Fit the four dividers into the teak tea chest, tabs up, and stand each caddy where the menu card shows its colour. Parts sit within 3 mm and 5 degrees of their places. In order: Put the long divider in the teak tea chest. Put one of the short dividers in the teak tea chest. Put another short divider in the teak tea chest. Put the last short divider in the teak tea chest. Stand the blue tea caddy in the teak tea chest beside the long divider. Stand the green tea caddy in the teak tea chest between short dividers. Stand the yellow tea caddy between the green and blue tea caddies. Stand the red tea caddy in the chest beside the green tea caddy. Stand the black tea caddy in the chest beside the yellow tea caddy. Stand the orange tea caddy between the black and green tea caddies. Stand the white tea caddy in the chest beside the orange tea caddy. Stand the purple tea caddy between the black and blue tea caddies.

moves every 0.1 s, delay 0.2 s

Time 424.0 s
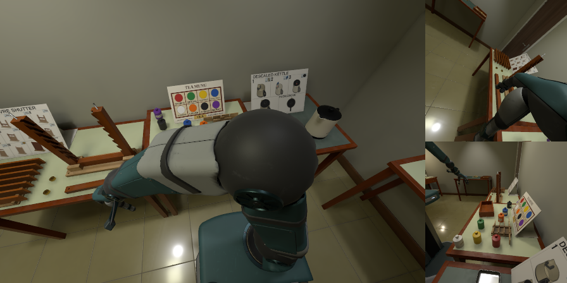C551 R419641294500600499403500526096t515488623i523605624m506606625e514533273 E495552

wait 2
Ri501500500
Ri502500500m501500500
Rm502500500
Rm502500500
hold
Ri501500500
hold
Rt500501500i500499500m500499500
R504500505500501500500t500511501i500485501m500488500
R509500513500504501500t500513501i500485501
R516501524500507501500t500514501i500487500m500488500
R524501535500510501500t500513500i500489500m500488500
R529501543500513502500t500513500i500488500m500488500
R532501546500514502500t500512500i500488500m500488500
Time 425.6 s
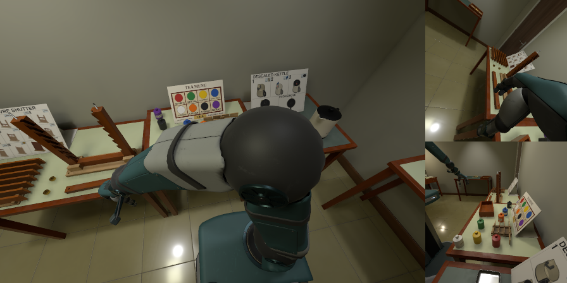C551 R423642300499600499405499531076t515501624i524590625m506594625e516533274 E495552

R533501548500514501500t500511500i500488500m500488500
R533502549500515501500t500510500i500488500m500488500
R533502549500515502500t500509500i500488500m500488500
R534502549501515502500t500509500i500494500m500488500
R534501549501514501500t500510500i500494500m500495500
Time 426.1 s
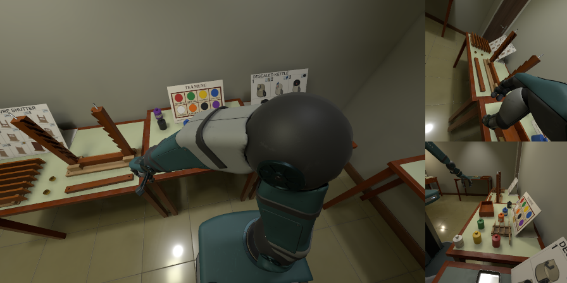C551 R438642323495600499416497555039t515519625i524571626m506575625e523531278 E495552

R534501550501515501500t500504500i500497500m500495500
R534502550501515501500t500504500
R535502549501514501500t500504499i500497499m500496499
R535501549502514502500t501513496i499493498m500493497
R535501549502514502500t500501500i500501500m500499500
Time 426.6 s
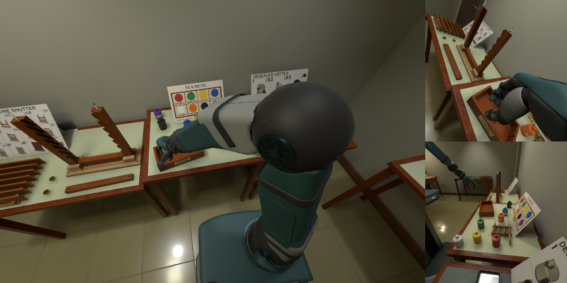C551 R455643348492600501435494575019t515529625i524562626m506563626e526532283 E495552

R535501549501513501500i500503501m500502501
R535502549501513501500
R535502549502513501500i500501500
R535502548502512501500
R535502548502512501500
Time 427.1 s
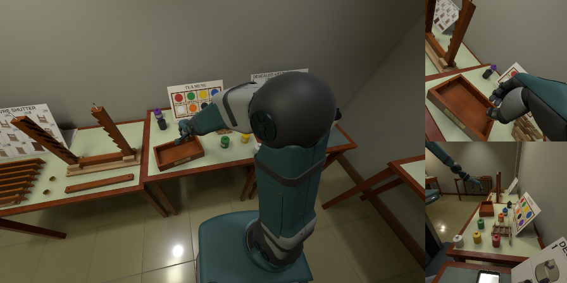C551 R471644373489599505456491589014t515533624i524562626m506562625e526534292 E495552

R535501548502511501500
R534501547502511501500
R534502547502510501500
R532502544502509501500
R529501540502508501500
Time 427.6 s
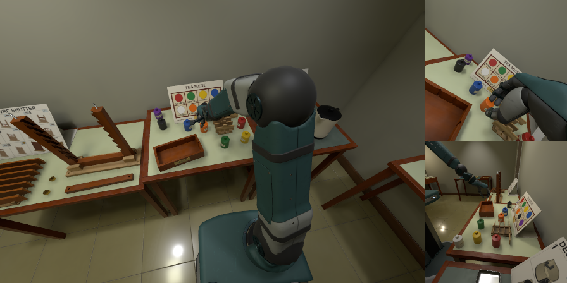C551 R488645398488599509476488596015t515532624i523562625m506562625e528538304 E495552

R524500531502506501500
R516501520501504501500
R509501511
R505500506501501500500
R503500502
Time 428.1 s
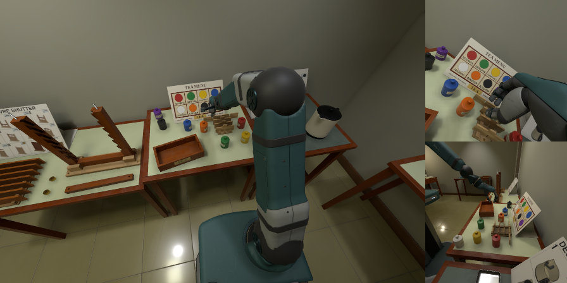C551 R501646416488598513489486598015t515532624i523562625m506562625e530544314 E495552

hold
hold
R500500501
R502504506499500499500
R505508514497499497500
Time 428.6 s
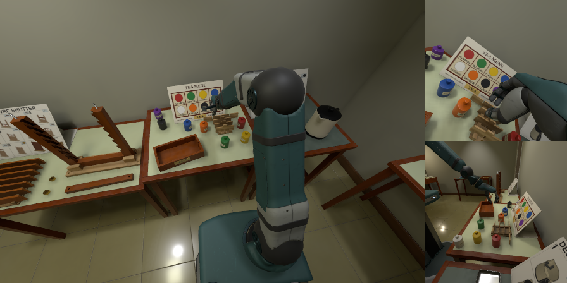C551 R502646418488598514490485598015t515532624i523562625m506562625e531544315 E495552

R509514525496499496500
R512520532495498495500
R514523537494498494500
R514523540494497494500
R514524540494496494500
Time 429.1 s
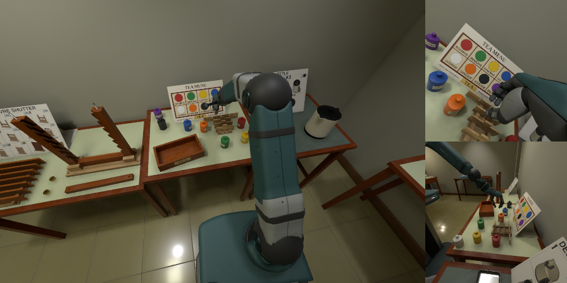C551 R506653429495600506487493599015t515532624i523562625m506562625e531552324 E495552

R515524538494496494500
R513521534495497495500
R511516528497498496500
R508511520498498498500
R505507512499499499500
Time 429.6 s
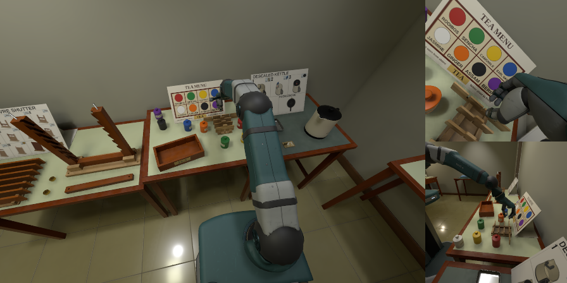C551 R514665449505600494481507598015t515532624i523562625m506562625e531575342 E495552

R503503506500499499500
R501501503
R500500501500500500500
hold
hold
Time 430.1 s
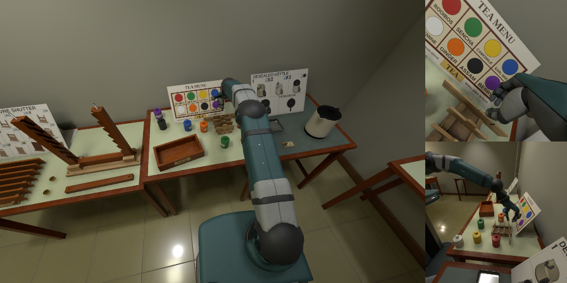C551 R516668454507599492479509597015t515532624i523562625m506562625e532586346 E495552

R500507499
R499516499
R499523499
R499525499
R499522499
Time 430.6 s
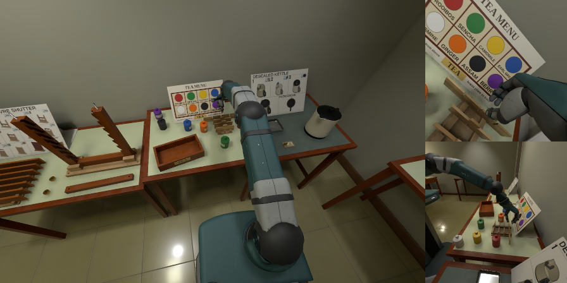C551 R515672453507599492479509597015t515532624i523562625m506562625e532588347 E495552

R500519500
R500515500
R500512500
R500506500
hold
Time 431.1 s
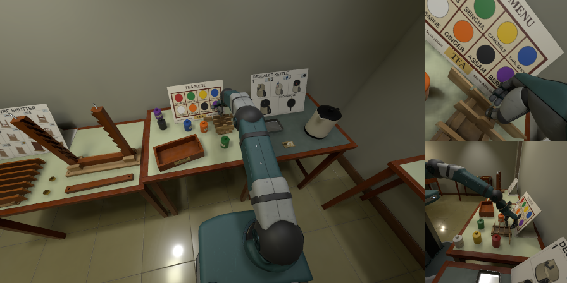C551 R515683453507599492479509597015t515532624i523562625m506562625e531594349 E495552

hold
hold
Rt500505500i500496500m500495500
hold
Rt500505500i500496500m500495500
Rt500505500i500495500m500495500
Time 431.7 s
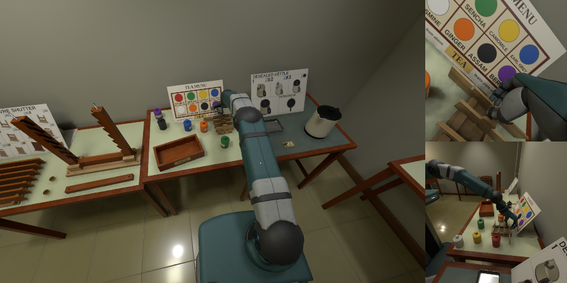C551 R515684453507599492479509597011t515534625i524560625m506560626e531595349 E495552

Rt500505500m500495500
Rt500505500i500495500m500497500
Rt500503499i500499500m500498499
Rt501509496i499497498m500496497
Rt501515494i498494497m500493496
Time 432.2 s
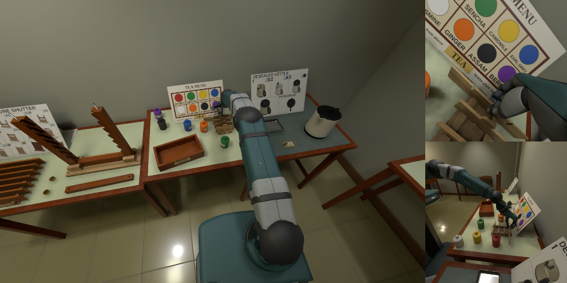C551 R515684453507599492479509597002t515538625i524555626m506555626e531595349 E495552

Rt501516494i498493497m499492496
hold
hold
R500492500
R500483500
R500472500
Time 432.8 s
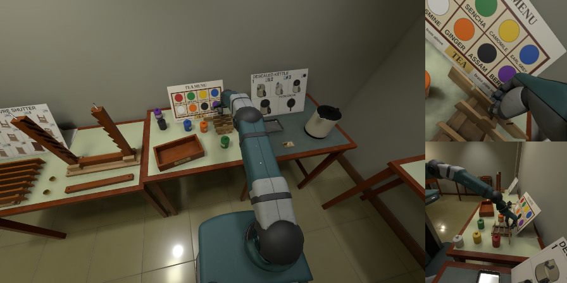C551 R515684453507599492479509597000t515540624i523555625m506555625e531595349 E495552

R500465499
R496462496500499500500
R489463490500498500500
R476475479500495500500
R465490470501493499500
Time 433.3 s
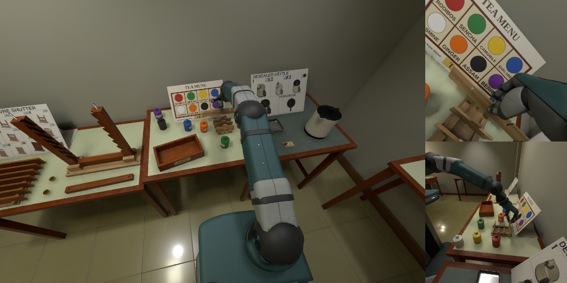C551 R514669452507599493479509597000t515540624i523555625m506554625e531585346 E495552

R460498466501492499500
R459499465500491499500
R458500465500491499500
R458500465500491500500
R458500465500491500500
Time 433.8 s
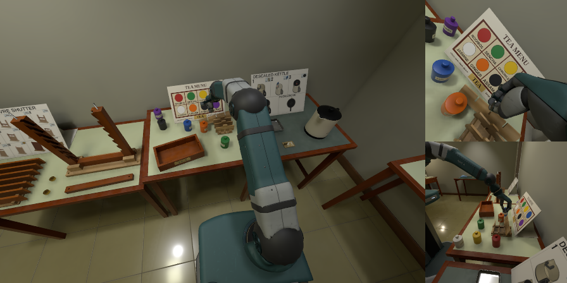C551 R497663437509599496466507594000t515545623i523553624m506551624e525569337 E495552

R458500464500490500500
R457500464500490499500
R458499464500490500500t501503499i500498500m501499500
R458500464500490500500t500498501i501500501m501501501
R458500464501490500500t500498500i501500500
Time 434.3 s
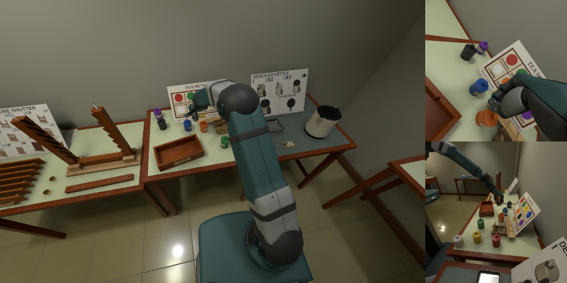C551 R475663418511599499450507586000t515545623i523553624m506551624e516560328 E495552

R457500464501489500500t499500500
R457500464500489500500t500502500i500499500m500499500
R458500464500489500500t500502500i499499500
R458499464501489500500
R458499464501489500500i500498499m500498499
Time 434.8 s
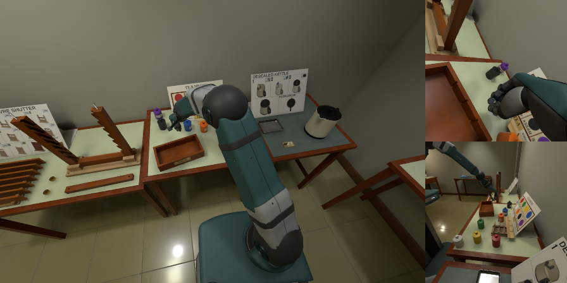C551 R453663399511599502434506575000t515543623i524553625m506552625e508556319 E495552

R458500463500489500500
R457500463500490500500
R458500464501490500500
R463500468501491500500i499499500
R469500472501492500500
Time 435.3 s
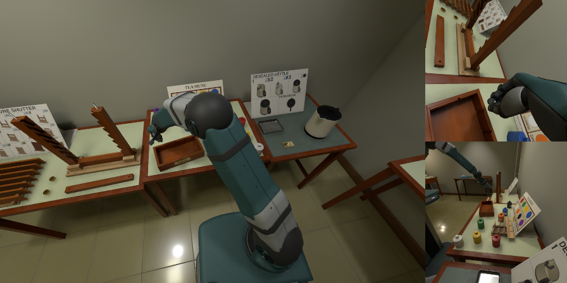C551 R431662380511599506420505560000t516543624i524553625m507551625e499555311 E495552

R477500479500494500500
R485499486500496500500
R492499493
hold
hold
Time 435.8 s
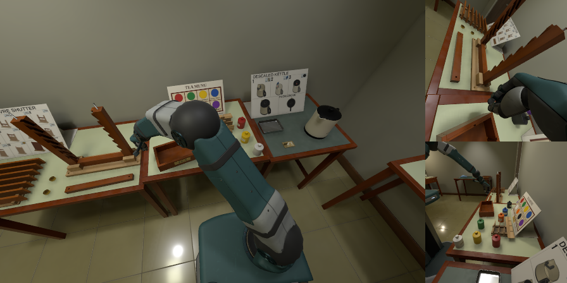C551 R417662368511599509413505549000t516543624i523553625m507551625e493557307 E495552

hold
B501500497
B502500490
B505500479
R501500501 B508500467
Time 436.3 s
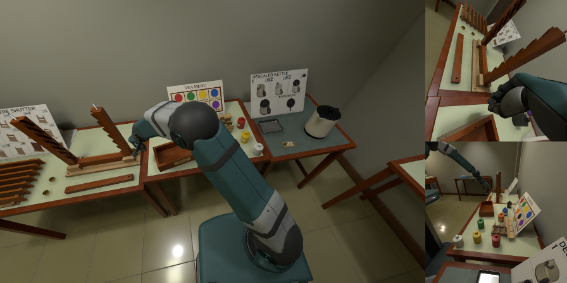C551 R416662367510599509413505549000t516543624i523553625m507551625e493557306 E495552

B510500456
R501500501 B512499446
R501500501 B514499439
B515499433
B517499428
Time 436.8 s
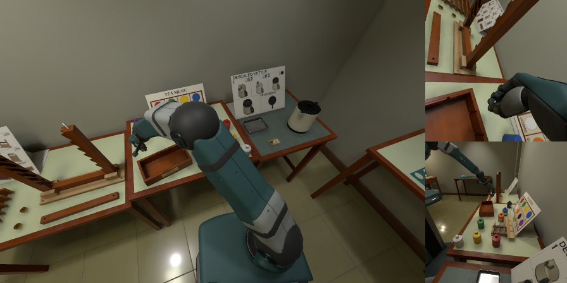C551 R416662368510599509413505549000t516543624i523553625m507551625e492557305 E495552

B518499424
B518499422
B518499422
R501499500 B518499423
B517499426
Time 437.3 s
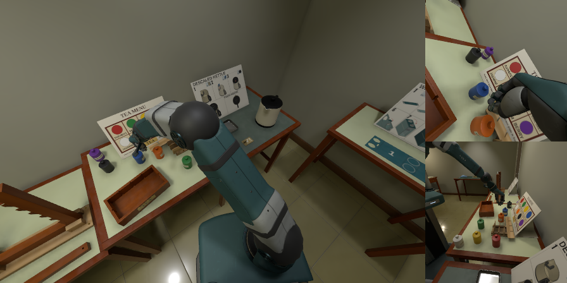C551 R416662368510599509413505549000t516543624i523553625m507551625e492557304 E495552

B516499430
B514499438
R500500499 B512499446
B511499455
B509499466
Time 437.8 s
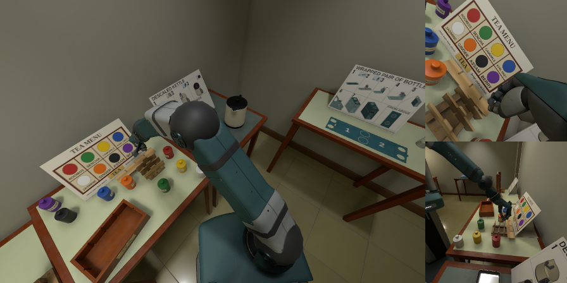C551 R416662368510599509413505549000t516543624i523553625m507551625e492557305 E495552

R500500500 B506499476
R500499499 B503500488
R499499498 B499500496
B492500497
B483500493
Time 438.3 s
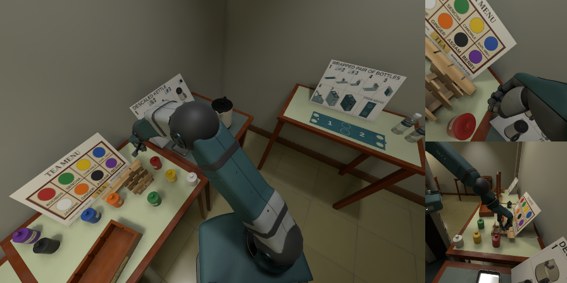C551 R416662367510599509413505549000t516543624i523553625m507551625e493557306 E495552

B475500489
B468500485
B460500482
B453501479
R501499499 B447501476
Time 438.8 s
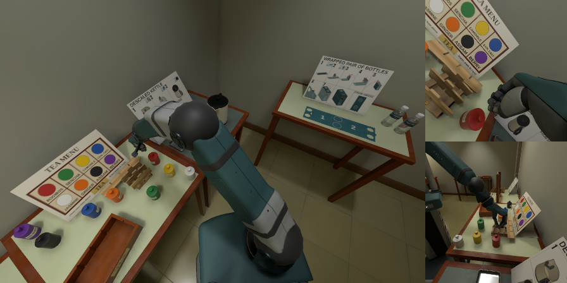C551 R416662367510599509413505549000t516543624i523553625m507551625e492557308 E495552

B441501475
B437501473
B434502471
B431502470
B429502471
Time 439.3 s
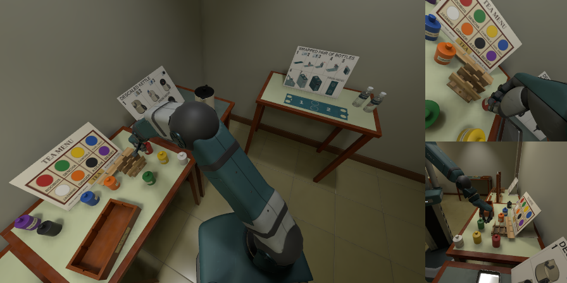C551 R416662367510599509413505549000t516543624i523553625m507551625e492557310 E495552

B429502471
B430502471
R501500501 B432502471
B434502472
B438501475
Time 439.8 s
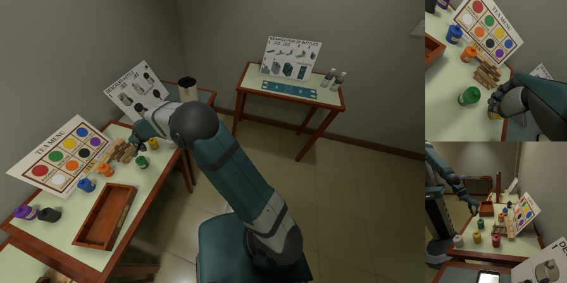C551 R416662367510599509413505549000t516543624i523553625m507551625e492557310 E495552

B443501477
B449501478
B455501480
B462501484
R499500500 B469501488
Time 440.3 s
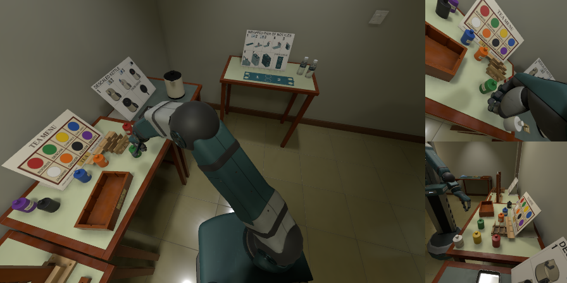C551 R416662367510599509413505549000t516543624i523553625m507551625e492557309 E495552

B478500492
B486500495
hold
hold
hold
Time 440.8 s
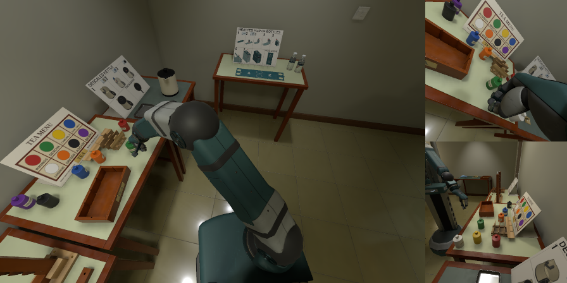C551 R416662367510599509413505549000t516543624i523553625m507551625e493557307 E495552

hold
hold
E507501
E527503
E558507
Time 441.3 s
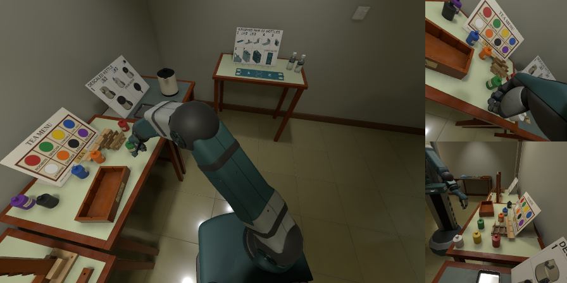C551 R416662367510599509413505549000t516543624i523553625m507551625e493557307 E495552

E591511
E619514
E639517
E647518
E644517
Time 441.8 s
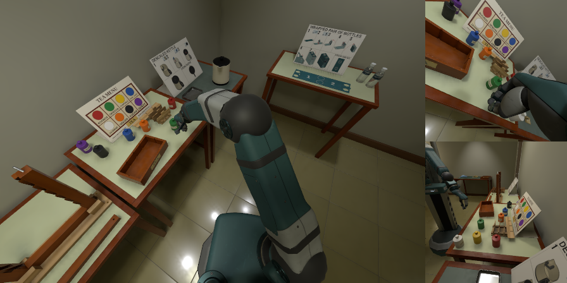C554 R477661391513599504439505579000t516543624i523553625m507551625e523556305 E518555

E628515
E603512
E570509
hold
hold
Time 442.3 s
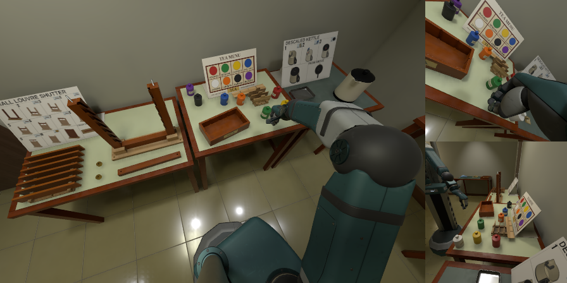C559 R584660372512599495505505600000t516543624i523553625m507551625e564554276 E558560

hold
hold
hold
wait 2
R503502494501504502500t500499500i500501500m500502500
R505503489503508504500t499486502i501513502m500514502
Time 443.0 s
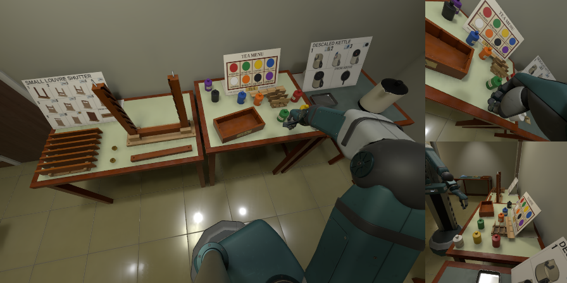C560 R596660364512599494513505599000t516543624i523553625m507551625e568554270 E563560

R507504484504512506500t499472501i501523501m500527501
R508505482504513507500t500470500i500522500m500528500
R507505484504511505500i499519499
R505503489503508504500
R503502495i500506499
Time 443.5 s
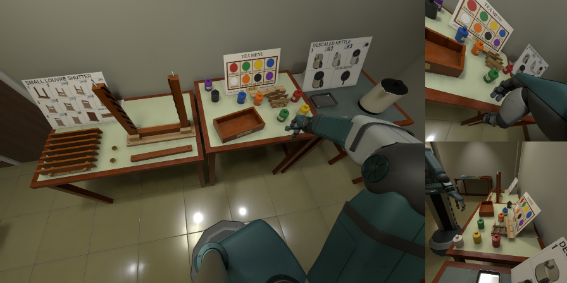C560 R599662357502600498531501595047t515516625i524575626m507579626e569552267 E563560

hold
R501500500500500500500
hold
R500500499
hold
B502500501
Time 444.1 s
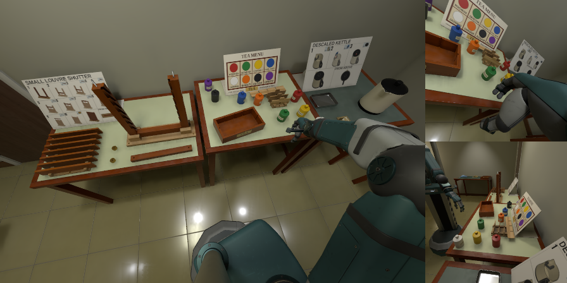C560 R600663355500600500536500593059t515510624i524584625m507583625e570551266 E563560

B507500505
B515500511
B524500518
B533501524
R500500501 B540501531
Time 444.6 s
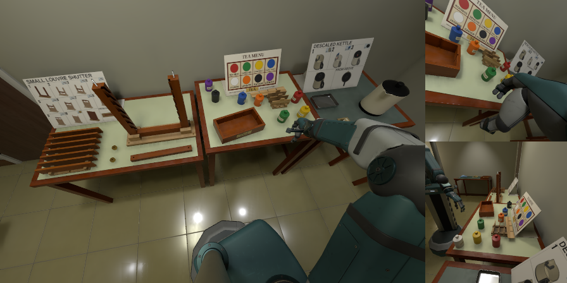C560 R600663355500600500536500593059t515510624i524584625m507583625e570551266 E563560

B547502534
B552502538
B558502541
B563503545
B566503548
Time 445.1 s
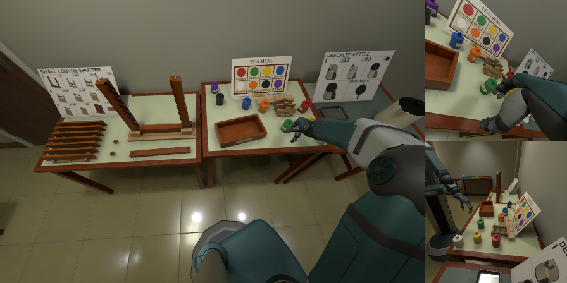C560 R600663355500600500536500593059t515510624i524584625m507583625e570551266 E563560

B568503548
R499500500 B570503550
B571503551
B570503550
B569503550
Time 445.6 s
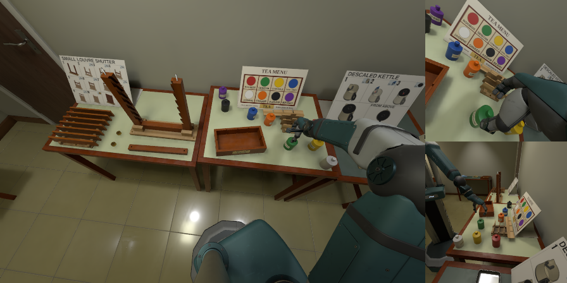C560 R599663356500600500536500593059t515510624i524584625m507583625e570551266 E563560

R500500500 B567503548
B563503545
B558503542
B553502537
B546502532
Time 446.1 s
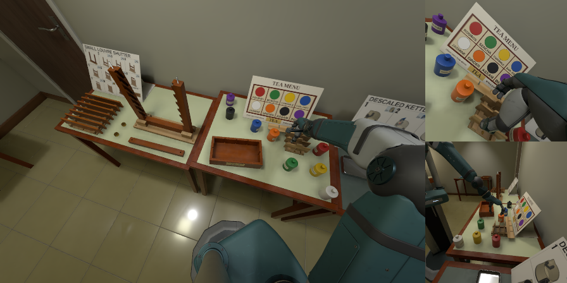C560 R599663355500600500536500593059t515510624i524584625m507583625e569551266 E563560

B539502528
R499499499 B532501523
B525501515
R501500499 B517501511
hold
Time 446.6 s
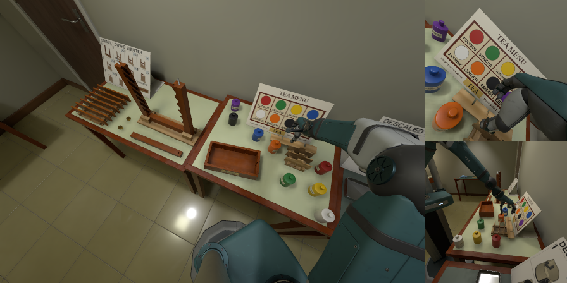C560 R599663355500600500536500593059t515510624i524584625m507583625e570551266 E563560

hold
hold
hold
R501500500
hold
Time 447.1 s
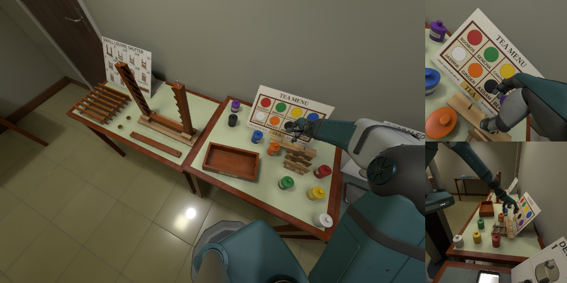C560 R600663355500600500536500593059t515510624i524584625m507583625e570551266 E563560

hold
hold
R502506499
R503512498
R504516497500501500500
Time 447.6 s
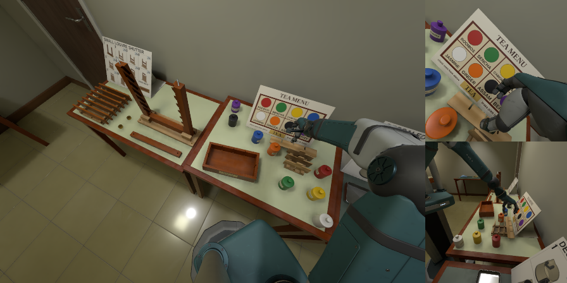C560 R600663355500600500536500593059t515510624i524584625m507583625e570551266 E563560

R505517497
R504515497500501500500
R503510498
R501505499
hold
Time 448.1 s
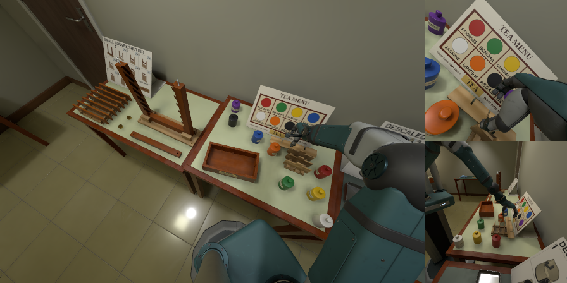C560 R602671354500600500537500593059t515510624i524584625m507583625e572554269 E563560

hold
hold
hold
R497507503
R494515506500499500500
R495519506
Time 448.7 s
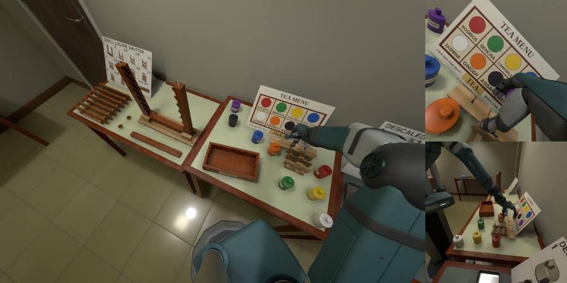C560 R602672354500600500537500593059t515510624i524584625m507583625e572555269 E563560

R497520503
R499519501501500500500
R499517501
R500515500
R500512500
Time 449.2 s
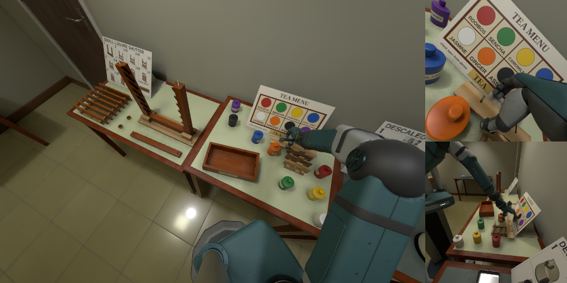C560 R600682356500600500536500593059t515510624i524584625m507583625e573561274 E563560

R500509499
R500507500
Rm499501500
R500502500
hold
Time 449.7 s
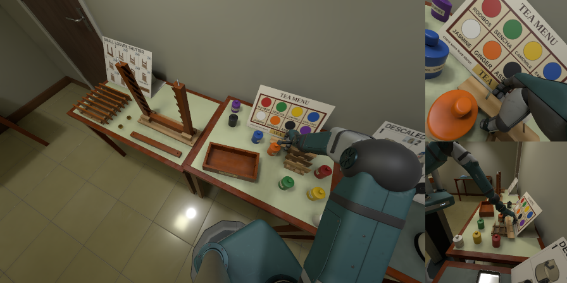C560 R600688356500600501536500593059t515510624i524584625m507583625e574565277 E563560

Rm500501500
Rt500506500i500495500m500495500
hold
Ri500495500m500495500
Rt500504500i500495500m500495500
Rt500504500i500495500m500495500
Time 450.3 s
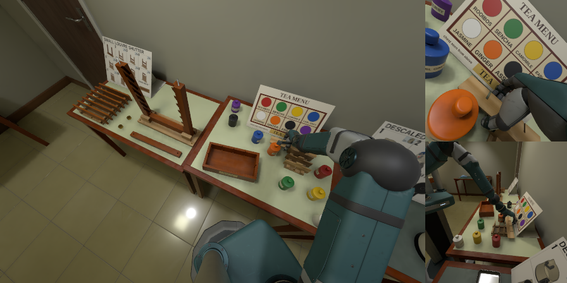C560 R600688356500600501536500593050t515514624i524580625m506579625e574566277 E563560

Rt500504500i500495500m500495500
Rt500504500i500495500m500495500
Rt500499500i500495500m501500500
Rt500503500i500499500m500499500
Rt500508499i500499500m500497499
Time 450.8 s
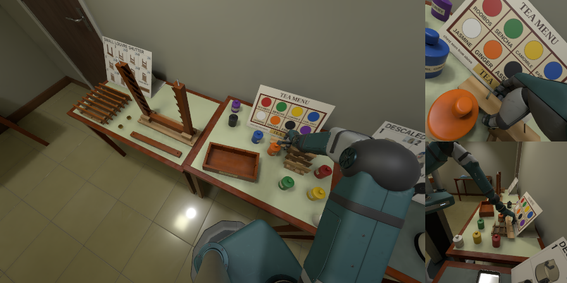C560 R600688356500600500536500593040t515518625i524573625m506573626e574566277 E563560

Rt501514497i499497499m500494498
Rt501512498i499495499
Rt500509499i499492499m500494499
Rt500507499
Rt500508499i500492499m500496500
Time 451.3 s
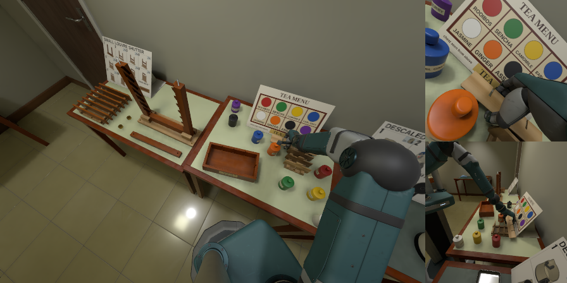C560 R600688356500600500536500593029t516526623i523571625m506567624e574566277 E563560

Rt500507498i500495499m500496499
Rt500506499m500496500
Rt499492501i500497500m500497500
Rt499489501
Rt499489501
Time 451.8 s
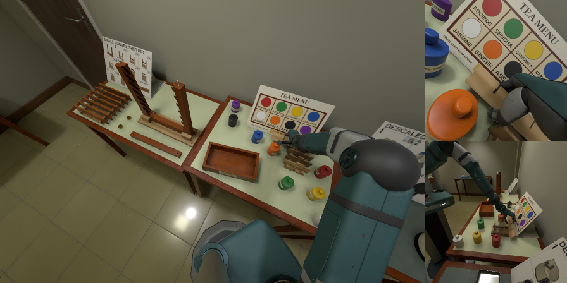C560 R600688356500600500536500593012t516534622i523562624m506561623e574566277 E563560

Rt499489501
Rt499495500
Rt499499500
Rt500502500
Rt500502500
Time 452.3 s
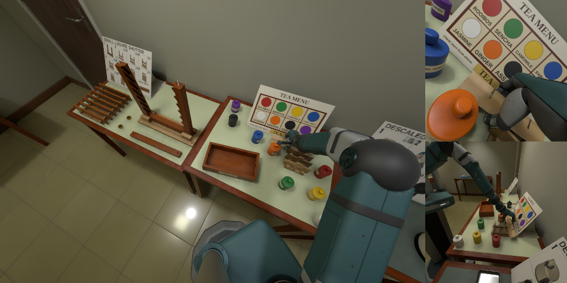C560 R600688356500600500536500593026t514519624i523560624m506560623e574566277 E563560

hold
hold
R500498499
R500496498t501500501
R499495498
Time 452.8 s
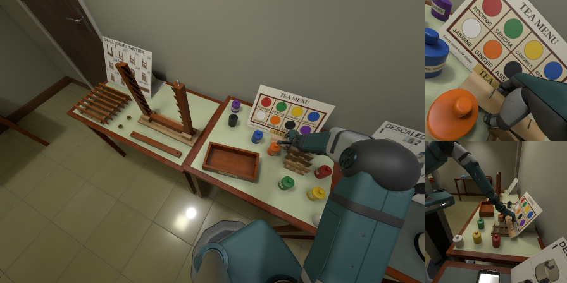C560 R600688356500600500536500593025t514521624i523560624m506560623e574566277 E563560

R499496498
R500495498t500501500
R500495499t500501499
R500496500t499501499
R500499500
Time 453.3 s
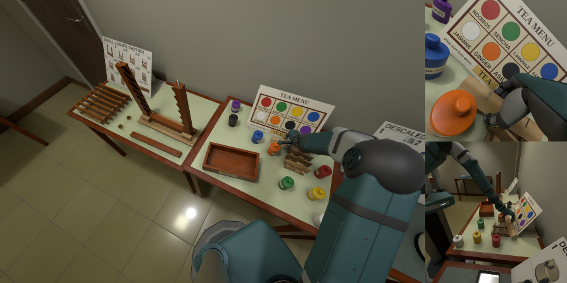C560 R600685355500600501536500593025t514521624i523560624m506560623e574564276 E563560

hold
B500500500
hold
hold
R500498500
R500495500
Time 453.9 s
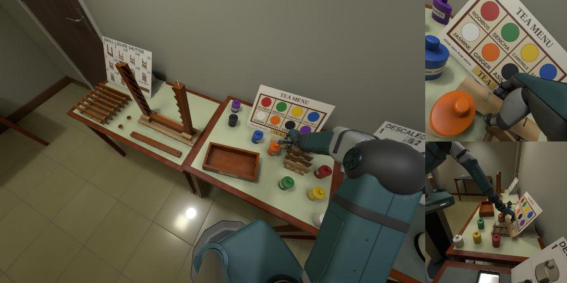C560 R600685355500600500536500593024t514521624i523560624m506560623e573563276 E563560

R500494499
R500495499
R500495499
R499495499
R499496498
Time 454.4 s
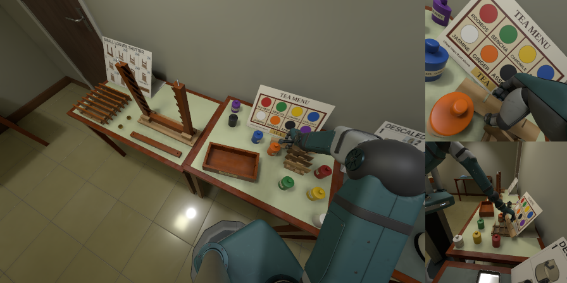C560 R600683355500600500536500593024t514521624i523560624m506560623e573562275 E563560

R499497497
hold
hold
R500499500
hold
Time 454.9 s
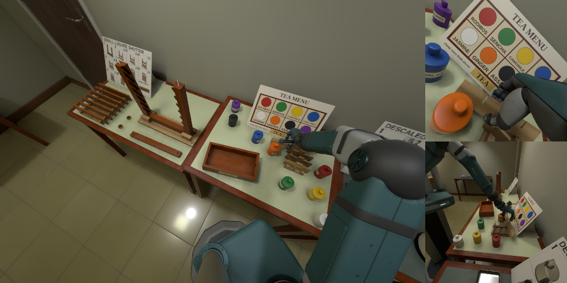C560 R599681354500600500536500593024t514521624i523560624m506560623e573560274 E563560

hold
R500499500t501503501i501502501m500501502
R500498499t501505501i501499501m500499502
R500497498t501506501m500497501
R499497498t501506500i500496500m500495500
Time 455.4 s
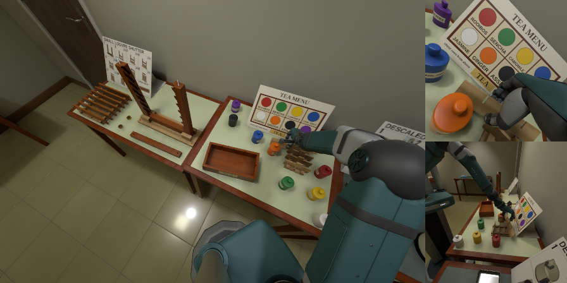C560 R599681354500600500536500593024t514522624i523561624m506560624e573560273 E563560

R499498498t501507500i500496500m500495500
R499499498t500506500i500496500m500495500
R500499498t500505500i500496500m500495500
R500498498t500505500i500496500m500496500
R499499498t500506500i500496500
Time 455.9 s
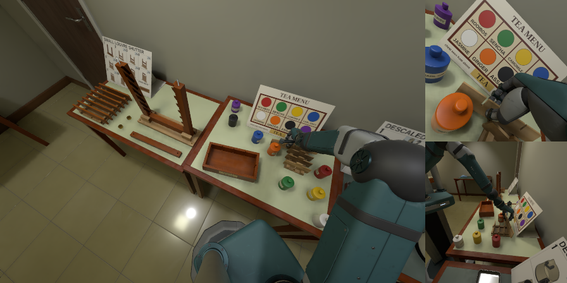C560 R599680353500600501536500593009t515532625i524557625m506555626e572559273 E563560

R499499498t500503499i499500500m500498499
Rt500508497i499498498m500496497
Rt501514495i498495498m499493496
Rt501515494i498494497m499493496
Rt501514495i498493498m499492497
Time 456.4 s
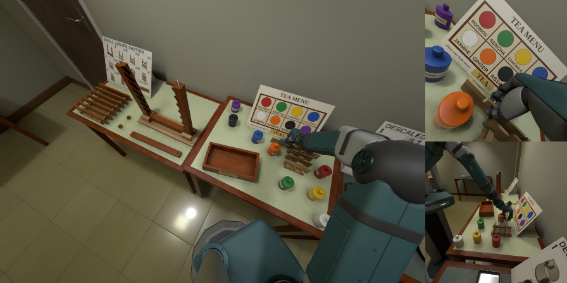C560 R599679352500600500536500593002t515535624i524553625m507551625e572558272 E563560

Rm499492496
hold
hold
hold
hold
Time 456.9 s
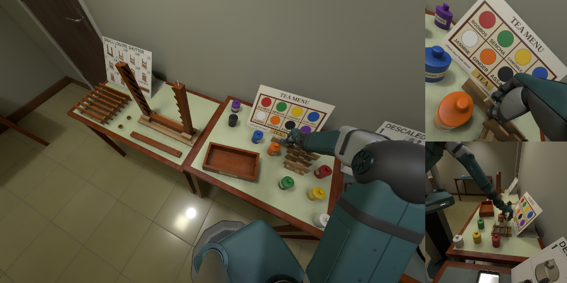C560 R599679352500600500536500593000t515537624i523553625m506551625e572558272 E563560

R500495500
R500489500
R500482500
R500477499
R501471500
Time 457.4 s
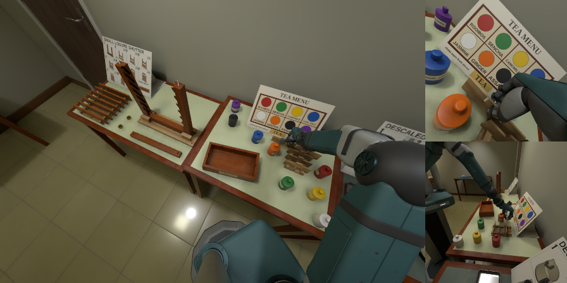C560 R598676352500600501536500593000t515537624i523553625m505551625e572557271 E563560

R500470500
R500475500t500514495
R500483499
R501490500
R500496500
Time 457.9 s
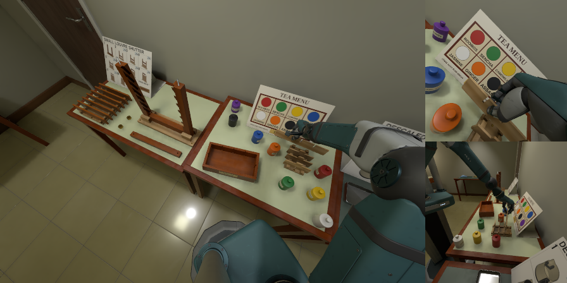C560 R599662353500600501536499593000t515537624i523553625m505551625e569549265 E563560

R500498500
hold
hold
hold
R490500500500498500500
R479500501501496500500
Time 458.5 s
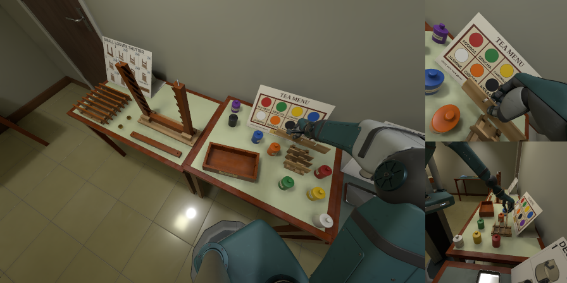C560 R598660352500600500536500593000t515537624i523553625m505551625e569548263 E563560

R464500502502493499500t499513495
R453500502502491499500
R446501502503490499500
R444500503503490500500
R443500503502489500500
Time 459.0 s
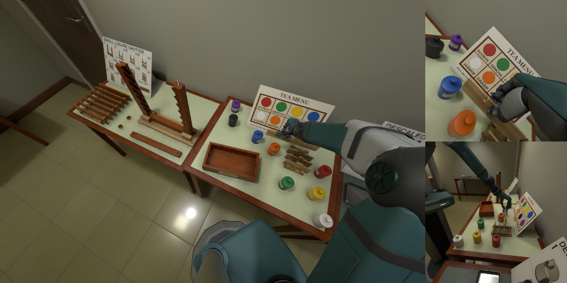C560 R585661353501600503527497596000t514536624i523552625m505551625e563546263 E563560

R443501503502489500500
R442501503503489500500
R443500503503489500500
R448500502503490500500
R455500502502492501500
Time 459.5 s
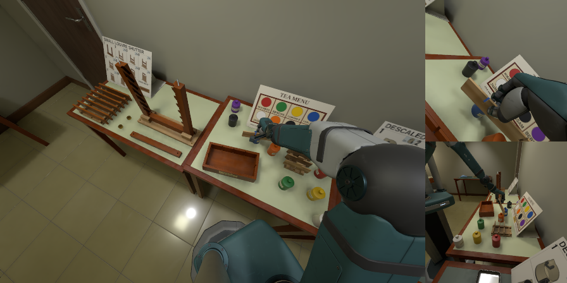C560 R555661355501600508507492599000t514536624i523552625m505551625e552545263 E563560

R467500501501494501500
R478500501501496500500
R488500500
hold
hold
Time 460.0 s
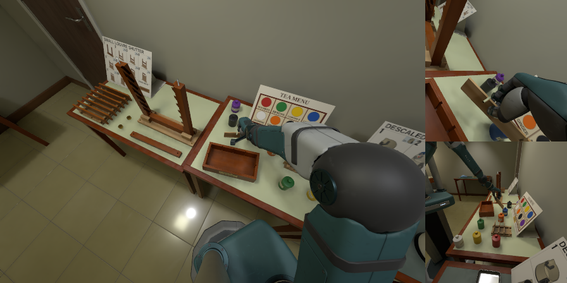C560 R535661356499599511494489599000t514536624i523552625m505551625e545545264 E563560

R500500500500500500500
hold
B493500496
B481500489
B468500482
B456501476
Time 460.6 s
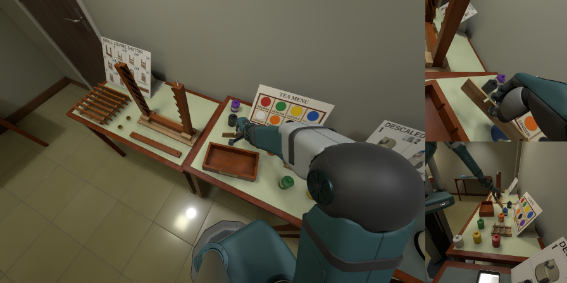C560 R533661356499599511493489599000t514536624i523552625m505551625e544545264 E563560

B447501470
R501500499 B441501467
B438502464
B438502462
B441502465
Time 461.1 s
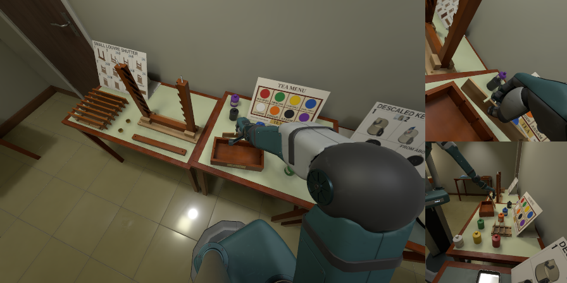C560 R534661356499599511493489599000t514536624i523552625m505551625e546546266 E563560

B447501469
B456501474
B467501480
B481500488
R501500501
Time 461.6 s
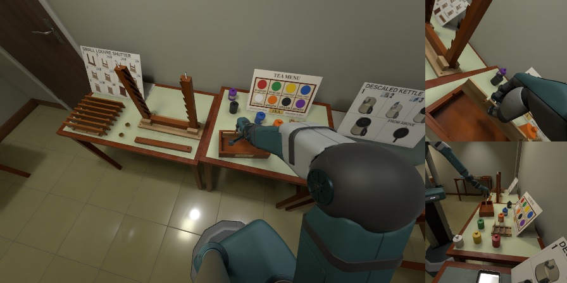C560 R534661356499599512493488599000t514536624i523552625m505551625e546545265 E563560

hold
hold
hold
hold
hold
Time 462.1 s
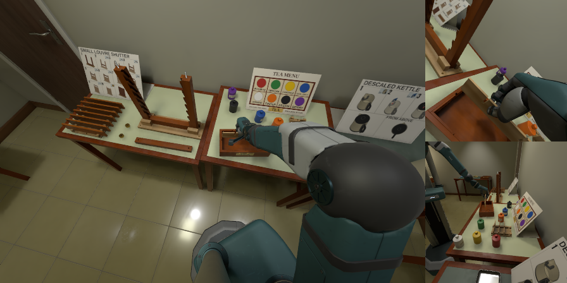C560 R534661356499599511493489599000t514536624i523552625m505551625e544545264 E563560

R500509501 B500500500
R499517503500499499500
R498518503
R499514503501499500500
R500508501501500500500
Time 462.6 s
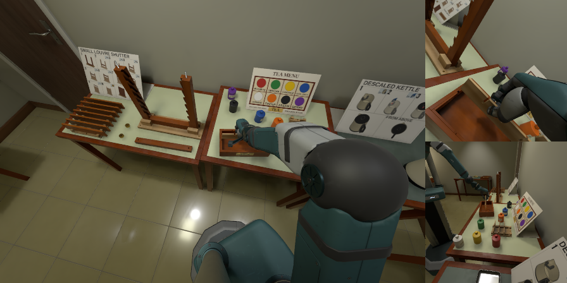C560 R533666357500599511492489599000t514536624i523552625m505551625e544548266 E563560

R500503500
hold
R500500500
hold
Rt499513496m500493497
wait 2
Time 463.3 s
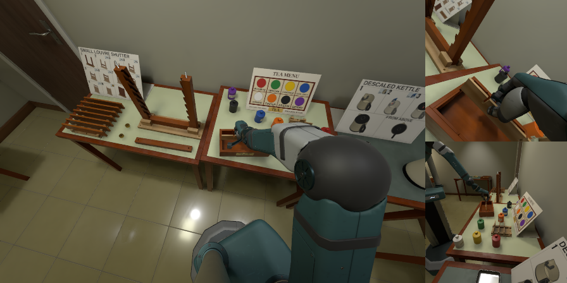C560 R533669357499599512492488599000t514536624i523552625m505551625e544550269 E563560

R501501500
R501503500
R500504500
R500504500
R500503501
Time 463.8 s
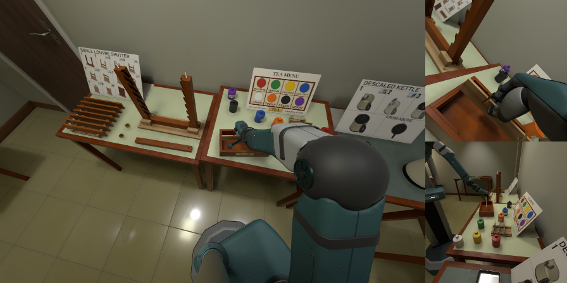C560 R533670357500599512492488599000t514536624i523552625m506551626e544551270 E563560

hold
R501502499
R501502497
R502502498
R502503500
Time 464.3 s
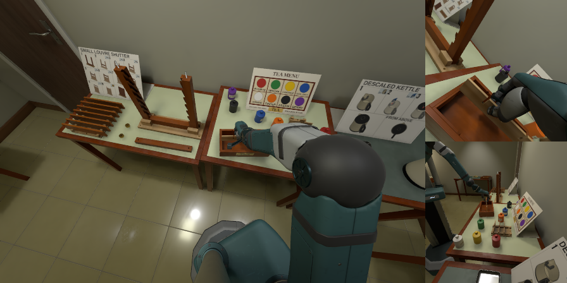C560 R533671358500599512492488599000t514536624i523552625m506551626e544551270 E563560

R502502501
R502501500
hold
R501502501
R501502499
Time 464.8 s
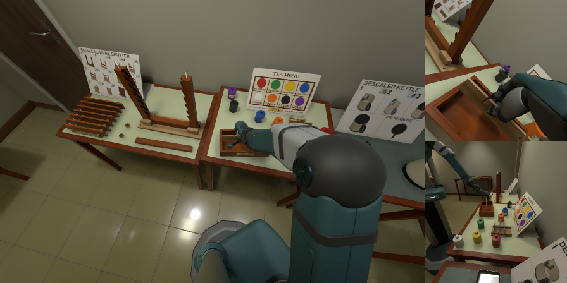C560 R534671358500599512492488599000t514536624i523552625m506551626e544551270 E563560

R501503497
R501504498
R501505500
hold
hold
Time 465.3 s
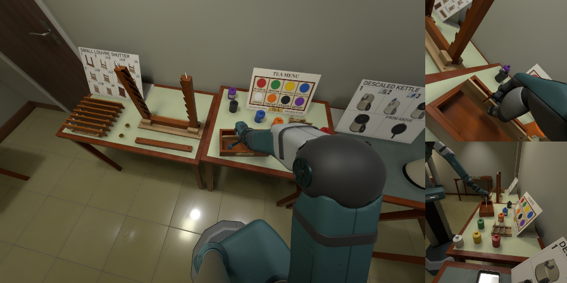C560 R533671358500599512492488599000t514536624i523552625m506551626e544551271 E563560

hold
R501501499i500495498m500492496
R501498499
hold
R500498500
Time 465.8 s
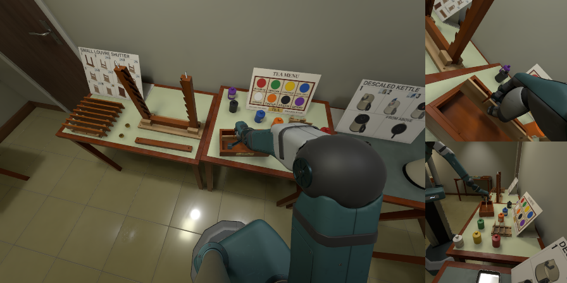C560 R533670357500599512492488599000t514536624i523552625m507551626e544551270 E563560

Rm498491495
hold
hold
R500496500
R500494500
R500495499
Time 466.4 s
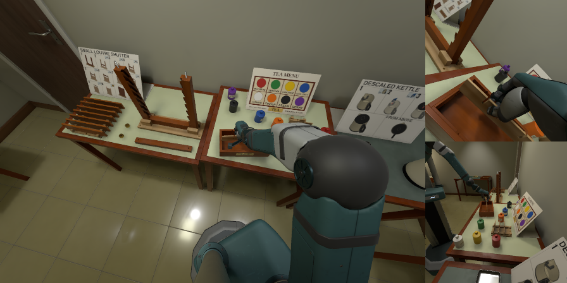C560 R533670357500599512492488599000t514536624i524552625m506551626e544551270 E563560

R500497500
hold
hold
hold
R504498497499503502500
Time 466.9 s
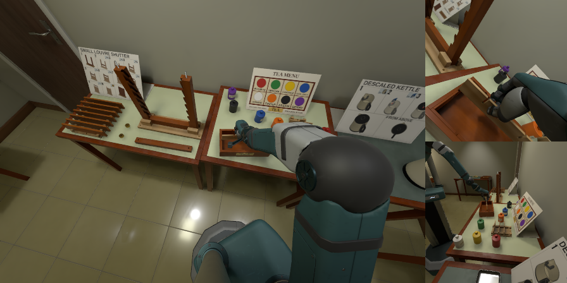C560 R533668357500599512492488599000t514536624i524552625m506551626e544550269 E563560

R506497496498505503500
R505498496498504503500
R502502498
R501504499499501500500
R500505500
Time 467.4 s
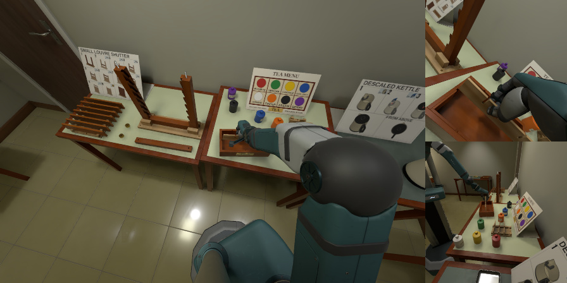C560 R535667356496599510498490599000t514536624i524552625m506551626e545549268 E563560

R499502500500500500500t500513496i499496498
R499499500
R500496500
R500494500
R500495500
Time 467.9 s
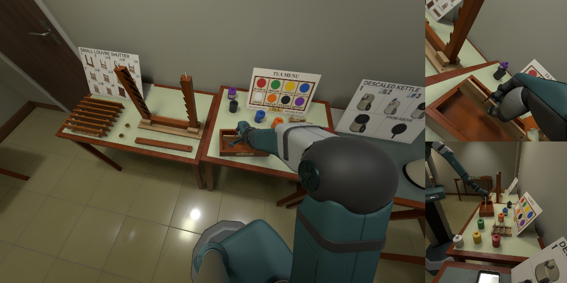C560 R535669356496600509498491600000t514536624i524552625m506551626e545550269 E563560

R500497499
hold
hold
hold
R501500500499500499500
R501501499498499499500
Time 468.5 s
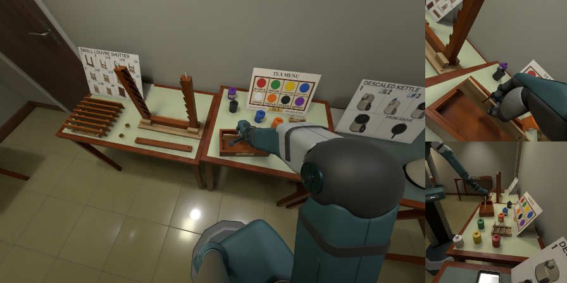C560 R535667356496600509498491600000t514536624i524552625m506551626e545549267 E563560

R501503499
R500505500t501513496
R499505500
R499504500
R499501499
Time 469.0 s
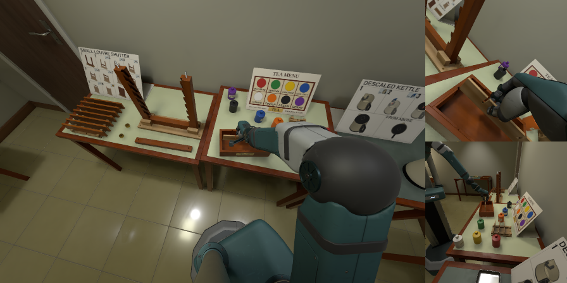C560 R535669356497600507497493600000t515536624i524552625m506551626e545549268 E563560

R500497499
R500495500
R500494500
R500495500
hold
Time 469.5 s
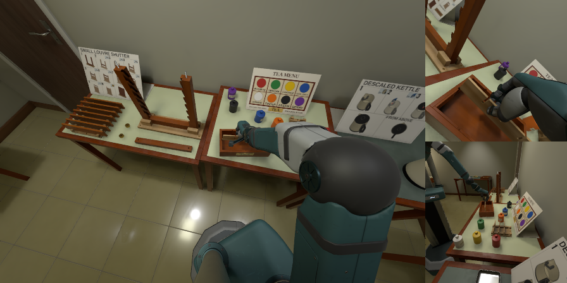C560 R535668356497600507497493600000t515536624i524552625m506551626e545549268 E563560

hold
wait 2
R500494500
R500488500
R500483499
R501483499
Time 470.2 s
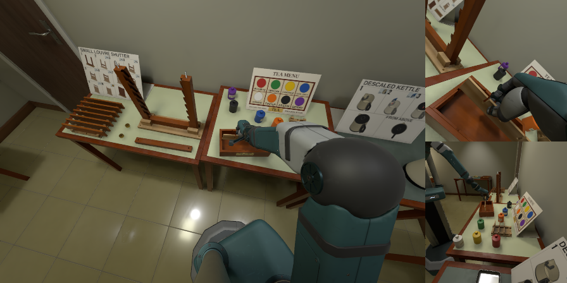C560 R535666356497600507497493600000t515536624i524552625m506551626e545548267 E563560

R501485500
R500489500499500500500
hold
R500498500
hold
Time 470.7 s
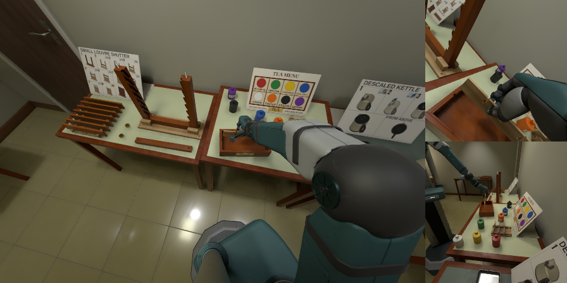C560 R535658356497600507497493600000t515536624i524552625m506551626e545544262 E563560

hold
B499500499
B494500489
B485500472
R501500499 B477501456
B473501450
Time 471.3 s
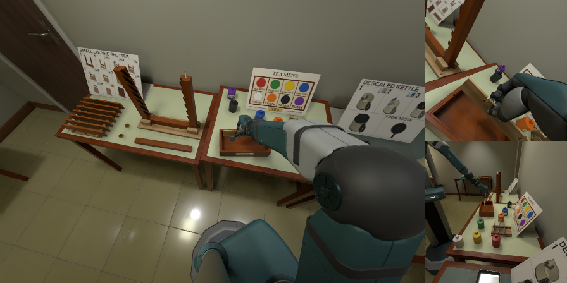C560 R535658356497600507497493600000t515536624i524552625m506551626e545544262 E563560

B476501456
B484500471
hold
R500500501
hold
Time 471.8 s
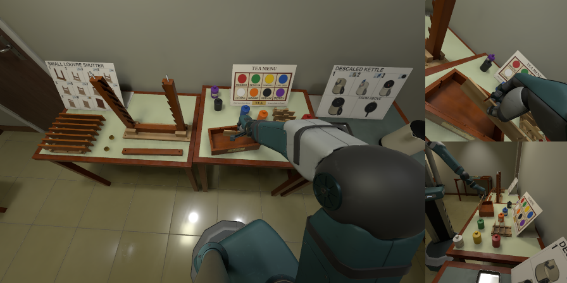C560 R535658356497600507497493600000t515536624i524552625m506551626e545544263 E563560

hold
hold
hold
R493502503500498499500
R485505506500495498500t502513495m499490494
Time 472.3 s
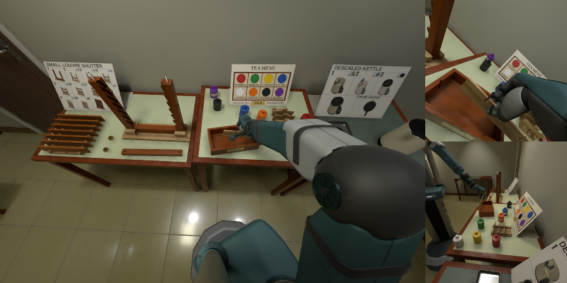C560 R535658356497600507497493600000t515536624i524552625m506551626e545544262 E563560

R476508509500492497500
R470510511500490497500
R471514511500491497500
R475517509500492497500
R485516505
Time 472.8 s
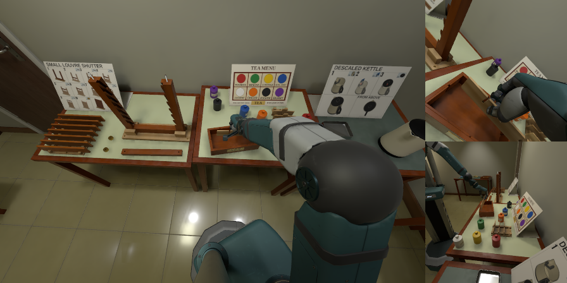C560 R525661359500600506486494599000t515536624i524552625m506550625e541548266 E563560

R494512502
R498507500
hold
hold
hold
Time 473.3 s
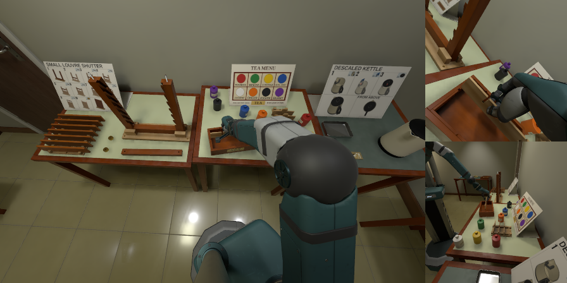C560 R519669362502600506479494598000t515536624i524552625m506550625e538554272 E563560

hold
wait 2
R499500497500497498500
R498501494499494496500t500513496m499492495
R498502495499495497500
R499503497500498498500
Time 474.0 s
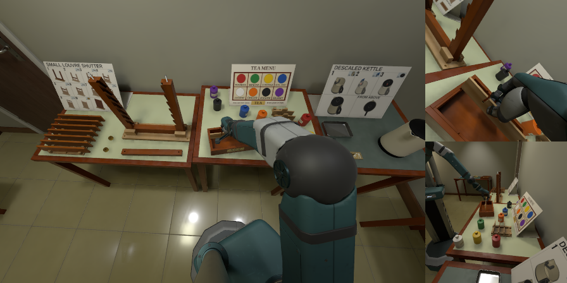C560 R518669361504600506476495597000t515536624i524552625m506550625e537553271 E563560

R500501499500499499500
R500498500
R500495500
R501494500
R501495499
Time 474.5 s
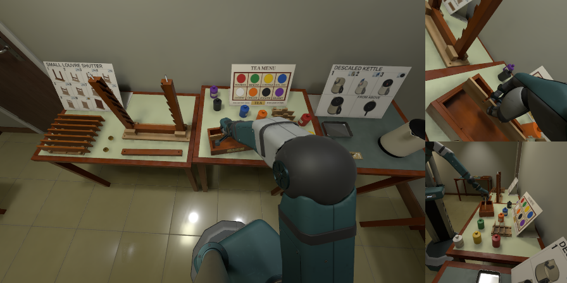C560 R518669360507600506472496596000t515536624i524552625m505550624e537553271 E563560

hold
hold
Rm501493496
hold
hold
R499502500498500500500
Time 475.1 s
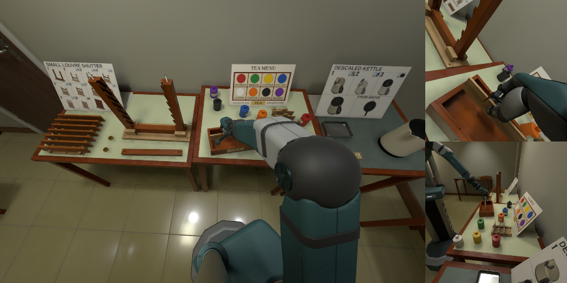C560 R518668360507600506472496596000t515536624i524552625m505550625e537552270 E563560

R497505500497500500500
R498506501
R501505500
R502501500
R501497500
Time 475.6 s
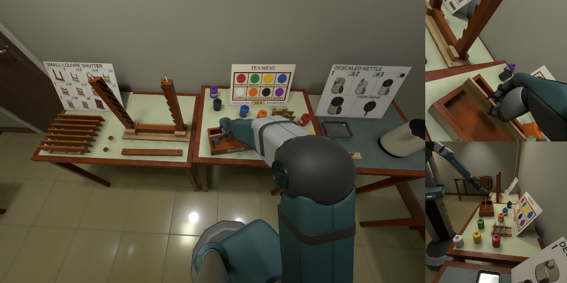C560 R517669360507600503472499596000t515536624i524552625m506550625e537554271 E563560

R500494500
R500493500
hold
R501498500
hold
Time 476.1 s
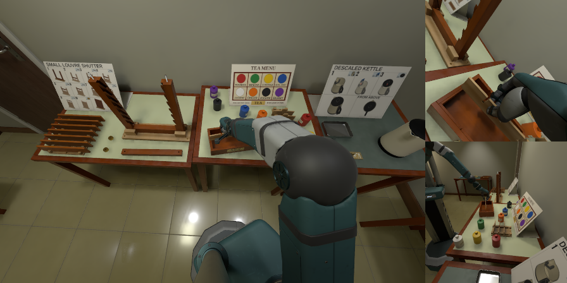C560 R518668360507600503472499596000t515536624i524552625m506550625e537553271 E563560

hold
hold
R502501502
R503502504500501500500
R504502505500502501500
R503501504t499514495
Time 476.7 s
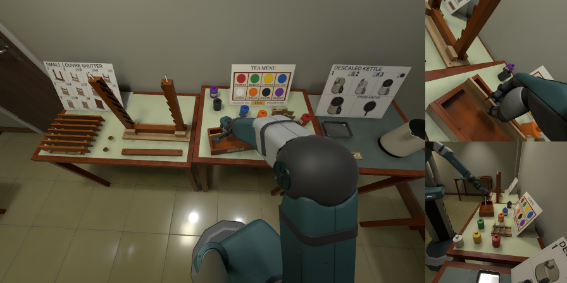C560 R518668361507600503473499596000t515536624i524552625m506550625e537553271 E563560

R502500503500501500500
R502500501
hold
hold
hold
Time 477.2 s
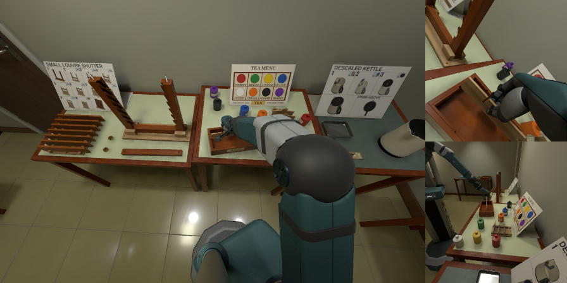C560 R519669362506600503474499597000t515536624i524552625m507550625e538554272 E563560

R500500500
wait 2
R500502500500501500500
R500504500500501501500
R500505500
R501504500
R500503500
R500501501
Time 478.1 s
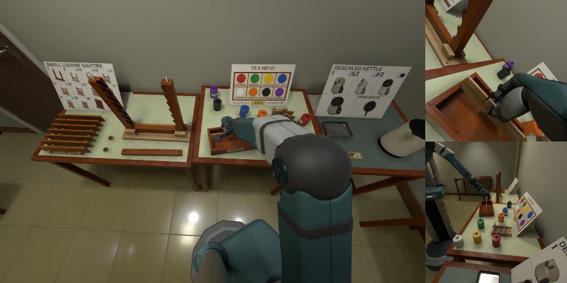C560 R519670363506600503475499597000t515536624i524552625m507550625e537555273 E563560

R500501499
R500501497
R499501498
R498502500
R498503501
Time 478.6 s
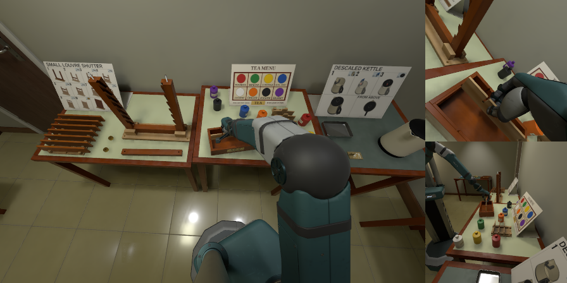C560 R519671362506600503475498597000t515536624i524552625m507550625e537555273 E563560

hold
R500501500
R500501501
R500501499
R501501497
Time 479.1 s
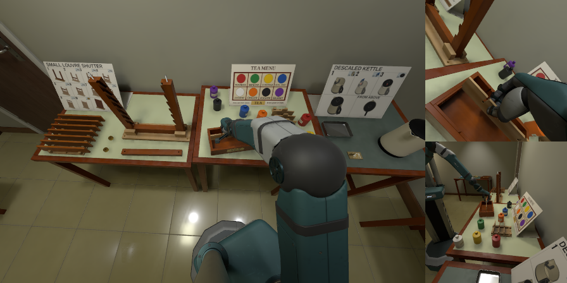C560 R518672363505600503475499597000t515536624i524552625m507550625e537556274 E563560

R501502499
R501502501
hold
hold
R500500500
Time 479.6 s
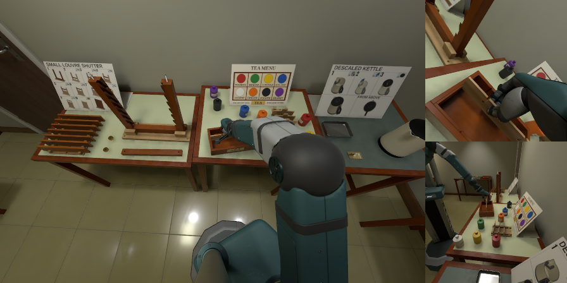C560 R519673362505600503475499597000t515536624i524552625m507550625e537557274 E563560

hold
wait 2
R500501499
R500503499
R500504499
R500505499501500500500
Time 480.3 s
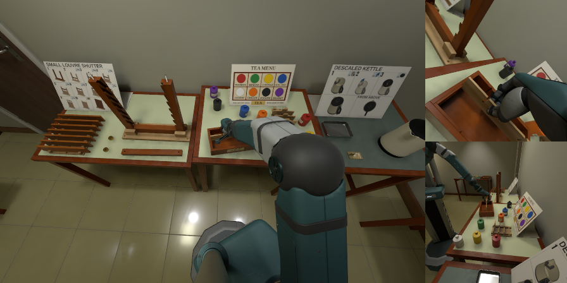C560 R519674362505600503475499597000t515536624i524552625m507550625e537557274 E563560

R500505499
R500505499
R500505500
R500506500
R500505499
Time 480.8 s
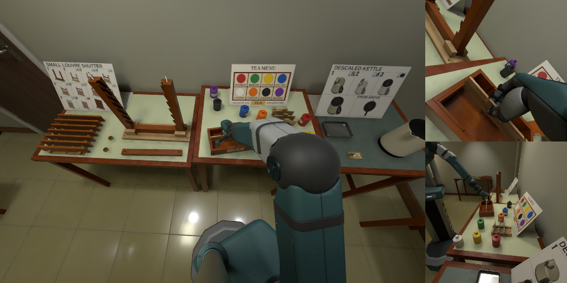C560 R519676362505600504475498597000t515536624i524552625m507550625e537558275 E563560

R500505499
R500505499t501514495i498495498m499493496
R500506500
R500506500
R500505500
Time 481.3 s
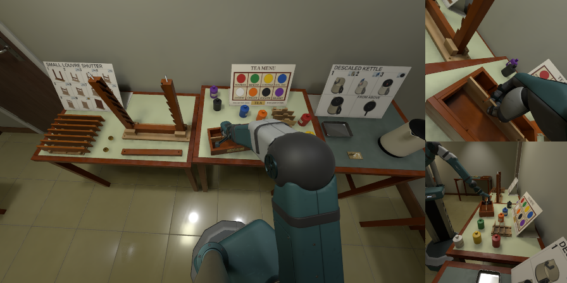C560 R519679362505600504475498597000t515536624i524552625m506551625e536560277 E563560

R500504500
R500505500
R500505499
R500504499
R500504500
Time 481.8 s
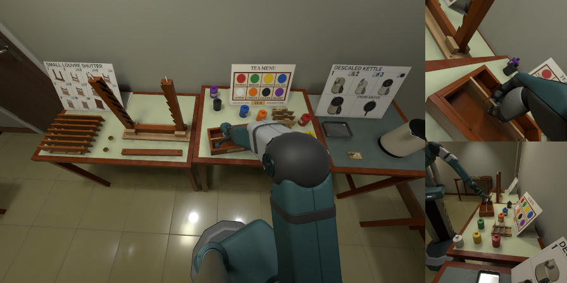C560 R519682362505600504475498597000t515536624i523552625m506551625e536562278 E563560

R500500500
hold
hold
hold
hold
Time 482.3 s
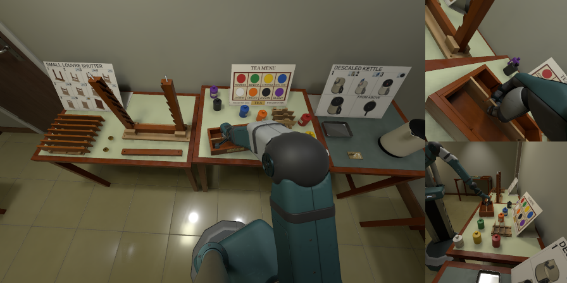C560 R519682362505600504475498597000t515536624i523552625m506551625e536562278 E563560

hold
Rt501512496m499494497
Rt500506499i500498500m500497499
Rt500499500i500501500m500501500
Rt500498500i500503500m500503500
R500500499t500496500i500505500m500504500
Rt500495500i500507500m500510500
R500499500t500497500m500508500
Rt501500500i500504500
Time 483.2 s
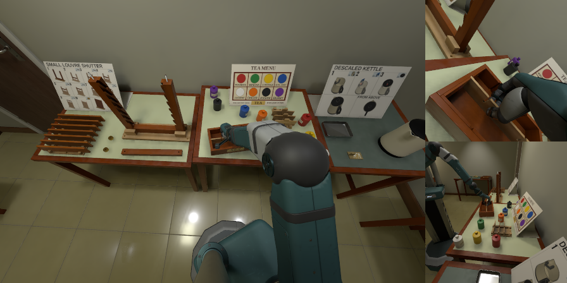C560 R519682362505600504475498597008t515533624i524556625m506554625e536562278 E563560

hold
hold
R500499500
R500492500
R500483500
R499472500
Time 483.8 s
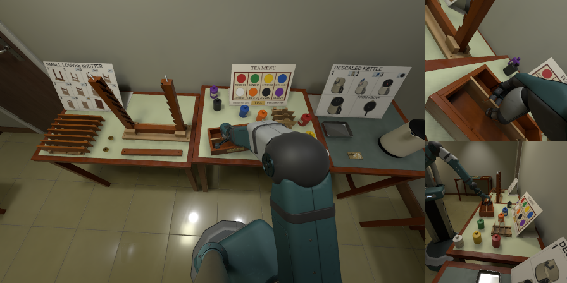C560 R519682362505600504475498597015t515532624i524561625m506561625e536562278 E563560

R498462501500501501500
R491468503499505505500
R482482506498510510500
R477493508498513513500
R475498509499513513500
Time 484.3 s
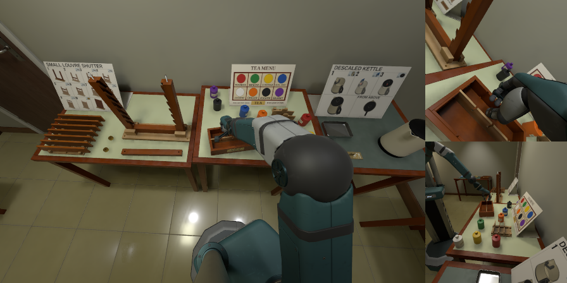C560 R517668363502600503478497598015t515532624i524561625m506562625e537554272 E563560

R475499508499513513500
R475500508498513513500
R476500508498513513500
R477500507498512513500
R481500506499510510500
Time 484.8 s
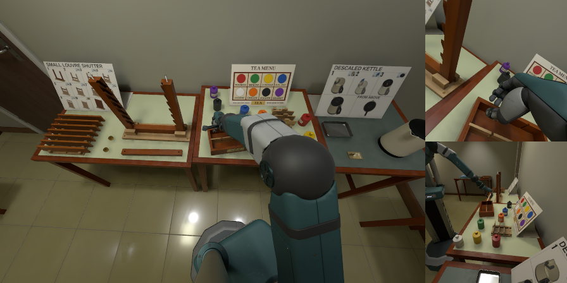C560 R503666367479598502503499600015t515532624i524561625m506562625e533557273 E563560

R487500504499507507500
R492500502500504504500
hold
hold
R500499500500500500500
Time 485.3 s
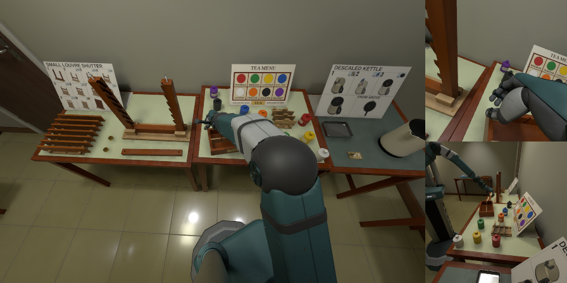C560 R493666370463593504519503598015t515532624i524561625m506562625e529560275 E563560

hold
hold
B504500497
B513500489
B526500480
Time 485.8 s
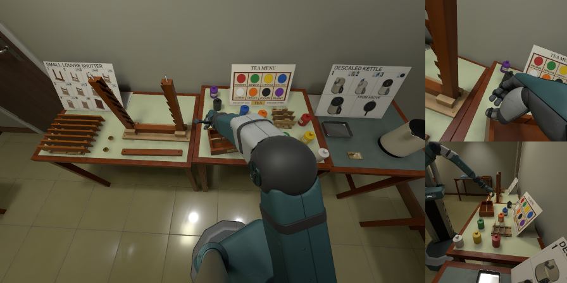C560 R493665370463593504519503598015t515532624i524561625m506562625e529560275 E563560

R503500501 B538499473
R502500500 B547499467
B554499460
R501500500 B560498454
B564498448
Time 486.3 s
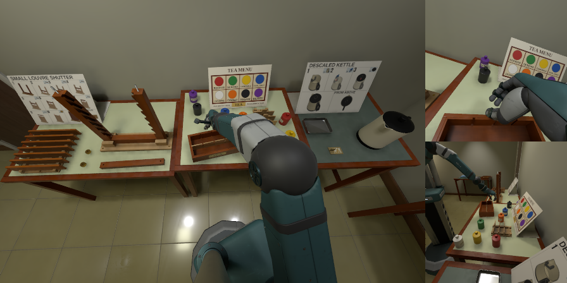C560 R494665370463593504519503598015t515532624i524561625m506562625e530559275 E563560

B565498447
B563498448
B559498450
B552498455
B544499462
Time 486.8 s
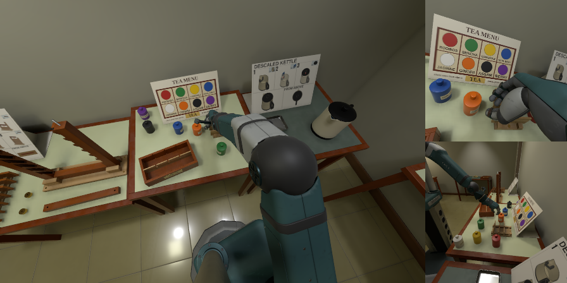C560 R494666370463593504519503598015t515532624i524561625m506562625e530560275 E563560

B534499471
B522500480
R499500499 B510500491
B507500501
B513500511
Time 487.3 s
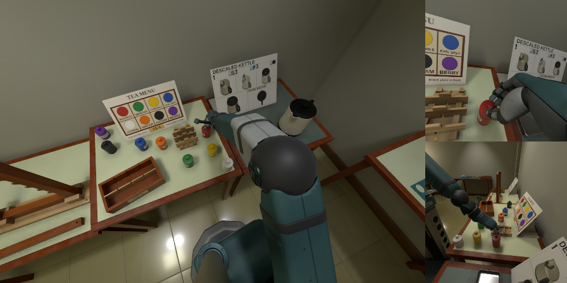C560 R493666370463593504519503598015t515532624i524561625m506562625e528560274 E563560

B524501524
R502500501 B536501537
B546502547
R500500500 B553503555
B559504562
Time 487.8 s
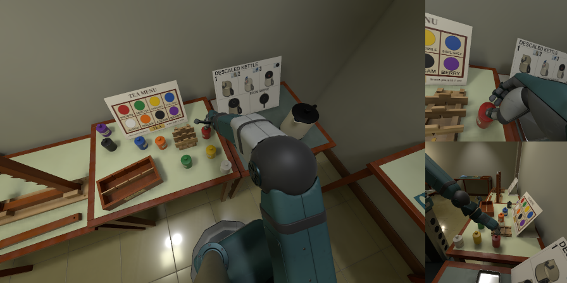C560 R493666370463593504519503598015t515532624i524561625m506562625e530560275 E563560

R499500500 B564504565
B566504566
R500500500 B566505566
B563504565
B559504559
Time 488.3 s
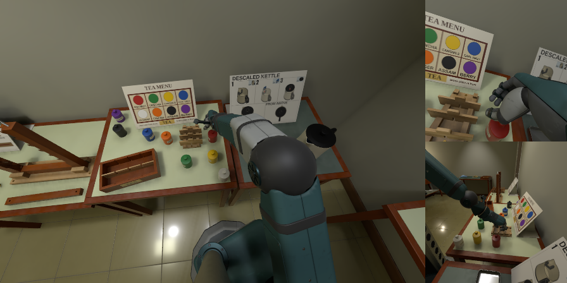C560 R493666370463593504519503598015t515532624i524561625m506562625e529560275 E563560

B553503552
B545503544
B536502534
R500500500 B525501523
B513501511
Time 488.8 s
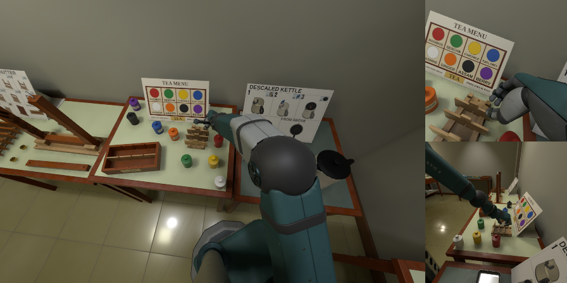C560 R493666370463593504519503598015t515532624i524561625m506562625e529560275 E563560

R501499499
hold
hold
hold
B500500500
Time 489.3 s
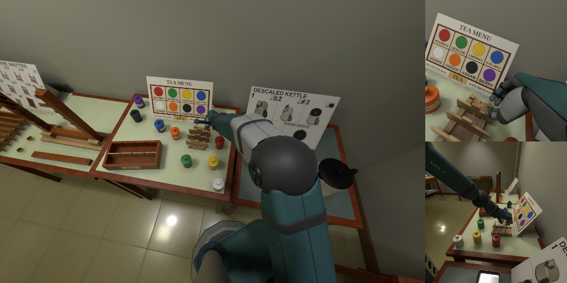C560 R494665370463593504519503598015t515532624i524561625m506562625e530559275 E563560

hold
hold
R497507501
R493515503500499500500
R491521504
R492524504500499500500
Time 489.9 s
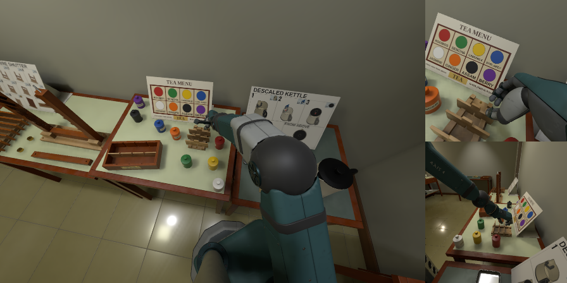C560 R493667370463593504519503598015t515532624i524561625m506562625e529560275 E563560

R495523502
R498519501
R499515500
R500512499
R500507500
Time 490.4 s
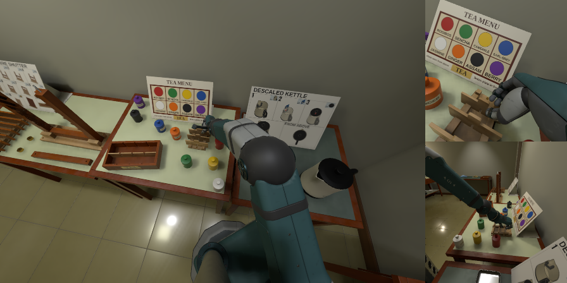C560 R490678372463593503517503598015t515532624i524561625m506562625e526569280 E563560

hold
hold
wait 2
Rt500505500i500497500m500496500
hold
Ri500496500m500496500
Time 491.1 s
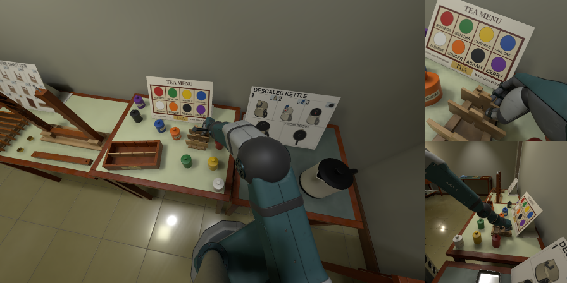C560 R489682372463593503517503598015t515532624i524561625m506562625e526571282 E563560

Rt500504500i500496500m500496500
Rt500504500i500496500m500496500
Rt500504500i500496500m500495500
Rt500499500i500496500m500501500
Rt500504499i500499500m500499499
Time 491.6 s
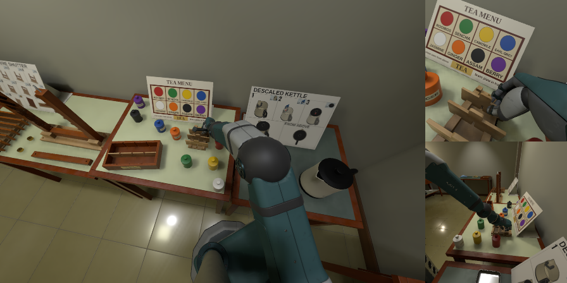C560 R489682372463593503517503598003t516538625i524556625m506556625e526571281 E563560

Rt501511496i499498498m500496497
Rt501517494i498495498m499493497
Rt501516494i498494497m499493497
hold
Rt501514495i499493497m500492497
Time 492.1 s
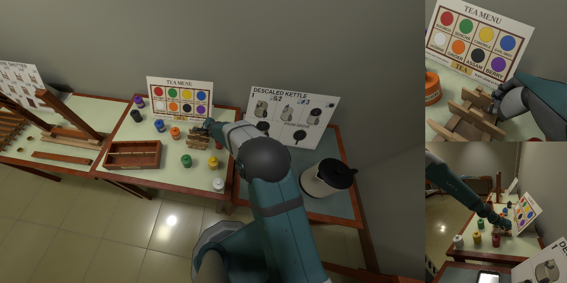C560 R489682372463593503517503598001t516540624i524555625m506555625e526571281 E563560

hold
hold
R500493499
R500486500
R500479500
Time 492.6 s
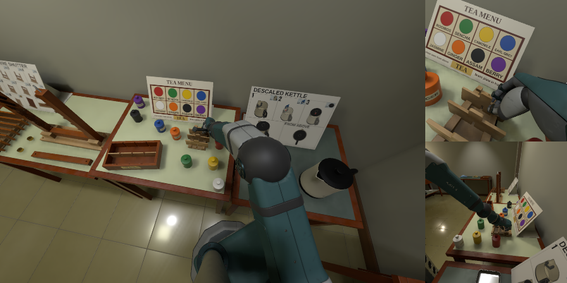C560 R489682372463593503517503598000t515540624i524555625m507555625e526571282 E563560

R500474499
R501468499
R502465501
R507470506499502500500
R512479510498503500500
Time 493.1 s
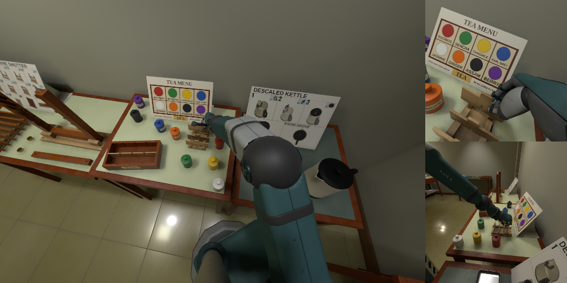C560 R490670372463593504517503598000t515540624i524555625m507554625e527564277 E563560

R512488510498503500500
R509495508498502500500
R505499504
hold
hold
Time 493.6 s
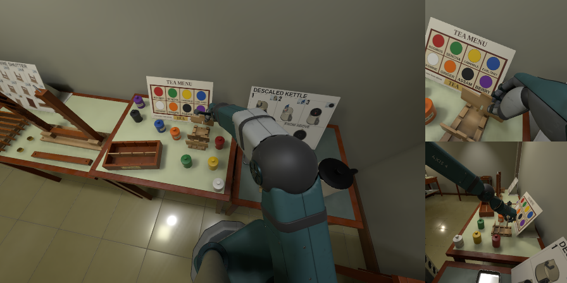C560 R494660376463593503522506597000t515540624i524555625m507554625e530560276 E563560

hold
hold
B497500498
B492500496
B488500493
B485500491
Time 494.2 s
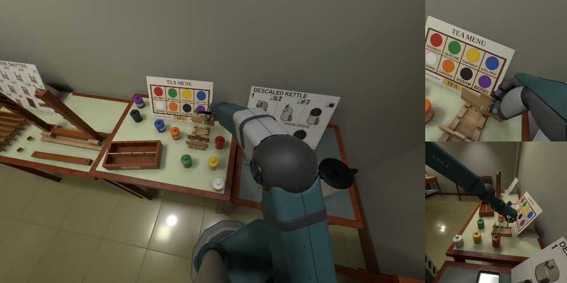C560 R495660376463593502522506597000t515540624i524555625m507554625e530560276 E563560

B481500489
B477500488
B474500486
B470500483
B466501480
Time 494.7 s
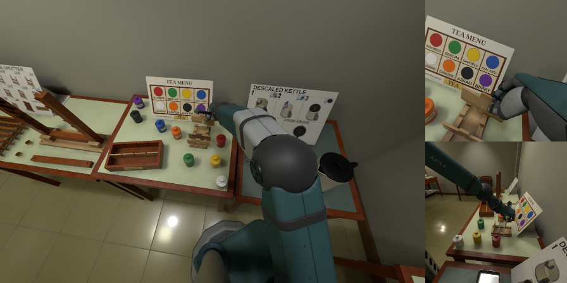C560 R495660376463593502522506597000t515540624i524555625m507554625e530560276 E563560

B463501478
R501499500 B460501478
B456501477
B453501474
B450501472
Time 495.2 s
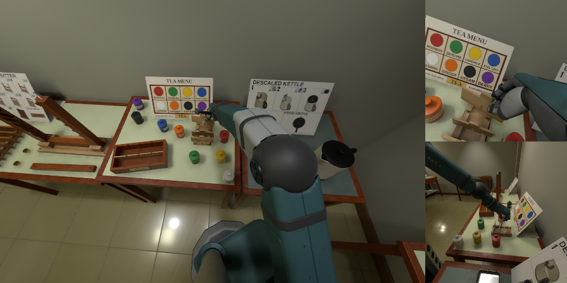C560 R495660376463593502522506597000t515540624i524555625m507554625e530560276 E563560

B447501470
Rt502514495m499492496 B445502468
B442502466
B440502467
B437502466
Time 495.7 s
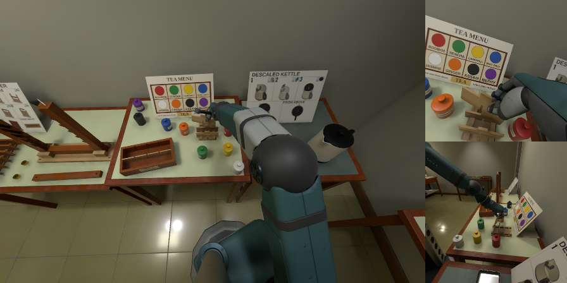C560 R495660376463593502522506597000t516540624i524555625m507554625e530560276 E563560

B435502463
R501500500 B433502462
B431503461
B430503460
B428503460
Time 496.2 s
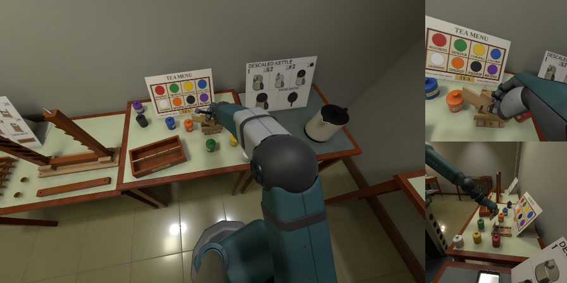C560 R495660376463593503522506597000t516540624i524555625m506554625e530560276 E563560

R499500500500500500500 B427503460
R500500500 B426503459
B426503459
B425503458
B424503457
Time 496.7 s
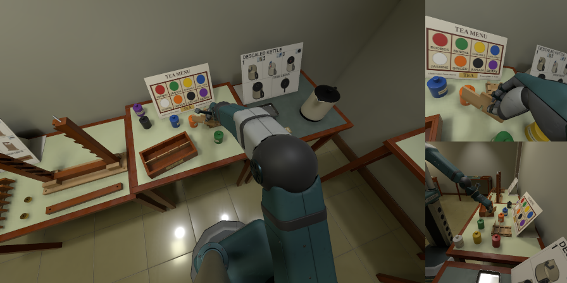C560 R495660376463593503522506597000t516540624i524555625m506554625e530560276 E563560

B424503457
B424503458
B424503457
B424503457
B425503458
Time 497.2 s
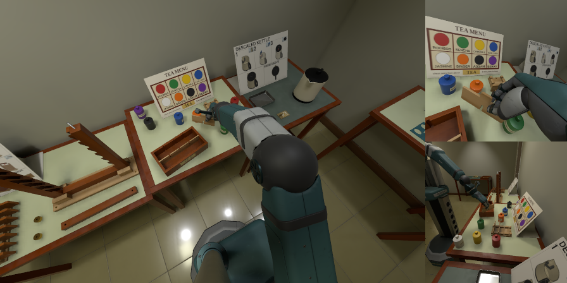C560 R495660376463593503522506597000t516540624i524555625m506554625e530560276 E563560

B426503459
B427503459
B428503460
B429503460
B431503461
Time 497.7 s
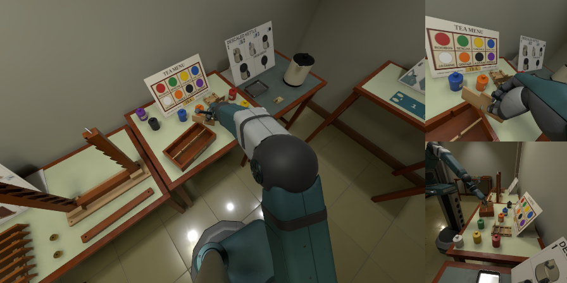C560 R495660376463593503522506597000t516540624i524555625m506554625e531560276 E563560

B433503463
B434503464
B436503465
B438503467
B441502469
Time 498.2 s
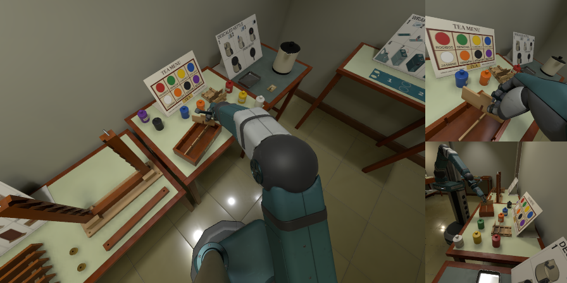C560 R495660376463593503522506597000t516540624i524555625m506554625e530560276 E563560

B444502470
R500500500 B446502471
Rt500514495i499494498m499492496 B449502473
B452502475
B455502477
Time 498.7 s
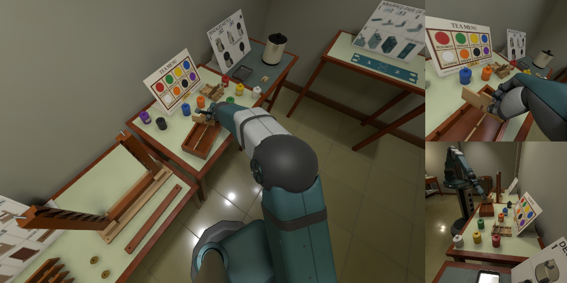C560 R495660376463593503522506597000t516540624i524555625m506554625e530560276 E563560

B458501480
B461501482
R499500500 B465501483
R500500500 B468501485
B472500489
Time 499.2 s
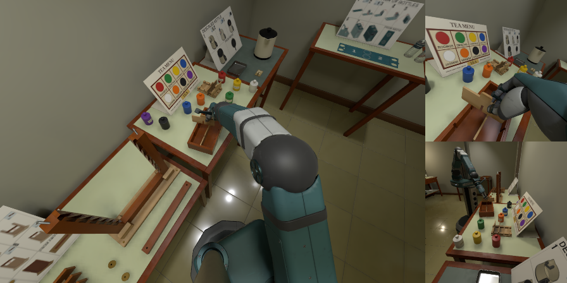C560 R495660376463593503522506597000t516540624i524555625m506554625e531560276 E563560

B476500491
B480500491
B483500491
B487500493
B491500495
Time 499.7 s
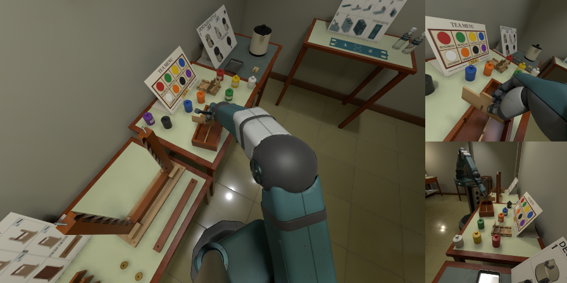C560 R495660376463593502522506597000t516540624i524555625m506554625e531560276 E563560

B494500496
hold
hold
hold
R505500506501500499500 B500500500
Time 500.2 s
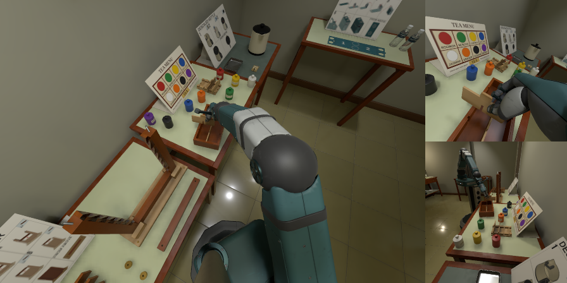C560 R495660376463593502522506597000t516540624i524555625m506554625e530560276 E563560

R510500513502500499500
R515502520503500498500
R519502526504500498500
R521501529504500497500
R521502529504500497500
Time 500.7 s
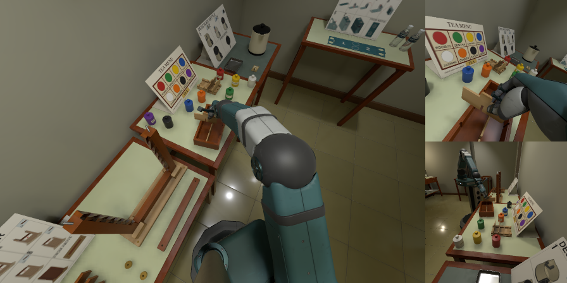C560 R499660382465593505522503598000t516540624i524555625m506554625e532563278 E563560

R519506526504500497500
R516510521503500498500
R510511512502500499500
R505510504502500499500
R502506501
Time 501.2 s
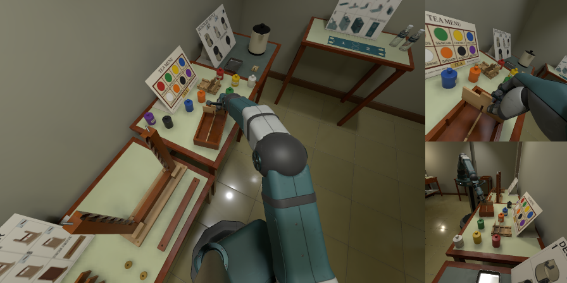C560 R509663396469595510521496598000t516540624i524555625m506554625e535574285 E563560

R501503500
hold
hold
R500499500
hold
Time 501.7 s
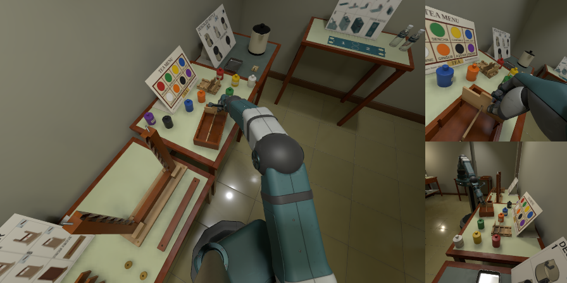C560 R510666397470595512521495598000t516540624i524555625m506554625e536576286 E563560

hold
R500501500499500500500
R500502500t500513495i498493497
R500503500
R500504500
R500504500
R501504500
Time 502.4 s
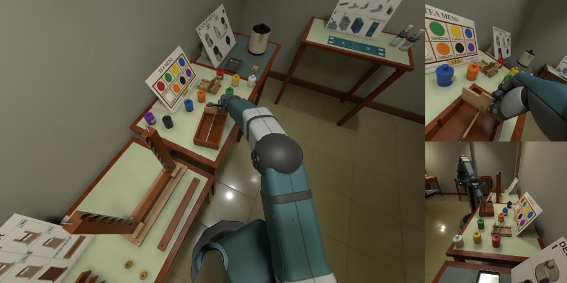C560 R510667398470595511521496598000t515539624i523555625m506554625e536577287 E563560

R501503500
hold
R499500499
R498500498
R498501499
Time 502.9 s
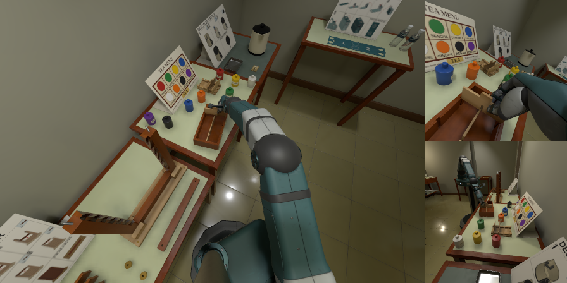C560 R510669398470595511521495598000t515539624i523555625m506554625e536578287 E563560

R499502501
R499502501
R499501501
R500501501
hold
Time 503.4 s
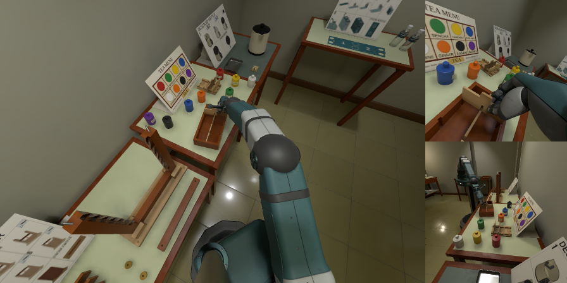C560 R509670398470595511521496598000t515539624i523555625m506554625e535579287 E563560

R500501499
R499501498
R500501498
R501501500
hold
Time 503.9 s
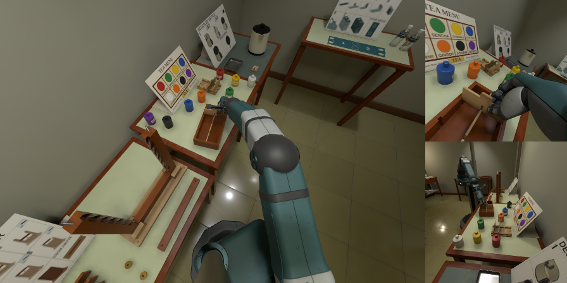C560 R509670398470595511521495598000t515539624i523555625m506554625e535579288 E563560

hold
hold
R500500500
R500501501
R500501499
R500501498
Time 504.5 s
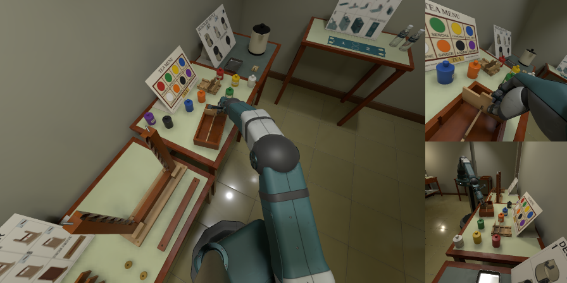C560 R509671398470595511521496598000t515539624i523555625m506554625e535579288 E563560

hold
R500501500
hold
R500501500
hold
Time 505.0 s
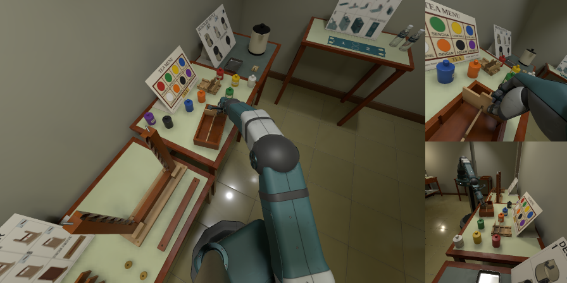C560 R509671398470595511521496598000t515539624i523555625m506554625e535579288 E563560

hold
hold
R500500499501500500500
R501502498503500500500
R501504497503500501500
R501505498502500501500
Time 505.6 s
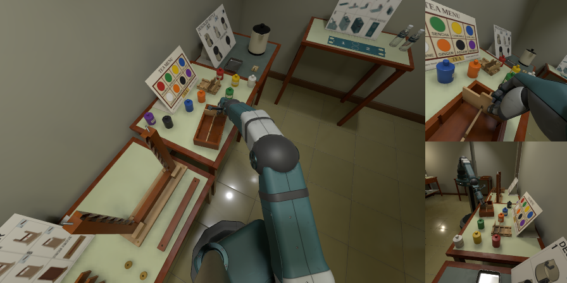C560 R509672397470595512521494598000t515539624i523555625m506554625e535579288 E563560

R501506498502500500500
R500506498501500500500
R500506499
R499507501
R499507501
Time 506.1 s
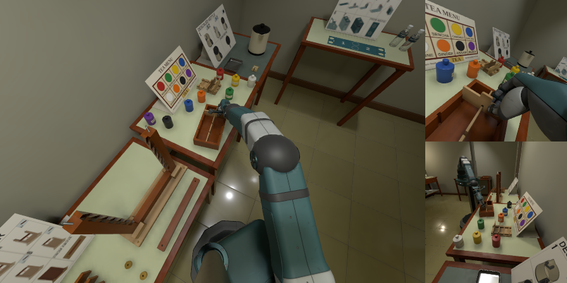C560 R510674397469594516521491597000t515540624i523555625m506554625e535579288 E563560

R499506500
R500505499
R500505499
R500506499
R500507498
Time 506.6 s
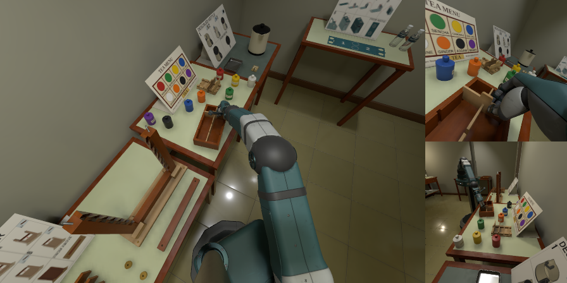C560 R510677397469594515521491597000t515540624i523555625m506554625e535582289 E563560

R500507498
R500507499
R500506499
R500505499
R500504499
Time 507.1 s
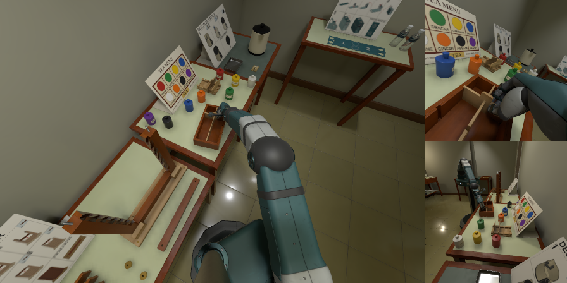C560 R510680397469594515521491597000t515540624i523555625m506554625e535584289 E563560

hold
hold
R500500500
hold
hold
hold
R500500500
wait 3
Rt500509497i499495498m500494496
R500501499t500503499i500498499m500498499
R500502498t500499500i500501500m500501500
Rt500497500i500503500m500503500
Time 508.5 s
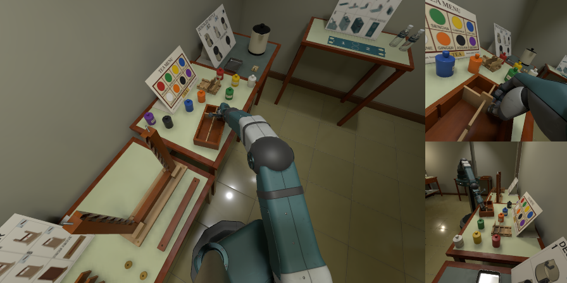C560 R510681397469594515521491597000t515540624i523555625m506554625e535584290 E563560

Rt500494500i500505500m500506500
Rt500494500i500506500m500506500
hold
Ri500501500
hold
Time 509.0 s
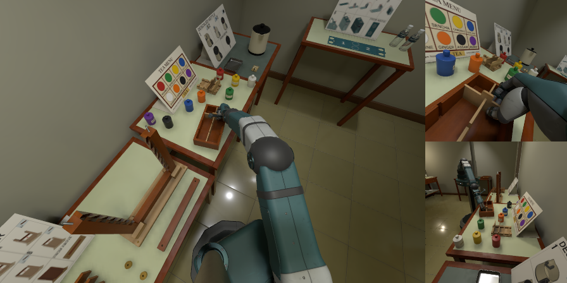C560 R510681397469594515521491597013t515534624i524562625m506561625e535584290 E563560

Rm500499500
R500497500
R500490500
R500482500
R499471499
R497466494499500500500
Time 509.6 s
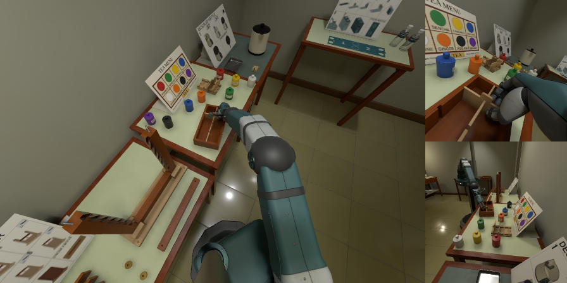C560 R510679397469594515521491597014t515533624i524562625m506561625e535583289 E563560

R488473481498500502500
R479485468497500503500
R474493462497499503500
R472498460497499503500
R472500459497499504500
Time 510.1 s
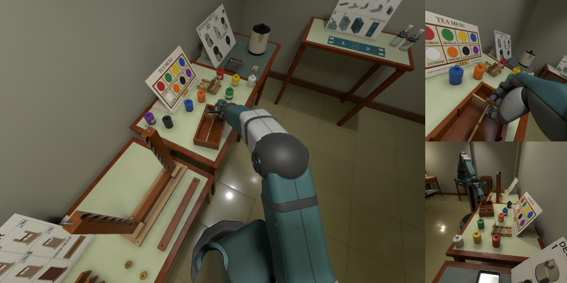C560 R503666387466593513521494598014t515533624i524562625m506561625e534570283 E563560

R473500460496499503500
R475499464496498503500
R479499471497498502500
R485500479498499502500
R489500486
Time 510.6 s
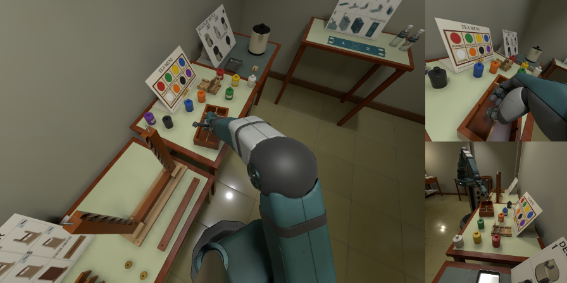C560 R490665367460591507519501598014t515533624i524562625m506561625e529559274 E563560

hold
R498500498499500500500
hold
hold
hold
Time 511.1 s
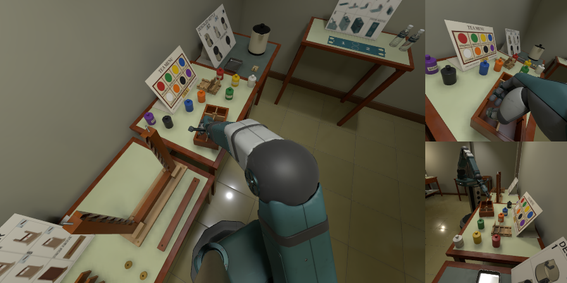C560 R486666362459591505518503598014t515533624i524562625m506561625e527556271 E563560

B502500501
B506500503
B510500506
B514500508
B517500510
B521500512
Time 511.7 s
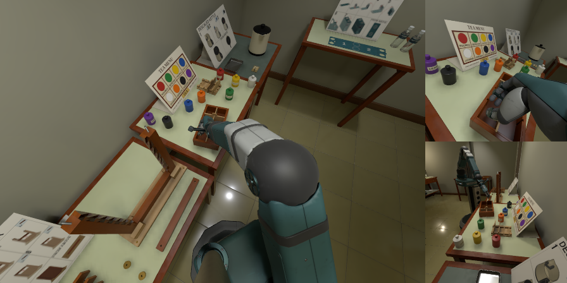C560 R486666362459591505518503598014t515533624i524562625m506561625e527556271 E563560

B525500514
B529500516
B532501519
B535501521
R499500499 B539501521
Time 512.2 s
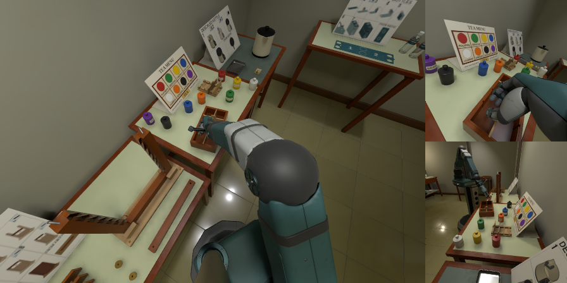C560 R486665362459591505518503598014t515533624i524562625m506561625e527556271 E563560

R500500500 B543501522
B546501525
B548501527
B551501529
B555502531
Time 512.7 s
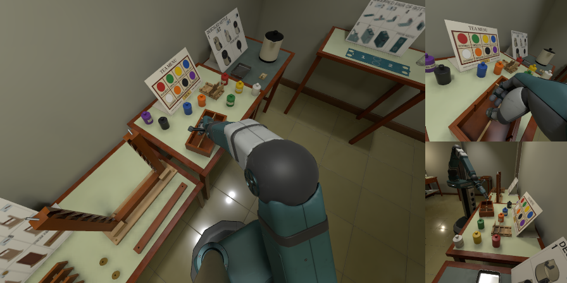C560 R486666362459591505518503598014t515533624i524562625m506561625e527556271 E563560

B558502533
B560502533
B561502533
B563502535
B566502537
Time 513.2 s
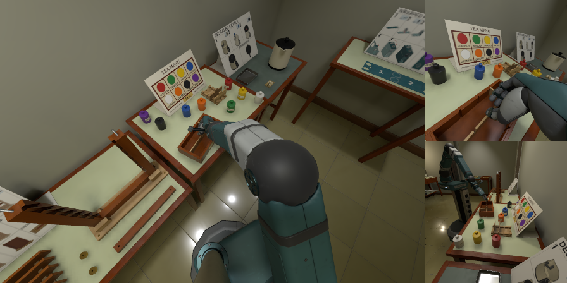C560 R486666362459591505518503598014t515533624i524562625m506561625e527556271 E563560

R500500500 B569503538
B570503539
B571503538
B572503539
B573503540
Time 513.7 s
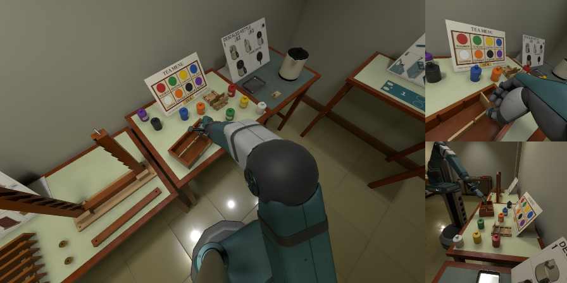C560 R486666362459591505518503598014t515533624i524562625m506561625e526556271 E563560

B574503541
B575503542
B576503542
B577503542
R500500500 B576503542
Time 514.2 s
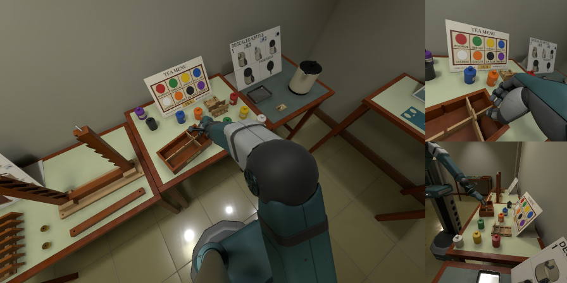C560 R486666362459591505518503598014t515533624i524562625m506561625e527556271 E563560

B576503542
B575503542
B575503542
B575503542
B574503541
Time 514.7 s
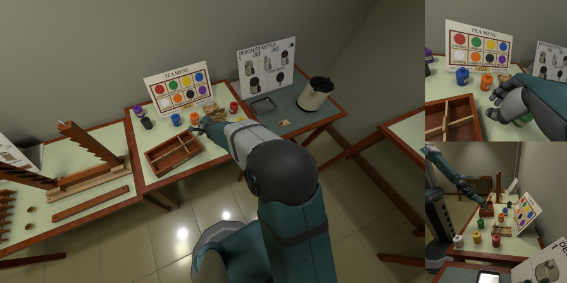C560 R486666362459591505518503598014t515533624i524562625m506561625e527556271 E563560

B573503540
B572503539
B571503539
B569503538
B566503536
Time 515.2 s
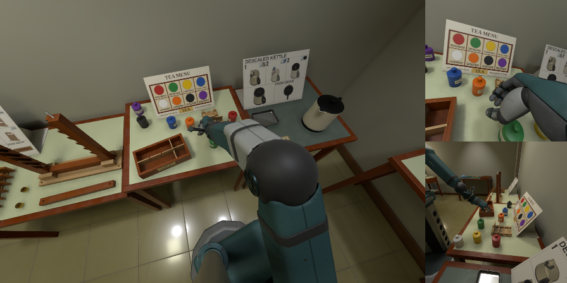C560 R486665362459591505518503598014t515533624i524562625m506561625e527556271 E563560

B564503535
B563503534
B560502532
B558502529
B555502529
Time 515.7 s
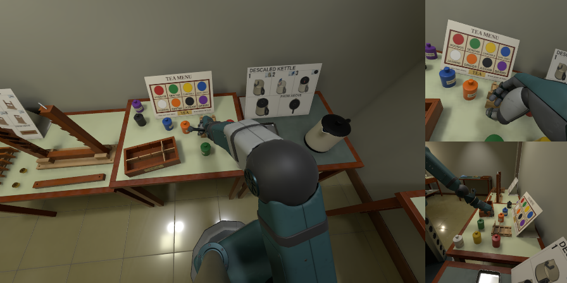C560 R486666362459591505518503598014t515533624i524562625m506561625e527556271 E563560

B552502528
B550502526
B547501523
B543501521
B540501520
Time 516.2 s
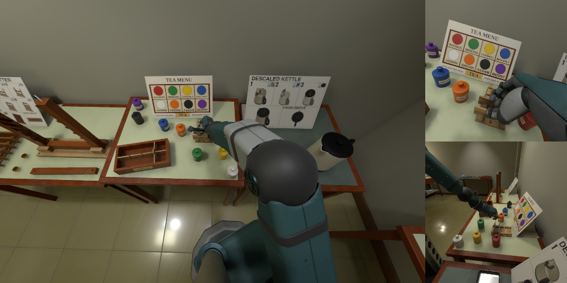C560 R486666362459591505518503598014t515533624i524562625m506561625e527556271 E563560

B537501519
R501500500 B533501516
B529501513
B526500511
B523500509
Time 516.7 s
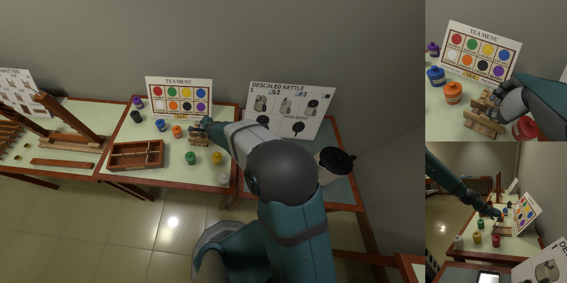C560 R486666362459591505518503598014t515533624i524562625m506561625e526556271 E563560

B519500509
B515500508
B511500506
B507500505
hold
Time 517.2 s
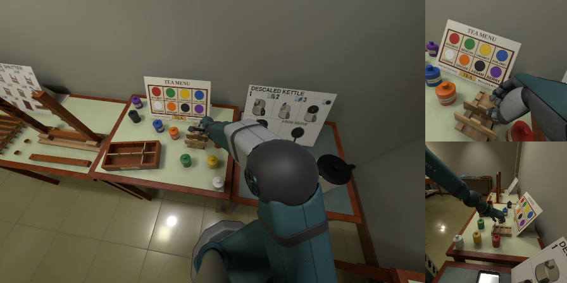C560 R486666362459591505518503598014t515533624i524562625m506561625e527556271 E563560

hold
B500500500
hold
hold
hold
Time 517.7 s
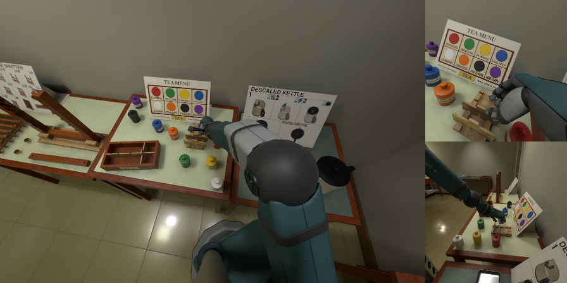C560 R486666362459591505518503598014t515533624i524562625m506561625e527556271 E563560

hold
hold
R499507502
R498516503500499499500
R497522504500498498500
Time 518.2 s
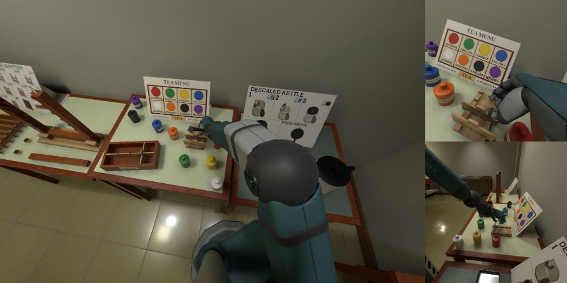C560 R486666362459591505518503598014t515533624i524562625m506561625e527556271 E563560

R497524504
R498522502
R499518501500500500500
R500515500
R501512500
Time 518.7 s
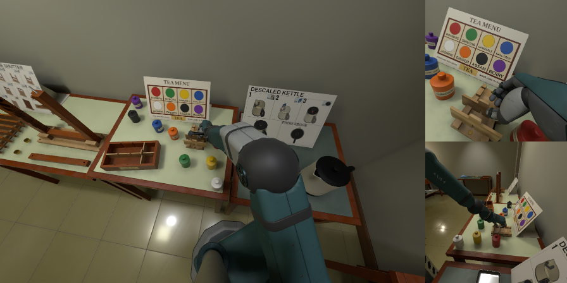C560 R485676363460592504516503599014t515533624i524562625m506561625e525564276 E563560

R501507500
hold
hold
Rt500503501i500497501m500495500
hold
Rt500504500i500495500m500495500
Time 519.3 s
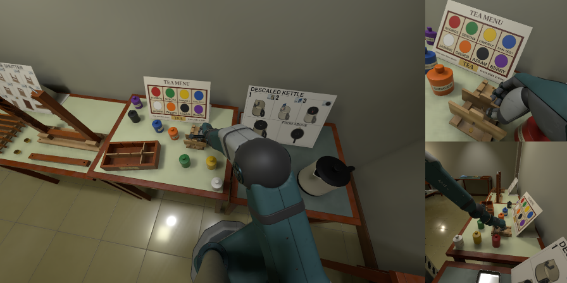C560 R485682364460592504516503599014t515533624i524562625m506561625e524567279 E563560

Rt500506500i500494500m500495500
Rt500506500i500494500m500495500
Rt500505500i500494500m500497500
R500500499t500504499i500498499m500498499
Rt501510496i499496498m500495497
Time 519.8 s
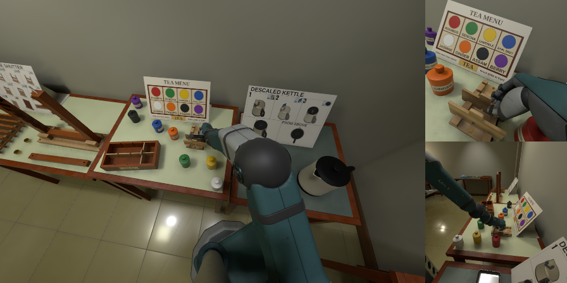C560 R485682364460592504516503599003t515538625i524556626m506555626e524567278 E563560

Rt501516493i498494496m500493495
Rt502517493i498493497m499492495
Ri498492497m499491496
hold
hold
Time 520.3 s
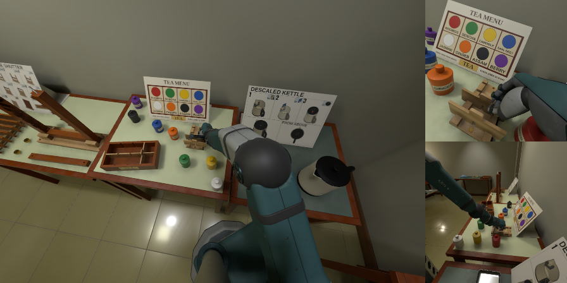C560 R485682363460592504516503599000t515539624i524554625m506554625e524567278 E563560

R500493500
R500485500
R500477500
R501471499
R502465501
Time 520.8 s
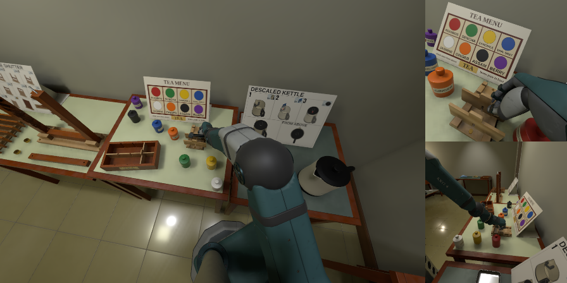C560 R485679364460592504516503599000t515539624i524554625m506554626e524565277 E563560

R506464504
R517473512499502499500
R528484520499504498500
R531493522499504498500
R528497519499504498500
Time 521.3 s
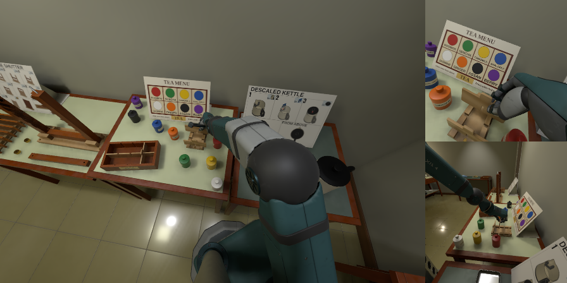C560 R489662366461592504518503598000t516539624i524554625m506554625e528556272 E563560

R521499514499503499500
R515500509
R508500505500501499500
hold
R501499500
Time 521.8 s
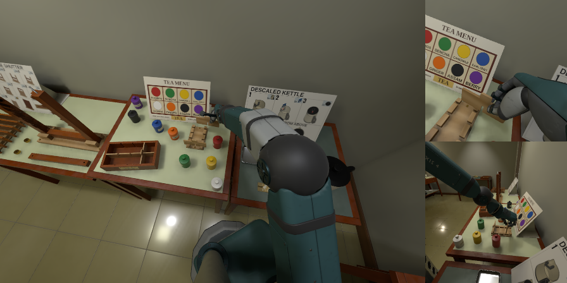C560 R501660375464593505524504597000t516539624i524554625m506554625e533558275 E563560

hold
hold
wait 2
B497500498
B492500495
B488500493
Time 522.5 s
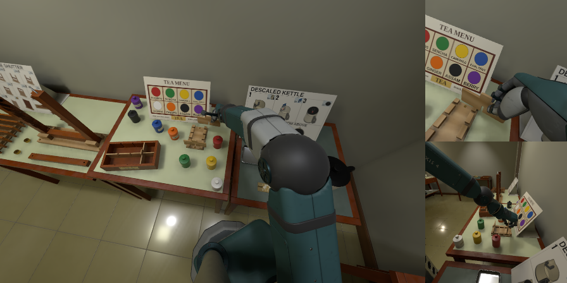C560 R502660375464593505524504597000t516539624i524554625m506554625e533558275 E563560

B484500491
B481500489
B477500487
B473500485
B469500482
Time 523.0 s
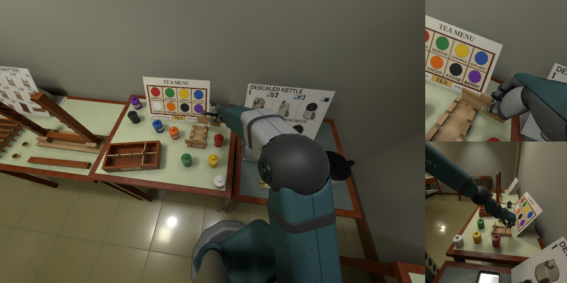C560 R502660375464593505524504597000t516539624i524554625m506554625e534558275 E563560

B466501479
R501500500 B463501477
B459501476
B456501475
B452501472
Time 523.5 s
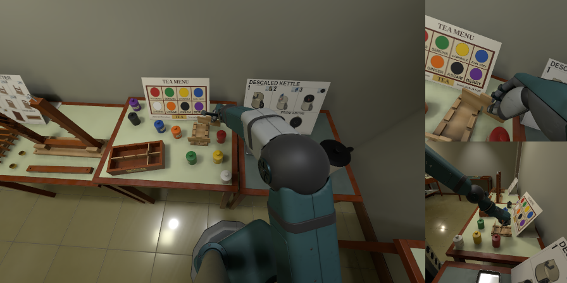C560 R502660375464593505524504597000t516539624i524554625m506554625e534559276 E563560

B449501470
B447502467
B444502465
B441502466
B438502465
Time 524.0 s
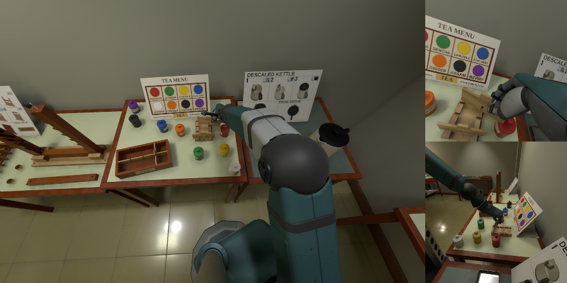C560 R502660375464593505524504597000t516539624i524554625m506554625e535559276 E563560

B436502463
B435502461
R501500500 B433503459
B430503458
B429503459
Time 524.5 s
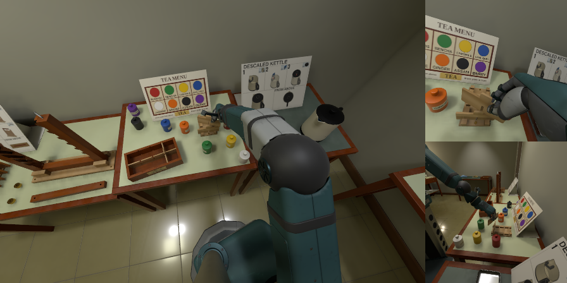C560 R502660375464593505524504597000t516539624i524554625m506554625e535559277 E563560

B428503458
B427503457
B425503457
B425503456
B424503455
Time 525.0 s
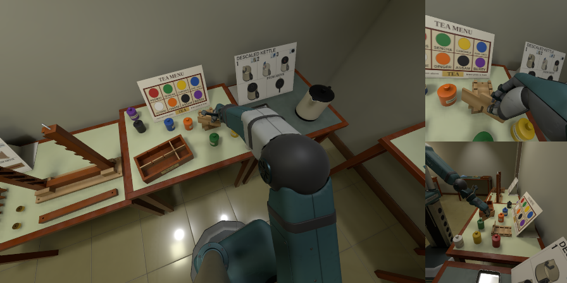C560 R502660375464593505524504597000t516539624i524554625m506554625e536559277 E563560

Rt501516494m499491495 B425504455
B424504454
B424503457
B424503457
B425504455
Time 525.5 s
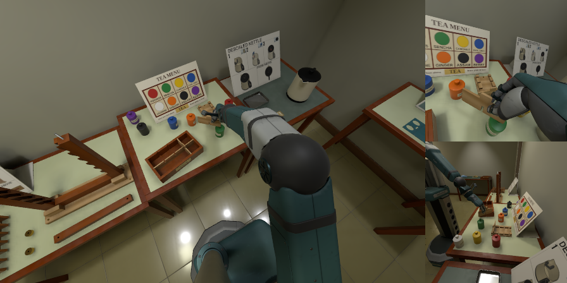C560 R502660375464593505524504597000t515539624i524554625m505554625e536559277 E563560

B426504456
B427503458
B427503459
B428503458
B430503459
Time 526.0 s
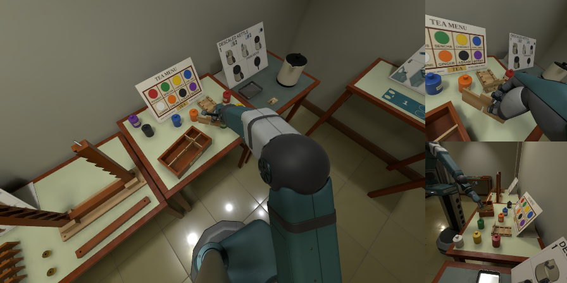C560 R502660375464593505524504597000t515539624i524554625m505553625e536559277 E563560

B432503460
B434503461
B436503463
B438503465
B440502466
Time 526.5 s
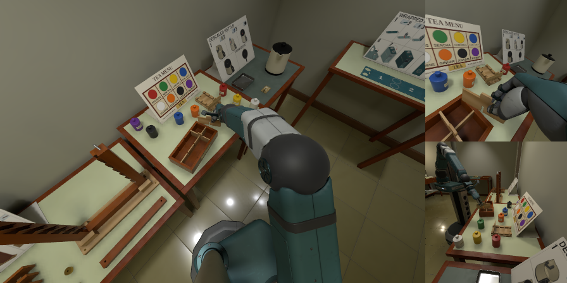C560 R502660375464593505524504597000t515539624i524554625m505553625e535559277 E563560

B443502469
R500500500 B445502469
B448502471
B452502474
B455501476
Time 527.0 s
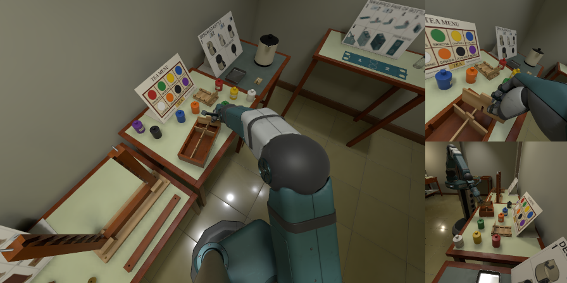C560 R502660375464593505524504597000t515539624i524554625m505553625e535559276 E563560

B458501479
B461501480
B465501481
R499500500 B469501484
B472500486
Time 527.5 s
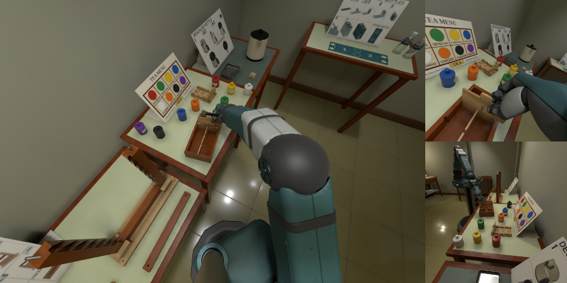C560 R502660375464593505524504597000t515539624i524554625m505553625e535559276 E563560

R500499500500500500500 B475500489
Rt500516494 B479500490
R501500500 B483500491
B487500493
B491500494
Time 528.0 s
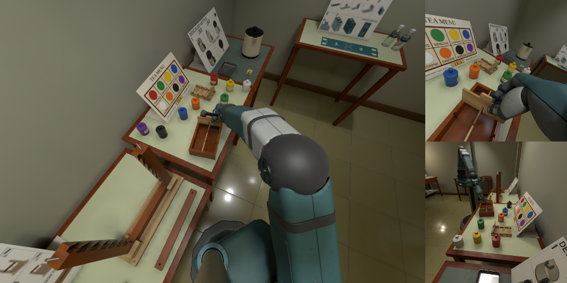C560 R502660375464593505524504597000t515539624i524554625m505554625e534558276 E563560

hold
hold
hold
R500501495503498500500 B500500500
R499502490505497499500
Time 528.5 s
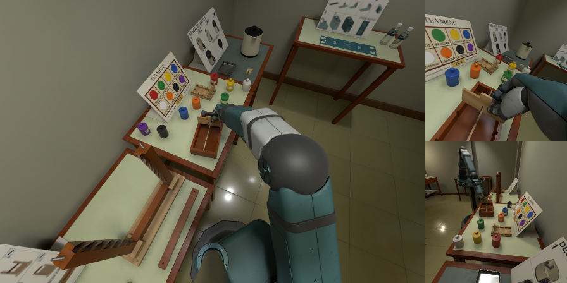C560 R502660375464593505524504597000t515539624i524554625m505554625e533559275 E563560

R499507487506496499500
R499513487506496499500
R499514492504498499500
R499511497
R500507499
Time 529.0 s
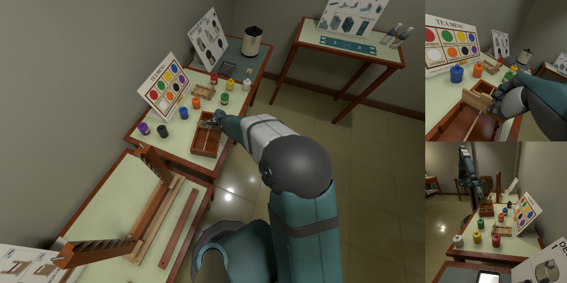C560 R502664370465593511519495598000t515539624i524554625m505554625e533557274 E563560

R500503499500500500500
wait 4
R500499500
hold
hold
hold
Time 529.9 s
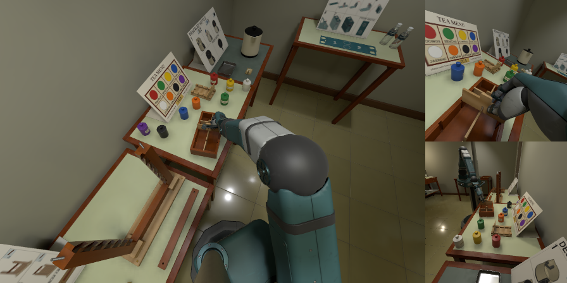C560 R501667370465593512518494598000t515539624i524554625m505554625e532558275 E563560

R500502501
R500503501
R500504501
R500504500
R500503500
R500501501
R500500500
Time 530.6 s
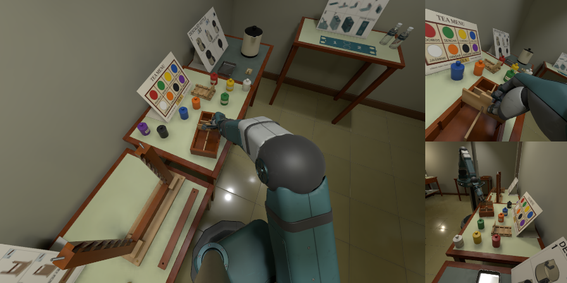C560 R501668370465593512518494598000t515539624i524554625m505554625e532559276 E563560

R499501498
R498501499500499500500
R498502500
R499502501
hold
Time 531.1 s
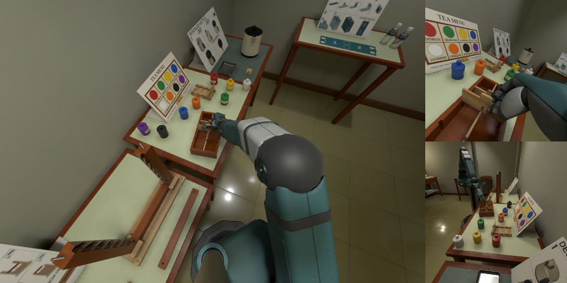C560 R501669370466593512518494598000t515539624i524554625m505554625e532560276 E563560

R500501501
hold
R500502499
R499502498
R500501498
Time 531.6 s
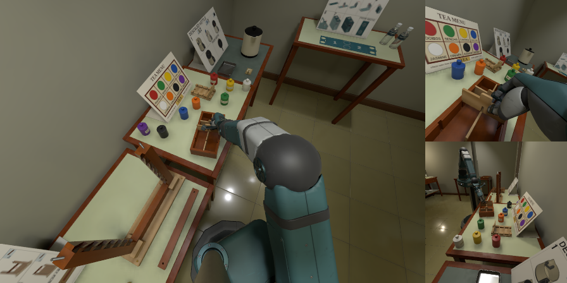C560 R501670371466593511518494598000t515539624i524554625m505554625e532561276 E563560

R500501500
R500502500500500500500
R500501500
hold
R500500500
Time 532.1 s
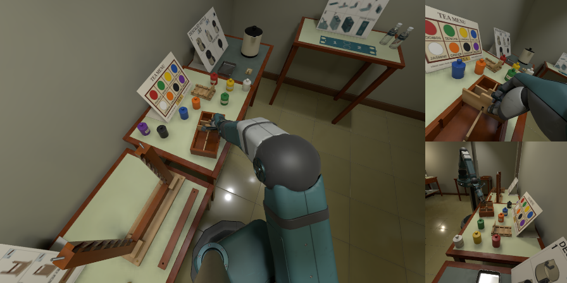C560 R501671370466593512518494598000t515539624i524554625m505554625e532561276 E563560

hold
hold
R500501499501500500500
R500503498502500500500
R501505498503500501500
R501505498503500501500
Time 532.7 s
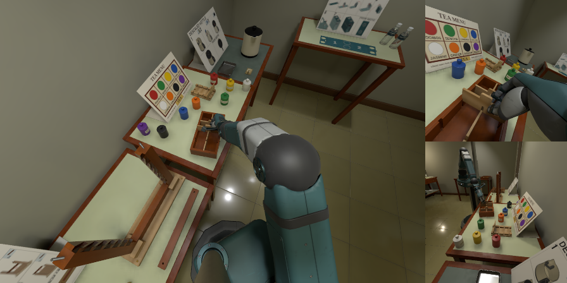C560 R501671370465593512518493598000t515539624i524554625m505554625e532561277 E563560

R501505498
R501505498501500500500
R500506498
R500507499
R499507500
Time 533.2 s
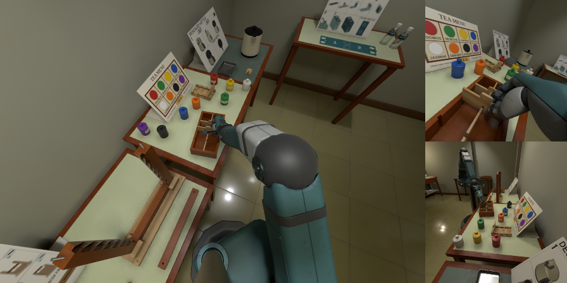C560 R501673370465592516518490598000t515539624i524554625m505554625e532562277 E563560

R500498500500500500500
hold
hold
hold
hold
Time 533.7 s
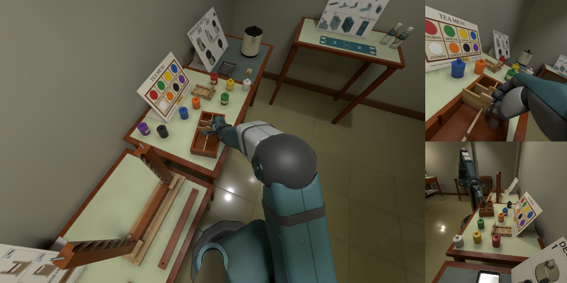C560 R501674370465592516518489598000t515539624i524555626m505554625e532562278 E563560

R500499499
hold
R499498500
R498498500
R498498500
R498500500
R498500499
R498501498
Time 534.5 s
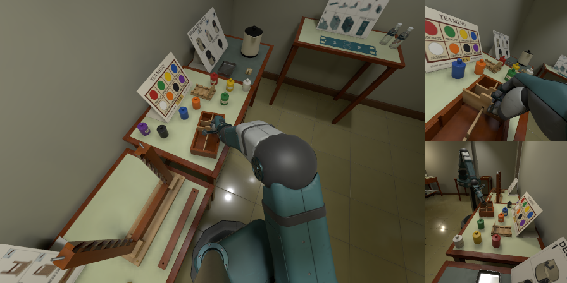C560 R501673370464592516518490598000t515539624i524554626m505554625e531562277 E563560

R500501499t502515495i498491497
R501501500
R502501501
hold
R500500501
R498500501
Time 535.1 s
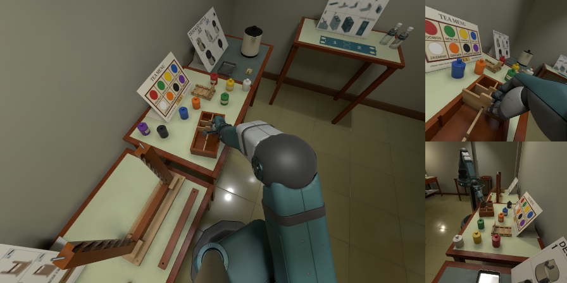C560 R501674370465592516518490598000t515539624i524554626m505554625e532562278 E563560

hold
R498500500
R499500499
R500500498t502516494i498491496m500492496
R501500497
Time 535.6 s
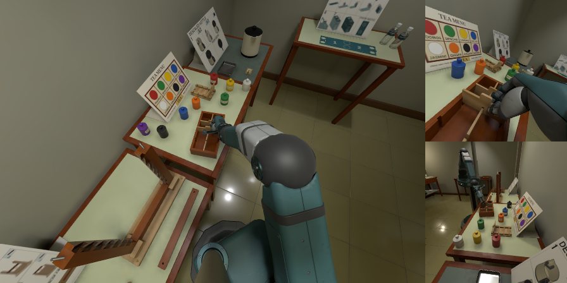C560 R501674370464592516518490598000t515539625i524554626m505553625e531563278 E563560

hold
hold
R500501499
hold
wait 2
R500502499
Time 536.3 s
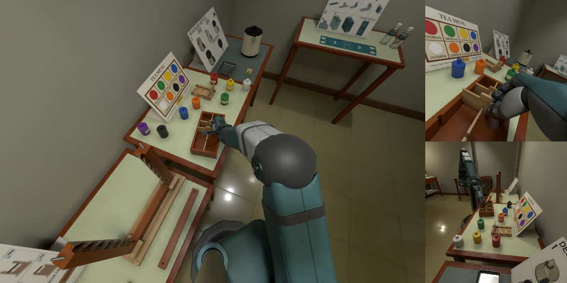C560 R501674370465592516518489598000t515539624i524554626m506554625e532562278 E563560

R500504499
R499505499
R499506499
R499507499
R499508499
R500507499
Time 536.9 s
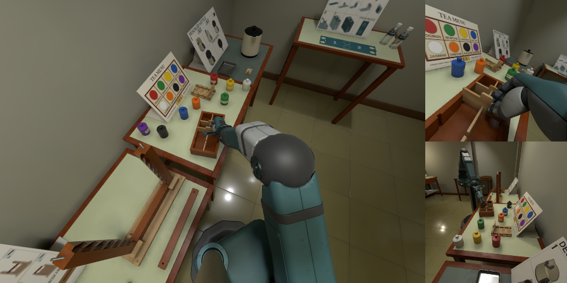C560 R501675370464592517518489598000t515539624i524554625m506554625e531563278 E563560

R500506498
R499507498
R499507499
R499507499
R499507498
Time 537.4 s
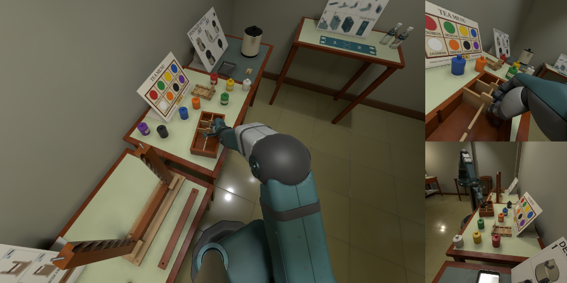C560 R501678370464592517518489598000t515540624i524555626m506554625e531565279 E563560

R499507498
R499506499
hold
R500500499
hold
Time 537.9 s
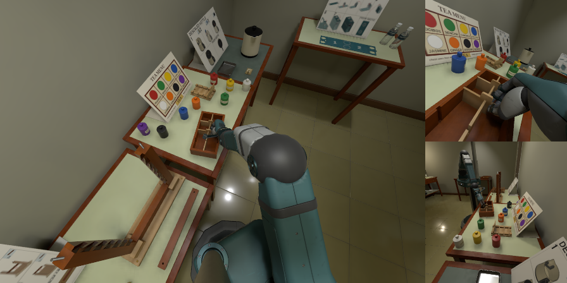C560 R501681370464592517518489598000t515540624i524555626m506554625e531567281 E563560

R499500499
hold
hold
hold
R500500500
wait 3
Rt501510496i498493497m500494497
R499500499t500503499i500498499m500498499
Rt500499500i500501500m500501500
Rt500497500i500503500m500503500
Rt500495500i500505500m500505500
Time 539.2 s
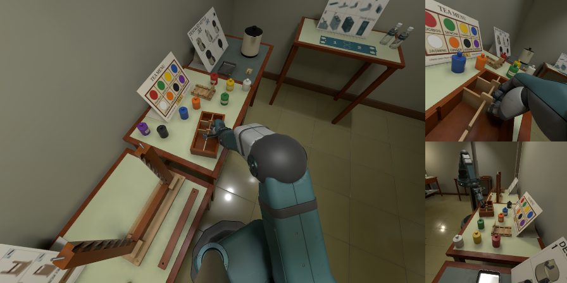C560 R501681370465592516518490598001t515539624i524555625m506554625e531567280 E563560

R500500499t500493500i500506500m500507500
Rt500495500m500505500
Ri500502500
R500499500
hold
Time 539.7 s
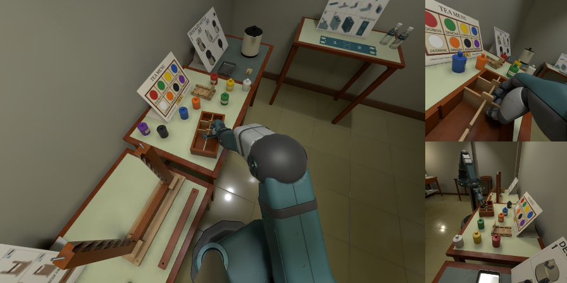C560 R501681370465592516518490598015t515532624i524562626m506562626e531567280 E563560

R500497500
R500489500
R499480499
R497469497499500500500
R492465494498500501500
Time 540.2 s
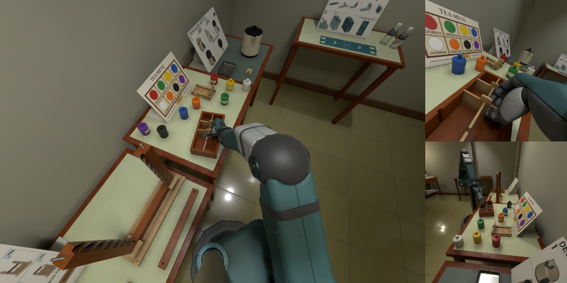C560 R501678370465592516518490598016t515532624i524562626m506562626e531565279 E563560

R478475484496499502500
R466488475494497503500
R464496474493497503500
R468498478494498502500
R477500483495498502500
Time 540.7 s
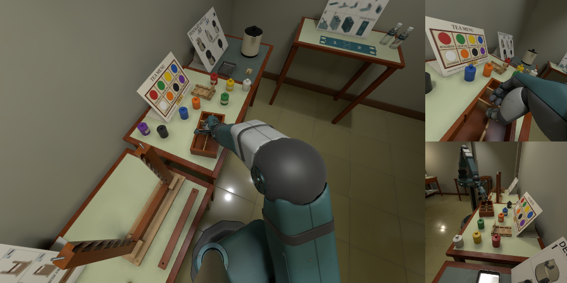C560 R491665362461592509516497599016t515532624i524562626m506562626e529555271 E563560

R485500489497499501500
R492499494
hold
hold
hold
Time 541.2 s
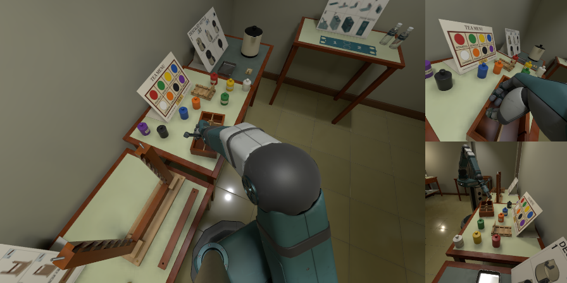C560 R482665355459591503514503599016t515532624i524562626m506562626e525554268 E563560

hold
R500500500 B502500501
B506500504
B510500506
B514500509
B518500511
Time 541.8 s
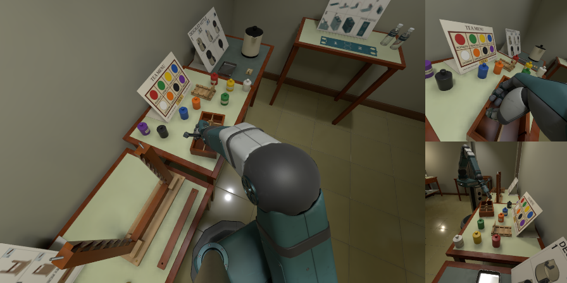C560 R482665355459591503513503599016t515532624i524562626m506562626e525554268 E563560

B522500514
B525500516
B529500518
B533501520
R500500500 B537501523
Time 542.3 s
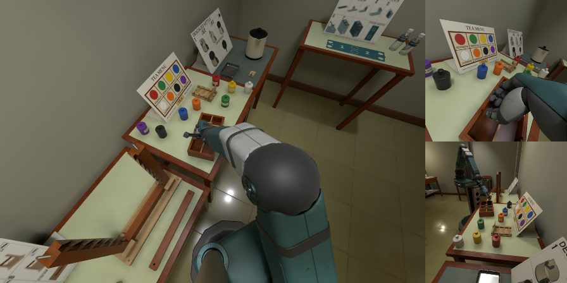C560 R482665355459591503513503599016t515532624i524562626m506562626e524554268 E563560

B540501523
B543501525
B546501528
B550501530
R500500500 B553502532
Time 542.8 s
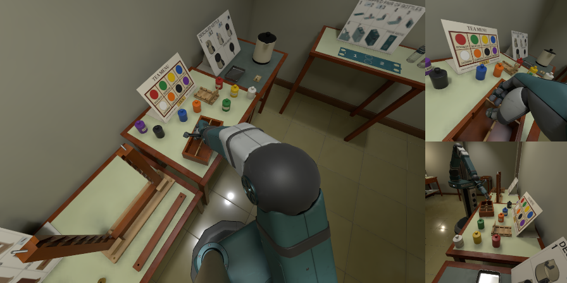C560 R481665355459591503513503599016t515532624i524562626m506562626e523554267 E563560

B555502534
B557502534
B560502535
B563502537
B566502539
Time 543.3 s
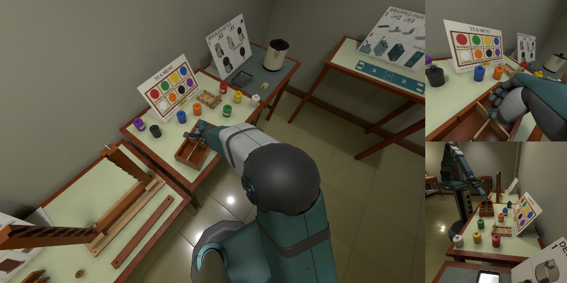C560 R481665355459591503513503599016t515532624i524562626m506562626e523554267 E563560

B567503540
B568503541
B571503541
R500500500 B572503542
B573503543
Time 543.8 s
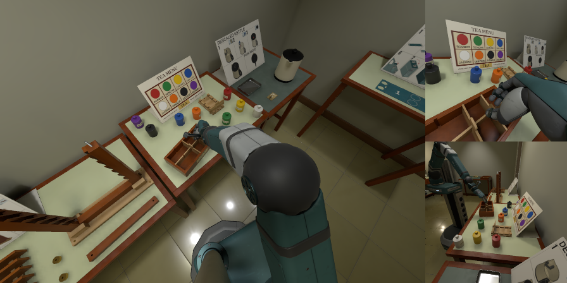C560 R482665355459591503513503599016t515532624i524562626m506562626e523554267 E563560

B574503544
B575503545
B576503546
B576504546
B576504546
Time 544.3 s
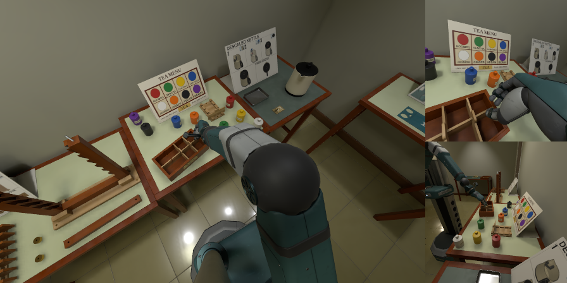C560 R481665355459591503513503599016t515532624i524562626m506562626e522554267 E563560

B575503543
B575503543
B575504545
B575504545
B574503543
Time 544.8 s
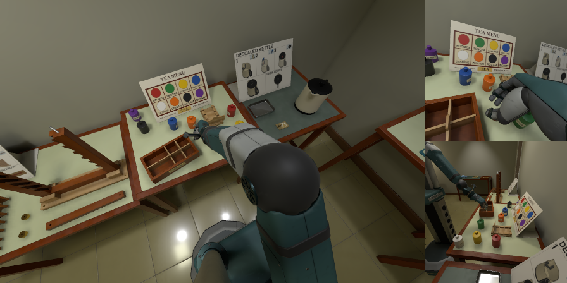C560 R481665355459591503513503599016t515532624i524562626m506562626e522554267 E563560

B573503542
B572503543
B570503542
B568503540
B566503539
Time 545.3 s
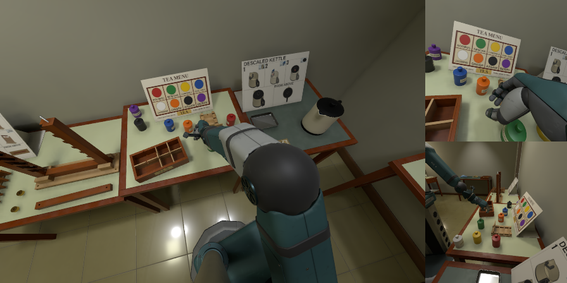C560 R481665355459591503513503599016t515532624i524562626m506562626e522554267 E563560

B564503538
B562503536
B561503535
B558502533
B555502530
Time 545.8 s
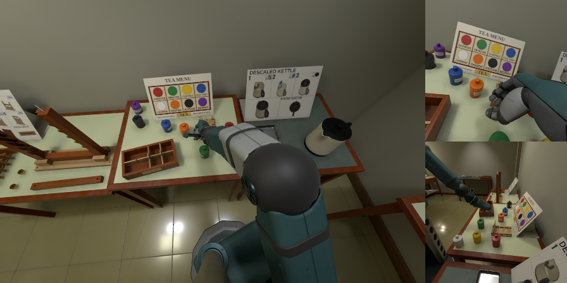C560 R481665355459591503513503599016t515532624i524562626m506562626e523554267 E563560

B552502529
B549502527
B546501524
B543501522
B539501522
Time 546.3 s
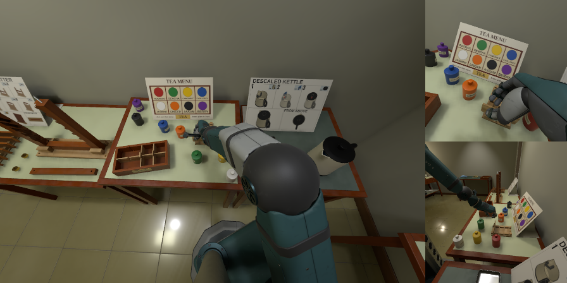C560 R481665355459591503513503599016t515532624i524562626m506562626e523554267 E563560

B535501520
R500500500 B532501517
B529501514
B525500512
B521500509
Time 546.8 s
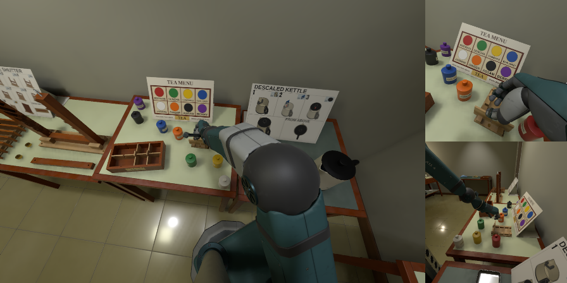C560 R481665355459591503513503599016t515532624i524562626m506562626e524554268 E563560

B517500509
B513500508
B510500506
B506500504
hold
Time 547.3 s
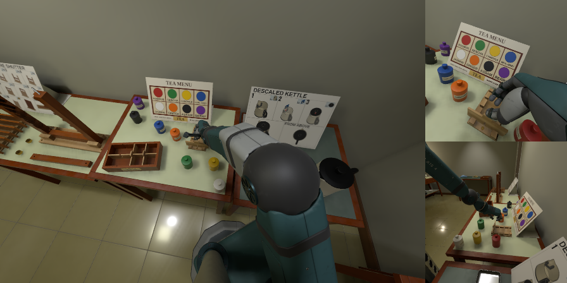C560 R481665355459591503513503599016t515532624i524562626m506562626e524554268 E563560

hold
B500500500
hold
hold
hold
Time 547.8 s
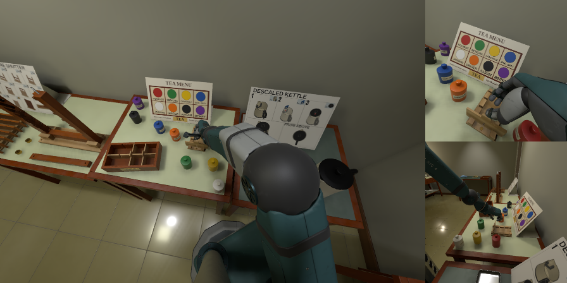C560 R481665355459591503513503599016t515532624i524562626m506562626e525554268 E563560

hold
hold
R504507498500501500500
R507515495
R509522494500502501500
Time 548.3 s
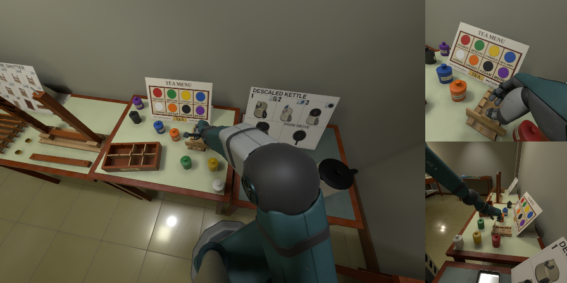C560 R482666355459591503514503599016t515532624i524562626m506562626e525554268 E563560

R509525494500502501500
R507523496
R504520499
R501516500
R500513500
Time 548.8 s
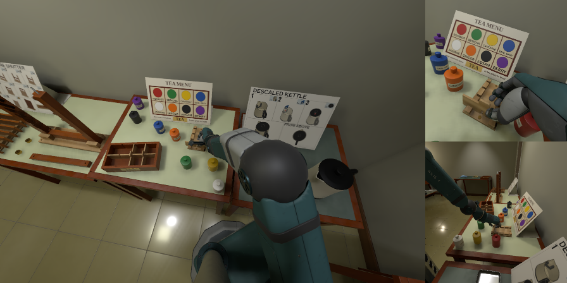C560 R485677352458591504516503599016t515532624i524562626m506562626e525558272 E563560

hold
R501502499
hold
hold
Rt500505500i500494500m501495500
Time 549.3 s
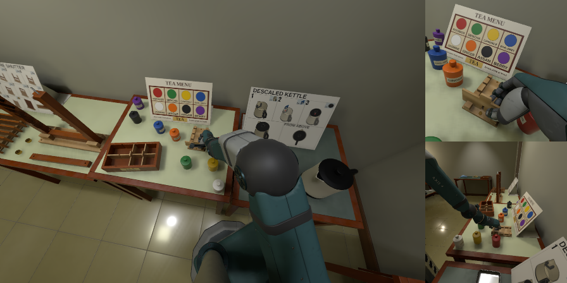C560 R486682352458591504516503599016t515532624i524562626m506562626e524562275 E563560

hold
Rt500505500i500494500m500494500
Rt500504500i500494499m500494499
Rt500504500i500494499m500494499
Rt500500499i500497500m500499500
Rt501506498i499498499m499498499
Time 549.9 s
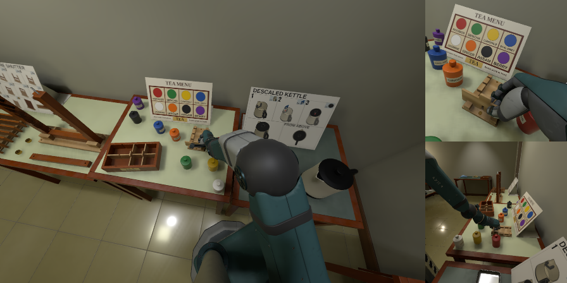C560 R486682352458591504516503599004t515537624i524555626m506556626e524562275 E563560

Rt501513495i498496498m499496497
Rt502516494i498494497m499494496
hold
Ri498492497m500494497
hold
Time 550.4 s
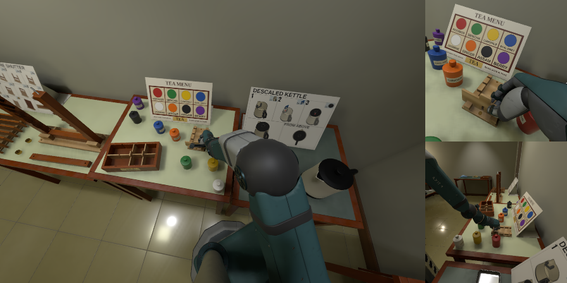C560 R486682352458591504516503599000t515539624i524554625m506554625e524562275 E563560

hold
R500492500
R500483500
R500473500
R501465501500501500500
R505462505
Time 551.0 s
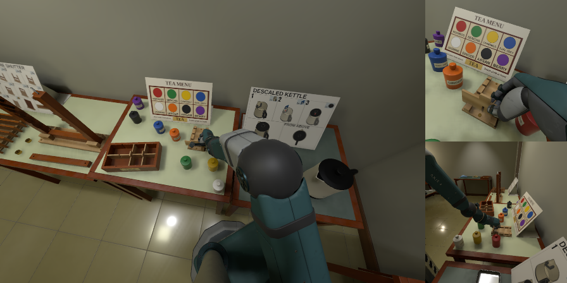C560 R486678352458591504516503599000t515539623i524554625m507554625e524560273 E563560

R512464512500502499500
R523476523499504499500
R531490533499506498500
R533498535499506498500
R529499530499505498500
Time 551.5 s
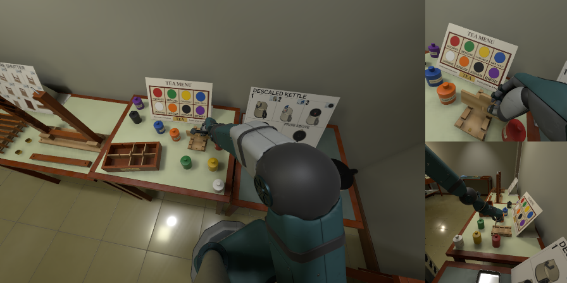C560 R491661358459591505520503598000t515539623i524554625m507554625e529551268 E563560

R522499521
R515500514500502499500
R509500507
R504499502501501500500t501513496
R501499500
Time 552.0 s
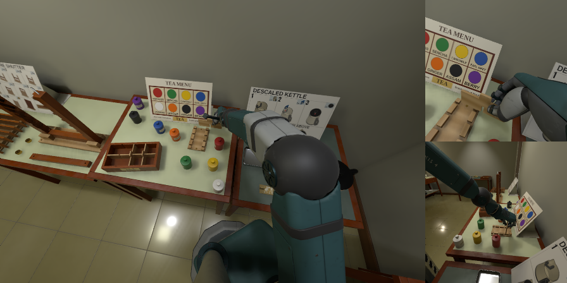C560 R504661372462592506527505596000t515539623i524554625m507554625e534556273 E563560

hold
hold
B498500499
B495500497
B491500495
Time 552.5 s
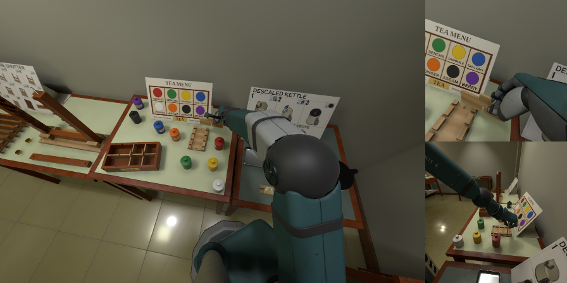C560 R505660373462592507528504596000t515539624i524554625m507554625e535556273 E563560

B487500493
B483500491
B479500489
B475500488
B472500486
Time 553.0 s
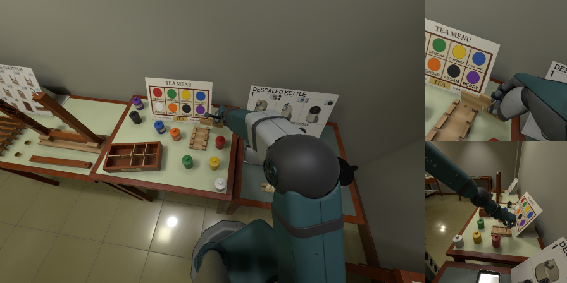C560 R505660373462592507528504596000t515539624i524554625m507554625e534556273 E563560

B468500483
B465501481
B462501479
R501500500 B458501478
B454501477
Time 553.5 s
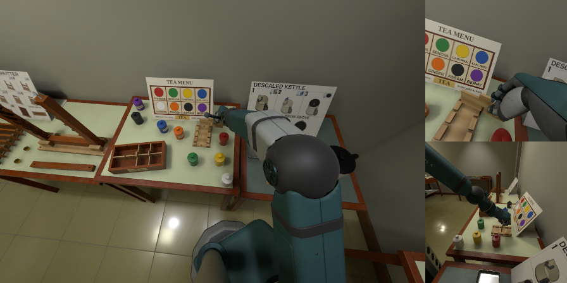C560 R505660373462592507528504596000t515539624i524554625m507554625e535556273 E563560

B452501475
B449501473
R501500500 B446501471
B444502469
B441502467
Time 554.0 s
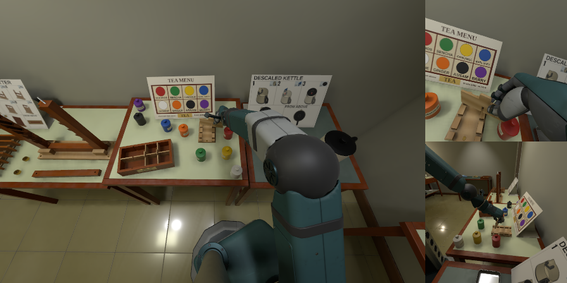C560 R505660373462592507528504596000t515539624i524554625m507554625e534556273 E563560

B438502468
B436502467
B434502465
B432502464
B431502463
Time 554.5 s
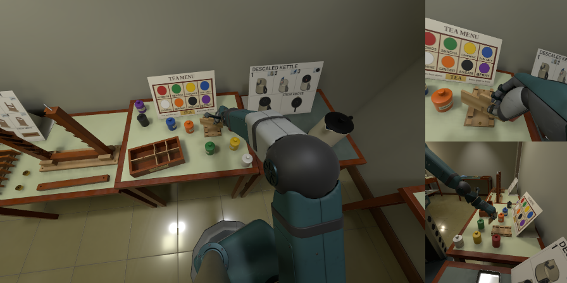C560 R505660373462592507528504596000t515539624i524554625m507554625e535556274 E563560

B429503462
B428503461
B427503462
B426503462
B425503461
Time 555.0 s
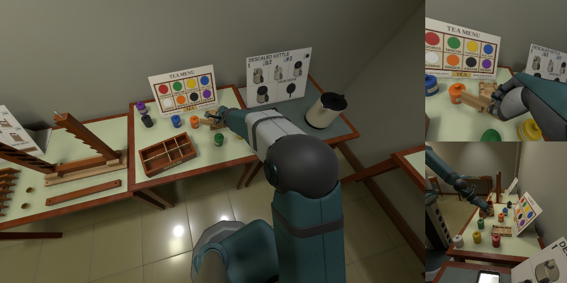C560 R505660373462592507528504596000t515539624i524554625m507554625e534556274 E563560

B424503460
B424503460
B424503460
B424503460
B424503460
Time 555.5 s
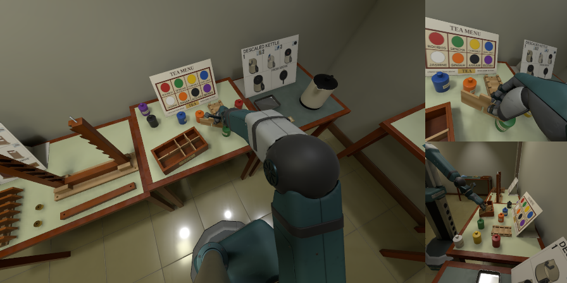C560 R505660373462592507528504596000t515539624i524554625m507554625e535556274 E563560

B425503461
B425503461
B426503461
B427503461
B429503462
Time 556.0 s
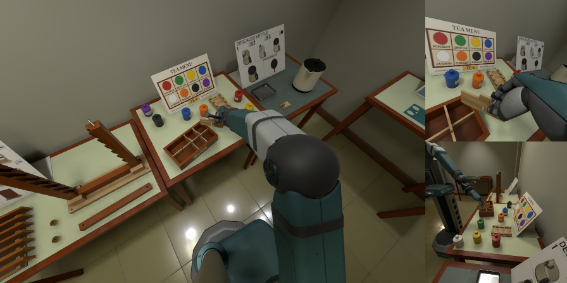C560 R505660373462592507528504596000t515539624i524554625m507554625e535556274 E563560

B430503463
B431503465
B433503466
B435502467
Rt501513495m499495498 B437502468
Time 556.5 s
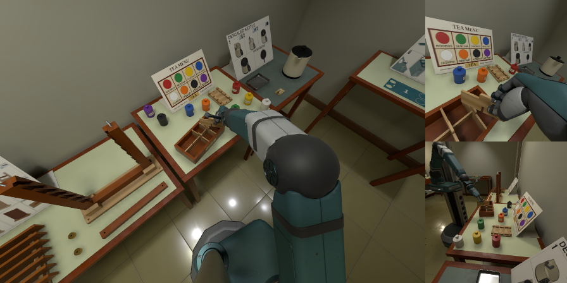C560 R505660373462592507528504596000t515539624i524554625m507554625e535556274 E563560

B439502469
B442502470
B445502472
B447502473
B450502475
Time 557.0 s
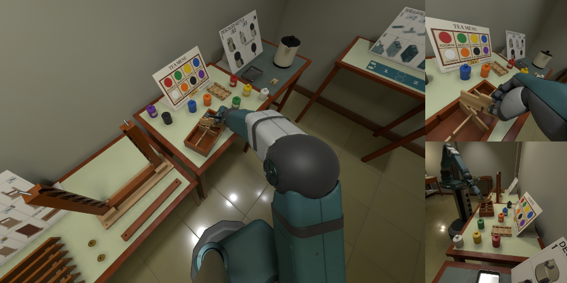C560 R505660373462592507528504596000t515539624i524554625m506555625e535556274 E563560

B453501477
B456501480
B459501481
B463501482
R499500500 B466501484
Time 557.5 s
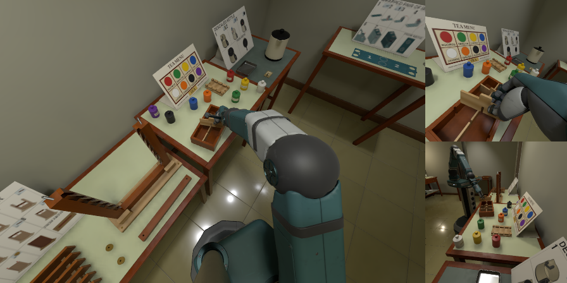C560 R505660373462592507528504596000t515539624i524554625m506555625e535556274 E563560

B470500487
B473500489
B477500489
B480500490
B484500492
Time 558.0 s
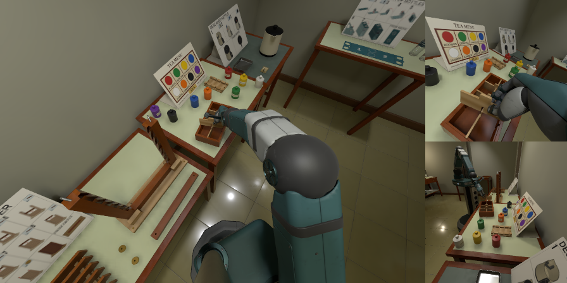C560 R505660373462592507528504596000t515539624i524554625m506555625e535556274 E563560

B488500494
B492500495
hold
hold
hold
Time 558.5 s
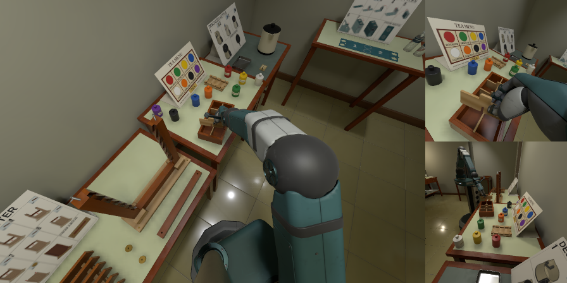C560 R505660373462592507528504596000t515539624i524554625m506555625e535556274 E563560

hold
hold
hold
R503501503502502502500 B500500500
R506503507503505504500
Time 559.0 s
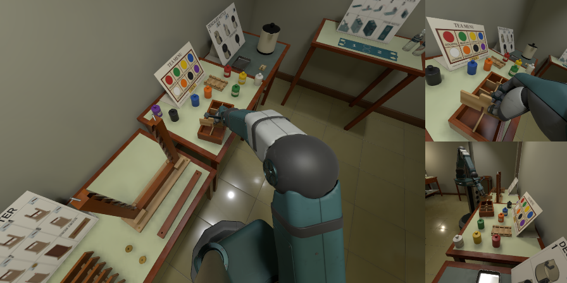C560 R505660373462592507528504596000t515539624i524554625m506555625e535556274 E563560

R508509509504507505500
R509514509505506505500
R506515506503504504500
R502512502501502502500
R501507500
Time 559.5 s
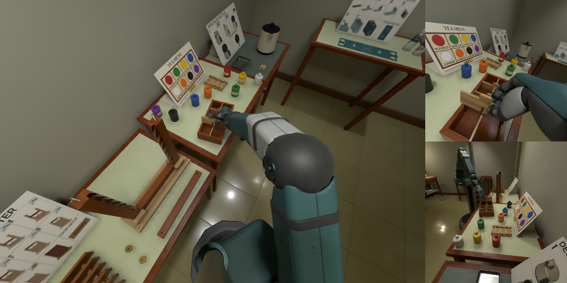C560 R508664377457589516535501594000t515539624i524554625m506555625e535559276 E563560

hold
hold
R500500500
hold
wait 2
R500501499
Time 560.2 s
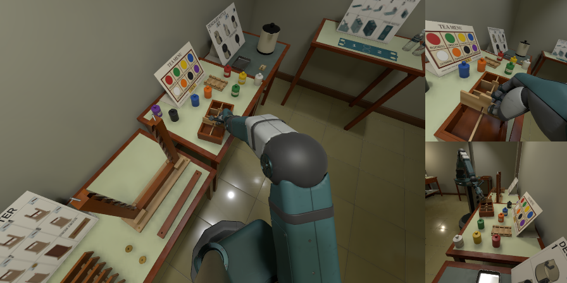C560 R508668377456588517537500593000t515539624i524554625m506555625e535562278 E563560

R500504500
R500505500
R500503500
R500502500
hold
R500501499
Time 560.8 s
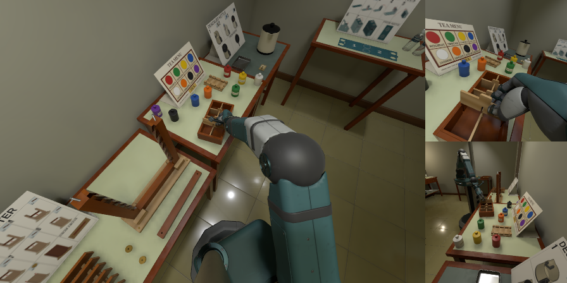C560 R508669377456588517537500593000t515539624i524554625m506555625e535563279 E563560

R501501498
R501502498
R502502500
R502503500
R501502500
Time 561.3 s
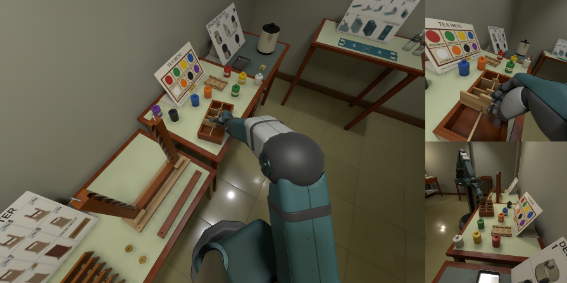C560 R508670377456588517537500593000t515539624i524554625m506555625e535563279 E563560

R501501500
R501501501
R500501500
R499501498
R499501498
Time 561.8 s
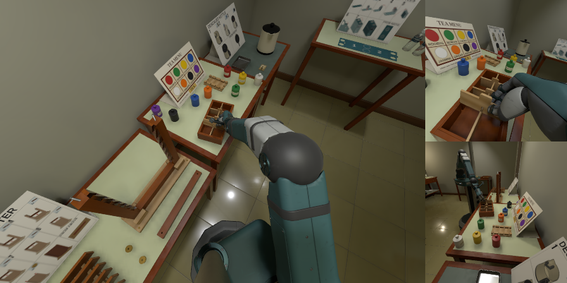C560 R509671377456588517537500593000t515539624i524554625m506555625e535564279 E563560

R500502500
Rt501512496m500493497
hold
hold
hold
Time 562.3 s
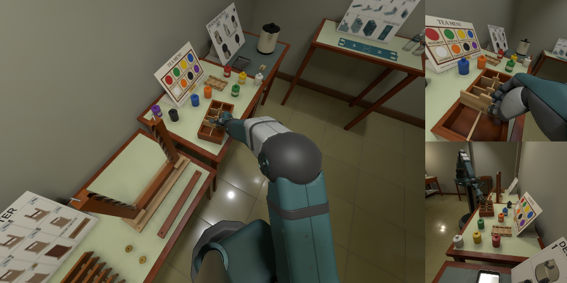C560 R509672377456588517537500593000t515539624i524554625m506555625e535564280 E563560

hold
R500501500499500500500
R500503501496500500500
R500504501495500499500
R500504501
R500504500498500500500
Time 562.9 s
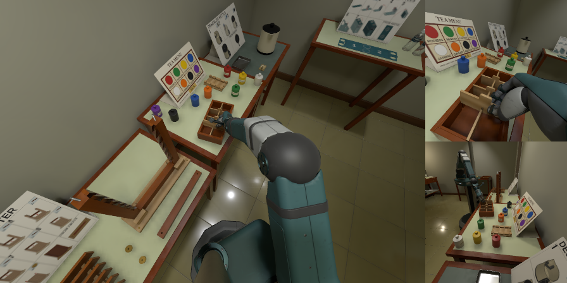C560 R508673377456589514537503593000t515539624i524553625m507555625e535565280 E563560

R501505499
R501506500
R500505501
R500504501
R500506501
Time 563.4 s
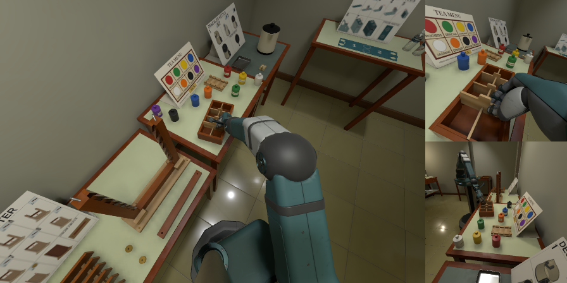C560 R508676378457589512537506593000t515538624i523553625m507554625e535567281 E563560

R500507501
R501506500
R501506500
R501506500
R501506500
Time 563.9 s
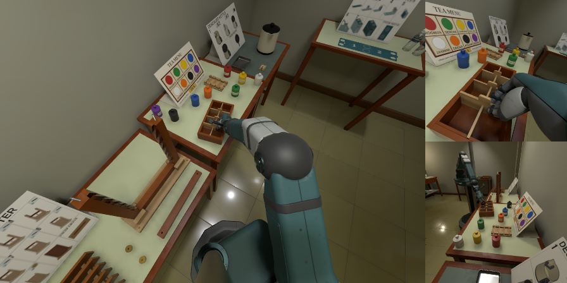C560 R508678378457589512537506593000t515538624i523553625m507554625e535568282 E563560

R501505500
R501505500
R501505500
R501504501t501514495i499494498
hold
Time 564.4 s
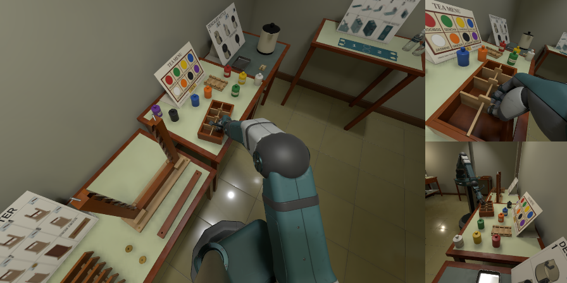C560 R508681377457589512537506593000t515538624i523553625m507554625e535570283 E563560

hold
R500500500
hold
hold
hold
hold
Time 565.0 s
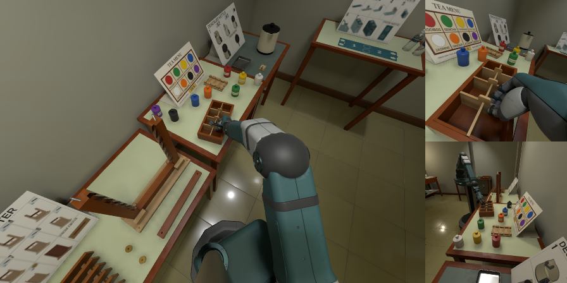C560 R508681377457589512537506593000t515538624i524552625m507554625e535570283 E563560

hold
Rt500507498i499497499m500497499
Rt500499500i500499500m500499500
Rt500498500i500502500m500502500
Rt500496500i500504500m500504500
Rt500491500i501513500m500512500
Rt500479500i500519500m500521500
Rt500484500i500519500
hold
Ri500505500
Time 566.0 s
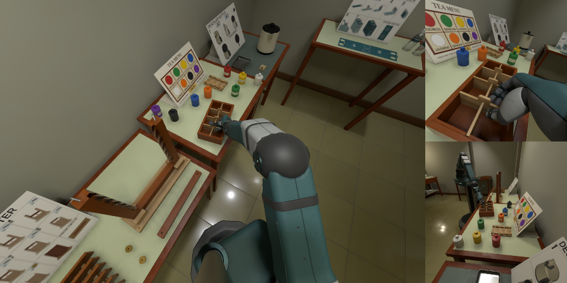C560 R508681377457589512537506593024t515527625i525565625m507566625e535570283 E563560

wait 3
Rt501501500
hold
R501495500
R500487500
R500478500
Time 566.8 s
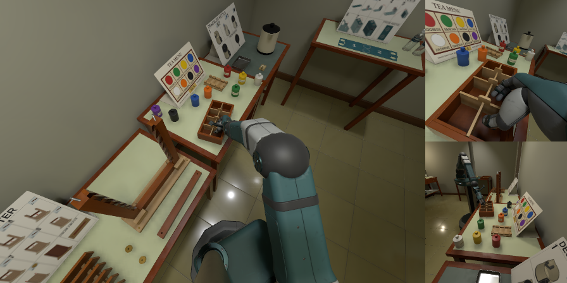C560 R508681377457589512537506593044t515517624i524576625m507577625e535570283 E563560

R500472500
R500469499
R500469499
R500472500
R500479500
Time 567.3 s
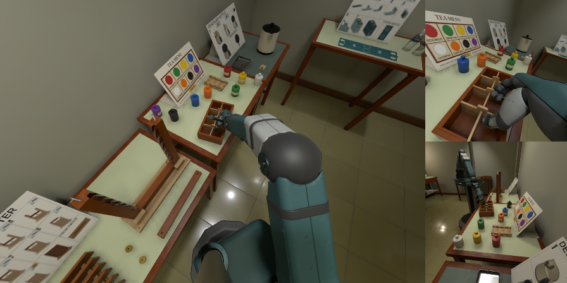C560 R508669377457589512538506593044t515518624i524576625m507577625e535563279 E563560

R500487500
hold
hold
hold
R500499500 B502500502
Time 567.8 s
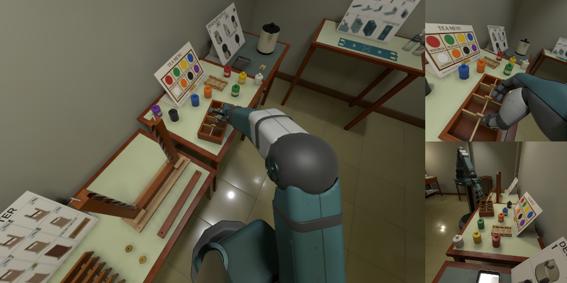C560 R509660378457589512538506593044t515518624i524576625m507577625e536558275 E563560

B508500508
B516500517
B524501526
R500500500 B532501534
R499500500 B540501541
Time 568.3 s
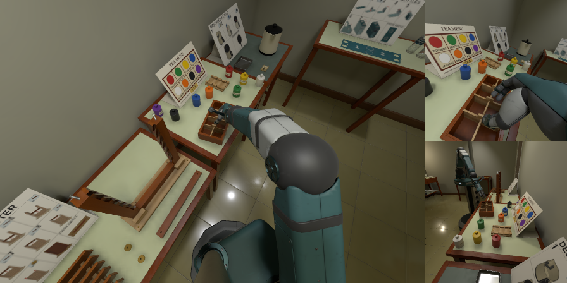C560 R509660378457589512537506593044t515518624i524576625m507577625e536558275 E563560

R500500500 B547502548
R500501500 B553503556
B558503560
R499500500 B563504564
B567504569
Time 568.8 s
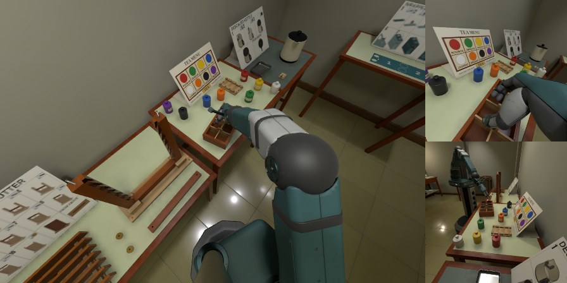C560 R508660377456589512537506593044t515518624i524576625m507577625e536558275 E563560

B569504571
B570505573
B570505574
B570505572
B568505569
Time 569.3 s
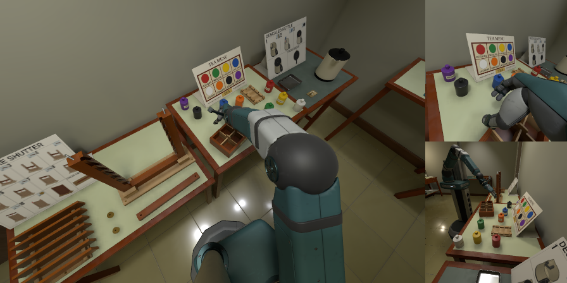C560 R508660377456589512537506593044t515518624i524576625m507577625e536558275 E563560

B566504567
B561504562
B557504559
B551503553
R500500500 B545503545
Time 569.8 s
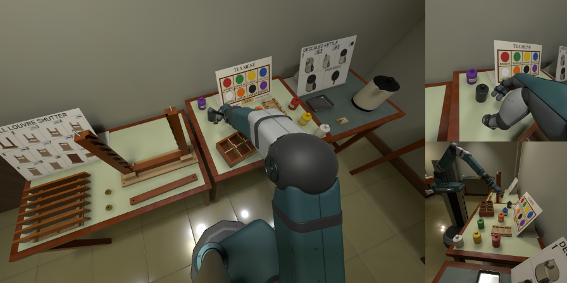C560 R508660377456589512537506593044t515518624i524576625m507577625e536558275 E563560

B538502539
B530502530
B522501521
R500499499 B514501513
R502499500
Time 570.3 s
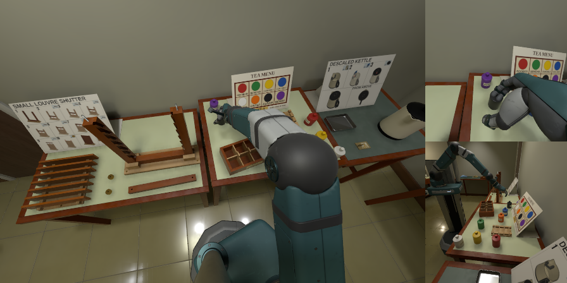C560 R508660377456589512537506593044t515518624i524576625m507577625e536558275 E563560

hold
hold
hold
hold
hold
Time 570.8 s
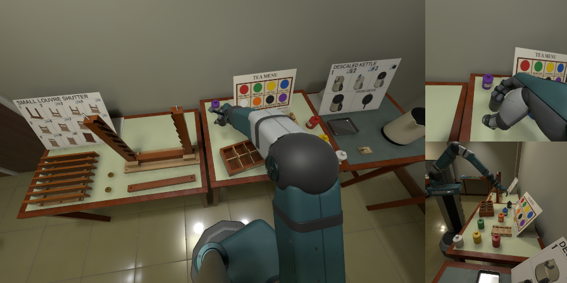C560 R508660378457589512537506593044t515518624i524576625m507577625e536558275 E563560

hold
hold
hold
R510500501500501500500 B500500500
R521501504501503499500
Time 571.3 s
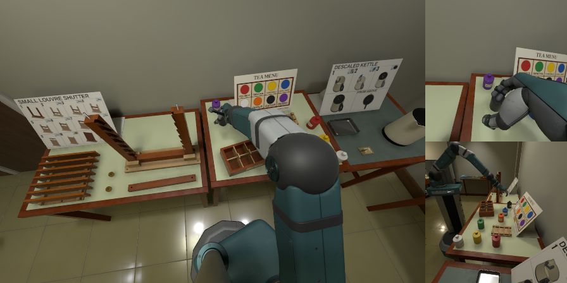C560 R508660378457589512537506593044t515518624i524576625m507577625e536558275 E563560

R535502506501504499500
R546503508501506498500
R552503509502507498500
R554503510502507498500
R555503510502507498500
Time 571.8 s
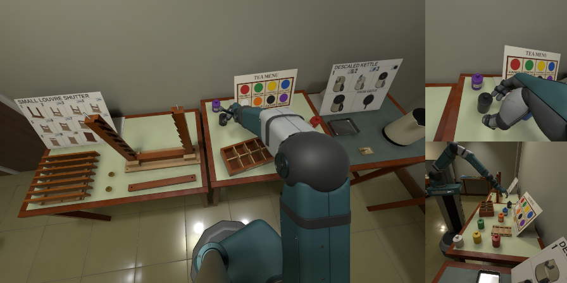C560 R522661380459590516543504590044t515518624i524576625m507577625e541558276 E563560

R555503509502507498500
R550503508501506498500
R543503507501505498500
R532502505501503498500
R520501503501502499500
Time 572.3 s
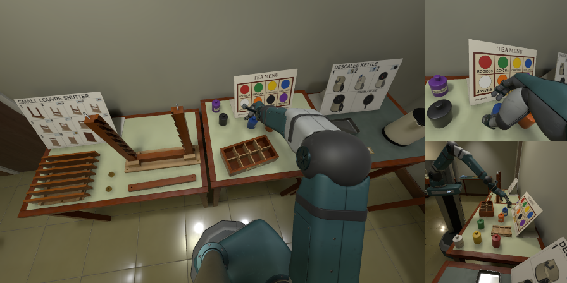C560 R550662386464590523554500584044t515518624i524576625m507577625e552561279 E563560

R511500502
R506500501
hold
R501500499500500500500
hold
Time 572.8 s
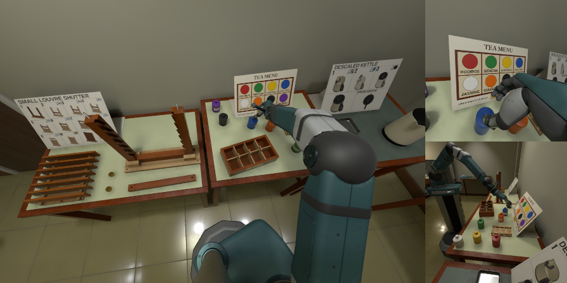C560 R560663388467591526557498582044t515518624i524576625m507577625e556563280 E563560

hold
R499506502t500505500i500495500m500495500
R498514504
R498519504t500505500i500495500m500495500
R499520504t500504500i500494500m500495500
R499518502500500500500t500504500i500495500m500495500
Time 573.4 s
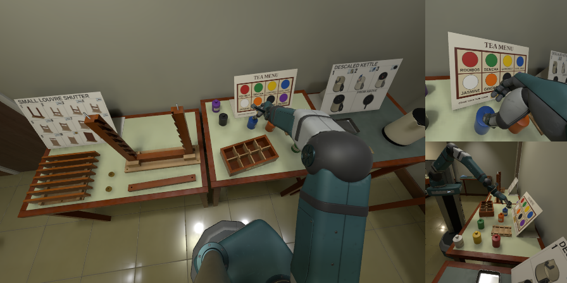C560 R560666389467591525557498582037t515521624i524573625m507573625e556565281 E563560

R500513500t500504500i500494500m500495500
R500506500t500504500i500494500m500495500
Rt500504500i500494500m500495500
Rt500505500i500494500m500495500
Rt499505500i500494500m500495500
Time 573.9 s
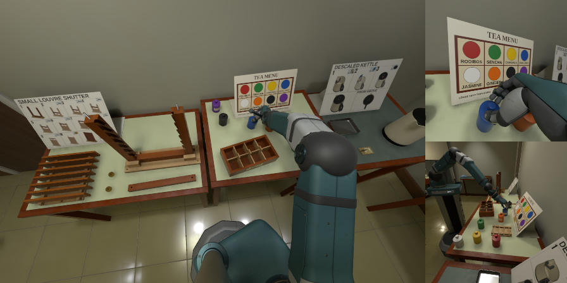C560 R559674390467591525557498582024t516526624i524564626m507566625e556571284 E563560

Rt499505500i500494500m500495500
Rt499500500i499494500m500495500
Rt500502499i499497499m500499499
Rt501507498i499497498m499498498
Rt501512497i499496498m499498498
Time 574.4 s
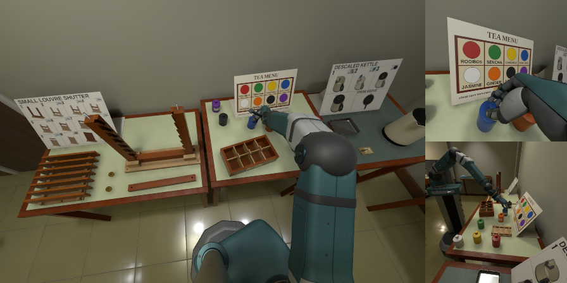C560 R559674390466591525557498582013t515530625i525557626m507559626e556571284 E563560

Rm500497499
hold
Ri499494498m500496499
hold
hold
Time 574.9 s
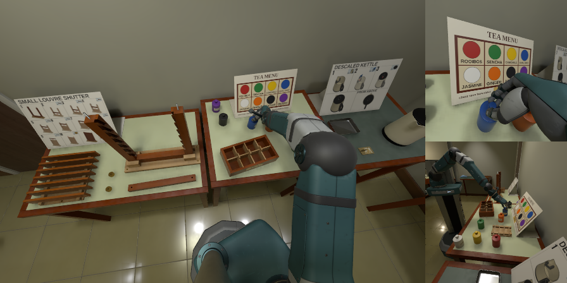C560 R559674390466591525557498582011t515532624i524557626m507559625e556571284 E563560

hold
R500489499t501511497i498494498
R501478498
R502465492
R503458483
R506461471499501499500
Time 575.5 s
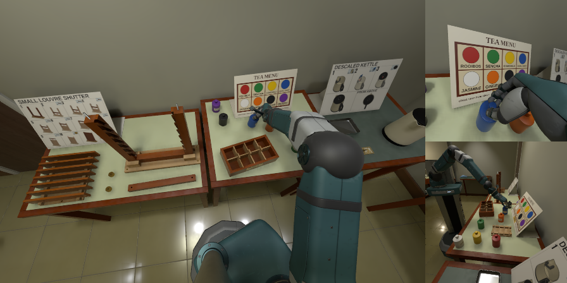C560 R560668389467591525557498582011t515532624i524557626m506559625e556568283 E563560

R509471459
R510484452499501499500
R510494449499502499500
R510500452498502499500
R508502458
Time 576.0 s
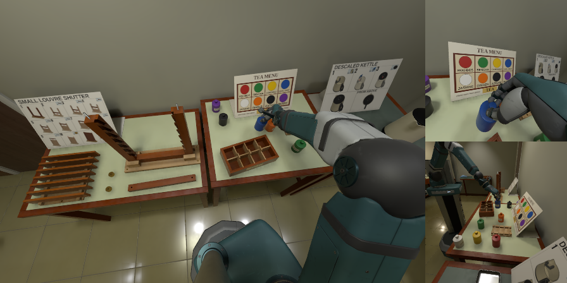C560 R564652369469591526559497581011t515532624i524557626m506559625e556549267 E563560

R506504471498501499500
R504506484
R502505493
R501502497
hold
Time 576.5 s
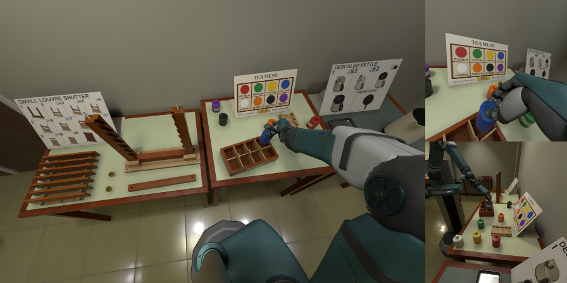C560 R567654353470592525560498580011t515532624i524557626m506559625e557541258 E563560

hold
R500500500
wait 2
R498502502
R497505504
R497507503
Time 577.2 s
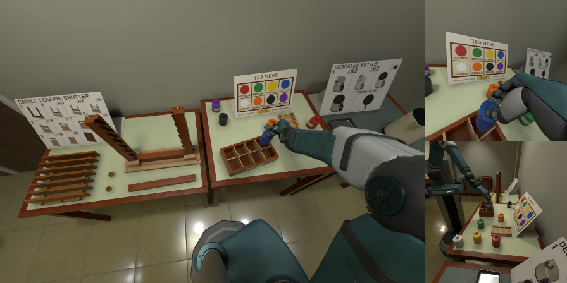C560 R567655353471592524560498580011t515532624i524557626m506559625e557541258 E563560

R499507500499500500500
R500504499
R500501499500500500500
R500500500
hold
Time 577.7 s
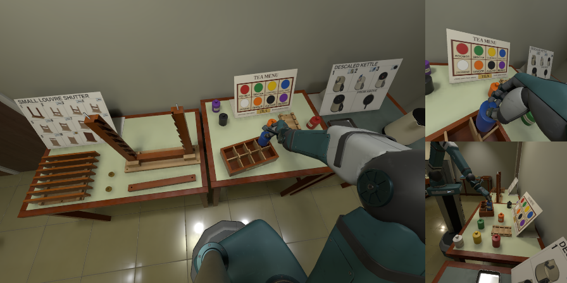C560 R567658354470592524560499580011t515532624i524557626m506559625e557543260 E563560

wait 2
R501501500
R501503500
R501505500
R501505500
R500505500
R500505499
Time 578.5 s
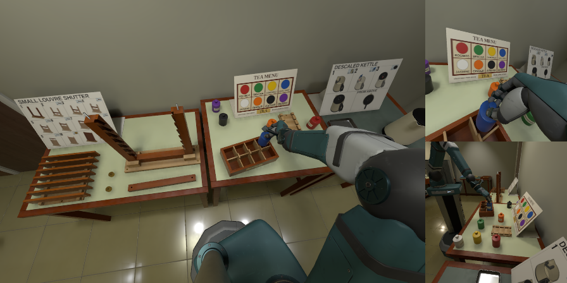C560 R567659354470592524560499580011t515532624i524557626m506559625e558544261 E563560

R500505499
R500505500
R500506500
R500506500
R500506500
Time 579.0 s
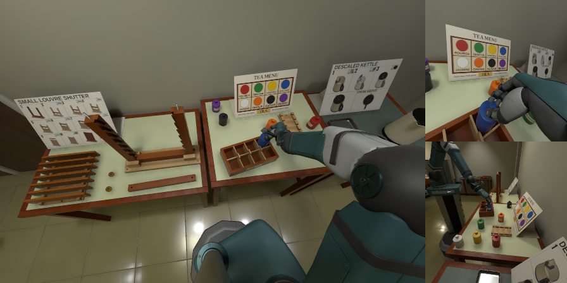C560 R567662354470592524560499580011t515532624i524557626m506559625e558545263 E563560

R500505500
R500505500
R500505500
R501505499
R501505499
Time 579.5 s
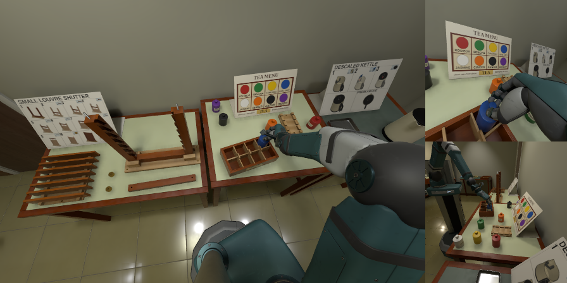C560 R567665354470592524560499580011t515532624i524557626m506559625e558547265 E563560

R500505500
R500505500
R500506500
R500506500
R500505500
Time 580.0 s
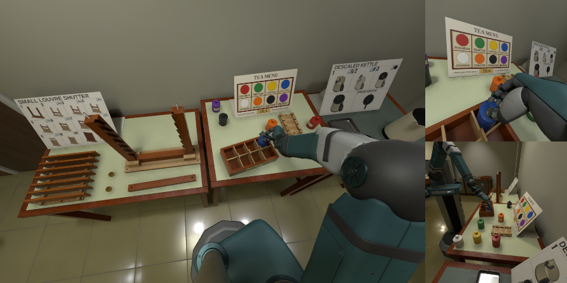C560 R567668354470592524560499580011t515532624i524557626m506559625e559549267 E563560

R500505500
R500504499
hold
hold
hold
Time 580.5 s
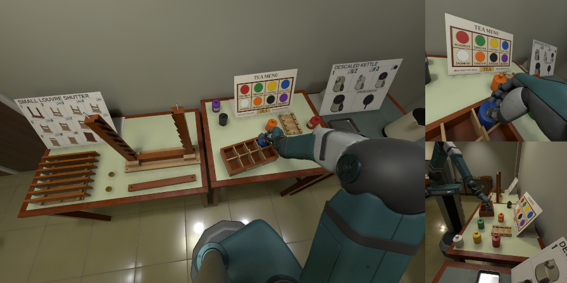C560 R567671354470592524560499580011t515532624i524557626m506559625e559550269 E563560

Rt500505499i499497499m500498499
Rt499500500i500499500m500499500
Rt500498500i500502500m500502500
Rt500496500i500504500m500504500
Rt500490500i500513500m500511500
Rt501485500i500520499m500518500
Rt501490499i500515499m500518499
Ri500507499m500514499
Rt500499500i500501500m500503500
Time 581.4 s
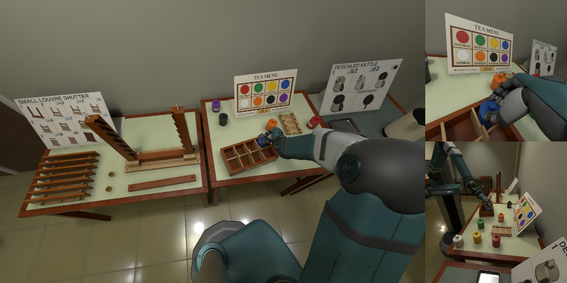C560 R567671354470592524560499580033t515522625i524570626m506570625e559550269 E563560

Rm500497500
R500499500m500495501
hold
R500495500
R501487500
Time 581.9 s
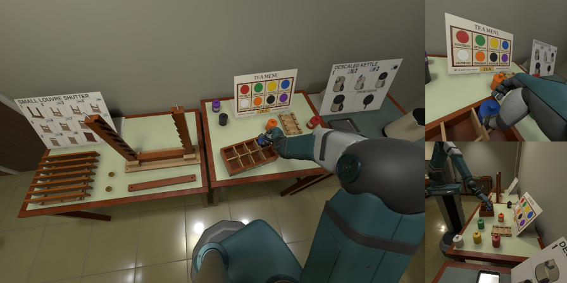C560 R567671354470592524560499580046t515517624i524577625m506578625e559550269 E563560

R506479500500501500500
R516473499500503500500
R529477498501506500500
R542490498501509500500
R549500498500510501500
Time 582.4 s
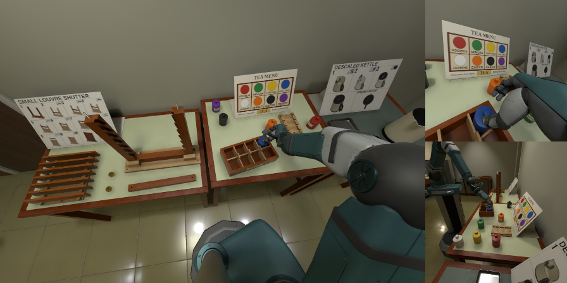C560 R570663354471592524562499579045t515517624i524577625m506577625e559546263 E563560

R551503498500510500500
R551504496501510500500
R552503496501510500500
R549503497501509500500
R543503497500507500500
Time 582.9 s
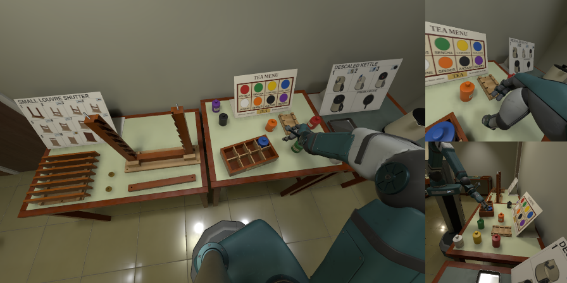C560 R595661353475592530575499566045t515517624i524577625m506577625e568547262 E563560

R533502497500506500500
R522501498
R513501498501502499500
R507500498
R503500499500501500500
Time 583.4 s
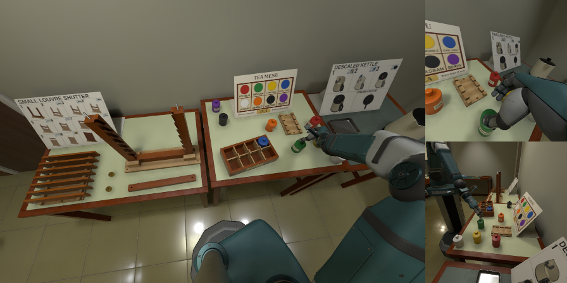C560 R614662352478592534582499557045t515517624i524577625m506577625e576551263 E563560

hold
hold
hold
R500507498t500505500i500495500m500495500
R500514498
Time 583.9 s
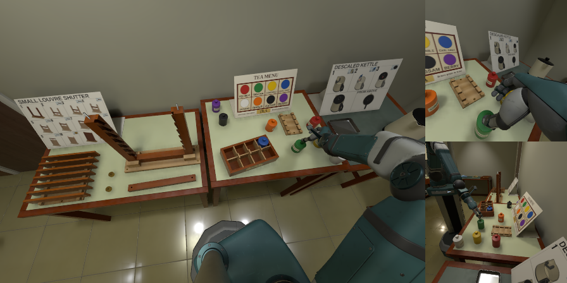C560 R616663352479591535583498556045t515517624i524577625m506577625e577551263 E563560

R500520499t500505500i500495500m500495500
R500521499t500504500i500495500m500495500
R500518499t500504500i500495500m500495500
R501513499t500504500i500495500m500494500
R501506499t500505500i500495500m500494500
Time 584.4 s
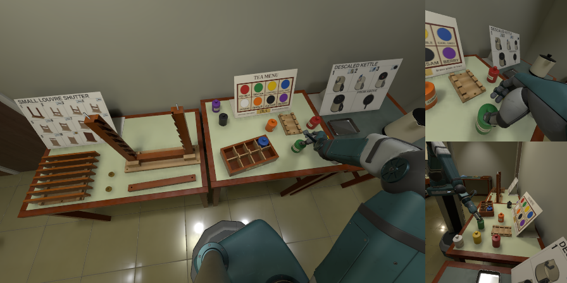C560 R616671351479591534583498556032t515523625i524569625m506570626e579555266 E563560

R500502499t500505500i500495500m500494500
Rt500505500i500495500m500494500
Rt500505500i500495500m500494500
Rt500505500i500495500m500494500
Rt500505500i500495500m500494500
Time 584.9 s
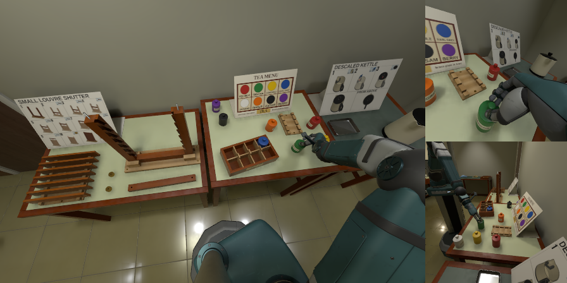C560 R616674351479591535583498556016t515530625i524562625m506560626e580557268 E563560

Rt500500499m500499499
Rt500506498i499499499m500498498
Rt500511497i499498499m500496498
Rt501514496i499496498m499495497
Rt501512497
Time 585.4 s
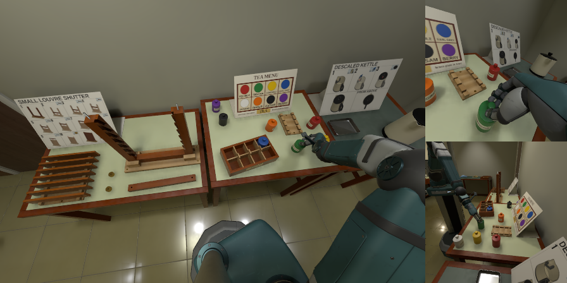C560 R616674351479591534583498556012t515531625i524558625m507557625e580557268 E563560

Rm499494497
hold
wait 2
R500489500
R499477500
R495463499500499500500
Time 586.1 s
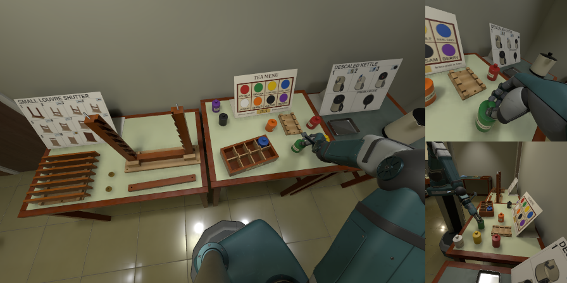C560 R616673351479592534583498556010t515533624i524559625m506557625e580557268 E563560

R489454499500498500500
R476455498500496500500
R463463497499493500500
R453476497499491499500
R447488496499490500500
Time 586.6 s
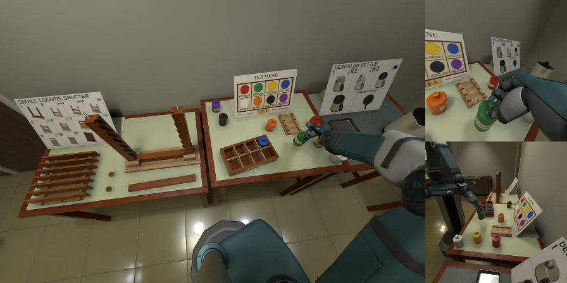C560 R608653350478592534581498559010t516533624i524559625m506557625e573546258 E563560

R444496496499490500500
R443499496499489500500
R442500496499488500500
R441500496500488500500
R441500496500488500500t500510497i498494498m500495498
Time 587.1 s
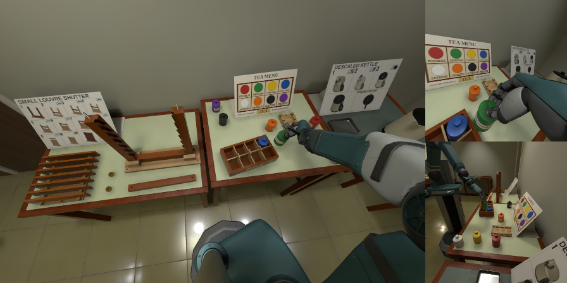C560 R581648347473592527568498573010t516533624i524559625m506557625e561538251 E563560

R442500496499488500500
R442501496499488500500
R443503496500488500500
R453512496500490500500
R466521497500493500500
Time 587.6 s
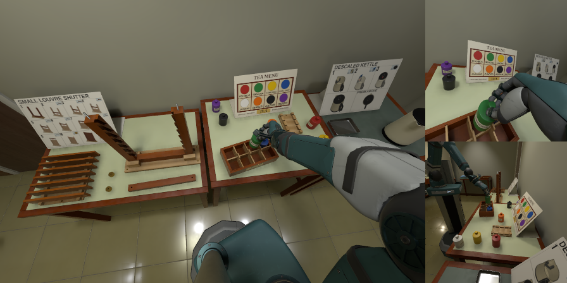C560 R551648345469593520550498587010t515533624i524559625m506557625e552536249 E563560

R481522499500496500500
R492517500
R498509500
R499504500
hold
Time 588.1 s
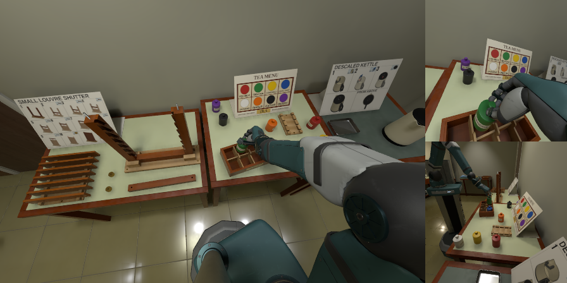C560 R539657343468593517542498591010t515533624i524559625m506557625e548539255 E563560

hold
hold
R500499499499498499500
R500499499499496497500
R499499500500496497500
R499499500500497497500
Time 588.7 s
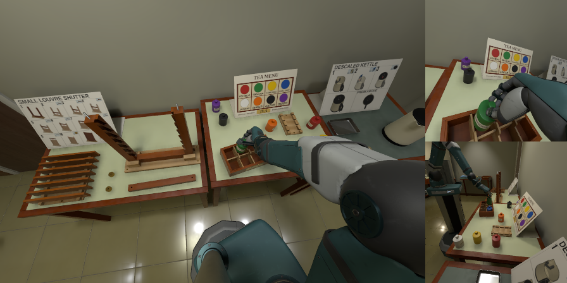C560 R539658343468593517541498591010t515533624i524559625m506557625e548539255 E563560

R500499500500498498500
hold
hold
hold
hold
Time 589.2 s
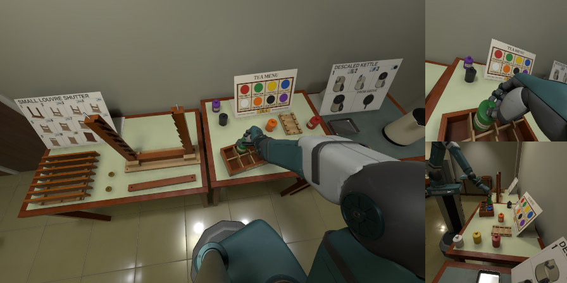C560 R539658343471595515536496593010t515533624i524559625m506557625e547539255 E563560

R500501500
R500503500
R500505500
R500505500
R500505500
R501505500
R501505500m500496499
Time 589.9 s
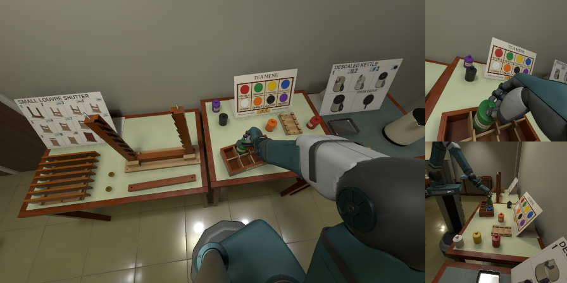C560 R539660343471595515536496593010t515533624i524559625m506557625e547540257 E563560

R500505500
R500505500
R500505500
R500505500
R500505499
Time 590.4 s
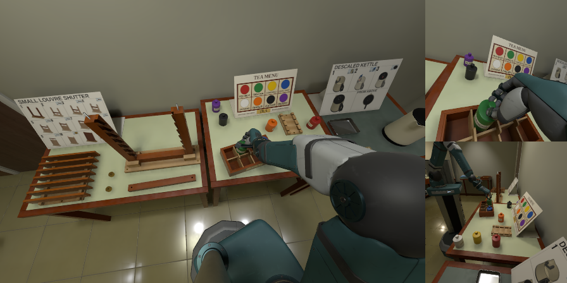C560 R539663344471595515536496593010t515533624i524559625m506557626e547542259 E563560

R500506499
R500506500
R500505500
R500505500
R500505499
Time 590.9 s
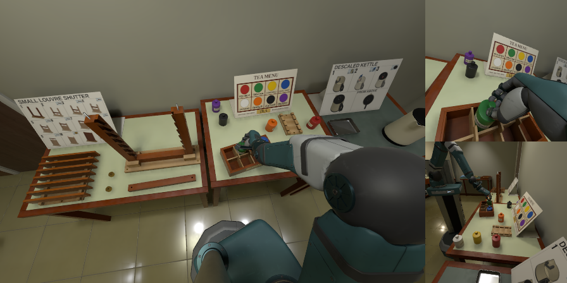C560 R539666344471595515536496593010t515533624i524559625m506557626e547543261 E563560

R500505500
R500505500
R500505500
R500505499
R500506499
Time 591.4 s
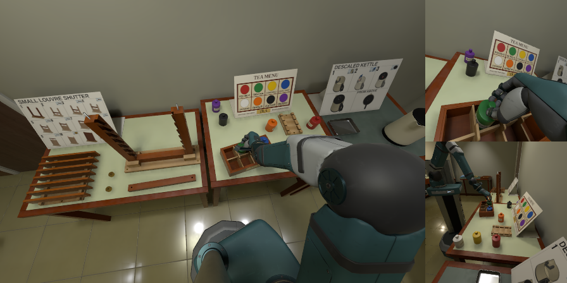C560 R539669344471595515536496593010t515533624i524559625m506557626e547545263 E563560

R500504500
hold
R501501500
hold
hold
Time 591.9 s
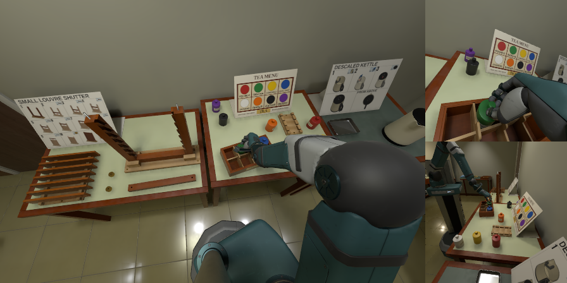C560 R539671344471595515536496593010t515533624i524559625m506557626e547546265 E563560

Rt500505499i499497499m500498499
Rt500499500i500499500m500499500
Rt500498500i500502500m500502500
Rt500496500i500504500m500505500
Rt500491500i500511500m500514500
Rt500485500i500516500m500519500
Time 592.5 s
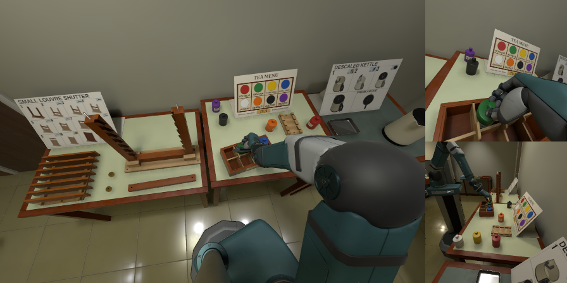C560 R539671344471595515536496593013t515531625i524560626m506557626e547546265 E563560

Rt500489500m500514500
Ri500506500
Rt500499500
hold
hold
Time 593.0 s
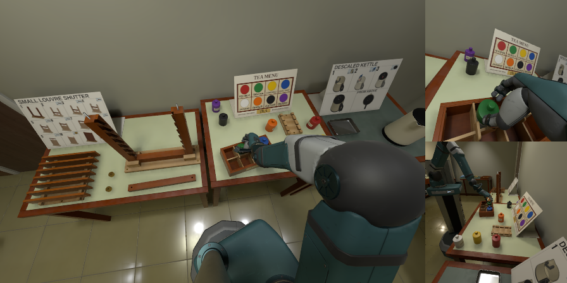C560 R539671344471595515536496593044t515517625i524576626m506576626e547546265 E563560

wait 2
R500499500
R500494500
R500485499
R508478500500502500500
R521474503500505500500
R535479505500508501500
R546490506500511501500
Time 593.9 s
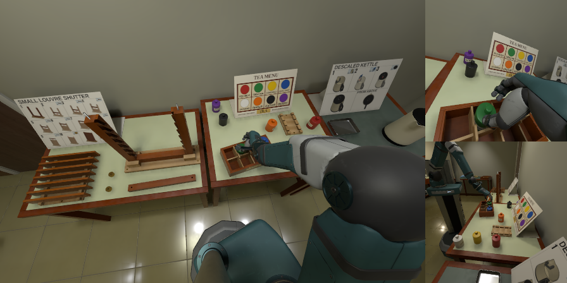C560 R540665344471595515537496593044t515517625i524576626m506577626e548543261 E563560

R553499507501512501500
R555502507501512501500
R556501507501512501500
R556501507501512501500
R556502507501512501500
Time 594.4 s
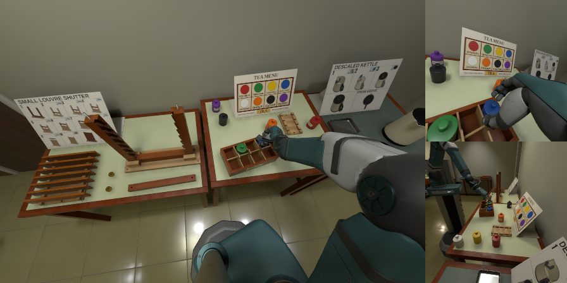C560 R564660347473594522555497584044t515517625i524576626m506577626e556542259 E563560

R556502506501511501500
R557502506501511501500
R557501506501511501500
R556501506501510501500
R556502506501510500500
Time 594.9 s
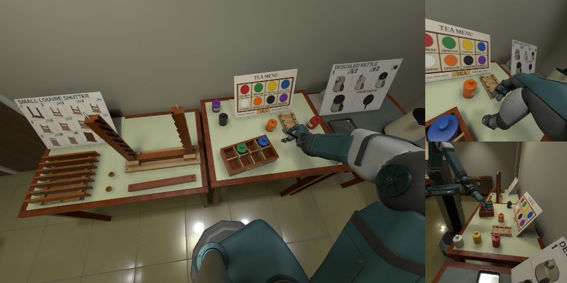C560 R593661352476593528572497570044t515517625i524576626m506577626e568546262 E563560

R556501506502510500500
R556501506502509500500
R555501506501509500500
R555501506501509501500
R552501506501508501500
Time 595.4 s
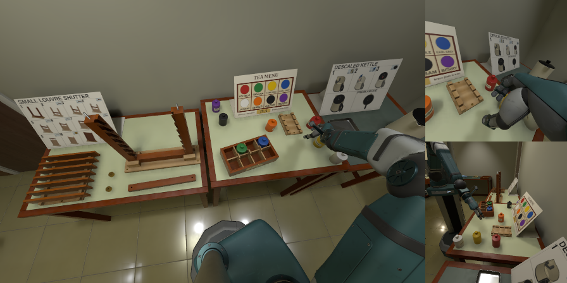C560 R622662356480592534583497555044t515517625i524576626m506577626e579554265 E563560

R547501505501507500500
R537501503501505500500
R524501502501503500500
R514500501501502499500
R507499500
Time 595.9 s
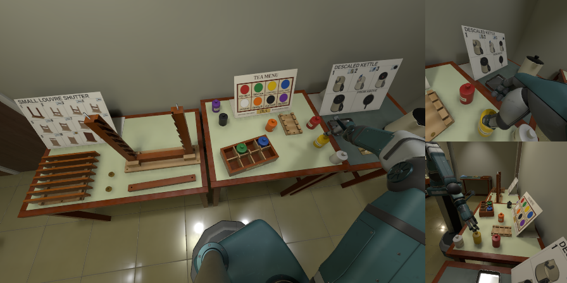C560 R647662360483591538590498544044t515517625i524576626m506577626e590564267 E563560

R503500499
hold
hold
hold
R497506498t500506500i500495500m500494500
R494514496500500501500
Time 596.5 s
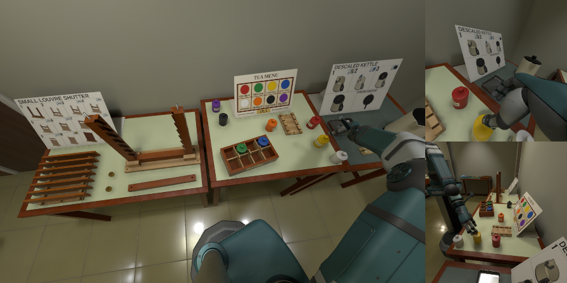C560 R651662360485591539591497542044t515517625i524576626m506577626e592566267 E563560

R493520496t500506500i500494500m500494500
R494522497t500506500i500494500m500494500
R496518498t500505500i500494500m500494500
R498513499t500505500i500494500m500494500
R500507500t500505500i500494500m500494500
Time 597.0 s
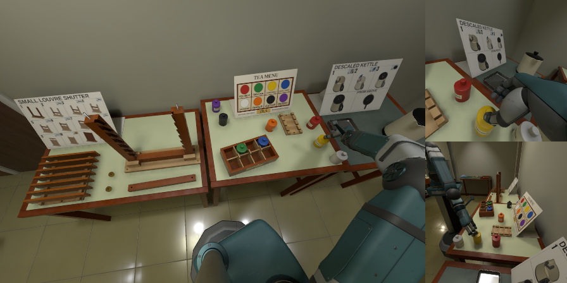C560 R649670359484591539591498542030t515524625i524569626m506569626e592568269 E563560

Rt500505500i500494500m500494500
Rt500505500i500494500m500494500
Rt500506500i500494500m500494500
Rt500501499i500499499m500494499
Rt500505498i499497498m500498498
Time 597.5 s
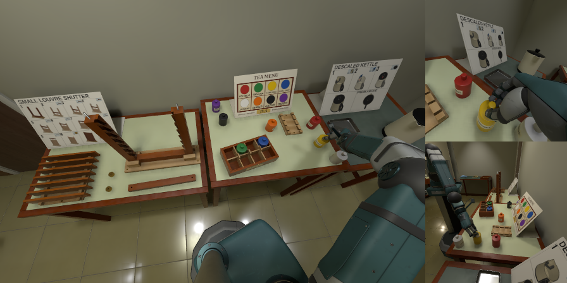C560 R648674359484591539591498542014t515531625i524560626m506560626e593570270 E563560

Rt501510497i499496498m500497498
Rm500498498
hold
hold
Ri499495499
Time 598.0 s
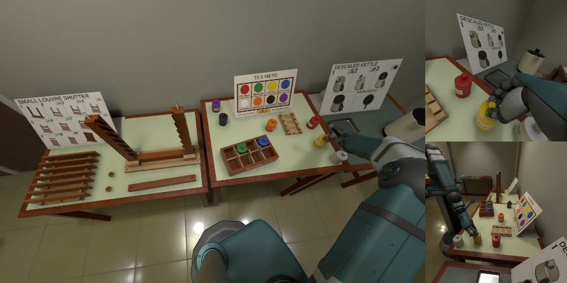C560 R648674359484591539591498542011t515532625i524559625m506558625e593570270 E563560

hold
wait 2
Rm500496498
Rt500509497
hold
Rt501510497
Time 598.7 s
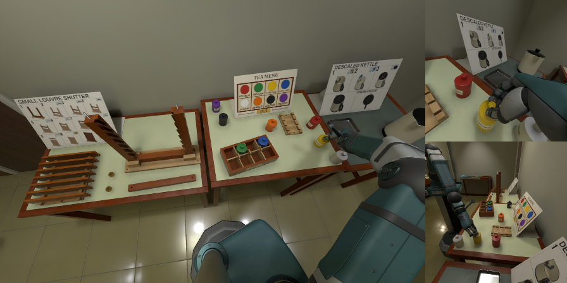C560 R648674359484591539591498542011t515533625i524559626m506558625e593570270 E563560

R500498500i499495498
R500490500
R499479499
R496465499
R490456499500499500500
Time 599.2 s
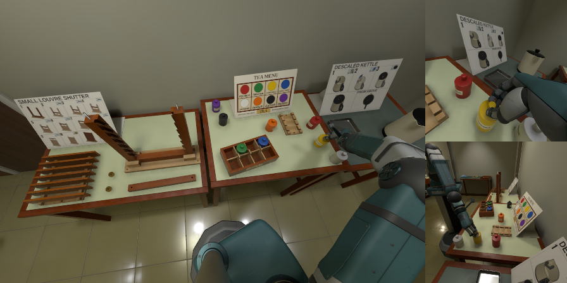C560 R648672359484591539591498542011t515533624i524559625m506558625e592569269 E563560

R479455498500497500500t501511497i499494498
R467462497499495500500m500495498
R457474496499494500500
R451485496499493500500
R447494496499492500500
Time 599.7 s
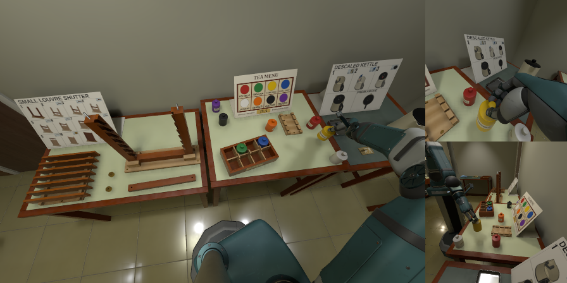C560 R640652358483591538589498546011t515533624i524558625m506558625e584554262 E563560

R445498497499491500500
R445500497499491500500
R445500496500491500500
R445500496500491500500
R444500496499490500500
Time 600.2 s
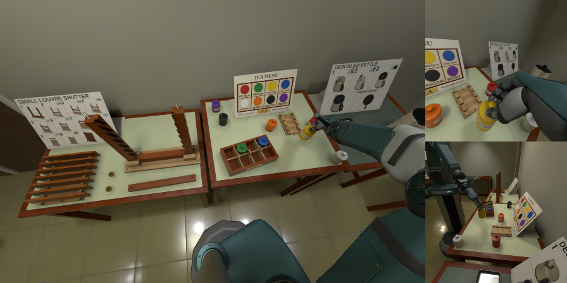C560 R612648355478591534581498558011t515533624i524558625m506558625e572545257 E563560

R445500497499490500500
R444499497499490500500
R444499496499490500500
R445499496500489500500
R445500496500489500500
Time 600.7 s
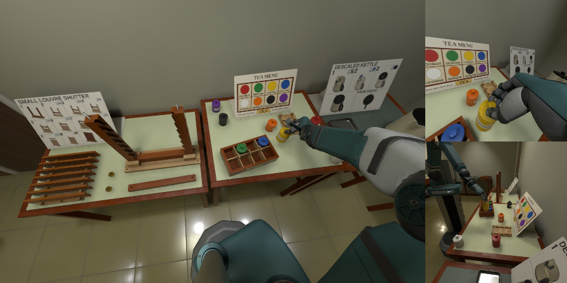C560 R583648352473592529569498572011t515533624i524558625m506558625e562539254 E563560

R447503496499490500500
R457512497499492500500
R470521499500494500500
R484522500
R494516500
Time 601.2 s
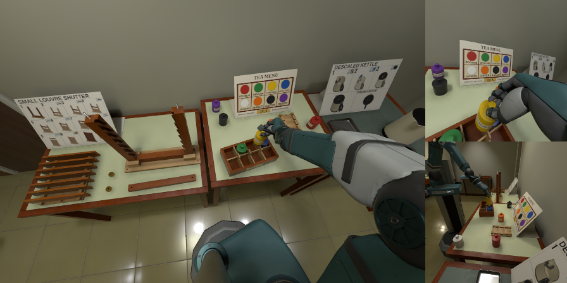C560 R557650349469592523555498584011t515533624i524558625m506558625e554538253 E563560

R498509499t502511497
hold
R499501500500500500500
hold
hold
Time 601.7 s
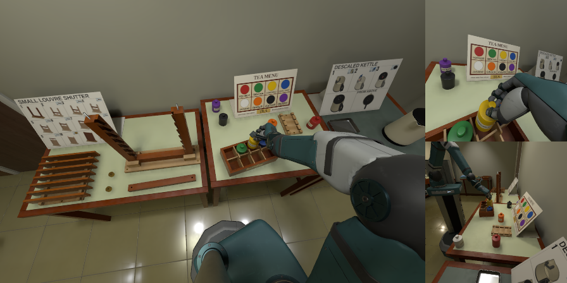C560 R553657349468592522553498585011t515533624i525558625m506558625e553541258 E563560

hold
R500500498499500500500
R500500497
R500500498
hold
hold
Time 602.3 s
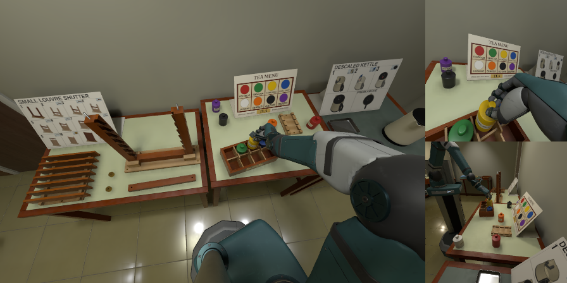C560 R553657349468592521553499585011t516533624i525558625m506558625e552541258 E563560

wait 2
R501501499
R501503499
R501505500
R501505500
R500505500
R500505499
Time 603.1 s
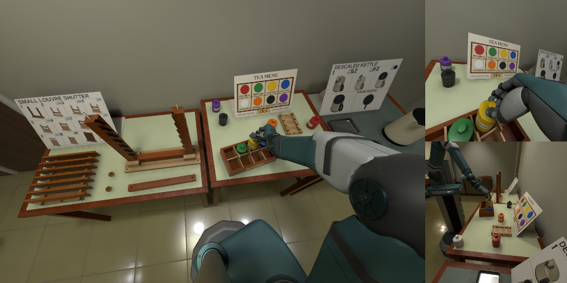C560 R553659348468592521553498585011t516533624i525558625m506558625e553541258 E563560

R500505500
R500505500
R500505500
R500504499
R500504499
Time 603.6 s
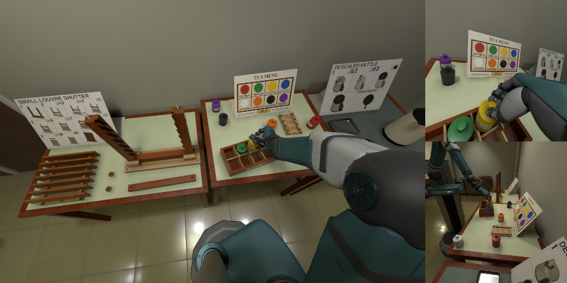C560 R553662348468592521553498585011t516533624i525558625m506558625e553543260 E563560

R500505500
R500505500
R501505500
R501505500
R500505500
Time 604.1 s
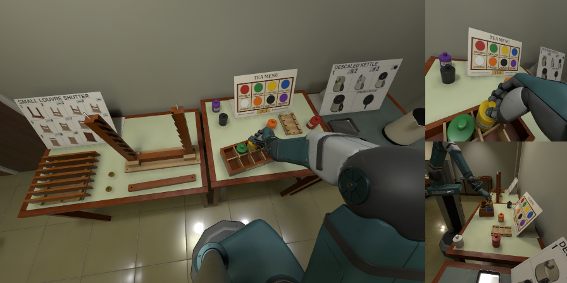C560 R553665348468592521553499585011t516533624i525558625m506558625e553544262 E563560

R500505500
R500505499
R500505499
R500505500
R500505500
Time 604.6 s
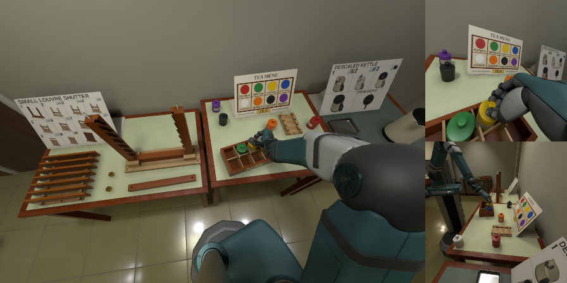C560 R553667348468592521553498585011t516533624i525558625m506558625e553546264 E563560

R500504500
R500504500
R500505500
R500504500
hold
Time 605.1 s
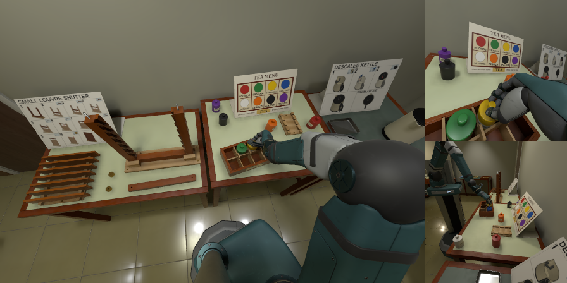C560 R553670348468592521553498585011t516533624i525558625m506558625e553547266 E563560

R501501500
R501501500
Ri498494498m500496499
R500500500
hold
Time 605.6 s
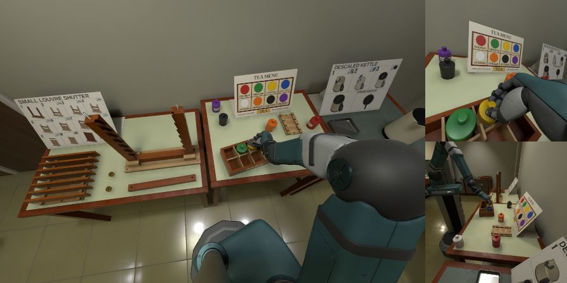C560 R553671348468592521553498585010t516533624i524558625m507558625e553548267 E563560

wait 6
Rt501508498i499495499m499497499
Rt500502500i500499500m500499500
Rt500499500i500501500m500501500
Rt500497500i500504500m501504500
Rt500495500i500506500m500507500
Rt500483499i500518499m500519499
Rt500487500i500514500m500515500
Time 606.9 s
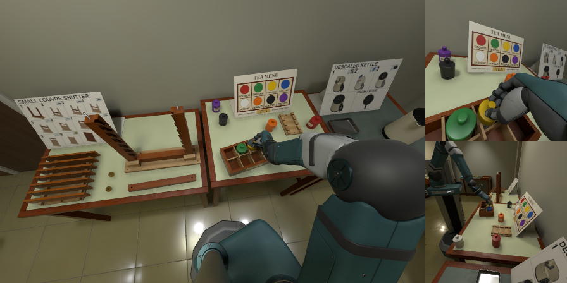C560 R553671348468592521553498585016t516530625i524561626m507560626e553548267 E563560

Rt500492500
hold
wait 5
R500498500
R500489500
R503480501
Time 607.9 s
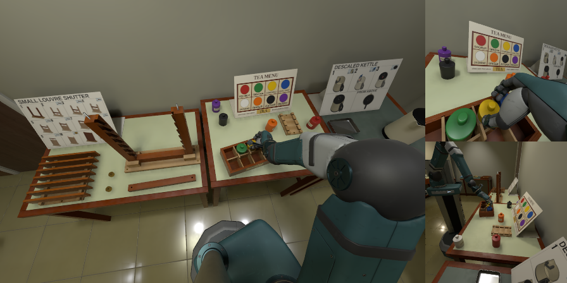C560 R553671348468592521553498585045t516517625i524576626m507577626e553548267 E563560

R514474505500503500500
R527474511500506500500
R539485517500508500500
R547497520500509500500
R551502521501510501500
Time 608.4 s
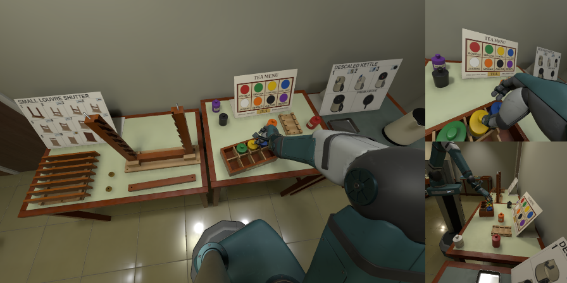C560 R559661351469592523556498583045t516517625i524576626m507577626e555543261 E563560

R552502521501509500500
R552502520501509500500
R553502521501509500500
R553502521501508500500
R553502521501508500500
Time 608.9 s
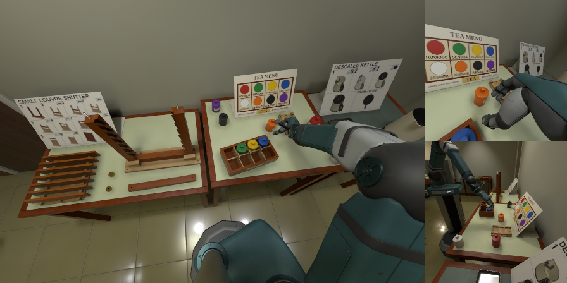C560 R585661363472592528569499572045t516517625i524576626m507577626e565550267 E563560

R552501520501508500500
R552501520501507500500
R552502521502507500500
R552502521502507500500
R552502520501506500500
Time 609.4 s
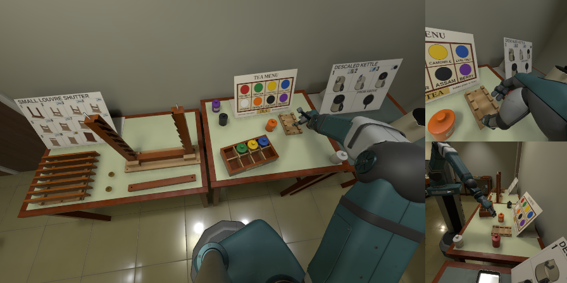C560 R612661375475591533579499561045t516517625i524576626m507577626e576561273 E563560

R551502520501506500500
R546502519502505500500
R540501516502505500500
R528501511
R518501506501502499500
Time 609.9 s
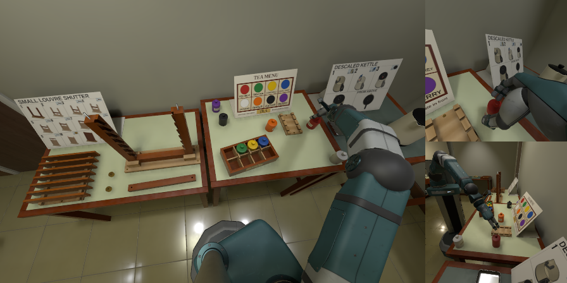C560 R638662386479590537585499552045t516517625i524576626m507577626e587581279 E563560

R509500503
R504499501
hold
hold
R500501500t500503500i500498500m500498500
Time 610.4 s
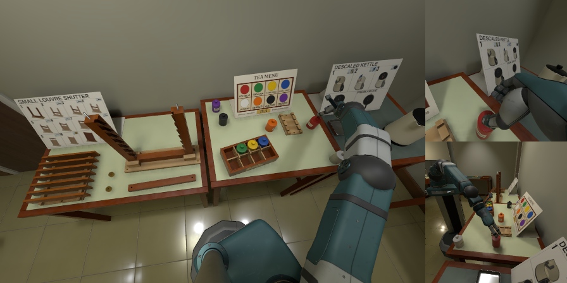C560 R647663390480590539587498549045t516517625i524576626m507577626e591591281 E563560

R500507499t500506500i500494500m500494500
R500514499t499506500
R500519499t499506500i500494500m500494500
R500521499t500505500i500494500m500494500
R500518499t500505500i500494500m500494500
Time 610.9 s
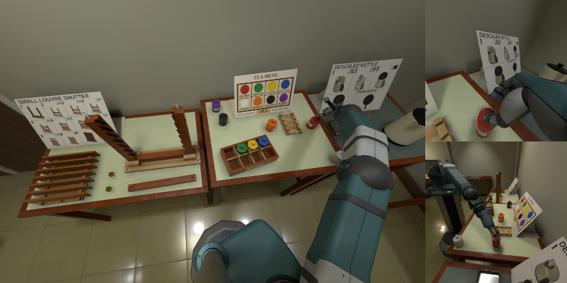C560 R647667390480590539587498549034t515522625i524571626m507571626e591592281 E563560

R501512499t500505500i500494500m500494500
R500507499t500505500i500494500m500494500
Rt500505500i500494500m500494500
R500500500t500506500i500493500m500494500
Rt500506500i500493500m500494500
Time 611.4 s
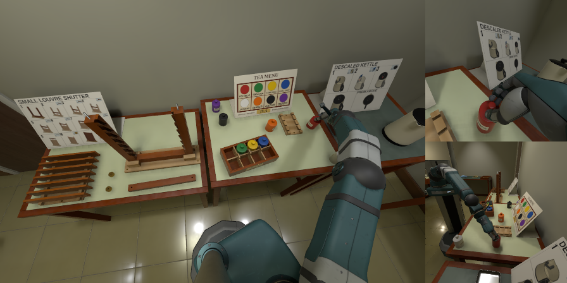C560 R647674390480590539587498549017t515530625i524562626m507562626e592597282 E563560

Rt500503499i499497499m499498499
Rt501508497i499497498m499498498
Rt501512496i498496497m499496497
Rt501513496i499495498
Ri499493498m500495498
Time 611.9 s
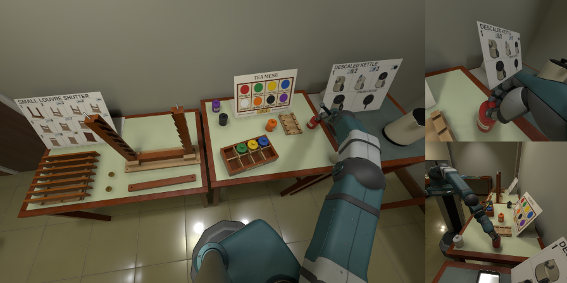C560 R648674390480590539587498549012t515532625i524558626m506558625e592597282 E563560

Rt501511497
Ri498493498
hold
hold
hold
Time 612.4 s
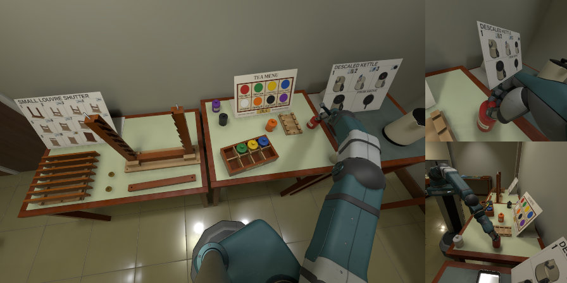C560 R648674390480590539587498549011t515533624i524558626m506558625e592597282 E563560

hold
R500490500
R499478500
R496463498
R491455496500499500500
R480455492500498500500
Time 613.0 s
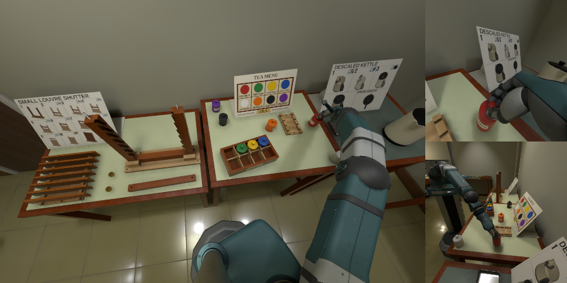C560 R647668389480590539587498549011t515533624i524558626m506558625e591594281 E563560

R468462487499497500500
R459474483499496500500
R453486481499495500500
R450495481499494500500
R449499480499494500500
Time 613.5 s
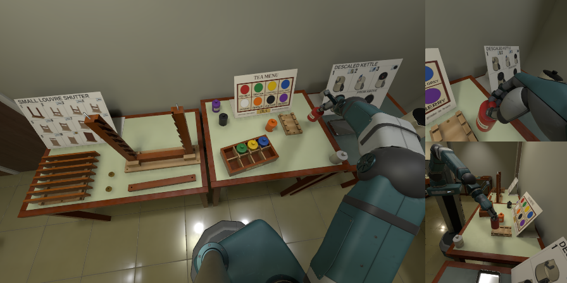C560 R632649383479590538584497554011t515533624i524558626m506558625e584569275 E563560

R448500480499494500500
R448500480499493500500
R448501481499493500500
R447501481499493500500
R447501481499492500500
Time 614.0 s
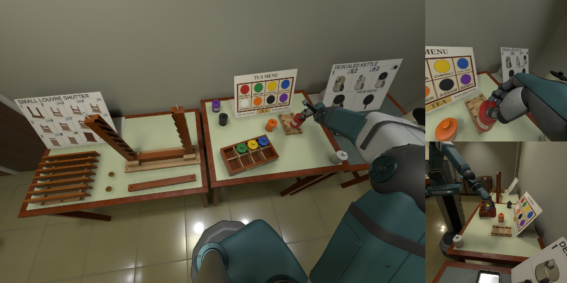C560 R605648372475590535577497563011t515533624i524558626m506558625e572553267 E563560

R448500481499492500500
R448500480499492500500
R447500480499491500500
R447500481499491500500
R447501481499491500500
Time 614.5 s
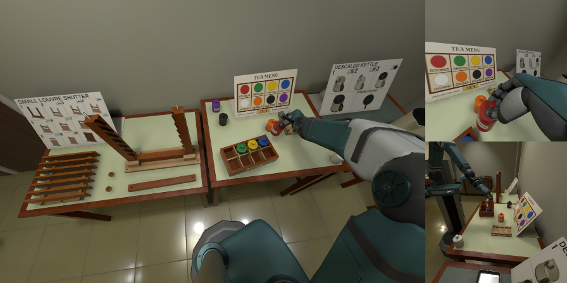C560 R578648360471591530567497574011t515533624i524558626m506558625e562543259 E563560

R447501481499490500500
R447500481499490500500
R447500480499490500500
R447500480500489500500
R447500481500489500500
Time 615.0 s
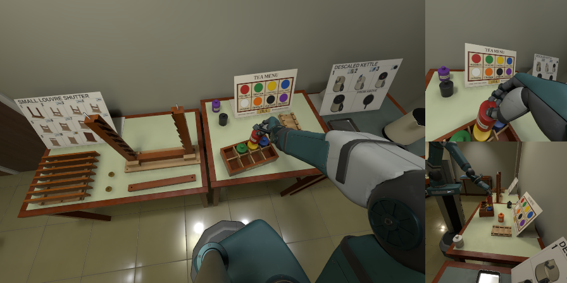C560 R551648349467591523553497585011t515533624i524558626m506558625e552537252 E563560

R449503482499489500500
R459512485499491500500
R471521490500494501500
R483522495500497501500
R493516498
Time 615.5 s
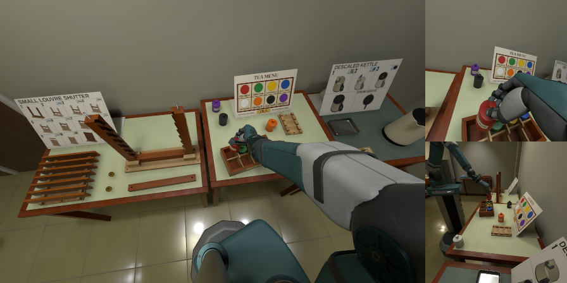C560 R527651340464592517537497593011t515533624i524558626m506558625e545535249 E563560

R498509499
R499504500t500511497m500496499
hold
hold
hold
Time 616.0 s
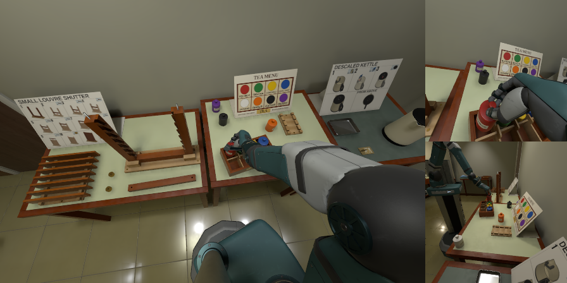C560 R524658339463591516535498594011t515533624i524558626m506559626e543538254 E563560

hold
R500501498
R501503497
R501504498
R500505499
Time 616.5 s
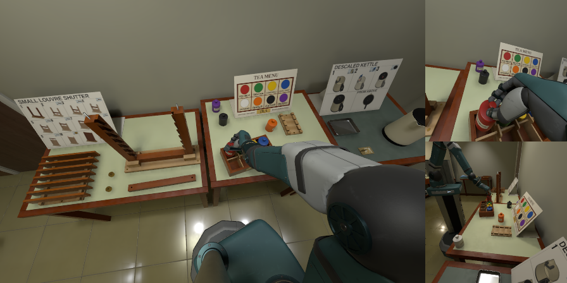C560 R524658339463591516535498594011t514533624i524558626m506559626e543538254 E563560

R500506500
R500506500
R500506500
R500505500
R500505500
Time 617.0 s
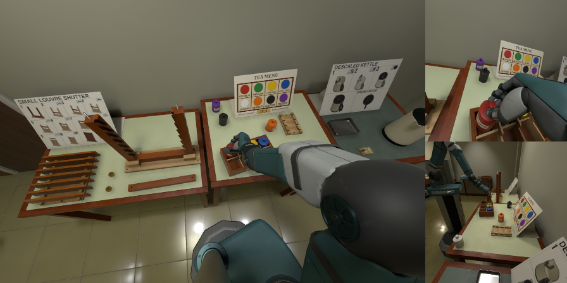C560 R524661338463591516535498594011t514533624i524558626m506559626e543540256 E563560

R500505499
R500505499
R500505500
R500505500
R500505500
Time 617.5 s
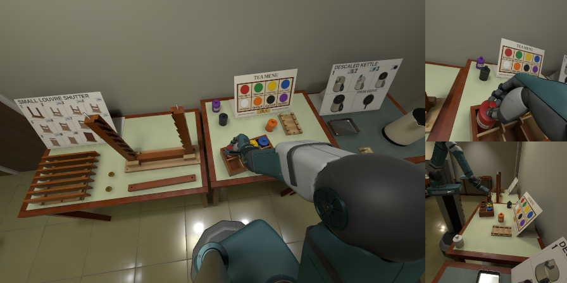C560 R524664338463591516535498594011t514533624i524558626m506559626e542541258 E563560

R500506500t502511497m500495498
R500506500
R500505500
R500505500
R500505500
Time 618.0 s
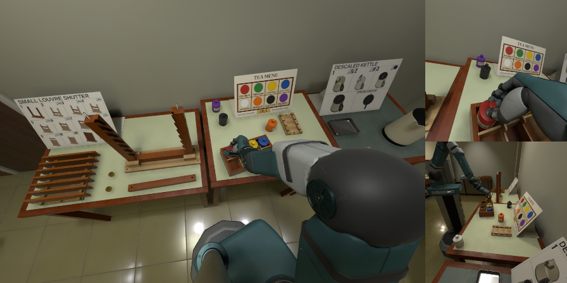C560 R524667338463591516535498594011t514533624i524558626m507559626e542543261 E563560

R500505500
R500505500
R500505499
R500503499
hold
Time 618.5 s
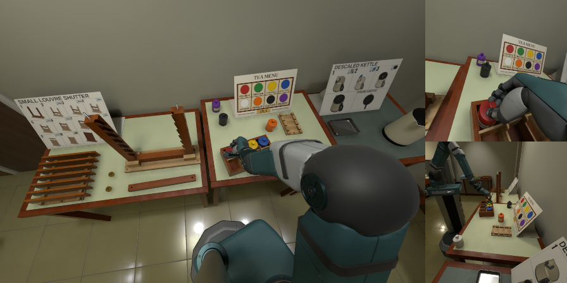C560 R524670338463591516535498594011t514533624i524558626m507559626e542545263 E563560

R500500500
hold
Rt502508498i499495498m500496498
Rt501503499i500498499m500499499
Rt500499500i500501500m500501500
Rt500497500i500503500m500504500
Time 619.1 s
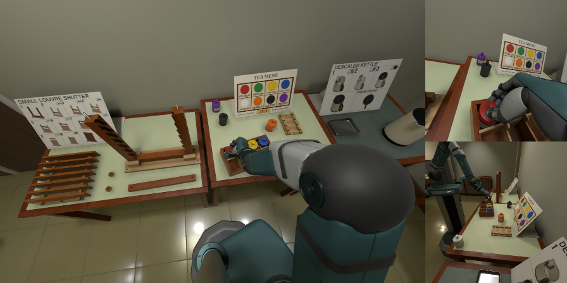C560 R524671338463591516535498594011t515533624i524558626m507559626e542546264 E563560

Rt500495500i500505500m500505500
Rt500484499i500516499m500518499
Rt500487500i499516500m500515500
Rt500492500i499511500
Ri500504500
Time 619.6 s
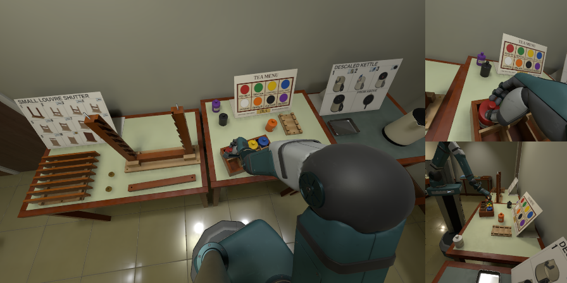C560 R524671338463591516535498594026t515525625i524565626m507567625e542546264 E563560

hold
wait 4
R500498500
R500489500
R500481502
R499476515
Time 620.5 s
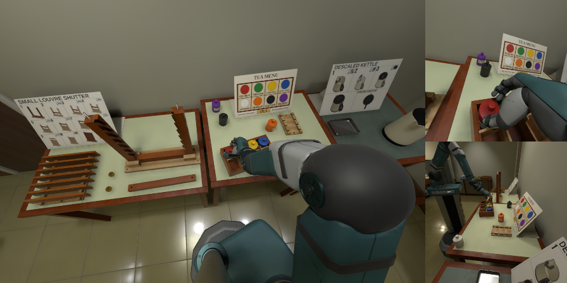C560 R524671338463591516535498594045t515517624i524577625m507577625e542545263 E563560

R497476530
R495486543
R494497551500501501500
R495502554
R495503554
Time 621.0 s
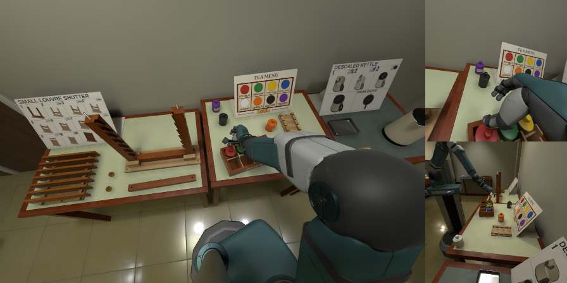C560 R523660350463591516535498594045t515517624i524577625m507577625e542544262 E563560

R495503554501501501500
R495503554
R496503550
R497503543
R498502530
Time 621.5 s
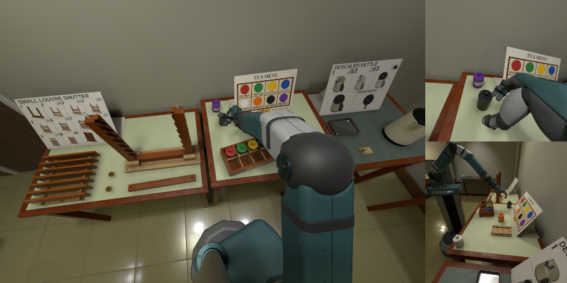C560 R519662379462591516537499593045t515517624i524577625m507577625e540558276 E563560

R500501519501501501500
R501500510
R501500504
R500500501501500500500
hold
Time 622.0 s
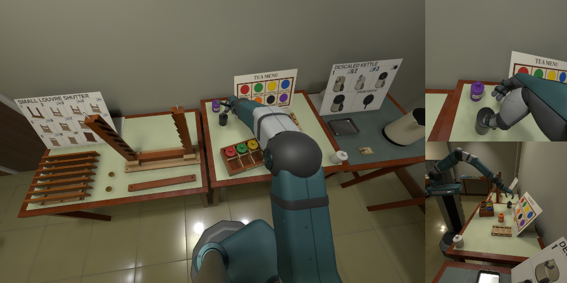C560 R518663394461591517538499593045t515517624i524577625m507577625e539569283 E563560

hold
hold
R500506501t501506500i500495500m500495500
R499514502
R499520503t500506500i500495500m500495500
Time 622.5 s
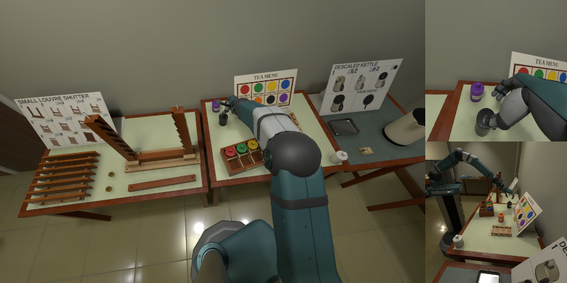C560 R518663395461591518537498593045t515517624i524577625m507577625e539570284 E563560

R499521502t500505500i500495500m500495500
R500518501t500504500i500495500m500495500
R500512500t500504500i500495500m500495500
R501506500t500504500i500495500m500495500
Rt500505500i500495500m500495500
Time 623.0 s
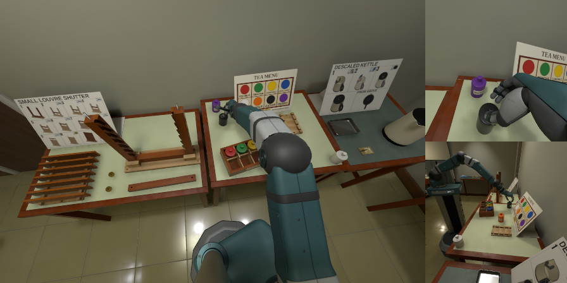C560 R518672396461591517537498593028t515525625i524569625m507569625e539576287 E563560

Rt500505500i500495500m500495500
Rt500505500i500495500m500495500
Rt500505500i500495500m500494500
Rt500503500i500494500m500497500
Rt500503499i499499499
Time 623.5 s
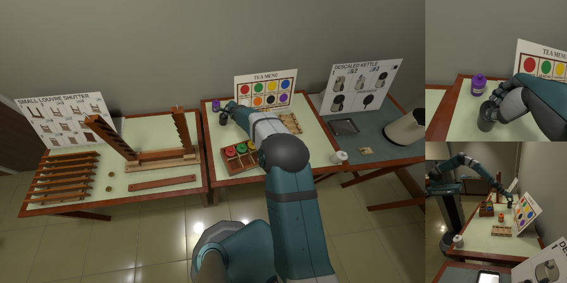C560 R518674396461590518537498593015t515532625i524561626m507561626e539577287 E563560

Rt500507498i499498499m499497498
Rt501512496i499497498m499496497
Ri499495498m500495497
Rt501511497i499494498m500494498
hold
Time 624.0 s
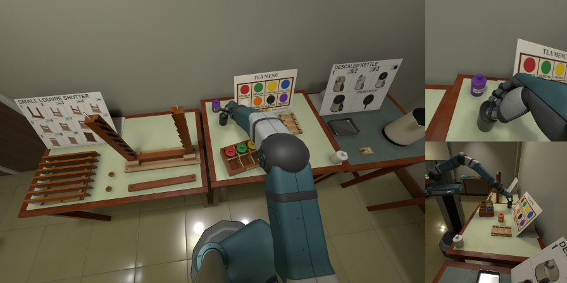C560 R518674396461591518537498593011t515533625i524559625m506560625e539577287 E563560

hold
hold
hold
R499490499
R500478499
R502464496
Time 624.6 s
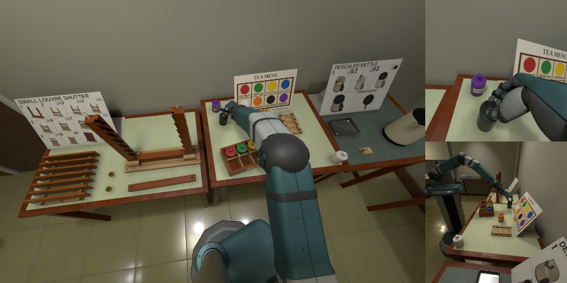C560 R518674396461591517537498593011t515533625i524559625m506559625e539577287 E563560

R505456491
R511455482500501499500
R518461472500502499500
R524474463499503499500
R526486458499503499500
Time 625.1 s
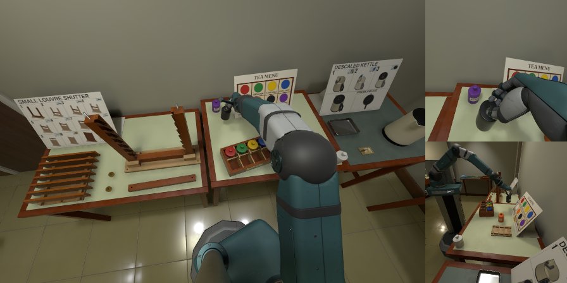C560 R521653390462591519538497592011t515533625i524559625m506559626e541563280 E563560

R527495456499503499500
R529499455499504499500
R530500454499504499500
R530501454499505499500
R529501454499505499500
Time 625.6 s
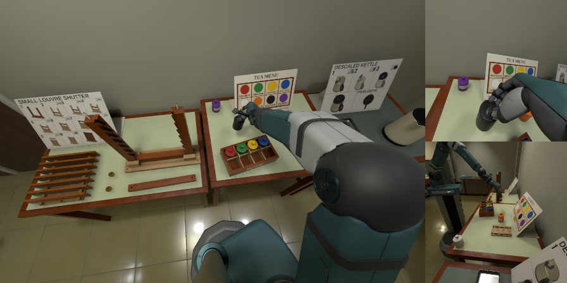C560 R536648367464591521544497590011t515533625i524559625m506559626e546545264 E563560

R529501455499505499500
R530501455498506499500
R529503457498506499500
R523513466499505499500
R516522477499504500500
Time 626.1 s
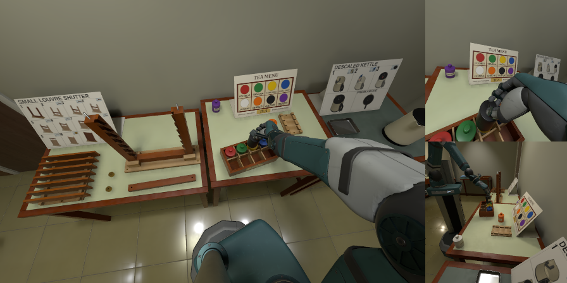C560 R551648343467592523553497585011t515533625i524559625m506559626e551536249 E563560

R509523488499502500500
R504517496
R501509499
R501503500
hold
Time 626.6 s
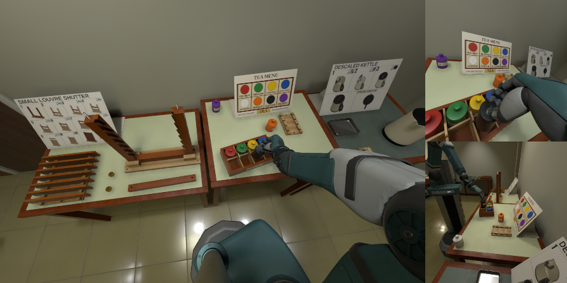C560 R557657334469592524557498582011t515533625i524559625m506559626e554536249 E563560

hold
hold
R500500499499499499500
R501501499499498498500
hold
hold
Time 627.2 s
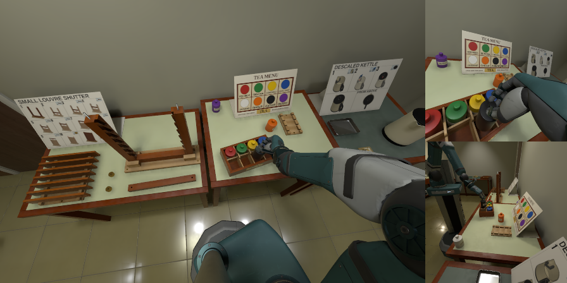C560 R557658334469592523556498583011t515533625i524559625m506559626e554536250 E563560

hold
R500499499
hold
hold
R500500500
hold
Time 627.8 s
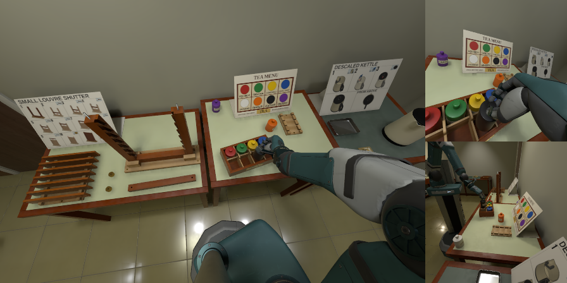C560 R558658334470593523555498583011t515533625i524559625m506559626e554536250 E563560

hold
R499502500
R499504500
R499505500
R500505500
R500505500
R500505500
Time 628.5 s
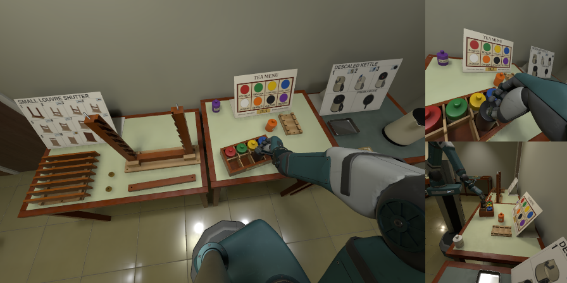C560 R557660334470593522555498583011t515533625i524559625m506559626e554537251 E563560

R500506499
R500506499
R500505500
R500505500
R500505500t500511497i499495499
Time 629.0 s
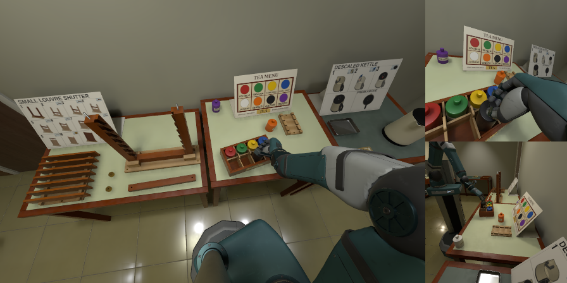C560 R557663334470593522555498583011t515533625i524559625m506559626e554539254 E563560

R500505500
R500505500
R500505500
R500505500
R500505500
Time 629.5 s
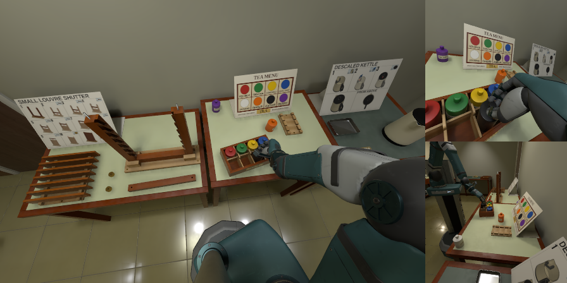C560 R557666334470593522555498583011t515534625i524559626m506559626e555540257 E563560

R500506500
R500505500
R500505500
R500505499
R500505499
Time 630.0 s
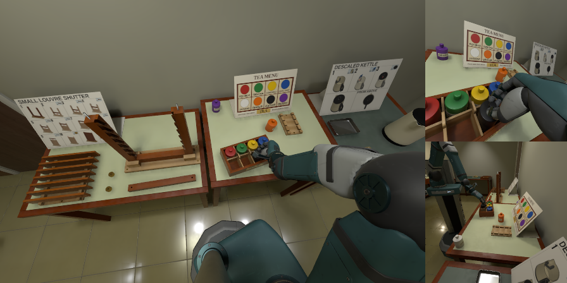C560 R557669334470593522555498583011t515534625i524559626m506559626e555542259 E563560

R501505500
hold
hold
hold
Rt500506498i499498499m500497498
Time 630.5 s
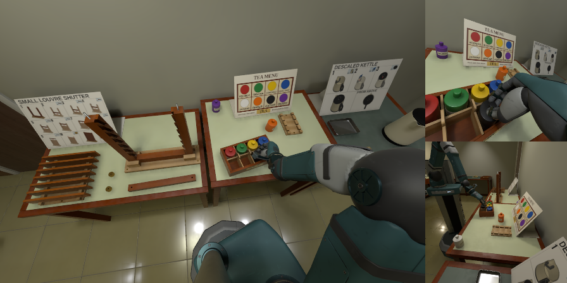C560 R557671334470593523555497583012t515533625i524559626m506560625e555544261 E563560

Rt500499500i500499500m500499500
Rt500498500i500502500m500502500
Rt500496500i500504500m500504500
Rt500491500i500511500m500511500
Rt500485500i500517500m500517500
Rt500488500i500513500m500513500
Rt500494500m500506500
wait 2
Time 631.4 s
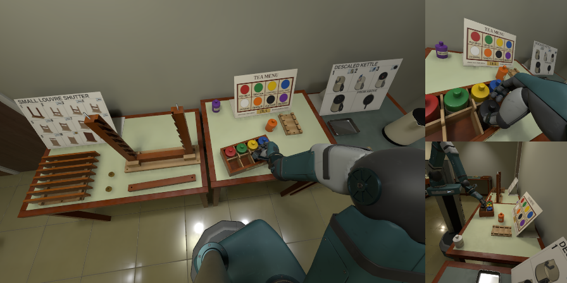C560 R557671334470593523555498583042t515519625i524575626m506576626e555544261 E563560

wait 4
R500494500
R500485500
R504477507
R511474519500502500500
R518480533500504501500
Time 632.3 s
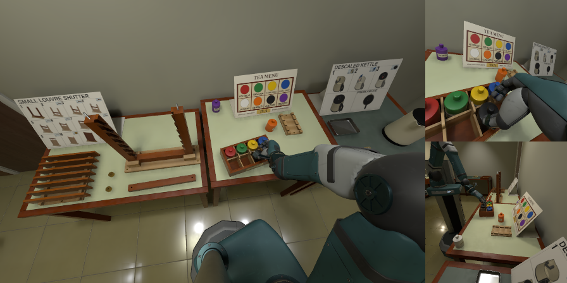C560 R558667335470593523555498583044t515517625i524577626m506576626e555542259 E563560

R524492542500505501500
R527501547501505501500
R528503548502505501500
R528503548502505501500
R529503548502504501500
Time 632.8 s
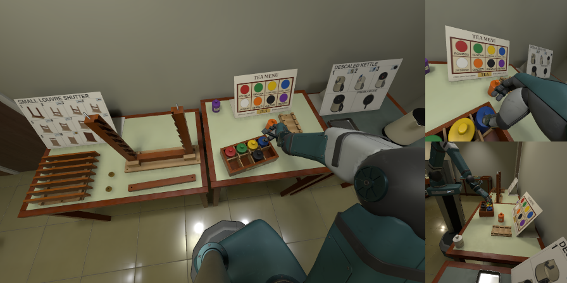C560 R568661355470592525561498579044t515517625i524577626m506576626e558544262 E563560

R528503545501504501500
R525503541501504501500
R521502532502503500500
R515502521
R509501512501501500500
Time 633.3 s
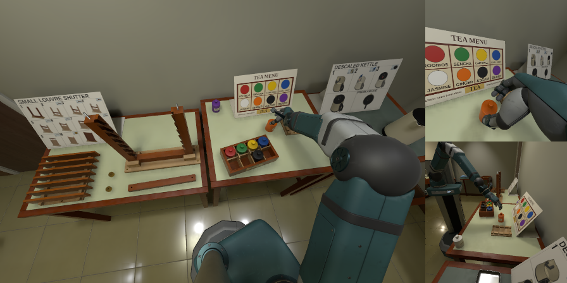C560 R582662379470591528567499574044t515517625i524577626m506576626e564558274 E563560

R504500505
hold
R501500500
hold
hold
hold
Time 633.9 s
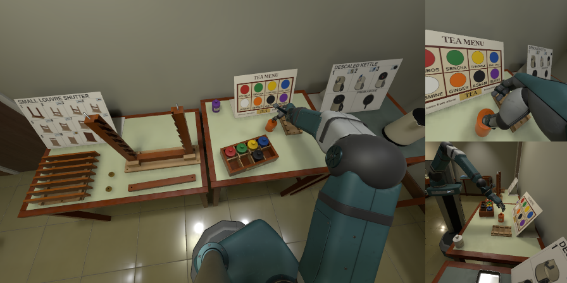C560 R585663384471591530568498573044t515517625i524577626m506576626e566563278 E563560

R501507501t500508500i500494500m500494500
R501515502
R502520502t500507500i500494500m500494500
R502521502501500500500t500506500i500494500m500494500
R501518501t500505500i500494500m500494500
R500513500t500505500i500493500m500494500
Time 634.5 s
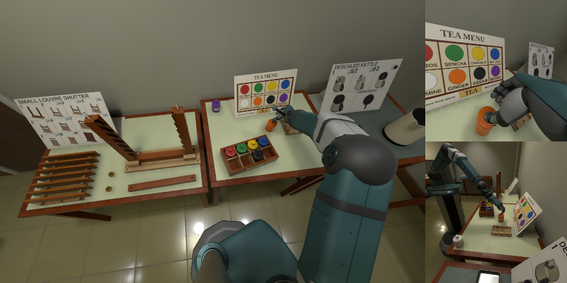C560 R585668385471591530568498573031t515525625i524571626m506571626e567566280 E563560

R500506500t500505500i500493500m500494500
Rt500506500i500493500m500494500
Rt500506499i500493499m500494499
Rt500501499i500493499m500494499
Rt500504499i499498499m500498499
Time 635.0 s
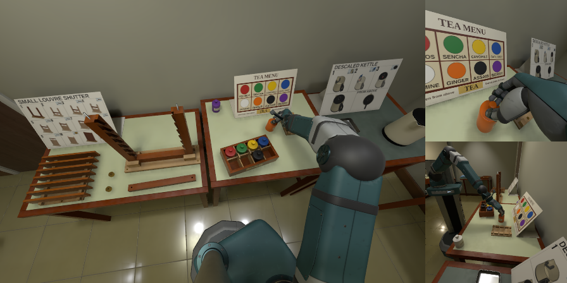C560 R586674385471591530568497573014t515532625i524561626m506561626e567570282 E563560

Rt501510498i499498499m500498499
Rt502515496i499497499m500497498
Ri499495498m499495498
Rt501511496i499494498
hold
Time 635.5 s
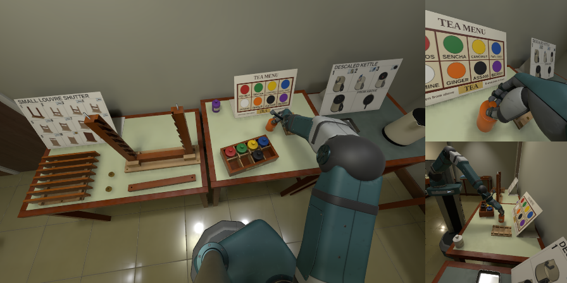C560 R586674385471591530568497573011t515534625i524559626m507560626e567570282 E563560

hold
hold
hold
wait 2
R500491500
R500479499
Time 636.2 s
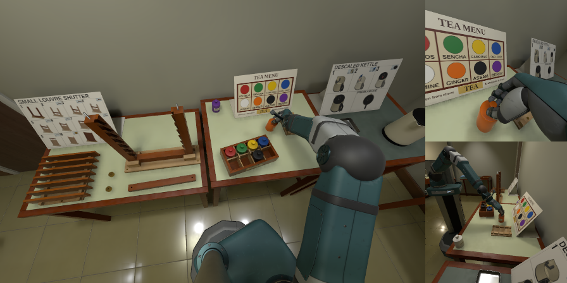C560 R586674385471591530568497573010t515534624i524559626m506560626e567570282 E563560

R498465496
R495456493
R488456485500499500500
R480462475499497500500
R474473467499496500500
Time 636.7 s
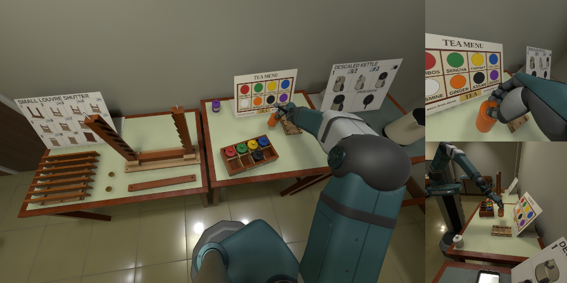C560 R584658383471591531568497573010t515534624i524559626m506560626e566561277 E563560

R470485462499496500500
R468494459499495500500
R467498459499495499500
R467500459499494499500
R466501458498494500500
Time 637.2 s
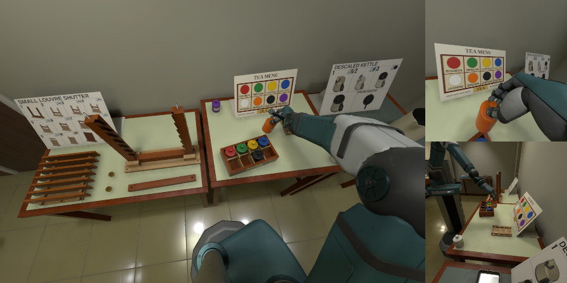C560 R570648364470591528563497578010t515534624i524559626m506560626e559544262 E563560

R466501458498494500500
R466501458499493500500
R466501459499493500500
R468503461499493500500
R474513470499494500500
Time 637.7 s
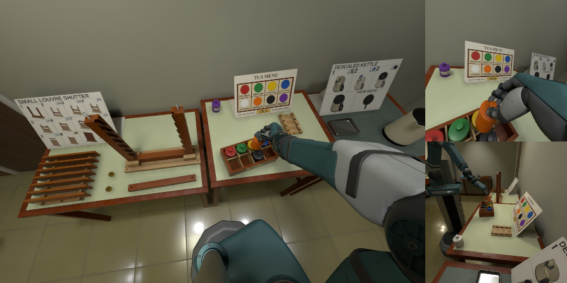C560 R553648341468592523553497584010t515534624i524559626m506560626e552535248 E563560

R482522480499496500500
R490522491
R495517496
R498509499500499500500
R499503500
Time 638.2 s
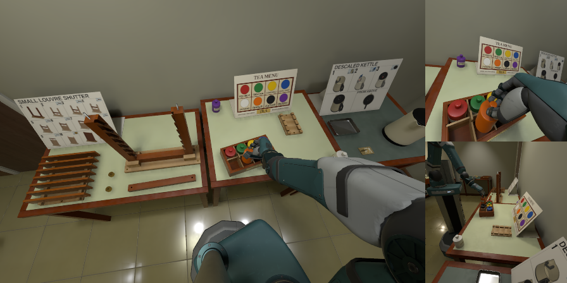C560 R543656329467592520547498588010t515534624i524559626m506560626e549534245 E563560

R500501500t501510497i498493498m500494497
hold
hold
hold
R501500501
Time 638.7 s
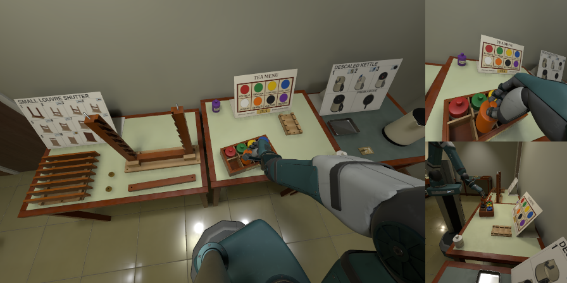C560 R543658329467592520547498588010t515534624i524558626m506559625e549535248 E563560

R502501502500501500500
R502503501
R502504500
R501505500
R500505500
R500505500
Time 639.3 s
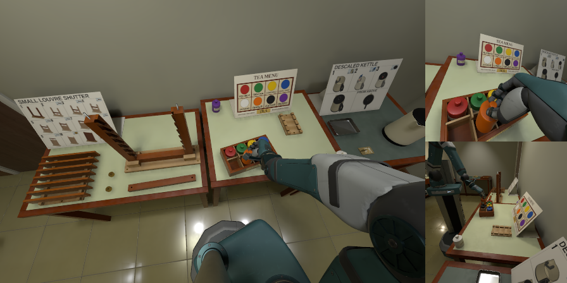C560 R544659329467592520547498588010t515534624i524558626m506559625e549536249 E563560

R500506499
R500506499
R500505500
R500505500
R500506500
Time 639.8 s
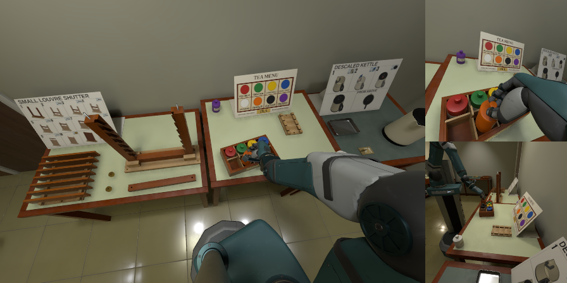C560 R544663329467592520547498588010t515534624i524558626m506559625e549537252 E563560

R500506499
R500505500
R500505500
R500505499
R500505499
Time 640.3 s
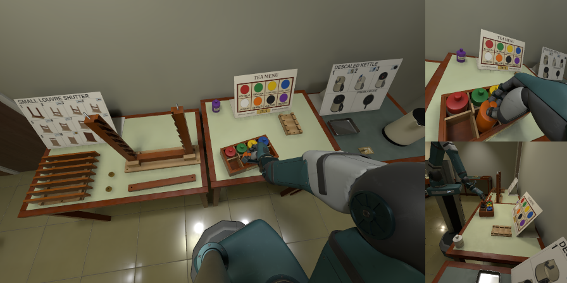C560 R544666330467592520547498588010t515534624i524558626m506559625e550539255 E563560

R500505500
R500506500
R499506500
R499505499
R500505499
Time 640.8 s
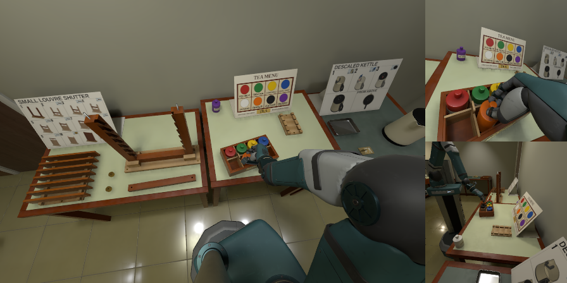C560 R544669330467592520547498588010t515534624i524558626m506559625e550541258 E563560

R501504500
R500502500
hold
hold
hold
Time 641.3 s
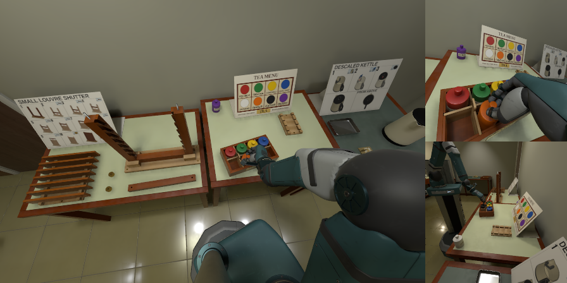C560 R544671329467592520547498588010t515533624i524558626m506559625e550542260 E563560

R500500500500500500500t500505499i499497499m500498499
Rt500501500i500500501m500500501
Rt500498500i500502500m500502500
Rt500496500i500504500m500504500
Rt500490500i500512499m500511500
R500499500t501484499i500517499m500516499
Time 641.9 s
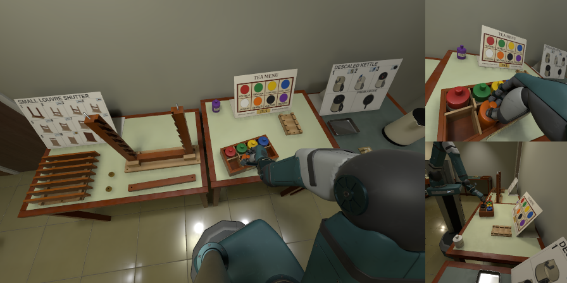C560 R544671329467592520547498588014t515531625i524559626m506560626e550542260 E563560

Rt501489500m500512500
Ri500507500
Rt500499500
hold
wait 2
R501495500
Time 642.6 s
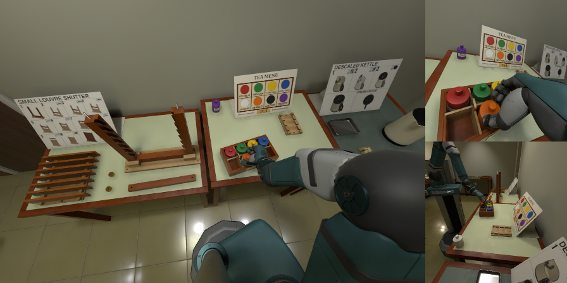C560 R544671329467592520547498588044t515517624i524577625m506576625e550542260 E563560

R501486500
R507479500500502500500
R520474500500505500500
R533479501500508500500
R545490502500511500500
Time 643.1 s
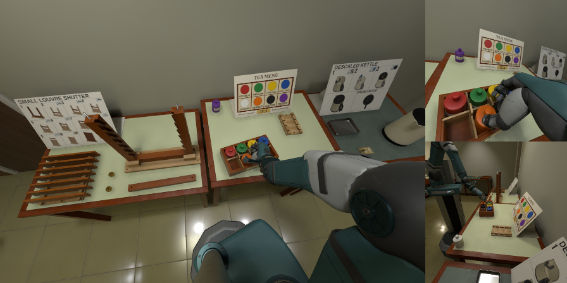C560 R546664330467592521549498587044t515517624i524577625m506576625e550539255 E563560

R551499503500512500500
R554502502500512500500
R555502502500512500500
R555501502500512500500
R555501502501512500500
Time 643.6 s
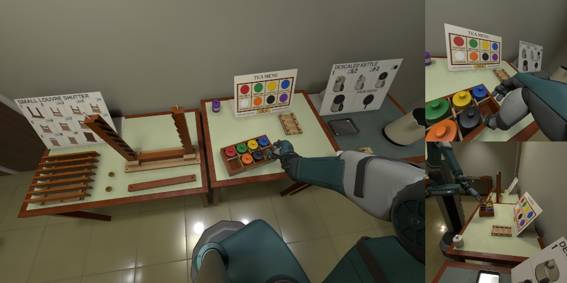C560 R570660331471592527566498575044t515517624i524577625m506576625e558537251 E563560

R555502501501511500500
R555502501500511500500
R556502502500511500500
R556501502501510499500
R555501501501510499500
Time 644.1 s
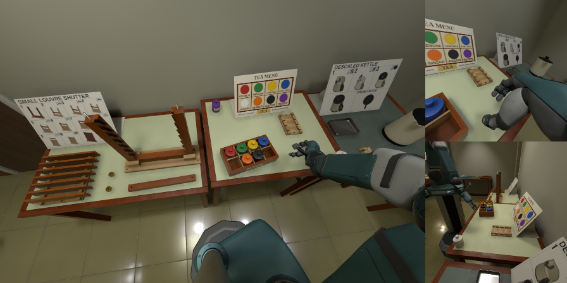C560 R599661333477592533580499560044t515517624i524577625m506576625e568540253 E563560

R555501501500509500500
R555501501500509500500
R554502501501509500500
R554502501501508499500
R555501501500507499500
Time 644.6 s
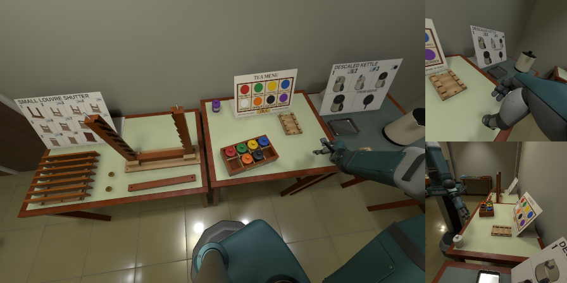C560 R627662335483591537589499545044t515517624i524577625m506576625e579546255 E563560

R554501501500507500500
R550501501501507500500
R545501501501506499500
R535501500501504499500
R523500499500503500500
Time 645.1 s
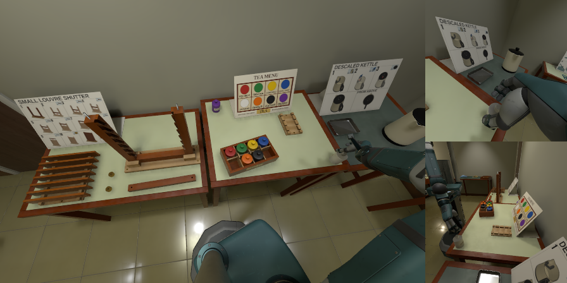C560 R655663337488591540595499532044t515517624i524577625m506576625e591554257 E563560

R513499499
R507499499501501499500
hold
R501501500500500500500
hold
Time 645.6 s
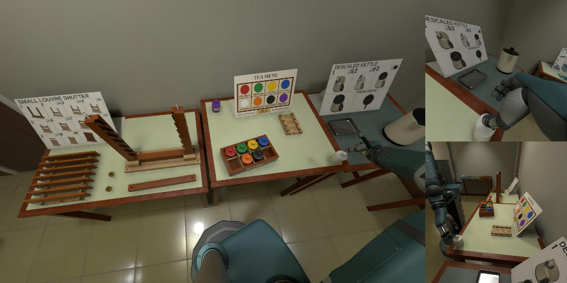C560 R664663337490591541596498528044t515517624i524577625m506576625e596559257 E563560

R500500500
hold
R499503499t500505500i500495500m500495500
R497509497
R495516496t500505500i500495500m500495500
R495520496t500504500i500495500m500495500
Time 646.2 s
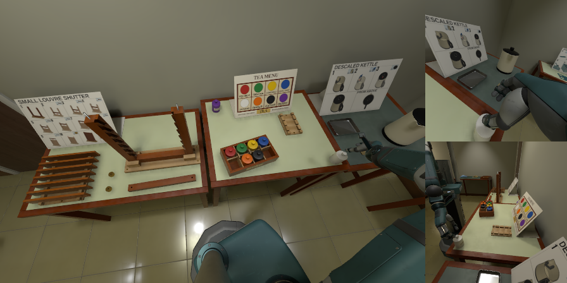C560 R664663337490591540596498529042t515518624i524576625m506575625e596559258 E563560

R497520497t500504500i500495500m500495500
R499516498i500495500m500495500
R500509499t500504500i500495500m500495500
Rt500504500i500495500m500495500
R500501500t500504500i500495500m500495500
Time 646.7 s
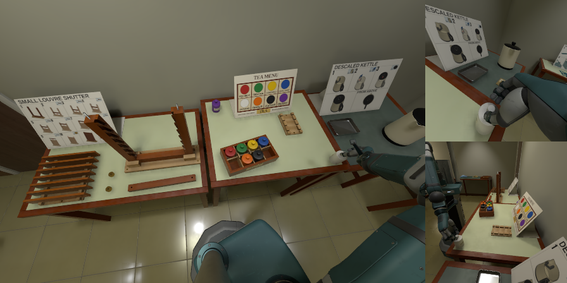C560 R662673335490591540596498529027t516525624i524567625m506567625e598563259 E563560

Rt499504500i500495500m500495500
Rt499504500i500494500m500495500
Rt500504500i500494500m500494500
Rt501500500i500494500m500499500
Rt500503499i500498499m500499499
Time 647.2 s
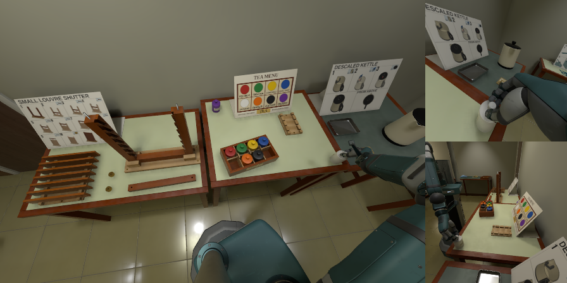C560 R662674335490591540596498529014t515530624i524559626m506559626e598564260 E563560

Rt500508498i499498499m500497498
Rt501512497i499497498m500496498
Rt501508498i499497499
Rt501508498i499496498m500496498
hold
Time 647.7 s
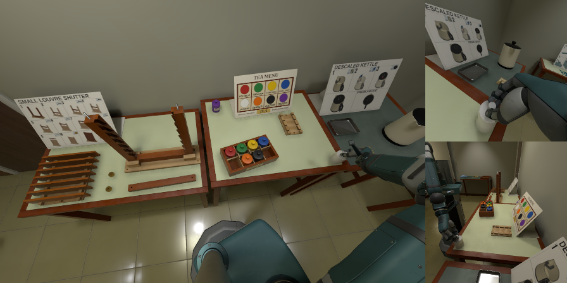C560 R662674335490591540596498529011t515531624i524557626m506558625e598564260 E563560

Rt500509498
Ri499495499
hold
Rm500495498
hold
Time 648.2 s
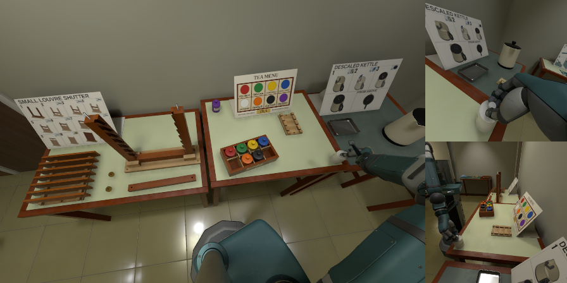C560 R662674335490591540596498529011t515532624i524558625m506557625e598564260 E563560

Rt501510497
R500494500i499495498
R500485500
R497472499500499500500
R493459499t501511497
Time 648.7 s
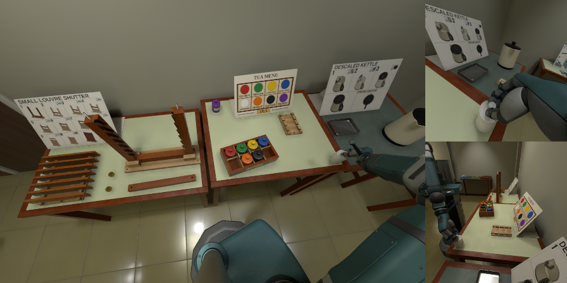C560 R662672335490591540596498529011t515532624i524557626m507557625e598563259 E563560

R484454498500498500500
R472458498499496500500
R461468498499495500500
R452481497499494500500
R447491497499493500500
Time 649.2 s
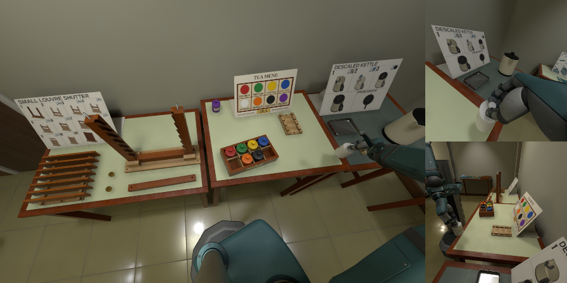C560 R653651334489591540594497533011t515532624i524557626m507557625e589550253 E563560

R445497497499492500500
R445500498499492500500
R444501498500491500500
R444500498500491500500
R444500497499490501500
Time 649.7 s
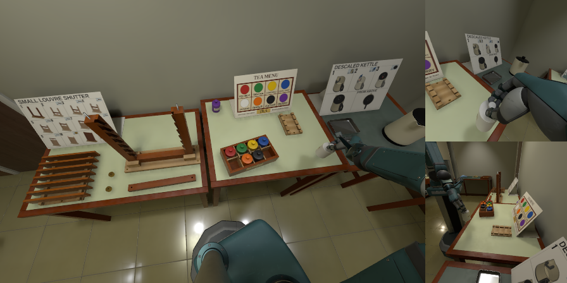C560 R626648332484592537589497546011t515532624i524557626m507557625e575539247 E563560

R444500498499490501500
R443501498499489500500
R443501498500489500500
R443500498500489500500
R443500498499488500500
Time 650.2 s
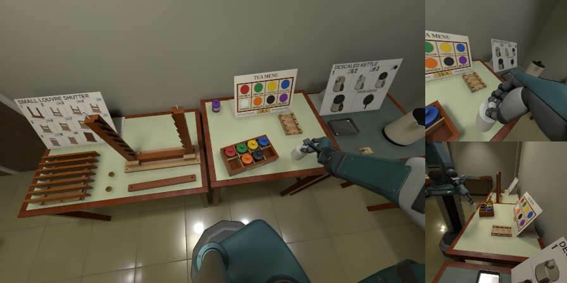C560 R596648329478592532579497562011t515532624i524557626m507557625e564534242 E563560

R443500498499487500500
R442500498500487501500
R442500498500487501500
R442500497499487501500
R442500497499486500500
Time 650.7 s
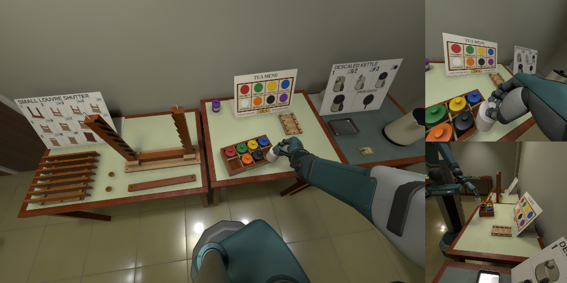C560 R567648327472592526563497578011t515532624i524557626m507557625e555531238 E563560

R442500497500486500500
R442501498500486500500
R449507498500488501500
R461518498500491501500
R475523499500494501500
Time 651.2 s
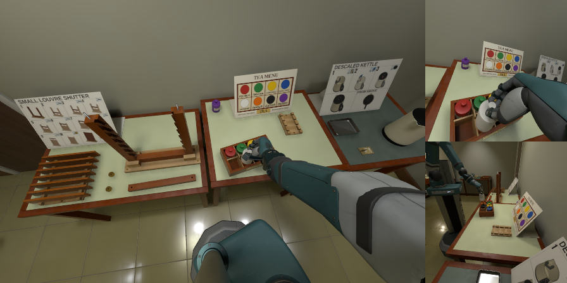C560 R538648325467593518542497591011t515532624i524557626m507557625e548530236 E563560

R487520500
R495512500
R498506499
hold
hold
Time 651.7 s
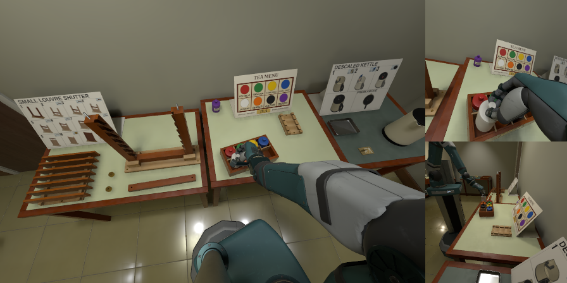C560 R530657324465593515535498593011t515532624i524557626m507557625e545534245 E563560

R500500500
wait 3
R500502500
R500504500
R500505500
R500505500
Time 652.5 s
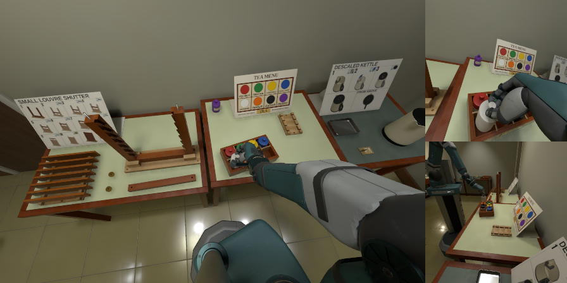C560 R529659324465592515535498593011t515532624i524557626m507557625e545534246 E563560

R500505499
R500505499
R500505500
R500505500
R500505500
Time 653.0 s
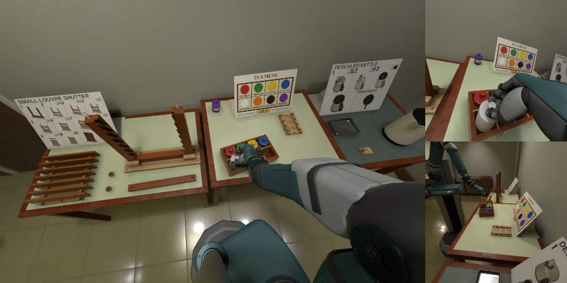C560 R529662324465592515535498594011t515532624i524557626m507557625e544536249 E563560

R500505500
R500505500
R501505500
R501505500
R500505500
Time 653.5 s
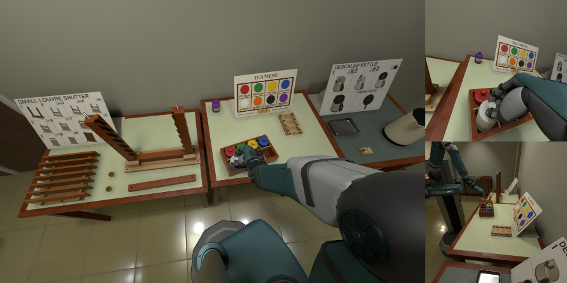C560 R529664324465592515535498594011t515532624i524557626m507557625e544537252 E563560

R500505500
R500505500
R500505500
R500505500
R500505499
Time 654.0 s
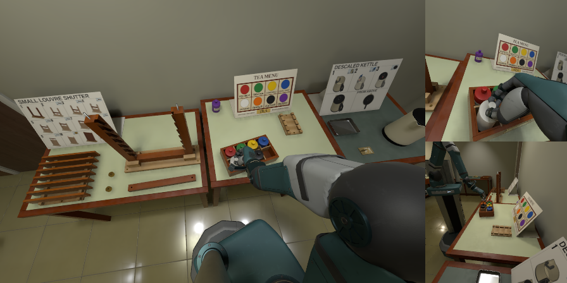C560 R529667325465592515535498594011t515532624i524557626m507557625e544539255 E563560

R501505499
R501505500
R500505500
hold
R500501500
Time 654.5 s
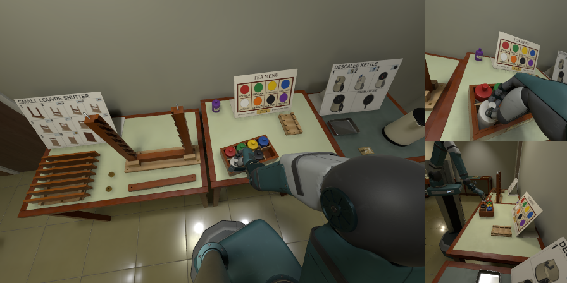C560 R529670325465592515535498593011t515532624i524557626m507557625e544541258 E563560

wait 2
Rt501509498i499496499m500496499
Rt500503500i500499500m500499500
Rt500499500i500501500m500501500
Rt500497500i500503500m500503500
Rt500495499i500505499m500505499
Rt500483499i500519499m500518499
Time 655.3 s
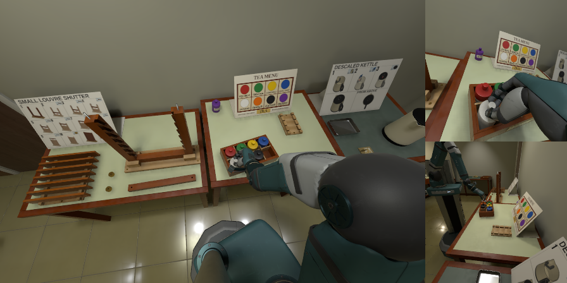C560 R529671325465592515535498593013t515531625i524558626m507559626e544541258 E563560

Rt500488500i500517500
Ri499511500m500511500
Rt500499500
hold
hold
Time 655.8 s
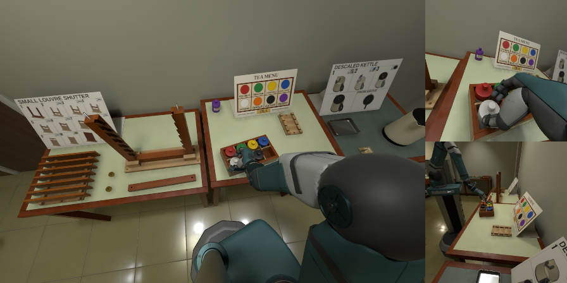C560 R529671325465592515535498593044t515517624i524576625m507576625e544541258 E563560

R500499500
R500498500
R500493499
R500487499
R500481499
R500478500
R500481500
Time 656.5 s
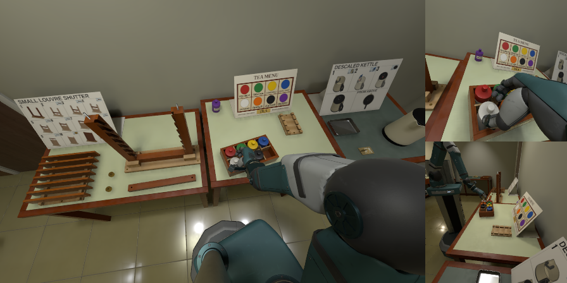C560 R529668324465592515535498593044t515517624i523576625m507576625e544539255 E563560

R500486500
hold
R500498500
hold
hold
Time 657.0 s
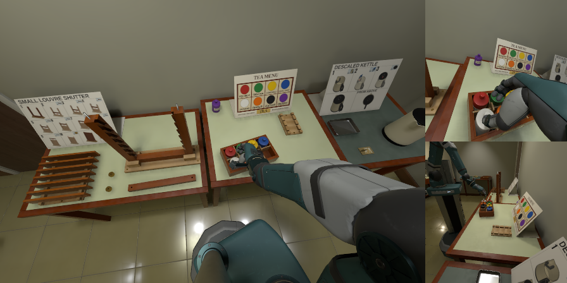C560 R529660324465592515535498593044t515517624i523576625m507576625e545535248 E563560

B501500501
B509500511
B523501529
R501501501 B535501545
B541502552
B540502550
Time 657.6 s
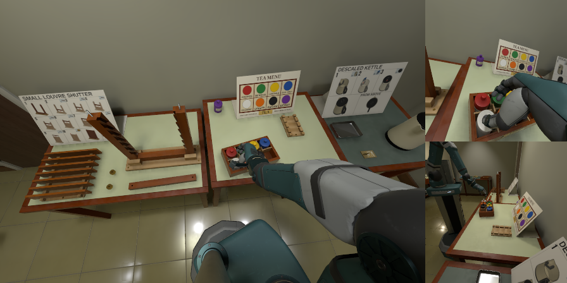C560 R530659325465592516535498593044t515517624i523576625m507576625e545535248 E563560

B530501537
B515500518
R499499499
R499499499
hold
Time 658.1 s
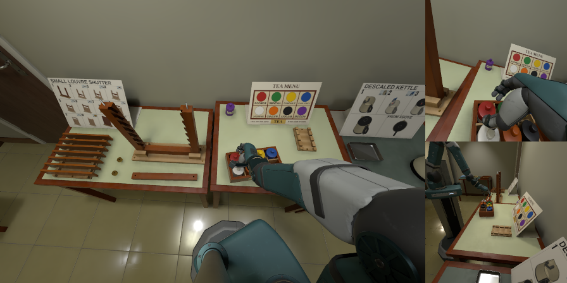C560 R529660324465592515535498594044t515517624i523576625m507576625e544535247 E563560

hold
hold
hold
R500500510
R500501522500501500500
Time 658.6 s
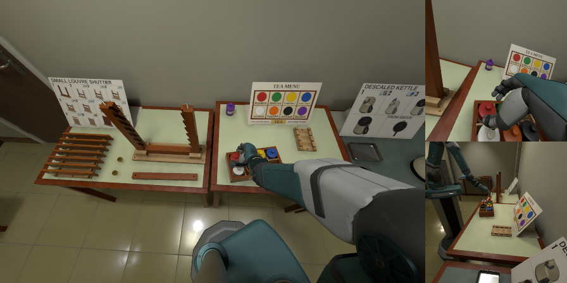C560 R529660325465592515535498593044t515517624i523576625m507576625e545535248 E563560

R500502536500502501500
R500501547
R501501553501502501500
R501501555
R501502555501502501500
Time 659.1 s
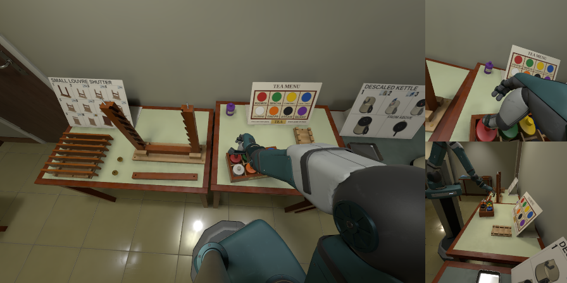C560 R529660339465592516537498593044t515517624i523576625m507576625e544539255 E563560

R501502555501502501500
R502501554501502501500
R502501554502502501500
R502501555502502501500
R501501555
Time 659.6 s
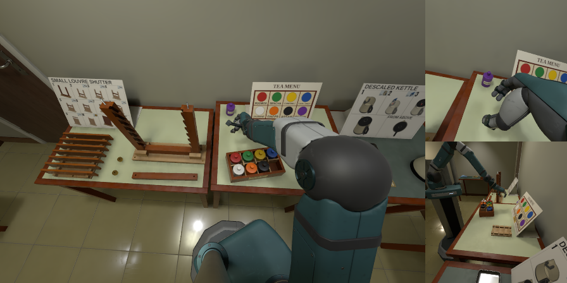C560 R529661369463591517540499592044t515517624i523576625m507576625e544552271 E563560

R501502555501502501500
R502502554502502501500
R502501550
R501501543502501501500
R501500531
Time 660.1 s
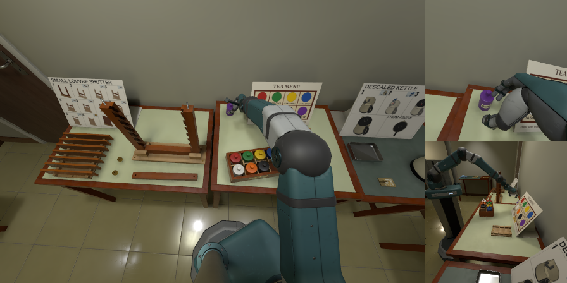C560 R529662399462591519543499590044t515517624i523576625m507576625e544572285 E563560

R501500519
R501499510
R501500504
R501500501
hold
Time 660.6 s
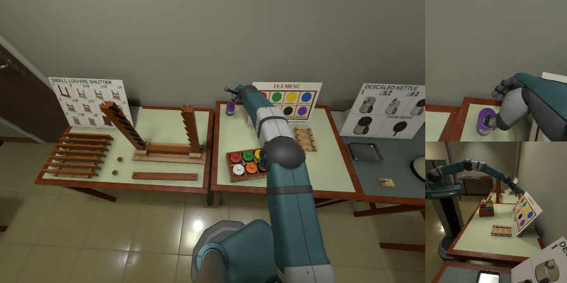C560 R528663413462590521544498590044t515517624i523576625m507576625e544588292 E563560

hold
hold
R501507502500501500500t500505500i500495500m500495500
R502514503
R502520503t500505500i500495500m500495500
R501521503500501500500t500504500i500495500m500495500
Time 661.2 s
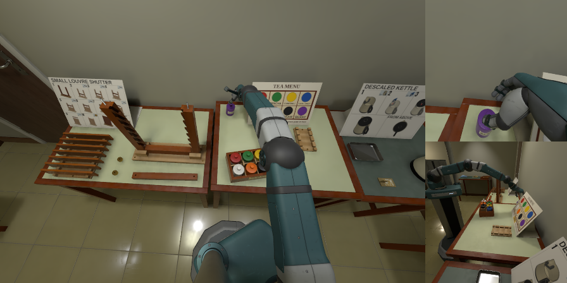C560 R529664414462590521544497590042t515518624i523575625m507575625e544590292 E563560

R501518501t500504500i500495500m500495500
R501513500500500500500i500495500m500495500
R500506500t500504500i500495500m500495500
R500502500t500504500i500495500m500495500
Rt500504500i500495500m500495500
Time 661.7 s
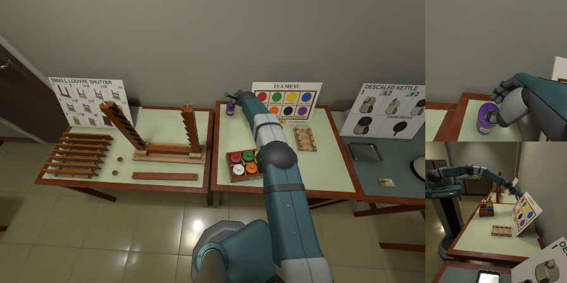C560 R529673415462590521545498589027t515525624i523567625m507567625e544598294 E563560

Rt500504500i500495500m500495500
Rt500504500i500495500m500495500
Rt499504500i500495500m500495500
Rt499500500i500495500m500495500
Rt500503499i500499499m500499499
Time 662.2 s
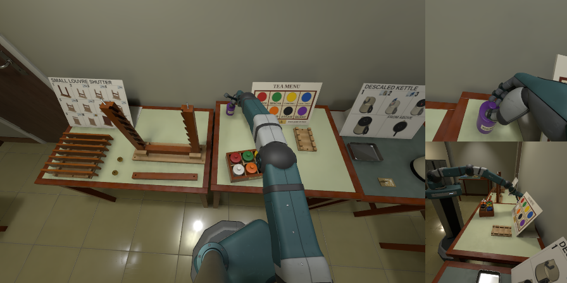C560 R529674415462590521545498590014t516530624i524559626m507559625e544599294 E563560

Rt501508498i500498499m499498499
Rt501513497i499498499m499497498
Rt501512497i499496499m499496498
Rt501511497i499494498m500494497
Ri499493498
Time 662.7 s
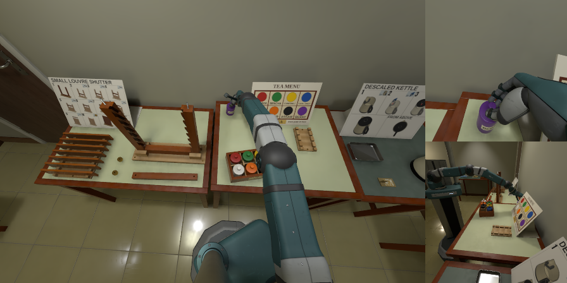C560 R529674415462590521545498590011t515531624i524558626m506558625e544599294 E563560

hold
hold
R500490500
R500479499
R501465496
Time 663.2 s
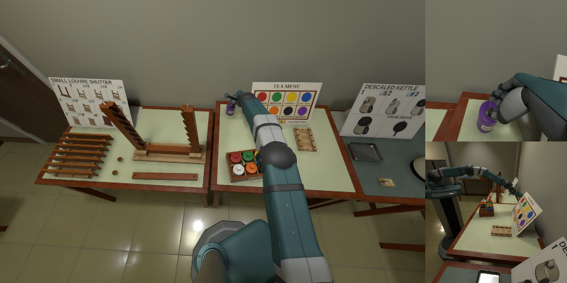C560 R529674415462590521545498590011t515532624i524557626m507557625e544599294 E563560

R502456492
R505455482
R507461471499501500500
R510472461
R511483454499501499500
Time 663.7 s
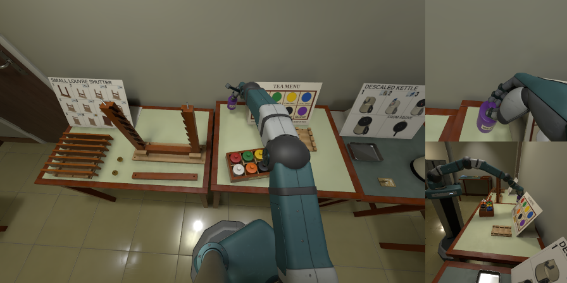C560 R530656411462590522545497589011t515532624i524557626m507557625e545581289 E563560

R512492450
R513497449499501499500
R515500450499502500500
R518501451498503500500
R521501452498503499500
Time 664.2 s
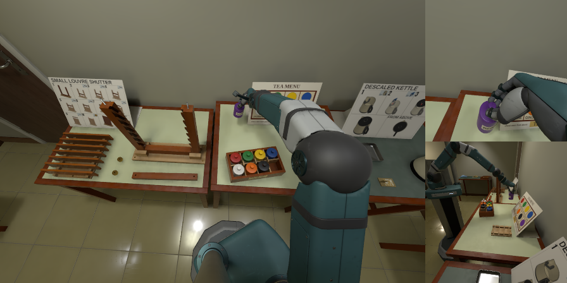C560 R537647387463590522547497588011t515532624i524557626m507557625e547555274 E563560

R523500452499503499500
R525500453499504500500
R526501455499505500500
R529501456499506500500
R531501457498506500500t502511497m499495498
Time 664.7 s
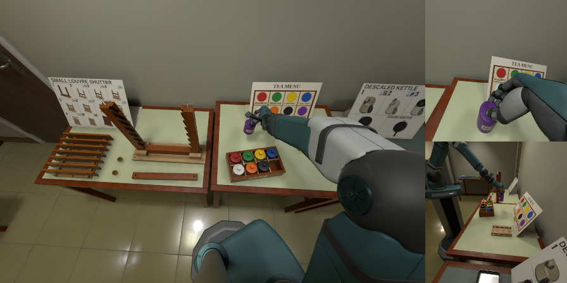C560 R548647362465591524552497585011t515532624i524557626m507557625e551541258 E563560

R532501457498507499500
R532501458499508499500
R533500458499508500500
R532502460499509499500
R528508466499508499500
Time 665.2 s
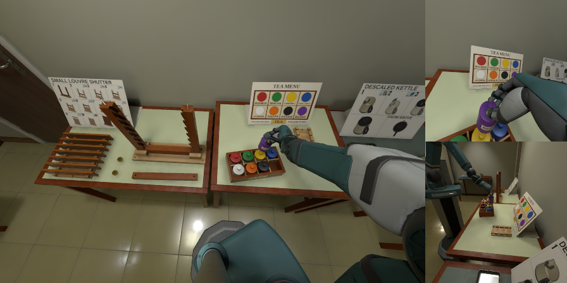C560 R564647338469591527563498578010t516532624i524557626m506557625e555533244 E563560

R522515474499506500500
R514516485499504500500
R506514494
R503509498
hold
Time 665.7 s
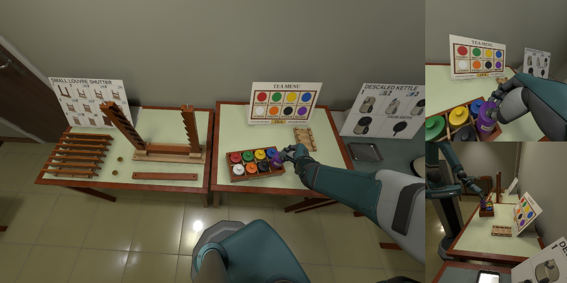C560 R576652323473591530572498570010t516532624i524557626m506557625e558532239 E563560

R501501500
R500500500
hold
hold
R500503499501500500500
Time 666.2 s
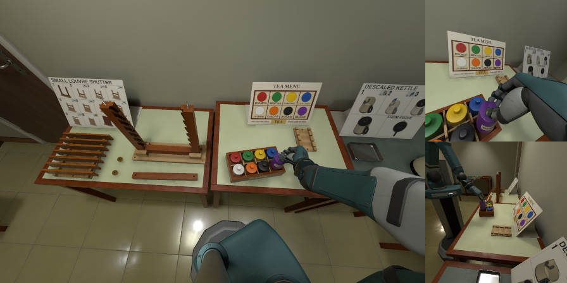C560 R577655322473591530572499570010t516532624i524557626m506557625e559533241 E563560

R501506499502501500500
R501507499502501500500
R500506499502500500500
Ri498493497
R500501500501500500500
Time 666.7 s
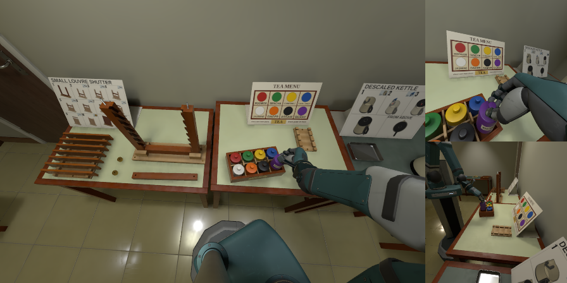C560 R577657322473591532572497569010t516532624i524557626m506557625e559534243 E563560

hold
hold
hold
R500501500
R501503500
R501505500
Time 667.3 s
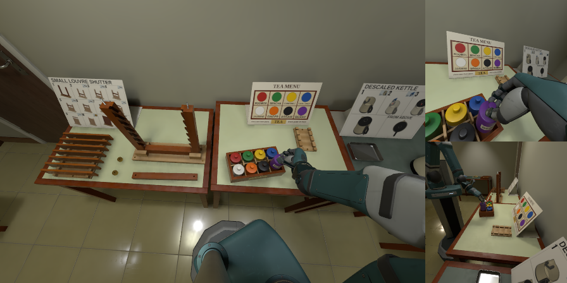C560 R577658322474590534573496569010t516532624i523557625m506557625e560534244 E563560

R501505499
R500505499
R500505500
R500505500
R500505500
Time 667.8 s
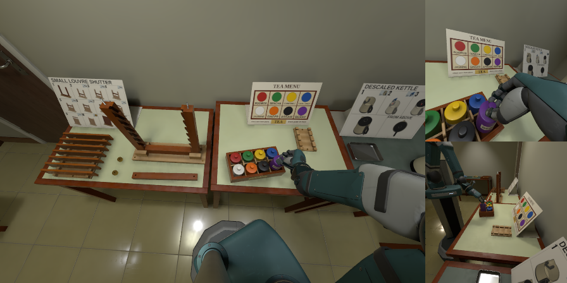C560 R577660322474590533573496569010t516532624i523557625m506557625e561535247 E563560

R500505500
R500505500
R500505500
R500505499
R500505499
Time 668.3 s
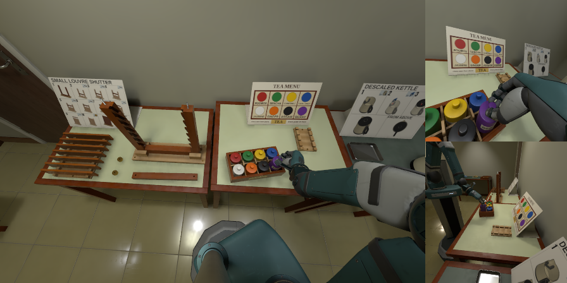C560 R577663322474590533573496569010t516532624i523557625m506557625e561537250 E563560

R501505500
R501504500
R500504500
R500505500
R500506500
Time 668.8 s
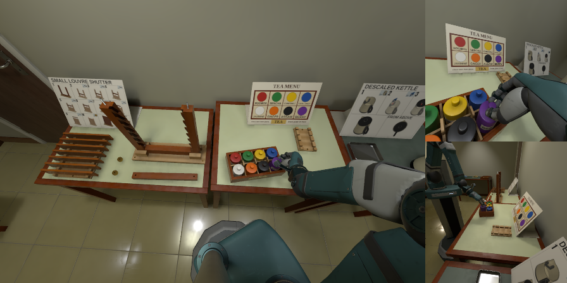C560 R577666322474590534573496569010t516532624i523557625m506557625e562539252 E563560

R500505499
R500504500
R500505500
R500506500
R500505499
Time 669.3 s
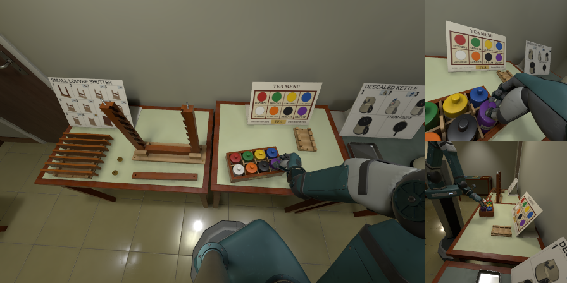C560 R577669322474590534573496569010t516532624i523557625m506557625e563540255 E563560

R500504499t500511497m501496499
R500504500
hold
hold
hold
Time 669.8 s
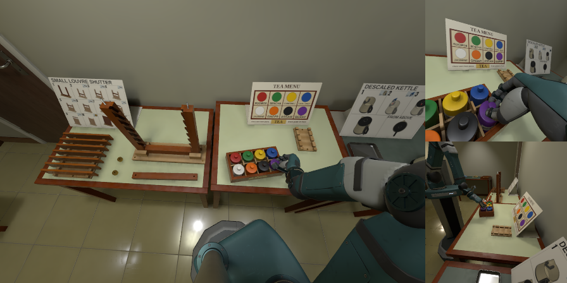C560 R577671322474590534573496569010t515532624i523557625m507557625e564542257 E563560

R500500500
hold
hold
hold
R500500500
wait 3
Rt501508498i499495499m499497499
Rt500502500i500499500m500499500
R501501499t500499500i500501500m500501500
Rt500497500i500503500m501504500
Rt500495500i500506500m500507500
Rt500482499i500519499m500520499
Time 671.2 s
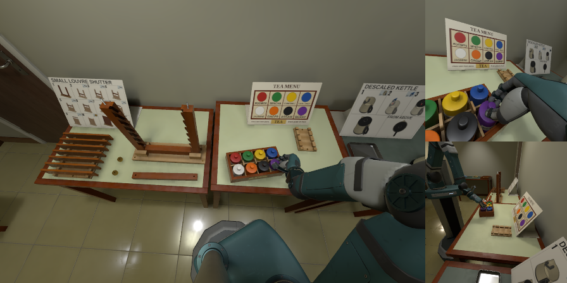C560 R577671322474590534573496569013t516530625i524558626m507558626e564542257 E563560

Rt500474499i500526499m500526499
R500500500t500467499i500535500m499536499
Rt500474499i500527500m499530500
Rt500484498
Ri500507498
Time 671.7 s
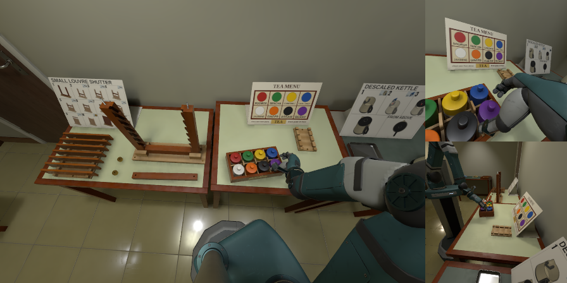C560 R577671322474590534573496569081t515498625i524594627m507594626e564542257 E563560

hold
hold
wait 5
R500497500
R500489500
R500480499500500500500
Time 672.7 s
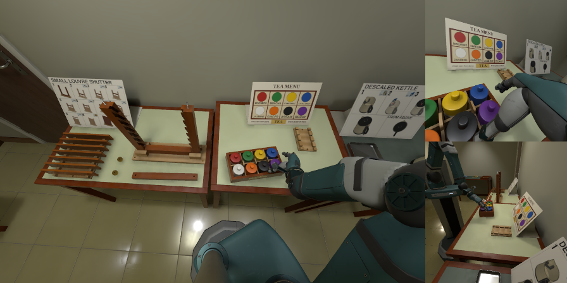C560 R577671322474590533573496569096t515488623i524603625m506606625e564542257 E563560

R502468498
R504458496500501500500
R508454493500503500500
R512455489500504500500
R514460487500504500500
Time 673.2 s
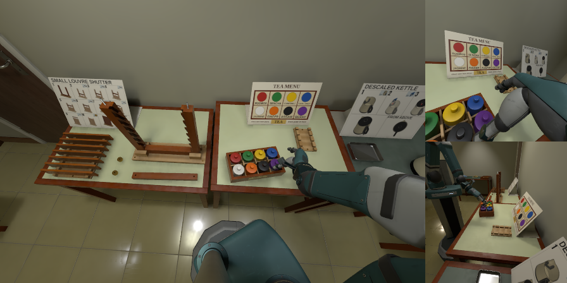C560 R578655321474590534574496568096t515488623i524603625m506606625e560534244 E563560

R514466487499504500500
R511477491499503500500
R508486495500502500500
R505493498
R502497499
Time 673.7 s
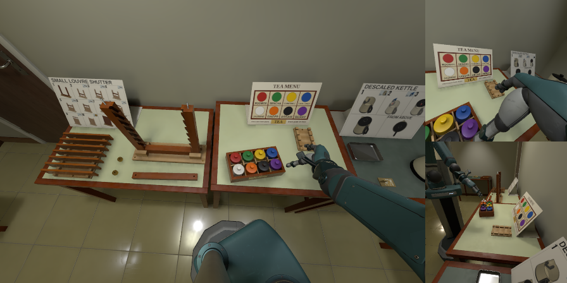C560 R585638315476591535578496562096t515488623i524603625m506606625e554527223 E563560

R501499499500500500500
hold
hold
hold
hold
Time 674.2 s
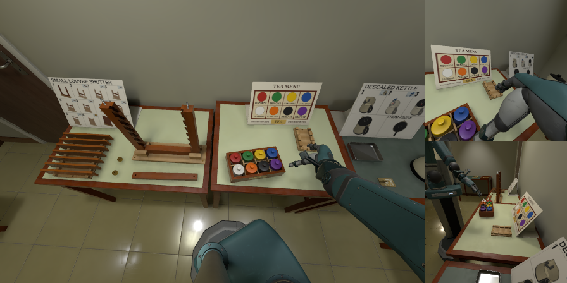C560 R586636315477591536579496562096t515488623i524603625m506606625e553527221 E563560

hold
hold
hold
hold
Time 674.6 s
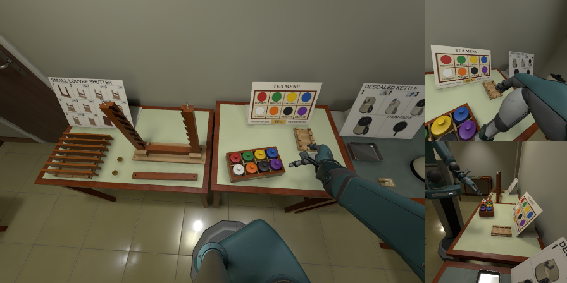C560 R586636315477591536579496562096t515488623i524603625m506606625e553527221 E563560

hold
hold
hold
hold
hold
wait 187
done
